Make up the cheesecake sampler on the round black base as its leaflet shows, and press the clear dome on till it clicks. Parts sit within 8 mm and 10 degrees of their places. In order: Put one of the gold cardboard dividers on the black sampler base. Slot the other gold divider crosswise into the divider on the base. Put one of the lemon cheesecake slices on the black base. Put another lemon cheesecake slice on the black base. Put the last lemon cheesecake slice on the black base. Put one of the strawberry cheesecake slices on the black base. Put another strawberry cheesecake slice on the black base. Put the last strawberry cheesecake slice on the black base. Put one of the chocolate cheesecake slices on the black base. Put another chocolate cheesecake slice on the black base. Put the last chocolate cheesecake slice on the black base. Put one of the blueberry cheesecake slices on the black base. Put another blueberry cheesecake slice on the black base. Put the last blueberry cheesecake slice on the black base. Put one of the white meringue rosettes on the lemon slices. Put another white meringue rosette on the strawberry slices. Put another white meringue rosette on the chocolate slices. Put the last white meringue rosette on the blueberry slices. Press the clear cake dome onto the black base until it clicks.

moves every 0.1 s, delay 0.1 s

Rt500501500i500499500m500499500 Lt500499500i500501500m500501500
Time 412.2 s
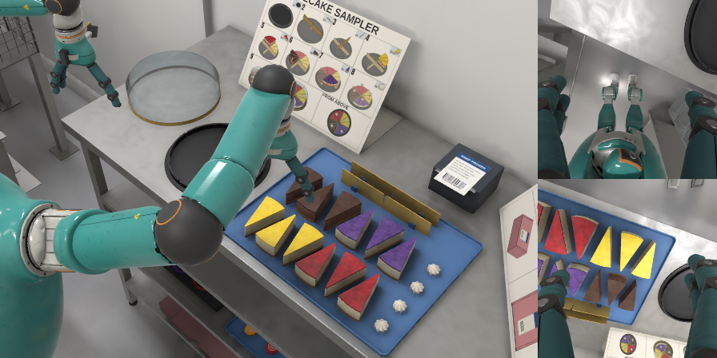C546 R501716453500600500407499538126t500425646i512574647m488574647e473668385 L400716522500600499592500462126t500575645i512426647m488426647e326671532

Rt500509500i500491500m500491500 L495500500t500498501i500502501m500502501
Rt500512500i500488500m500488500 L486500501t500492503i500506502m500506502
Rt500511500i500489500m500489500 L473500502t500497501i500502501m500502501
Rt500508499i500490499m500490499 L460500503t500492502i500506502m500506502
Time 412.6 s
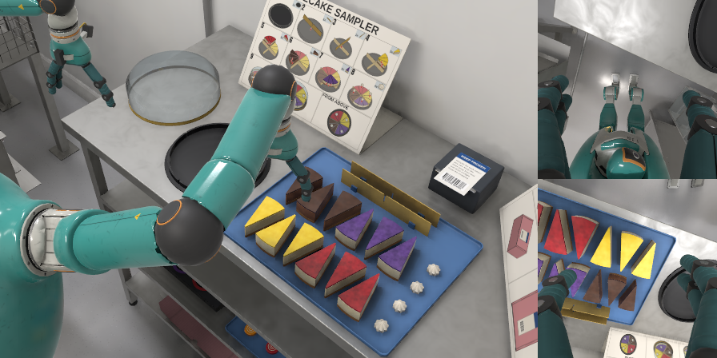C546 R501716453499600500407499538111t500435646i512563647m488563647e473668385 L396716523500600500592500462125t500571647i512429648m488429648e323671533

Rt500506500i500489500m500489500 L449500503t500488503i500509503m500509503
Rt500506500i500489500m500489500 L441501504i500510502m500510502
Rt500506500i500488500m500488500 L437501504t500505498i500497498m500497498e438503498
Rt500507500i500489500m500489500 L436500504t500503499i500497499m500497499e437504492
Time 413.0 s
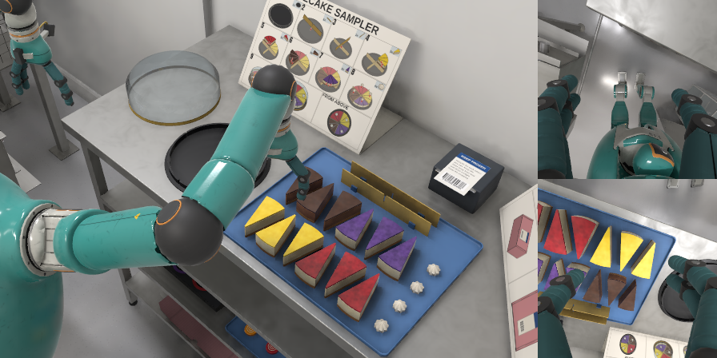C546 R501716453499600500407499538091t500443646i512551647m488551647e473668385 L373716524501600500592499462105t500560650i512438650m488438650e303673535

Rt500508500i500489500m500489500 L436500504t500511496i500491497m500491497e437506487
Rt500508500i500488500m500488500 L436501504i500495498m500495498
Rt500509500i500488500m500488500 L437499504
Rt500509500i500488500m500488500 L437500504
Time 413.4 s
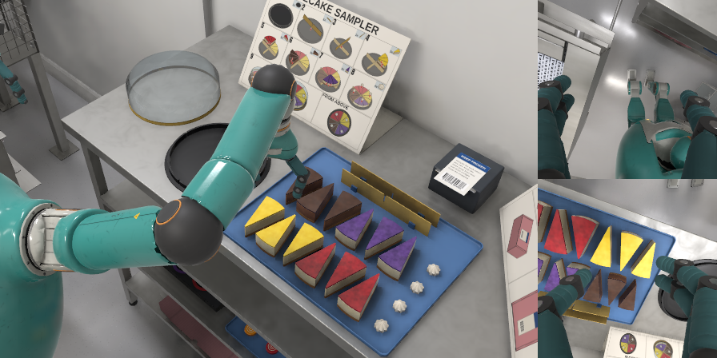C546 R501716453499600501407499538068t500452646i512537647m488537647e473667384 L345716526501600500592499462124t500571646i512430647m488430647e275676529

Rt500509500i500488500m500488500 L437500504
Rt500511500i500487500m500487500 L437500504
Rt500512500i500487500m500487500 L437500504
Rt500512500i500494500m500494500 L437500504
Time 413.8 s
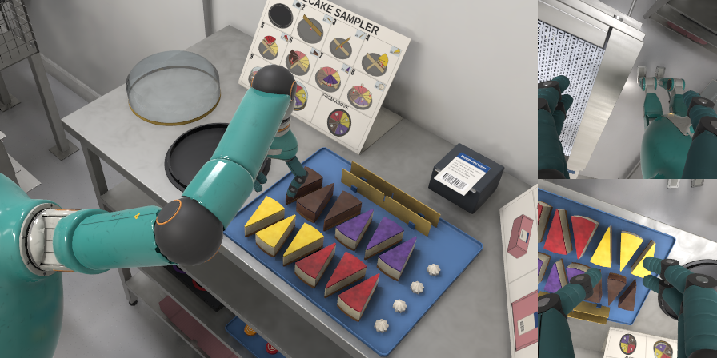C546 R501716453499600500407499538042t500464646i512523647m488523647e473667385 L318716527501600500592499462126t500572646i512429647m488429647e250682514

Rt500513500i500495500m500495500 L443500504
Rt500513500 L449500504e477512462
Rt500504499i500495499m500495499 L461500503
Rt500510496i500490497m500490497 L473500502500500501500
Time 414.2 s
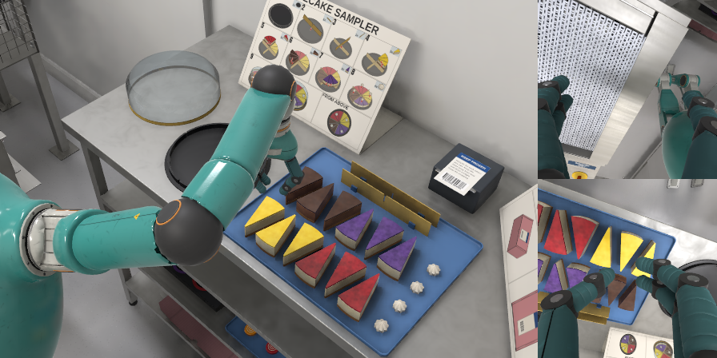C546 R501716453499600500407499538020t500479646i512517647m488517647e473668385 L294716529501600500592499462126t500572646i512429647m488429647e235687494

Rt500504499i500498499m500498499 L485500501
Rt500509497i500496498m500496498 L495500501
Rt500499502i500505501m500505501
hold
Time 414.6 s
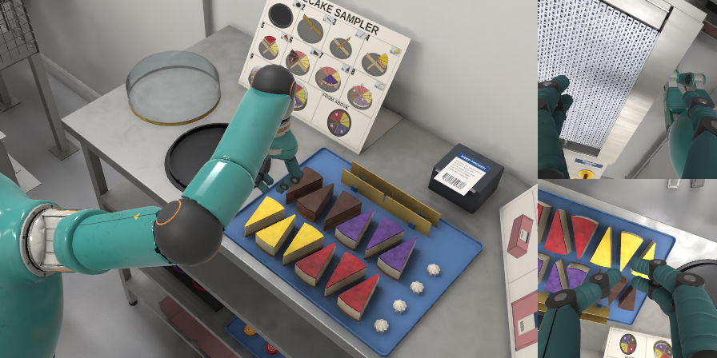C546 R501716453500600500407499538008t500486643i512511645m488511645e473668385 L288716529501600500592499462126t500572646i512429647m488429647e233689488

hold
Ri500502501m500502501 B502498497
B507493489
L501500500 B513486479
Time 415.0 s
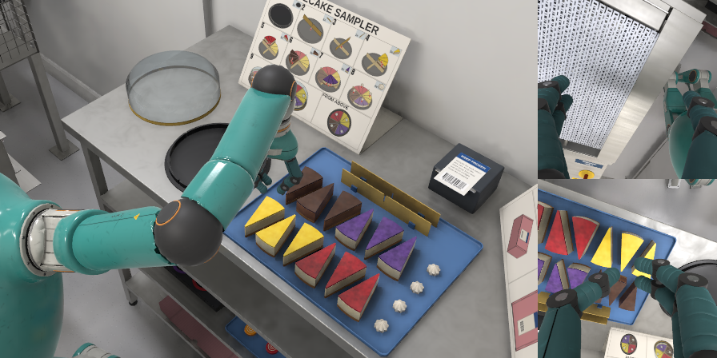C546 R501716452500600500408500538015t500483646i512516646m488516646e473668384 L289716530500600500592499461126t500572646i512429647m488429647e233689489

B520479469
B526473460
B529468454
B531465450
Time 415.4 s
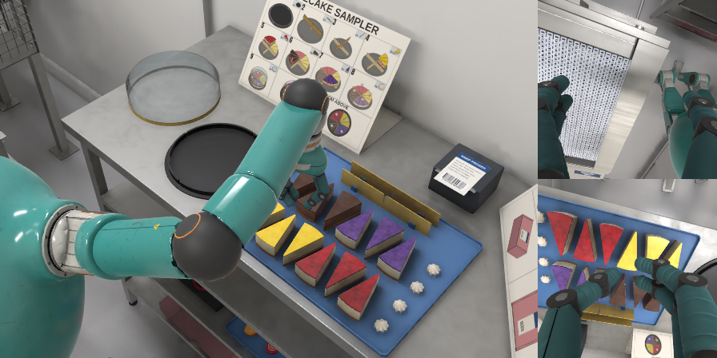C546 R516716442500600500412500547016t500483646i512516647m488516647e480668378 L313716540500600500588499452126t500572646i512429647m488429647e250689503

B532464448
B532465448
B531467451
B527470456
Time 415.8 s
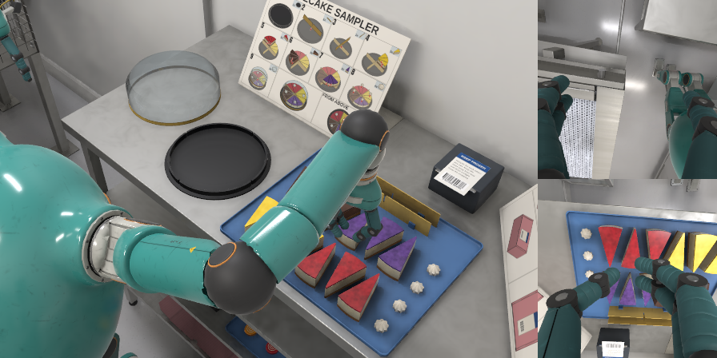C546 R538716423500600501420499560016t500483646i512516647m488516647e491668366 L352716552500600499579500439126t500572646i512429647m488429647e283689524

B523475463
B518481471
B512488481
B505495492
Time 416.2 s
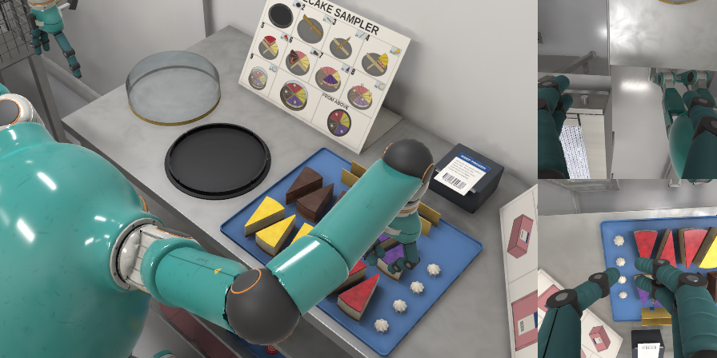C546 R550717408499600501427499568016t500483646i512516647m488516647e498668355 L378716556500600499573500431126t500572646i512429647m488429647e310689537

hold
hold
hold
hold
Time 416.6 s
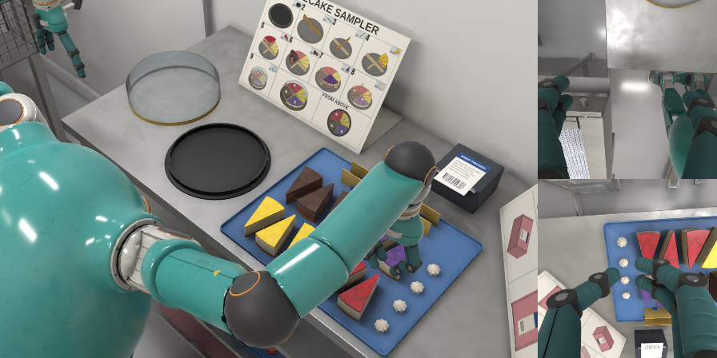C546 R549716407500600501427500569016t500483646i512516647m488516647e499668354 L379716556500600500572500431126t500572646i512429647m488429647e313689538

hold
hold
hold
R502503507500495500500
R506506515500489500500
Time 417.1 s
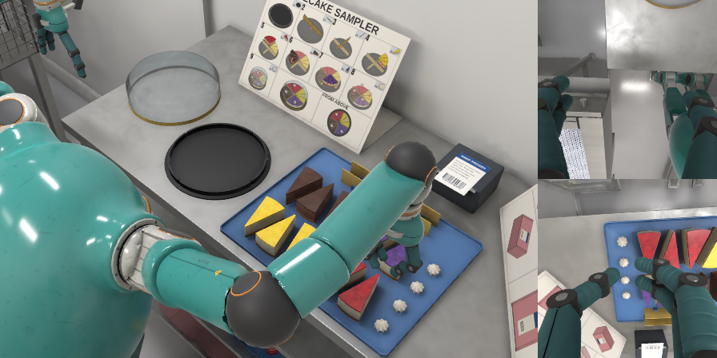C546 R550716408500600500427499569016t500483646i512516647m488516647e499668354 L379716556500600500572500431126t500572646i512429647m488429647e313689538

R511511526500481500500
R514514535500475500500
R515517541500471500500
R516518542500470500500e555563530
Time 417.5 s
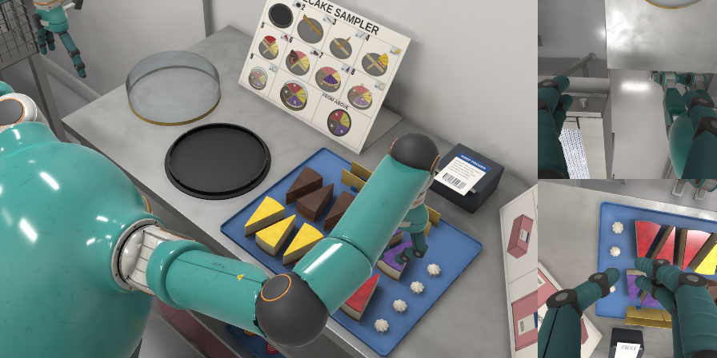C546 R554720418500600500412500548016t500483646i512516647m488516647e511675359 L379716556500600500572500431126t500572646i512429647m488429647e313689538

R517519544500468500500e549561540
R517519549500465500500e537543547
R517520551499464499500e526523548 Le501499500
R518520550499464499500e519511546
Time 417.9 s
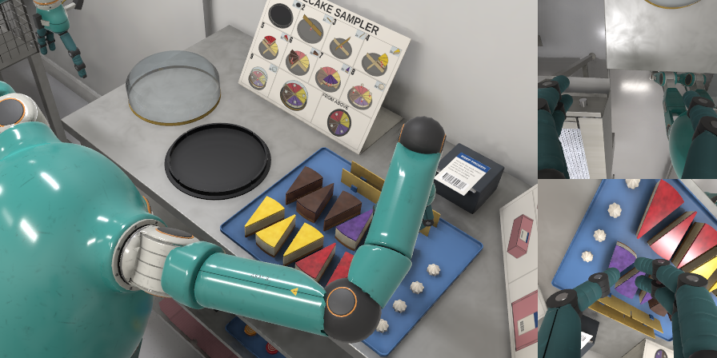C546 R561728437499600501400499501016t500483646i512516647m488516647e531699375 L379716556500600500572500431126t500572646i512429647m488429647e313689538

R518520549500464499500e514504545
R518520549501464499500e510500544
R516518542501467499500
R513514532500472500500
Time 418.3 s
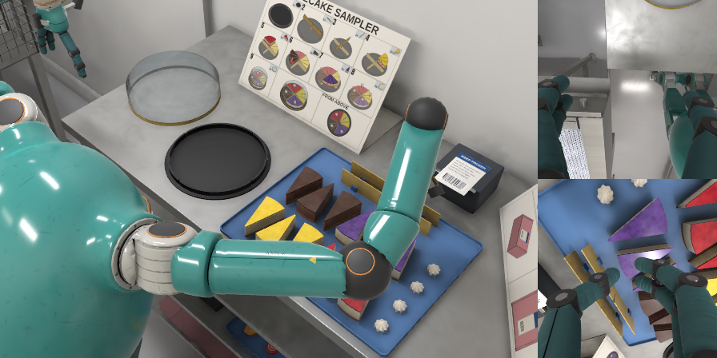C546 R568736459500600500414500449016t500483646i512516647m488516647e537702395 L379716556500600500572500431126t500572646i512429647m488429647e313688538

R509514521500481500500
R505515513
R503512506
hold
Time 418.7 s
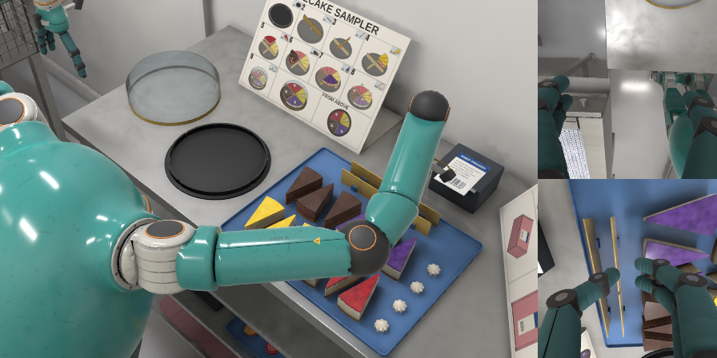C546 R572742469500600500432499427016t500483646i512516647m488516647e538705406 L379716556500600500572500431126t500572646i512429647m488429647e313688538

R500501500
hold
hold
R498503504
R494506510
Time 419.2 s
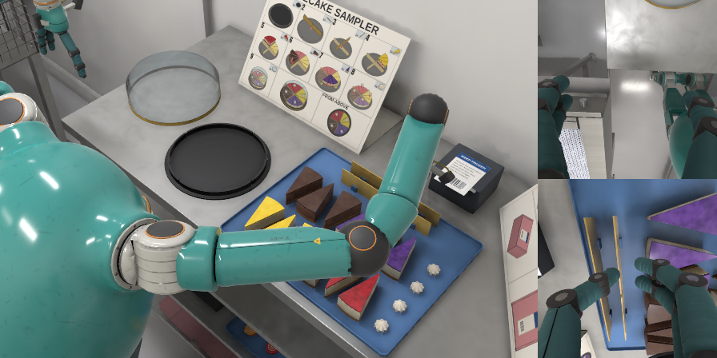C546 R573744470500600500431500427016t500483646i512516647m488516647e538705406 L379716556500600500572500431126t500572646i512429647m488429647e313688538

R489511517
R486515524
R487518523
R490517517
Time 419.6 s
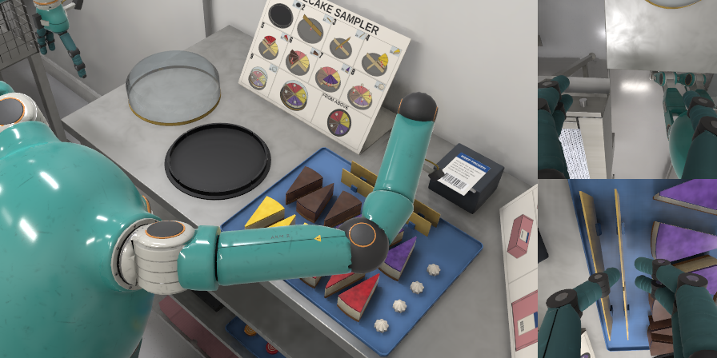C546 R568748476500600500431500427016t500483646i512516647m488516647e538708411 L379716556500600500572500431126t500572646i512429647m488429647e313688538

R494516509
R497515504
R499510501
R500505500
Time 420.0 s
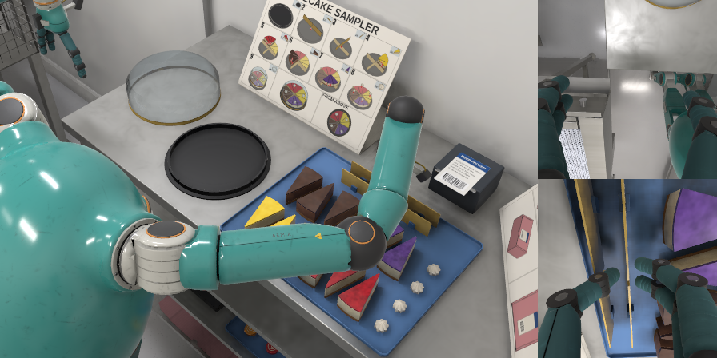C546 R565755481500600500431500427016t500483646i512516647m488516647e538711413 L379716556500600500572500431126t500572646i512429647m488429647e313688538

hold
hold
Rt500502500i500498500m500498500
Rt500505500i500495500m500495500
Rt500505500i500495500m500495500
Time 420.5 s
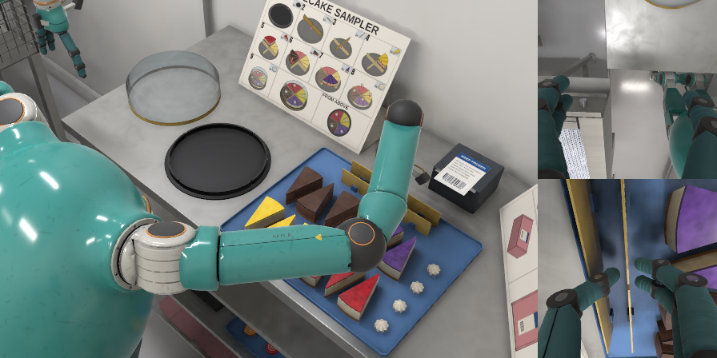C546 R565756481500600500431500427015t500483646i512516647m488516647e538712413 L379716556500600500572500431126t500572646i512429647m488429647e313688538

Rt500505500i500495500m500495500
Rt500505500i500495500m500495500
Rt500505500i500495500m500495500
Rt500505500i500495500m500495500
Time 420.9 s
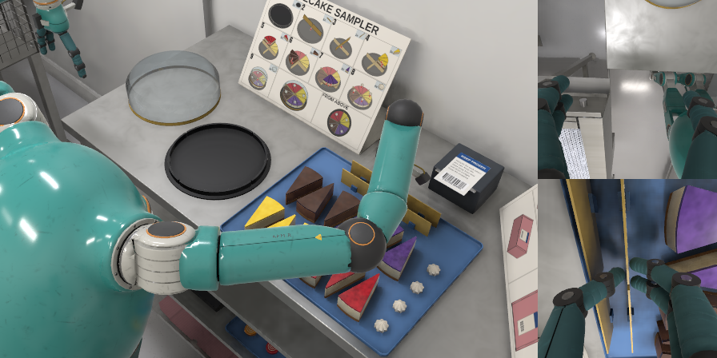C546 R565756481500600500431500427003t500489646i512510647m488510647e538712413 L379716556500600500572500431126t500572646i512429647m488429647e313688538

Rt500505498i500496498m500496498
Rt500512493i500491495m500491495
Rt500519488i500485492m500485492
Rt500519488m500485492
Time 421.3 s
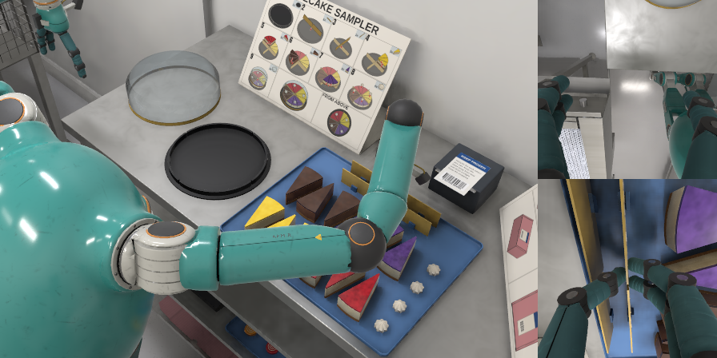C546 R565756481500600500431500427000t500492645i512507646m488507646e538712413 L379716556500600500572500431126t500572646i512429647m488429647e313688538

R500499500t500519490i500485493m500485493
R500493500t500518490
R500483501
R500468501
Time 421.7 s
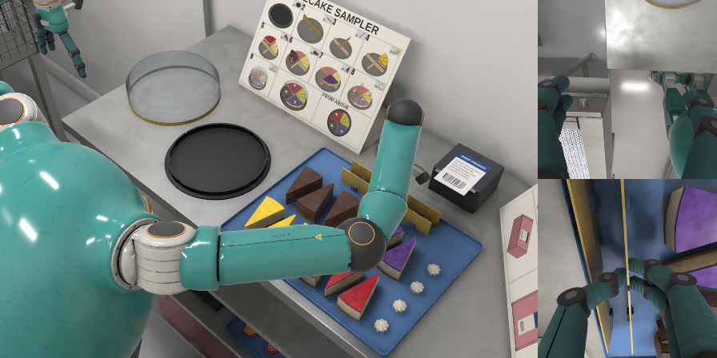C546 R565755481500600500431500427000t500493644i512507646m488507646e538711413 L379716556500600500572500431126t500572646i512429647m488429647e313688538

R499454501e498473506
R486451505e496462503
R468457512e495462505
R451473518e495471505
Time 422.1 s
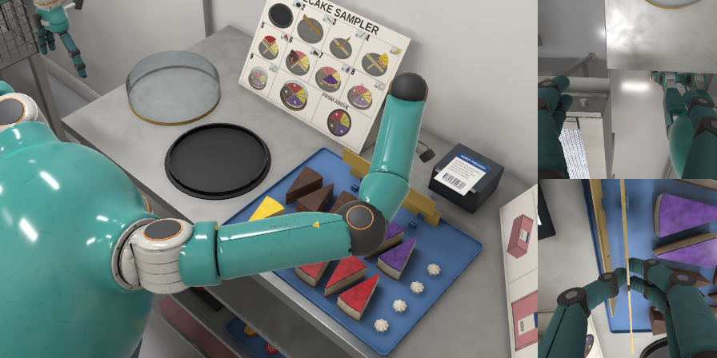C546 R563738482500600500431500427000t500493644i512507646m488507646e537700415 L379716556500600500572500431126t500572646i512429647m488429647e313688538

R441489522499501501500e496483511
R437499524e497491516
R436501524499501502500
R436500524
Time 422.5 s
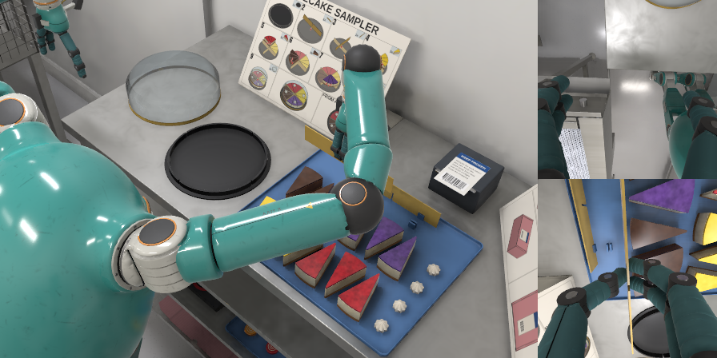C546 R539731491500600499431499428000t500493644i512507646m488507646e535692419 L379716556500600500572500431126t500572646i512429647m488429647e313689538

R436499524499500502500
R435500524
R436500524499501502500
R437500524
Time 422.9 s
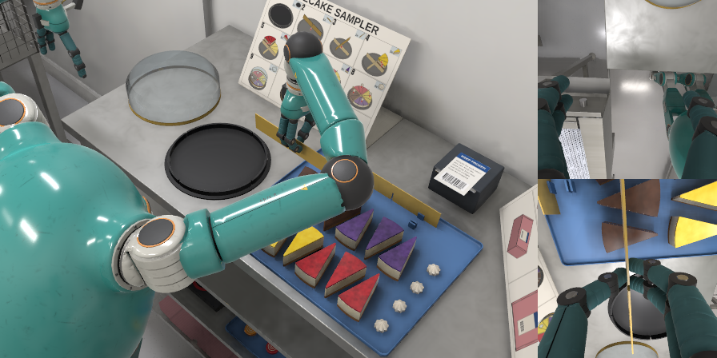C546 R511731500498600497430497428000t500493644i512507646m488507646e532691432 L379716556500600500572500431126t500572646i512429647m488429647e313689538

R436501524
R436503523499501501500
R438507523499501502500
R455522517e481505529
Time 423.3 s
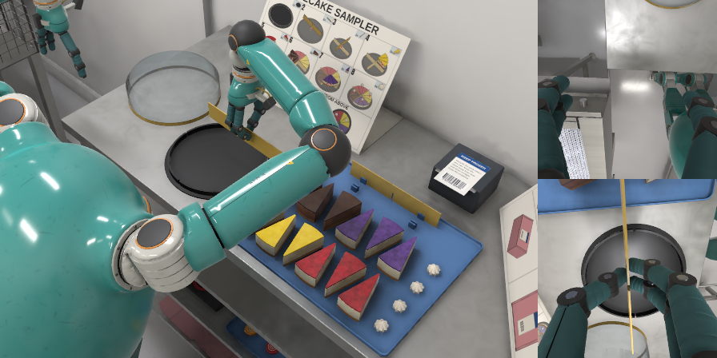C546 R484732510497600496429495429000t500493644i512507646m488507646e523689450 L379716556500600500572500431126t500572646i512429647m488429647e313689538

R477539509
R493540502
R500530500
R501515500
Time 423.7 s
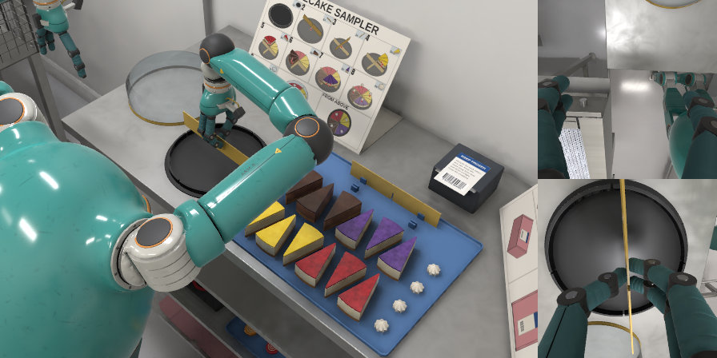C546 R470745514495600495429493430000t500493644i512507646m488507646e518694458 L379716556500600499572500431126t500572646i512429647m488429647e313688538

R500506500
hold
hold
R500501507
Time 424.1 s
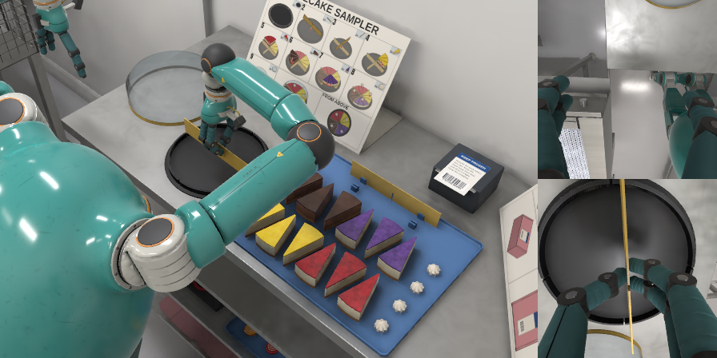C546 R471749514495600495429493430000t500493644i512507646m488507646e519697458 L379716556500600500572500431126t500572646i512429647m488429647e313688538

R499502513499500501500
R498504512
R499506507
R499505503
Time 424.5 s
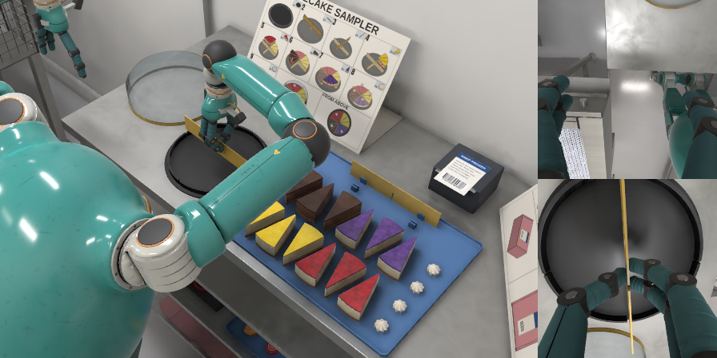C546 R470750518494600494429492430000t500493644i512507646m488507646e517698461 L379716556500600500572500431126t500572646i512429647m488429647e313688538

hold
hold
hold
R500501500
R500503500
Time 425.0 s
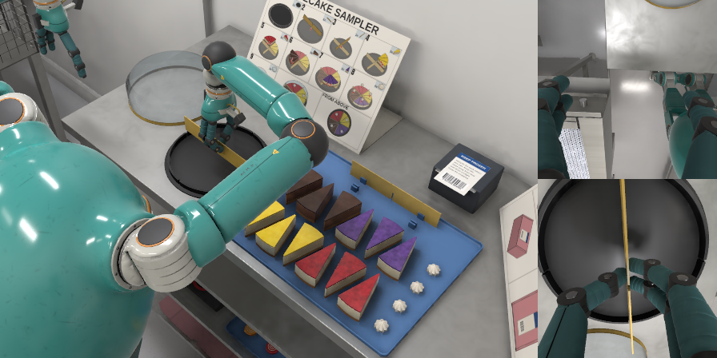C546 R470751519494600494429492430000t500493644i512507646m488507646e516698462 L379716556500600500572500431126t500572646i512429647m488429647e313688538

R500505500
R500505500501500501500
R500505500
R500505500
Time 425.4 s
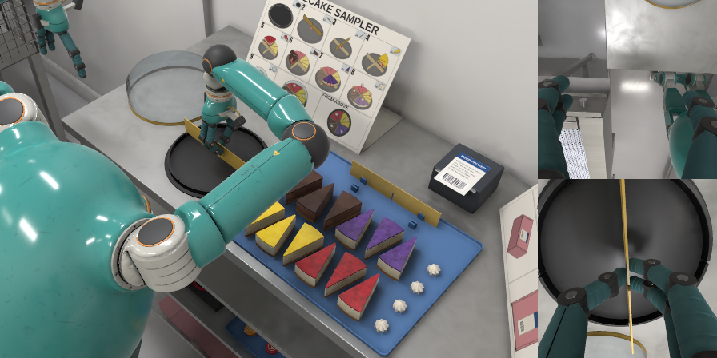C546 R470753519493600495429492430000t500493644i512507646m488507646e517699461 L379716556500600500572500431126t500572646i512429647m488429647e313688538

R500506500
R500506500500501500500
R500504500
hold
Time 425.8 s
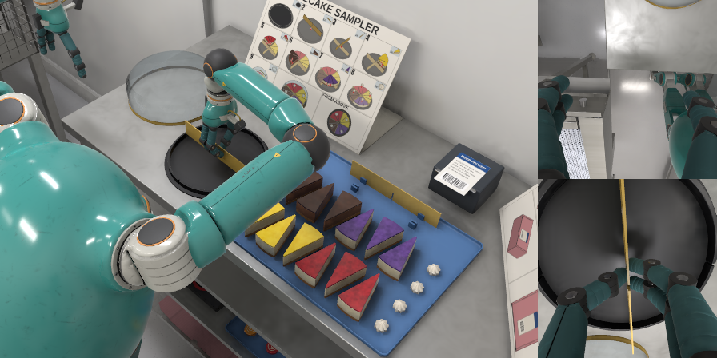C546 R470756519493600495429492430000t500493644i512507646m488507646e517701461 L379716556500600500572500431126t500572646i512429647m488429647e313688538

hold
Rt500513494i500488495m500488495
Rt500505498i500496498m500496498
Rt500499500i500501500m500501500
Rt500498500i500502500m500502500
Rt500497500i500503500m500503500
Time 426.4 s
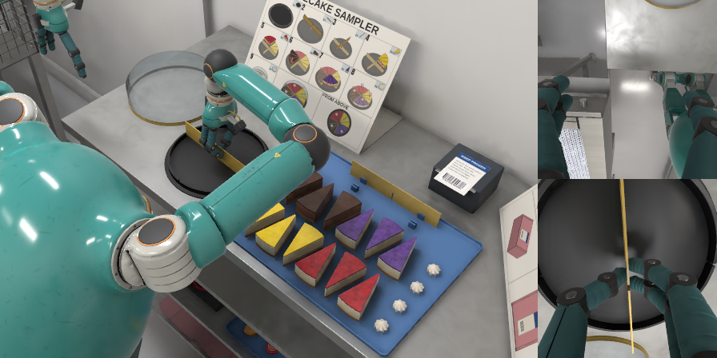C546 R470756519493600495429492430000t500492645i512508646m488508646e517701461 L379716556500600500572500431126t500572646i512429647m488429647e313688538

Rt500496500i500504500m500504500
Rt500493500i500506500m500506500
hold
Ri500504500m500504500
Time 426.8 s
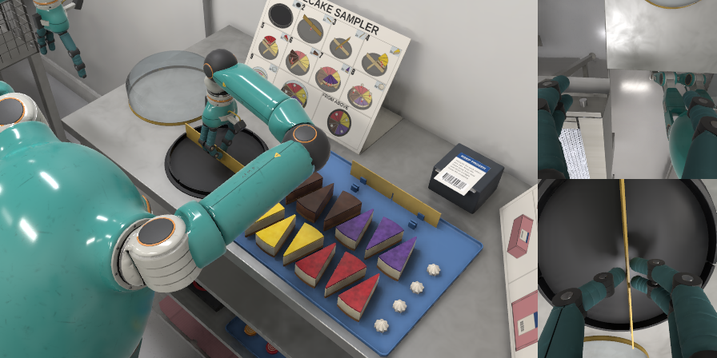C546 R470756519493600495429492430007t500487645i512512646m488512646e517701461 L379716556500600500572500431126t500572646i512429647m488429647e313688538

hold
hold
hold
R500499500t500499500
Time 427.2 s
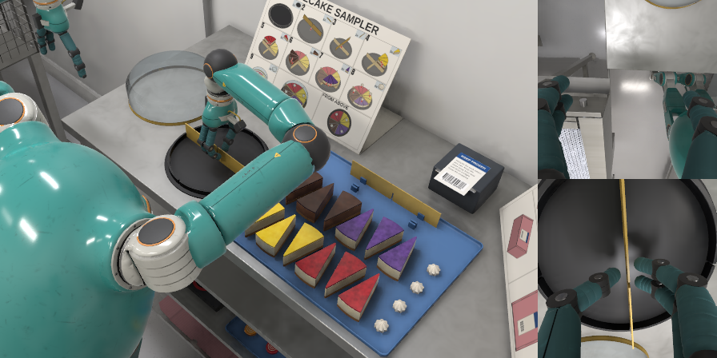C546 R470756519493600495429492430015t500484645i512516646m488516646e517701461 L379716556500600500572500431126t500572646i512429647m488429647e313688538

R499491500
R501480499
R507467497
R515460494
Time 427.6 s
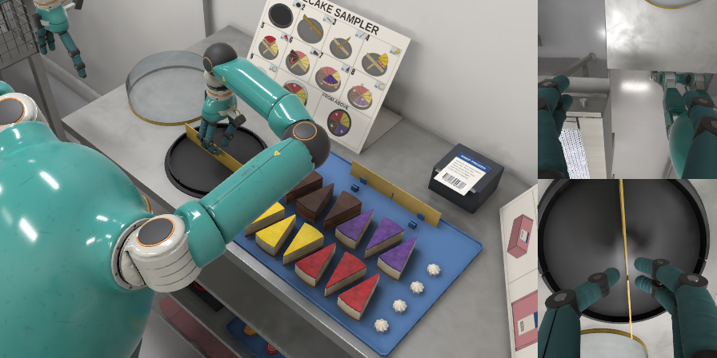C546 R470750519493600495429492430016t500483645i512516646m488516646e517699461 L379716556500600500572500431126t500572646i512429647m488429647e313688538

R534469486
R552484478500499499500
R562496474
R562499474501499499500
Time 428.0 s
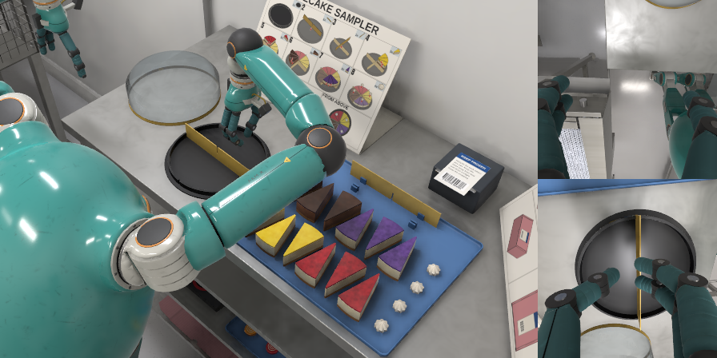C546 R487739512494600496429493430016t500483645i512516646m488516646e523693451 L379716556500600499572500431126t500572646i512429647m488429647e313688538

R562500474501499498500
R562500475
R562500475500499499500
R562500474500499498500
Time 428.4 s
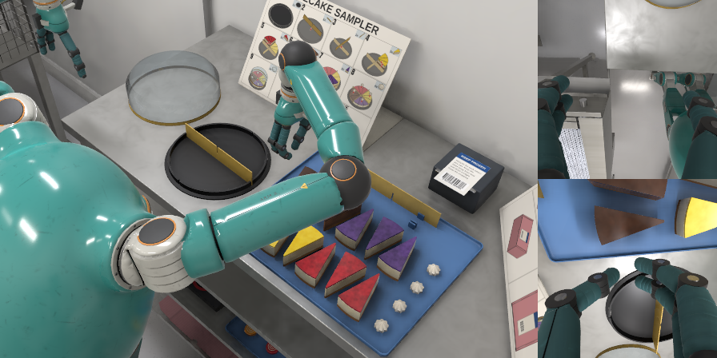C546 R514739501495600497430495429016t500483645i512516646m488516646e532695434 L379716556500600499572499431126t500572646i512429647m488429647e313688538

R562500474
R561500474
R561500474501499498500
R562500474
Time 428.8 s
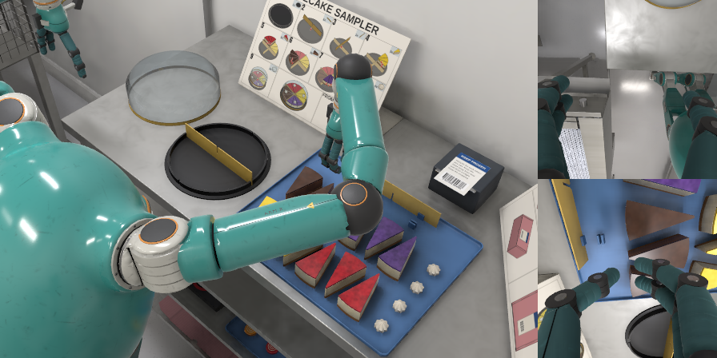C546 R541739491497600498430496428016t500483645i512516646m488516646e536696421 L379716556500600500572500431126t500572646i512429647m488429647e313688538

R562500474e501499488
R560501475500499498500e500498493
R555503477501499498500
R545507481
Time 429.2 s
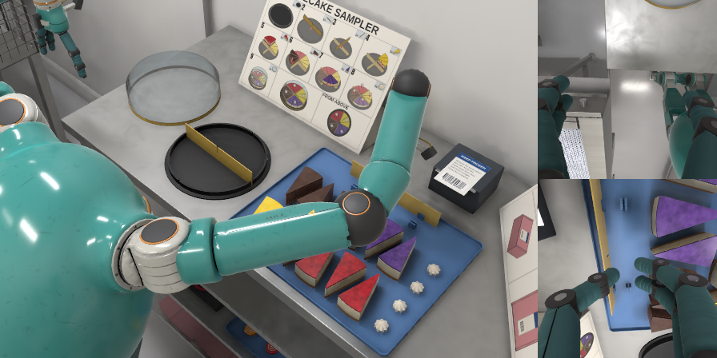C546 R568739480499600499431499427016t500483645i512516646m488516646e537696415 L379716556500600500572500431126t500572646i512429647m488429647e313689538

R528513489
R513516496500500498500
R503511499
R500504500
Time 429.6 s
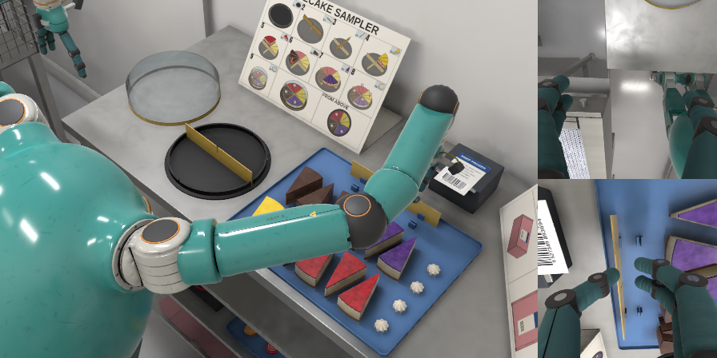C546 R578745476500600500432500427016t500483645i512516646m488516646e537698415 L379716556500600500572500431126t500572646i512429647m488429647e313689538

hold
hold
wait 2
R498504505
R496508510
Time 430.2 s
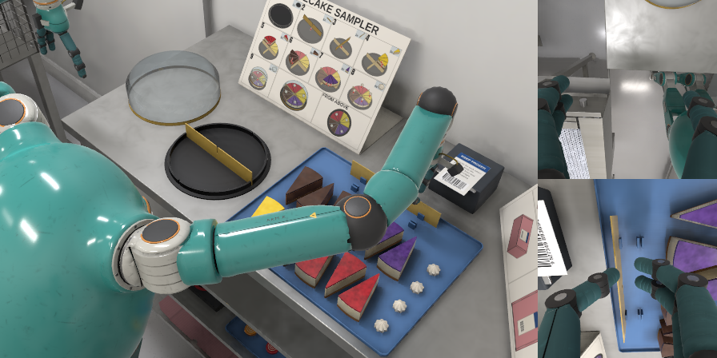C546 R578745476500600500431500427016t500483645i512516646m488516646e537698415 L379716556500600500572500431126t500572646i512429647m488429647e313689538

R494514516
R493517519
R494518516
R496517510
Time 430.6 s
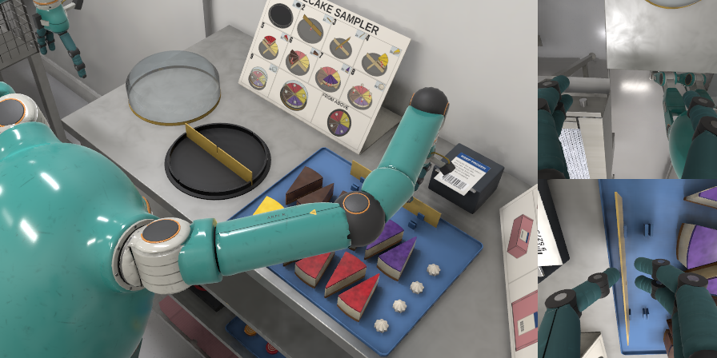C546 R576750482500600500432500427016t500483645i512516646m488516646e537701419 L379716556500600500572500431126t500572646i512429647m488429647e313689538

R498515504
R499512501500500501500
R499507500
R500502501500500500500
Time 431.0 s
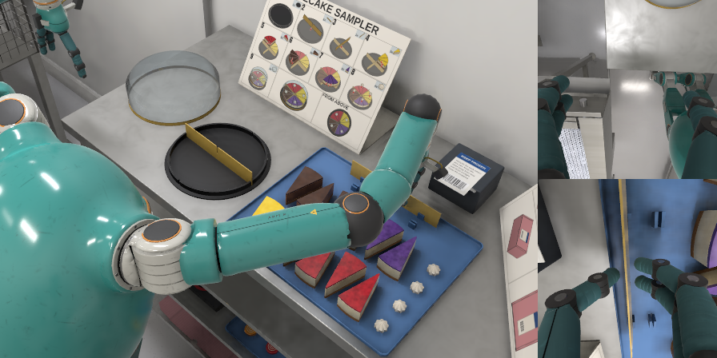C546 R575757485500600500431500427016t500483645i512516646m488516646e537704421 L379716556500600500572500431126t500572646i512429647m488429647e313689538

R500500500
R500500500
Rt500503500i500496500m500496500
Rt500504500
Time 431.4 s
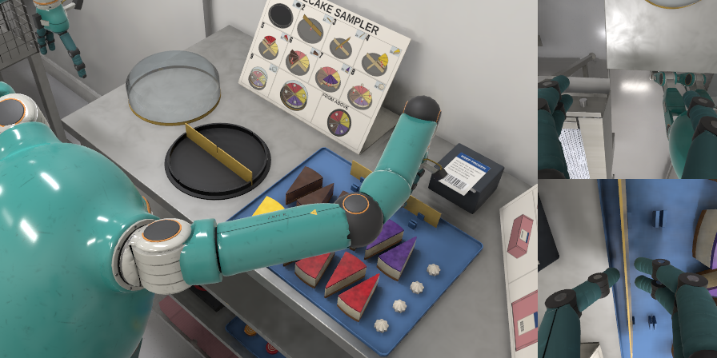C546 R575757485500600500431500427016t500483645i512516646m488516646e537704421 L379716556500600500572500431126t500572646i512429647m488429647e313689538

Ri500496500m500496500
Rt500504500i500495500m500495500
Rt500504500
Rt500504500i500495500m500495500
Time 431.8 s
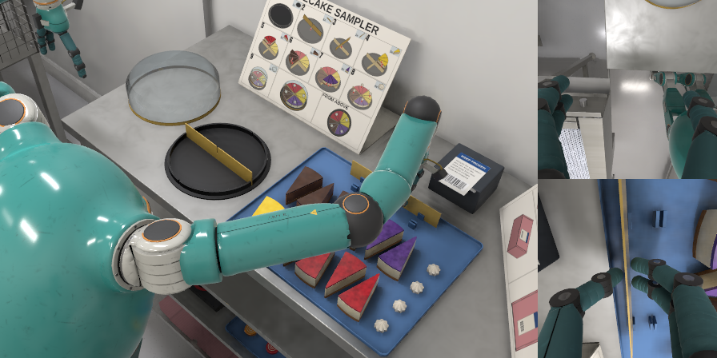C546 R575757485500600500431500427007t500487645i512511646m488511646e537704421 L379716556500600500572500431126t500572646i512429647m488429647e313689538

Rt500504500i500495500m500495500
Rt500504500i500495500m500495500
Rt500500501i500499500m500499500
Rt500507497i500494497m500494497
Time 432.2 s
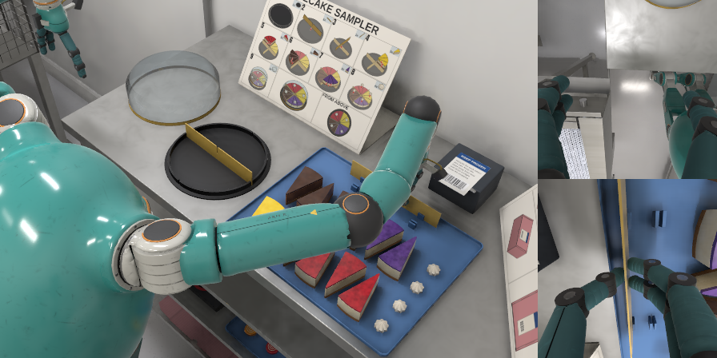C546 R575757485500600500431500427000t500491646i512507647m488507647e537704421 L379716556500600500572500431126t500572646i512429647m488429647e313689538

Rt500514492i500488494m500488494
Rt500520488i500484491m500484491
hold
R500498501t500518490i500484492m500484492
R500491501
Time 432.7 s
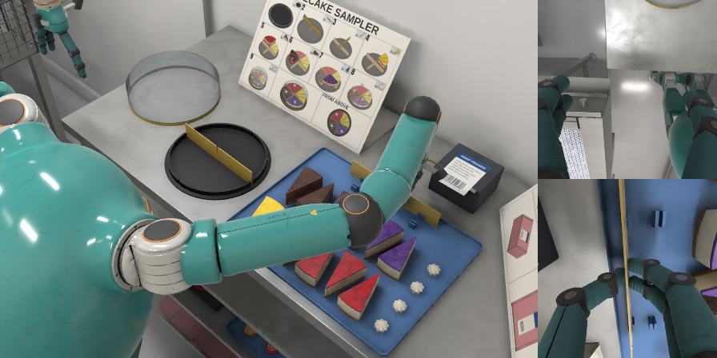C546 R575757485500600500431500427000t500493644i512506646m488506646e537704421 L379716556500600500572500431126t500572646i512429647m488429647e313689538

R500481501
R501468500
R499457501
R489452504500498500500
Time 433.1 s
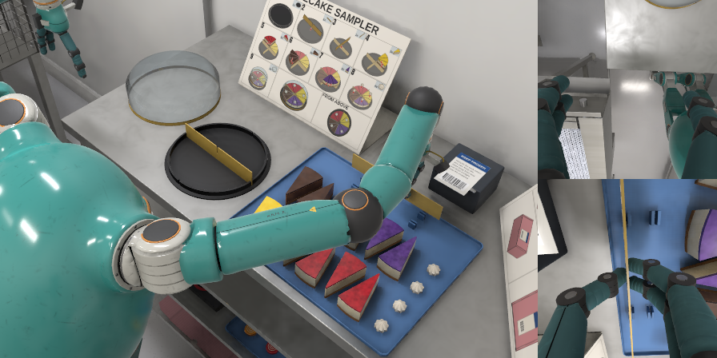C546 R575749485500600500431500427000t500493644i512506646m488506646e537701422 L379716556500600500572500431126t500572646i512429647m488429647e313689538

R478455509499494500500
R465471516499484501500
R453488522499475501500
R446499525499472501500
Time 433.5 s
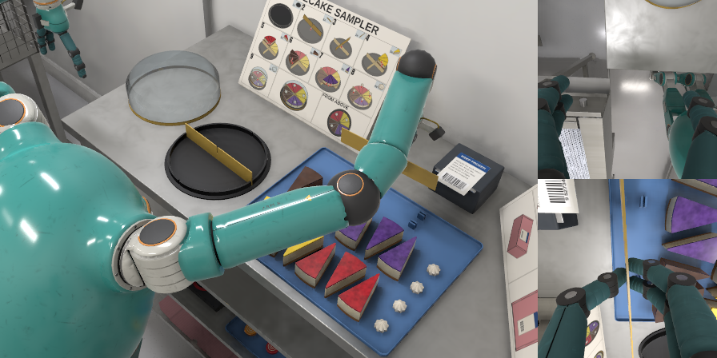C546 R566732489500600500440500420000t500493644i512506646m488506646e535693424 L379716556500600500572500431126t500572646i512429647m488429647e313689538

R443500526498473501500e496496512
R442500527498473501500e493489516
R442499527499473501500e492489520
R442500526499474501500
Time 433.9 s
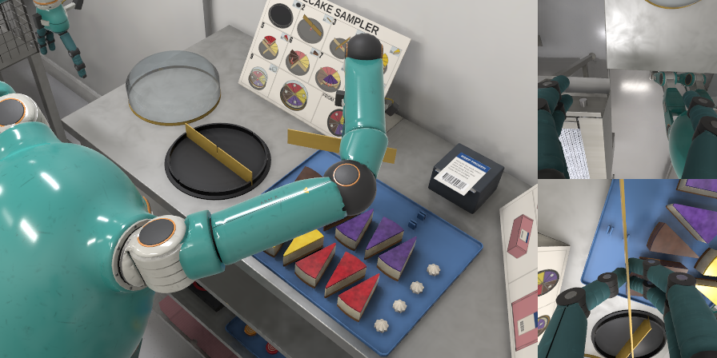C546 R541731499500600497478497403000t500493644i512506646m488506646e533691429 L379716556500600500572500431126t500572646i512429647m488429647e313688538

R442501526499474501500
R442499527499473501500e486490530
R442500526499473500500e482489532
R442500526499473500500e480492534
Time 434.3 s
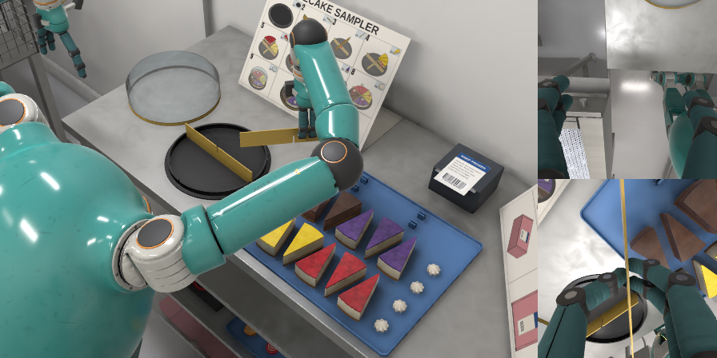C546 R516732510501600495517495402000t500493644i512506646m488506646e528688441 L379716556500600500572500431126t500572646i512429647m488429647e313689538

R442501526499473500500
R445500525499473500500
R448502523499474500500
R460511518499481500500
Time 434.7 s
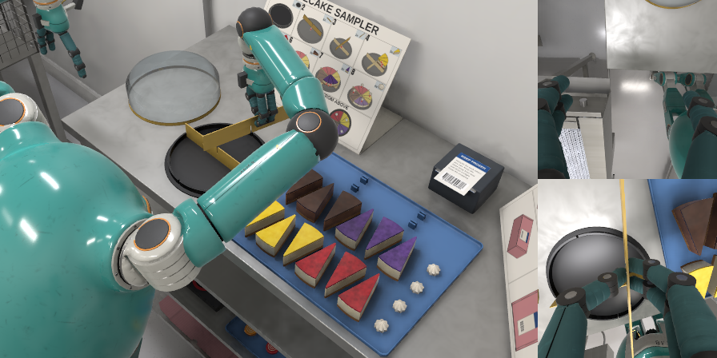C546 R491732521504600495555493417000t500493644i512506646m488506646e518686456 L379716556500600500572500431126t500572646i512429647m488429647e313688538

R473520512500489500500
R487523506
R496519502
R500510500
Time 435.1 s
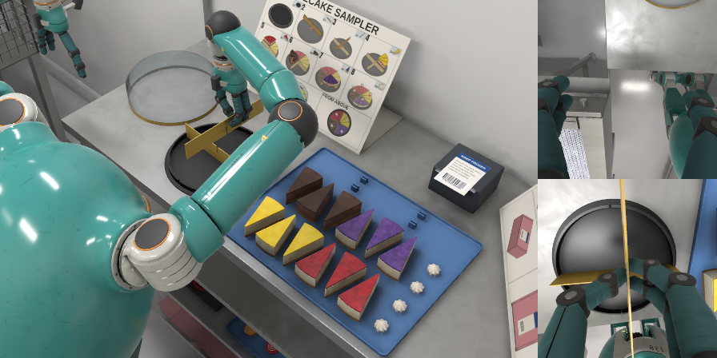C546 R479738526505600495570492429000t500493644i512506646m488506646e511689464 L379716556500600500572500431126t500572646i512429647m488429647e313688538

hold
R500500500
hold
hold
R495501499
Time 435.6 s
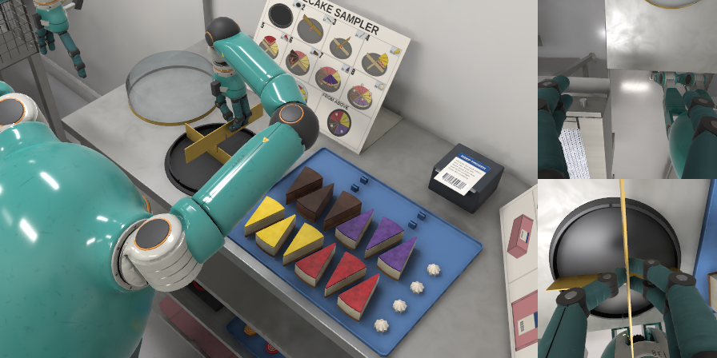C546 R478741526505600495570493429000t500493644i512506646m488506646e512691464 L379716556500600500572500431126t500572646i512429647m488429647e313688538

R490502498
R487503498499500500500
R487503499
R491505500
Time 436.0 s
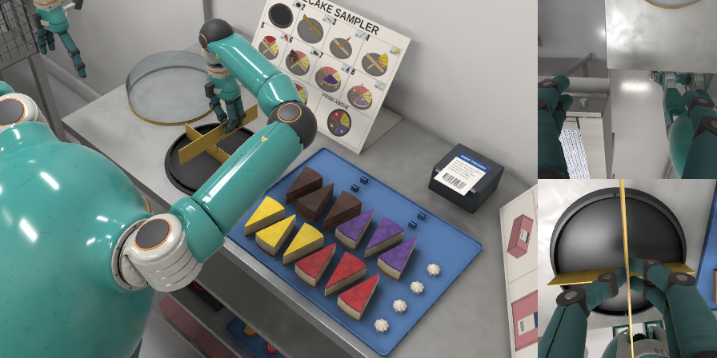C546 R474742525505600494570492429000t500493644i512506646m488506646e511691465 L379716556500600500572500431126t500572646i512429647m488429647e313688538

R496506500500500501500
hold
hold
R500500500
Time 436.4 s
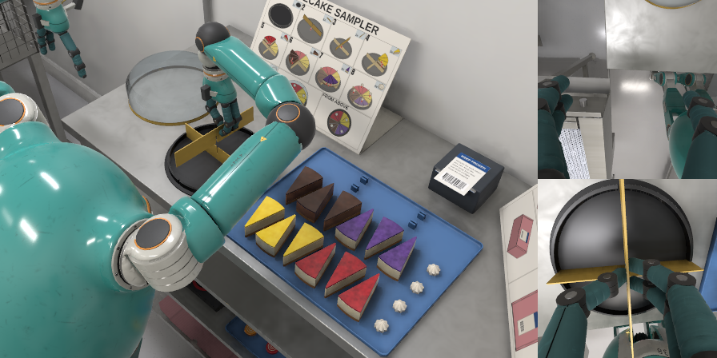C546 R473744525504600494570493429000t500493644i512506646m488506646e510692466 L379716556500600500572500431126t500572646i512429647m488429647e313688538

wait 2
R500503500
R500505500
R500506500
R500505500
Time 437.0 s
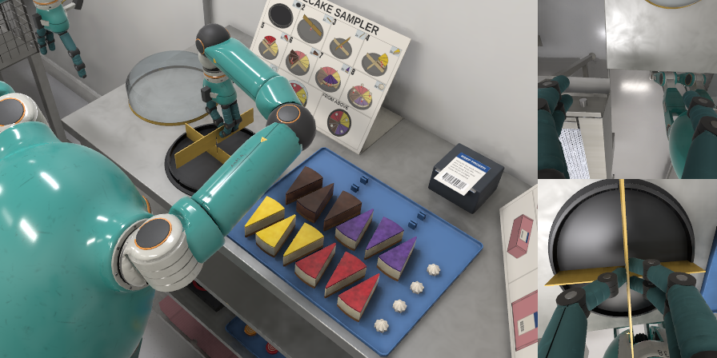C546 R473745525504600494570493429000t500493644i512506646m488506646e510693466 L379716556500600500572500431126t500572646i512429647m488429647e313688538

R500506500
R500506500
R500506500
R499505500
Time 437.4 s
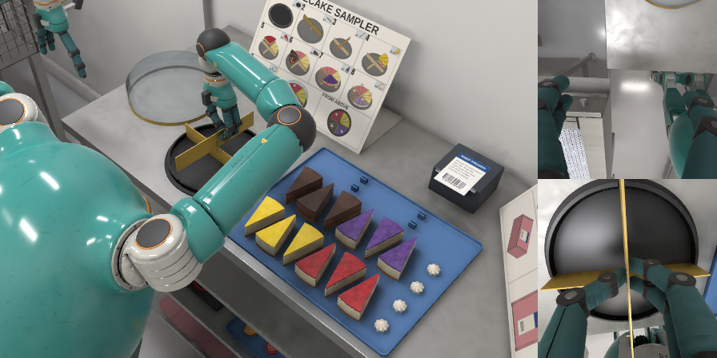C546 R473748525504600494570493429000t500493644i512506646m488506646e511694466 L379716556500600500572500431126t500572646i512429647m488429647e313688538

R499505500
R500506500
R500506500
R500506500
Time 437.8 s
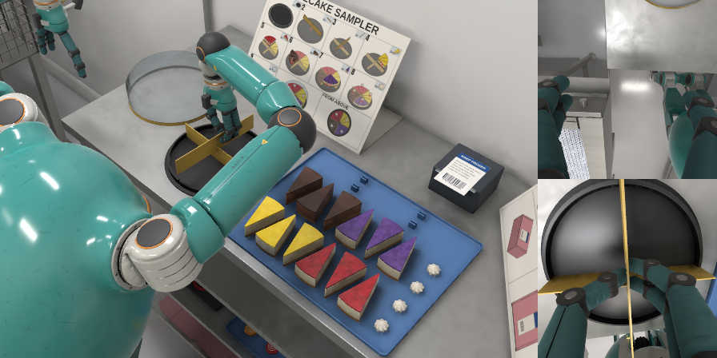C546 R472750525504600494570493429000t500493644i512506646m488506646e511695467 L379716556500600500572500431126t500572646i512429647m488429647e313688538

R500506500
R500506500
R500505500
R500505500500499500500
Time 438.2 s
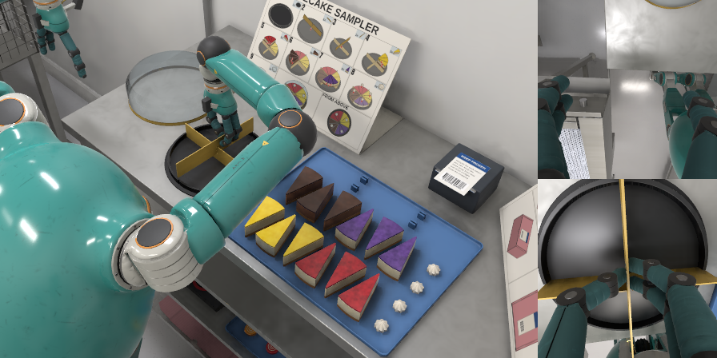C546 R472753525504600494570493429000t500493644i512506646m488506646e511697467 L379716556500600500572500431126t500572646i512429647m488429647e313688538

R500506500
R500506499
R500505499
R500505500
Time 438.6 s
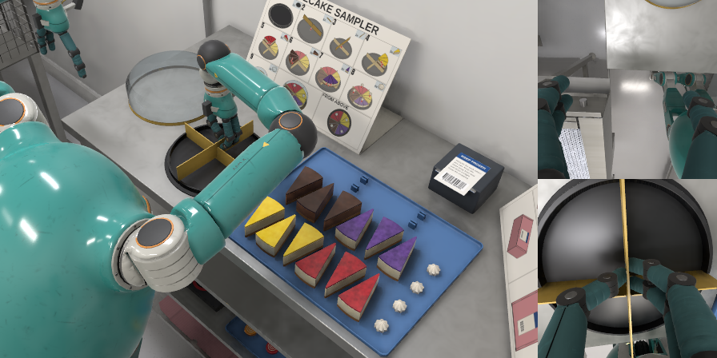C546 R472755525504600494571493429000t500493644i512506646m488506646e511698467 L379716556500600500572500431126t500572646i512429647m488429647e313688538

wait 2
R500500500
hold
Rt500513493i500487494m500488494
Rt500505498i500496498m500496498
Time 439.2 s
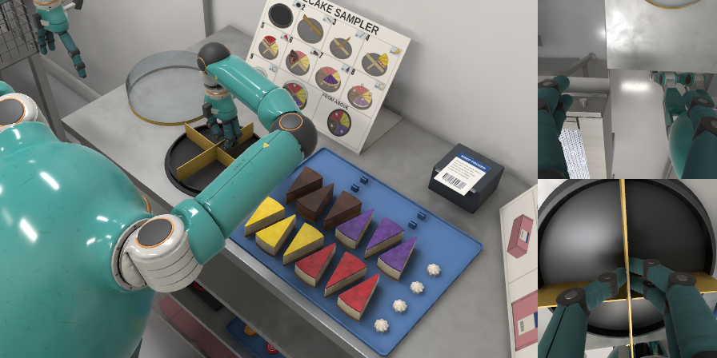C546 R472756525504600494571493429000t500493644i512506646m488506646e511699467 L379716556500600500572500431126t500572646i512429647m488429647e313688538

Rt500499500i500501500m500501500
Rt500498500i500502500m500502500
Rt500497500i500503500m500503500
Rt500496500i500504500m500504500
Rt500487500i500513500m500512500
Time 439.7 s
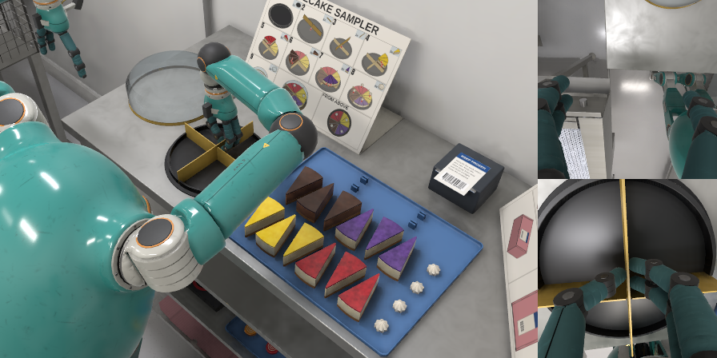C546 R472756525504600494571493429002t500490645i512509646m488509646e511699467 L379716556500600500572500431126t500572646i512429647m488429647e313688538

Rt500480501i500520500m500520500
Rt500474500i500523500m500523500
Rt500472500i500527500m500527500
Rt500472500i500529500m500529500
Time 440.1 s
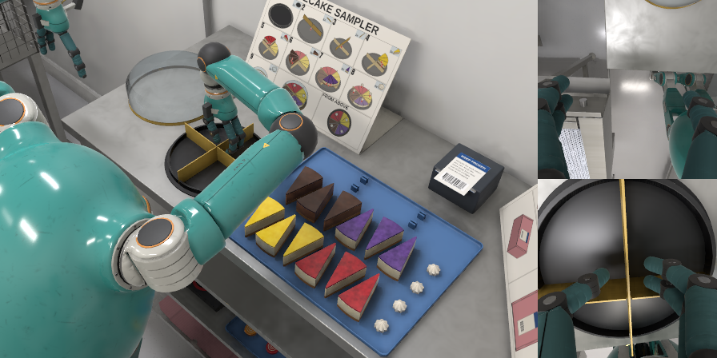C546 R472756525504600494571493429046t500467645i512530647m488530647e511699467 L379716556500600500572500431126t500572646i512429647m488429647e313688538

Rt500473500i500529500m500529500
hold
hold
hold
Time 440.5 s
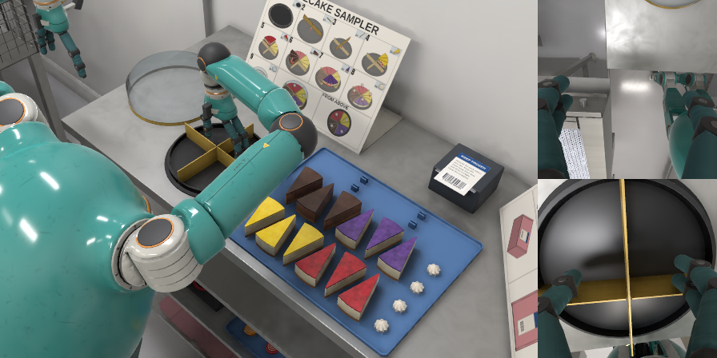C546 R472756525504600494571493429106t500438646i512561647m488560647e511699467 L379716556500600500572500431126t500572646i512429647m488429647e313688538

hold
hold
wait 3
R500499500
R500492499
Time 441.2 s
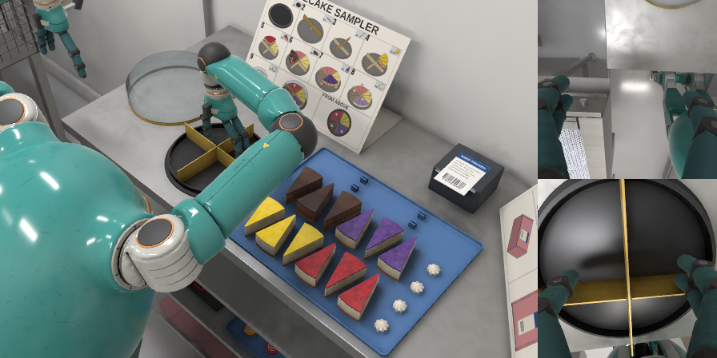C546 R472756525504600494571493429109t500436645i512562647m488562647e511699467 L379716556500600500572500431126t500572646i512429647m488429647e313688538

R502483497500501500500
R505478489500504500500
R510478480500508500500
R515485472501519500500e520486474
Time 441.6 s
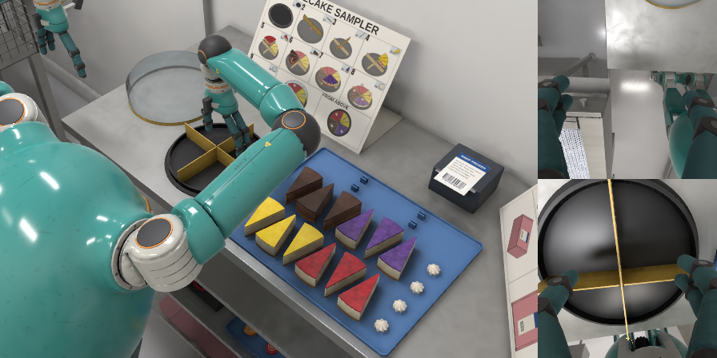C546 R474749522504600494568493427109t500436645i512562647m488562647e513695465 L379716556500600499572500431126t500572646i512429647m488429647e313688538

R518494465501529501500
R521500457501533501500
R524502452502534501500
R525502450502535501500
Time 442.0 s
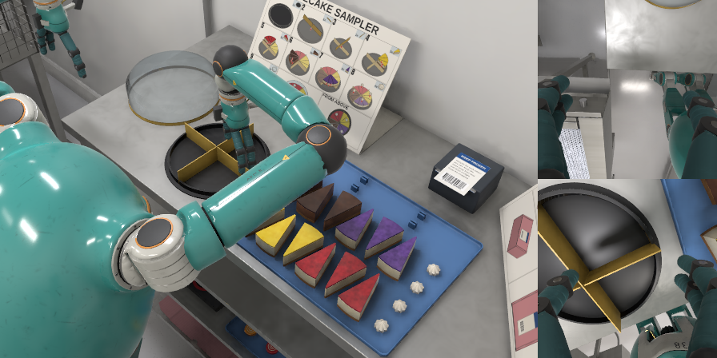C546 R482747506501600495532495405109t500436645i512562647m488562647e523691451 L379716556500600499572499431126t500572646i512429647m488429647e313688538

R525502449501535500500
R525502449501534500500
R525502449501535500500e511493438
R525502449501535500500
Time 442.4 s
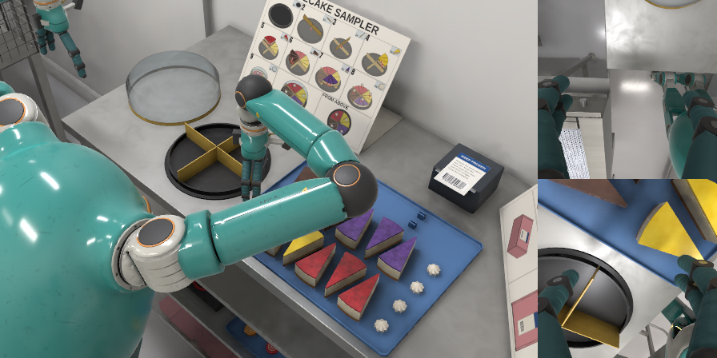C546 R493748484499600499481498402109t500436645i512562647m488562647e534690426 L379716556500600499572499431126t500572646i512429647m488429647e313688538

R524501451501533499500
R520502459500530499500
R515502469500525499500
R510507480500514500500
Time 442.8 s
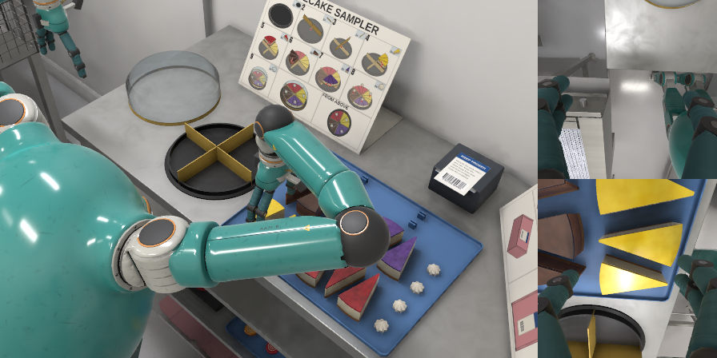C546 R503748465500600500438500422109t500436645i512562647m488562647e535689399 L379716556500600500572499431126t500572646i512429647m488429647e313689538

R506510489499505500500
R503508495
hold
hold
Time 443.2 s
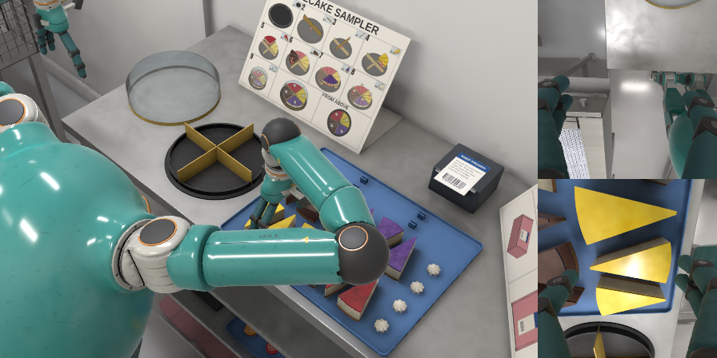C546 R505752460500600500431500427109t500436645i512562647m488562647e534689392 L379716556500600499572500431126t500572646i512429647m488429647e313689538

hold
R500505499t500508500i500496500m500496500
R500509498
R500511498i500496500m500496500
R500509498t500502500i500496500m500496500
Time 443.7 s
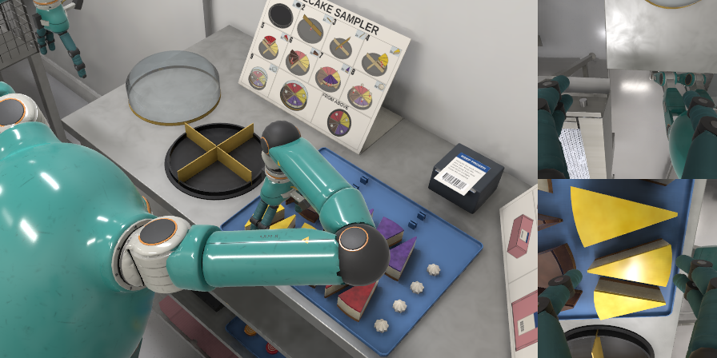C546 R505754460500600500431500427101t500441645i512560647m488560647e534690392 L379716556500600500572500431126t500572646i512429647m488429647e313689538

R500506498i500496500m500495500
Rt500496500i500496500
Ri500495500m500501500
Rt500501500i500499500m500499500
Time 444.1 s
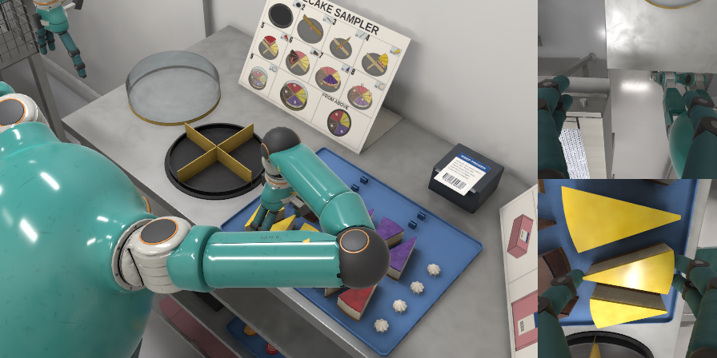C546 R505756459500600500431500427097t500442645i512556647m488556647e534691391 L379716556500600500572500431126t500572646i512429647m488429647e313689538

Rt500506501i500498501m500496501
Rt500507501i500498501
Ri500495500m500495500
Ri500495500
Rt500505500
hold
R500498501
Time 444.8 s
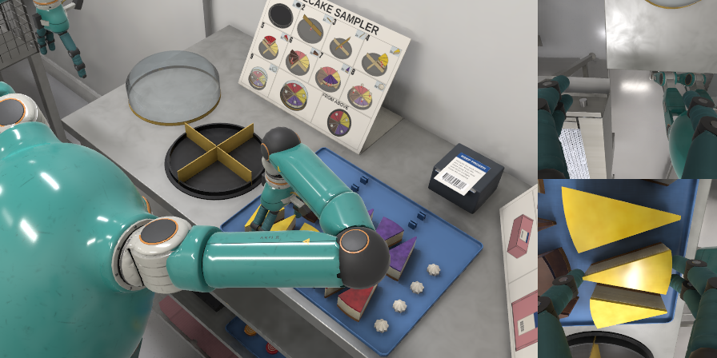C546 R505756459500600500431500427093t500443646i512553647m488553647e534691391 L379716556500600500572500431126t500572646i512429647m488429647e313689538

R500490500
R500480501t500506500i500495500m500495500
R498466505e497486503
R496458511501498500500
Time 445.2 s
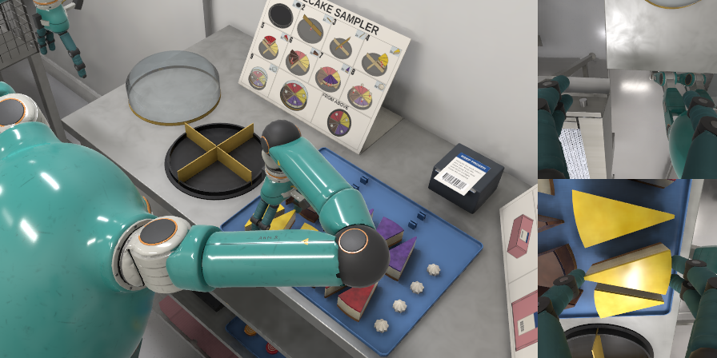C546 R505750460500600500431500427091t500444645i512553647m488553647e534690391 L379716556500600500572500431126t500572646i512429647m488429647e313689538

R493466517502486499500
R492481521502474498500
R490492527503467498500
R488496533503464499500t500506500i500495500m500495500
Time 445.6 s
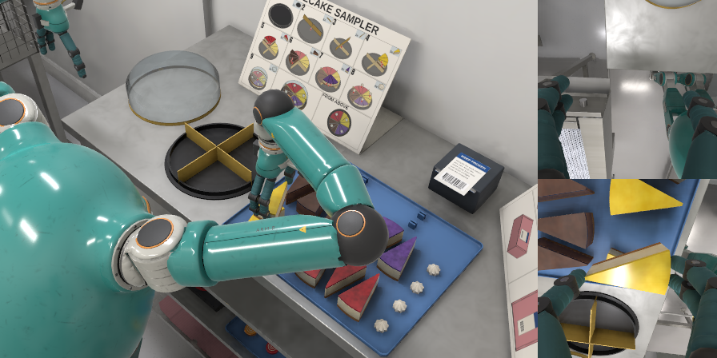C546 R502738467502600503452504412090t500445645i512552647m488552646e534685397 L379716556500600500572500431126t500572646i512429647m488429647e313689538

R487498536504464499500e502501534
R487499537504464499500e501502533
R487498536505464500500e500504530
R488499536505464500500
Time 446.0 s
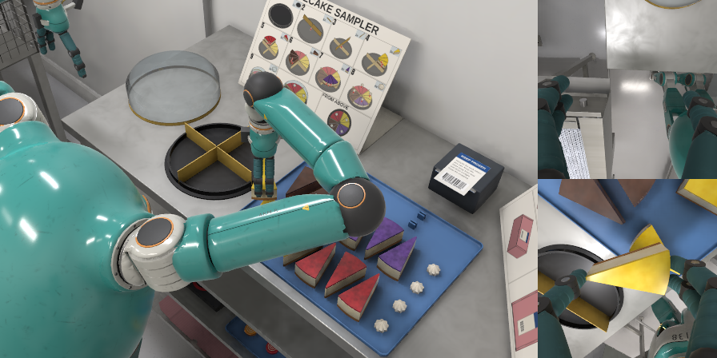C546 R496737483499600509505509401088t500446645i512551646m488551646e535686412 L379716556500600500572500431126t500572646i512429647m488429647e313688538

R488498536505464501500
R487498536504463502500
R488498536504464502500
R488499535504465502500
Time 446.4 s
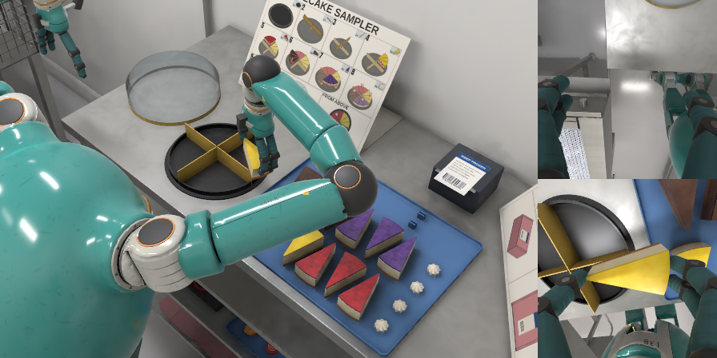C546 R491736499491599513555516418087t500447645i512551646m488551646e534690426 L379716556500600500572500431126t500572646i512429647m488429647e313688538

R491500528503468502500t500506501i500494501m500494501
R493501520502474502500
R496506513501485501500
R497511510e498504507
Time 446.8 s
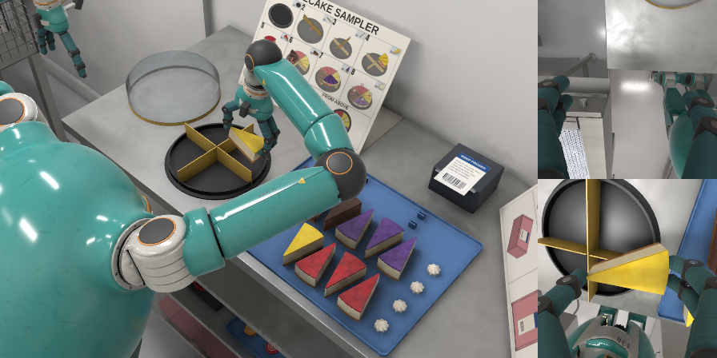C546 R487737510482598511583521449086t500447646i512550647m488550647e531694438 L379716556500600500572500431126t500572646i512429647m488429647e313688538

R498509505
hold
R500500500501500500500
hold
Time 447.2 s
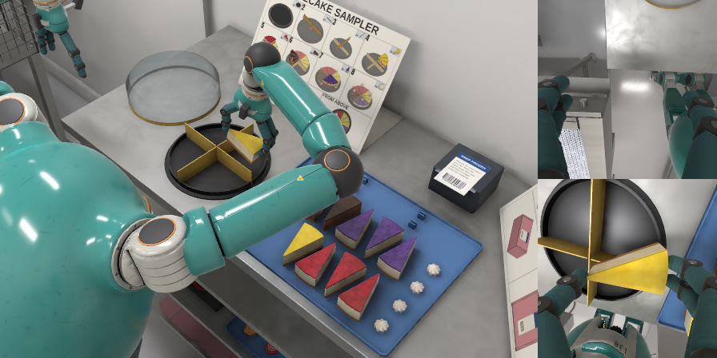C546 R486740511482598511584521450085t500447646i512549647m488550647e530695440 L379716556500600500572500431126t500572646i512429647m488429647e313688538

hold
R500504499501500500500
R500510499502501499500
R499519500
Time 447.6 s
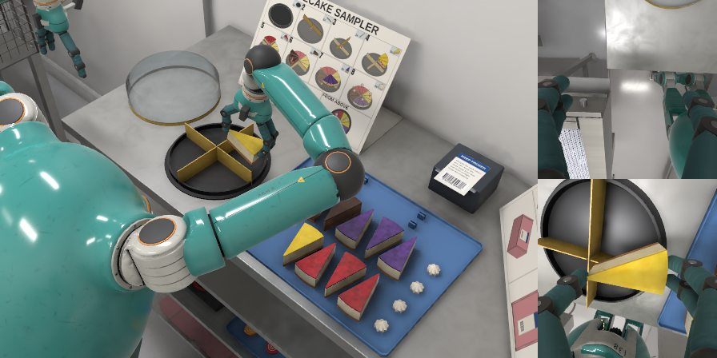C546 R486741511482598512584521451085t500447646i512549647m488549647e530696439 L379716556500600500572500431126t500572646i512429647m488429647e313688538

R497525501501500500500
R496523500
R496517500
R497512500
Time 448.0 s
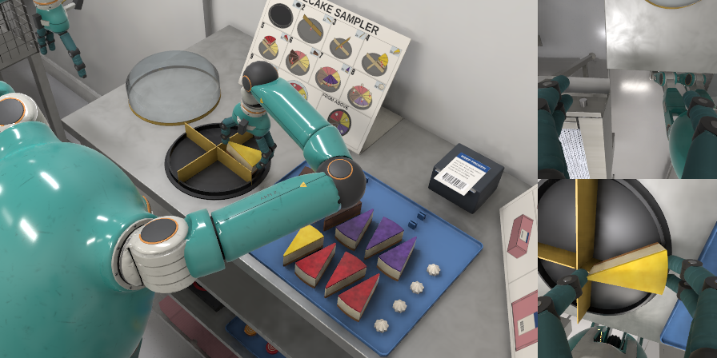C546 R485750512483598513584522451084t500447646i512549647m488549647e531701439 L379716556500600499572500431126t500572646i512429647m488429647e313688538

R498509499
R499505499
hold
hold
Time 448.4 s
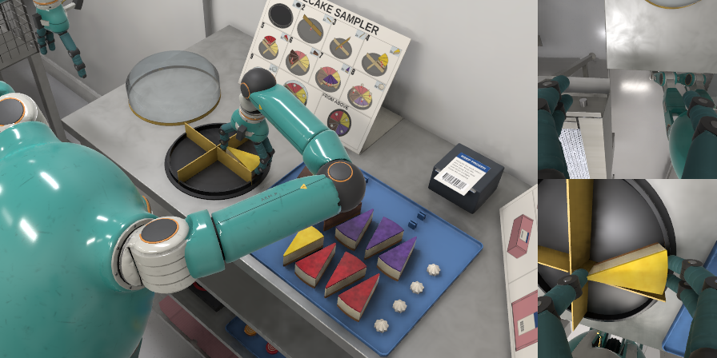C546 R484754511483598513584522451084t500448646i512549647m488549647e532703439 L379716556500600500572500431126t500572646i512429647m488429647e313688538

hold
Rt500502500i500498500m500498500
Rt500499500i500500501m500500501
Rt500498500i500502500m500502500
Rt500497500i500503500m500503500
Rt500496500i500504500m500504500
Rt500492500i500508500m500508500
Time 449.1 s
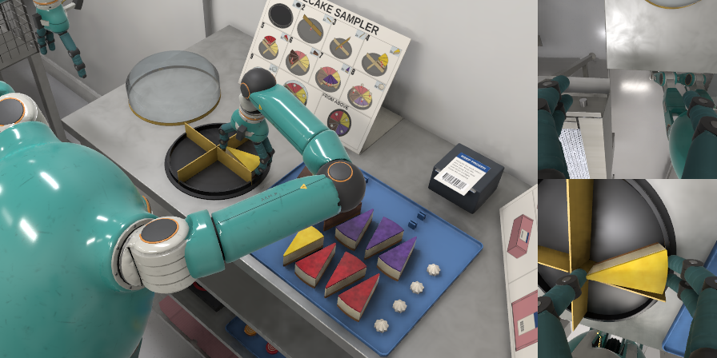C546 R484754511483598513584522451089t500445646i512551648m488551647e532703439 L379716556500600500572500431126t500572646i512429647m488429647e313688538

Rt500489499i500510499m500510499
Rt500493499m500508499
Rt500498500
hold
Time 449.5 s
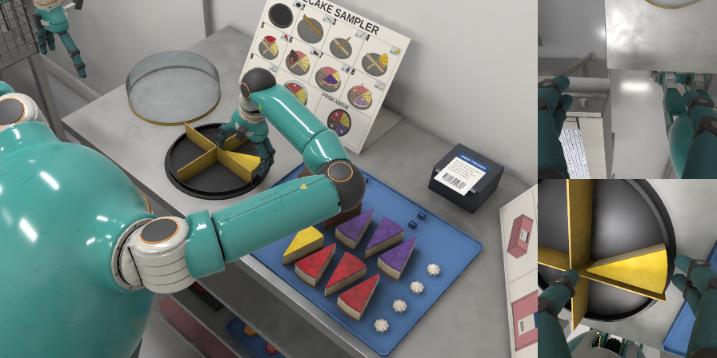C546 R484753511483598513584522451108t500435645i512560647m488560647e532703439 L379716556500600500572500431126t500572646i512429647m488429647e313688538

hold
Ri500501500
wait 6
R500495499
R501487498
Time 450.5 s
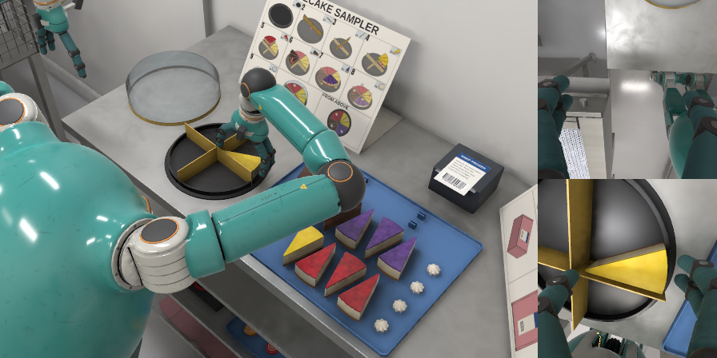C546 R484753511483598513584522451109t500436646i512562647m488562647e532703439 L379716556500600500572500431126t500572646i512429647m488429647e313688538

R504482492500496499500
R508483484499490498500
R514489472498481497500
R521496459497472496500
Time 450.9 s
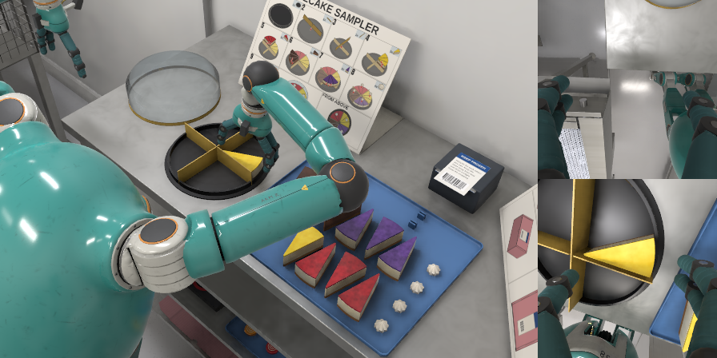C546 R487747506484598511589520459109t500436646i512562647m488562647e532700436 L379716556500600499572500431126t500572646i512429647m488429647e313688538

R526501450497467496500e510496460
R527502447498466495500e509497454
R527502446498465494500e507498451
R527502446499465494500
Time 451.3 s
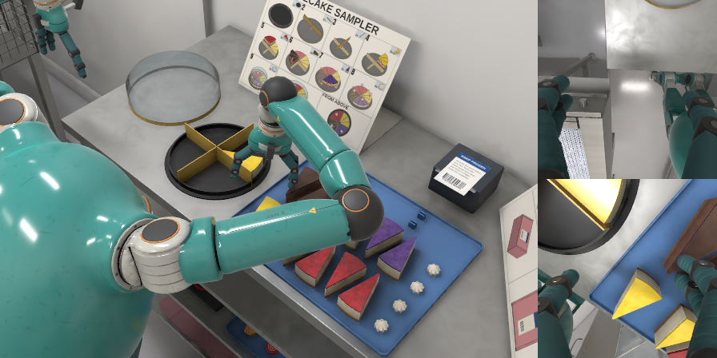C546 R498747485488599502599512506109t500436646i512562647m488562647e537699420 L379716556500600499572499431126t500572646i512429647m488429647e313688538

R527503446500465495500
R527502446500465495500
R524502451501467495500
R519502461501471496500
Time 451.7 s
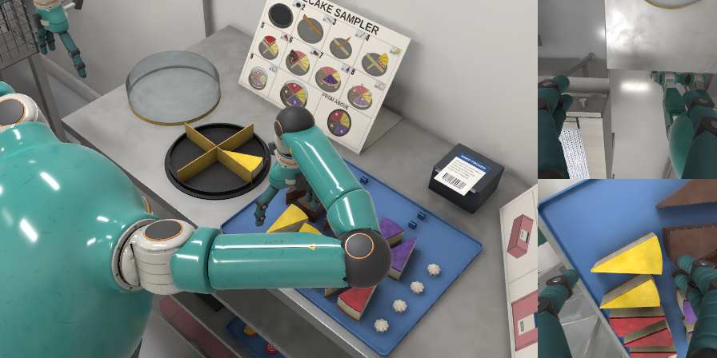C546 R510748462497600499584504554109t500436646i512562647m488562647e536697395 L379716556500600499572499431126t500572646i512429647m488429647e313689538

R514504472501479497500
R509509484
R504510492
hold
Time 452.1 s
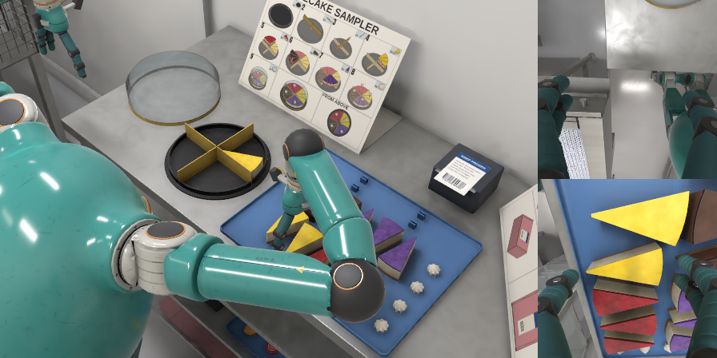C546 R515751451500600500569500573109t500436646i512562647m488562647e531694379 L379716556500600499572499431126t500572646i512429647m488429647e313689538

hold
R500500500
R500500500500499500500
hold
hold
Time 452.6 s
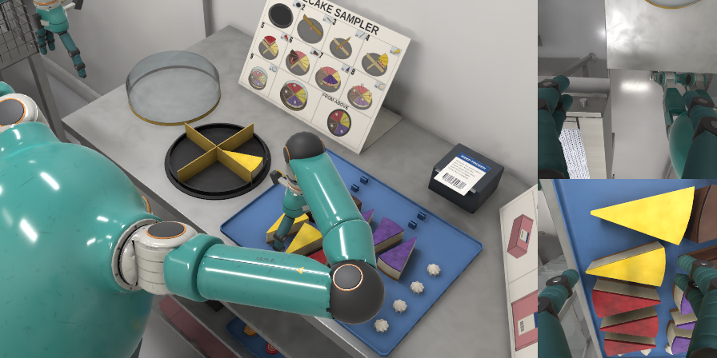C546 R515751451500600500568500573109t500436646i512562647m488562647e531694378 L379716556500600500572500431126t500572646i512429647m488429647e313689538

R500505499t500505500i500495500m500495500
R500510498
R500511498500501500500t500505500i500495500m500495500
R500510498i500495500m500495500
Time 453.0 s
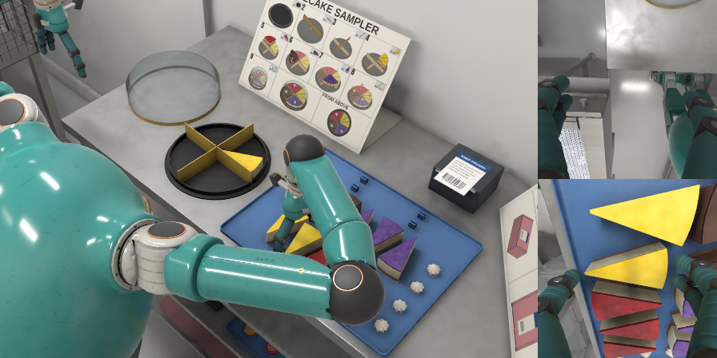C546 R515753451500600500568500573102t500439646i512559647m488559647e531695378 L379716556500600500572500431126t500572646i512429647m488429647e313689538

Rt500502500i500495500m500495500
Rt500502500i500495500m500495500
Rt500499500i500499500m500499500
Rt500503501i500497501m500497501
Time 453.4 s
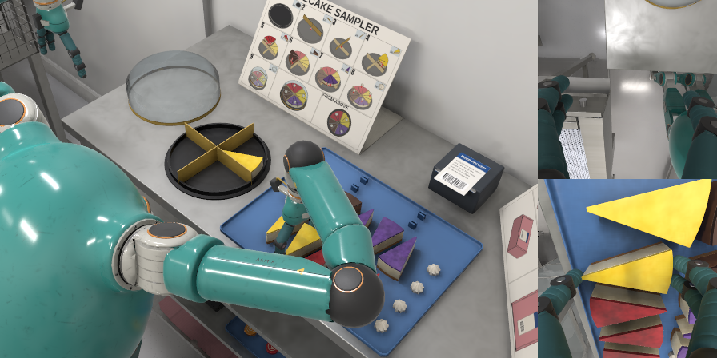C546 R515756450500600500569500573096t500441646i512555646m488555646e531695377 L379716556500600500572500431126t500572646i512429647m488429647e313689538

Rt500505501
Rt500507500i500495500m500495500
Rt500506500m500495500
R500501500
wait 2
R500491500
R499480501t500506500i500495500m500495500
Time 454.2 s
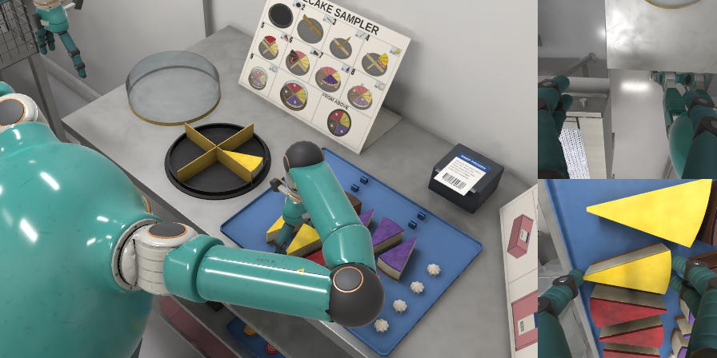C546 R515756450500600500569500573092t500443646i512553646m488553647e531695377 L379716556500600500572500431126t500572646i512429647m488429647e313689538

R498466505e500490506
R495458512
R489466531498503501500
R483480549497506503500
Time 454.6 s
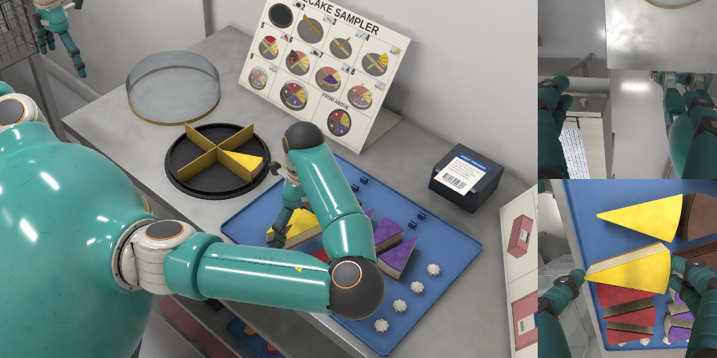C546 R514743452500600500569500573090t500444645i512552646m488552646e532692380 L379716556500600500572500431126t500572646i512429647m488429647e313688538

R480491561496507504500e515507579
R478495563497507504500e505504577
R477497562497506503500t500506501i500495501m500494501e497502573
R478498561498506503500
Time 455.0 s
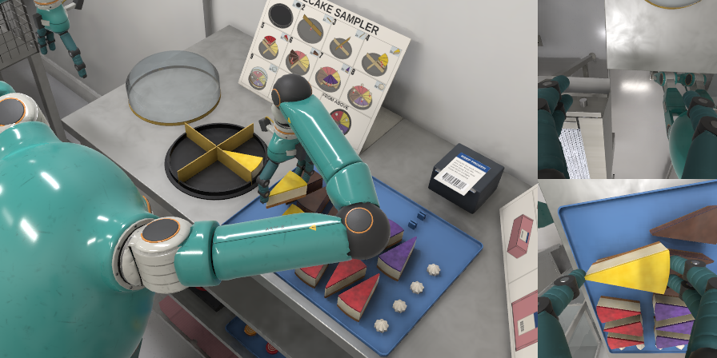C546 R506737476495600495575507566089t500445645i512551646m488551646e537695411 L379716556500600500572500431126t500572646i512429647m488429647e313688538

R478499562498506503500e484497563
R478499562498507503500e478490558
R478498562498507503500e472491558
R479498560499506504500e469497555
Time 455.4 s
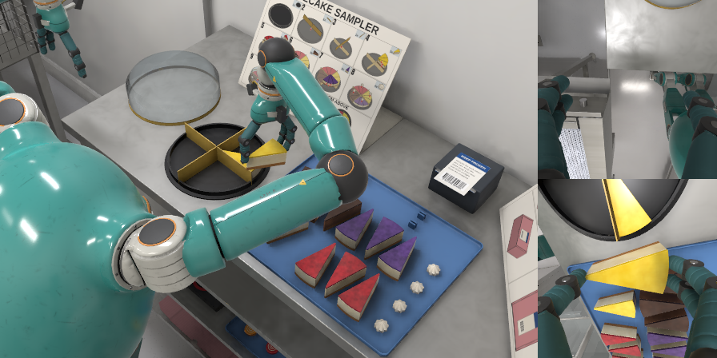C546 R496736502489599491580514558087t500446646i512550647m488550647e530694440 L379716556500600500572500431126t500572646i512429647m488429647e313689538

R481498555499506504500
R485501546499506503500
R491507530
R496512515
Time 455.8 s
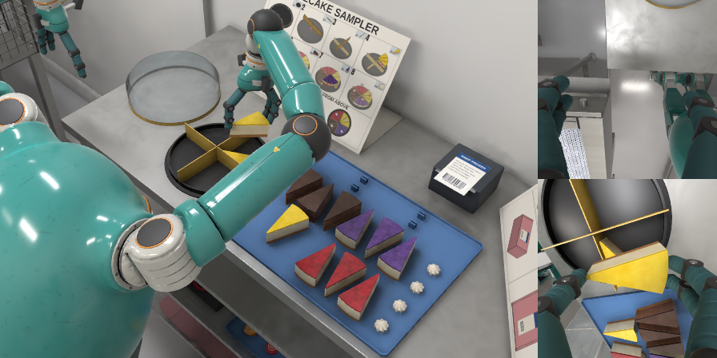C546 R487736525483598488584521549086t500446646i512550647m488550647e515693461 L379716556500600500572500431126t500572646i512429647m488429647e313688538

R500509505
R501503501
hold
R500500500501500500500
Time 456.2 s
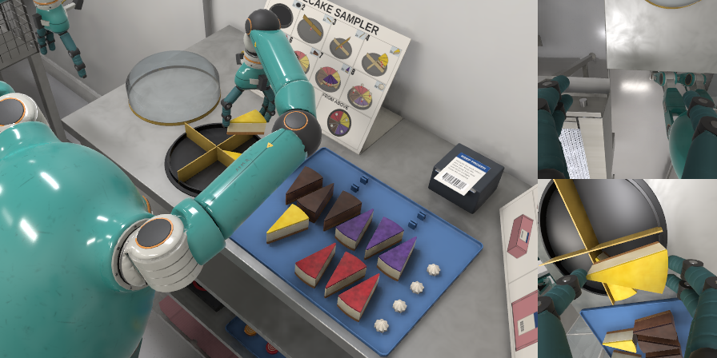C546 R486739529482598489585521549086t500446646i512550647m488550647e513695464 L379716556500600500572500431126t500572646i512429647m488429647e313688538

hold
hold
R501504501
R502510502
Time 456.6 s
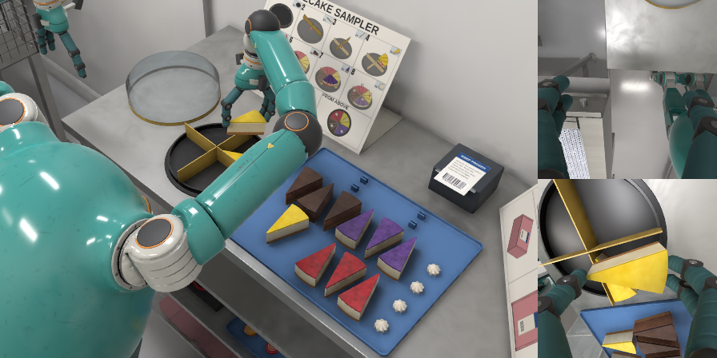C546 R486739529482598490585520549086t500446646i512550647m488549647e513695464 L379716556500600500572500431126t500572646i512429647m488429647e313688538

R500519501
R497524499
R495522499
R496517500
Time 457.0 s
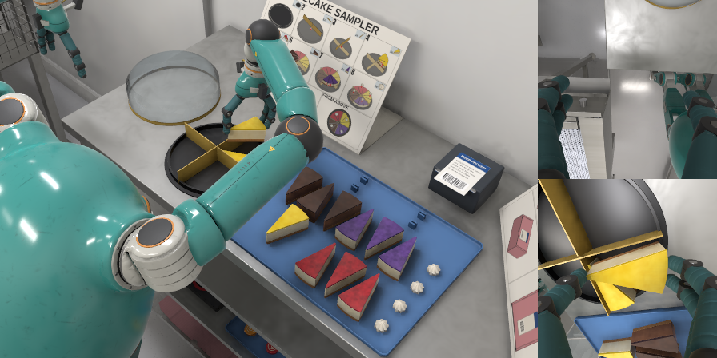C546 R486747530482598490585520549086t500446646i512550647m488549647e514699464 L379716556500600500572500431126t500572646i512429647m488429647e313688538

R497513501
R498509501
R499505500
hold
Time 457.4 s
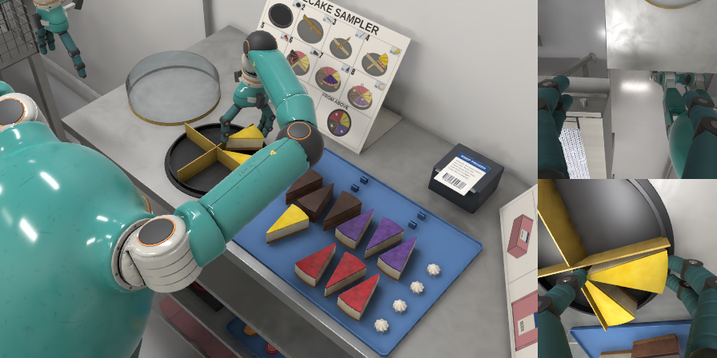C546 R484753530482598490585520549086t500447646i512550647m488549647e514702464 L379716556500600500572500431126t500572646i512429647m488429647e313688538

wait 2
Rt500503500i500498500m500498500
Rt500499500i500501500m500500501
Rt500498500i500502500m500502500
Rt500497500i500503500m500503500
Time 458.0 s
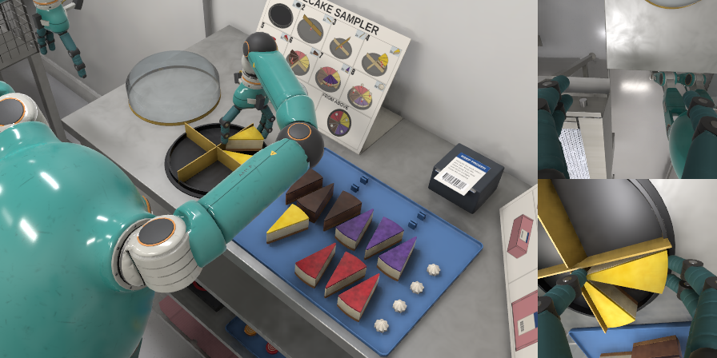C546 R484753530482598490585520549086t500446646i512550647m488550647e515702464 L379716556500600500572500431126t500572646i512429647m488429647e313688538

Rt500496500i500504500m500504500
Rt500493500i500508500m500508500
Rt500493500
Rt500497499m500505499
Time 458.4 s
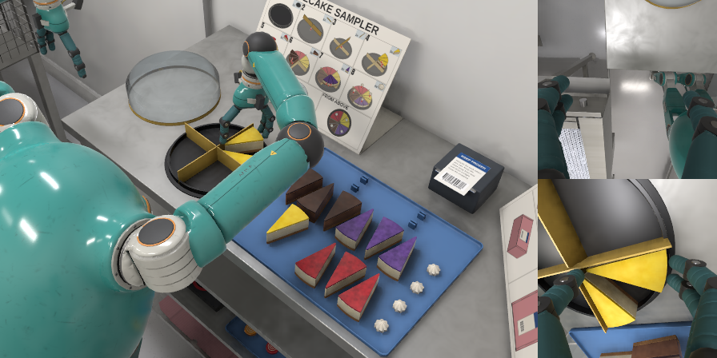C546 R484753530482598490585520549096t500441646i512555647m488555648e515702464 L379716556500600500572500431126t500572646i512429647m488429647e313688538

Ri500502499
hold
Rt500501500
Ri500501500m500501500
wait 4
R500495499
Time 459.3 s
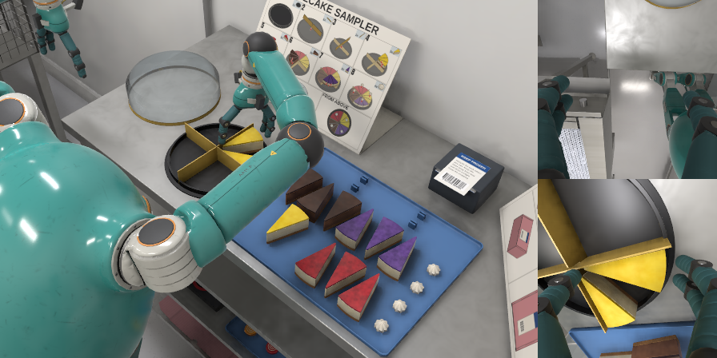C546 R484753530482598490585520549104t500439645i512560647m488560647e515702464 L379716556500600500572500431126t500572646i512429647m488429647e313688538

R501487497
R505483486500499500500
R510485469501497498500
R516490453503496496500
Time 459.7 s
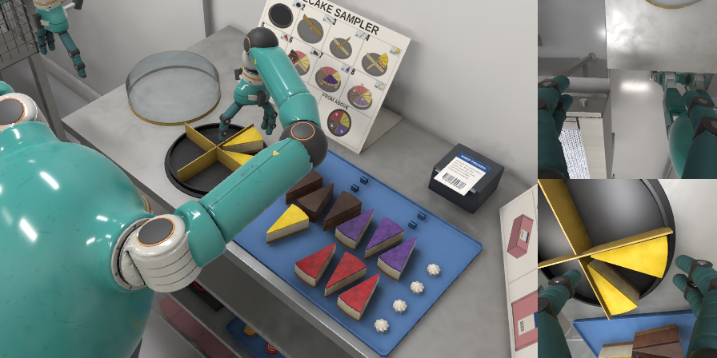C546 R486748526483598490584520550104t500439645i512560647m488560647e516700462 L379716556500600499572499431126t500572646i512429647m488429647e313688538

R520497442503496496500
R522502437502495496500e531496442
R522503436502495496500e526494437
R522503436503495496500
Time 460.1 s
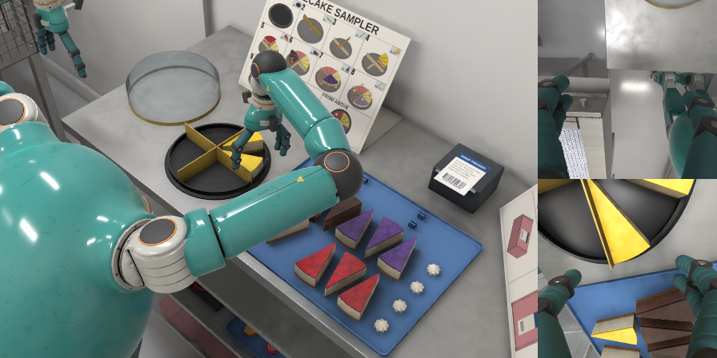C546 R495747501491599494582511557104t500439645i512560647m488560647e530698441 L379716556500600499572499431126t500572646i512429647m488429647e313688538

R522502436503495496500
R521503439502495496500
R519503445502495496500
R514505458501496497500
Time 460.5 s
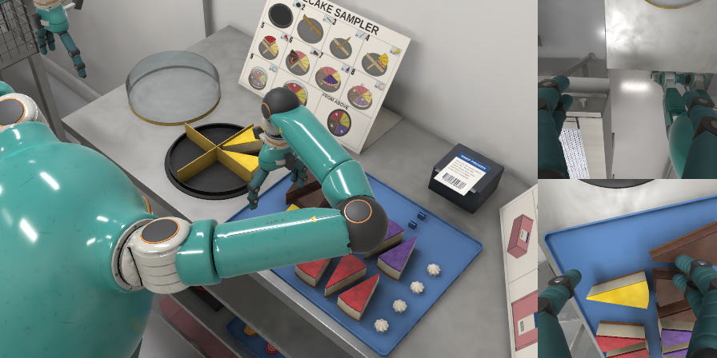C546 R504748475497600499578503563104t500439645i512560647m488560647e537696412 L379716556500600499572499431126t500572646i512429647m488429647e313688538

R508509475500498498500
R504510489
R502506497
R501502499500500500500
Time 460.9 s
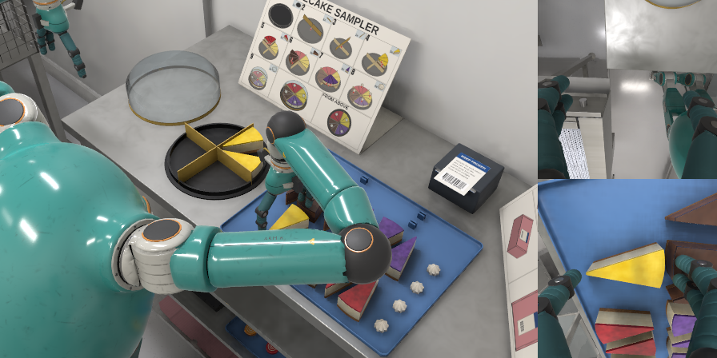C546 R508752465500600500576500565104t500439645i512560647m488560647e536696397 L379716556500600499572500431126t500572646i512429647m488429647e313688538

R500500500
hold
R499500499
R497501495
R496502493
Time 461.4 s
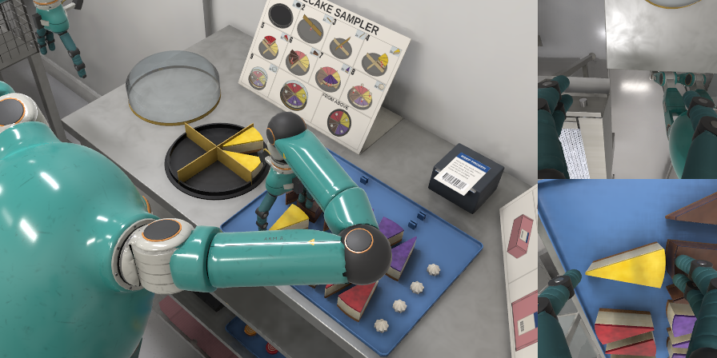C546 R508752465500600500576500565104t500439645i512560647m488560647e536696396 L379716556500600500572500431126t500572646i512429647m488429647e313688538

R498504495
R498505497
R497503497
R496500496e498494497
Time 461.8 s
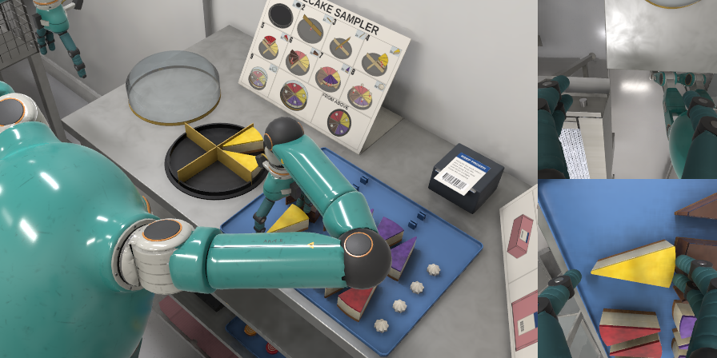C546 R506753463500600500576500565104t500439645i512560647m488560647e536696394 L379716556500600500572500431126t500572646i512429647m488429647e313688538

R495500496m500499500e499495496
hold
R501500501
R503500502
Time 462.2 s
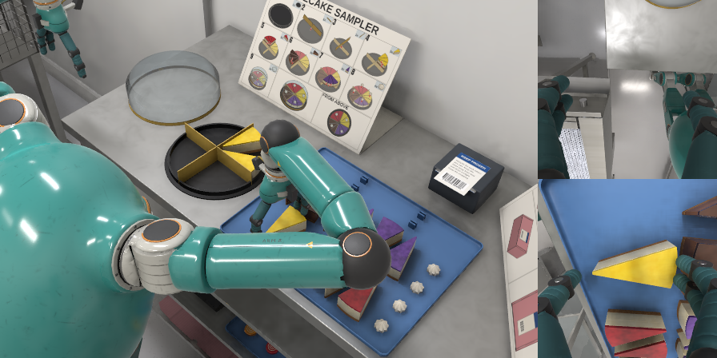C546 R505753461500600500576500565104t500439645i512561647m488561647e536695393 L379716556500600500572500431126t500572646i512429647m488429647e313689538

R502500502
hold
hold
R500502501
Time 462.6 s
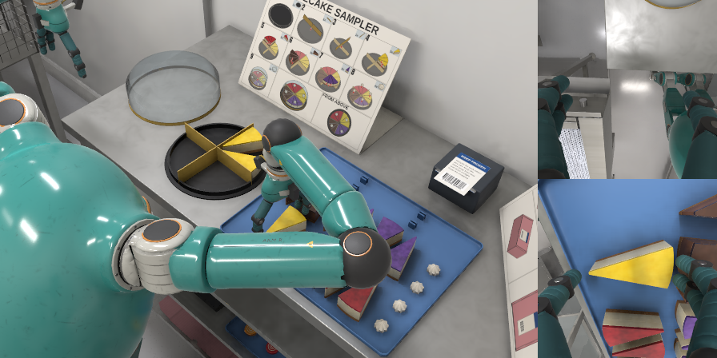C546 R505753462500600500576500565104t500439645i512560647m488560647e536695394 L379716556500600500572500431126t500572646i512429647m488429647e313689538

R501505501
R501507501
R501506500
R500504499
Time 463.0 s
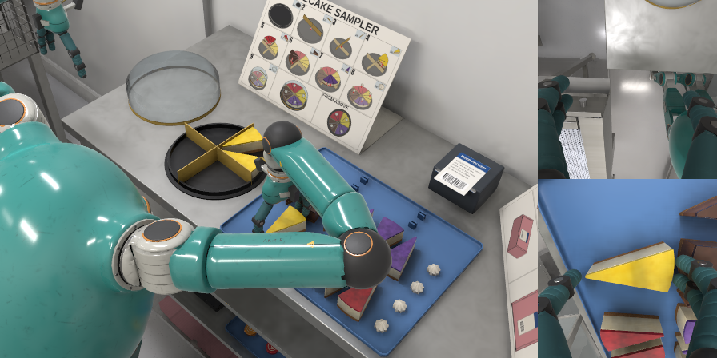C546 R506755462500600500576500565104t500439645i512560647m488560647e536696394 L379716556500600500572500431126t500572646i512429647m488429647e313689538

hold
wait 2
R501500501t500505500i500495500m500495500
R502501502
Ri500495500m500495500
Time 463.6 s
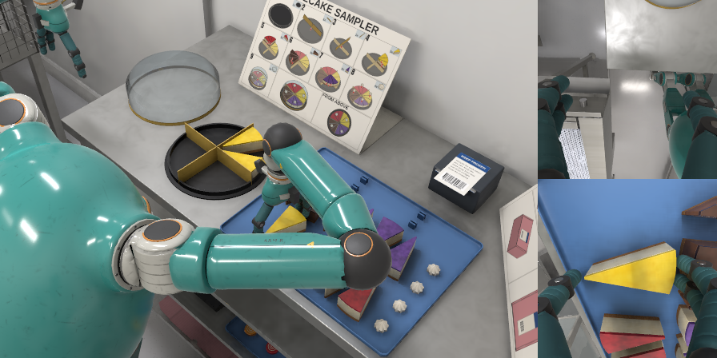C546 R506756462500600500576500565102t500440645i512559647m488559647e536696394 L379716556500600500572500431126t500572646i512429647m488429647e313689538

R501500500t500501500i500495500m500495500
Rt500497500i500499500m500499500
Rt500502501i500498501m500498501
Rt500505501i500497501m500497501
Rt500505501
Rt500505500i500495500m500495500
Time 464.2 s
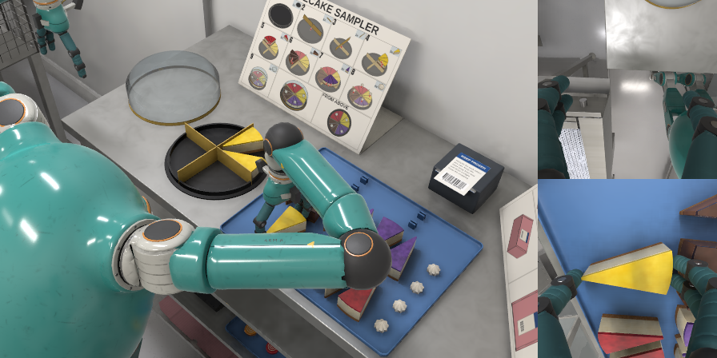C546 R506756463500600500576500565095t500442646i512554647m488555647e536696394 L379716556500600500572500431126t500572646i512429647m488429647e313689538

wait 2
Rt500505500
Rt500506501i500496500m500496500
Rm500495500
R500499500
R500492500
R500482501
R499470503t500505500i500495500
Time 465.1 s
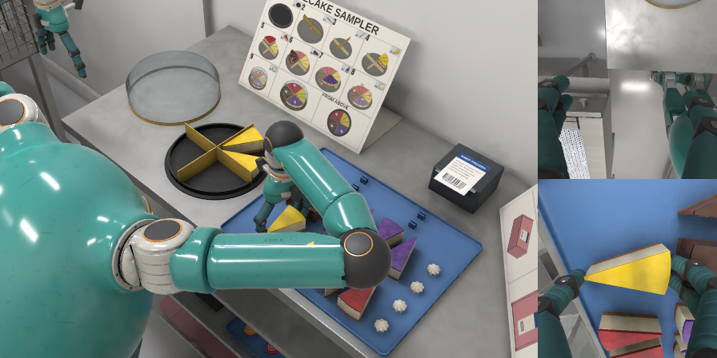C546 R506754463500600500576500565090t500444646i512552647m488552647e536696394 L379716556500600500572500431126t500572646i512429647m488429647e313689538

R497461508500502500500
R492465523499508501500
R488474540498515503500e502493550
R485486552497519505500e499495561
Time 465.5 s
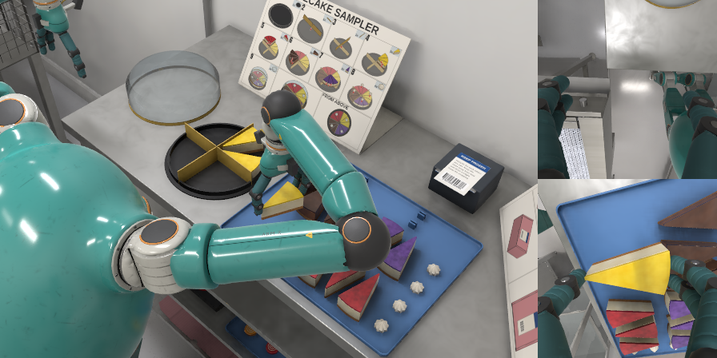C546 R504740469499600499581502558089t500445646i512551647m488552647e536692400 L379716556500600500572500431126t500572646i512429647m488429647e313689538

R483494557497520505500t500506500i500495500m500495500e495498561
R482498558498520505500e491500559
R482498558499520506500e487501555
R483498558499520506500e484502551
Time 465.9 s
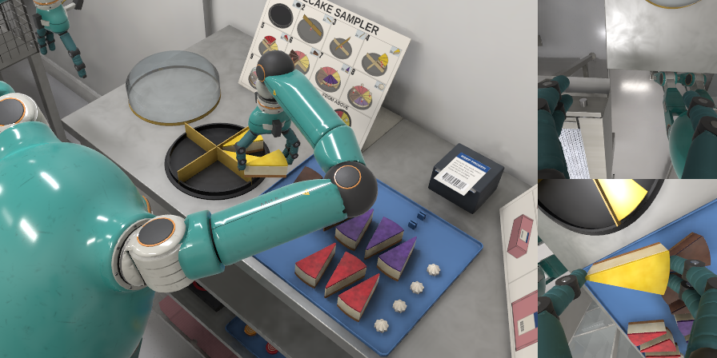C546 R496737494490599496594511532088t500446646i512551646m488551647e534691426 L379716556500600500572500431126t500572646i512429647m488429647e313688538

R484498556500520505500e482500545
R486499548501518504500
R489501538501515504500
R494506524501509502500
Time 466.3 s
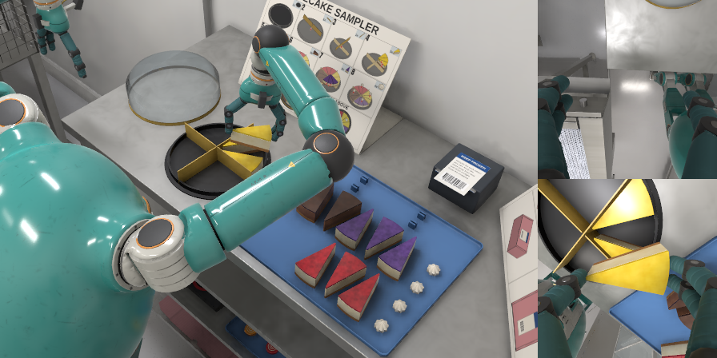C546 R489736516481598498598519504087t500447645i512550646m488551646e526691446 L379716556500600500572500431126t500572646i512429647m488429647e313689538

R498511512
R499508504
R500503501501500500500t500505500i500494500m500494500
R500500500
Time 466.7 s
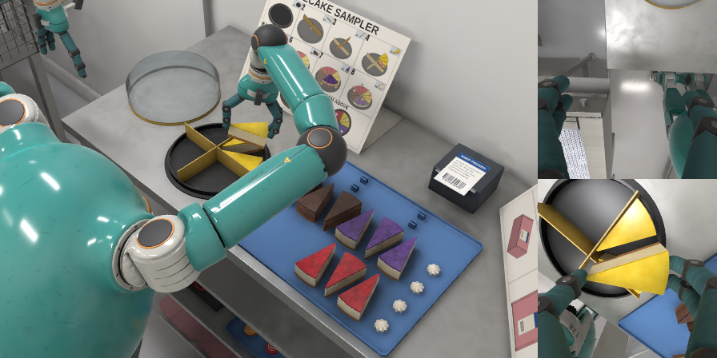C546 R488739521480598500598520499086t500447645i512550646m488550646e523693451 L379716556500600500572500431126t500572646i512429647m488429647e313689538

hold
R500501499
R500506499500499501500
R501512499500499502500
R499519500
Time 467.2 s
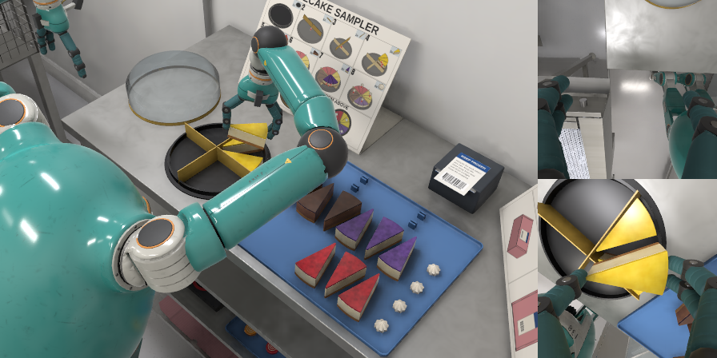C546 R488740521479598500598521500085t500447645i512549646m488549646e524694451 L379716556500600500572500431126t500572646i512429647m488429647e313689538

R497524500
R496523500
R496517500
R497512500
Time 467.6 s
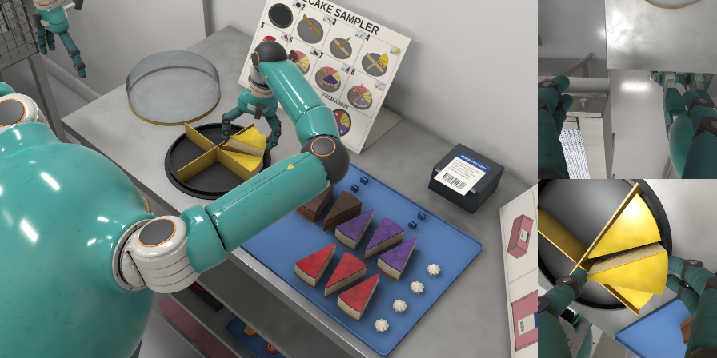C546 R487749520478598500598522500085t500447645i512549646m488549646e525699451 L379716556500600499572500431126t500572646i512429647m488429647e313689538

R499509500
R500505500
hold
hold
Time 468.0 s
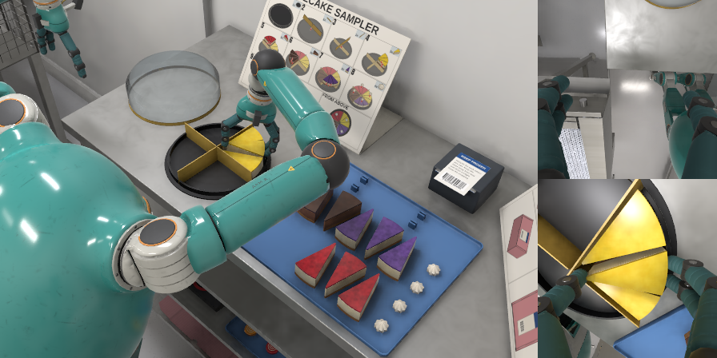C546 R486754521478598500598522500085t500447645i512549646m488549646e525701451 L379716556500600500572500431126t500572646i512429647m488429647e313689538

Rt500504500i500497500m500497500
Rt500501500i500499500m500499500
Rt500499500i500501500m500501500
Rt500498500i500502500m500502500
Rt500497500i500504500m500504500
Rt500496500i500505500m500505500
Rt500489500i500512500m500512500
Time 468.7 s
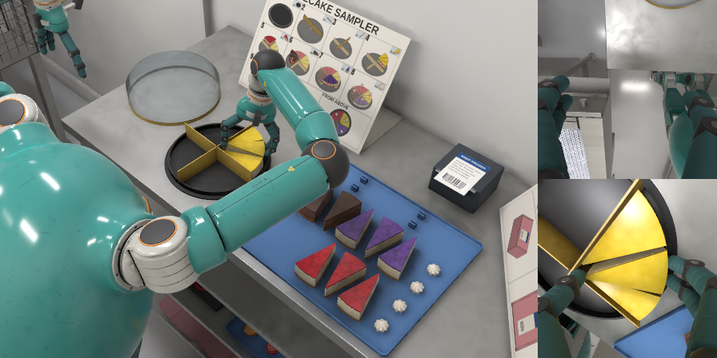C546 R486754521478598500598522500089t500444645i512551646m488551646e525701451 L379716556500600500572500431126t500572646i512429647m488429647e313689538

Rt500488500
Rt500495500
hold
Rt500503500
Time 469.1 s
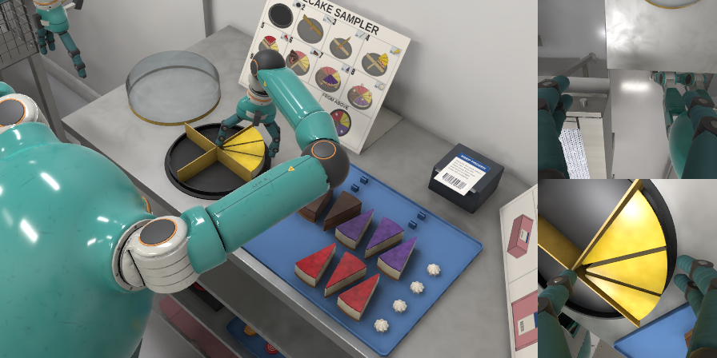C546 R486753521478598500598522500109t500436645i512562646m488562647e525701451 L379716556500600500572500431126t500572646i512429647m488429647e313689538

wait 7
R500499500
R500492498
R501484496500501500500
R505482489500506500500
R509485481500513499500
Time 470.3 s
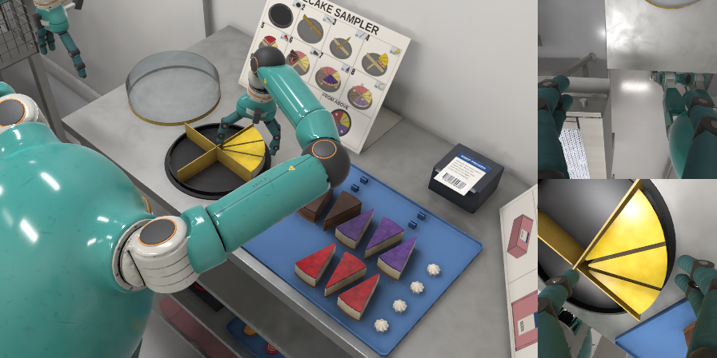C546 R486750520478598500598522500109t500436645i512562646m488562647e526700450 L379716556500600499572500431126t500572646i512429647m488429647e313689538

R513491474500522498500e513486469
R515497468499530497500
R517500463499534497500
R518501460498534497500
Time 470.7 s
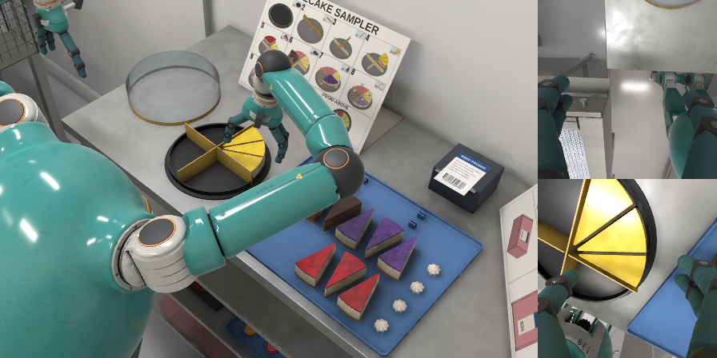C546 R492746509482598506593519470109t500436645i512562646m488562647e531694437 L379716556500600500572500431126t500572646i512429647m488429647e313689538

R519501459498534498500
R519501460498534498500
R519502459497534498500
R519501459497534499500
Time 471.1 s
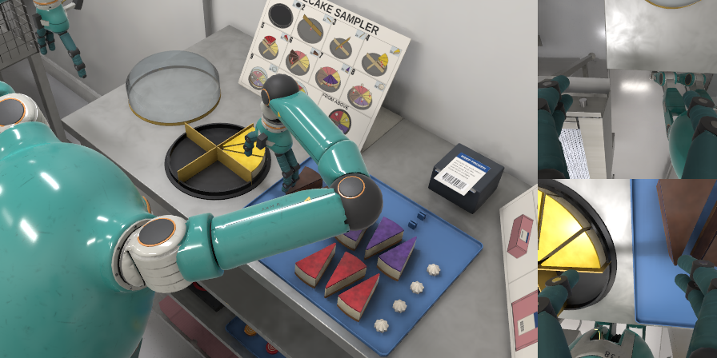C546 R500747492491599511567515427109t500436645i512562646m488562647e535691417 L379716556500600499572499431126t500572646i512429647m488429647e313689538

R520501460497535499500e497491458
R520501460496534499500
R519501460496534499500
R519502459496534500500
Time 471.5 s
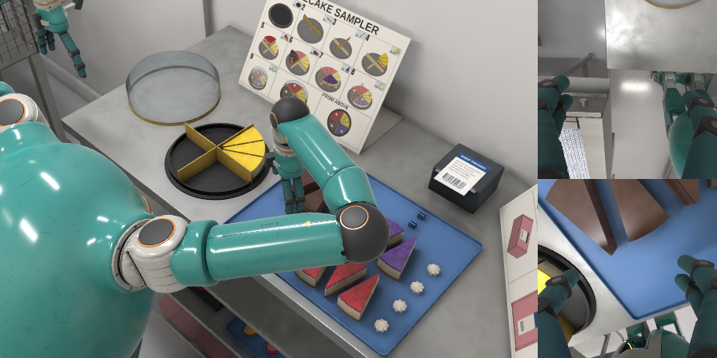C546 R509747475498600510523510403109t500436645i512562646m488562647e535688399 L379716556500600499572499431126t500572646i512429647m488429647e313689538

R520502459496534500500
R520501459497534501500
R519501460497534501500
R518501461497533501500
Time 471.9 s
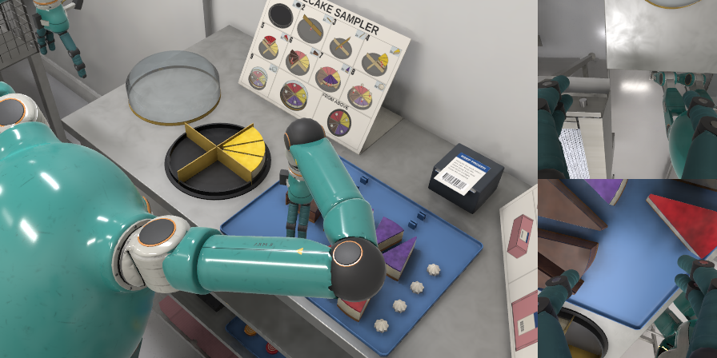C546 R517748457501600505472505404109t500436645i512562646m488562647e531688381 L379716556500600499572499431126t500572646i512429647m488429647e313689538

R515501469497529502500
R511502478498523502500
R508507486498513501500
R505511490499505500500
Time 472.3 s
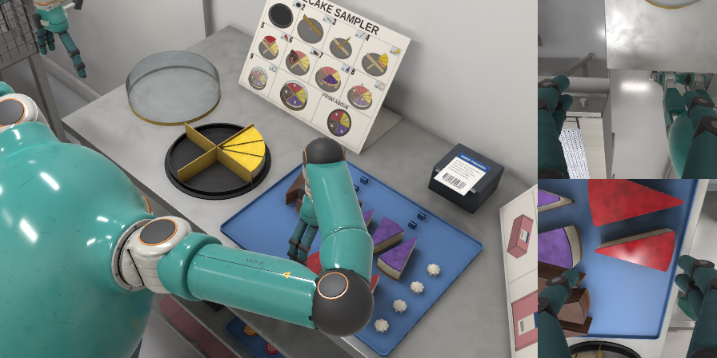C546 R524749444500600501435501424109t500436645i512562646m488562647e525688369 L379716556500600500572500431126t500572646i512429647m488429647e313689538

R503508495
hold
hold
hold
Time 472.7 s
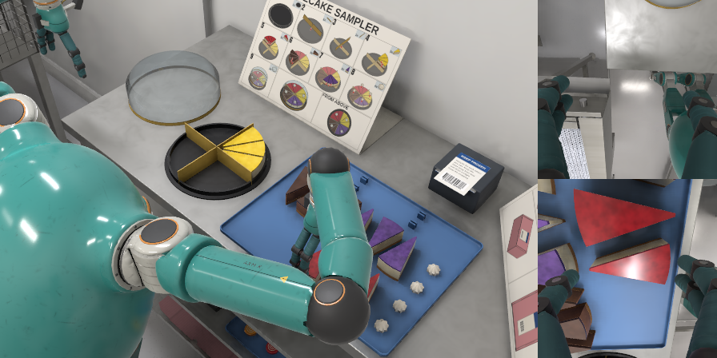C546 R525752441500600500431500427109t500436645i512562646m488562647e524689367 L379716556500600500572500431126t500572646i512429647m488429647e313689538

hold
R500504499t500504500i500495500m500496500
R499509499t500505500m500495500
R499511498i500494500m500495500
R500510499t500503500i500494500m500495500
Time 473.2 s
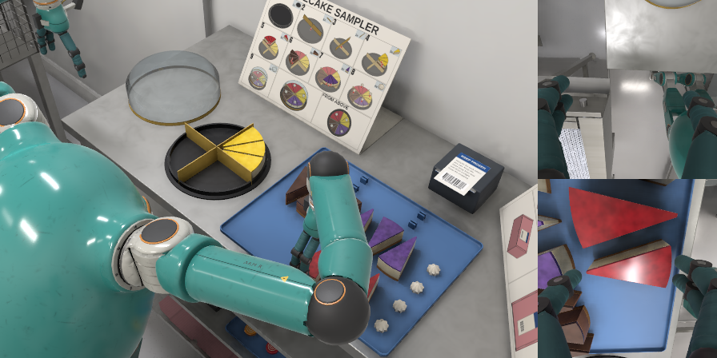C546 R525754441500600500431500427101t500440645i512558646m488559646e524689367 L379716556500600500572500431126t500572646i512429647m488429647e313689538

R500506499t500502500i500494500m500495500
Rt500502500i500499500m500495500
Rt500498500m500494500
Rt500502501i500496501m500498501
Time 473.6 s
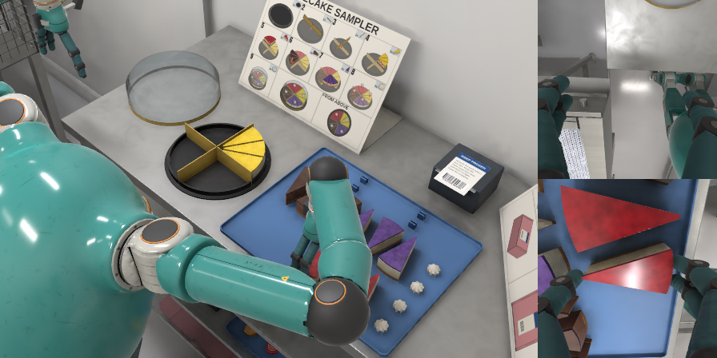C546 R525756441500600500431500427096t500442645i512555646m488555646e524689366 L379716556500600500572500431126t500572646i512429647m488429647e313689538

Rt500505501i500494501m500497501
Rt500506501
Rt500507500i500495500m500496500
hold
Ri500495500m500496500
Rt500505501
R500499500
R500491500t500506500i500494500m500495500
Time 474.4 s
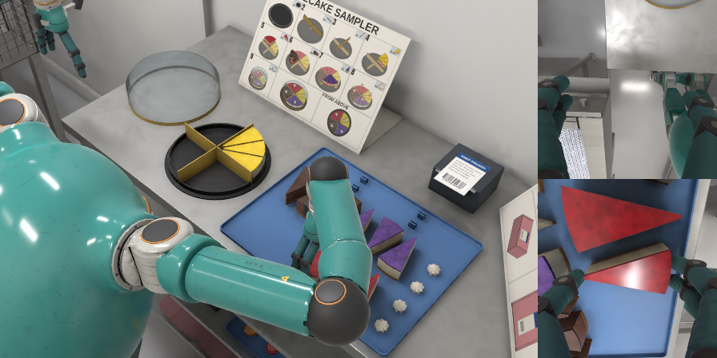C546 R525756441500600500431500427092t500443645i512552647m488553647e524689366 L379716556500600500572500431126t500572646i512429647m488429647e313689538

R500479500
R499463501
R498453503500501500500
R490455514500507499500
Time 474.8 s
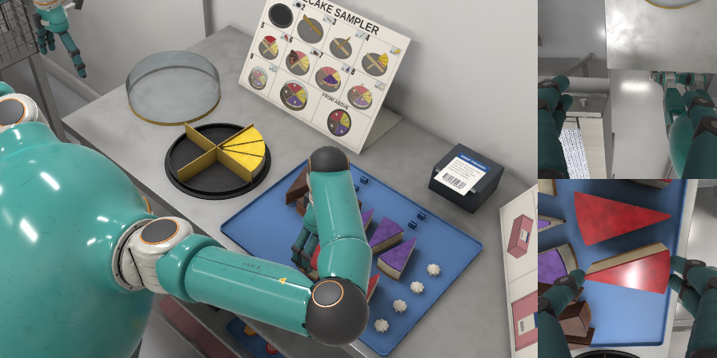C546 R525747441500600500431500427090t500444645i512551646m488552646e523688366 L379716556500600500572500431126t500572646i512429647m488429647e313689538

R481465528501514499500e513489530
R472481543501522498500e519489546
R466493553501529497500e521489559
R463500557502531497500t500506500i500494500m500495500e517490570
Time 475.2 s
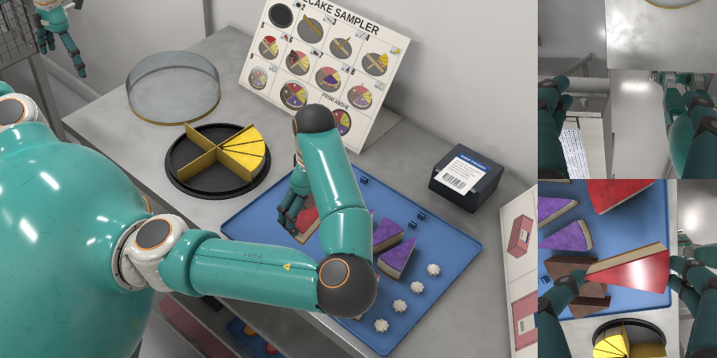C546 R518732451503600501419503442089t500445645i512551646m488551646e528684378 L379716556500600500572500431126t500572646i512429647m488429647e313688538

R462500557502531497500e509487573
R462501557502531497500e501487576
R462500557502531497500e492487576
R462500557501531497500e482486576
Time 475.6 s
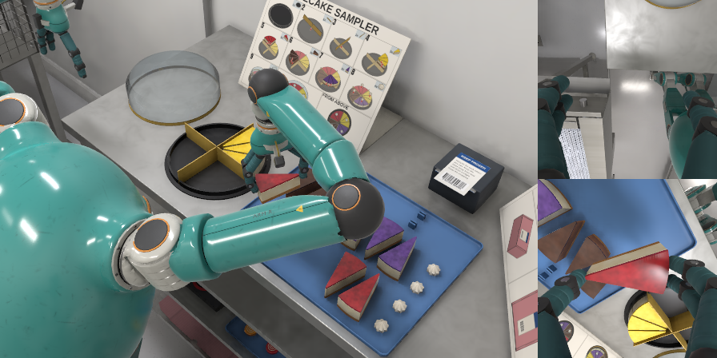C546 R502733476508600500402508484087t500446645i512550646m488550646e532679410 L379716556500600500572500431126t500572646i512429647m488429647e313688538

R462500557500531497500e474487573
R462499557500531497500
R463499556500531497500
R463500556500531496500
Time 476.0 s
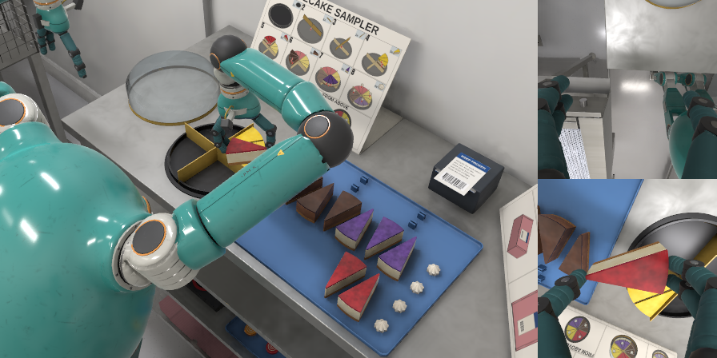C546 R485733500512599495405513530086t500446645i512550646m488550646e521674442 L379716556500600500572500431126t500572646i512429647m488429647e313689538

R463500556500530497500
R464500554499529498500e442495548
R468500551499527498500e438498543
R473502543500524498500e441501535
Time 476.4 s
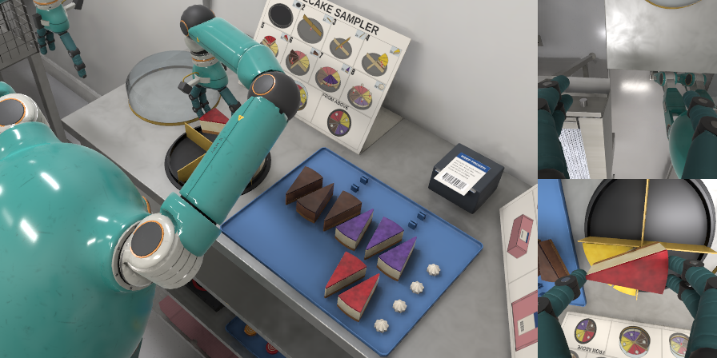C546 R469733523513598486428519567086t500446645i512549646m488549646e499672466 L379716556500600500572500431126t500572646i512429647m488429647e313689538

R479508533500519499500e449503524
R488512521501512499500e465503515
R494516511e484506509
R499513504e497505504
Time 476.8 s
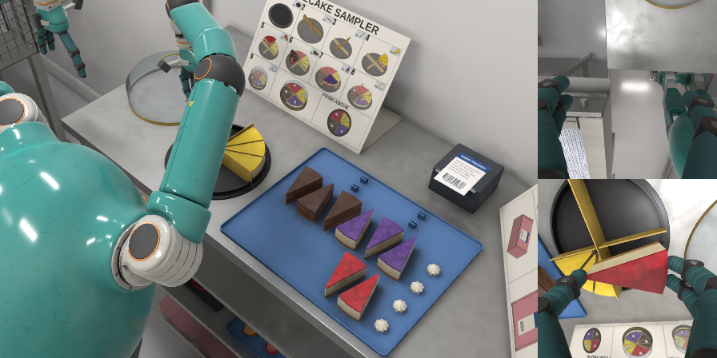C546 R459736538511598482451521584086t500446645i512549646m488549646e477674478 L379716556500600500572500431126t500572646i512429647m488429647e313688538

Re500501501
hold
Rt500506501i500494500m500495500
hold
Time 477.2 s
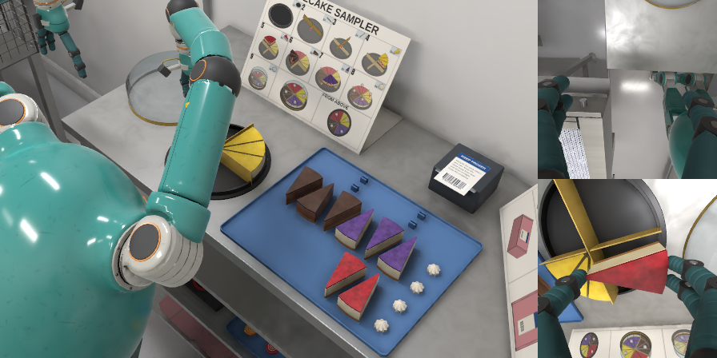C546 R459739539511598482451521585086t500446645i512549646m488549646e476675479 L379716556500600499572500431126t500572646i512429647m488429647e313689538

R499505500
R498511500500501501500e499502502
R499519499e499502502
R501524497e499500501
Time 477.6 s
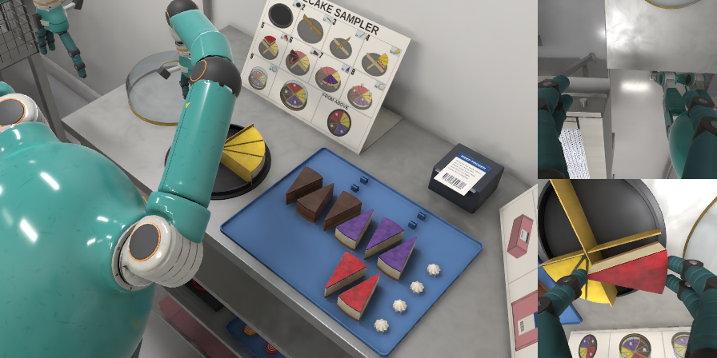C546 R459742539510598482452521585085t500447645i512549646m488549646e476676479 L379716556500600500572500431126t500572646i512429647m488429647e313689538

R501524496
R500519496e500500500
R500513497e496497500
R500509498
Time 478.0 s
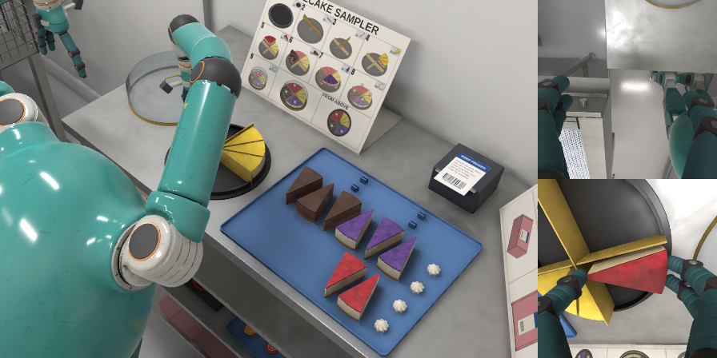C546 R459751537510598482452521585084t500447646i512548646m488549646e476676479 L379716556500600499572500431126t500572646i512429647m488429647e313688538

R499506499
hold
hold
hold
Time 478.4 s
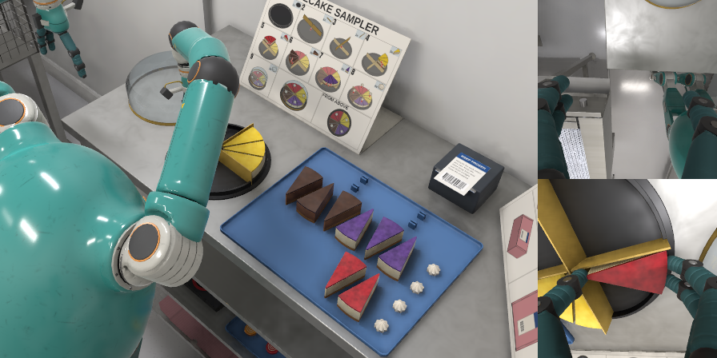C546 R459754537510598482452521585084t500447646i512548646m488548646e475676479 L379716556500600500572500431126t500572646i512429647m488429647e313689538

Rt500504500i500497500m500498500
Rt500501500i500499500m500499500
Rt500499500i500501500m500501500
Rt500497500i500503500m500503500
Rt500496500i500504500m500504500
Rt500495500i500507500m500506500
Rt500489500i500512500m500512500
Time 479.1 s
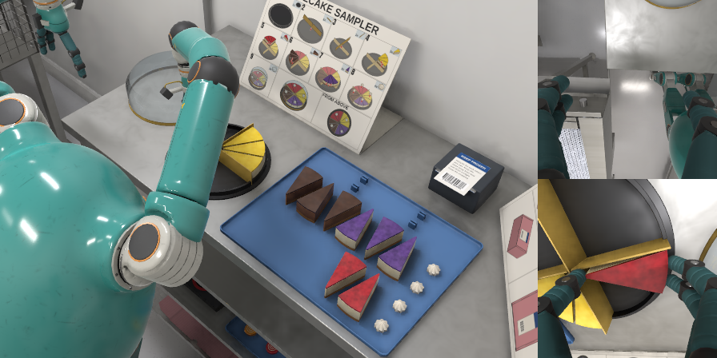C546 R459754537510598482452521585090t500444645i512551646m488551646e475676479 L379716556500600500572500431126t500572646i512429647m488429647e313689538

Rt500492500m500510500
Rt500496500i500506500
hold
Rt500501500
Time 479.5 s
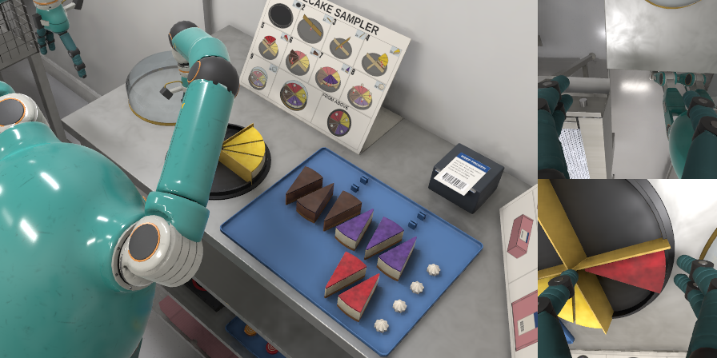C546 R459754537510598482452521585109t500436646i512562646m488562647e475676479 L379716556500600500572500431126t500572646i512429647m488429647e313689538

hold
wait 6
R501498499
R501490498
R504482495500498500500
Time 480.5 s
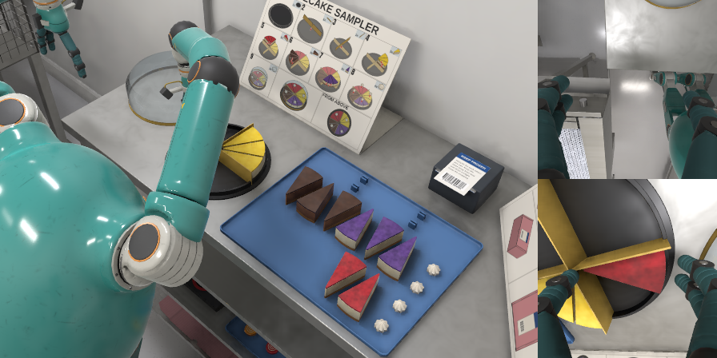C546 R459754537510598482452521585109t500436646i512562647m488562647e475676479 L379716556500600500572500431126t500572646i512429647m488429647e313689538

R510481486500493501500
R519484475501488501500
R529491462502482501500
R536498451501477501500
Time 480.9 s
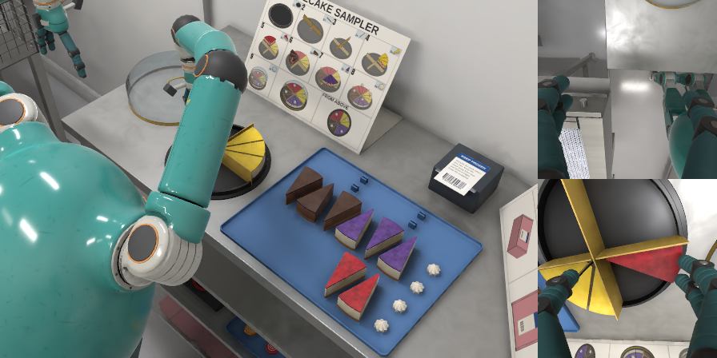C546 R463747531511598484444519580109t500436646i512562647m488562646e481668473 L379716556500600499572499431126t500572646i512429647m488429647e313689538

R539501447501476502500
R539501447501476502500
R538501447500476502500
R538502447500476502500
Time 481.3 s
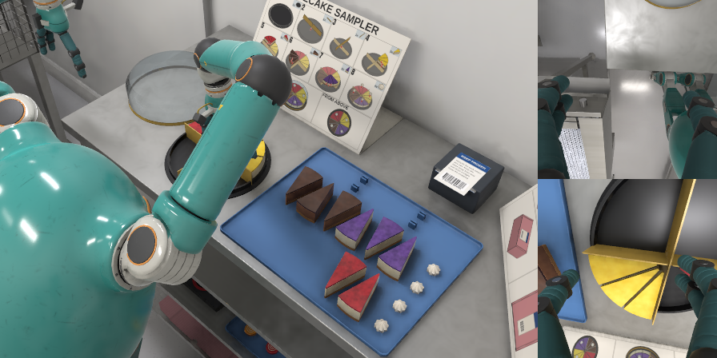C546 R479746509513599491419515557109t500436646i512562647m488562646e500658453 L379716556500600499572499431126t500572646i512429647m488429647e313689538

R538502448500476503500e542507439
R539501448500476503500e541516435
R540501447500476502500
R539502447499477502500
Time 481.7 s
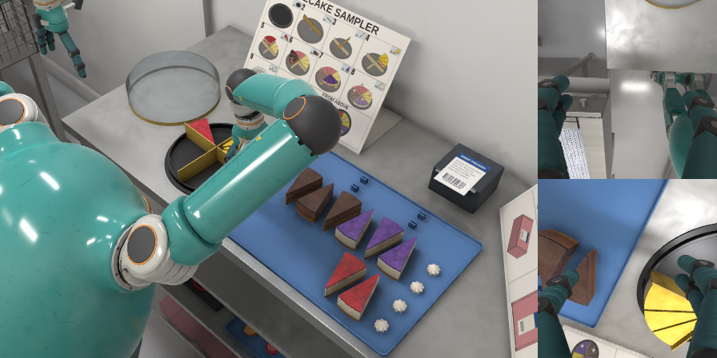C546 R496747487511599497403511524109t500436646i512562647m488562646e519660426 L379716556500600499572499431126t500572646i512429647m488429647e313688538

R538502447499477502500e520532427
R539501448499476502500
R540501447499476502500
R540501447498476502500
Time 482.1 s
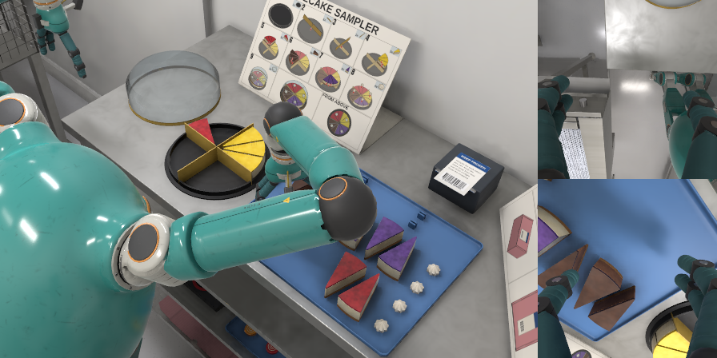C546 R513747465508600501401508489109t500436646i512562647m488562646e528673394 L379716556500600499572499431126t500572646i512429647m488429647e313689538

R539502447498476502500
R539502448498476502500
R538501448497476502500
R537501450497476502500
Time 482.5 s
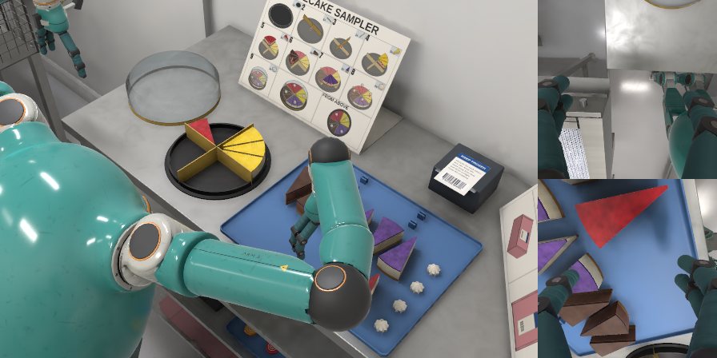C546 R530748443503600503411504454109t500436646i512562647m488562646e523686367 L379716556500600499572499431126t500572646i512429647m488429647e313689538

R532501457498478502500
R524503467498483502500e490513484
R516507480498491500500e496510493
R509510490499497499500e497506495
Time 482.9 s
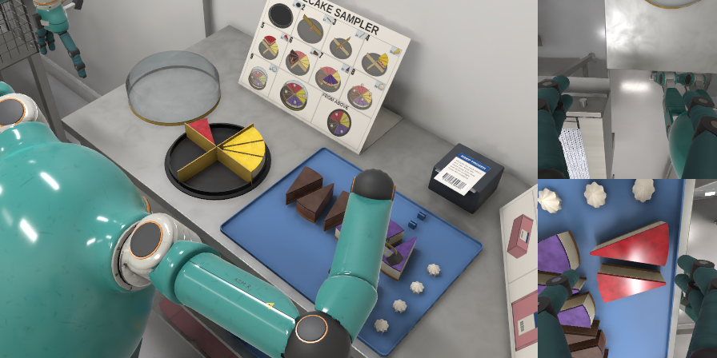C546 R544749424500600501429500429109t500436646i512562647m488562646e516694355 L379716556500600499572500431126t500572646i512429647m488429647e313689538

hold
R501502499500500500500
hold
hold
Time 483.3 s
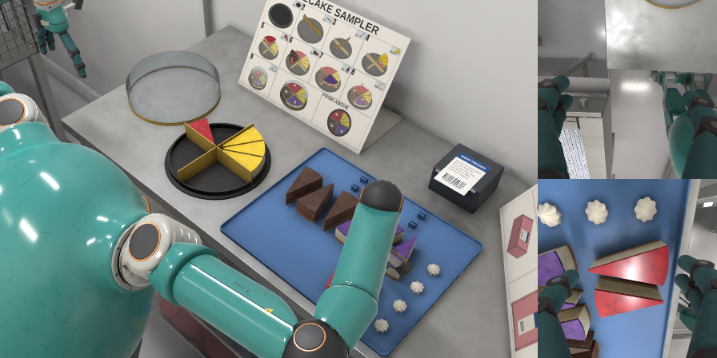C546 R546751422500600500432500427109t500436646i512562647m488562646e516695354 L379716556500600500572500431126t500572646i512429647m488429647e313689538

R499505501t500505500i500495500m500495500
R499510501
R499511500i500495500m500495500
R499509500t500503500i500495500m500495500
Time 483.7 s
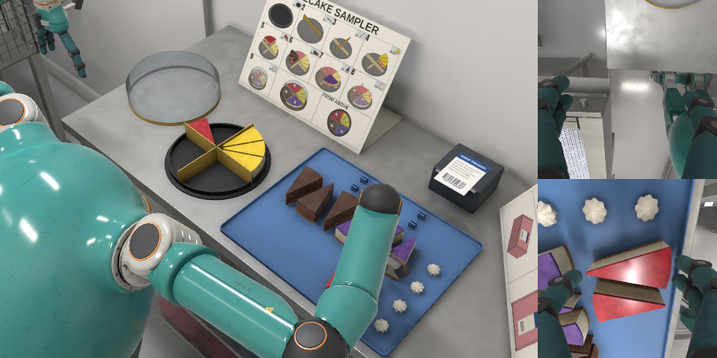C546 R546754422500600500432500427101t500440646i512558646m488558646e516695354 L379716556500600500572500431126t500572646i512429647m488429647e313689538

R500506500i500495500m500494500
Rt500502500i500494500m500494500
Rt500499500i500499500m500499500
Rt500503501i500497501m500497501
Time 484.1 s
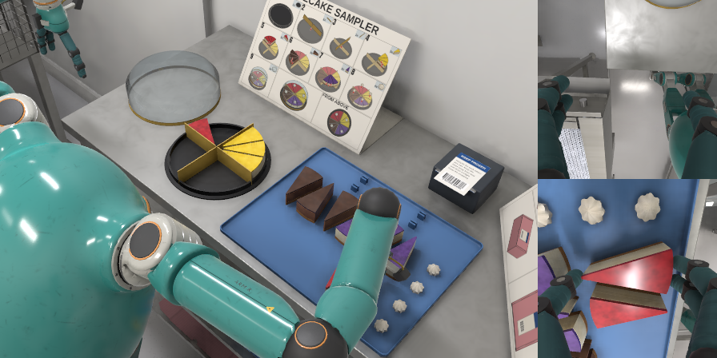C546 R546756422500600500432500427096t500441645i512554646m488554646e516695354 L379716556500600500572500431126t500572646i512429647m488429647e313688538

Rt500505501i500497501m500497501
Rt500507501i500495501m500495501
hold
Rm500495500
hold
Ri500496500
R500499500
R500491500
R499481501t500506500i500495500m500495500
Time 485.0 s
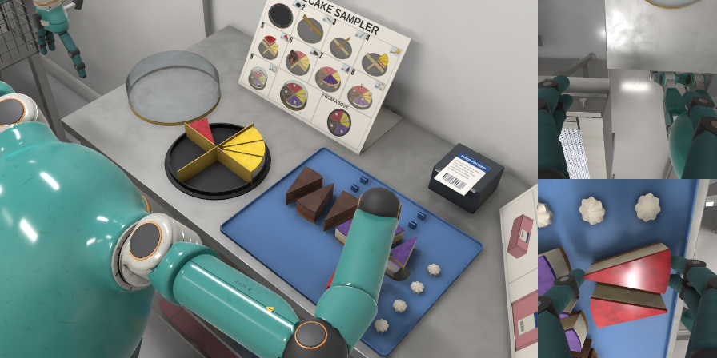C546 R546756422500600500432500427092t500444646i512552647m488552647e516695354 L379716556500600500572500431126t500572646i512429647m488429647e313689538

R497467505
R494458510499498500500
R490466517500488500500
R487481524501477500500
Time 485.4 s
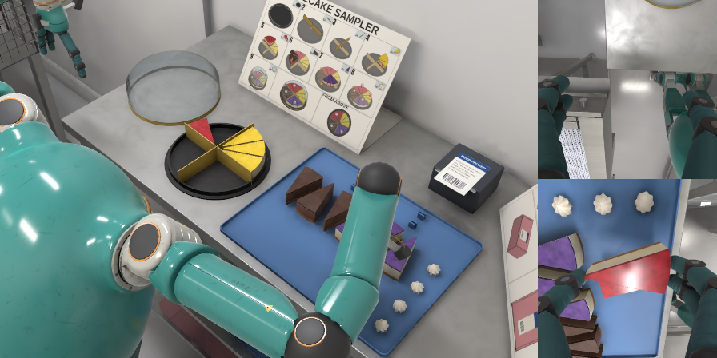C546 R544741425501600500434500425090t500445646i512552647m488552646e517693355 L379716556500600500572500431126t500572646i512429647m488429647e313689538

R482493532501469499500
R478497540502465499500
R475499544502464500500t500506500i500495500m500495500
R475499544502465500500
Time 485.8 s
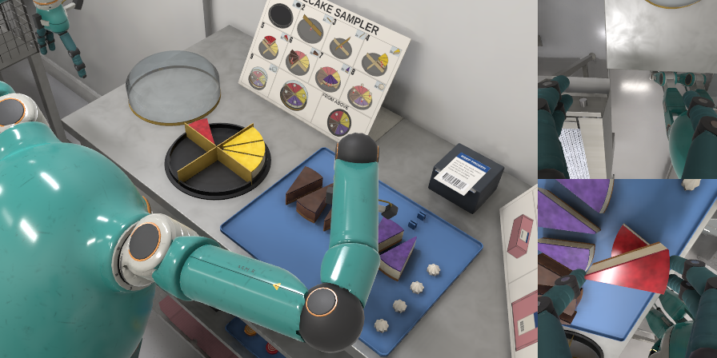C546 R535738439501600502475503403089t500445646i512551647m488551646e521688363 L379716556500600500572500431126t500572646i512429647m488429647e313688538

R475498544503464500500
R475498543503464501500
R476499543502464501500e509482539
R476499543502465501500e507482542
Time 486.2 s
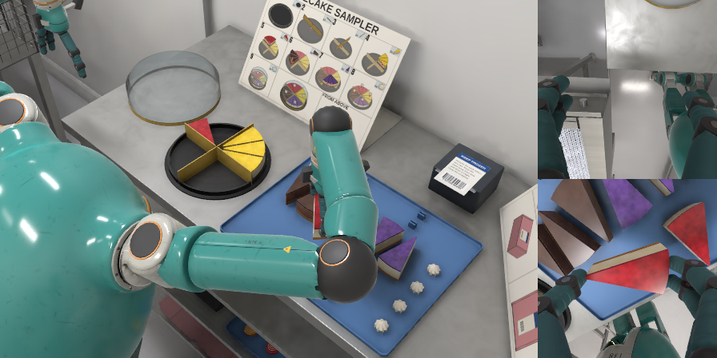C546 R524738458498600506528506404087t500446646i512551647m488550646e527680378 L379716556500600500572500431126t500572646i512429647m488429647e313688538

R476498544502464502500e506485543
R475499544502464502500e505490545
R475499544502464502500e503493547
R475499544502464502500e501496548
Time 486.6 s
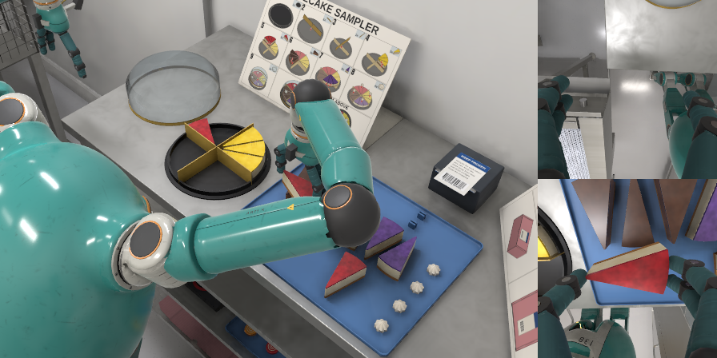C546 R513738477493600506573509433086t500446646i512550646m488550646e529674398 L379716556500600500572500431126t500572646i512429647m488429647e313688538

R476499543502464502500e498497549
R475499544501464502500t500505500i500495500m500494500
R475499544501465502500
R476499543500465503500
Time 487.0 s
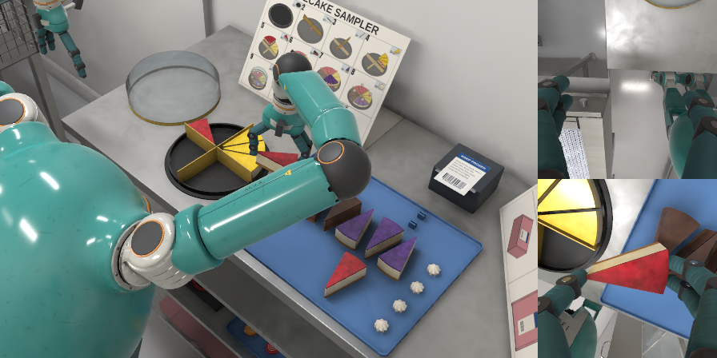C546 R502737496487599502597513480086t500447645i512550646m488550646e528673420 L379716556500600500572500431126t500572646i512429647m488429647e313688538

R476499544500464503500
R475499544500464502500e480507552
R475499544500464502500e474507553
R475498544500464502500e469509552
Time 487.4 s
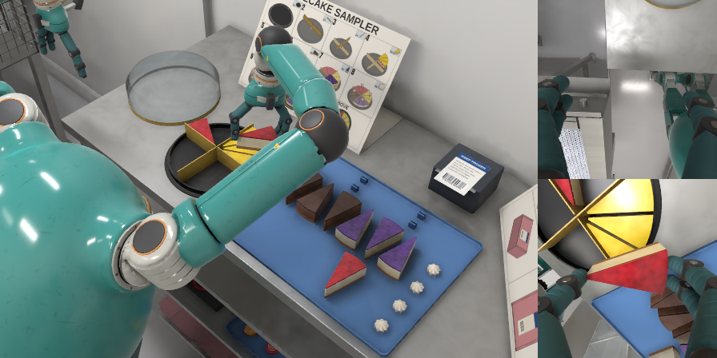C546 R491737514485599494593517532085t500447645i512549646m488549646e522676443 L379716556500600500572500431126t500572646i512429647m488429647e313688538

R475499543499464502500e462510552
R475500542499465501500e456512551
R479499534500470501500e460511540
R485502524499476501500
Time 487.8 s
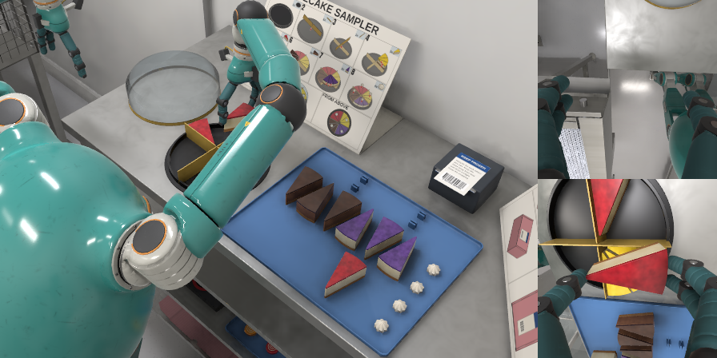C546 R480736532487598484564520574085t500447645i512549646m488549646e505681466 L379716556500600500572500431126t500572646i512429647m488429647e313688538

R492506515500486500500
R496511510
R499509505
hold
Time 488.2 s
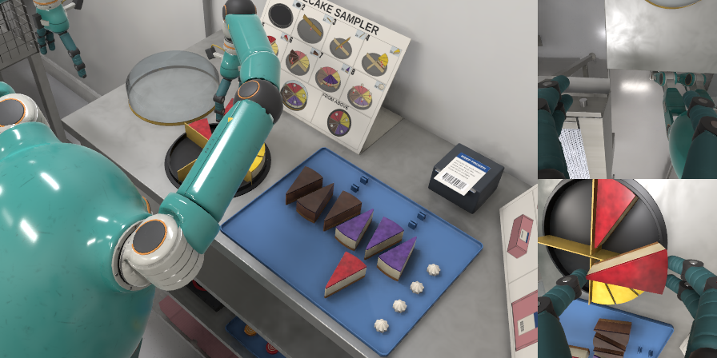C546 R477740538489598482550521584085t500447645i512549646m488549646e495686475 L379716556500600500572500431126t500572646i512429647m488429647e313689538

R500500500
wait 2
R501501501501499502500
R501503502501499503500
R501505501
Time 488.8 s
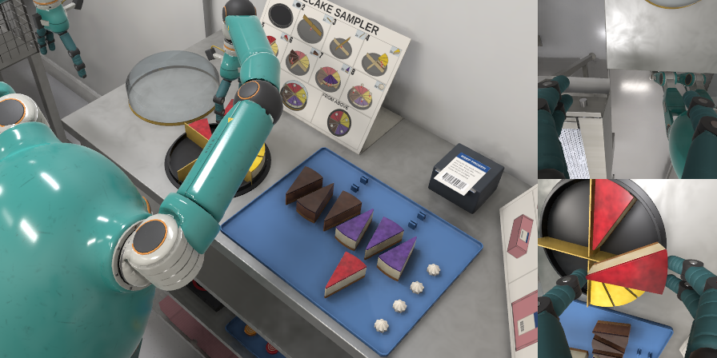C546 R477740539489598483550521584085t500447645i512549646m488549646e495686475 L379716556500600500572500431126t500572646i512429647m488429647e313689538

R500508500
R499516498
R499523497
R500523496
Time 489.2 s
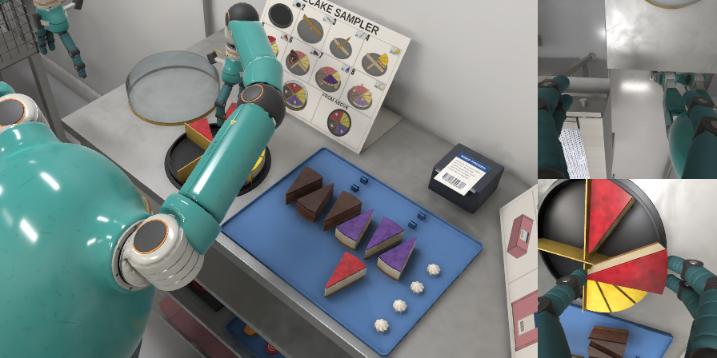C546 R477744539487598483549521585085t500447645i512549646m488549646e497689475 L379716556500600500572500431126t500572646i512429647m488429647e313689538

R500517496
R500512497
R501509498
R501505499
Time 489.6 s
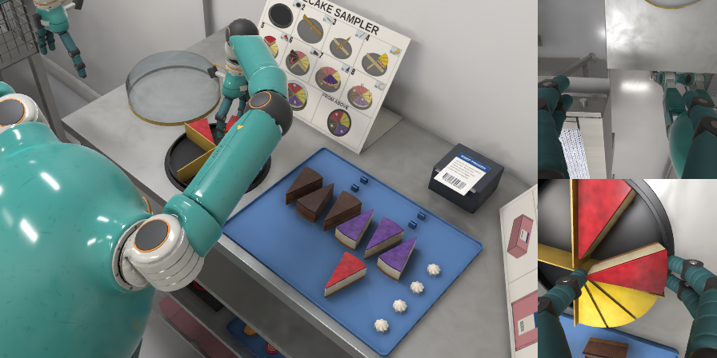C546 R477752537487598483549521584085t500447645i512549646m488549646e500692474 L379716556500600500572500431126t500572646i512429647m488429647e313689538

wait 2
Ri500497500m500497500
Rt500501500i500499500m500499500
Rt500499500i500501500m500501500
Rt500498500i500502500m500502500
Rt500497500i500504500m500504500
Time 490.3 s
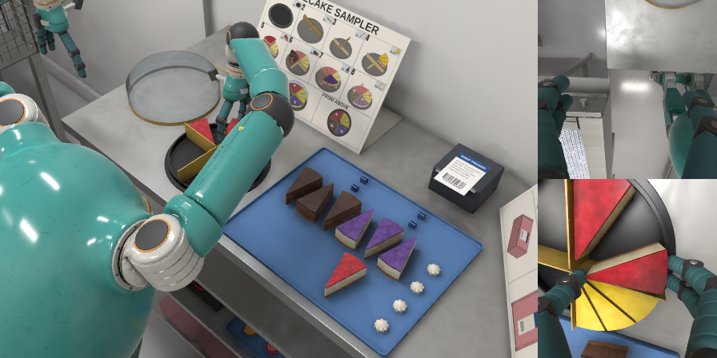C546 R477754537487598483549521584086t500446645i512549646m488549646e500693474 L379716556500600500572500431126t500572646i512429647m488429647e313689538

Rt500496500i500505500m500505500
Rt500489500i500512500m500512500
Rt500488500i500510500
Rt500494500
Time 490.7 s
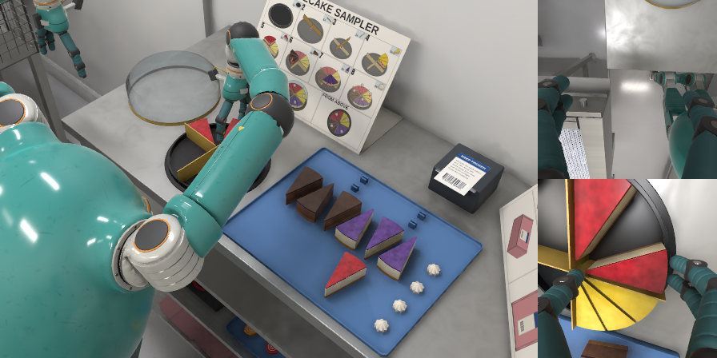C546 R477754537487598483549521584098t500441645i512556647m488555646e500693474 L379716556500600500572500431126t500572646i512429647m488429647e313689538

Rt500501500
hold
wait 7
R500499500
R500492498
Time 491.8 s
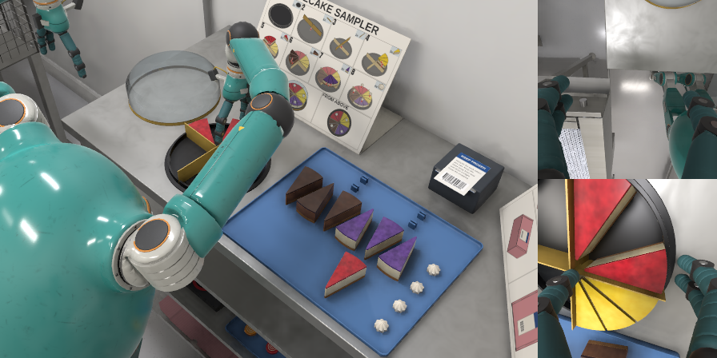C546 R477754537487598483549521584108t500437646i512562647m488562646e500693474 L379716556500600500572500431126t500572646i512429647m488429647e313689538

R503484495
R510481482501501500500
R518484467501502499500e531479468
R525491454502503498500
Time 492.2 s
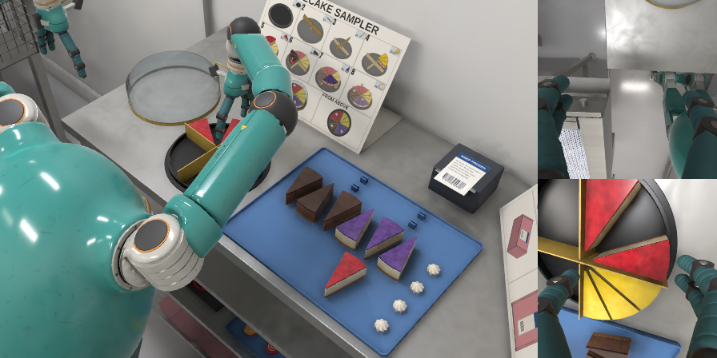C546 R479748533487598484550521584108t500437646i512562647m488562646e504689470 L379716556500600499572499431126t500572646i512429647m488429647e313689538

R529498447502503498500
R531501443502503499500
R531501443502503499500e533492440
R531501443502504498500e527494439
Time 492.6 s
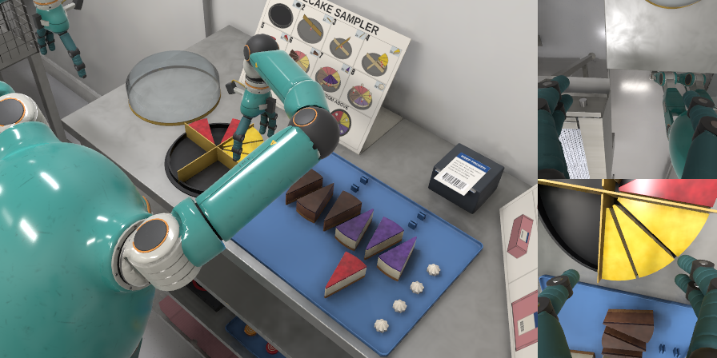C546 R491746512489599488554516583108t500437646i512562647m488562646e522683449 L379716556500600499572499431126t500572646i512429647m488429647e313688538

R530501443502504498500e521495437
R530501443502503498500
R531503443501503498500
R531501443501503498500
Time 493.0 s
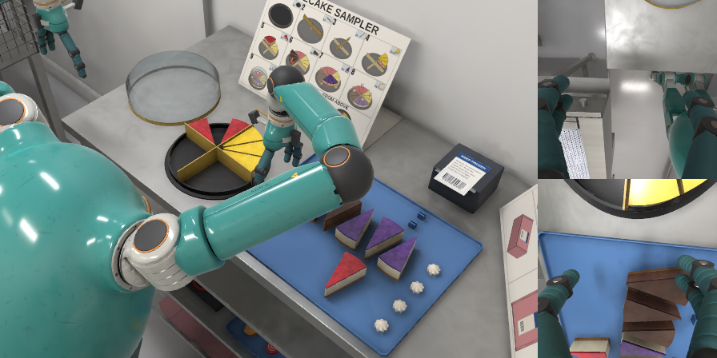C546 R505747487492599493559511580108t500437646i512562647m488562646e532681421 L379716556500600499572499431126t500572646i512429647m488429647e313689538

R531501443501504497500
R530501443501504497500e493504434
R531501442501503498500
R531501443502503498500
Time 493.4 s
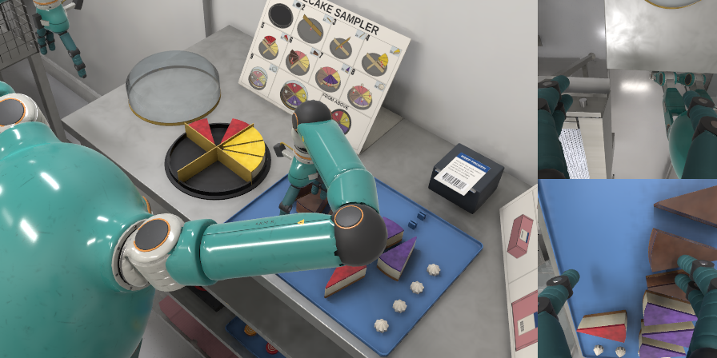C546 R518748463495600496563506577108t500437646i512562647m488562646e532683392 L379716556500600499572499431126t500572646i512429647m488429647e313689538

R530502443502504497500
R527502449501503497500
R522502457500503498500
R515506472
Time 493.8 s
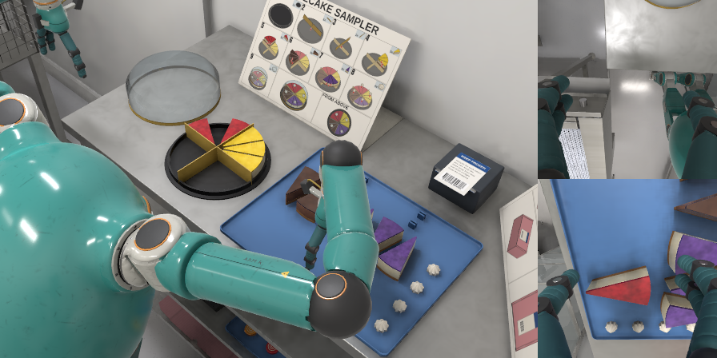C546 R531748440499600500567501574108t500437646i512562647m488562646e523688366 L379716556500600499572499431126t500572646i512429647m488429647e313688538

R508510485500501499500
R504508495
hold
hold
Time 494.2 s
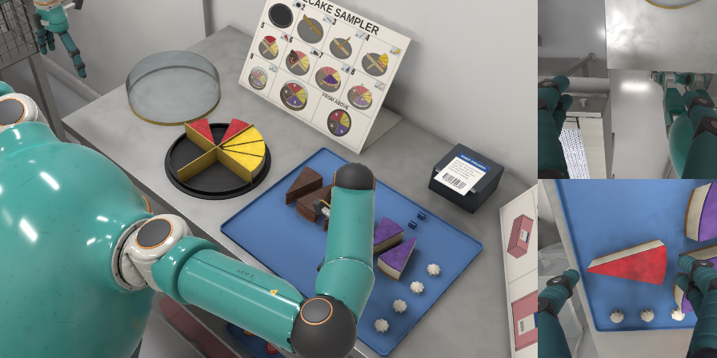C546 R536751432500600500569500573108t500437646i512562647m488562646e519689359 L379716556500600499572500431126t500572646i512429647m488429647e313688538

hold
R499505500t500506500i500495500m500494500
R499510500
R499511500i500495500m500494500
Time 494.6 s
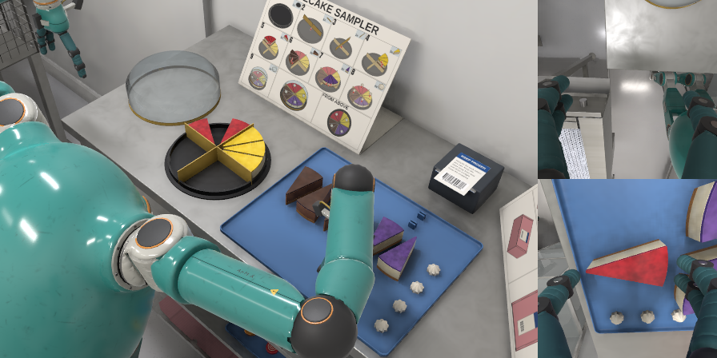C546 R536753432500600500569500573103t500439646i512560647m488560646e519689359 L379716556500600500572500431126t500572646i512429647m488429647e313688538

R499509500i500495500m500494500
R499506500t500496500i500495500m500494500
Ri500495500m500499500
Rt500497500i500495500
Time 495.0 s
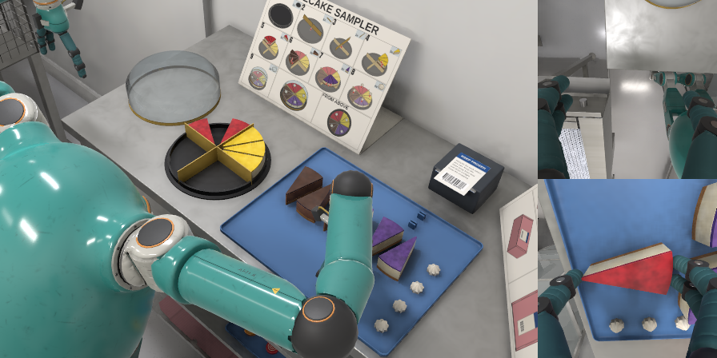C546 R535756432500600500569500573097t500440646i512555646m488554646e519689359 L379716556500600500572500431126t500572646i512429647m488429647e313688538

Ri500495500
Rt500505500i500498500m500497500
Rt500509501i500496501m500494501
hold
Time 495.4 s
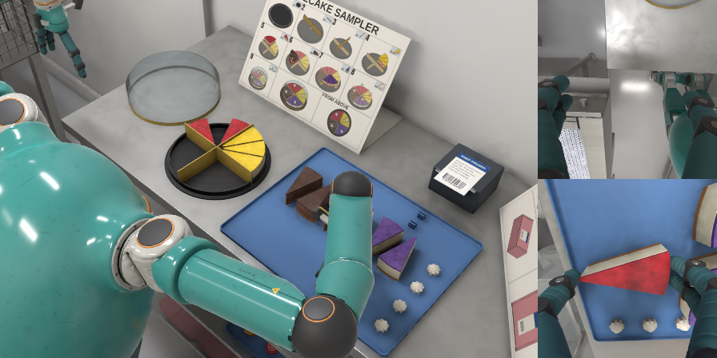C546 R535756432500600500569500573096t500439645i512552646m488554646e519689359 L379716556500600500572500431126t500572646i512429647m488429647e313688538

Rt500507501i500494501m500494501
hold
Ri500494500m500495500
R501498500
R500491500
R499480501
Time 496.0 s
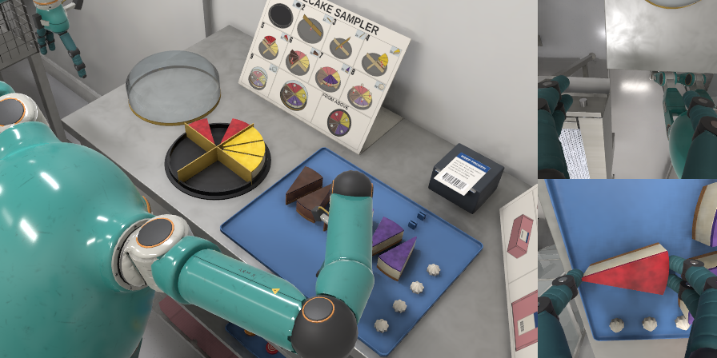C546 R535756432500600500569500573091t500442646i512550647m488551647e519689359 L379716556500600500572500431126t500572646i512429647m488429647e313688538

R497467505
R493458511499499501500
R483466529499495501500
R473480547498490502500t500507500i500495500m500495500
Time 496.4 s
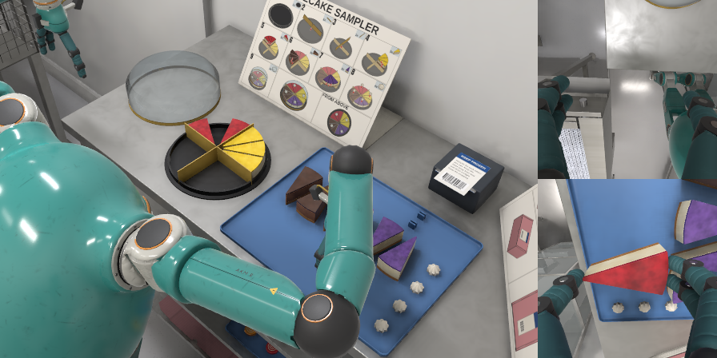C546 R533741435500600500568500574090t500443646i512550647m488550647e520688361 L379716556500600500572500431126t500572646i512429647m488429647e313688538

R468492556497488502500e526485557
R467496558497489502500e521482563
R466498558498489502500e515483566
R465499558498489502500e510487568
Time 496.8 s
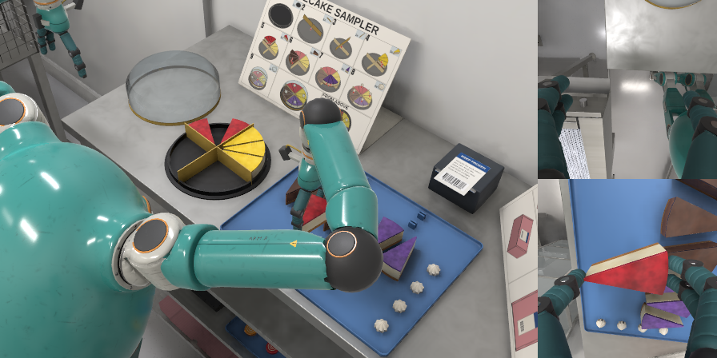C546 R519738458498600495554506584088t500444646i512549647m488550647e529682384 L379716556500600500572500431126t500572646i512429647m488429647e313688538

R466499557498489502500e504490569
R466498557498489502500e498492568
R466499557498489501500e491494570
R465499557498489501500e485497569
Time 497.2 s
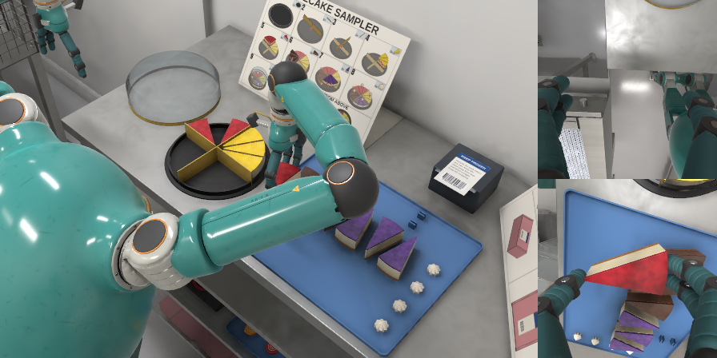C546 R504737483496599490540511591087t500445646i512549647m488549647e531677414 L379716556500600500572500431126t500572646i512429647m488429647e313688538

R466498557498489501500e479499566
R466498556498489501500e473501564
R466499557498489501500t500506500i500493500m500494500e467504563
R466499557498489501500e461506560
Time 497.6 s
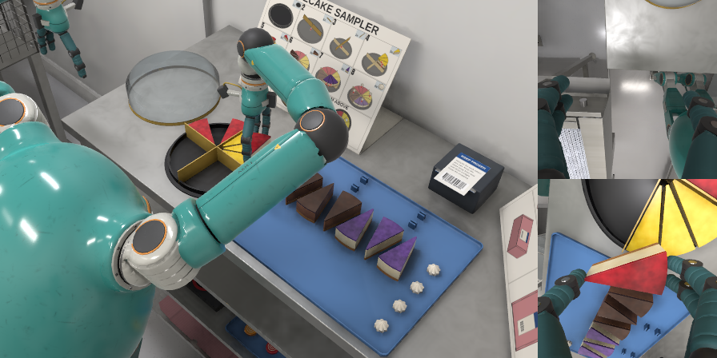C546 R489736507497599485524515596086t500445646i512548647m488549647e522677443 L379716556500600500572500431126t500572646i512429647m488429647e313688538

R466499556498489500500
R466498555498489500500
R470499550498489500500
R474501542498490500500
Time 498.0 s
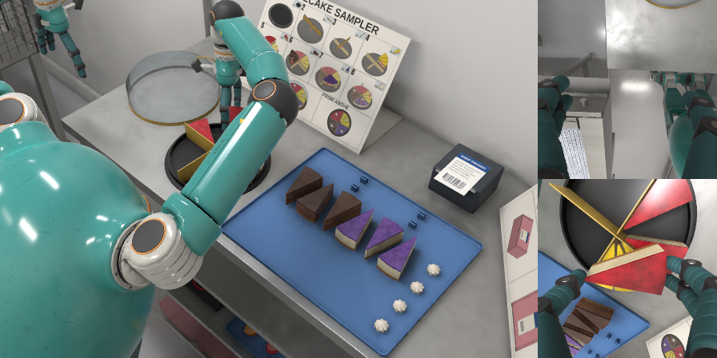C546 R474736531498598480508520598085t500445645i512547647m488548647e502681469 L379716556500600500572500431126t500572646i512429647m488429647e313688538

R484507527
R493511513500498499500
R500508504
hold
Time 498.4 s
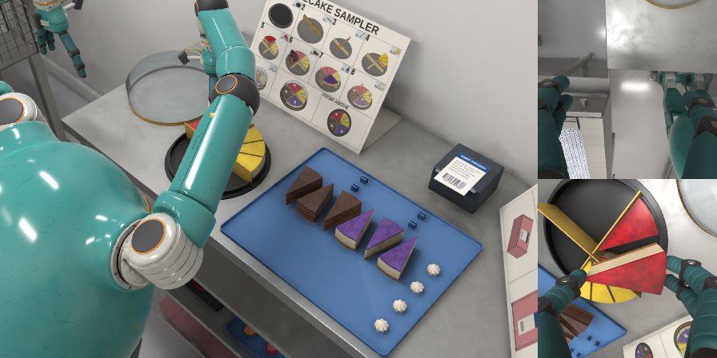C546 R468739541500598478501522598084t500446645i512547647m488548647e484687480 L379716556500600500572500431126t500572646i512429647m488429647e313688538

R500500501501500500500
hold
R500501500
R500505501
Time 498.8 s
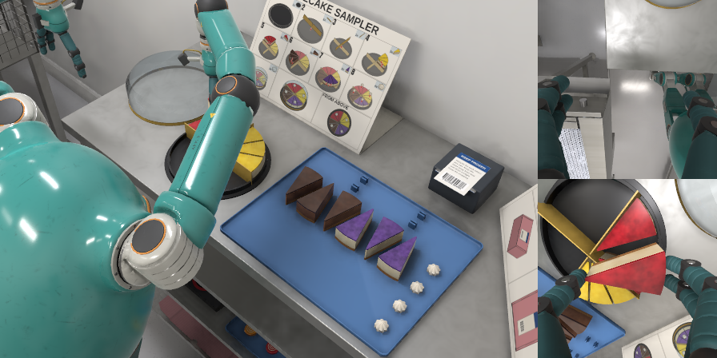C546 R468740541500598479500521598084t500446645i512547647m488547647e484687480 L379716556500600500572500431126t500572646i512429647m488429647e313688538

R499512503
R499520501
R500525497
R500523496501500499500
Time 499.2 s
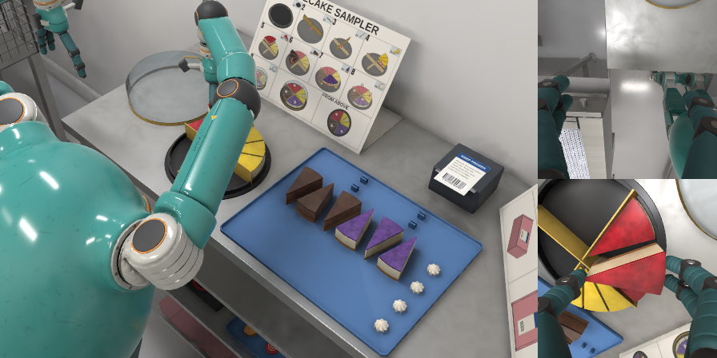C546 R467746541500598479500521598084t500446645i512547647m488547647e485690481 L379716556500600500572500431126t500572646i512429647m488429647e313688538

R500517497
R500512498500500500500
R500509499
R500505499
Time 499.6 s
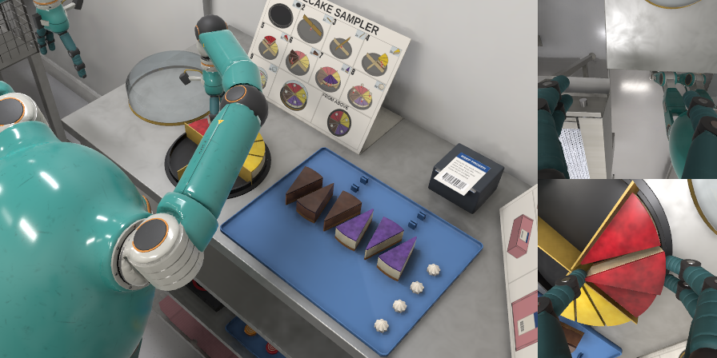C546 R467753540501598480501520598084t500446645i512547647m488547647e488693480 L379716556500600500572500431126t500572646i512429647m488429647e313688538

hold
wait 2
R500500500t500503500i500498500m500498500
Rt500501500i500500501m500500501
Rt500498500i500502500m500502500
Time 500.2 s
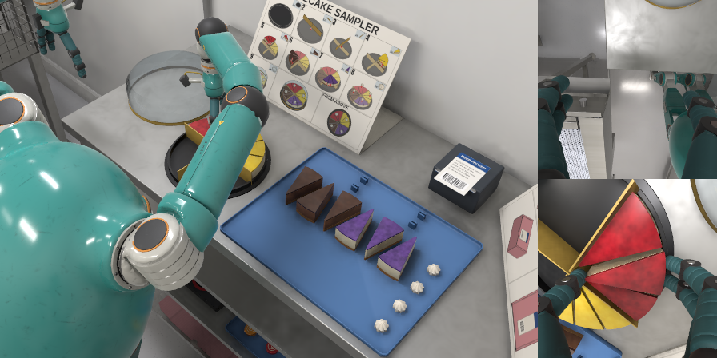C546 R467754540500598479501521598084t500446645i512547647m488547647e489694480 L379716556500600500572500431126t500572646i512429647m488429647e313688538

Rt500497500i500503500m500503500
Rt500496500i500504500m500504500
Rt500493500i500509500m500509500
Rt500492500i500513500m500512500
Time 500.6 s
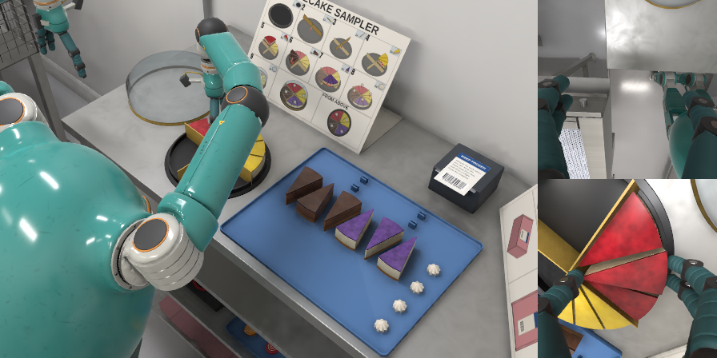C546 R467754540500598480501520598092t500442645i512551647m488551647e489694480 L379716556500600500572500431126t500572646i512429647m488429647e313688538

Rt500492500
Rt500498500
hold
Rt500502500
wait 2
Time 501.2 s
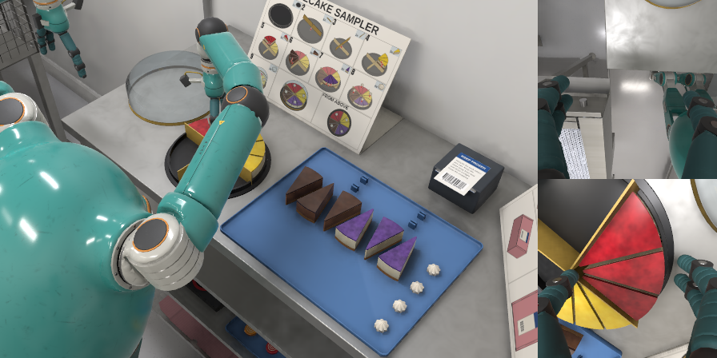C546 R467754540500598480501520598109t500436645i512562647m488562647e489694480 L379716556500600500572500431126t500572646i512429647m488429647e313688538

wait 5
R501495499
R502486498
R510481491501502500500e513484490
R522483480502507500500e531480478
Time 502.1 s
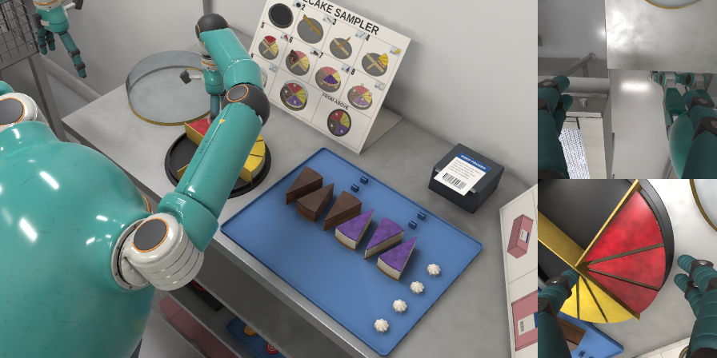C546 R468750539500598480501520598109t500436645i512562647m488562647e489692480 L379716556500600500572500431126t500572646i512429647m488429647e313688538

R535488468503511500500
R543495459504514500500
R547500455504515500500
R549502453503515500500e547493444
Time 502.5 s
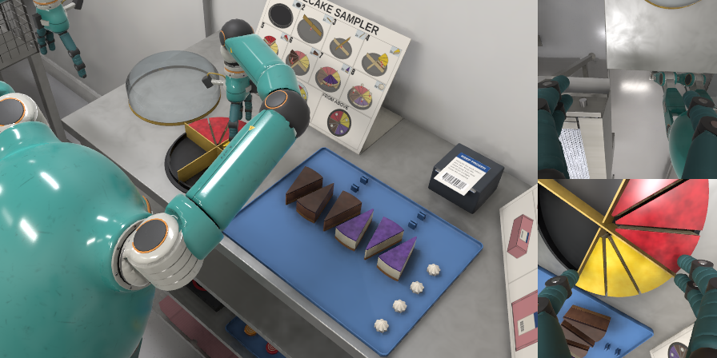C546 R484746525498599485518515597109t500436645i512562647m488562647e507685466 L379716556500600499572499431126t500572646i512429647m488429647e313688538

R549502453503515499500e539493442
R549502453503515499500e533496442
R549501453503515499500e527498441
R549501453503515498500e521499441
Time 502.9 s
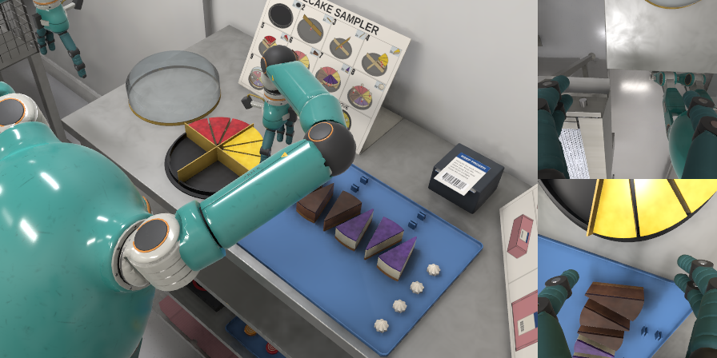C546 R505747505496600492539509591109t500436645i512562647m488562647e525682442 L379716556500600500572499431126t500572646i512429647m488429647e313689538

R548503453503515498500e516502442
R548501454503515498500e511502442
R545502456503514498500e506503448
R540502461502513497500e502503455
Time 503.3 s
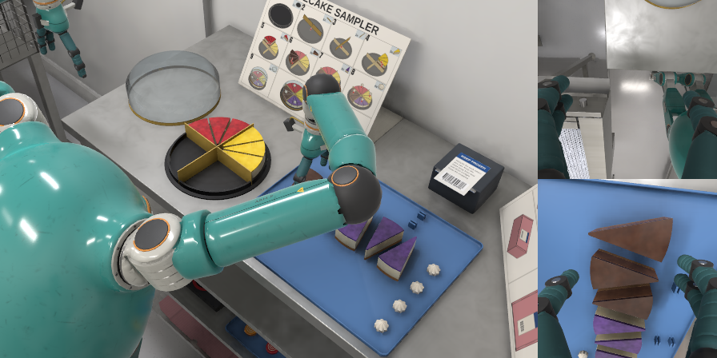C546 R526748485498600498559503581109t500436645i512562647m488562647e533683416 L379716556500600500572499431126t500572646i512429647m488429647e313688538

R531505471502510498500e500504467
R518509483501505499500
R508509493
R503505498
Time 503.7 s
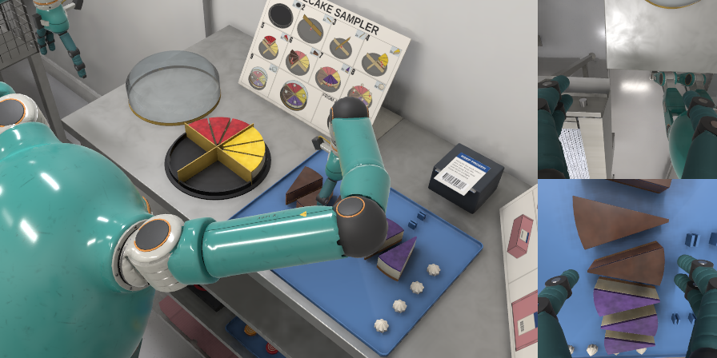C546 R537751475500600500568500573109t500436645i512562647m488562647e534684401 L379716556500600500572500431126t500572646i512429647m488429647e313689538

hold
hold
hold
R499504500t500505500i500496499m500496499
R498509499500501500500
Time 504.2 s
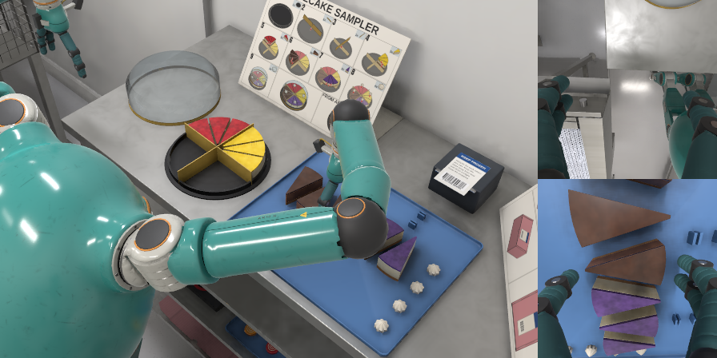C546 R538752475500600500568500573109t500436645i512562647m488562647e534685400 L379716556500600500572500431126t500572646i512429647m488429647e313689538

R498511499i500496500m500496500
R499510499t500503500i500495500m500494500
Ri500494500m500494500
Rt500503500m500495500
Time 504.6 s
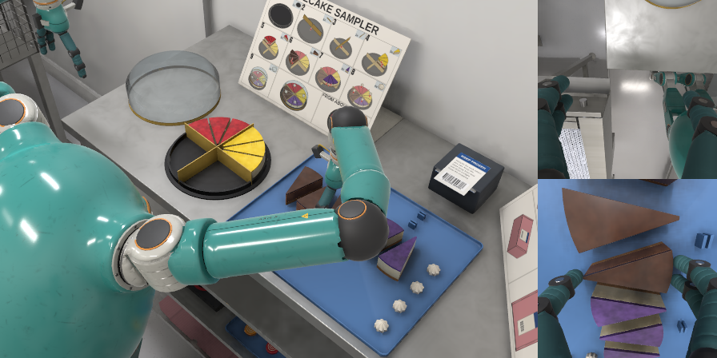C546 R537756474500600500569500572097t500441645i512556647m488556646e534686400 L379716556500600500572500431126t500572646i512429647m488429647e313689538

Rt500498500i500495500m500501500
Rt500502501i500498501m500497501
Rt500505501i500497501m500495501
Rt500506501
Rt500507501i500496500m500495500
R500501500
Rm500495500
hold
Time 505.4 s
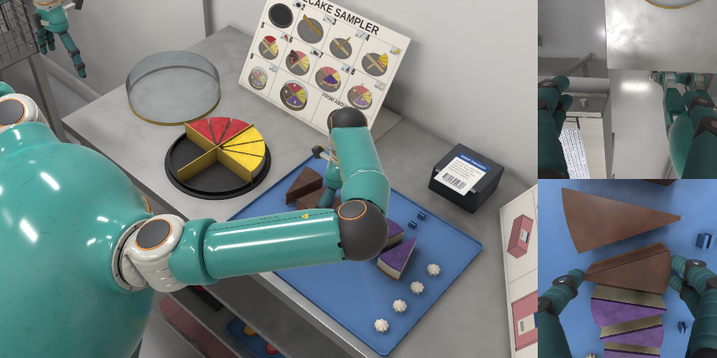C546 R537756474500600500569500572093t500443646i512553647m488553647e534686400 L379716556500600500572500431126t500572646i512429647m488429647e313689538

R500499500
R500491500
R499480501t500506500i500496500m500495500
R495466502
R489457505500502500500
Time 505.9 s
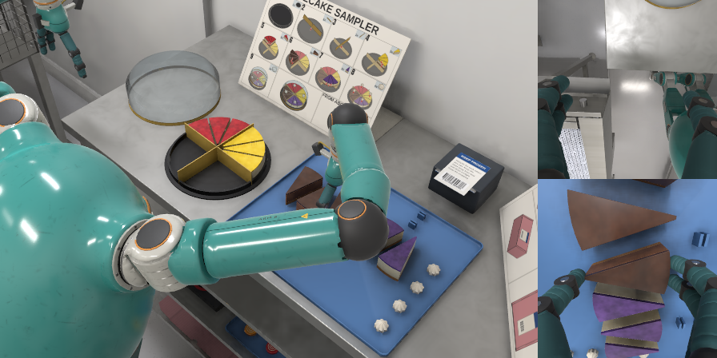C546 R537752474500600500569500573091t500444646i512552647m488552647e534685400 L379716556500600499572500431126t500572646i512429647m488429647e313689538

R484466507499514500500e495484508
R481482509499526501500
R477493511499533502500
R473497512499535502500t500505500i500495500m500494500
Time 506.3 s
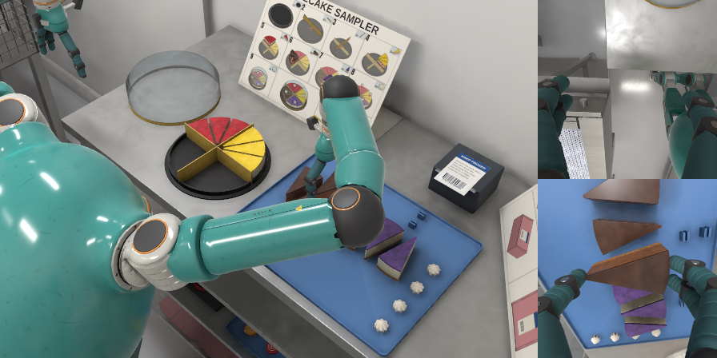C546 R531739477500600499582501558089t500445646i512551647m488551646e532680403 L379716556500600500572500431126t500572646i512429647m488429647e313689538

R470498514500536502500
R469499515500537502500e496490515
R468499514500537502500e495489515
R468498514501536502500e495490514
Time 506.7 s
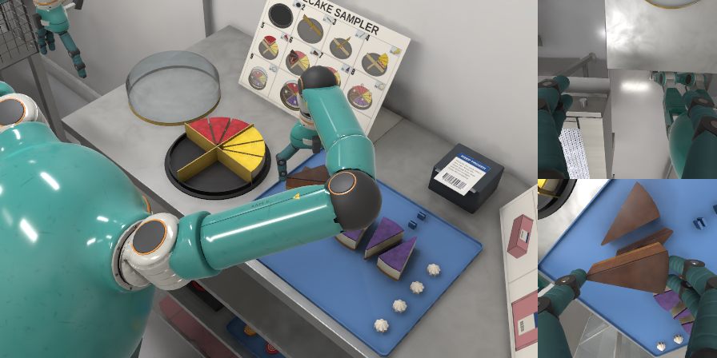C546 R518738482496600499600504508088t500445646i512550646m488550646e531677409 L379716556500600500572500431126t500572646i512429647m488429647e313689538

R468499514502536502500e495491513
R469499514502537502500e494490513
R469499514502537502500e493489514
R468498515502536502500e491487516
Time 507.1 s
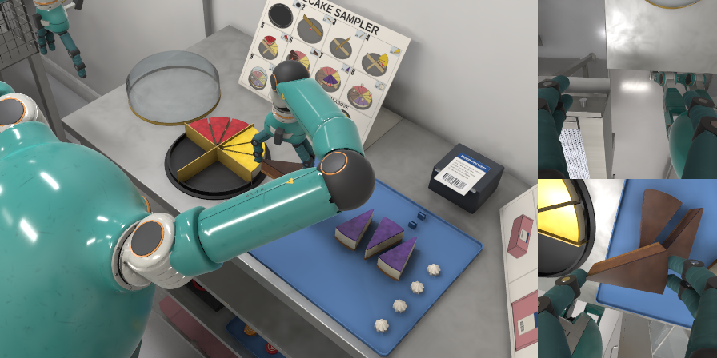C546 R504738488494600503589507455087t500446645i512550646m488550646e529672415 L379716556500600500572500431126t500572646i512429647m488429647e313688538

R468498515502536502500e490486516
R468499514502537502500t500506500i500495500m500494500e488485517
R468498514503537502500
R467499514503536501500
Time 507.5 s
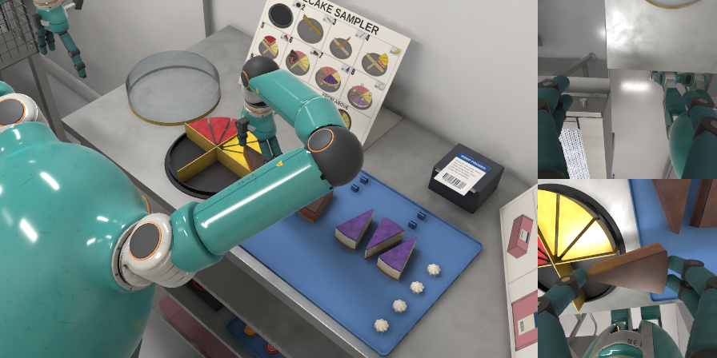C546 R491737494495599509553510416086t500446645i512550646m488550646e524666422 L379716556500600500572500431126t500572646i512429647m488429647e313689538

R467499514503536501500
R468498514503537500500
R468498514503537500500e477485527
R467499514503536500500e479492530
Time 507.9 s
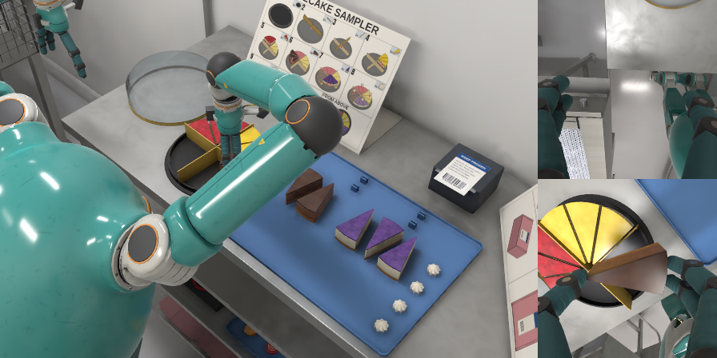C546 R477737500501599514502514401085t500447645i512549646m488549646e516659432 L379716556500600500572500431126t500572646i512429647m488429647e313689538

R467499515503537500500e477495532
R467499515503537500500e475498533
R467498514503536499500e474501534
R468499514502536499500e471500532
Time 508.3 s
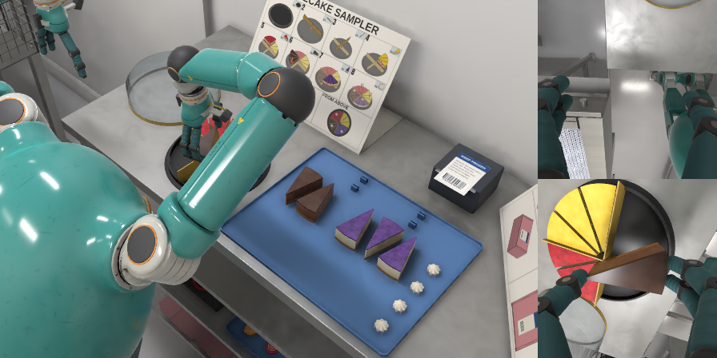C546 R463736506510598515450518415085t500447645i512549646m488549646e505656445 L379716556500600500572500431126t500572646i512429647m488429647e313688538

R475500511502532500500e473500526
R482501508502526499500e482505520
R488506505501515500500e490508516
R492512504500506500500e494508512
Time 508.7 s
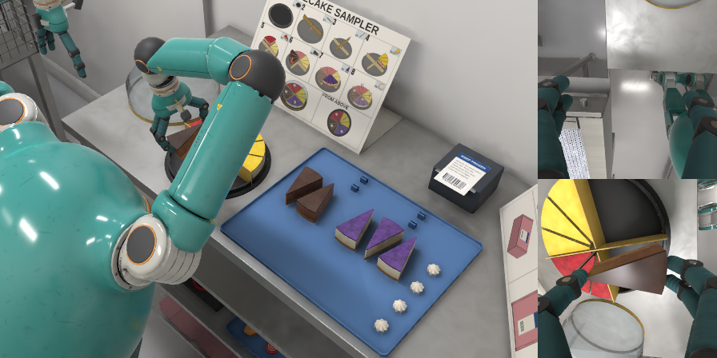C546 R452736511518598511418521447085t500447645i512549646m488549646e495657457 L379716556500600500572500431126t500572646i512429647m488429647e313688538

R495508502
R498504500
hold
hold
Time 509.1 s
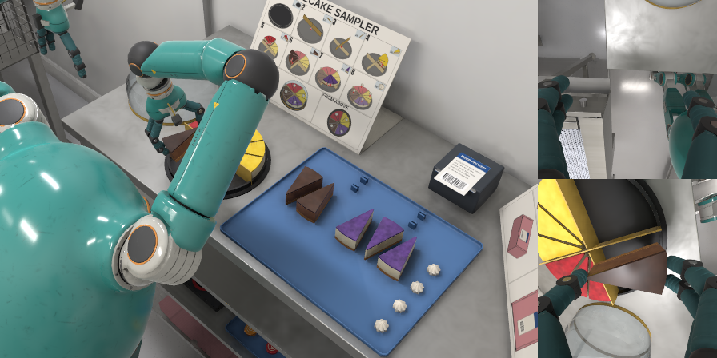C546 R449740512519598510415521451084t500447645i512549646m488549646e493659460 L379716556500600500572500431126t500572646i512429647m488429647e313689538

R501502498
R501505496
R500507497500500499500
R500508499
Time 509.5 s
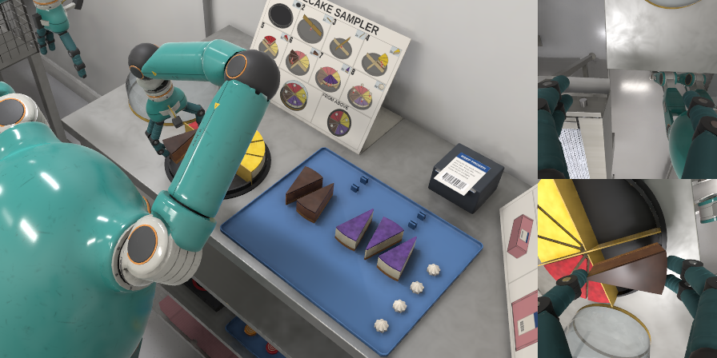C546 R450741511518598510415521451084t500447645i512549646m488549646e493659460 L379716556500600500572500431126t500572646i512429647m488429647e313689538

R502516501
R504523501
R505523500
R504517500
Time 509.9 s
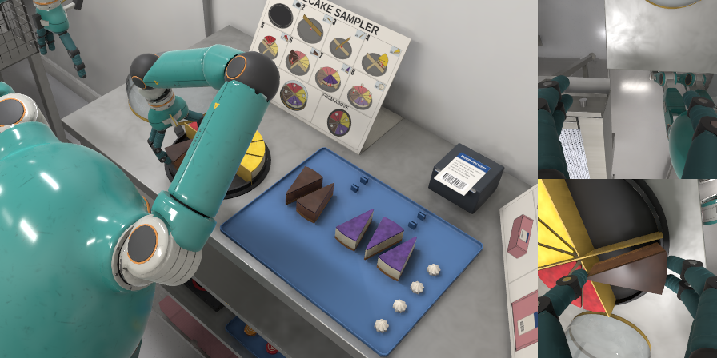C546 R451748511519598510415522451084t500447645i512549646m488549646e493662463 L379716556500600500572500431126t500572646i512429647m488429647e313689538

R503513499
R502509499
R501505500
hold
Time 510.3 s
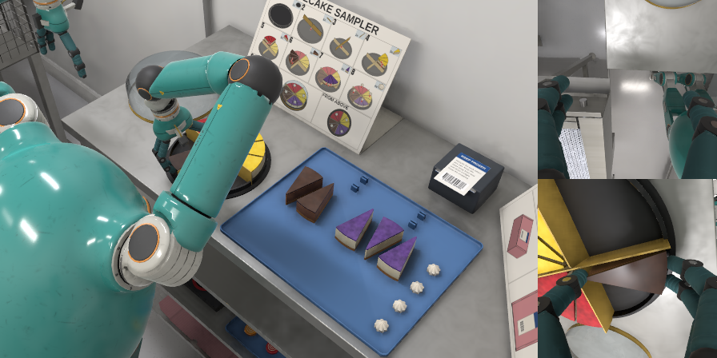C546 R452754511519598510415522451084t500447645i512549646m488549646e494665464 L379716556500600500572500431126t500572646i512429647m488429647e313689538

hold
Rt500504500i500498500m500497500
Rt500501500i500499500m500499500
Rt500499500i500501500m500501500
Rt500498500i500502500m500502500
Rt500497500i500504500m500504500
Rt500496500i500505500m500505500
Rt500490500i500512500m500512500
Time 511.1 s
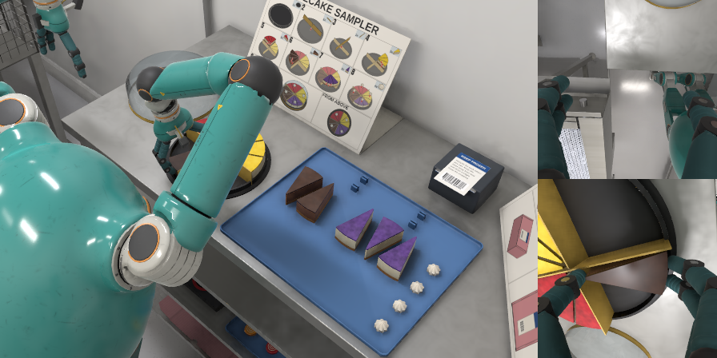C546 R452754511519598510415522451089t500444645i512550646m488550646e494665464 L379716556500600500572500431126t500572646i512429647m488429647e313689538

Rt500488500
Rt500495500
Rm500503500
Rt500503500
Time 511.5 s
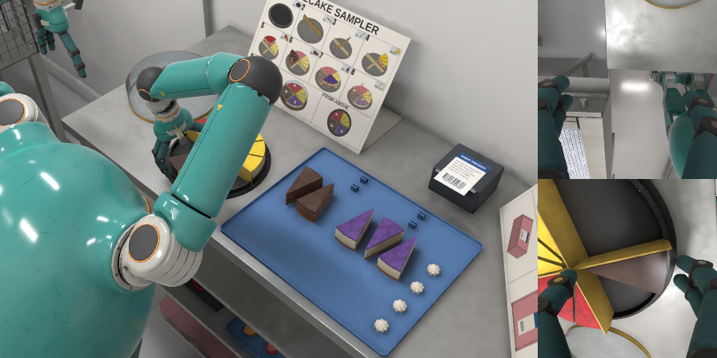C546 R452754511519598510415522451111t500433645i512561647m488561646e494665464 L379716556500600500572500431126t500572646i512429647m488429647e313689538

hold
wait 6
R500499500
R502491499
R504484499500499500500
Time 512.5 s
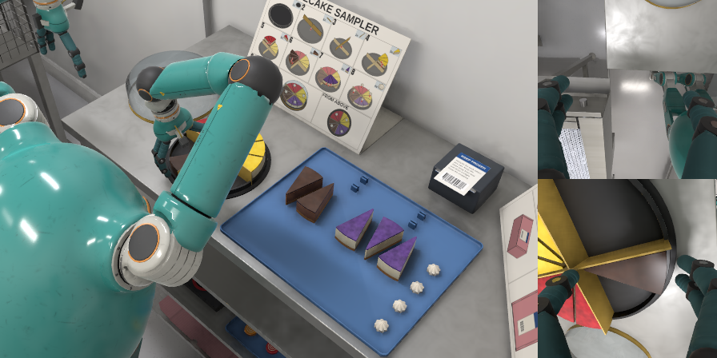C546 R452754511519598510415522451109t500436645i512562646m488563646e494665464 L379716556500600500572500431126t500572646i512429647m488429647e313689538

R510482497500493501500
R516483495500486501500
R517490495499477501500
R515496496498470501500
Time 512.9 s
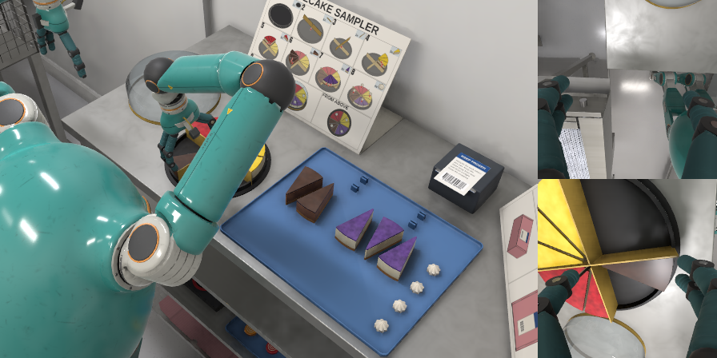C546 R457746509516598513423521439109t500436645i512562646m488563646e500663458 L379716556500600500572500431126t500572646i512429647m488429647e313689538

R517500496498466501500e526510482
R521501495498465501500
R523501493498465501500
R524501493497465500500
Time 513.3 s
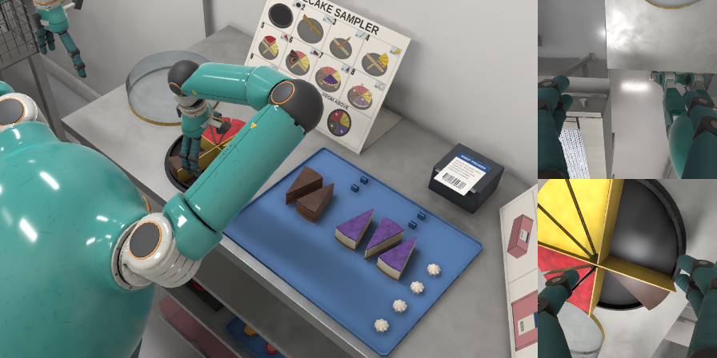C546 R465746507507598516462518409109t500436645i512562646m488563646e511667450 L379716556500600499572500431126t500572646i512429647m488429647e313688538

R524501494497465500500
R523501494498465500500
R524502494498465500500e517514481
R523501494497465499500e513511484
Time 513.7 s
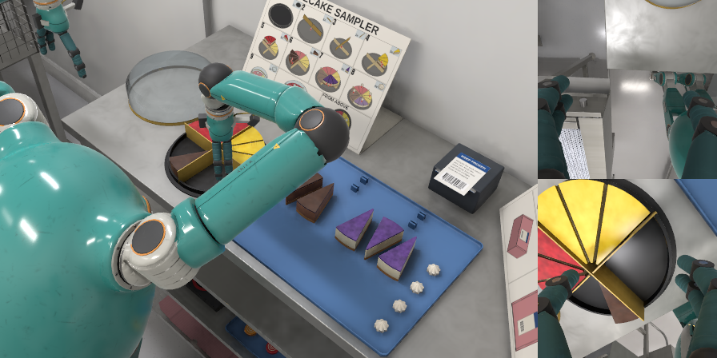C546 R475747505498599515513515402109t500436645i512562646m488563646e522674441 L379716556500600499572500431126t500572646i512429647m488429647e313688538

R523501494497465499500e511512487
R523501494498465499500e511513487
R524501494498465498500e509510488
R524502494498465498500e507508490
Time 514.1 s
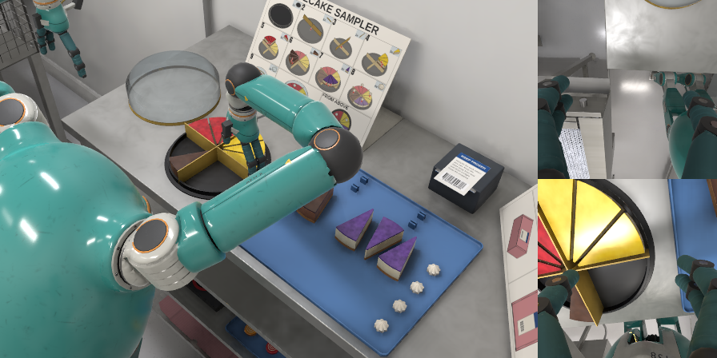C546 R485747502493599509560511421109t500436645i512562646m488563646e527680435 L379716556500600500572500431126t500572646i512429647m488429647e313689538

R523501494498464498500
R522501494498464498500
R523502494499465498500
R523501494499465498500
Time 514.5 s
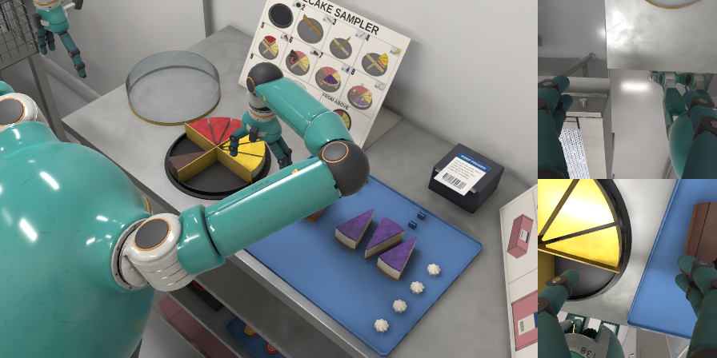C546 R495748500493600503592508462109t500436645i512562646m488563646e530683431 L379716556500600499572500431126t500572646i512429647m488429647e313688538

R522501494499465497500
R522501494500465497500
R523501494500465498500e503503491
R523501493500465498500
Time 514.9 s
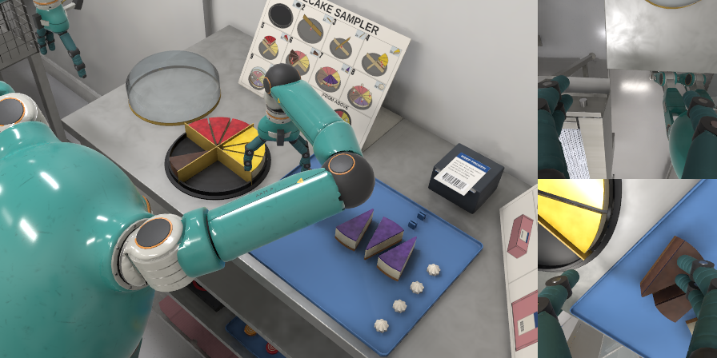C546 R504748497495600500599505513109t500436645i512562646m488563646e532687428 L379716556500600500572500431126t500572646i512429647m488429647e313688538

R523501493500465497500
R521500494501465497500
R516501495501470498500
R510501497500476499500
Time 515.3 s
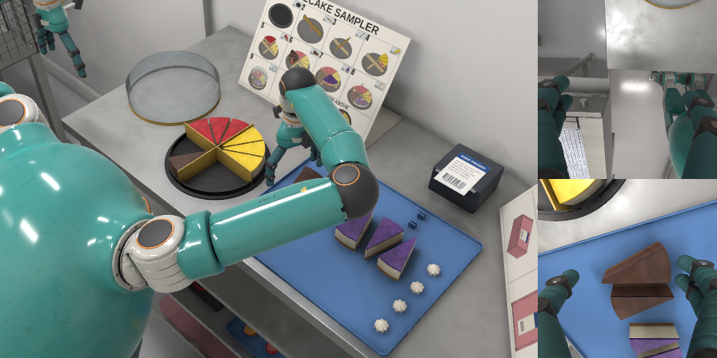C546 R514748495499600500580501560109t500436645i512562646m488563646e534689423 L379716556500600500572500431126t500572646i512429647m488429647e313689538

R508507498500486499500
R507511499
R505508499500499500500
hold
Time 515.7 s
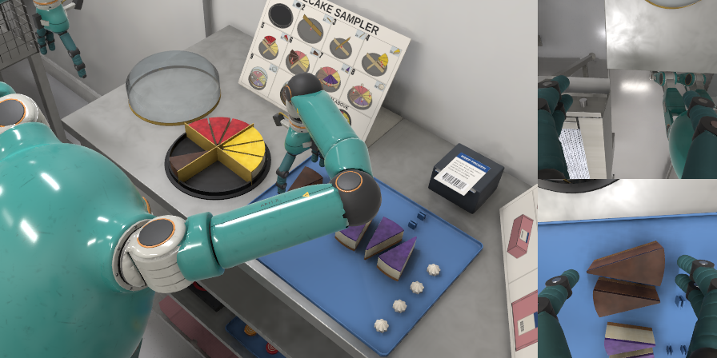C546 R517751494500600500569500573109t500436645i512562646m488563646e535691422 L379716556500600500572500431126t500572646i512429647m488429647e313689538

hold
hold
R499505499t500505500i500495500m500494500
R499509498
R499511497i500495500e500500499
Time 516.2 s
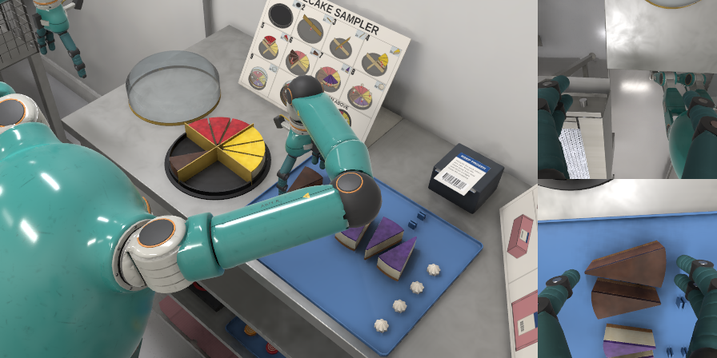C546 R517753494500600500568500573104t500439645i512560646m488560646e535692421 L379716556500600500572500431126t500572646i512429647m488429647e313689538

R499509498500501500500t500503500i500494500m500494500
R499506499i500494500m500494500
Rt500502500i500494500m500494500
Rt500501501i500498501m500498501
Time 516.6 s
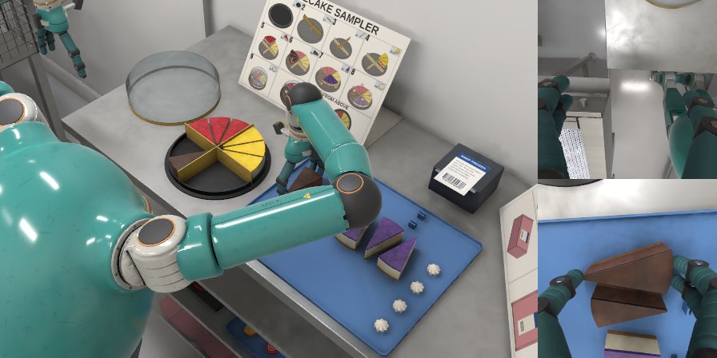C546 R517756493500600500569500572096t500441645i512555646m488555646e535692421 L379716556500600499572500431126t500572646i512429647m488429647e313688538

Rt500504501i500497501m500497501
Rt500505501
Rt500506500i500495500m500495500
hold
Ri500495500m500495500
hold
Rt500505501
R500498500
R500491500t500506500i500495500m500495500
R499480501
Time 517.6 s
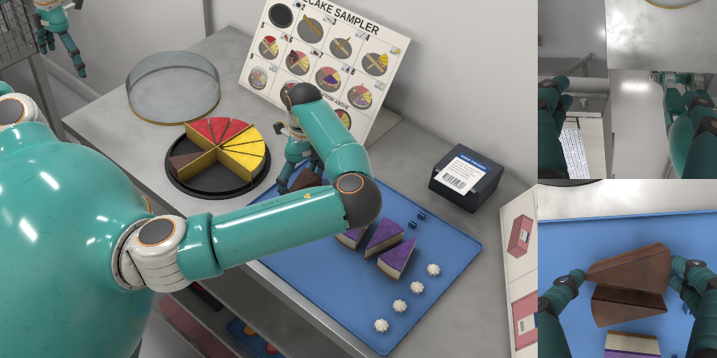C546 R517756493500600500569500572091t500444646i512552646m488553646e535692421 L379716556500600500572500431126t500572646i512429647m488429647e313688538

R495466503
R491457505500502500500
R488467506500513500500
R487482508499525501500
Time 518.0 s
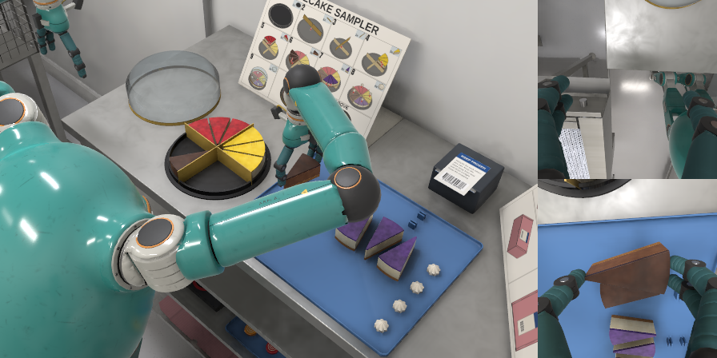C546 R515743494500600500570500572089t500445645i512551646m488552646e534687422 L379716556500600500572500431126t500572646i512429647m488429647e313688538

R488493507499532501500e495492511
R488497507500535501500t500506501i500494501m500494501e495491508
R486498508500536501500e495492509
R483498509500536502500e495494511
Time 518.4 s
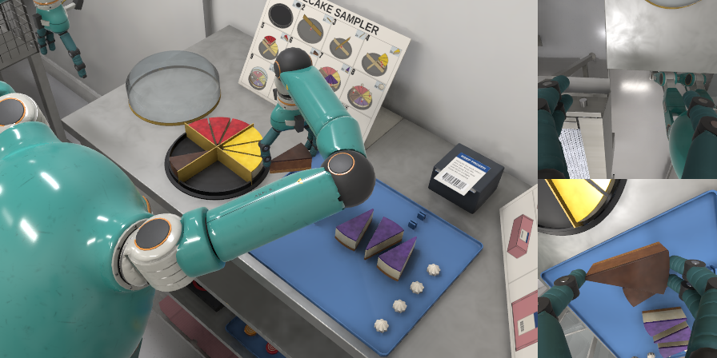C546 R510738497499600499594502535088t500445645i512551646m488551646e532683426 L379716556500600499572500431126t500572646i512429647m488429647e313689538

R482499510501536502500e495493509
R482500510501536502500
R482499510501536502500
R482499510501537502500
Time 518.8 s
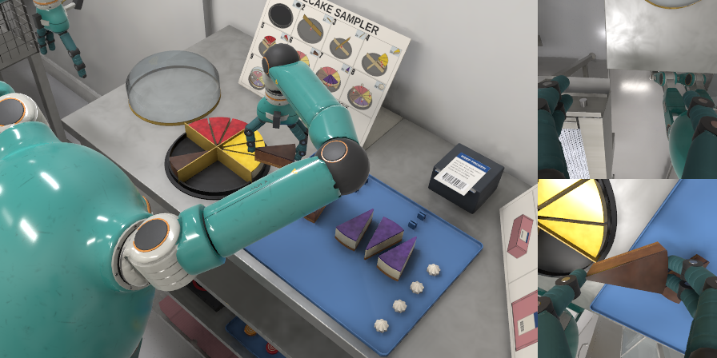C546 R502738501496600501598504482087t500446646i512549647m488550647e529681430 L379716556500600500572500431126t500572646i512429647m488429647e313688538

R481499510501536501500
R481499510502536501500e492489509
R481499510502536501500e491488509
R482499510502537501500e491489509
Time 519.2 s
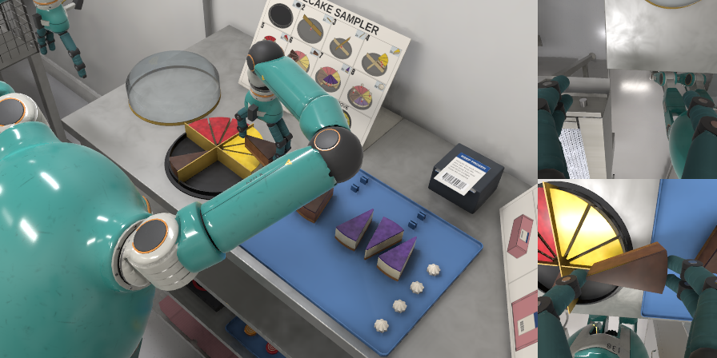C546 R494738505495600505575507434086t500446646i512549647m488549647e527677434 L379716556500600500572500431126t500572646i512429647m488429647e313688538

R481499510502537501500e491491511
R481498511502536501500e489488511
R481499510502536501500
R481499510502537501500
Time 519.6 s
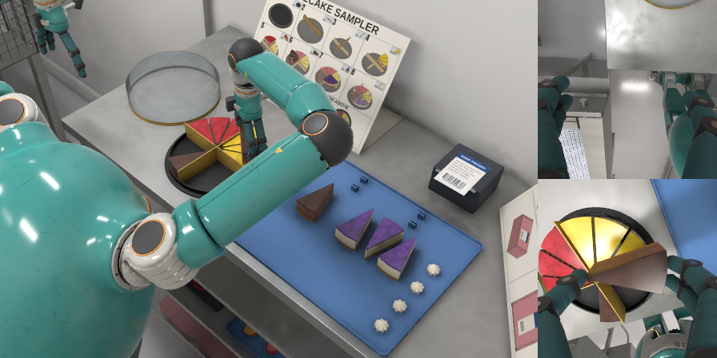C546 R486737510498600509530509405086t500446646i512549647m488549647e522673439 L379716556500600500572500431126t500572646i512429647m488429647e313688538

R481499510503537500500
R481499511503536500500
R481499511502536500500e478485518
R481499511502536500500e475484518
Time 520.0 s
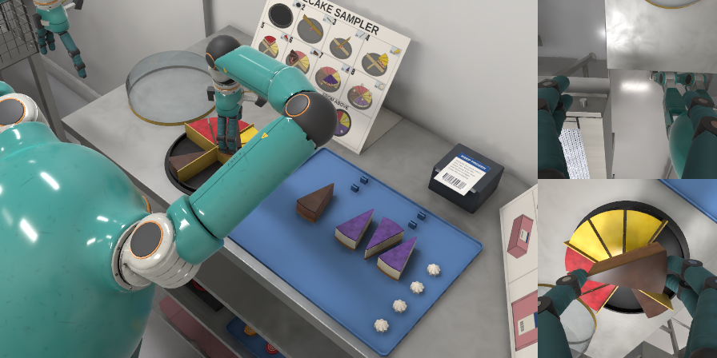C546 R478737514503599512477513404085t500446646i512549647m488549647e516668445 L379716556500600500572500431126t500572646i512429647m488429647e313688538

R481499510502536499500
R481499510502537499500
R481498511502536499500
R481499511501536499500
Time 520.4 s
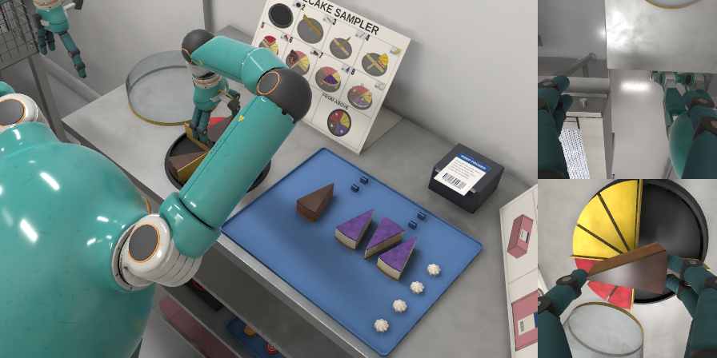C546 R470737518511599510431515430085t500446646i512549647m488549647e505662453 L379716556500600500572500431126t500572646i512429647m488429647e313689538

R481499511501536499500
R481499510501536499500
R481499510501536498500
R481499511501536498500e466497517
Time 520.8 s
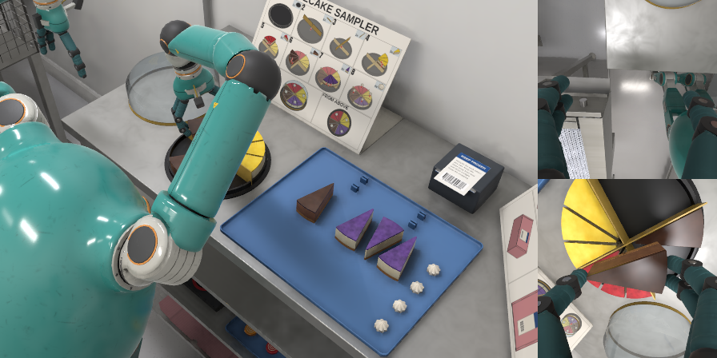C546 R462737523517599504405517476085t500446646i512549647m488549647e492659461 L379716556500600500572500431126t500572646i512429647m488429647e313689538

R481499511501537499500e467499517
R483499510501536499500
R487500507500531499500
R492502505500525499500
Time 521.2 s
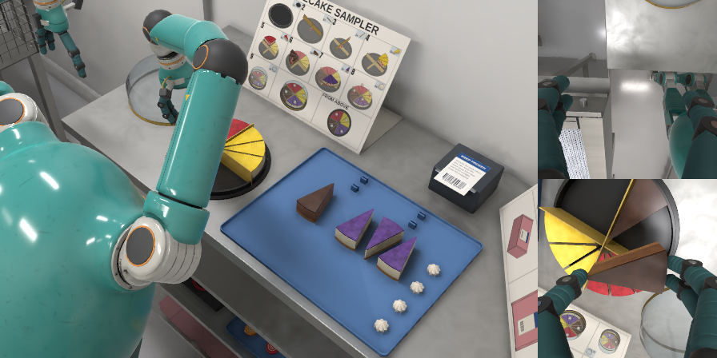C546 R454736527519598494406520529085t500446646i512549647m488549647e478659468 L379716556500600500572500431126t500572646i512429647m488429647e313688538

R494507504500514499500
R494512504500505500500
R496509503
R498503501
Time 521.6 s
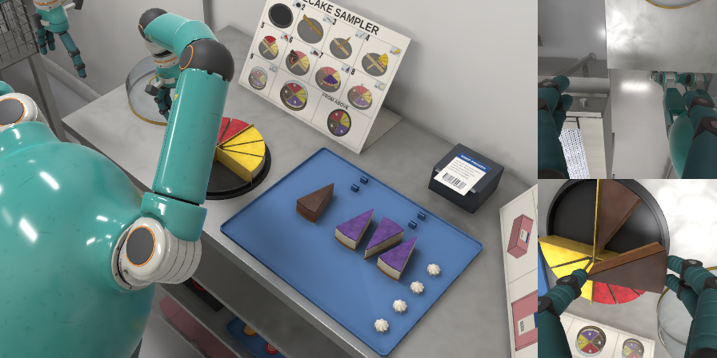C546 R451739529518598489416521550085t500446646i512549647m488549647e473662472 L379716556500600500572500431126t500572646i512429647m488429647e313688538

hold
hold
R499503501
R498509502
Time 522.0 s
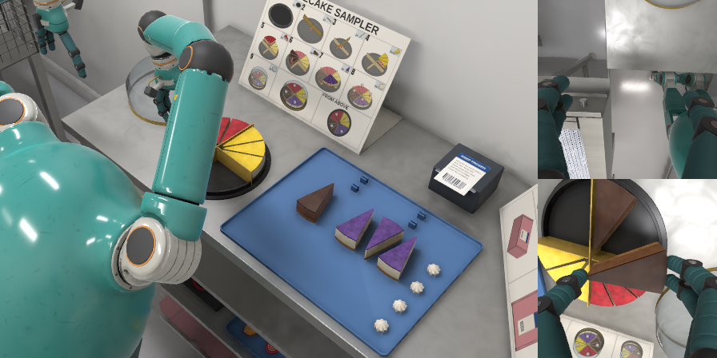C546 R450740529518598489416521550085t500446646i512549647m488549647e473662472 L379716556500600500572500431126t500572646i512429647m488429647e313688538

R500519501499500499500
R503525499
R504523499
R504517500
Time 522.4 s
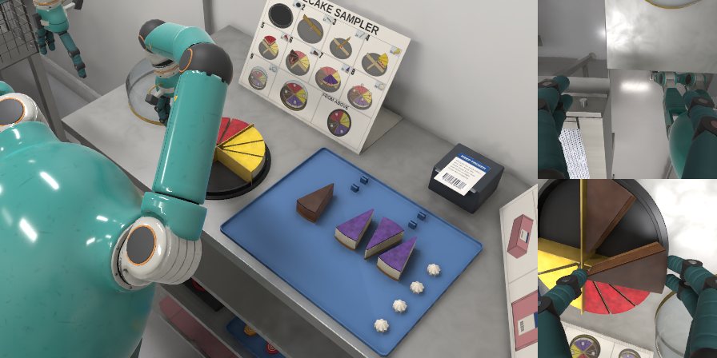C546 R450748529519598488416522550085t500446646i512549647m488549647e473665474 L379716556500600500572500431126t500572646i512429647m488429647e313688538

R503512500
R502509500
hold
R500501500
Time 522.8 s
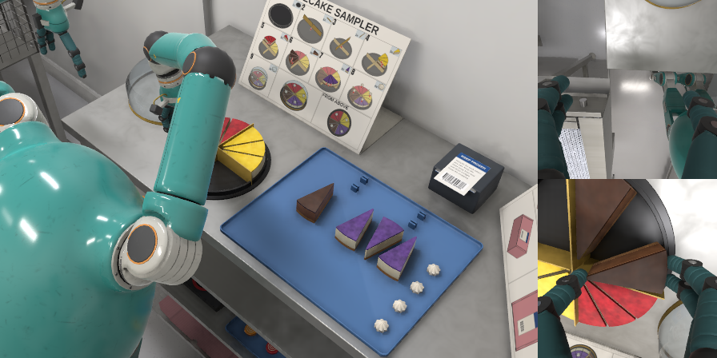C546 R452754529519598489416522550085t500446646i512549647m488549647e474668476 L379716556500600500572500431126t500572646i512429647m488429647e313688538

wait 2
R500500500t500503500i500498500m500498500
Rt500499500i500500501m500500501
Rt500498500i500502500m500502500
Rt500497500i500503500m500503500
Rt500496500i500504500m500504500
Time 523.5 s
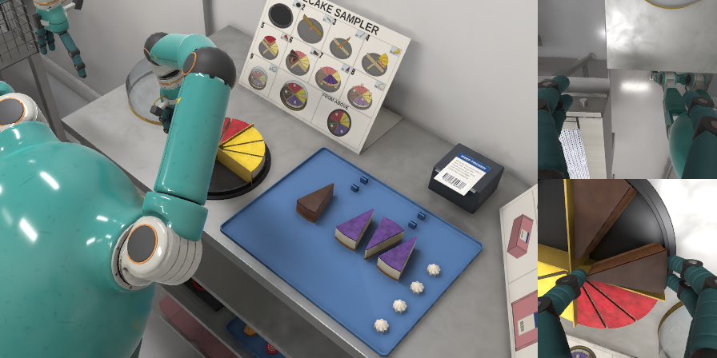C546 R452754529519598489416522550088t500445646i512550647m488550647e474668476 L379716556500600500572500431126t500572646i512429647m488429647e313688538

Rt500492500i500509500m500509500
Rt500491500i500510500m500510500
Rt500495499i500508499m500508499
Rt500499500
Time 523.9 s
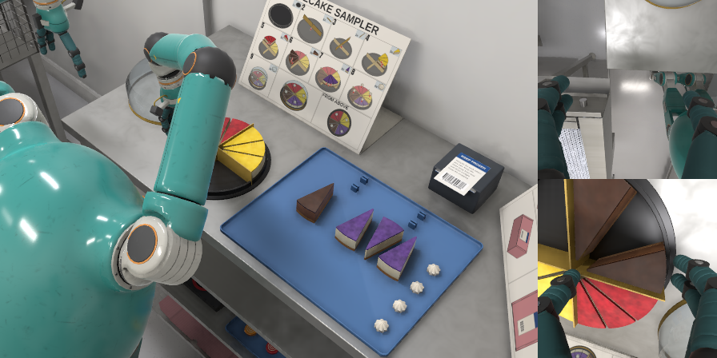C546 R452754529519598489416522550106t500436646i512559648m488560648e474668476 L379716556500600500572500431126t500572646i512429647m488429647e313688538

hold
hold
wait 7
R501495500
R502487499
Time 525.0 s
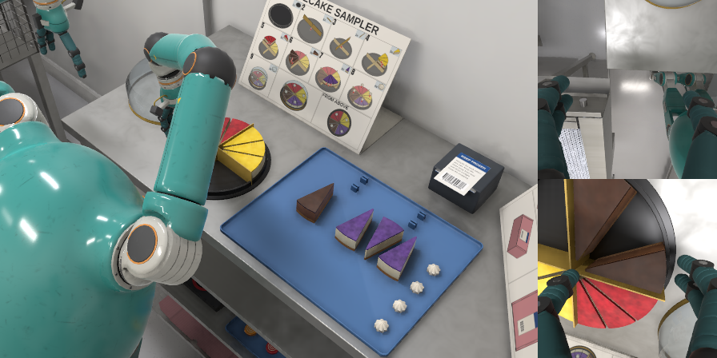C546 R452754529519598489416522550109t500436646i512562647m488562647e474668476 L379716556500600500572500431126t500572646i512429647m488429647e313688538

R508482495500496501500
R518482488501490502500
R532487480501483503500
R546494471501477503500
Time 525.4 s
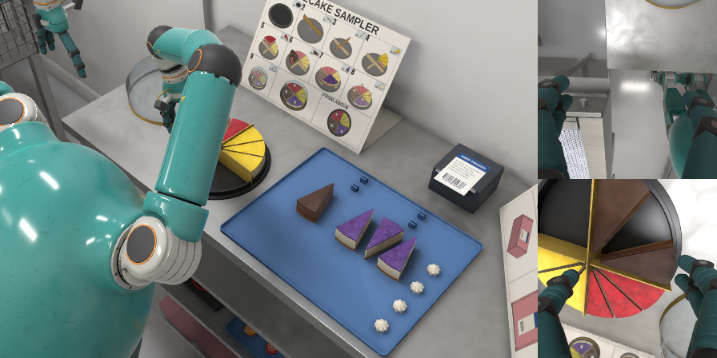C546 R455748527518598491413520544109t500436646i512562647m488562647e478664471 L379716556500600499572500431126t500572646i512429647m488429647e313688538

R554500466501473504500
R556502464500471504500
R556502464499471504500
R555501465499472504500e547508448
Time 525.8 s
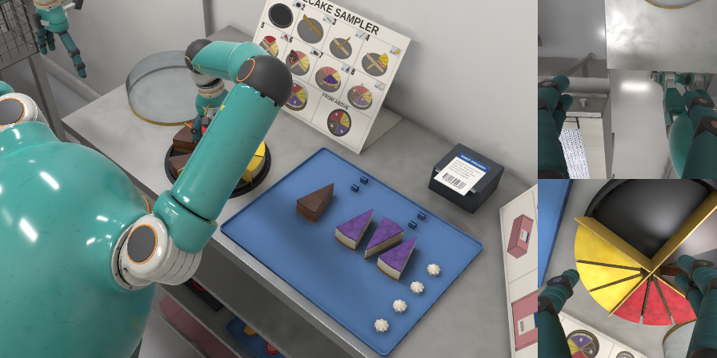C546 R477746514514599499401514508109t500436646i512562647m488562647e501659454 L379716556500600499572499431126t500572646i512429647m488429647e313688538

R556501465499472504500e541511446
R556502465498472504500e537516446
R556502465497472504500e530518449
R556502465497471504500e524519452
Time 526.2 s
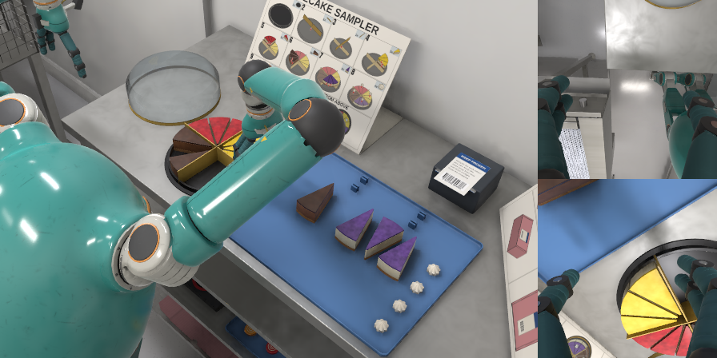C546 R501747499507600503406508467109t500436646i512562647m488562647e520665431 L379716556500600500572499431126t500572646i512429647m488429647e313689538

R551502468497473503500e517517460
R542501473497476503500
R530504481497482502500
R518509489
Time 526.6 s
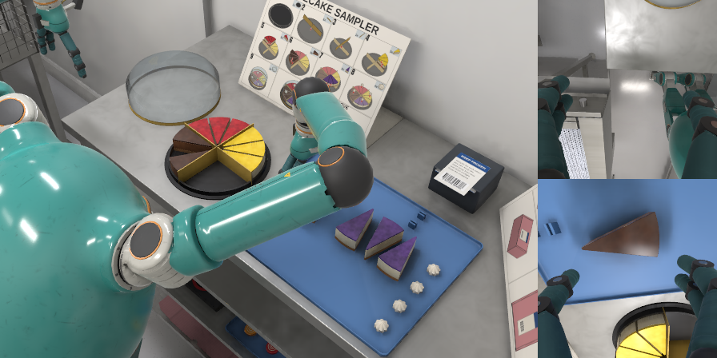C546 R522748486500600501426501433109t500436646i512562647m488562647e529672413 L379716556500600500572500431126t500572646i512429647m488429647e313688538

R509510495
hold
hold
hold
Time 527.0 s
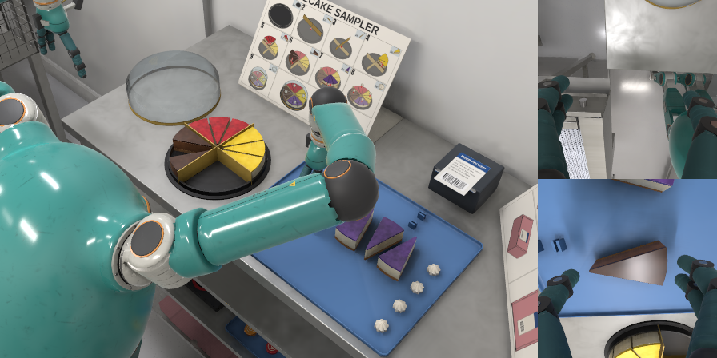C546 R528751483500600500431500428109t500436646i512562647m488562647e530675410 L379716556500600500572500431126t500572646i512429647m488429647e313688538

R499500500500499500500
R500501500t500505500i500496500m500496500
R500506501i500495500m500495500
R499511501t500505500i500495500m500495500
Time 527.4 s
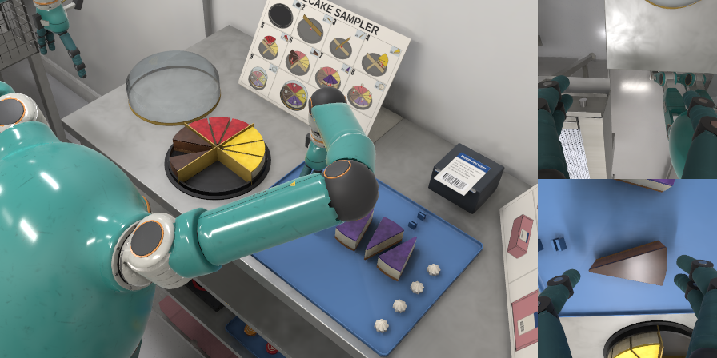C546 R528751483500600500432500427105t500439646i512560647m488560647e530675410 L379716556500600500572500431126t500572646i512429647m488429647e313688538

R498513501i500495500m500495500
R498511501i500495500m500495500
R499507501t500502500i500495500m500495500
R500503500500500499500t500499500i500499500m500499500
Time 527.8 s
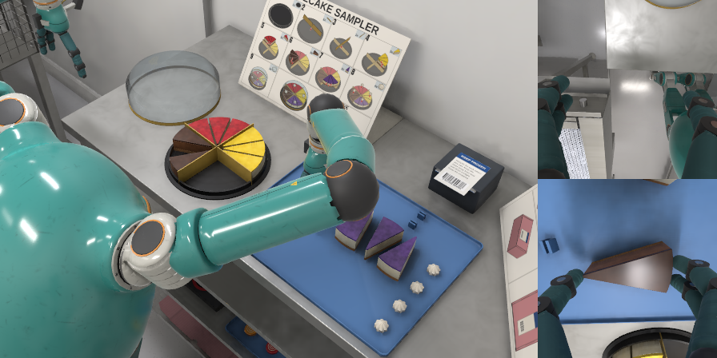C546 R527756483500600500432500427097t500442646i512555646m488555646e531676412 L379716556500600500572500431126t500572646i512429647m488429647e313688538

Rt500503501i500497501m500497501
Rt500504501
R500500500t500506500i500495500m500495500
Ri500495500m500495500
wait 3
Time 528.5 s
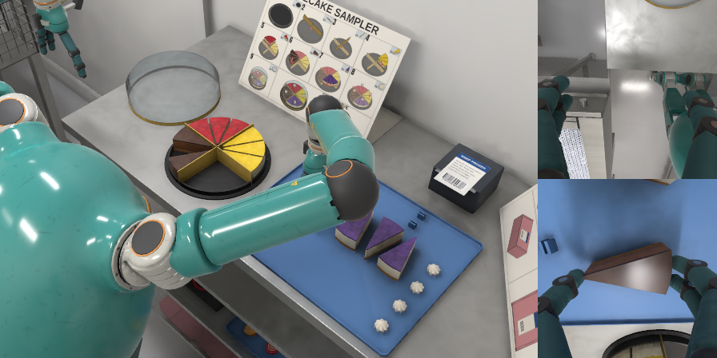C546 R527756483500600500432500427093t500443646i512553646m488553646e531676412 L379716556500600500572500431126t500572646i512429647m488429647e313688538

R500490500t500506500i500495500m500495500
R499479501
R495465503e493485498
R486457506500502500500
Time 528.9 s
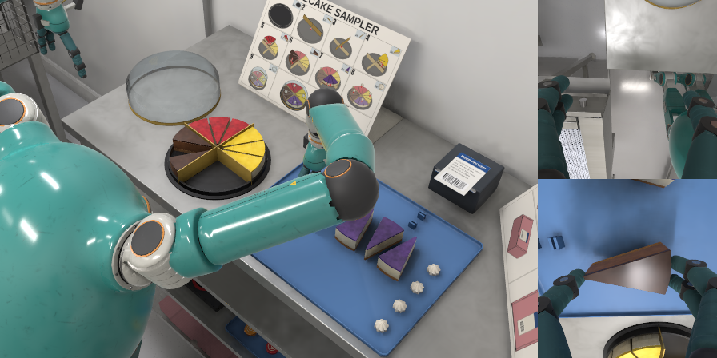C546 R527750484501600500432500427091t500444645i512552646m488552646e530675411 L379716556500600500572500431126t500572646i512429647m488429647e313688538

R468465515501509499500
R451481524503516497500
R442492529503519496500t500506501i500494501m500495501e482478535
R439496530503519496500e477477541
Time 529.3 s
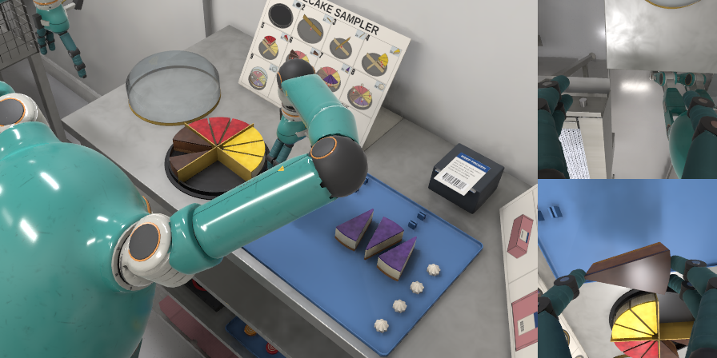C546 R511738491504600502421505439090t500445645i512552646m488552646e526667416 L379716556500600500572500431126t500572646i512429647m488429647e313688538

R438498530503519497500e472479545
R438499530503518497500e466480547
R439498530503518496500e463486549
R438497530502519496500e462494550
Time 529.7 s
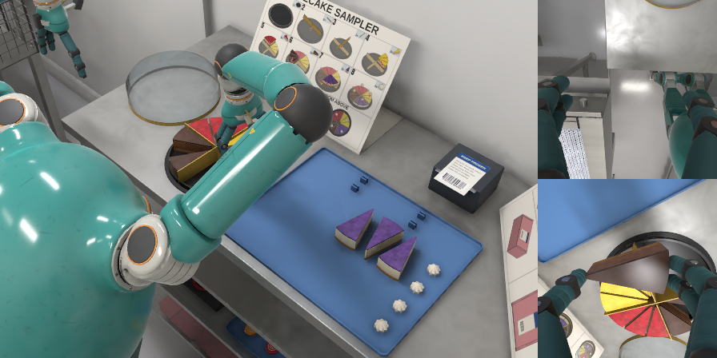C546 R485737503511599504408512463088t500446646i512551647m488551647e513658435 L379716556500600500572500431126t500572646i512429647m488429647e313688538

R438498530502519497500e456497549
R440498529502518496500e456503547
R446499525501517496500e457506541
R455502521501515497500
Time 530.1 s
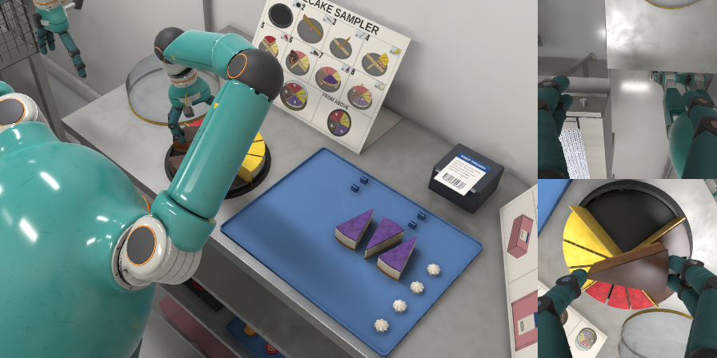C546 R459737515519598502402519490087t500446646i512550647m488550647e495656456 L379716556500600500572500431126t500572646i512429647m488429647e313688538

R472507514501509498500
R485511507
R495509502
hold
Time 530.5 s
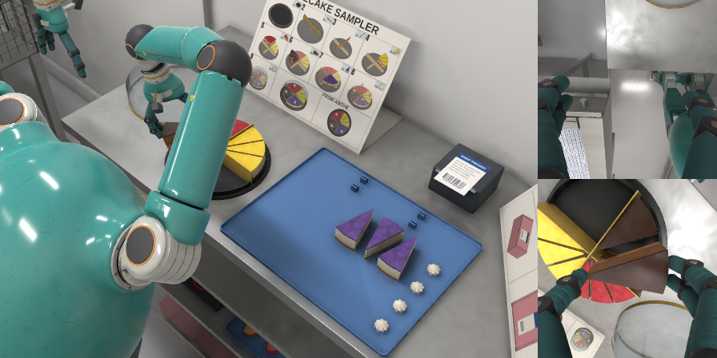C546 R448740520521598500402521501087t500446646i512550647m488550647e481659467 L379716556500600500572500431126t500572646i512429647m488429647e313688538

R501500500
R501499500500500501500
hold
R500501500
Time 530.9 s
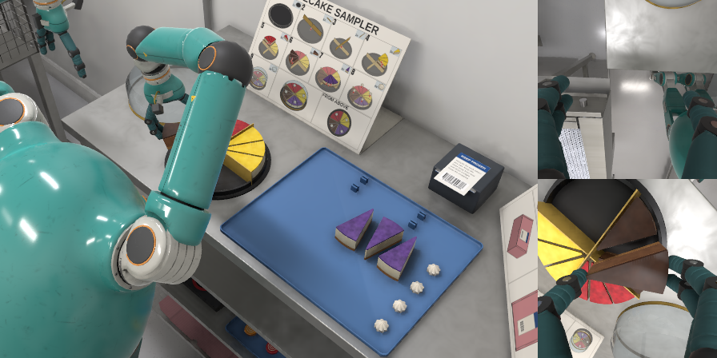C546 R448740520521598500402521501086t500446646i512550647m488550647e482659467 L379716556500600500572500431126t500572646i512429647m488429647e313688538

R499505500499500499500
R499511500498499499500
R501519500
R504524500
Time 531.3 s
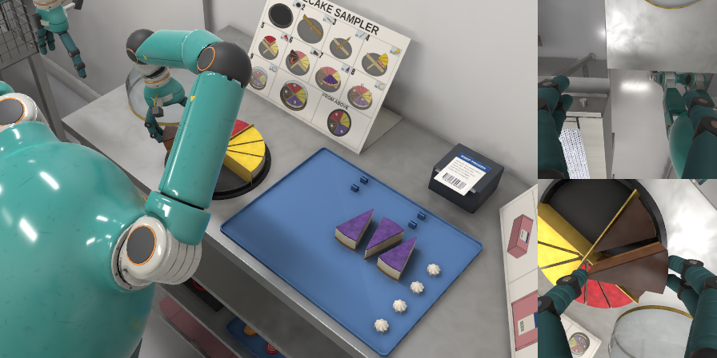C546 R448744520521598498402521500086t500446646i512550647m488550647e481661468 L379716556500600500572500431126t500572646i512429647m488429647e313688538

R505522500
R503517500
R502512500
R501509500
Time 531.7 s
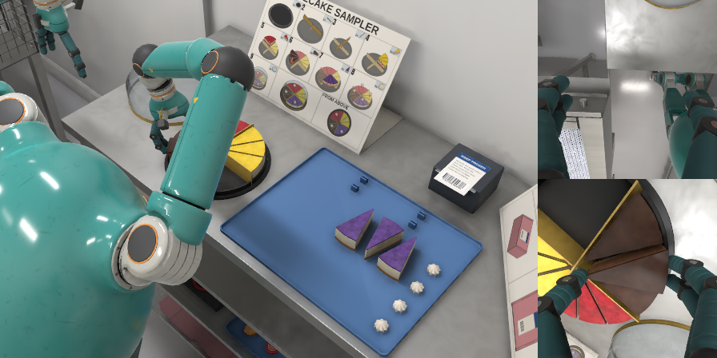C546 R449752520521598498402521500086t500447646i512550647m488550647e482664471 L379716556500600500572500431126t500572646i512429647m488429647e313688538

R501505500
hold
hold
Rt500504500i500497500m500497500
R500500500500500499500t500501500i500499500m500499500
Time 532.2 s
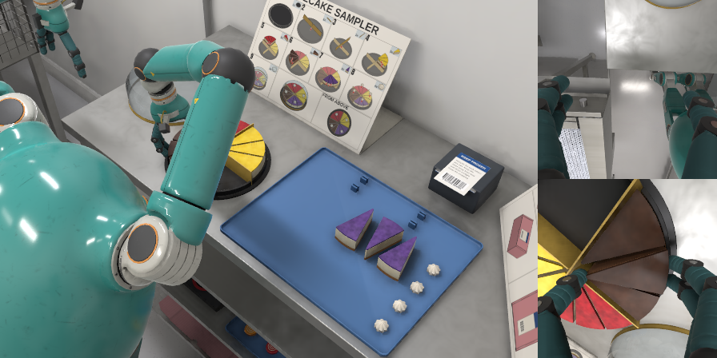C546 R450754520521598498402521500086t500447646i512550647m488550647e483666471 L379716556500600500572500431126t500572646i512429647m488429647e313688538

Rt500499500i500501500m500501500
Rt500498500i500502500m500503500
Rt500496500i500504500m500504500
Rt500495500i500505500m500505500
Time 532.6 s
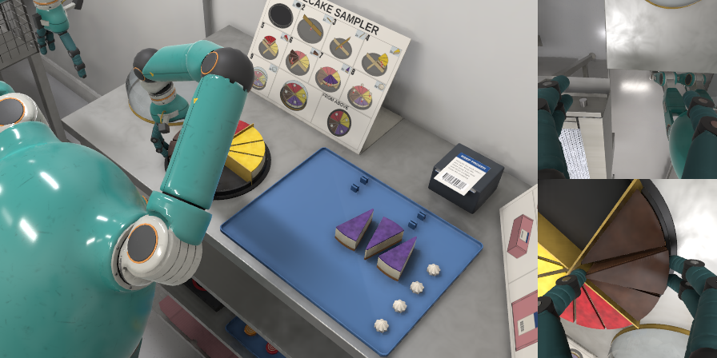C546 R450754520522598498402522500090t500445646i512552647m488552647e482666471 L379716556500600500572500431126t500572646i512429647m488429647e313688538

Rt500489500i500510500m500509500
Rt500493500m500508500
Rt500497499
Rm500503499
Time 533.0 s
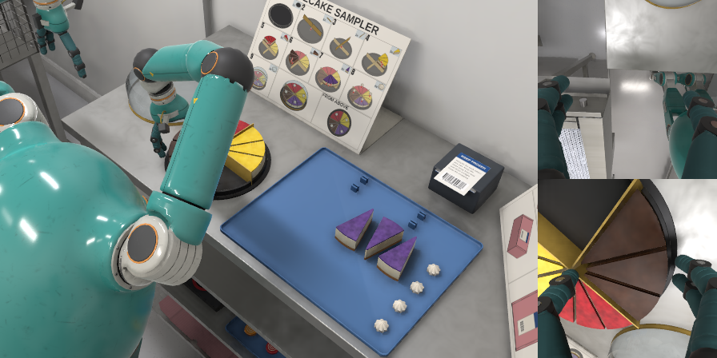C546 R450754520522598498402522500108t500436646i512561647m488561647e482666471 L379716556500600500572500431126t500572646i512429647m488429647e313688538

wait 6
R500499500
R502491499
R506482496
R518480488500497501500
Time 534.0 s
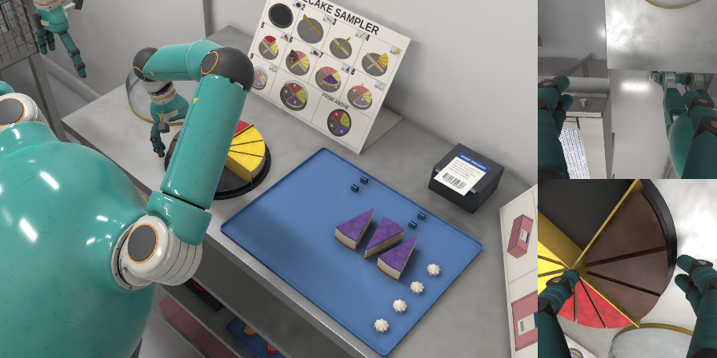C546 R450753520522597498402522500108t500437645i512562647m488562646e482665471 L379716556500600499572500431126t500572646i512429647m488429647e313688538

R533484479500493502500
R547491470500491503500
R555498465499489503500
R557501463499489503500
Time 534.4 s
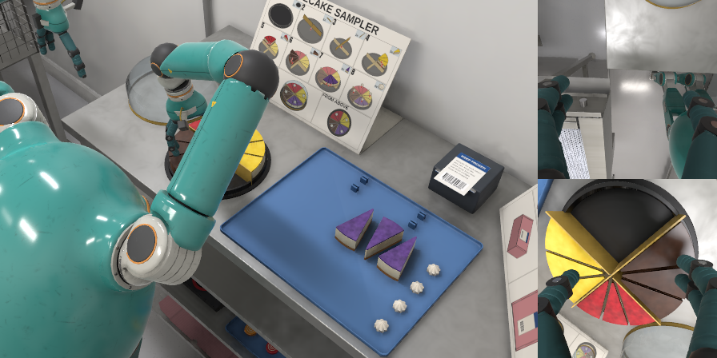C546 R463746512520598501402520492108t500437645i512562647m488562646e496660459 L379716556500600499572499431126t500572646i512429647m488429647e313688538

R556501463499489503500e544504447
R556502463499489502500e539507444
R557502463499489502500e535512442
R558501463498489502500e530515440
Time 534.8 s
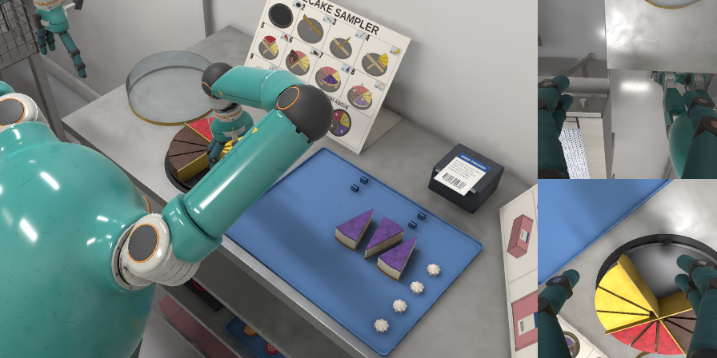C546 R487747497515599503404515475108t500437645i512562647m488562646e516662436 L379716556500600499572499431126t500572646i512429647m488429647e313688538

R557501463498489503500e523517441
R557501463498489503500e518519442
R557501463498489502500e512519446
R557502463498489502500e507519450
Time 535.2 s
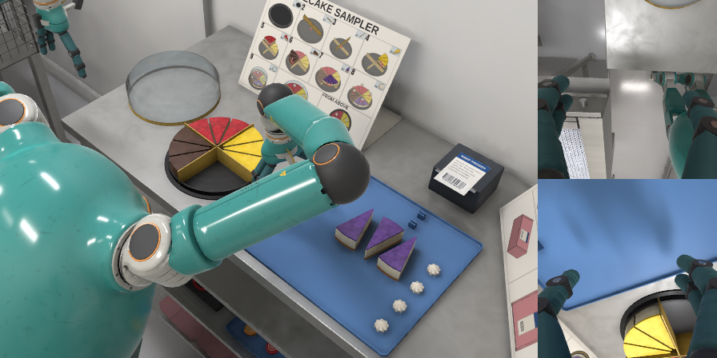C546 R512747481509599504409510459108t500437645i512562647m488562646e527669410 L379716556500600500572499431126t500572646i512429647m488429647e313689538

R557502463498489502500e503518456
R557501463498489502500e501518462
R557501463498488502500e499515469
R556502463498488502500e498511476
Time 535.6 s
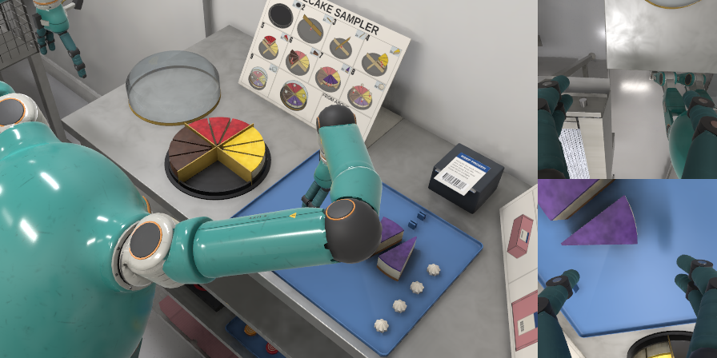C546 R537748466505600503417506445108t500437645i512562647m488562646e530677390 L379716556500600500572499431126t500572646i512429647m488429647e313688538

R555502464498489502500
R550501467498489502500
R542502472498490501500
R528506482498494500500
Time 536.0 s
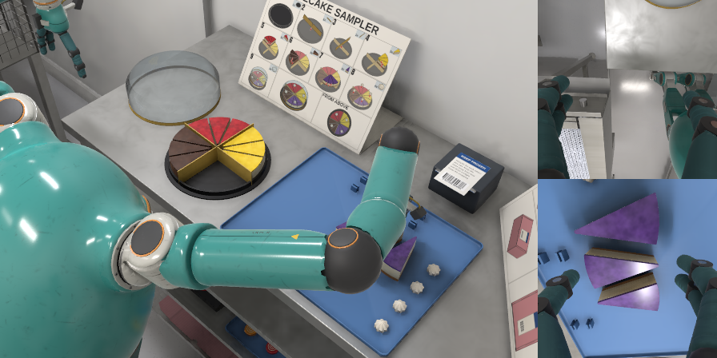C546 R560748451500600501427501431108t500437645i512562647m488562646e529682382 L379716556500600500572500431126t500572646i512429647m488429647e313688538

R515510491
R506508497
hold
hold
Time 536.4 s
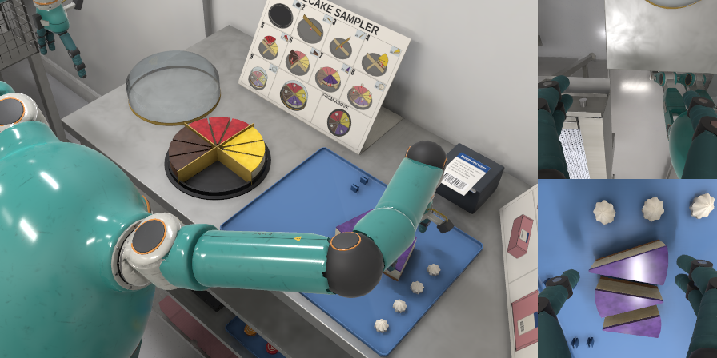C546 R568751445500600500431500428108t500437645i512562647m488562646e530684383 L379716556500600500572500431126t500572646i512429647m488429647e313688538

hold
hold
hold
R499500501
hold
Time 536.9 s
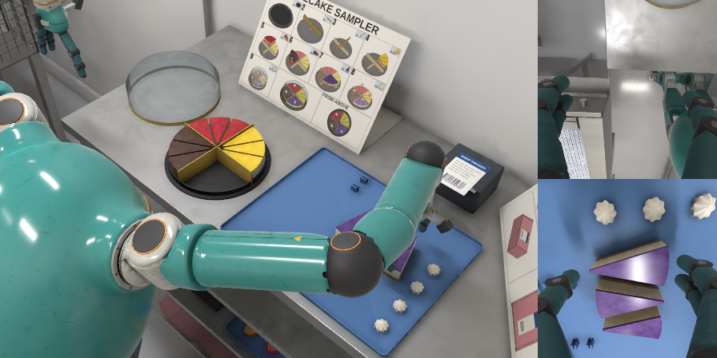C546 R568751446500600500431500428108t500437645i512562647m488562646e530684383 L379716556500600500572500431126t500572646i512429647m488429647e313688538

hold
hold
R500505500500499500500t500506500i500497499m500494500
R500510500
R500511499i500496499m500494500
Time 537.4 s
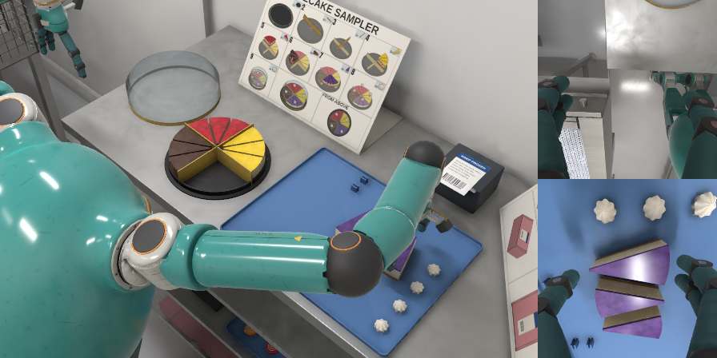C546 R568752446500600500431500427106t500438645i512561647m488561646e530684383 L379716556500600500572500431126t500572646i512429647m488429647e313688538

R499509499i500495500m500494500
R499506500t500501500i500494500m500499500
Rt500498500i500494500
Rt500499501i500499501m500498501
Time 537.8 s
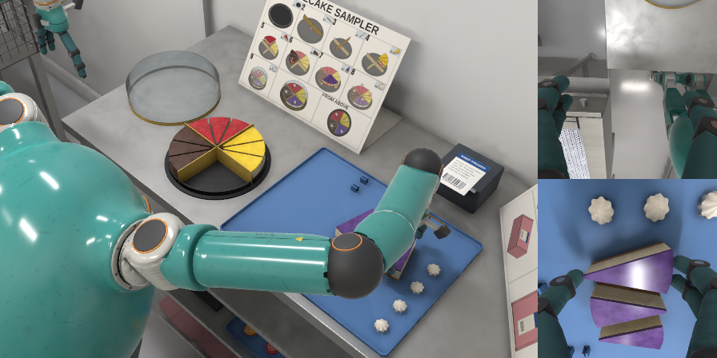C546 R568756446500600500432500427097t500442645i512556646m488556646e530685383 L379716556500600500572500431126t500572646i512429647m488429647e313688538

Rt500504501i500497501m500494501
Rt500506501i500496501
Ri500495500m500494500
Ri500495500
Rt500505500
hold
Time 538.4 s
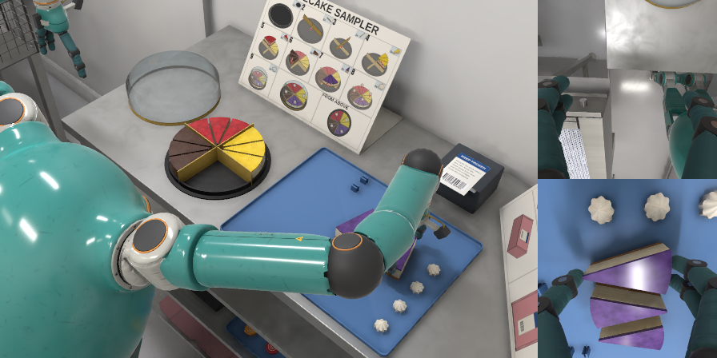C546 R568756446500600500432500427093t500442646i512553647m488553647e530685383 L379716556500600500572500431126t500572646i512429647m488429647e313688538

hold
R500491500
R500481500
R497467501t500506500i500495500m500494500
R490460505e495489499
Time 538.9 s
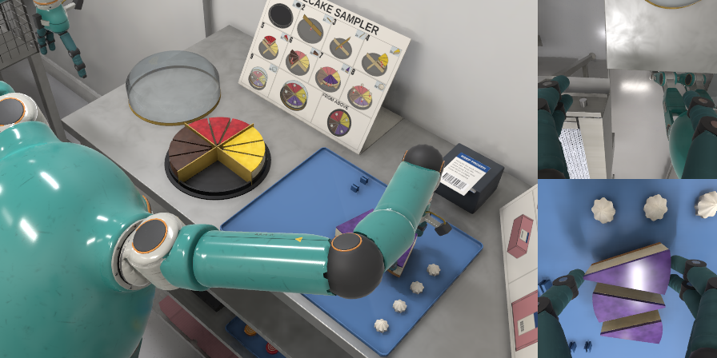C546 R568752446500600500432500427092t500443645i512552647m488552646e530684382 L379716556500600500572500431126t500572646i512429647m488429647e313688538

R473465515501499500500e495489498
R456478524502497499500e496492498
R448490528502497498500e497492501
R444497530502497498500e499492507
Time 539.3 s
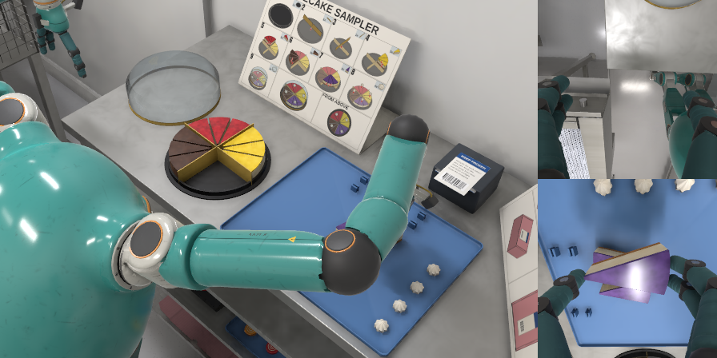C546 R557739451501600502433502426089t500445645i512551646m488551646e528680381 L379716556500600500572500431126t500572646i512429647m488429647e313688538

R444498531503496498500e500490512
R444498531503496499500
R443499531503497499500t500506501i500495501m500494501
R443499531503497499500
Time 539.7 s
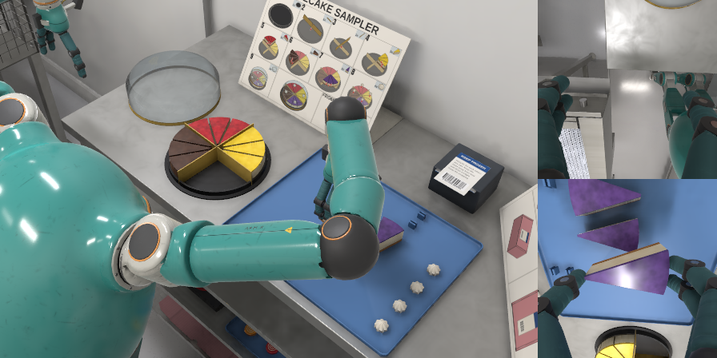C546 R533738464505600505437507423088t500445645i512551646m488551646e528676386 L379716556500600500572500431126t500572646i512429647m488429647e313688538

R443498531503497499500e498482534
R443498531503496499500e495479539
R443498531503496499500e492479543
R443499530503497499500e488480547
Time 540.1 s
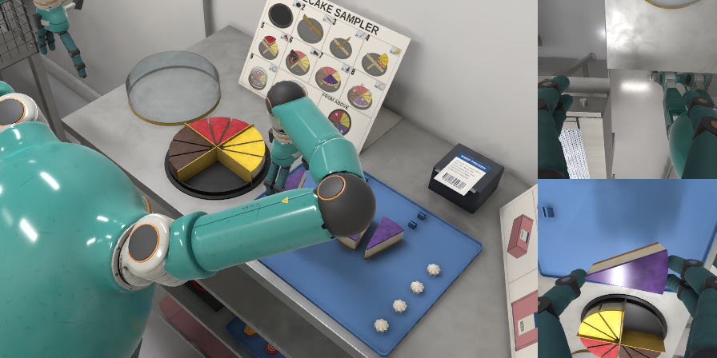C546 R508737477507599509441512420087t500446646i512550647m488549647e527668401 L379716556500600500572500431126t500572646i512429647m488429647e313688538

R444499530503497499500e484480548
R443498530503496499500e479481551
R444498530503496499500e474483551
R445499530503497499500e474491551
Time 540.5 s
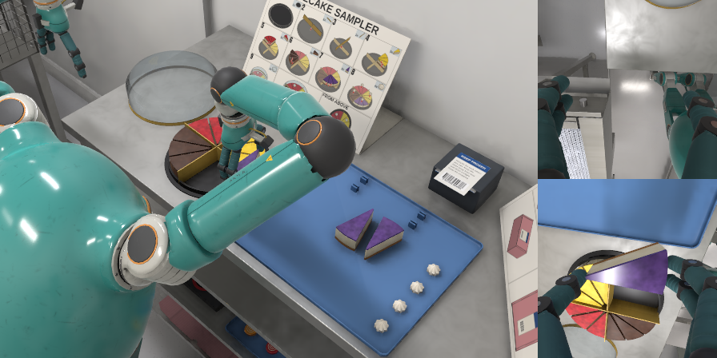C546 R484737489509599513445516418086t500446646i512549647m488549647e520660422 L379716556500600500572500431126t500572646i512429647m488429647e313688538

R450500527503497499500e478499547
R458501522503497499500
R473506514
R487512506
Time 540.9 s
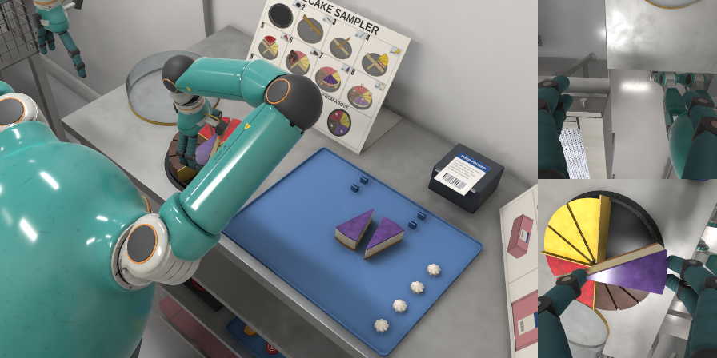C546 R462737500511598517450521416086t500446646i512549647m488549647e508657442 L379716556500600500572500431126t500572646i512429647m488429647e313688538

R496509502
hold
hold
hold
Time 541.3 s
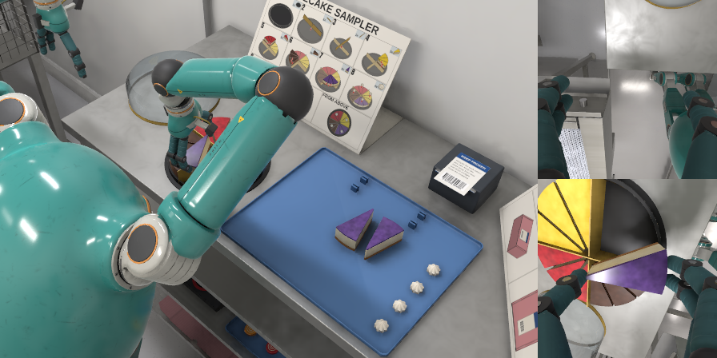C546 R459740502511598518450521416086t500446646i512549647m488549647e506658447 L379716556500600500572500431126t500572646i512429647m488429647e313688538

hold
R500501499499500498500
R500504499497500497500
R499506500
R500508500499500499500
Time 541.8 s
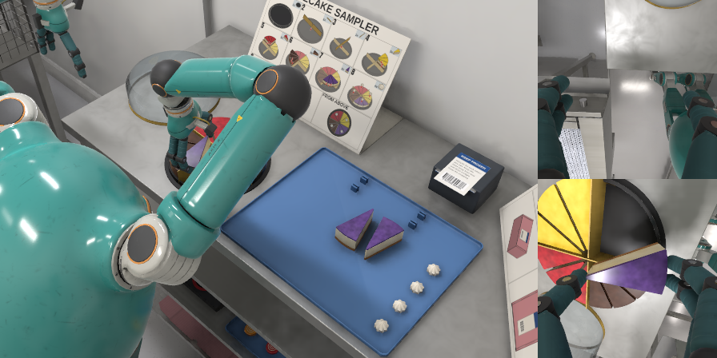C546 R459741502513598516450521416085t500446646i512549647m488549647e505658448 L379716556500600500572500431126t500572646i512429647m488429647e313688538

R501516501
R502523503
R501523505
R500517504
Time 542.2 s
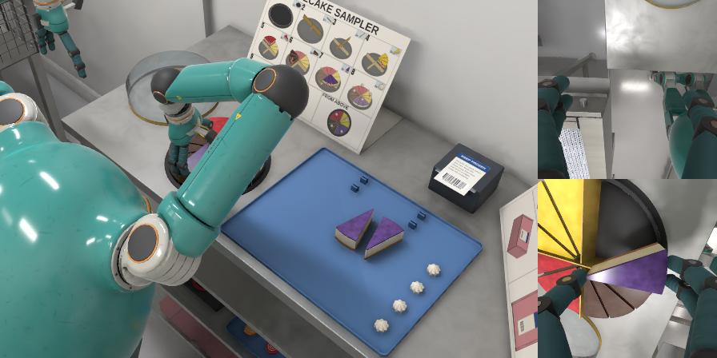C546 R459748502514598515450520416085t500446646i512549647m488549647e505660451 L379716556500600500572500431126t500572646i512429647m488429647e313688538

R499512503
R499509502
R500505501
hold
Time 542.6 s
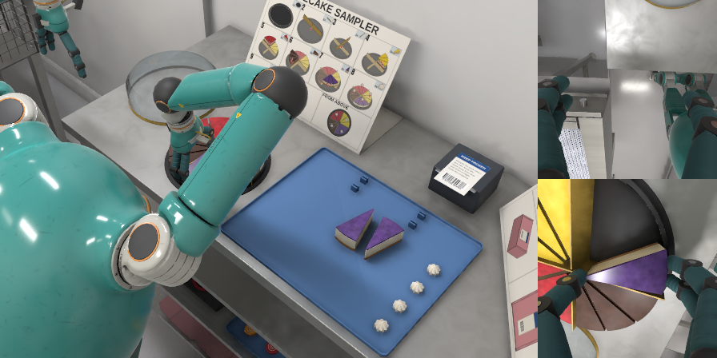C546 R459754504514598515450520416085t500446646i512549647m488549647e505664455 L379716556500600500572500431126t500572646i512429647m488429647e313688538

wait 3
Rt500503500i500498500m500498500
Rt500499500i500501500m500500501
Rt500498500i500502500m500502500
Rt500497500i500503500m500503500
Rt500496500i500504500m500504500
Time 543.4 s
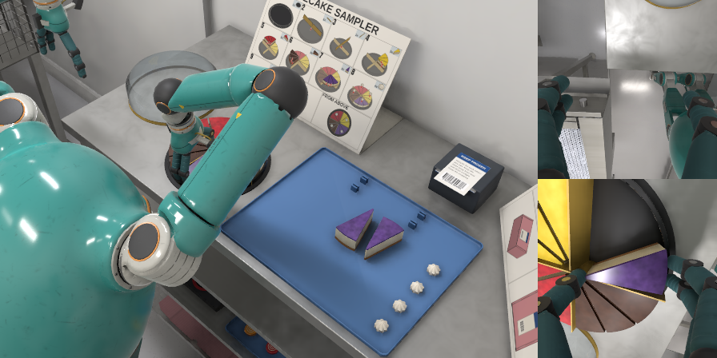C546 R459754504514598515450520416088t500445646i512550647m488550648e505664455 L379716556500600500572500431126t500572646i512429647m488429647e313688538

Rt500492500i500509500m500509500
Rt500490499i500510499m500510499
Rt500494499m500508499
Rt500499499
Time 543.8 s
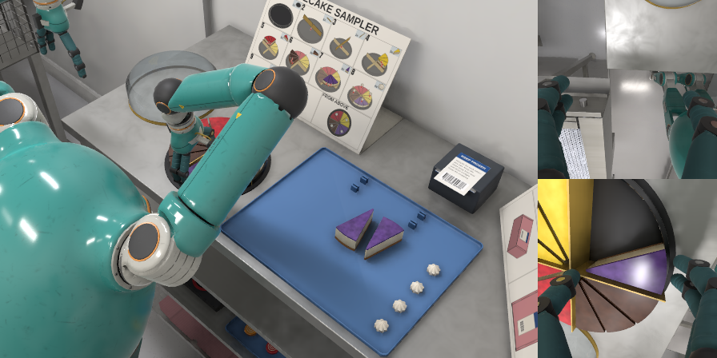C546 R459754504514598515450520416106t500436645i512559647m488559647e505664455 L379716556500600500572500431126t500572646i512429647m488429647e313688538

Rt500501500i500502500
hold
Ri500501500m500501500
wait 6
R501495500
R502487499
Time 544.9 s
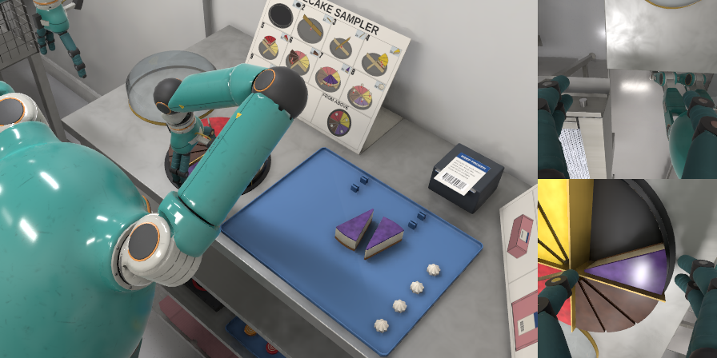C546 R459754504514598515450520416109t500436645i512562647m488562647e505664455 L379716556500600500572500431126t500572646i512429647m488429647e313688538

R512481494e507491482
R529482487499502501500e519493468
R545488480497504502500e530501459
R556495475497504503500e535509452
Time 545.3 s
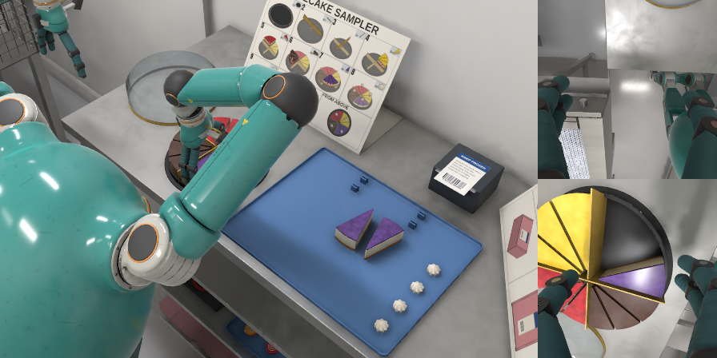C546 R467747500513598514449519416109t500436645i512562647m488562647e509661447 L379716556500600499572499431126t500572646i512429647m488429647e313689538

R561500472497504503500e534513447
R562503471496504503500e529515447
R561502472496505503500e523516448
R562502473497505502500e518517450
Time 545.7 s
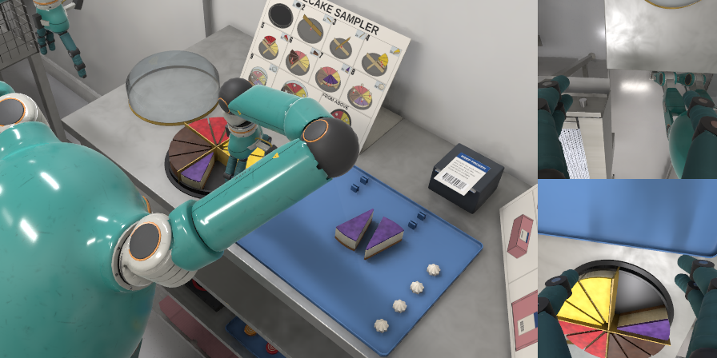C546 R493747489509599509443512419109t500436645i512562647m488562647e523666425 L379716556500600500572499431126t500572646i512429647m488429647e313688538

R562503472497505502500e513517454
R562502472497504502500e508515459
R562502472497504503500e505515464
R561502472497505503500e503514470
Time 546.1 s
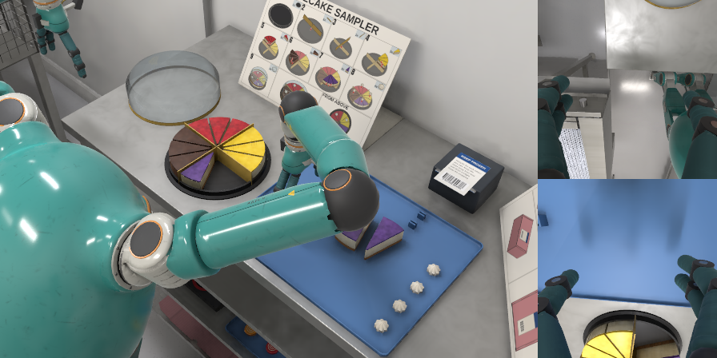C546 R520748477505600505437507422109t500436645i512562647m488562647e530673405 L379716556500600499572500431126t500572646i512429647m488429647e313688538

R557502474497505502500e502512478
R552502476497504502500e501508485
R539504482498503502500
R524509489
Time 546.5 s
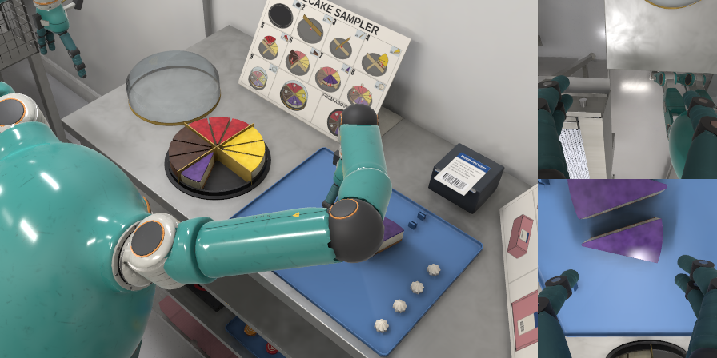C546 R543748467500600501432501426109t500436645i512562647m488562647e531679394 L379716556500600500572500431126t500572646i512429647m488429647e313689538

R511510495
R504505499499500499500
hold
hold
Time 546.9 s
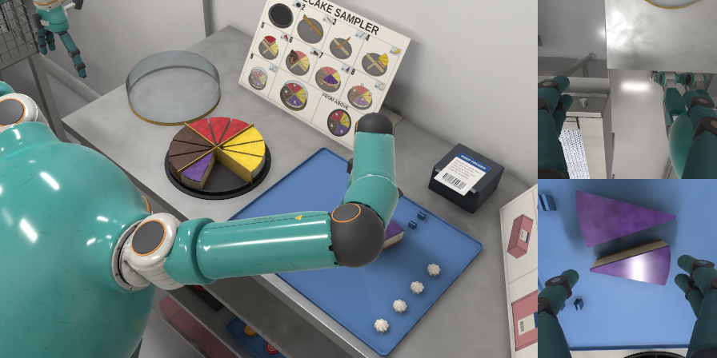C546 R548751465500600500432500427109t500436645i512562647m488562647e531680393 L379716556500600500572500431126t500572646i512429647m488429647e313689538

hold
R499505499t500506500i500495500m500495500
R498510499
R499512499500501500500i500495500
R499510499t500503500i500495500m500495500
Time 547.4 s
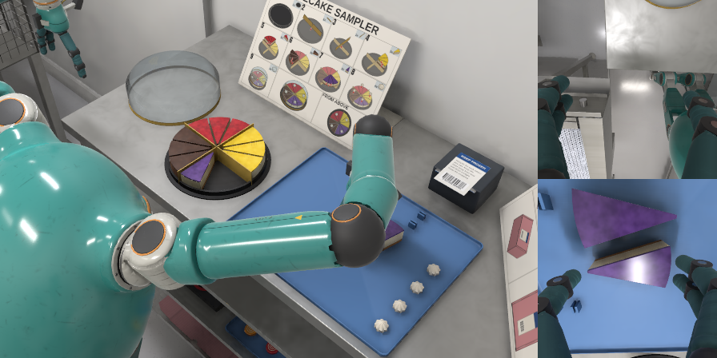C546 R548753465500600500432500427102t500440645i512559647m488559647e532681393 L379716556500600500572500431126t500572646i512429647m488429647e313688538

R499506499i500495500m500495500
Rt500502500i500495500m500495500
Rt500499500i500499500m500499500
Rt500503501i500497501m500497501
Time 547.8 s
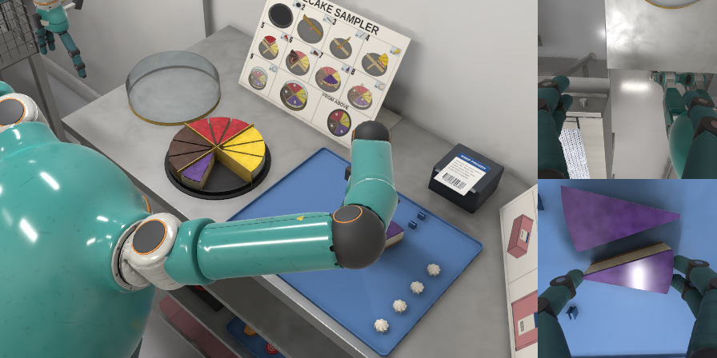C546 R547756464500600500431500427096t500442645i512555646m488555646e532682393 L379716556500600500572500431126t500572646i512429647m488429647e313688538

Rt500505502i500496501
Rt500506501i500494501m500495501
Rm500495500
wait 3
R500491500
R499481500
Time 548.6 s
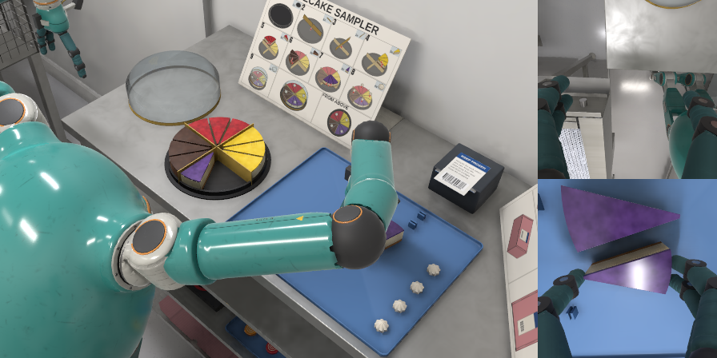C546 R547756464500600500431500427092t500444646i512553647m488553647e532682393 L379716556500600500572500431126t500572646i512429647m488429647e313688538

R496466503
R490459506501498500500
R476466514502489499500
R462480520502478498500t500505500i500496500m500496500e496487509
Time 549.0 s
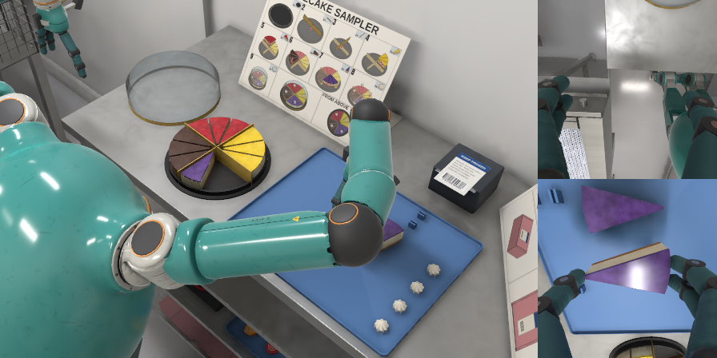C546 R544742466501600501433501425091t500444646i512552647m488552647e530679392 L379716556500600500572500431126t500572646i512429647m488429647e313688538

R451490527503472497500
R445495531504470498500
R443498531505470499500
R443499531505470500500t500505500i500495500m500495500e498491528
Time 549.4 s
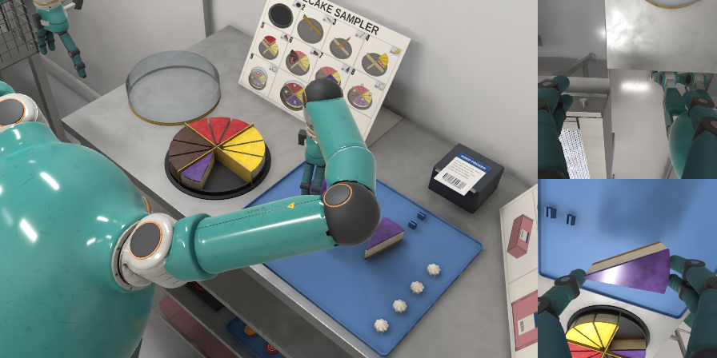C546 R523738478503600507470507405090t500445646i512552647m488552647e529674398 L379716556500600500572500431126t500572646i512429647m488429647e313689538

R443499531505470500500e496489532
R443498532505470500500e495491536
R443498532505470501500e494493538
R445498531505470502500e492495539
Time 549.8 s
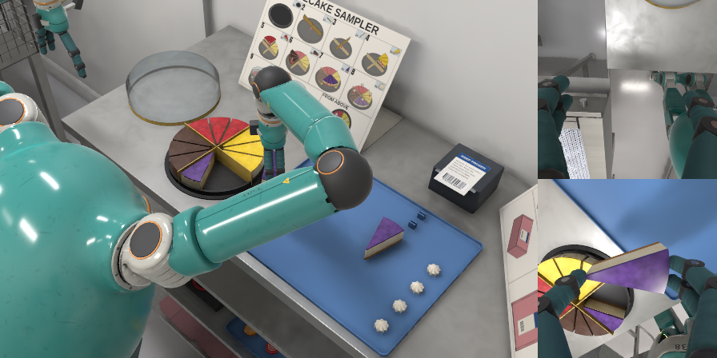C546 R498737491499599515514515402088t500445645i512551647m488551646e528670412 L379716556500600500572500431126t500572646i512429647m488429647e313688538

R453499526504473502500
R464501520503478502500
R477506513503487501500t500506501i500495500m500495501
R488511507
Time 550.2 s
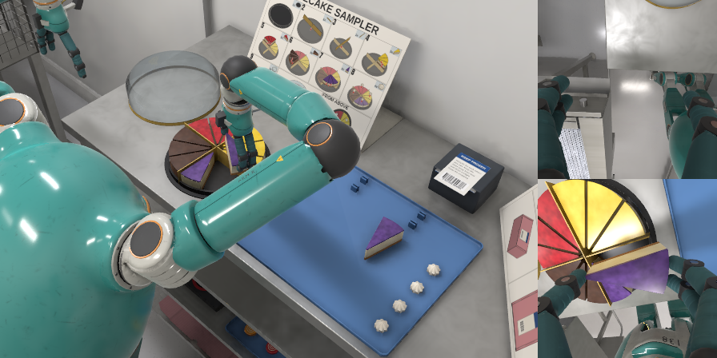C546 R479737501490598518547520414087t500446645i512550647m488550647e525669427 L379716556500600500572500431126t500572646i512429647m488429647e313688538

R496509502
hold
hold
hold
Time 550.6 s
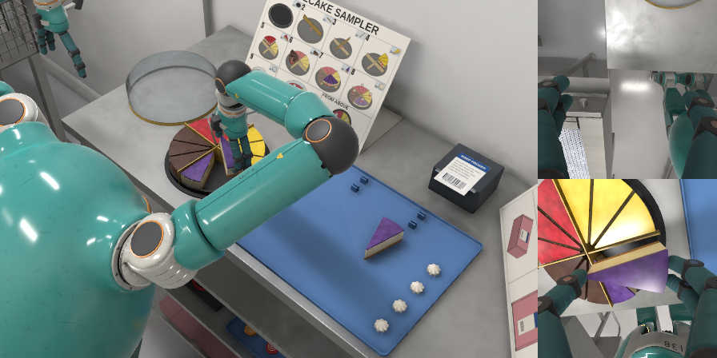C546 R477740502490598519549521415086t500447646i512550647m488550647e524670430 L379716556500600500572500431126t500572646i512429647m488429647e313688538

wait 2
R499501500
R498503500
R499505500499500501500
R500507500
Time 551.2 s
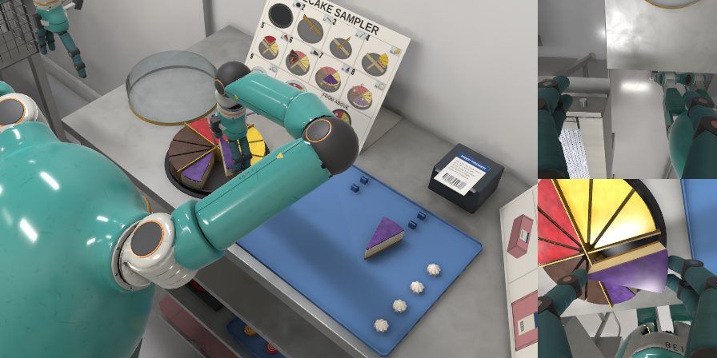C546 R477741502490598518548521415085t500447646i512550647m488550647e524670430 L379716556500600500572500431126t500572646i512429647m488429647e313688538

R499516502500500500500
R498524503
R499523504e500506509
R501516504
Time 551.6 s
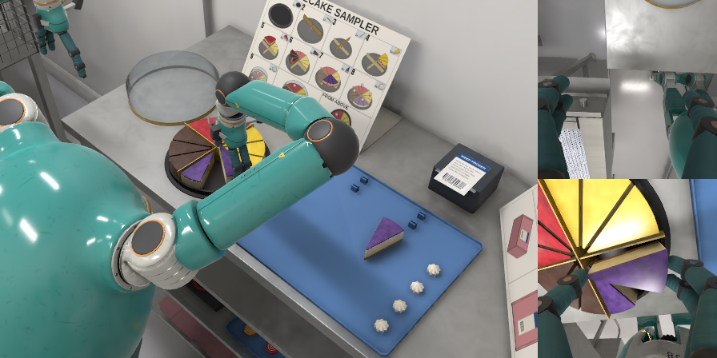C546 R476749503489598518548521415085t500447646i512550647m488549647e525673433 L379716556500600500572500431126t500572646i512429647m488429647e313688538

R501511503
R500509501
R500505501
hold
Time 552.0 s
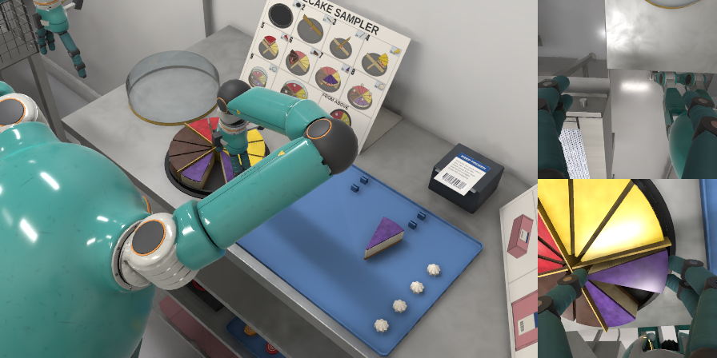C546 R476754504489598518548521415085t500447646i512550647m488549647e525675435 L379716556500600500572500431126t500572646i512429647m488429647e313689538

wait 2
R500500500t500502500i500498500m500498500
Rt500499500i500501500m500500501
Rt500498500i500502500m500502500
Rt500497500i500503500m500503500
Rt500496500i500504500m500504500
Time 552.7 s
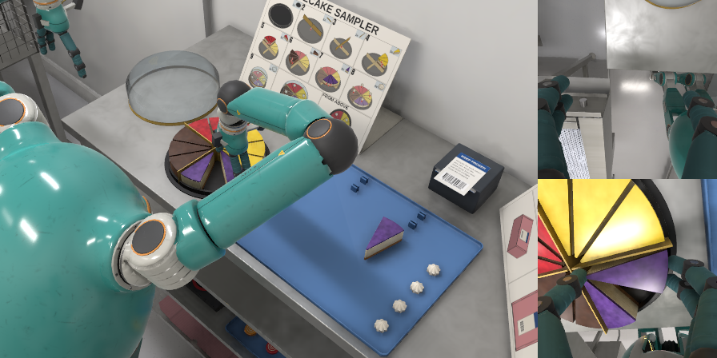C546 R477754504489598518548521415088t500446646i512551647m488550648e525675436 L379716556500600500572500431126t500572646i512429647m488429647e313689538

Rt500492500i500509500m500508500
Rt500490499i500510500m500510499
Rt500494499
Rt500498499
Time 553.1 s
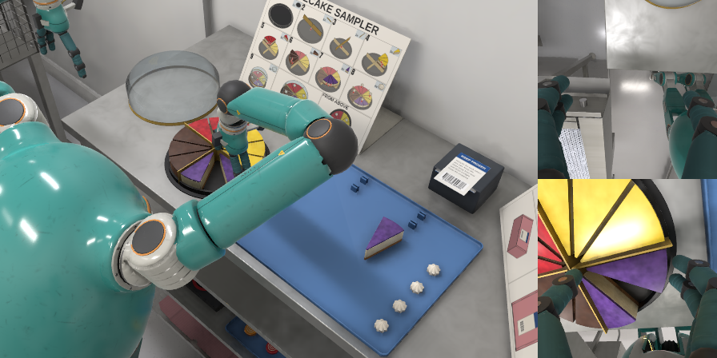C546 R476754504489598518548521415103t500438646i512559647m488558648e525675436 L379716556500600500572500431126t500572646i512429647m488429647e313689538

Rt500501500
hold
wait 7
R501495500
R502487499
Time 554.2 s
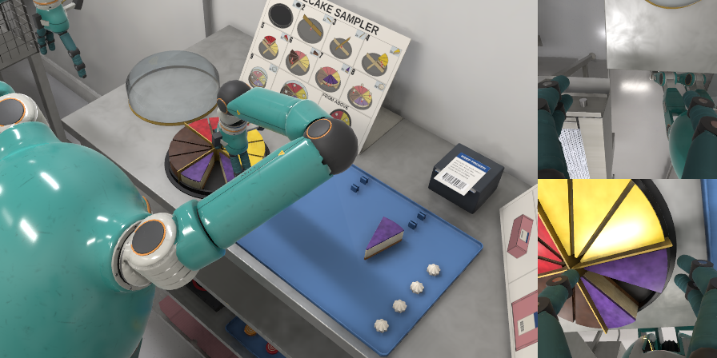C546 R477754504489598518548521415108t500436645i512562647m488562647e525675436 L379716556500600500572500431126t500572646i512429647m488429647e313689538

R507482495500497500500
R516483490499491499500
R528488484498482499500
R539495477497473498500
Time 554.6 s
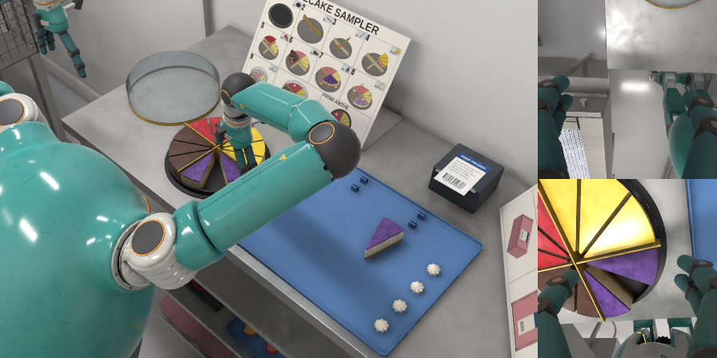C546 R480747502489598517553520418108t500436645i512562647m488562647e526674431 L379716556500600500572500431126t500572646i512429647m488429647e313689538

R548500471497467497500e513513465
R551502469497465497500e510511465
R552502468497465496500e508512467
R552502468497465496500e506512470
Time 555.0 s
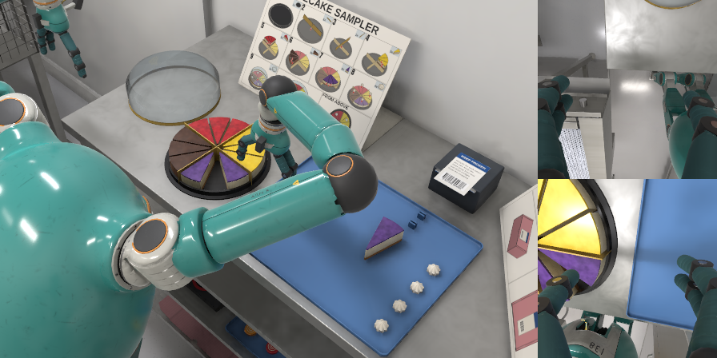C546 R499746491487599508585516449108t500436645i512562647m488562647e532679416 L379716556500600500572500431126t500572646i512429647m488429647e313688538

R552502468498465496500e503508471
R552502468499464496500e501506472
R552502468499464495500
R552502468500464495500
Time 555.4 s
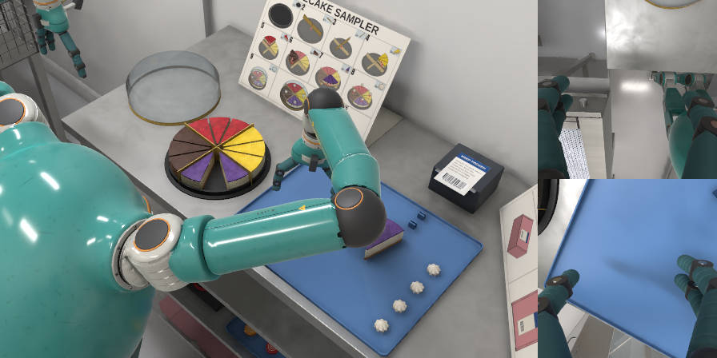C546 R522747477490600501599510498108t500436645i512562647m488562647e534683403 L379716556500600500572500431126t500572646i512429647m488429647e313689538

R552502468500465496500
R552502468501465496500
R546502471501467496500
R538501475501470497500
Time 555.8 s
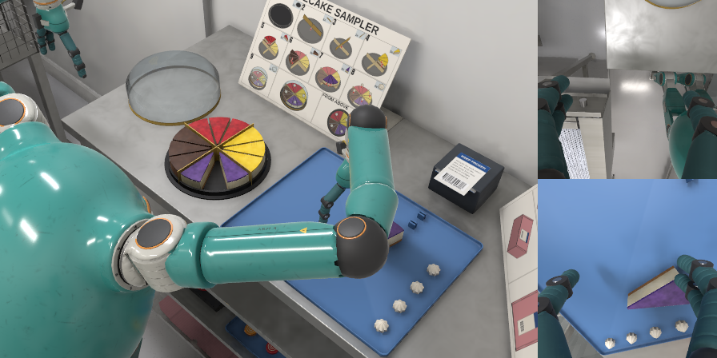C546 R545748464497600499588504548108t500436645i512562647m488562647e533687391 L379716556500600499572500431126t500572646i512429647m488429647e313689538

R527504483501478498500
R516509490501489499500e499500496
R509510495500497499500
hold
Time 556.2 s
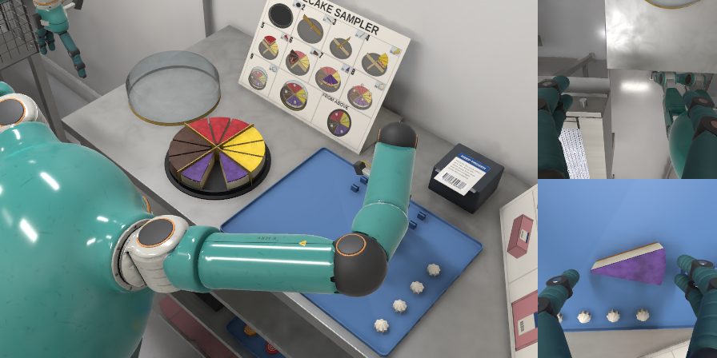C546 R557750456499600500568500573108t500436645i512562647m488562647e532688386 L379716556500600500572500431126t500572646i512429647m488429647e313689538

hold
hold
R499505500t500506500i500496500m500495500
R498510500500501500500
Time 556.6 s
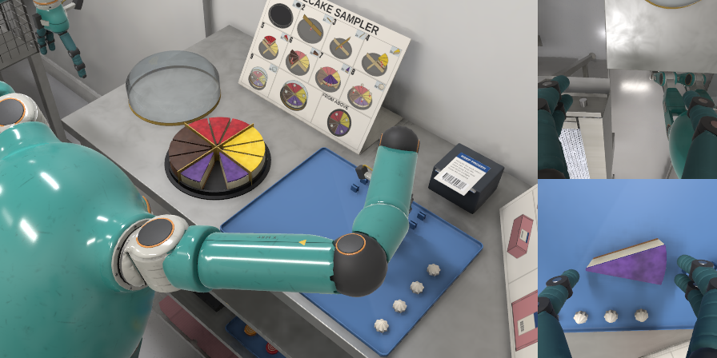C546 R558751455500600500568500573108t500436645i512562647m488562647e532688386 L379716556500600500572500431126t500572646i512429647m488429647e313688538

R498511499i500496500m500495500
R499510500i500496500m500495500
R500506500t500501500i500496500m500495500
Rt500497500i500496500m500495500
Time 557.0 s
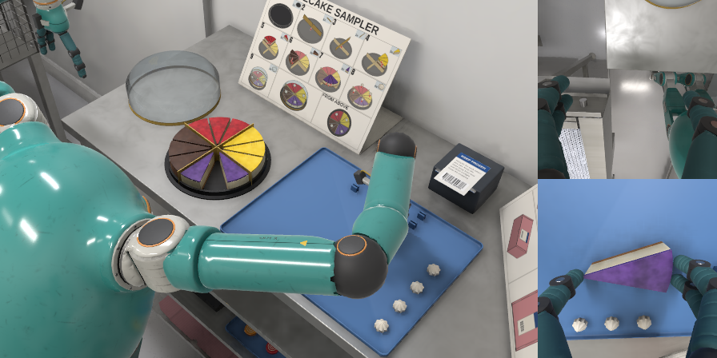C546 R558756455500600500569500573098t500442645i512558647m488557647e532689386 L379716556500600500572500431126t500572646i512429647m488429647e313688538

Ri500496500m500500501
Ri500496500m500501500
Ri500496500m500501500
Rt500504500i500499500m500499500
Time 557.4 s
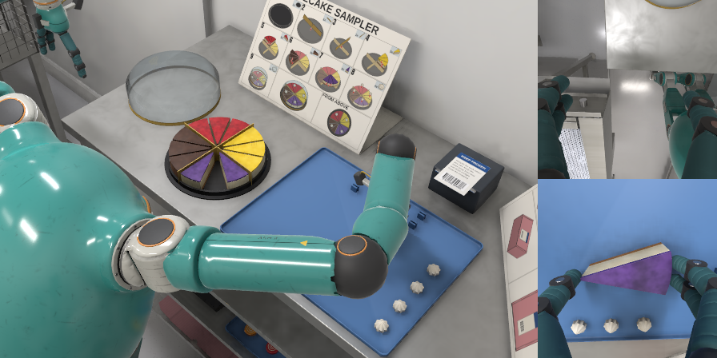C546 R558756455500600500569500573098t500439645i512554647m488555647e533689386 L379716556500600500572500431126t500572646i512429647m488429647e313688538

Rt500508500i500497500m500496500
Rt500508501
Rt500507501i500494501m500495501
hold
R500498500i500493500m500495500
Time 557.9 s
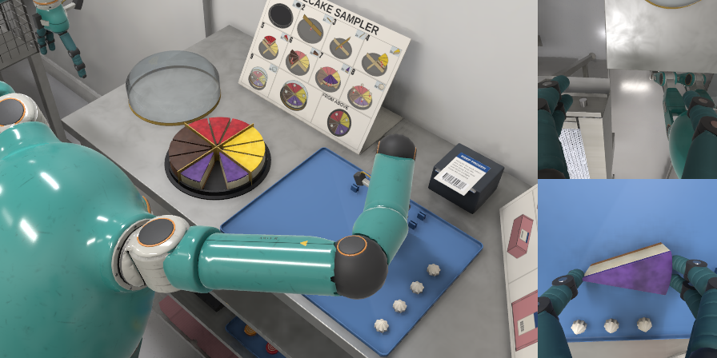C546 R558756455500600500569500573093t500443646i512553647m488554647e533689386 L379716556500600500572500431126t500572646i512429647m488429647e313688538

R500490500i500494500
R499479501
R494465504
R488457506500503500500
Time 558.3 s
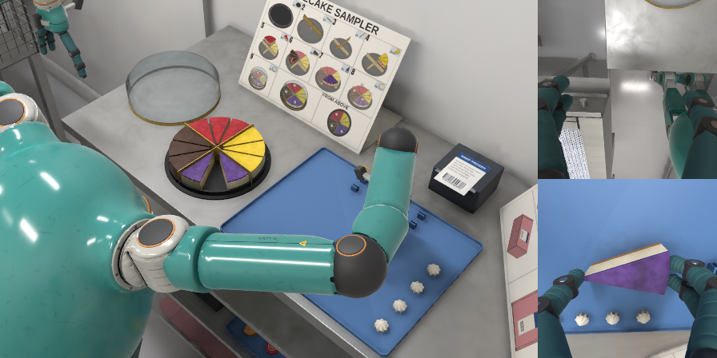C546 R557750456500600500569500573091t500443646i512551647m488552647e532689385 L379716556500600500572500431126t500572646i512429647m488429647e313688538

R480466510499514501500
R472482515499526502500t500507500i500494500m500496500
R464493520499533502500e501492514
R456497524499536503500e501491516
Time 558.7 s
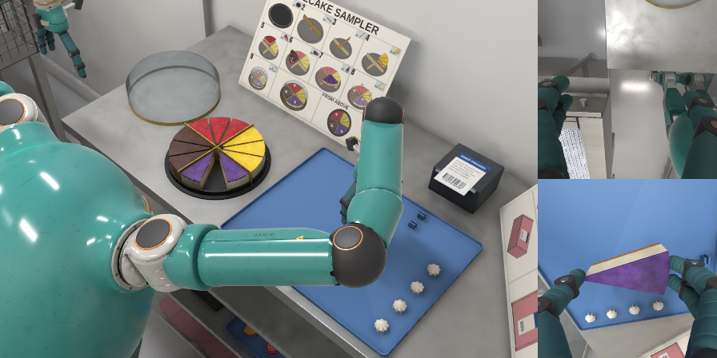C546 R547738460498600499585502552089t500444646i512551647m488551647e532685388 L379716556500600500572500431126t500572646i512429647m488429647e313688538

R452499526499538503500e501491518
R452499525500538503500
R453499525501537504500
R453498525501537504500
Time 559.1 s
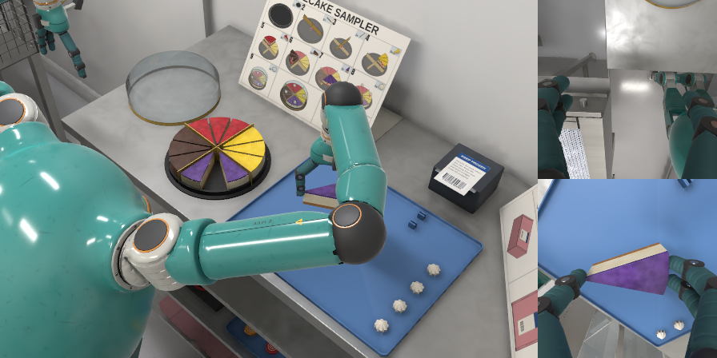C546 R527738471494600500600506500088t500445646i512550647m488551646e532682395 L379716556500600499572500431126t500572646i512429647m488429647e313688538

R452498525502538504500e498489520
R452498525502538503500e496486521
R452498524502537503500
R452499524503537503500t500506500i500494500m500495500
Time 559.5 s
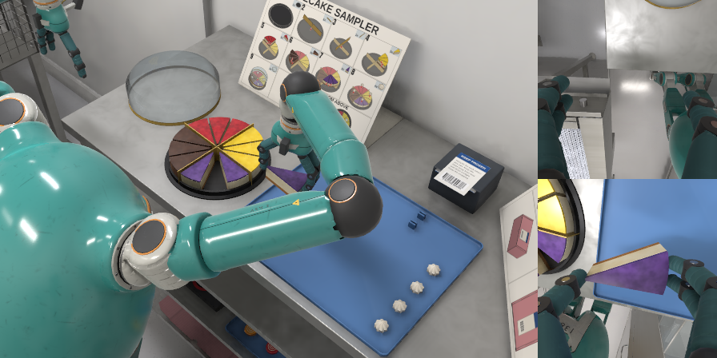C546 R506737481491599506584511447087t500446646i512550647m488550646e531677404 L379716556500600500572500431126t500572646i512429647m488429647e313688538

R452498525504537503500
R451498525504538503500e487481533
R451498525504538502500e482477537
R452498524504537502500e478476538
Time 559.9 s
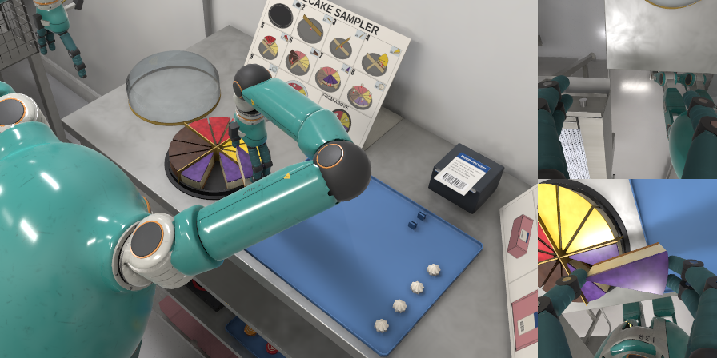C546 R485737492493599515544517412086t500446645i512549646m488550646e528671417 L379716556500600500572500431126t500572646i512429647m488429647e313689538

R460499519503533501500e477478534
R471501514503528501500e479483527
R481506510502517501500e486491520
R488511506
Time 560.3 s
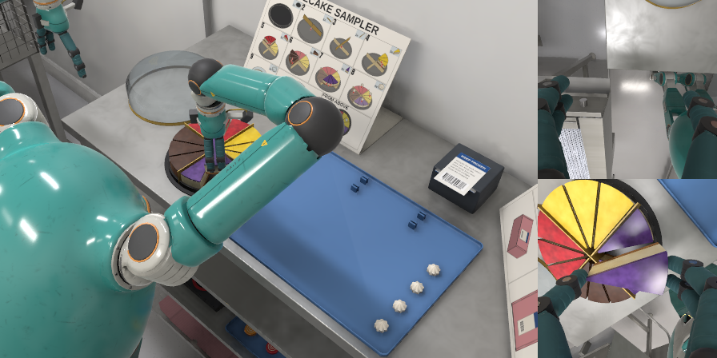C546 R469737499500598521501521402085t500447645i512549646m488549646e518661432 L379716556500600500572500431126t500572646i512429647m488429647e313688538

R495509503
hold
hold
hold
hold
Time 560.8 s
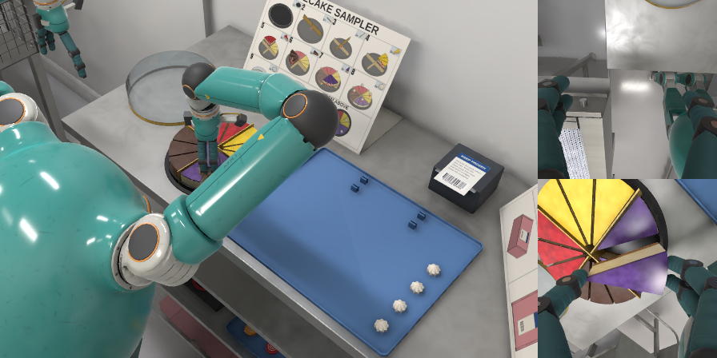C546 R467740500500598521499521402085t500447645i512549647m488549646e516661436 L379716556500600500572500431126t500572646i512429647m488429647e313688538

R501503498501499500500
R502506497
R502507497501500500500
R501508500501500500500
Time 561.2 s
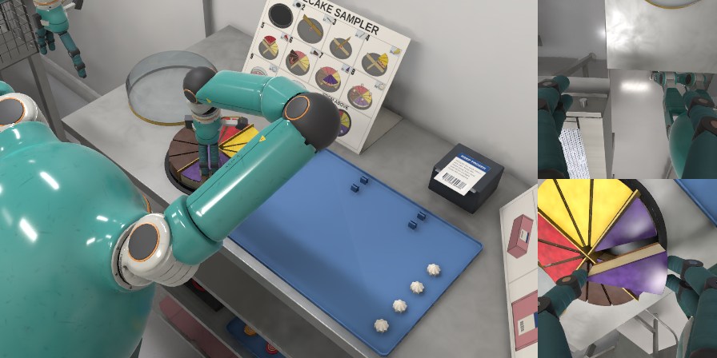C546 R468742499500598522500522402085t500447645i512549647m488549646e517662435 L379716556500600500572500431126t500572646i512429647m488429647e313688538

R500516502
R500523504
R500523504
R500517504
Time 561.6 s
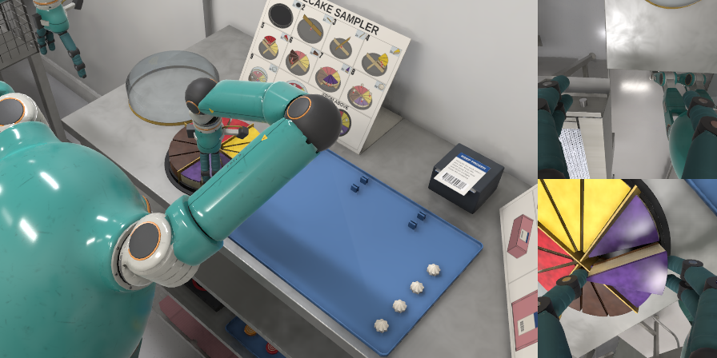C546 R468749501500597522500522403085t500447645i512549647m488549646e518665438 L379716556500600500572500431126t500572646i512429647m488429647e313688538

R500512502
R500509501e497501505
R500505500
hold
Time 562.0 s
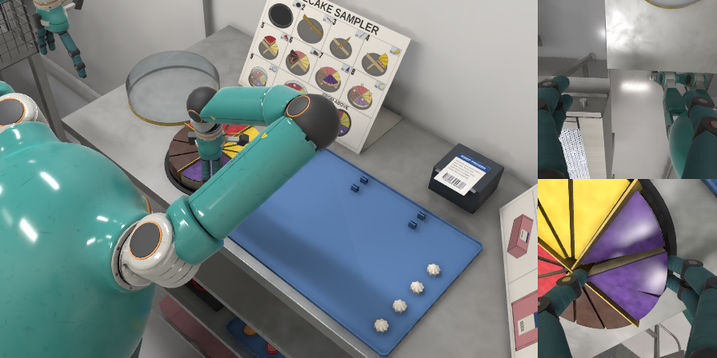C546 R468754501500597522500522403085t500447645i512548646m488549646e518667441 L379716556500600500572500431126t500572646i512429647m488429647e313688538

hold
R500500500t500502500i500497500m500498500
Rt500499500i500500501m500500501
Rt500498500i500502500m500502500
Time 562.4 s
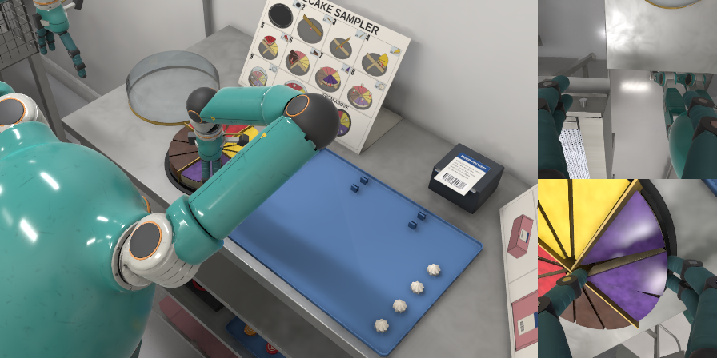C546 R468754501500597522500522403085t500446645i512548646m488549646e517667441 L379716556500600500572500431126t500572646i512429647m488429647e313688538

Rt500497500i500503500m500503500
Rt500496500i500504500m500504500
Rt500493500i500509500m500509500
Rt500489500i500511500m500511500
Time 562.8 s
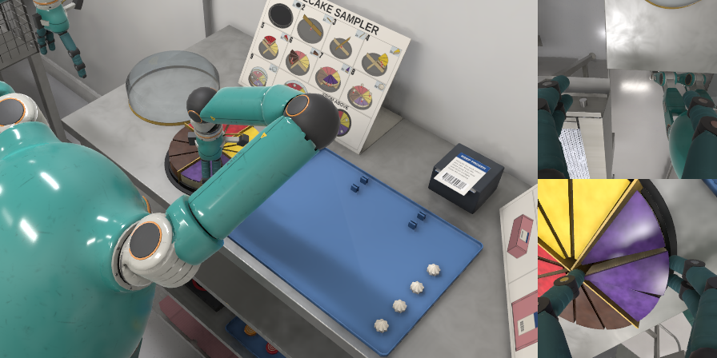C546 R468754501500597522500522403093t500442645i512552647m488553647e517667441 L379716556500600500572500431126t500572646i512429647m488429647e313688538

Rt500493500
Rt500498500
Rt500502500
hold
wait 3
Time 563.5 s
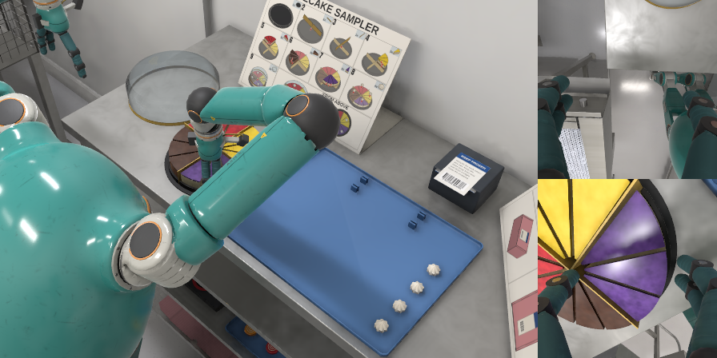C546 R468754501500597522500522403109t500436645i512562647m488562647e517667441 L379716556500600500572500431126t500572646i512429647m488429647e313688538

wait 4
R500497500
R500491500
R500482500
R500474500
R499477500
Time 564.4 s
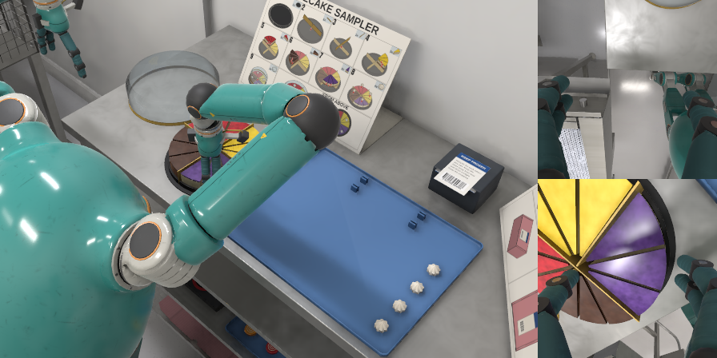C546 R468750501500597523500523403109t500436645i512562647m488562647e517666440 L379716556500600499572500431126t500572646i512429647m488429647e313689538

R500489500
R500498500
hold
hold
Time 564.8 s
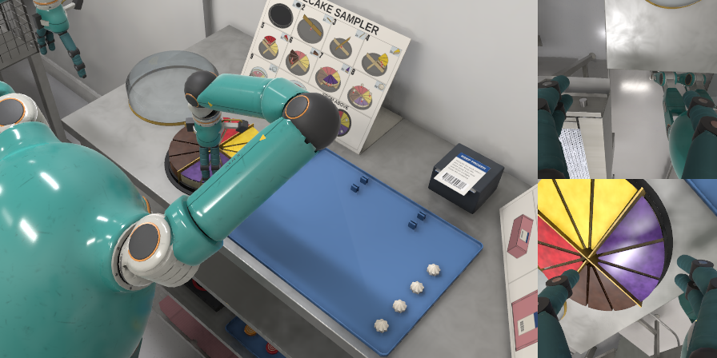C546 R468744501500597523500523403109t500436645i512562647m488562647e517663437 L379716556500600499572500431126t500572646i512429647m488429647e313689538

R505494497500499500500t500509500i500492500m500492500
R512490492499498500500t500512500i500489500m500488500
R525493482498494500500t500511500i500489500m500488500
R539500473497491500500t500507500i500489500m500488500e521510457
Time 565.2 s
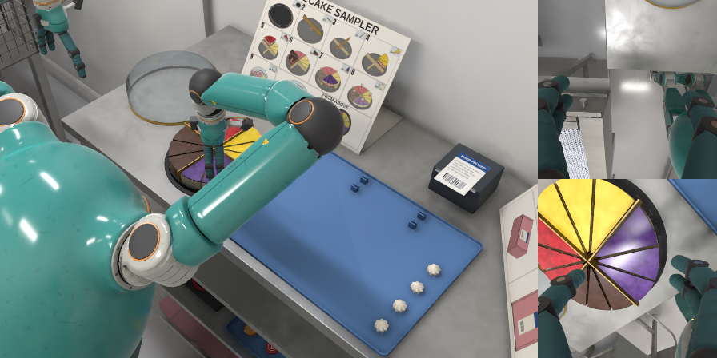C546 R471742499500598522502522402091t500445645i512554647m488554647e518663434 L379716556500600499572500431126t500572646i512429647m488429647e313688538

R550504465497489500500t500504500i500488500m500488500
R554504461496488499500t500504500i500488500m500488500
R556504460496488499500t500506500i500488500m500488500
R555504461496488499500t500508500i500488500m500488500e507519445
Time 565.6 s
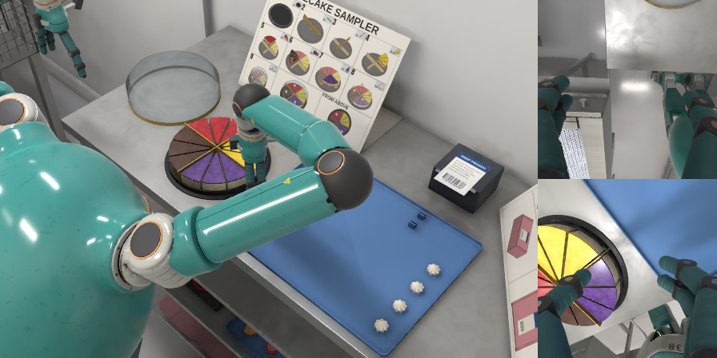C546 R493743484497598517519517403072t500451645i512541647m488540647e528670412 L379716556500600499572499431126t500572646i512429647m488429647e313688538

R555504460496487499500t500509500i500488500m500488500e502518448
R555503460496487498500t500509500i500488500m500489500e498516454
R556503460496487498500t500512500i500494500m500495500
R555504461496487498500t500512500i500495500m500496500
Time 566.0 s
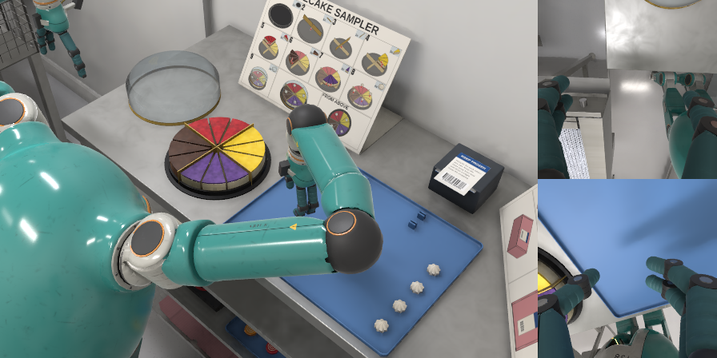C546 R517744467495599512537513408048t500461646i512527647m488527647e530678389 L379716556500600500572499431126t500572646i512429647m488429647e313688538

R555504461496488498500t500512500
R555504461496488497500t500502499i500496499m500496499
R554504461496487497500t500503500i500499500m500499500
R554504461496487498500t500502500i500498500m500498500
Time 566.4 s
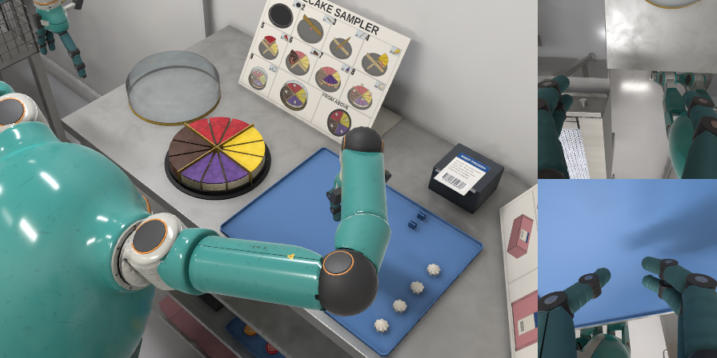C546 R541746451496600506553507416034t500472645i512523646m488524646e527685375 L379716556500600499572500431126t500572646i512429647m488429647e313688538

R555504460497487498500t500506499i500497499m500497499
R553504461497488497500t500501500i500500499m500499500
R546509466497489497500t500501500i500502500m500501500
R537515473497490497500
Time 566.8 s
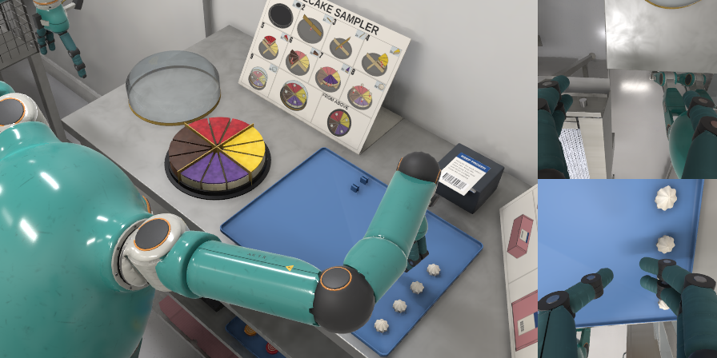C546 R564748434498600502568503426029t500475645i512522646m488522646e526687370 L379716556500600500572500431126t500572646i512429647m488429647e313688538

R523518485
R510518494
R502512499
hold
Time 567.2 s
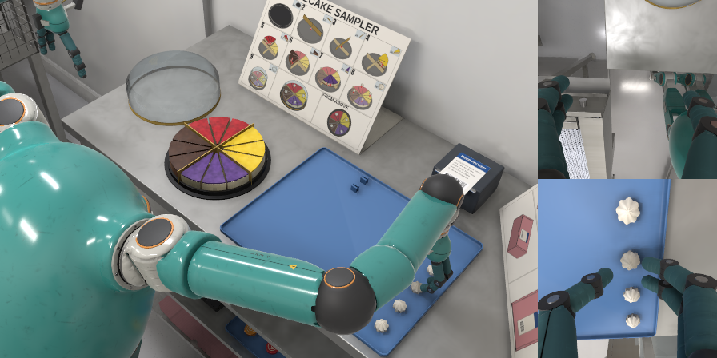C546 R573755428500600500573500431031t500475645i512524646m488523646e526689371 L379716556500600500572500431126t500572646i512429647m488429647e313688538

hold
hold
R501506501
R502512501
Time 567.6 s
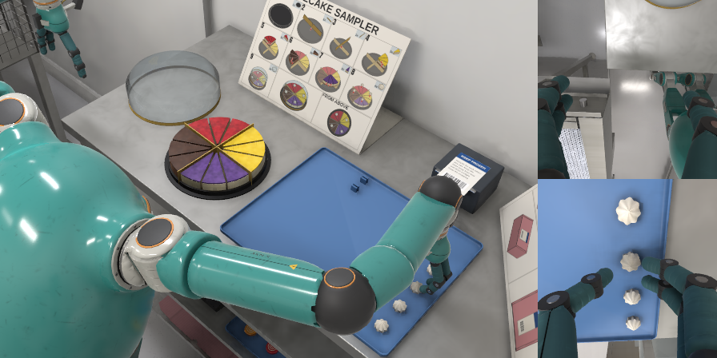C546 R573756429500600500573500431031t500475645i512524646m488523646e526689371 L379716556500600500572500431126t500572646i512429647m488429647e313688538

R502515501
R502513500
R501508500
hold
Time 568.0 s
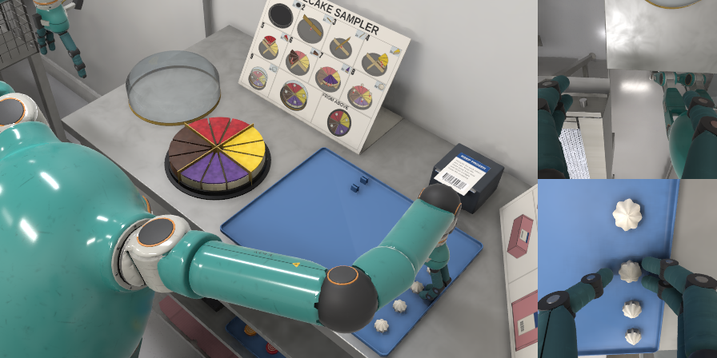C546 R574762429500600500572500431031t500475645i512524646m488523646e527690372 L379716556500600500572500431126t500572646i512429647m488429647e313688538

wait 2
Rt500504500i500495500m500496500
hold
Rt500504500m500496500
Rt500504500i500495500m500496500
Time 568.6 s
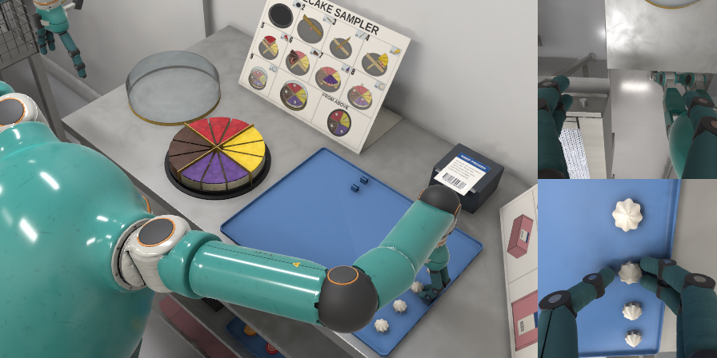C546 R573762429500600500572500431026t500478645i512521646m488521646e527690372 L379716556500600500572500431126t500572646i512429647m488429647e313688538

Rt500504500i500495500m500496500
Rt500504500m500496500
Rt500499500i500495500m500495500
Rt500502499i500498499m500499499
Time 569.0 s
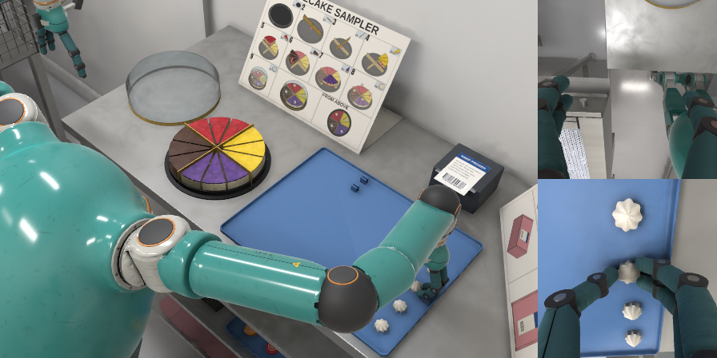C546 R573762429500600500572500431018t500482646i512516647m488517647e527690372 L379716556500600500572500431126t500572646i512429647m488429647e313688538

Rt500504499i500497499m500498499
Rt500506498i500499499m500499499
Ri500498499
Ri500497499m500497499
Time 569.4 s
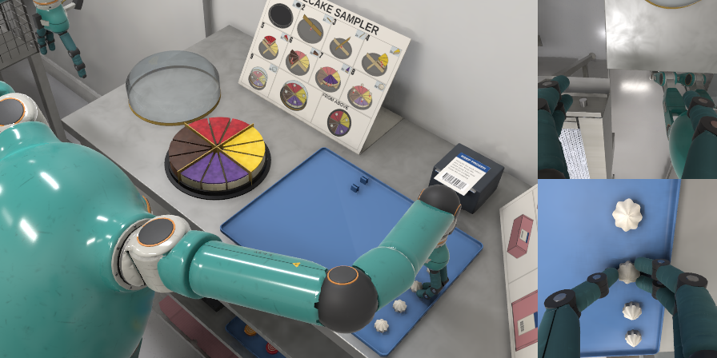C546 R573762429500600500572500431017t500482645i512516647m488517646e527690372 L379716556500600500572500431126t500572646i512429647m488429647e313688538

Rt500504499
hold
hold
R500491500
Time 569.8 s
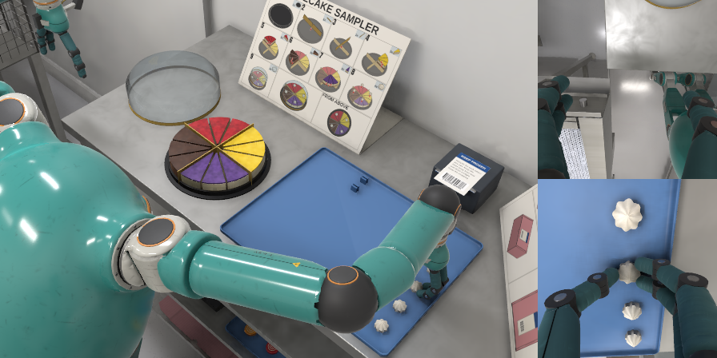C546 R573762429500600500572500431017t500482645i512516647m488517646e527690372 L379716556500600500572500431126t500572646i512429647m488429647e313688538

R500481501
R496469505
R489463512
R476471526
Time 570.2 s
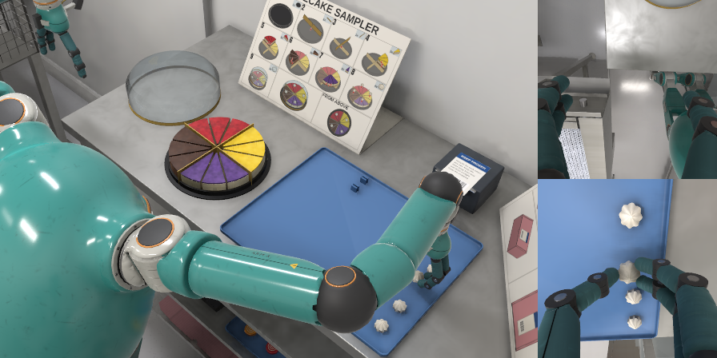C546 R572752430500600500572500431017t500482645i512516647m488517646e527689371 L379716556500600500572500431126t500572646i512429647m488429647e313688538

R464484540
R459493548
R458497549e509493526
R457498548e508490529
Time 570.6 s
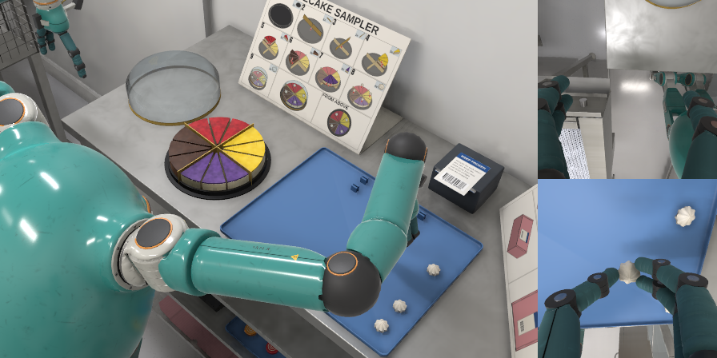C546 R557746447501600500573499431017t500482645i512516647m488517646e529687377 L379716556500600500572500431126t500572646i512429647m488429647e313688538

R457498548501501500500
R457498548
R457498548
R457498548500501501500e504491545
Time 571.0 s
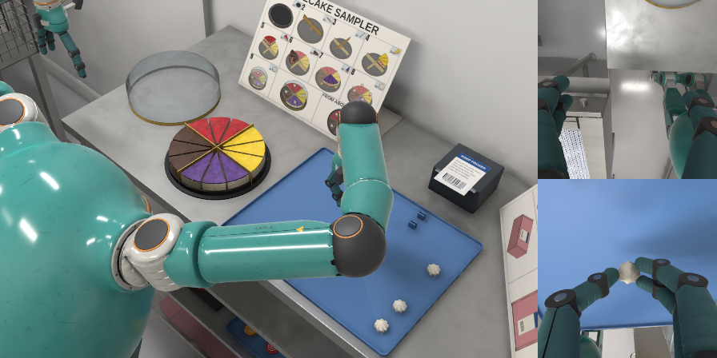C546 R538745467501600500572499431017t500482645i512516647m488517646e532683391 L379716556500600500572500431126t500572646i512429647m488429647e313688538

R457498549e501491549
R457498549501501500500e497490550
R457499548
R457497547
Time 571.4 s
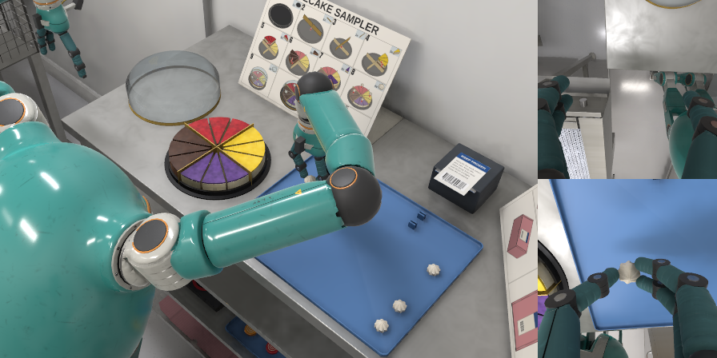C546 R519744488501600500571499430017t500482645i512516647m488517646e532680412 L379716556500600500572500431126t500572646i512429647m488429647e313688538

R458498547
R457498548501501500500e481495554
R458499547e477495551
R462500541
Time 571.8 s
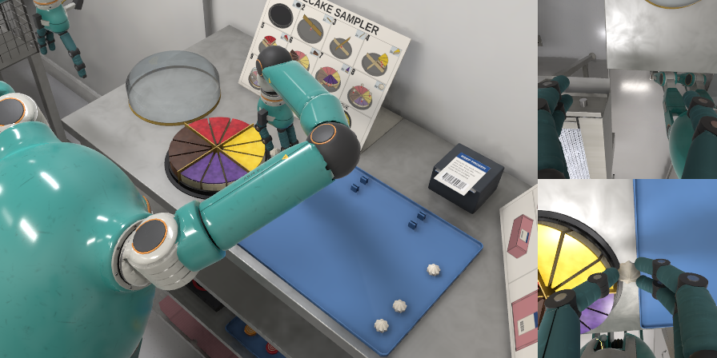C546 R500743508501600500570499429017t500482645i512516647m488517646e526678436 L379716556500600500572500431126t500572646i512429647m488429647e313688538

R469504534
R481509522
R492514510
R498510502
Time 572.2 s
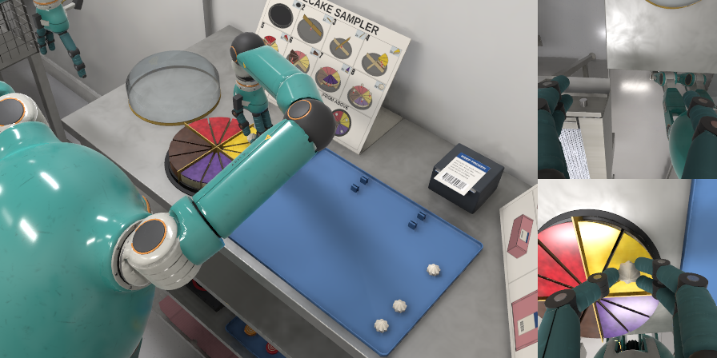C546 R489746520501600500570499429017t500482645i512516647m488517646e517679452 L379716556500600500572500431126t500572646i512429647m488429647e313688538

hold
hold
R500500500
R500501500
R500505500
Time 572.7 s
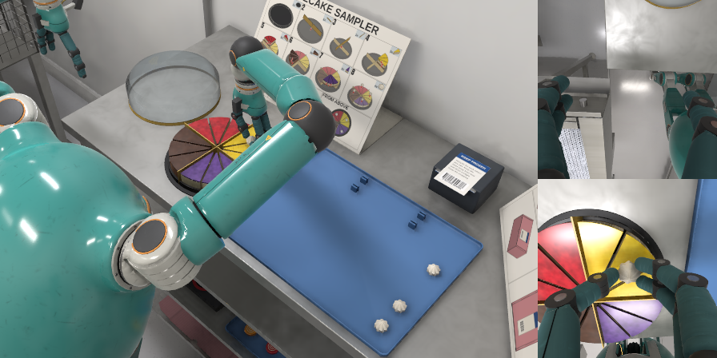C546 R489747521501600500570500429017t500482645i512516647m488517646e518680453 L379716556500600500572500431126t500572646i512429647m488429647e313688538

R500510500500499500500
R500511500
R500509500
R500506500
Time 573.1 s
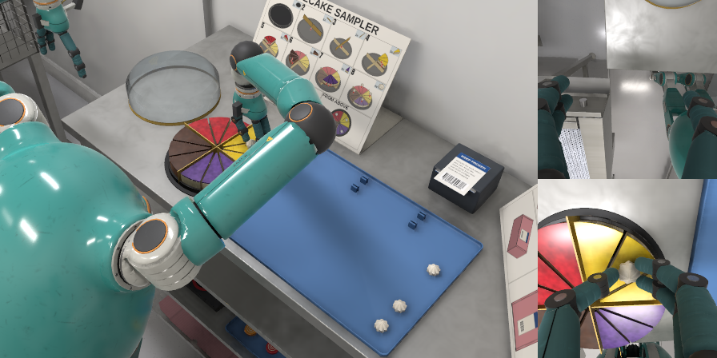C546 R489751521501600500571500429017t500482645i512516647m488517646e518681453 L379716556500600500572500431126t500572646i512429647m488429647e313688538

hold
hold
hold
Rt500502500i500498500m500499500
Rt500501500i500499500m500499500
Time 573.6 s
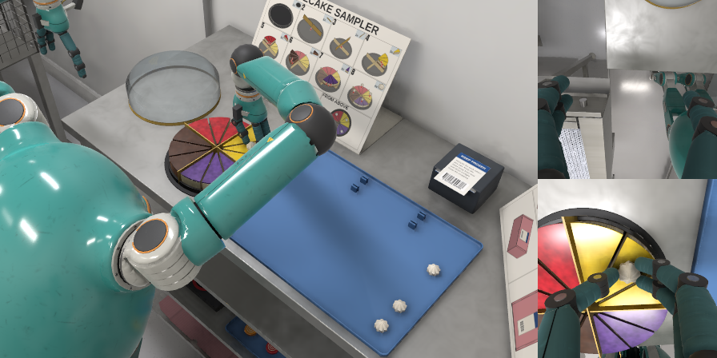C546 R489752521501600500571500429017t500482645i512516647m488517646e518682453 L379716556500600500572500431126t500572646i512429647m488429647e313688538

Rt500499500i500502500m500502500
Rt500497500i500503500m500503500
Rt500496500i500504500m500504500
Rt500495500i500506500m500505500
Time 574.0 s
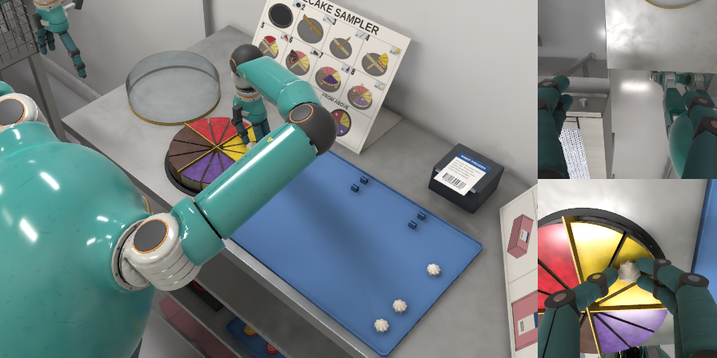C546 R489752521501600500571500429020t500481646i512518647m488519646e518682453 L379716556500600500572500431126t500572646i512429647m488429647e313688538

Rt500496500
hold
hold
Rt500499500
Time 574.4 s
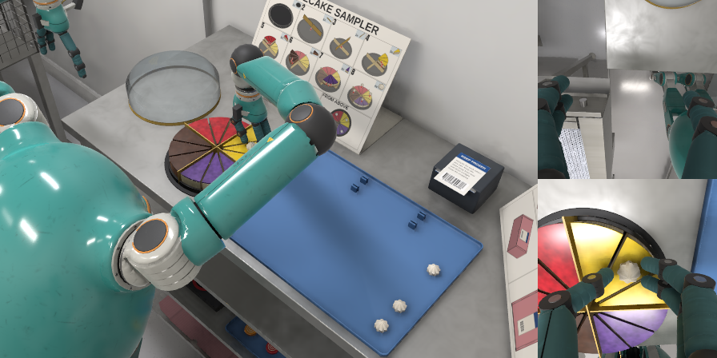C546 R489752521501600500571500429031t500475646i512523647m488523647e518682453 L379716556500600500572500431126t500572646i512429647m488429647e313688538

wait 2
R501495500
R501487499
R506479494500499500500
R516475486500497500500
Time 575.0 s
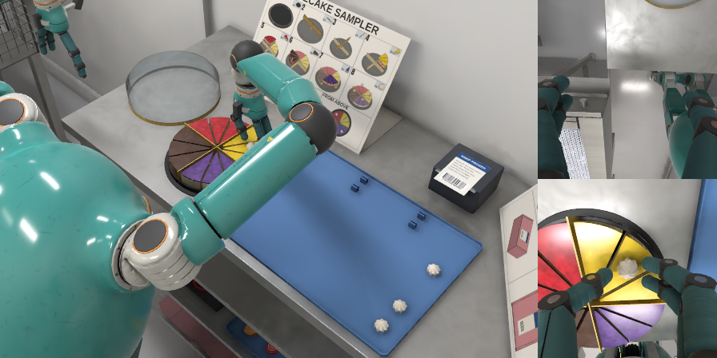C546 R489749520501600500571500430031t500475646i512524647m488524647e518681453 L379716556500600499572500431126t500572646i512429647m488429647e313688538

R529480475500494500500e514489469
R540492465500490500500
R546501459499488500500
R548504458499487501500
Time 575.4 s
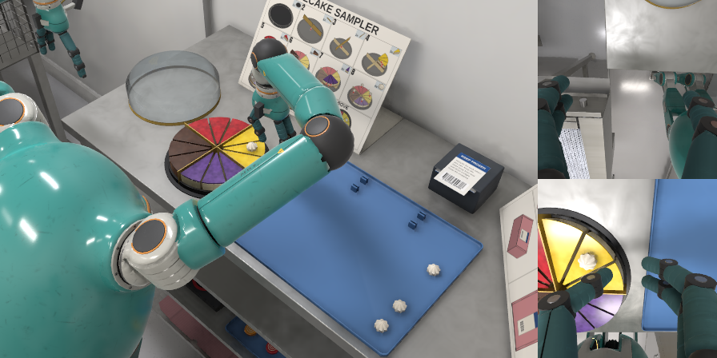C546 R503742508501600501578500438031t500475646i512524647m488524647e524677440 L379716556500600499572499431126t500572646i512429647m488429647e313688538

R548503459499488500500
R548504458499488500500e512506454
R547503458499488500500e508504453
R547503458500488500500
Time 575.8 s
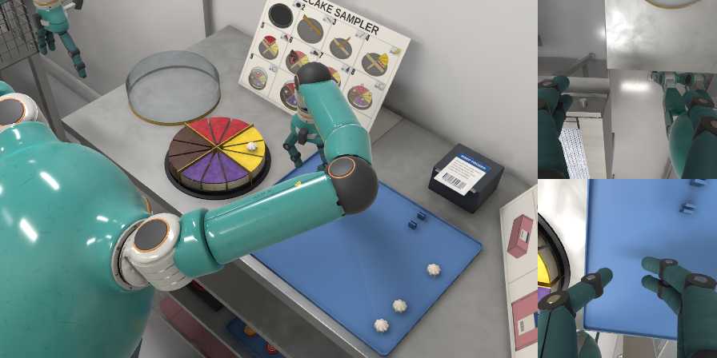C546 R524744491500600500588500453031t500475646i512524647m488524647e532681419 L379716556500600499572499431126t500572646i512429647m488429647e313688538

R547504458500488500500
R547504458499488500500
R547503458499488500500
R548504458499488499500
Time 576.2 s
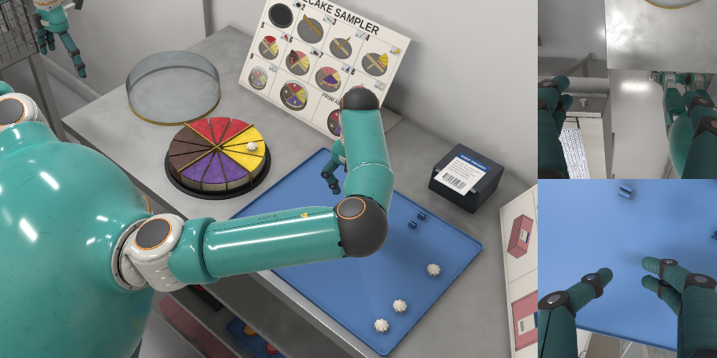C546 R544745473500600500595501470031t500475646i512524647m488524647e534685401 L379716556500600499572500431126t500572646i512429647m488429647e313688538

R547504458499488499500e496503474
R547503458499488500500
R547503458500488500500
R547504458500488500500
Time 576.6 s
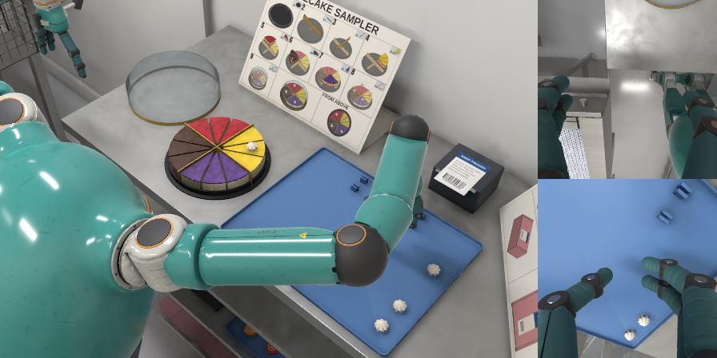C546 R565747456500600500599500487031t500475646i512524647m488524647e533687389 L379716556500600500572500431126t500572646i512429647m488429647e313688538

R542507462500489500500
R534513470499491499500
R523518480499494499500
R511518490
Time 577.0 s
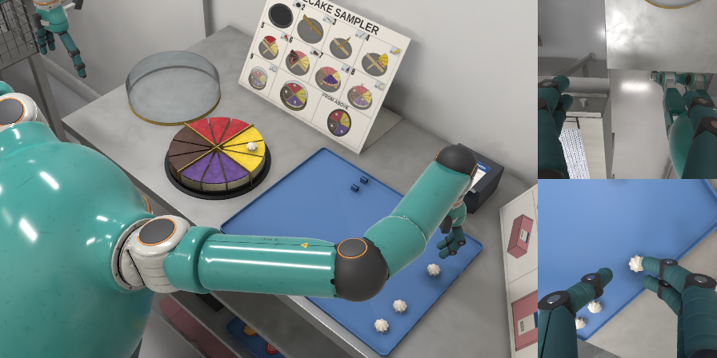C546 R582751441500600500600500501031t500475646i512524647m488524647e533690385 L379716556500600500572500431126t500572646i512429647m488429647e313688538

R504514497
hold
hold
R499500500500499500500
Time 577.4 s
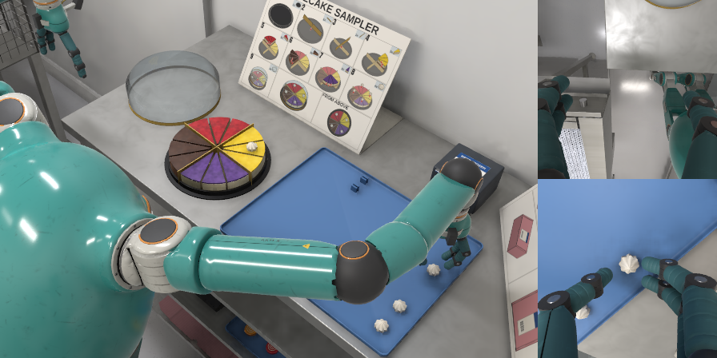C546 R584756439500600500600500503031t500475646i512524647m488524647e533692385 L379716556500600500572500431126t500572646i512429647m488429647e313688538

hold
R500500500500500500500
R500503500
R500510500
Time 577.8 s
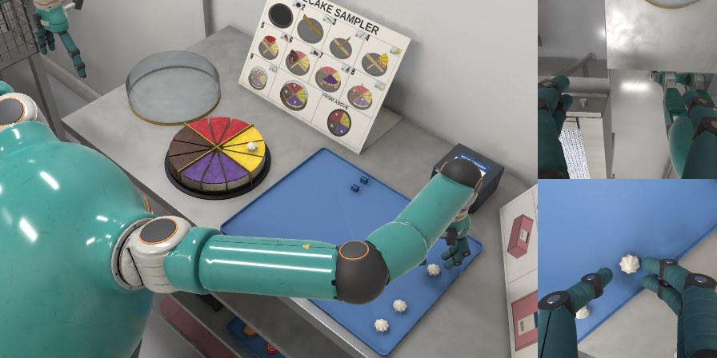C546 R584756439500600500600500503031t500475646i512524647m488524647e533692385 L379716556500600500572500431126t500572646i512429647m488429647e313688538

R500515500
R501515500
R501511500e500499502
hold
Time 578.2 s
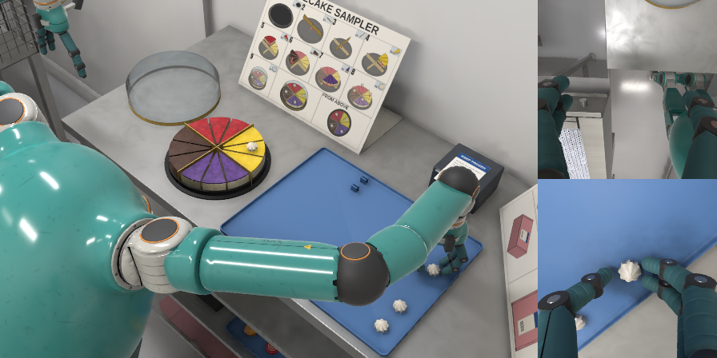C546 R584762439500600500600500503031t500475646i512524647m488524647e533693385 L379716556500600500572500431126t500572646i512429647m488429647e313688538

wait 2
Ri500501500
hold
Rt500505500i500495500m500495500
hold
Rt500505500i500495500m500495500
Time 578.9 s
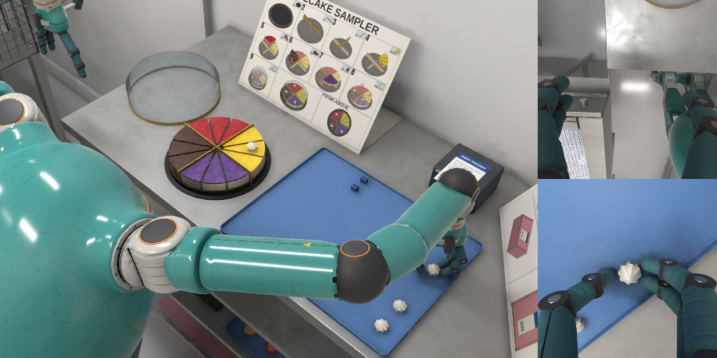C546 R584762440500600500600500503028t500477646i512522647m488522647e533693386 L379716556500600500572500431126t500572646i512429647m488429647e313688538

R500501500t500505500i500495500m500495500
Rt500505500i500495500m500495500
Rt500505500i500495500m500495500
Rt500501500i500494500m500499500
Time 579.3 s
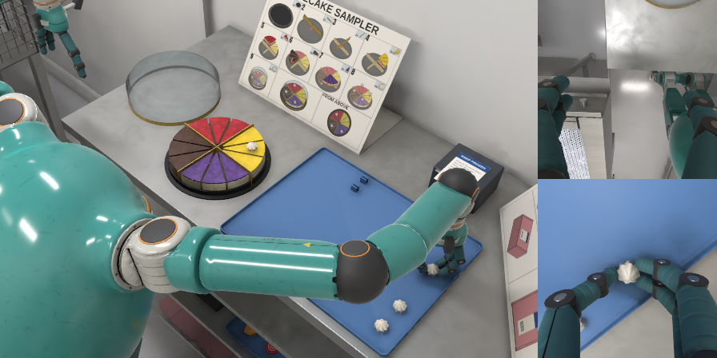C546 R583762440500600500600500503018t500481646i512517647m488517647e533692386 L379716556500600500572500431126t500572646i512429647m488429647e313688538

Rt500504499i500498499m500498499
Rt500505497i500497498m500497498
Rt500506498
Rt500506498i500496499m500496499
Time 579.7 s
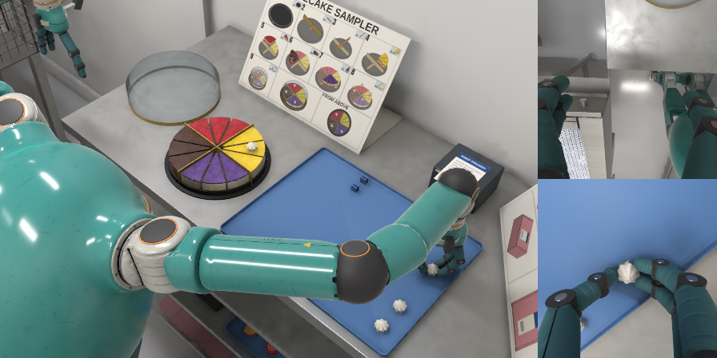C546 R584762440500600500600500503017t500482645i512516647m488516646e533692386 L379716556500600500572500431126t500572646i512429647m488429647e313688538

hold
hold
R500492500
R499481501
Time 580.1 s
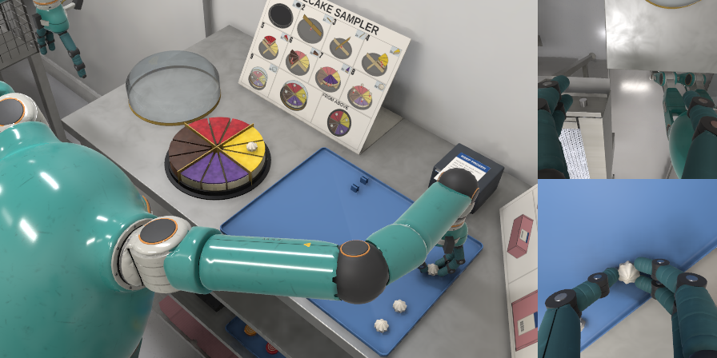C546 R584762439500600500600500503016t500482645i512516647m488516647e533693386 L379716556500600500572500431126t500572646i512429647m488429647e313688538

R495468505500501500500
R487462512
R473470526
R460485537
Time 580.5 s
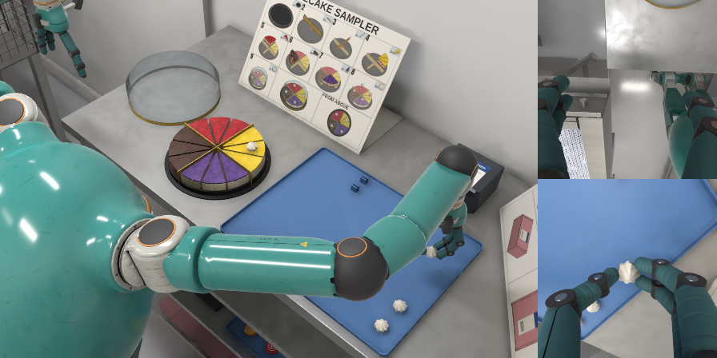C546 R580748443500600500600500502016t500482645i512516647m488516647e532690385 L379716556500600500572500431126t500572646i512429647m488429647e313688538

R454494543
R452497545e502492517
R452498545500501500500
R452498545
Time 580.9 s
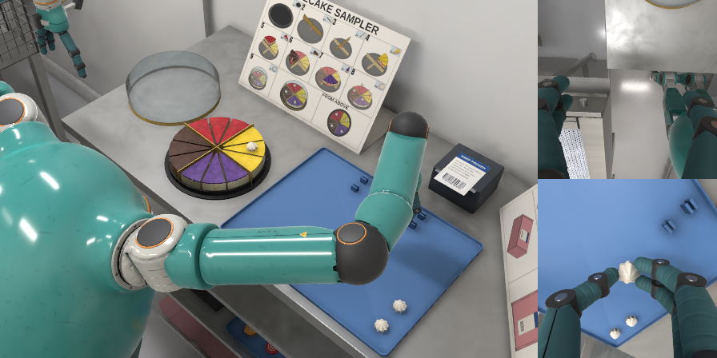C546 R559745461501600500600499502016t500482645i512516647m488516647e533687390 L379716556500600500572500431126t500572646i512429647m488429647e313688538

R452499544
R451498544501500501500
R452498544e500494537
R452498544e497491541
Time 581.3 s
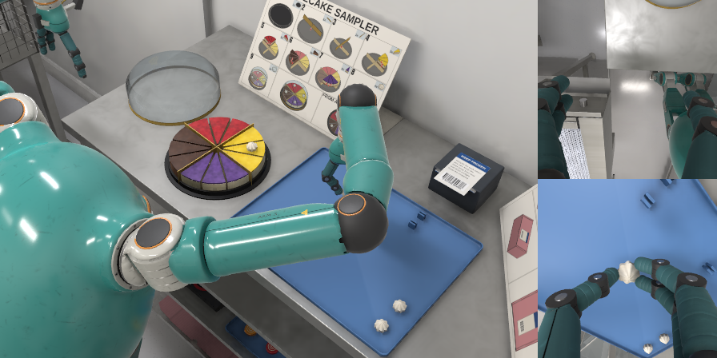C546 R538745479500600500600500501016t500482645i512516647m488516647e534685403 L379716556500600500572500431126t500572646i512429647m488429647e313688538

R452498544e494491545
R452498544501501500500
R452498544
R452498544
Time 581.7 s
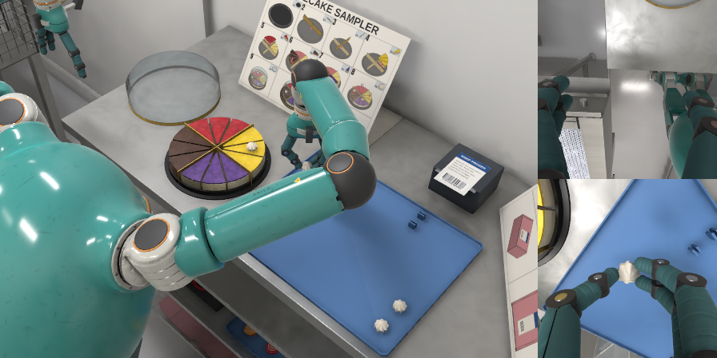C546 R517744498501600500600499501016t500482645i512516647m488516647e532682422 L379716556500600500572500431126t500572646i512429647m488429647e313688538

R452498544e480496551
R452498544e476496549
R451498544e471496549
R452498543
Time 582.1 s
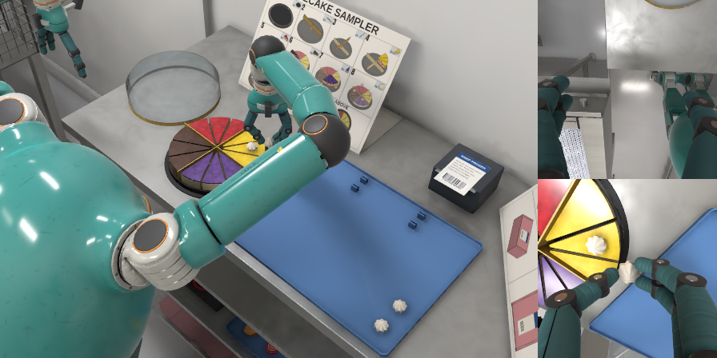C546 R496743517500600500600500500016t500482645i512516647m488516647e523680444 L379716556500600500572500431126t500572646i512429647m488429647e313688538

R452497543501501500500
R453500542
R457501539
R464504532
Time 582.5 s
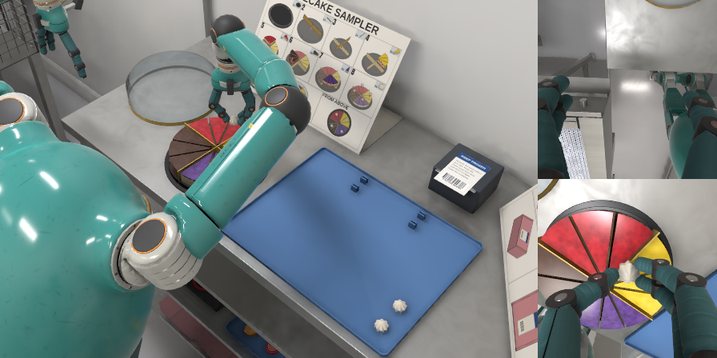C546 R476742535500600500600500500016t500482645i512516647m488516647e507681464 L379716556500600500572500431126t500572646i512429647m488429647e313688538

R478509520
R491513509
R498510502
R500504500
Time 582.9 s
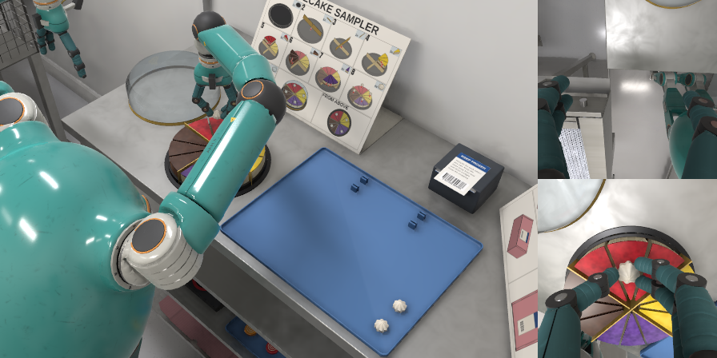C546 R467746542500600500600500500016t500482645i512516647m488516647e497685474 L379716556500600500572500431126t500572646i512429647m488429647e313688538

hold
hold
R501506499500499500500i500495498
R501512499500498500500
R501513499500498500500
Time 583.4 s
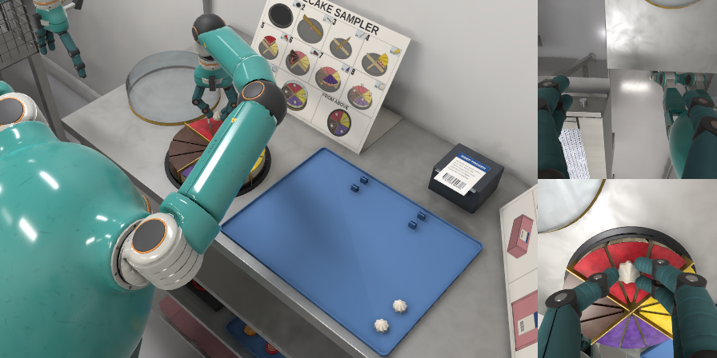C546 R467748542500600500600500500016t500482645i512516647m488516647e497686474 L379716556500600500572500431126t500572646i512429647m488429647e313688538

R501510499
R501506499
R500502500
hold
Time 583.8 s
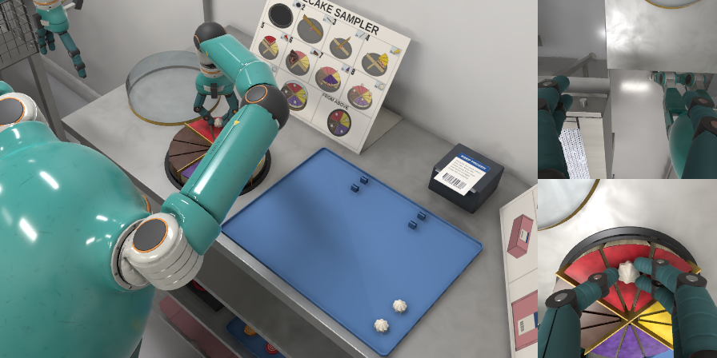C546 R468752542500600500600500502016t500482646i512515647m488516647e498688474 L379716556500600500572500431126t500572646i512429647m488429647e313688538

hold
Rt500503499i500498499m500498499
Rt500501500i500499500m500499500
Rt500498500i500501500m500502500
Rt500497500i500503500m500503500
Rt500496500i500504500m500504500
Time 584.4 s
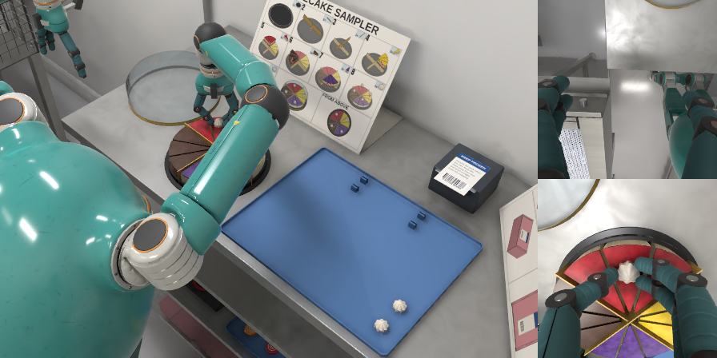C546 R468752542500600500600500502018t500481646i512516647m488517647e498688474 L379716556500600500572500431126t500572646i512429647m488429647e313688538

Rt500494500i500507500m500507500
Rt500496500
hold
hold
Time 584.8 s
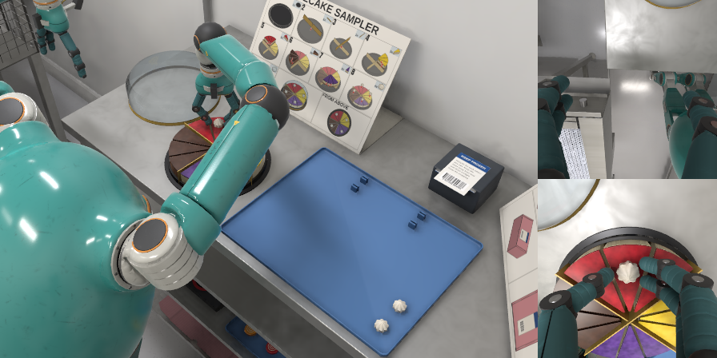C546 R468752542500600500600500502030t500476646i512522647m488523647e498688474 L379716556500600500572500431126t500572646i512429647m488429647e313688538

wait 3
R500495500
R501487499
R506479492500501500500
R514475481500503500500e516481481
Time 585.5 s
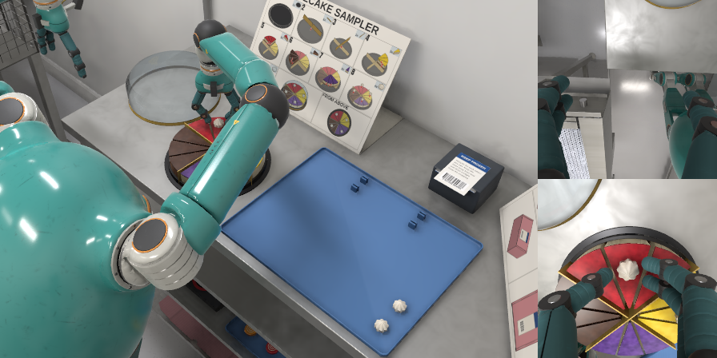C546 R468750542500600500600500502032t500475646i512524647m488524647e498687474 L379716556500600500572500431126t500572646i512429647m488429647e313688538

R524479469500505500500e528480469
R532491457500508500500e537486461
R537501450499509501500e541493454
R539502449500509501500e538494450
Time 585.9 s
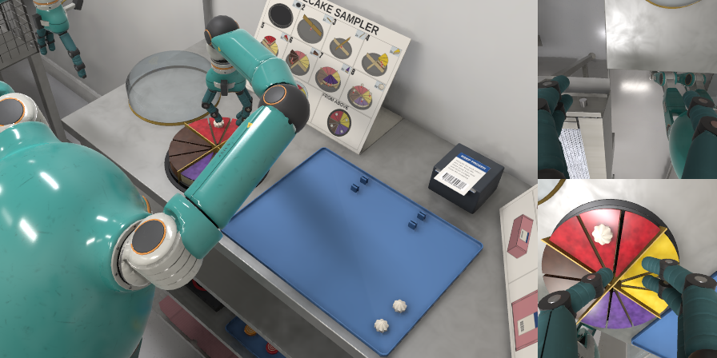C546 R477742529501600501600500494032t500475646i512524647m488524647e509680462 L379716556500600499572500431126t500572646i512429647m488429647e313689538

R539503449500509500500e534496447
R539503448499510500500e529499447
R539503448499510500500e524500446
R539504449499509500500e520502443
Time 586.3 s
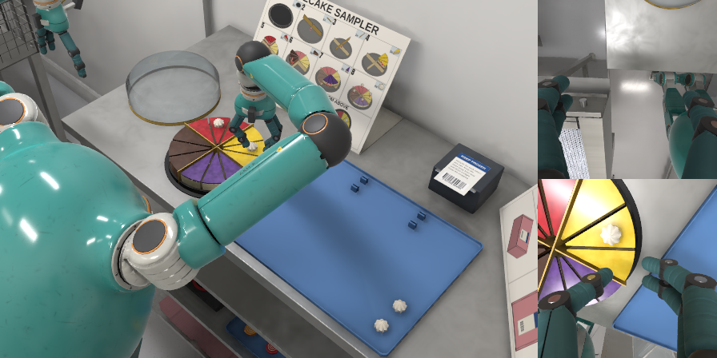C546 R494743507500600501598500480032t500475646i512524647m488524647e525678439 L379716556500600500572499431126t500572646i512429647m488429647e313688538

R538502449499509500500e515503442
R538503448499509500500e510504442
R538503449499509500500
R539503448499509500500
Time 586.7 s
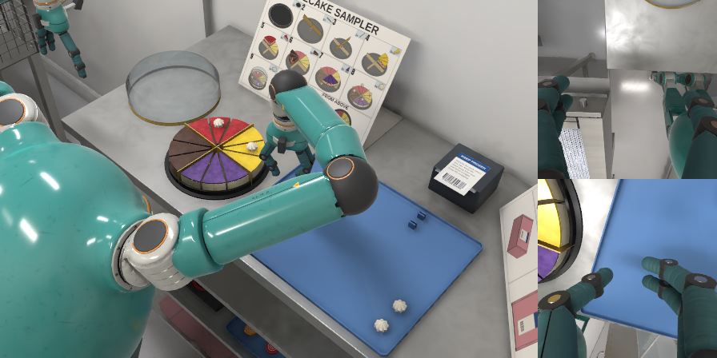C546 R511744485500600501594500467032t500475646i512524647m488524647e532679414 L379716556500600499572499431126t500572646i512429647m488429647e313689538

R539503448499509500500
R539502449499509500500
R538503449499509500500
R538503448500509500500
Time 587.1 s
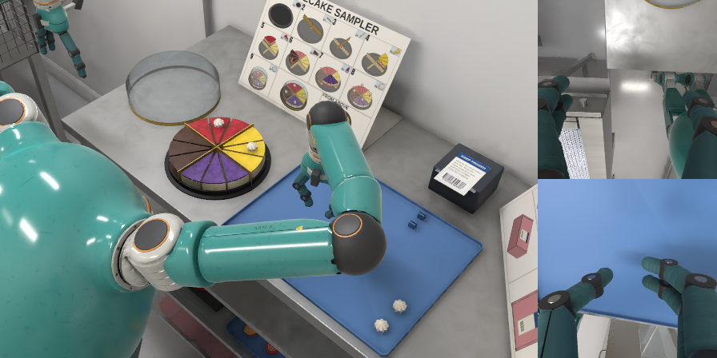C546 R528746463500600501589500455032t500475646i512524647m488524647e531683389 L379716556500600499572499431126t500572646i512429647m488429647e313688538

R538503448500509500500
R538503448499509500500
R538503449499509499500
R538503449499509499500
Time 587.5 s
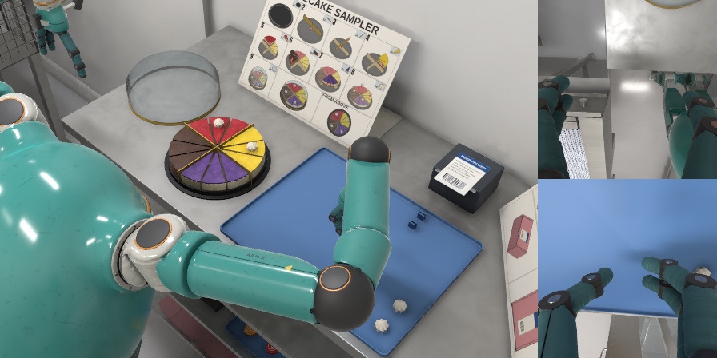C546 R545747441500600501582501443032t500475646i512524647m488524647e525687369 L379716556500600499572499431126t500572646i512429647m488429647e313688538

R535506453499509500500
R529512460499508500500
R520517473500505499500
R510518487500502499500
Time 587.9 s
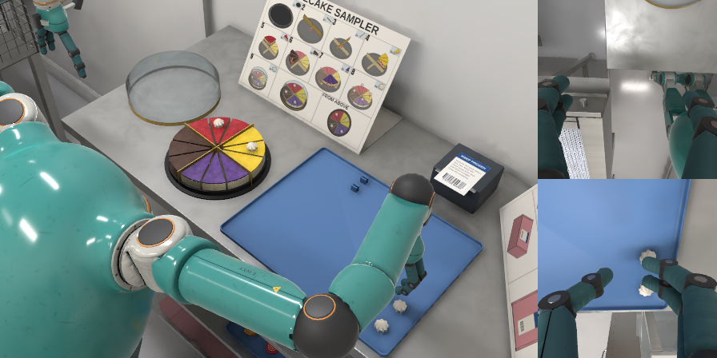C546 R560750422500600500574500433032t500475646i512524647m488524647e519689359 L379716556500600500572500431126t500572646i512429647m488429647e313688538

R503514496
R501507500
hold
hold
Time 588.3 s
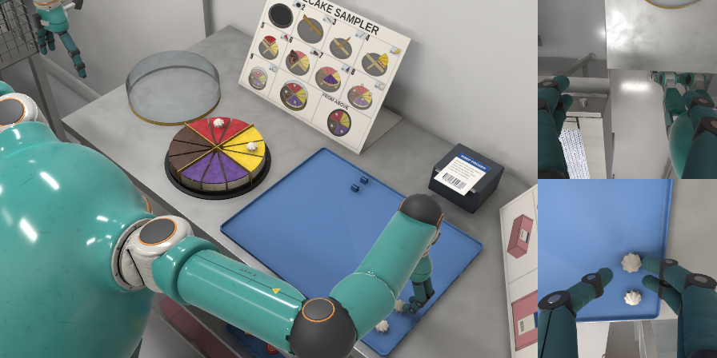C546 R563756418500600500573500431032t500475646i512524647m488524647e518689358 L379716556500600500572500431126t500572646i512429647m488429647e313688538

hold
R500506500
R501513499
R502515499
R502513499
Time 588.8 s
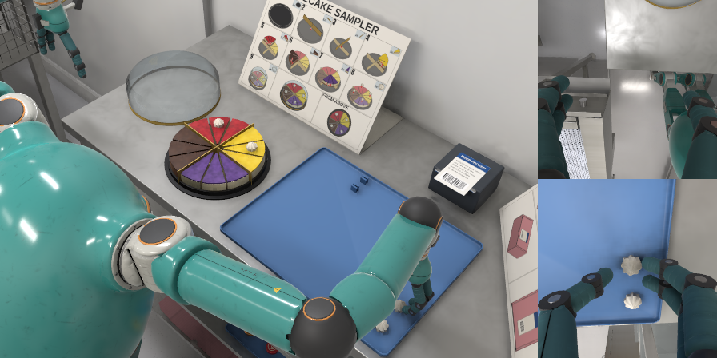C546 R563758418500600500573500431032t500475646i512524647m488524647e519690359 L379716556500600500572500431126t500572646i512429647m488429647e313688538

R501507500
hold
hold
Rt500505500i500495500m500495500
Rt500506500i500494500
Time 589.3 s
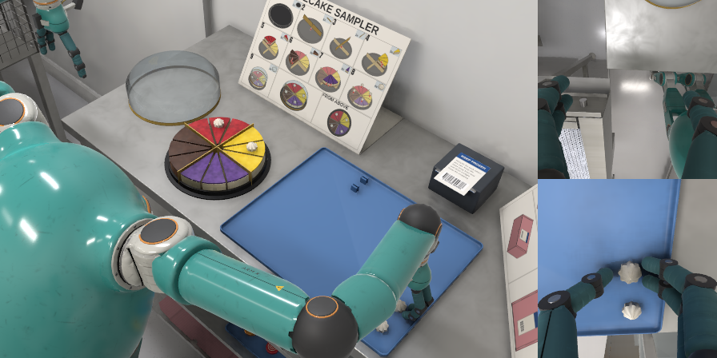C546 R563762418500600500573500431032t500475646i512524647m488524647e519690359 L379716556500600500572500431126t500572646i512429647m488429647e313688538

Rt500506500m500495500
Rt500506500i500494500m500494500
R500501500t500506500i500494500m500495500
Rt500501500i500494500m500494500
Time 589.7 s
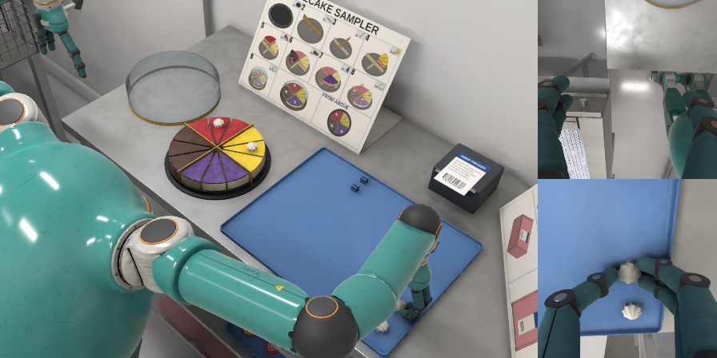C546 R563762418500600500573500431020t500482646i512518647m488519647e519690359 L379716556500600500572500431126t500572646i512429647m488429647e313688538

Rt500503499i500498499m500497499
Rt500505498i500497498m500496498
Rm500497498
R500501500499500500500
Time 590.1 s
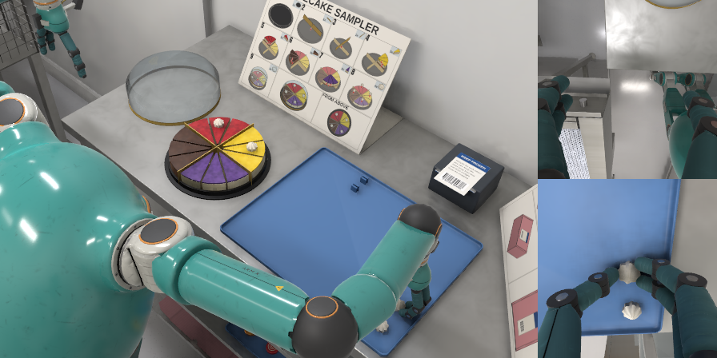C546 R563762418500600500573500431017t500482646i512516647m488517647e519690359 L379716556500600500572500431126t500572646i512429647m488429647e313688538

hold
hold
R500492499
R499481500
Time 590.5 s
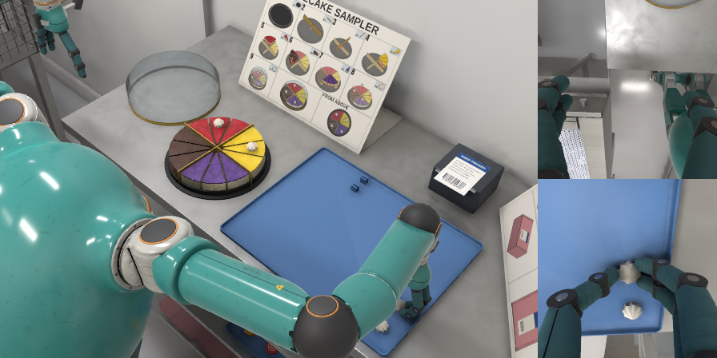C546 R563762418500600499573499431017t500483646i512516647m488517647e519690359 L379716556500600500572500431126t500572646i512429647m488429647e313688538

R494468506
R487462513
R473471526
R459485538500501501500
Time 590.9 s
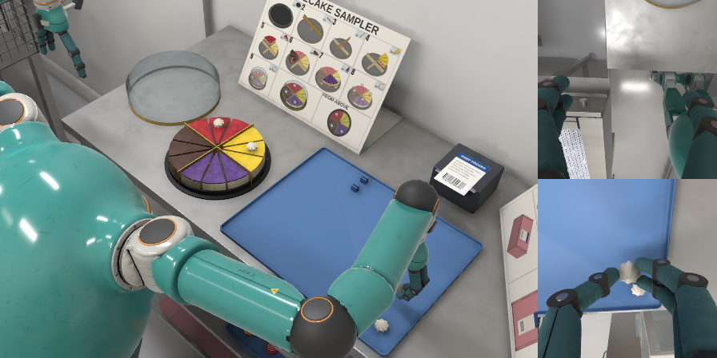C546 R559748422501600500573499431017t500483646i512516647m488517647e518689359 L379716556500600500572500431126t500572646i512429647m488429647e313688538

R453494544
R452497546
R452498545501500500500
R451498545e517495533
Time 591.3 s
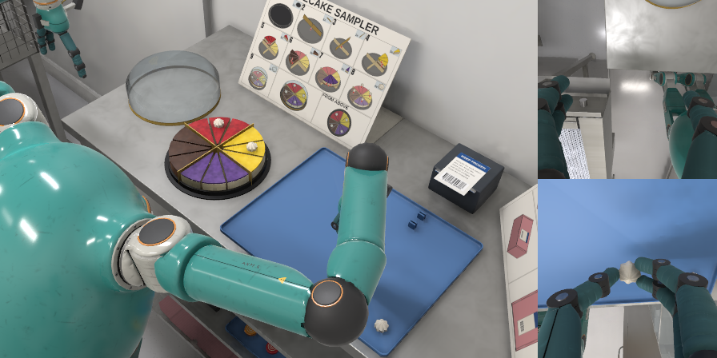C546 R539746440500600499572499431017t500483646i512516647m488517647e523688366 L379716556500600500572500431126t500572646i512429647m488429647e313688538

R451498545e517492540
R451498545e517492547
R452499544500501501500e515492552
R452498545e511490557
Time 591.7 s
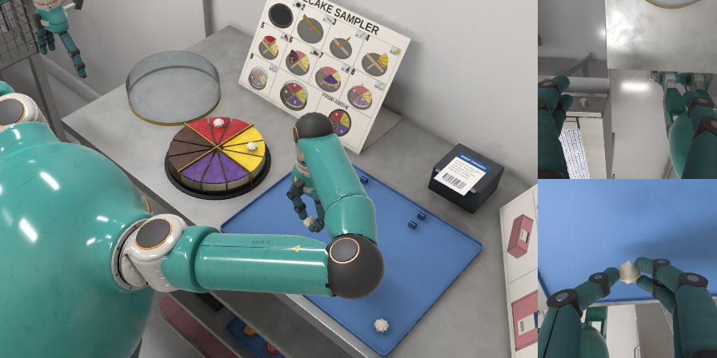C546 R517745458501600499572499431017t500483646i512516647m488517647e530685383 L379716556500600500572500431126t500572646i512429647m488429647e313688538

R451498545e506489561
R451498545501501500500
R451498545
R451499544
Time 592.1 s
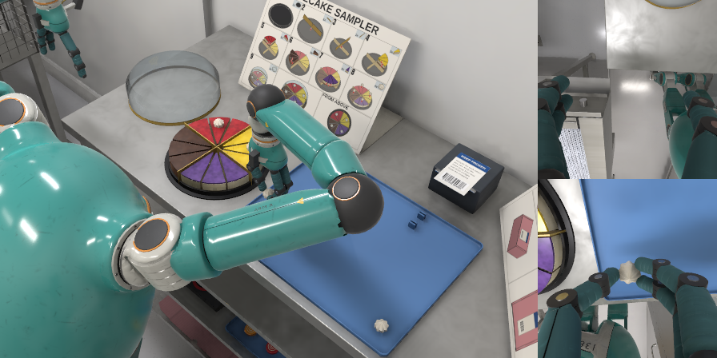C546 R496744477501600499571499430017t500483646i512516647m488517647e533681409 L379716556500600500572500431126t500572646i512429647m488429647e313688538

R452498544e483492563
R452498544e476491561
R451498544e471492558
R451499544
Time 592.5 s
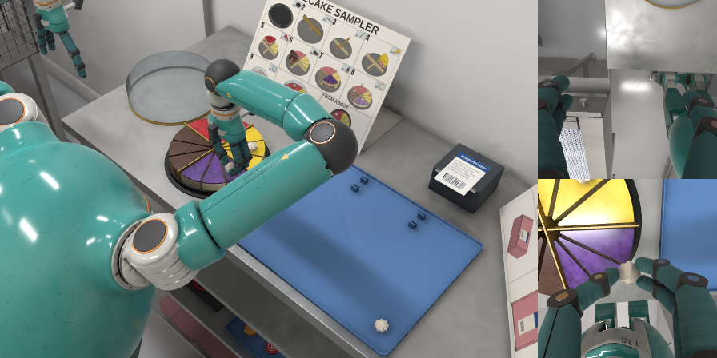C546 R475743496501600499571499430017t500483646i512516647m488517647e525678437 L379716556500600500572500431126t500572646i512429647m488429647e313688538

R451497544501501500500
R453499542
R458500539
R465504533
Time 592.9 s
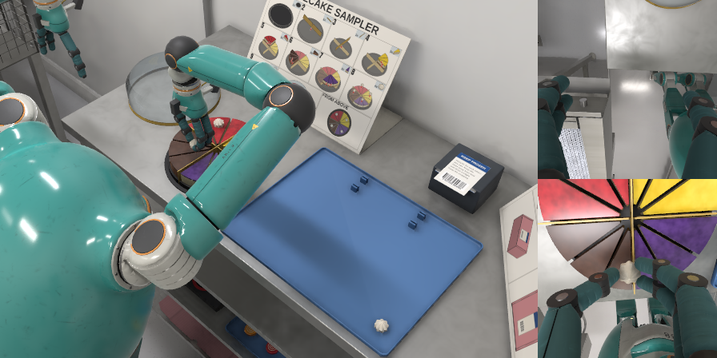C546 R454742514501600499570498429017t500483646i512516647m488517647e509677461 L379716556500600500572500431126t500572646i512429647m488429647e313688538

R478510521
R490514509
R498510502
hold
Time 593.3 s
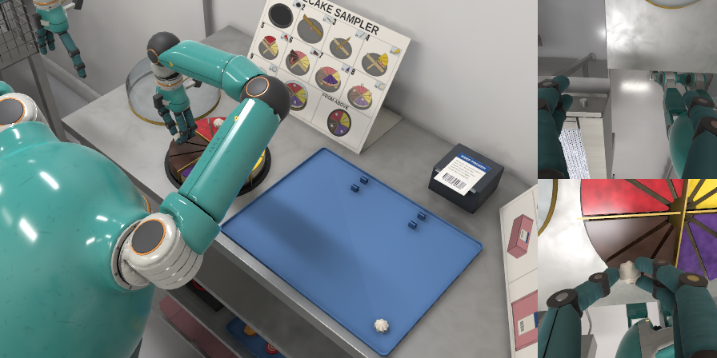C546 R446747522501600499570499429017t500483646i512516647m488517647e499680471 L379716556500600500572500431126t500572646i512429647m488429647e313688538

hold
R500500500
R500501500
R501506498e502499498
R502511497500499500500
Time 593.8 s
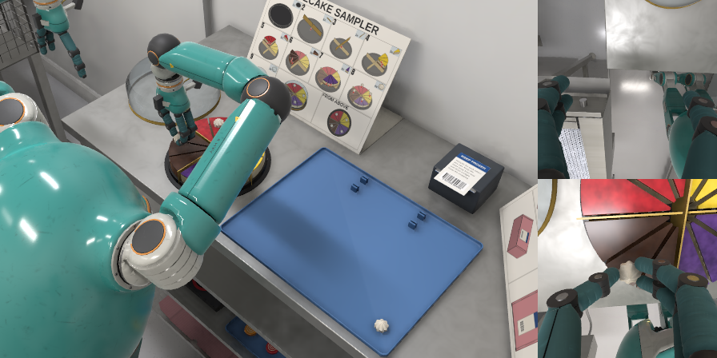C546 R446747522501600500570499429017t500483646i512516647m488517647e499681471 L379716556500600500572500431126t500572646i512429647m488429647e313688538

R502512497
R501511498
R500506500
R500502500
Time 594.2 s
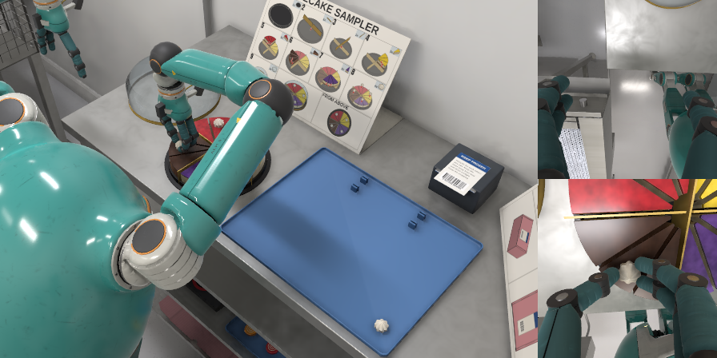C546 R446752521501600500571499430017t500483646i512516647m488517647e500682471 L379716556500600500572500431126t500572646i512429647m488429647e313688538

hold
hold
Rt500504498i500498499m500498499
Rt500501500i500499500m500499500
Rt500499500i500501500m500501500
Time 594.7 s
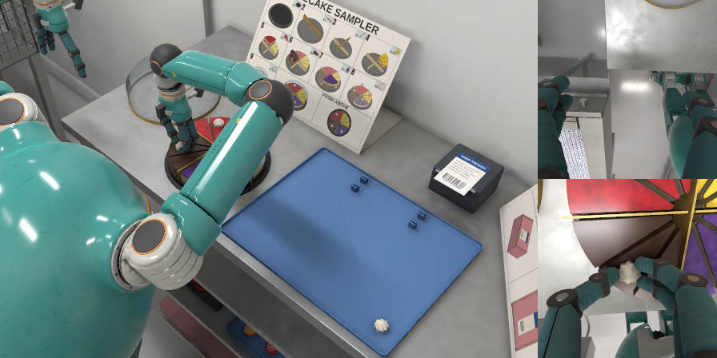C546 R446752521501600500571499430017t500483646i512516647m488518647e500682471 L379716556500600500572500431126t500572646i512429647m488429647e313688538

Rt500498500i500502500m500502500
Rt500496500i500504500m500503500
Rt500495500i500505500m500504500
Rt500494500i500506500m500505500
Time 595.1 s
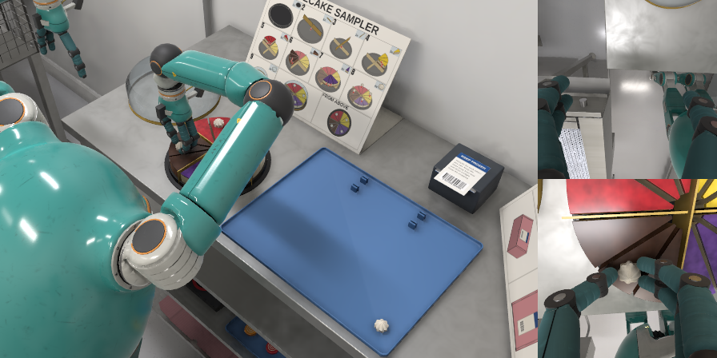C546 R446752521501600500571499430023t500480646i512519647m488520647e500682471 L379716556500600500572500431126t500572646i512429647m488429647e313688538

Rm500503500
hold
Ri500501500
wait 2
R500499500
R500492500
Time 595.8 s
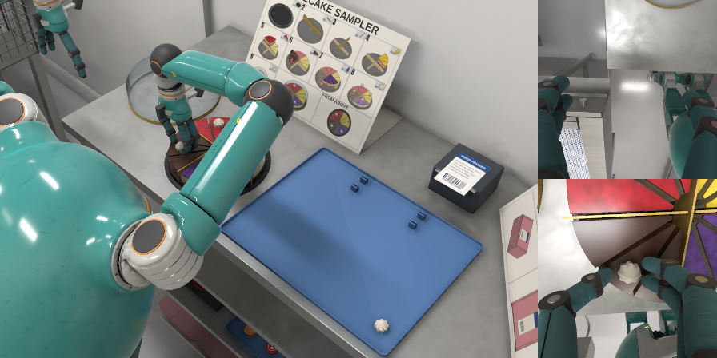C546 R446752521501600500571499430032t500475646i512524647m488524647e500682471 L379716556500600500572500431126t500572646i512429647m488429647e313688538

R503483497
R511476488
R521475477
R533484465
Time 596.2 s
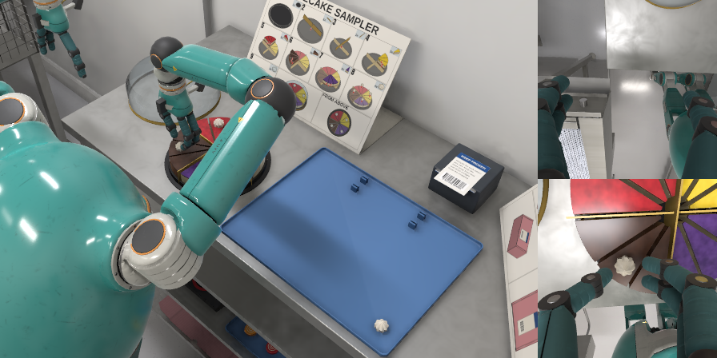C546 R448746519501600500571499430032t500475646i512524647m488524647e502679468 L379716556500600499572500431126t500572646i512429647m488429647e313688538

R540496456
R544503453e540498449
R544503452e537501445
R543503452499499500500e533504442
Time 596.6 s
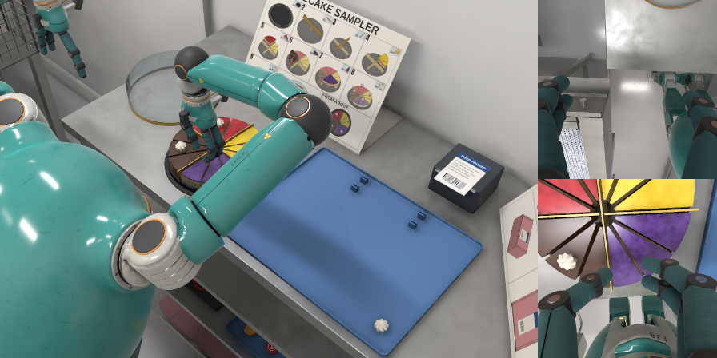C546 R465743501501600501571500430032t500475646i512524647m488524647e518676450 L379716556500600499572499431126t500572646i512429647m488429647e313688538

R543503453e527504439
R544503453
R544503452
R544503452
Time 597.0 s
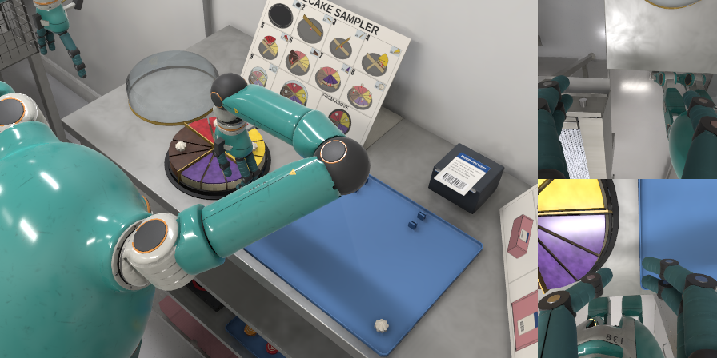C546 R484744481500600501572500430032t500475646i512524647m488524647e530678423 L379716556500600499572499431126t500572646i512429647m488429647e313688538

R544503452
R544503453e494507430
R544502453499499500500
R543502452
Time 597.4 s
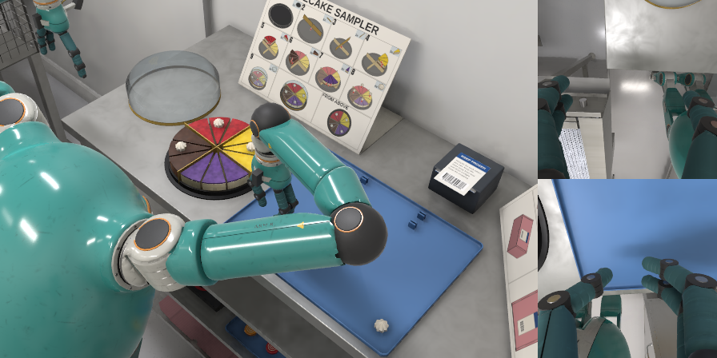C546 R503745461500600501572500430032t500475646i512524647m488524647e532683392 L379716556500600499572499431126t500572646i512429647m488429647e313688538

R544503452
R544503452
R543503452
R544503452
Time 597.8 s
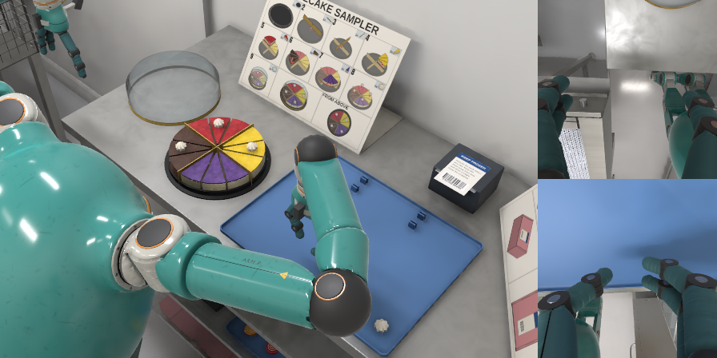C546 R522746441500600501572501431032t500475646i512524647m488524647e523687366 L379716556500600499572499431126t500572646i512429647m488429647e313688538

R544503452
R543503452e478506475
R542504453499499500500e483506481
R536509460e488505487
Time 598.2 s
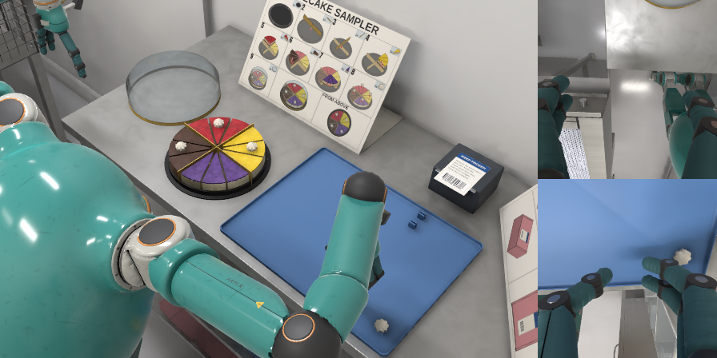C546 R541747420500600501572501431032t500475646i512524647m488524647e512689351 L379716556500600499572499431126t500572646i512429647m488429647e313688538

R529515468e492501493
R517518482
R507517492
R502510498
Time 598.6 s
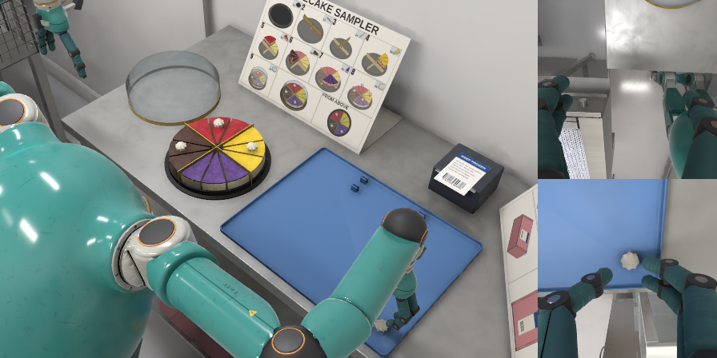C546 R553753407499600500573501431032t500475646i512524647m488524647e508690348 L379716556500600500572500431126t500572646i512429647m488429647e313689538

hold
R500500501500500499500
hold
R499501501
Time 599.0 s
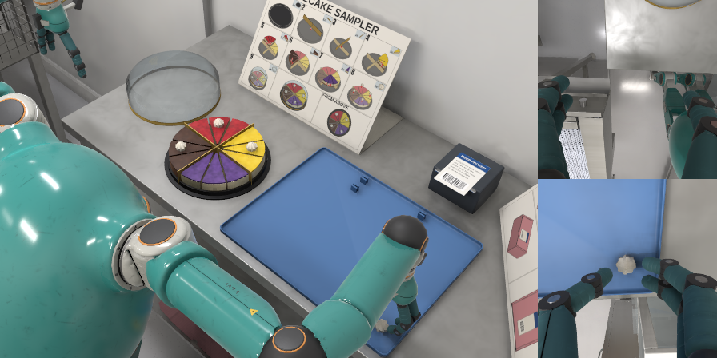C546 R554756407500600500573500431032t500475646i512524647m488524647e508690348 L379716556500600500572500431126t500572646i512429647m488429647e313689538

R499507501
R498513501
R498515501
R498513501
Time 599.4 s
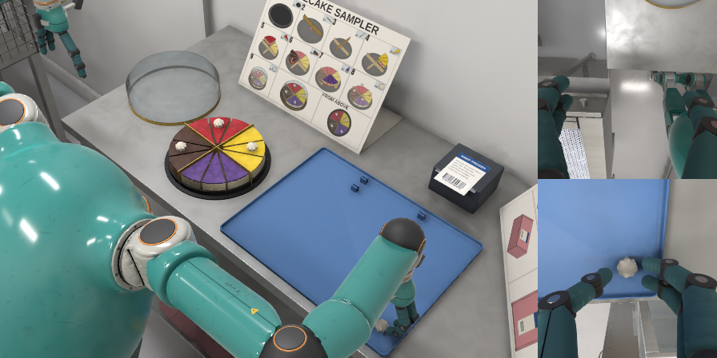C546 R554759407500600500573500431032t500475646i512524647m488524647e509690348 L379716556500600500572500431126t500572646i512429647m488429647e313689538

R499508501
hold
R500501500
hold
Rt500504500i500495500m500495500
Rt500505500i500494500
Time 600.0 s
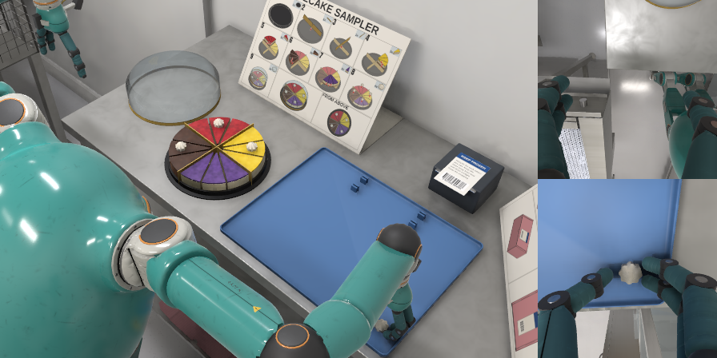C546 R553762407500600500573500431031t500475646i512524647m488524647e509690348 L379716556500600500572500431126t500572646i512429647m488429647e313689538

Rt500505500m500495500
Rt500505500i500494500m500494500
Rt500505500i500494500m500494500
Rt500505500i500494500m500494500
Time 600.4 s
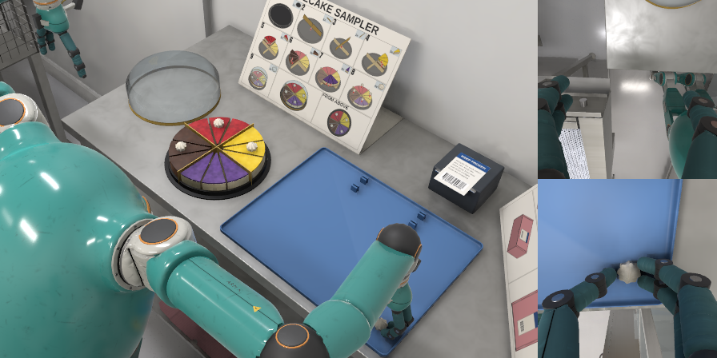C546 R553762407500600500573500431021t500480646i512518647m488518647e509690348 L379716556500600499572500431126t500572646i512429647m488429647e313689538

Rt500501499i500499499m500499499
Rt500504498i500497498m500497498
Rt500506498m500497498
hold
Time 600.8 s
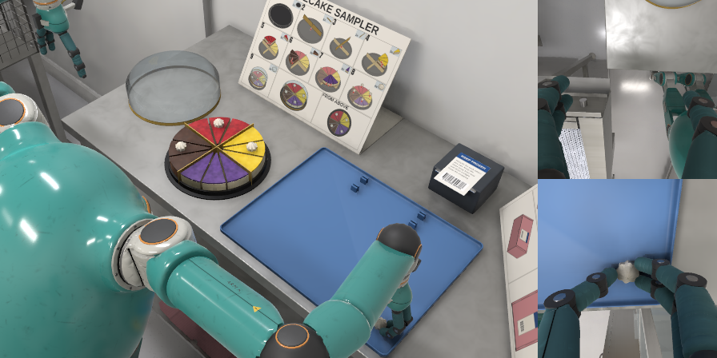C546 R553762407500600501573500431018t500480646i512516647m488516647e509690348 L379716556500600499572500431126t500572646i512429647m488429647e313689538

hold
R501492499i500497499
R500482500
R495469505
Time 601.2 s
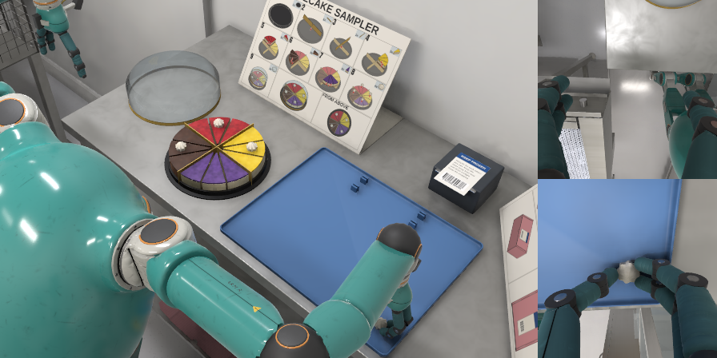C546 R553761407500600500573500431017t500482646i512516646m488516646e509690348 L379716556500600499572500431126t500572646i512429647m488429647e313689538

R489462513
R476470528500501500500e508501506
R464484542e515501513
R459493548
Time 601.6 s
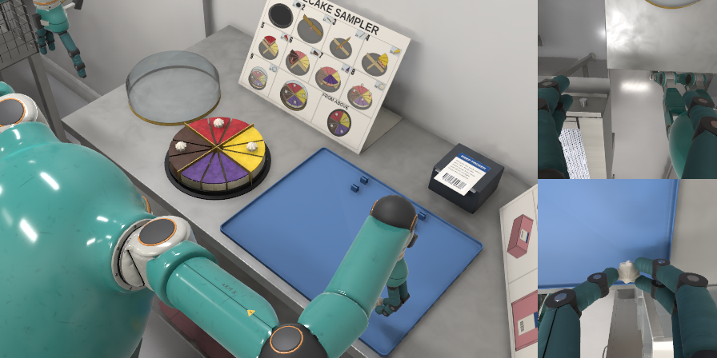C546 R547747413501600500572500431017t500482646i512516646m488516646e509690349 L379716556500600500572500431126t500572646i512429647m488429647e313688538

R457497548
R456497549
R457498549
R457499549501501501500
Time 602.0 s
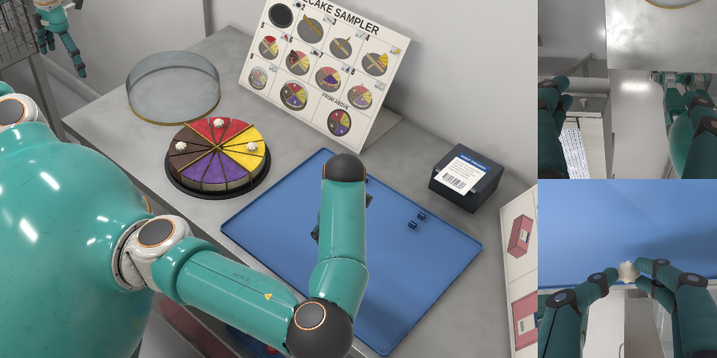C546 R529745433501600500572499431017t500482646i512516646m488516646e519688360 L379716556500600500572500431126t500572646i512429647m488429647e313689538

R457499549e525489552
R456498549e522487559
R456497549
R456498548
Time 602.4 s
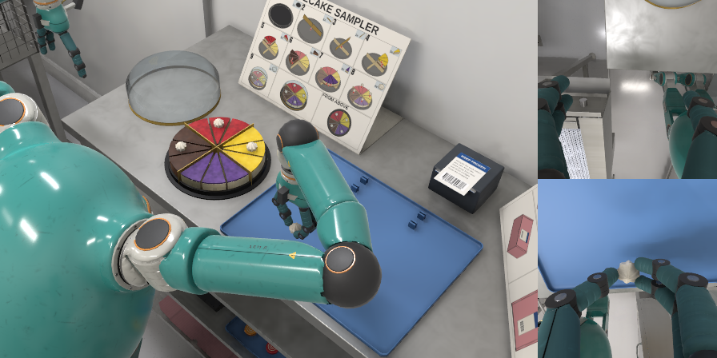C546 R510744454501600500572499430017t500482646i512516646m488516646e530684382 L379716556500600500572500431126t500572646i512429647m488429647e313688538

R457498549501501500500
R457498549e498489571
R456498548e490489570
R456498548e485492567
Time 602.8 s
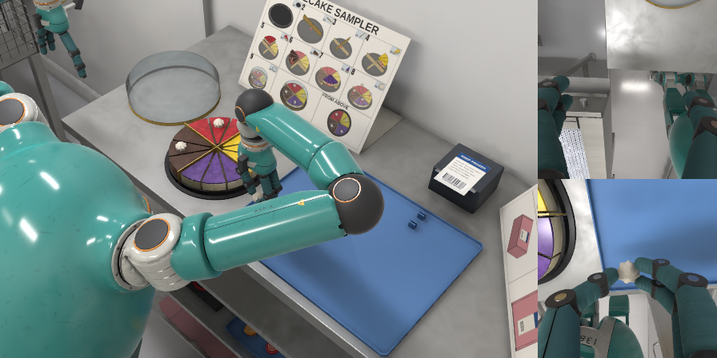C546 R491744474501600500571499430017t500482646i512516646m488516646e532680413 L379716556500600500572500431126t500572646i512429647m488429647e313688538

R457499547501501501500e480495563
R462500542e478496553
R469503535
R480510522
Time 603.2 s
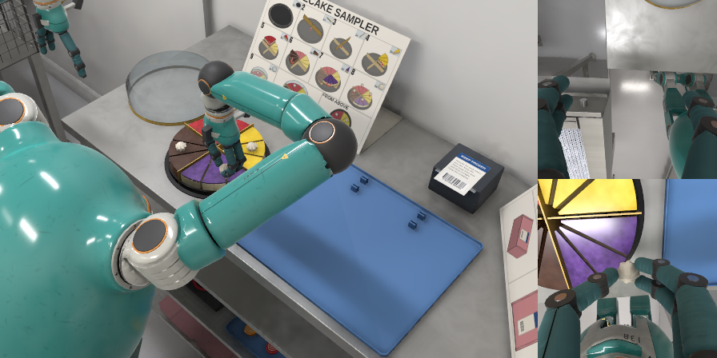C546 R473743494500600500570500429017t500482646i512516646m488516646e524677440 L379716556500600500572500431126t500572646i512429647m488429647e313688538

R491514510
R498510502
R500503500
hold
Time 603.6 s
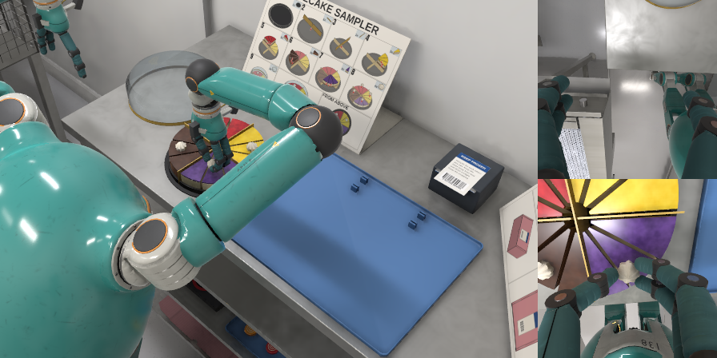C546 R467747500500600500570500429017t500482646i512516646m488516646e520679448 L379716556500600500572500431126t500572646i512429647m488429647e313688538

hold
R501503499500498500500
R501506498500496500500
R501508497500495500500
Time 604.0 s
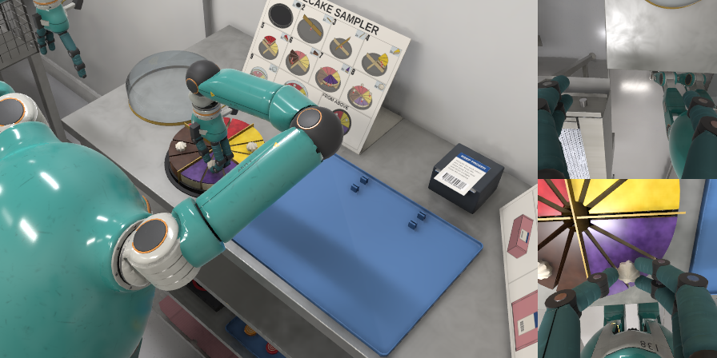C546 R467748500500600500572500430017t500482646i512516646m488516646e520680448 L379716556500600500572500431126t500572646i512429647m488429647e313688538

R501508498500496500500
R500509499500497500500
R500508499
R500505499
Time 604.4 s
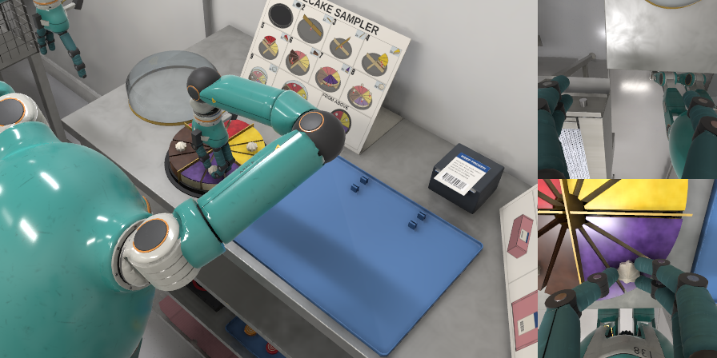C546 R468752499500600500575500434017t500482646i512516646m488516646e521682448 L379716556500600500572500431126t500572646i512429647m488429647e313688538

hold
hold
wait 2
Rt500503499i500498500m500498500
Rt500501500i500499500m500499500
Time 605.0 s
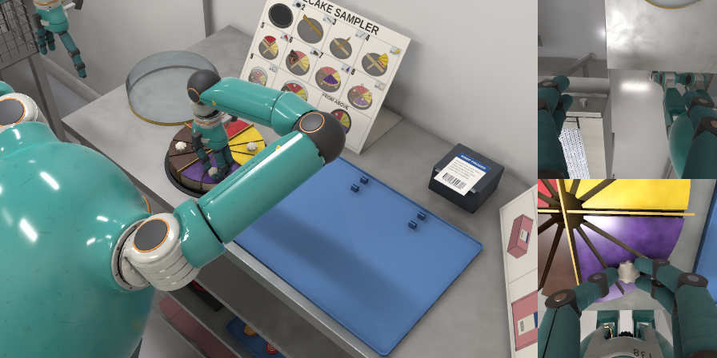C546 R468752499500600500575500434017t500482646i512516646m488516646e522682448 L379716556500600500572500431126t500572646i512429647m488429647e313688538

Rt500498500i500501500m500502500
Rt500497500i500503500m500503500
Rt500496500i500504500m500504500
Rt500492500i500509500m500508500
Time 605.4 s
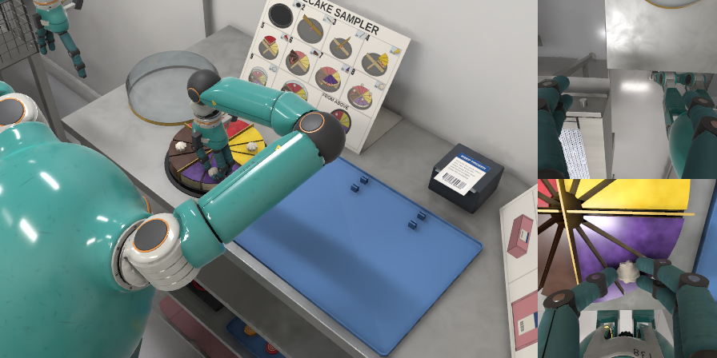C546 R468752499500600500575500434021t500480646i512518647m488518647e522682448 L379716556500600500572500431126t500572646i512429647m488429647e313688538

Rt500489500i500509500m500509500
Rt500490500m500508500
Rt500496500
Rt500501500i500502500
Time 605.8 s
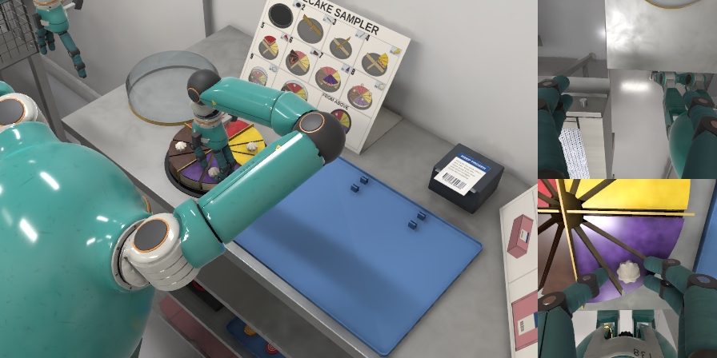C546 R468752499500600500575500434040t500469646i512527647m488526647e522682448 L379716556500600500572500431126t500572646i512429647m488429647e313688538

hold
hold
R500497500
R500490500
R500481501
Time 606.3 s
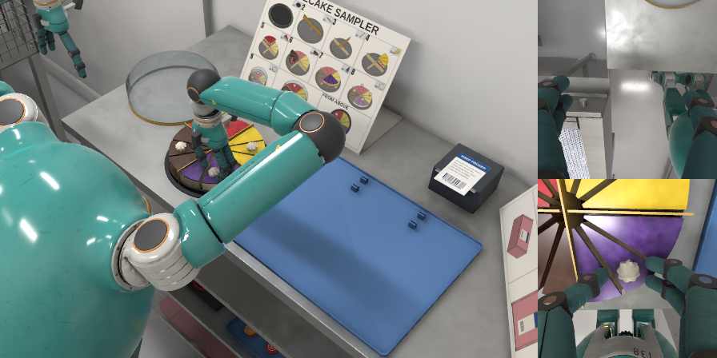C546 R468751499500600500575500434040t500471646i512528647m488528647e522682448 L379716556500600500572500431126t500572646i512429647m488429647e313688538

R500473501
R500472500
R500479500e496487496
R500487500
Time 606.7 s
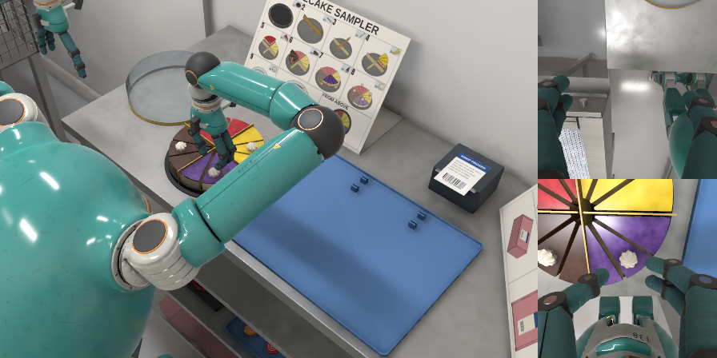C546 R468741499500600501575500434040t500471646i512528647m488528647e521678447 L379716556500600500572500431126t500572646i512429647m488429647e313688538

hold
hold
hold
B501502505
B506506519
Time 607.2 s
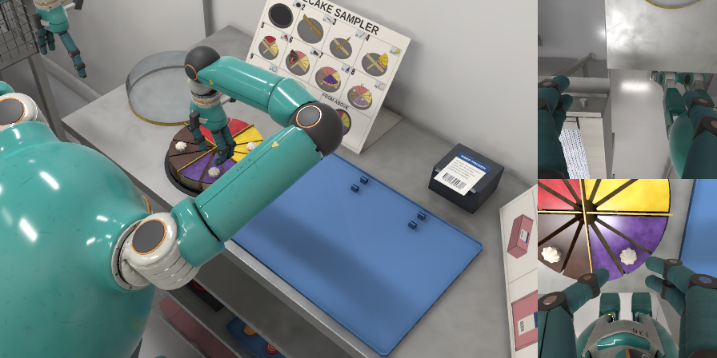C546 R468739499500600500575500434040t500471646i512528647m488528647e520675446 L379716556500600499572500431126t500572646i512429647m488429647e313688538

B511510535
B513512543
B511511537
B506506520
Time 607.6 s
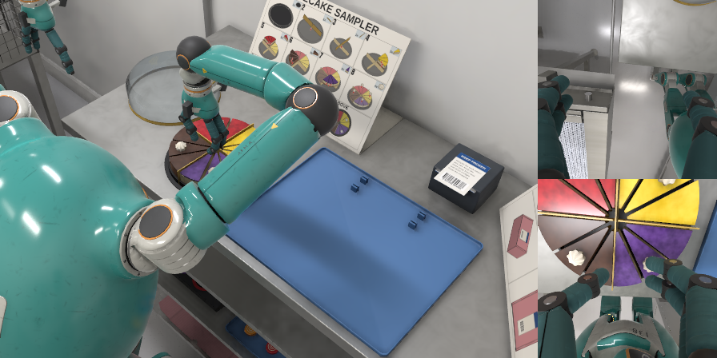C546 R462739510500600500581500441040t500471646i512528647m488528647e518675461 L369716559500600500578500437126t500572646i512429647m488429647e304688535

hold
hold
hold
hold
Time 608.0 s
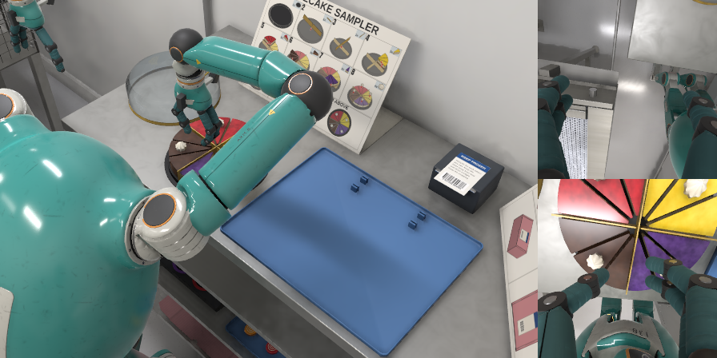C546 R459739514500600500583500444040t500471646i512528647m488528647e517675468 L364716559500600500580500440126t500572646i512429647m488429647e300688534

hold
hold
hold
R500500504500504501500t500494500i500506500m500506500 L505503505499496500500
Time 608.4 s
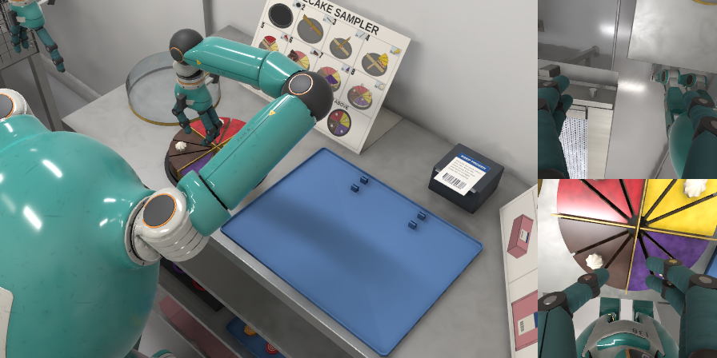C546 R459739514500600500583500444040t500471646i512528647m488528647e517675467 L364716560500600500580500440126t500572646i512429647m488429647e300688534

R500500510499509501500t500485500i500515500m500515500 L511506511498492500500
R500501517498516502500t500478500i500522500m500522500 L517509518498487501500
R500501523498523503500t500475500i500526500m500526500 L522511523497482501500
R501502528498528504500t500473500i500524500m500523500 L527513527496479500500
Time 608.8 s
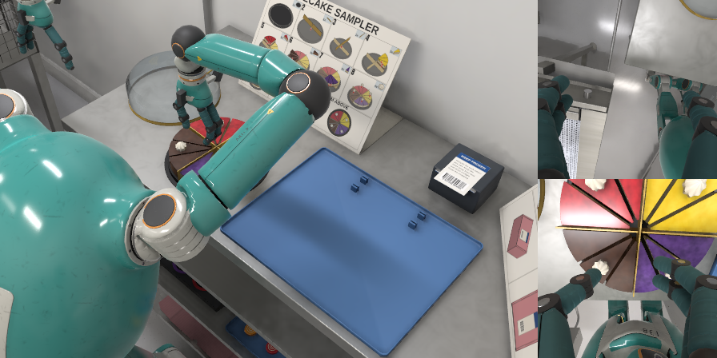C546 R459739518498600499575501434065t500458646i512540647m488540647e516676469 L368718564500600497586499450126t500572646i512429647m488429647e304687538

R501502531499531505500t500480500i500519500m500519500 L530515531496476500500
R501502532500533505500i500515499m500514499 L532517534495474500500
R501502532500533505500t500493499m500509499e491500509 L534518535495473499500
R500503533501533505500t500495499 L535518535495473499500
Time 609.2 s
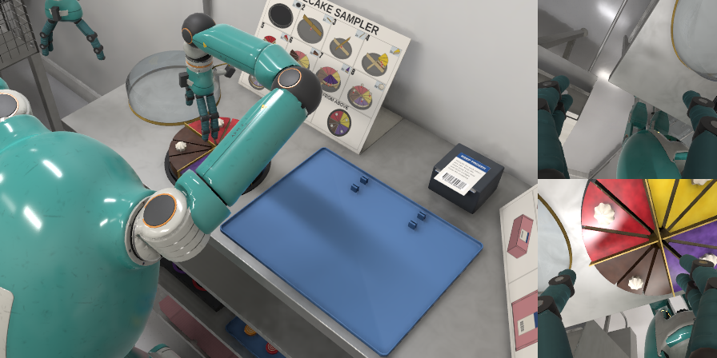C546 R458739531491600499538502408118t500431646i512567647m488566647e512678475 L381725577501599490598497483126t500572646i512429647m488429647e315686550

R500502533502533505500 L535517535496472498500
R500502532502533505500t500499500 L534518535496472497500e530504519
R500502532503533505500t500501500 L534518535496472497500e530502516
R500501532504533505500 L532516533497474497500e528505514
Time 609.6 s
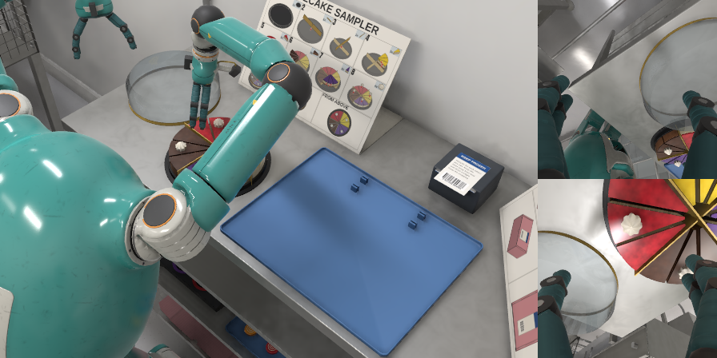C546 R458741545484599506489504401126t500426645i512571647m488570646e508679479 L396733592509598484597495524126t500572646i512429647m488429647e329688560

R500501531504533504500 L529515529497476496500
R500501524504529503500 L523513524498479496500
R499502516504523503500 L518511519499483497500
R500507511503513502500 L512512512
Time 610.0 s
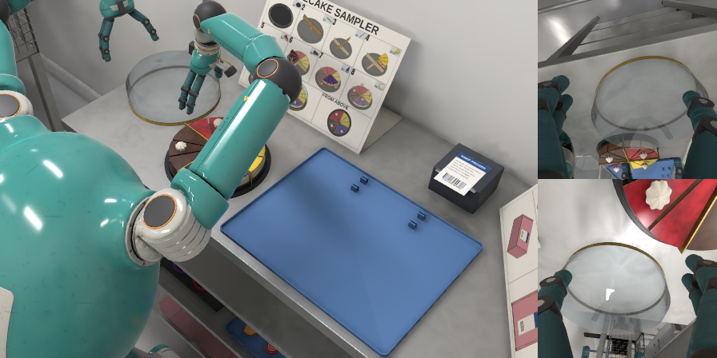C546 R458741558484597518445506417126t500428645i512571647m488571646e503678482 L408740605519597483582494557126t500572646i512429647m488429647e340691566

R500510508501504500500 L507512507500497499500
R500508505 L503508503
R500503502500500500500
hold
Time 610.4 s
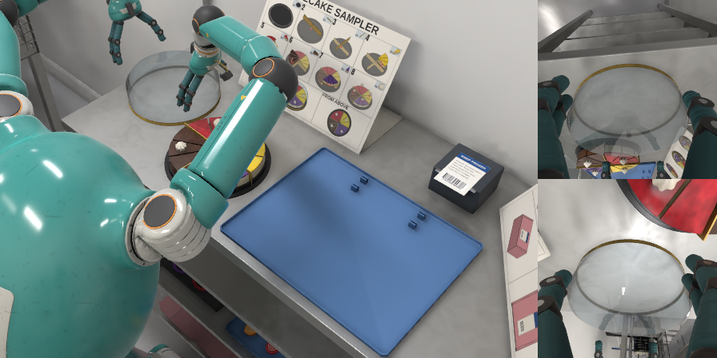C546 R458744562485596522435507424126t500428645i512571647m488571646e502680484 L412744608522596484576493564126t500572646i512429647m488429647e343693567

L500499500
hold
hold
hold
R501500499
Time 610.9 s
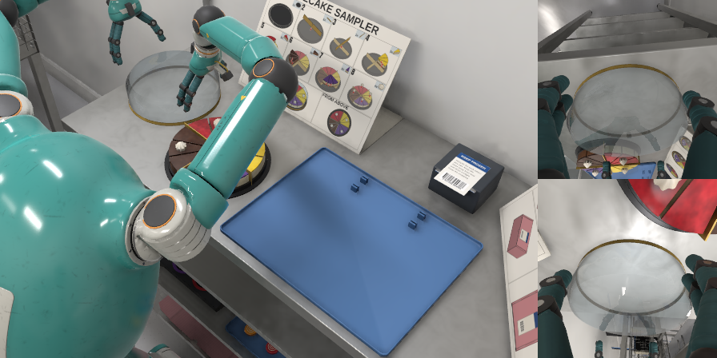C546 R458744562485596522435507424126t500428645i512571647m488571646e502680484 L412744608522596485576493564126t500572646i512429647m488429647e343693567

hold
hold
hold
R498507499 L502507499
R497514498 L505515498500500501500
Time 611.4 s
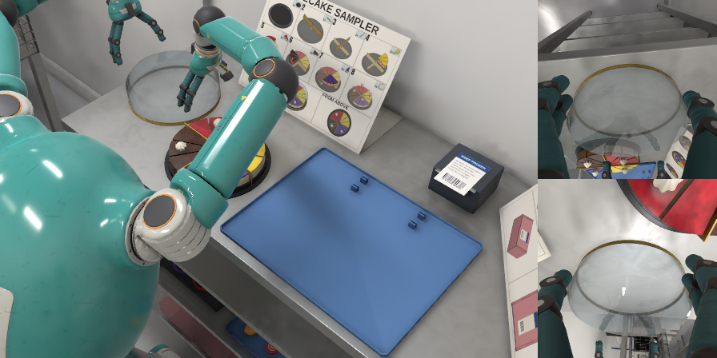C546 R458744562485596522435507424126t500428645i512571647m488571646e502680484 L412744608522596485577493564126t500572646i512429647m488429647e343693567

R497522499 L506522497
R497525500 L506525497
R496521501 L504522497
R497514503 L503515497
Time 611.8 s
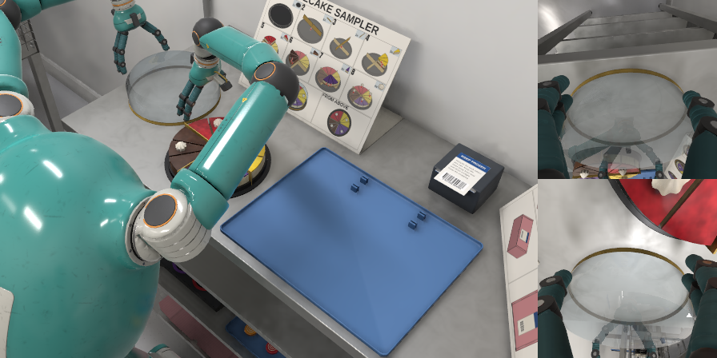C546 R457753561485596522435507424126t500428645i512571647m488571646e503683485 L414753607521597484577494564126t500572646i512429647m488429647e344696568

R496507504 L503508496
R496503504e494499504 L504502496
R497500503 L503500497
hold
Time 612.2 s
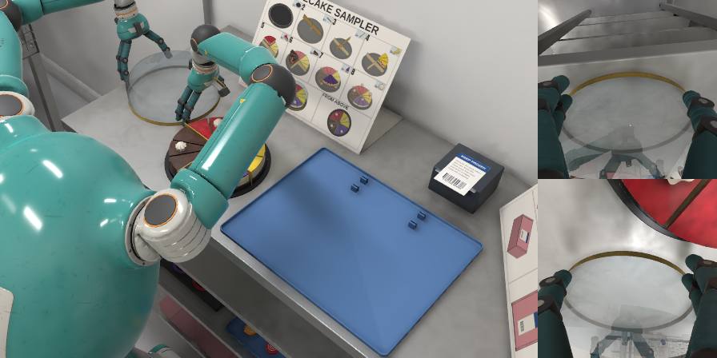C546 R455757563485596522435507425126t500427645i512571647m488571646e501685487 L415757606521597485576493564126t500572646i512429647m488428646e344697568

hold
hold
R498491501 L502491498
R498481501t500501501 L502481498m500502501
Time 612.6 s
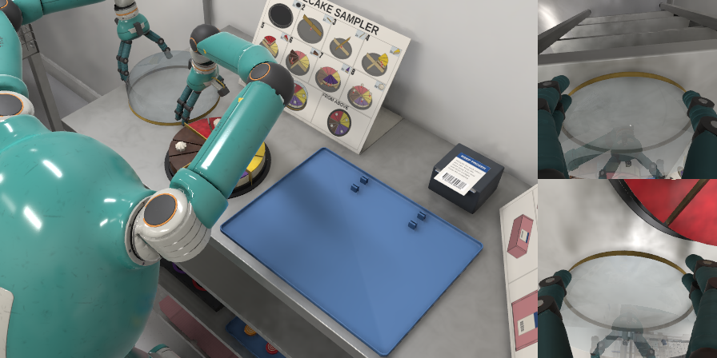C546 R455756563485596522435507425126t500427645i512571647m488571646e501685487 L416757606521597485576494564126t500572646i512429647m488428646e344697568

R498468501 L503469497
R499461499 L504462494
R503462490m500501500 L509462485
R507468479t500501500 L515468474e501484496
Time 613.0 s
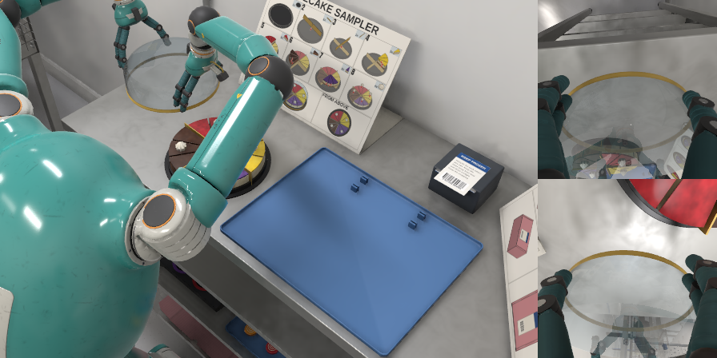C546 R456743562485597522435507425126t500428646i512571647m488571646e500680485 L416744604521597485576493564126t500572646i512429647m488428647e344693567

R514479468 L521480462
R518490460m500499501 L525490453m500503501
R520496456 L527497450
R520498455 L527498449m500504501
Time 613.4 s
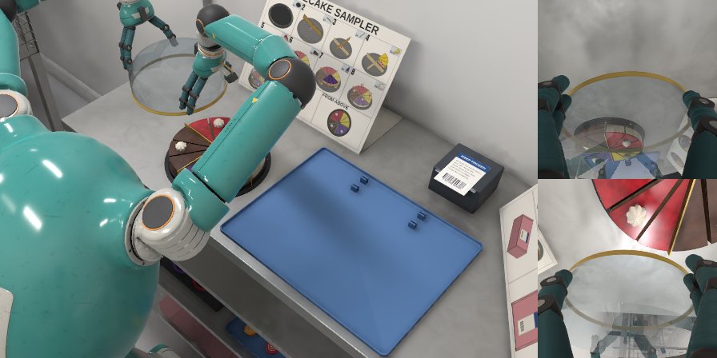C546 R463736547486596522434507425126t500428646i512571647m488572646e510673474 L425737589521597486576493564126t500572646i512429647m488428647e344689566

R520499454 L527499449
R520499454e523493456 L526499449
R521498454m500499501e522497454 L526499449m500503500
R521498454e520501453 L525500450
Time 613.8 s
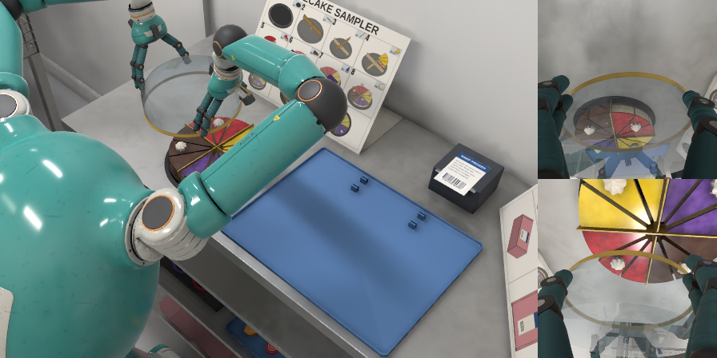C546 R473736527485596522434507425126t500428646i512571647m488572647e522670456 L435736568521597486576493564126t500572646i512429647m488430647e348687567

R522499453m500498500e518504451 L526500450m500502500e524492501
R522499455e515505450 L525499452
R519499460t500500499 L521499458m500501501
R515502468 L517501466
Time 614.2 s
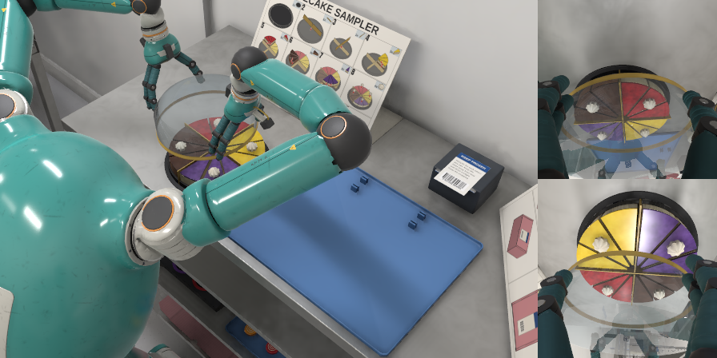C546 R483736508485596522434507425125t500428646i512571647m488571647e530672434 L445736549521597486576493564126t500572646i512429647m488430646e357684567

R509506479499500500500 L511506478m500500501
R505509489 L507509487
R501507496t500500501 L503507494t500500499
R500503499
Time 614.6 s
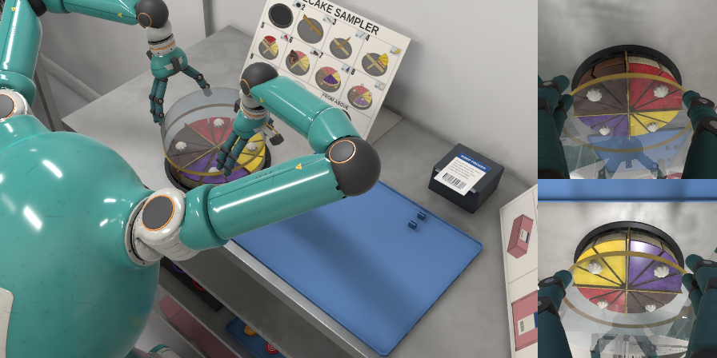C546 R487739500485596522434507425126t500428645i512571647m488571647e533674423 L450739541521597485576493564126t500572646i512429647m488430647e364683568

Rt500500501 Lm500500499
L501500499t500501500
Rm500500499 L501501499
R500505500 L501504499m500499500
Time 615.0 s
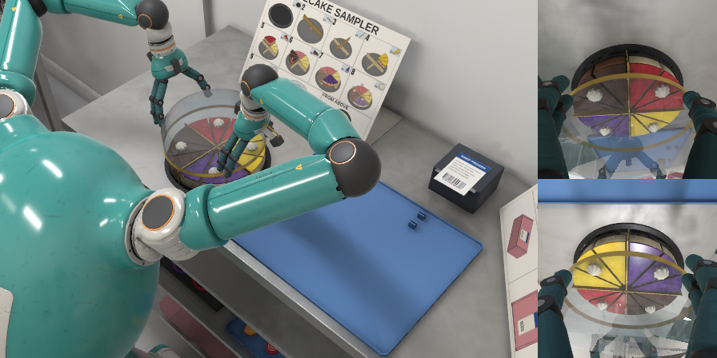C546 R487739500485597522434507425126t500428646i512571647m488570647e533675423 L450739540521597485576493564126t500572645i512429647m488430646e364684568

R500509500m500501500 L502508499
R501511500 L502511498
R501510500 L502510498
R500506500 L501506499
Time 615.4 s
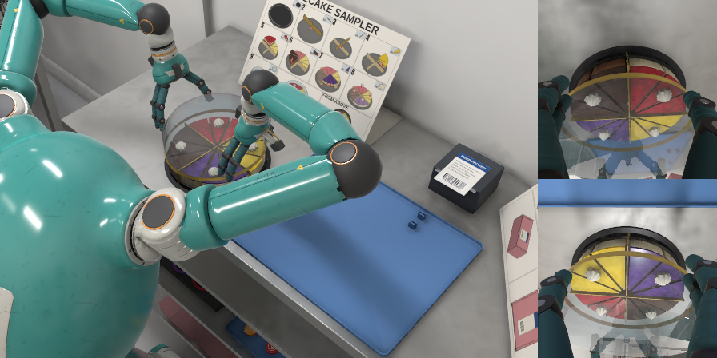C546 R487743500485597522434507425126t500428646i512571647m488571646e533676423 L450743540521597485576493564126t500572645i512429647m488429646e365685568

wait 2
Lt500500501
hold
Rt500501500m500498501 Lt500499501m500502501
hold
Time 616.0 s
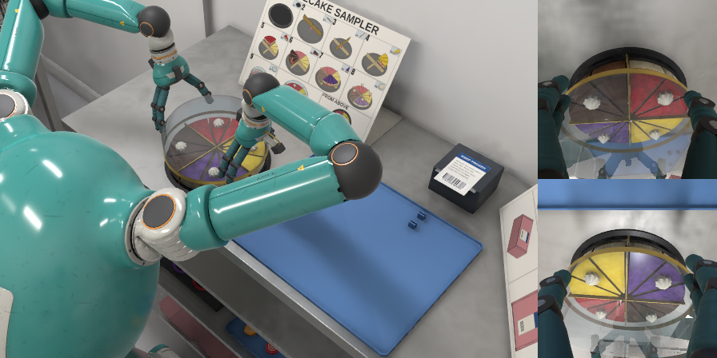C546 R487744499485597521434506425126t500427645i512571647m488573646e534677423 L450744540521597485576493564126t500573646i512429647m488427646e365686568

Lm500503501
Rt500502500m500496501 Lt500498500m500504502
Lm500505502
Rt500503501m500495502 Lm500506502
Rm500494502 Lt500497501m500507502
hold
R498499502t500504502m500493502 Lm500508503
R498499502502499500500t500505502m500492503 L503499497t500495502m500509503
R498502501505499500500t500506502m500491503 L503496496504500499500m500510503
R498504500508499500500m500490503 L504493495508500499500m500511504
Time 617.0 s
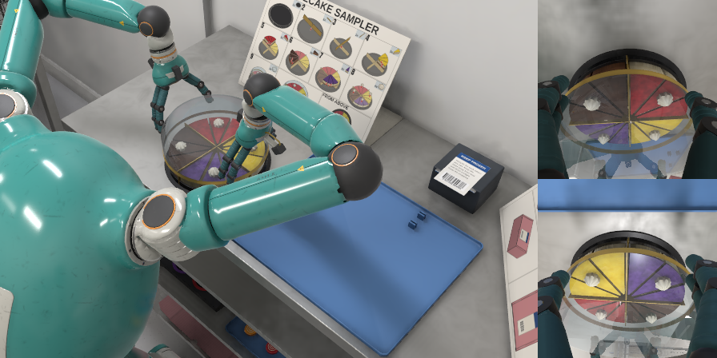C546 R488744499485597522434507425126t500425644i512571647m488574645e534677423 L450744541521597485576494564126t500574645i512429647m488425645e364686568

R498505503507499500500t500507502 L504496497t500494502m500512504
R498505507t500507503m500489504 L503502501t500494502m500513504
R497506508t500508503m500488504 L502507502t500493502m500514504
R497506505500499500500t500508503m500487504 L502508500499501499500m500515504
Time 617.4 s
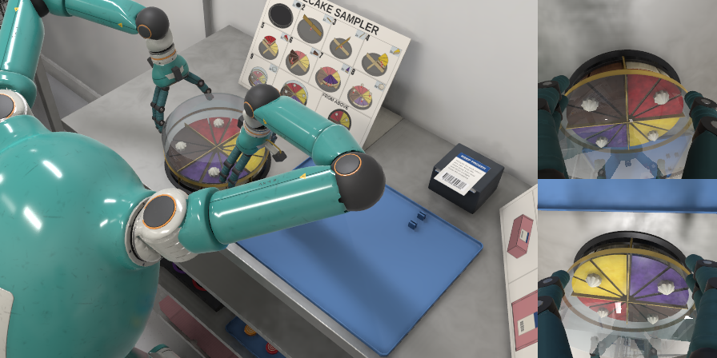C546 R488746499485595529434512426126t500426644i512571647m488575645e534679420 L450743541521597493576488564126t500574645i512429647m488425645e365684568

R496506501499499499500t500509503 L502510495498501498500m500515505
R495506498499499498500m500486504 L501513493498501497500t500492503m500516505
R495506500499499498500m500485504 L501512494498501497500t500491503m500517505
R496506502t500510503e498496508 L502509497
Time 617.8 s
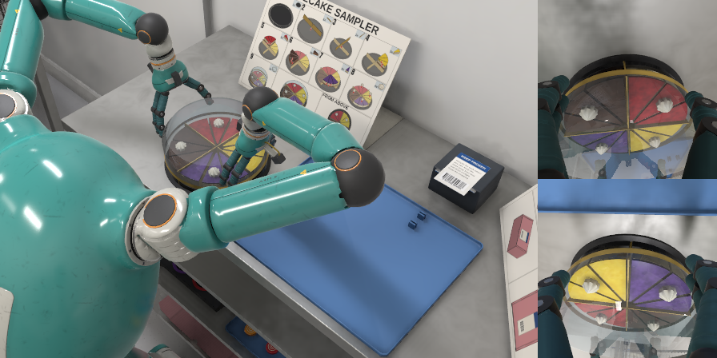C546 R488749499487595527434512426126t500426645i512571647m488574645e535679422 L449748541523597491576488564126t500574645i512429647m488425645e364687569

R497505504500499499500m500484505e499497507 L504506499t500490503m500518505
R499503505t500511504e500499506 L505504499
R499503506500499501500m500483505 L505503499498500500500t500489504m500519505
R498502505499499502500t500512504 L504503499497500501500m500520505
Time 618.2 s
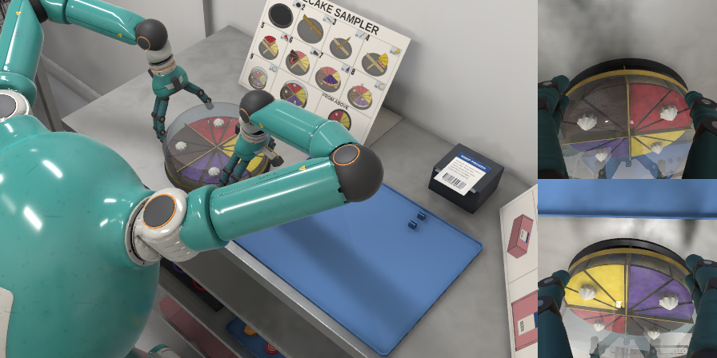C546 R488752499489596526434512426126t500426645i512571647m488574645e534678424 L450751541524597490576488564126t500574645i512429647m488426645e364689569

R497503504498499503500m500482505 L504505498496501501500t500489504
R498503504498499502500m500481505 L504505497496501501500t500488503m500521505
R497502503499499502500t500512503m500480505 Lm500522505
R497499503500499501500t500513503 L503500497499500500500
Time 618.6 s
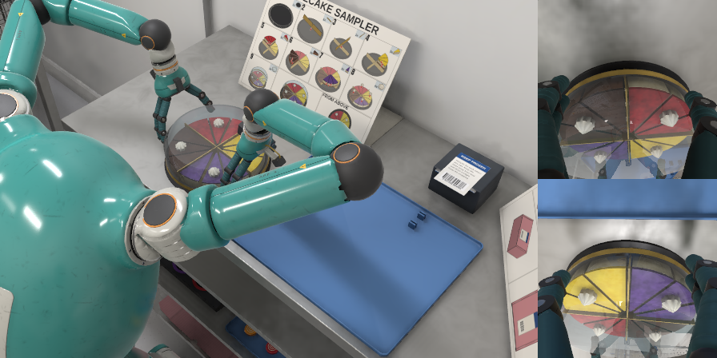C546 R488753500486596522434508425126t500426645i512571647m488574645e535679425 L450753542522597486576492564126t500574645i512429647m488426646e365690570

R497498503m500479505 Lt500487504m500523506
hold
R497500503t500513504m500478506 Lm500524506
R497502503t500514504 L503502497t500486504
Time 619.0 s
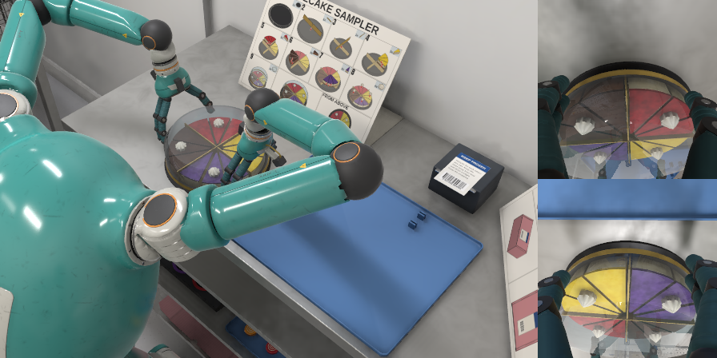C546 R488753500486597522434507425126t500426645i512571647m488574646e535679426 L450754542521597486576493564126t500574645i512429647m488426645e365690570

R497504503m500477506 L503504497m500525506
R497505503t500515504 L503506496m500526506
R497505502m500476505 L503506496t500485505
R497505502 L503506497m500527506
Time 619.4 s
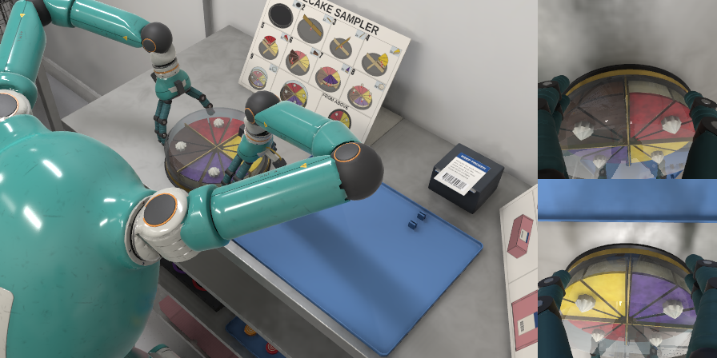C546 R488755500485597522434507425126t500426645i512571647m488574646e535680426 L450756542521597486576493564126t500574645i512429647m488426646e365691570

R497506502t500516505m500475506 L503506497t500484505
R497506503m500475506 L503506497m500528506
Lt500483504m500529506
Rt500517505m500474506
Rt500518505 Lm500530506
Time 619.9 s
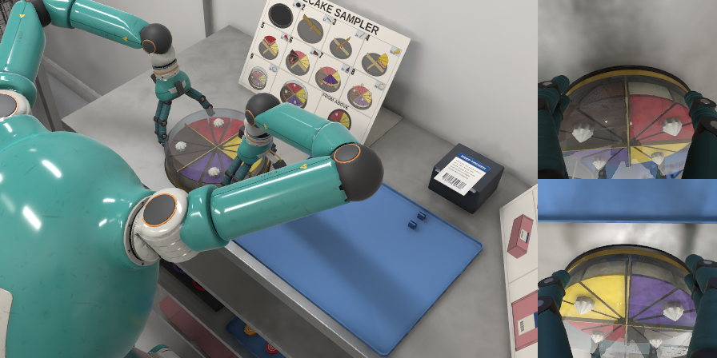C546 R488756500485596522434507425126t500426645i512571647m488573646e535680426 L450756542522597485576493565126t500574645i512429647m488426645e365692570

Rm500473506 Lt500482505
Rt500519505 Lm500531506
R498505502m500472506 L503505497
R502504497 L499504502t500481505m500532506
R507501493t500520505 L494502506
R508491492m500476505 L493492507m500529505e490494499
R507478494t500508502m500484503 L494479507m500520503
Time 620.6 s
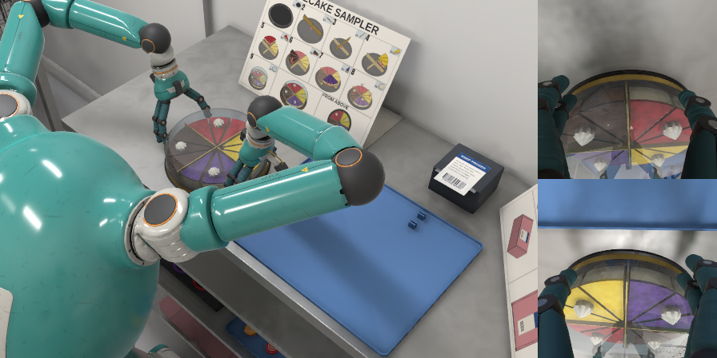C546 R489757498485596522434507425112t500437648i512571647m488562649e535681423 L448757543521596485576493564115t500565648i512429647m488438649e363692570

R506464495t500494499m500493501 L496464507t500497500m500510501
R506455496t500486497m500502500 L496456506t500510498m500501500
R505452496t500485496m500515497 L496453505t500515497m500489499
R504456496m500520496 L496457505t500513497m500478497
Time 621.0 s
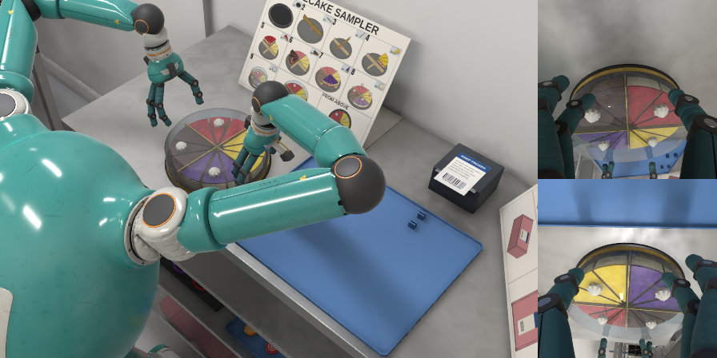C546 R492743496485596523435508425105t500438649i512571647m488549652e534678416 L446743546522596485576493564100t500558649i512429647m488454651e359686568

R502467497t500495498m500518496 L497466504m500479496e498484494
R502478498m500511497e496493496 L498478502t500504498m500485496e499489495
R501490499 L499490501t500502499
R501496500
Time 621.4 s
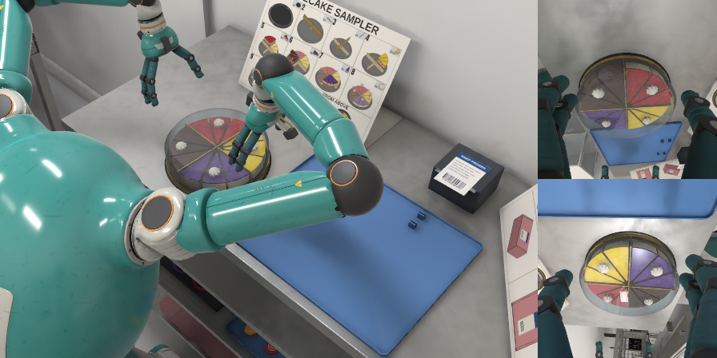C546 R493728494485596522435508425124t500428646i512571647m488569648e532675413 L444728547522596485576493564123t500571646i512429647m488433648e357681566

hold
L500500500
hold
hold
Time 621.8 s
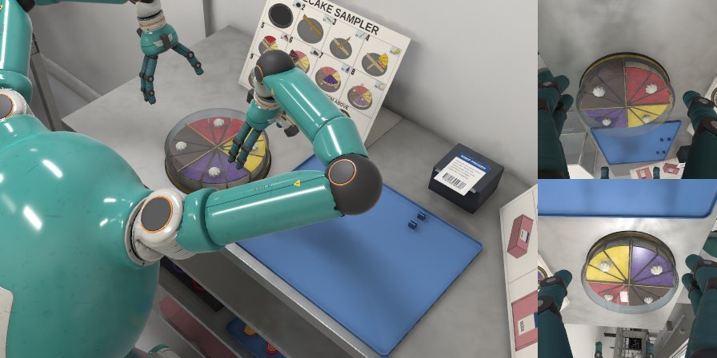C546 R494727494485596522435508425126t500428645i512571647m488571647e532674413 L444727547522596485576493564126t500572645i512429647m488430647e357680566

hold
hold
hold
hold
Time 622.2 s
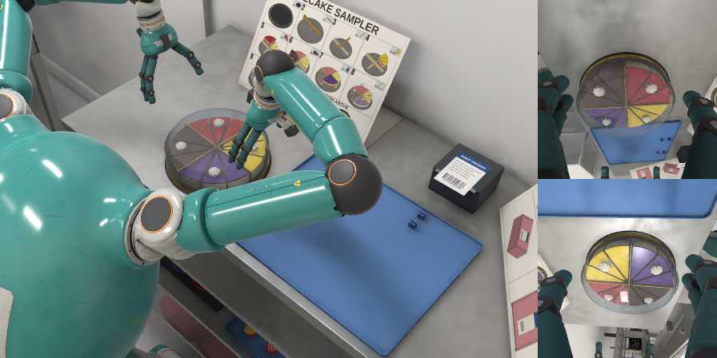C546 R494727494485596522435508425126t500428645i512571647m488571647e532674413 L444727547522596485576493564126t500573645i512429647m488430647e357680566

hold
hold
hold
hold
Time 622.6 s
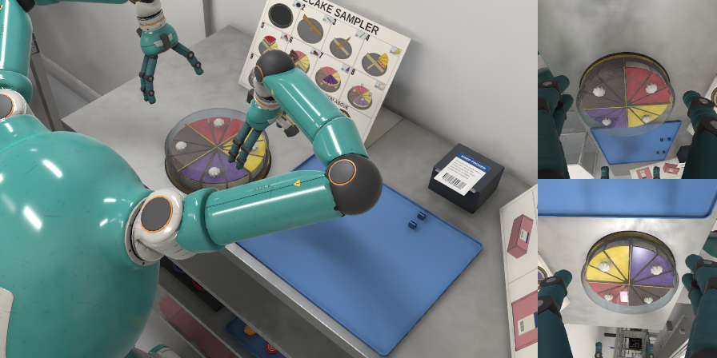C546 R494727494485596522435508425126t500428645i512571647m488571647e532674413 L444727547522596485576493564126t500573645i512429647m488430647e357680566

done
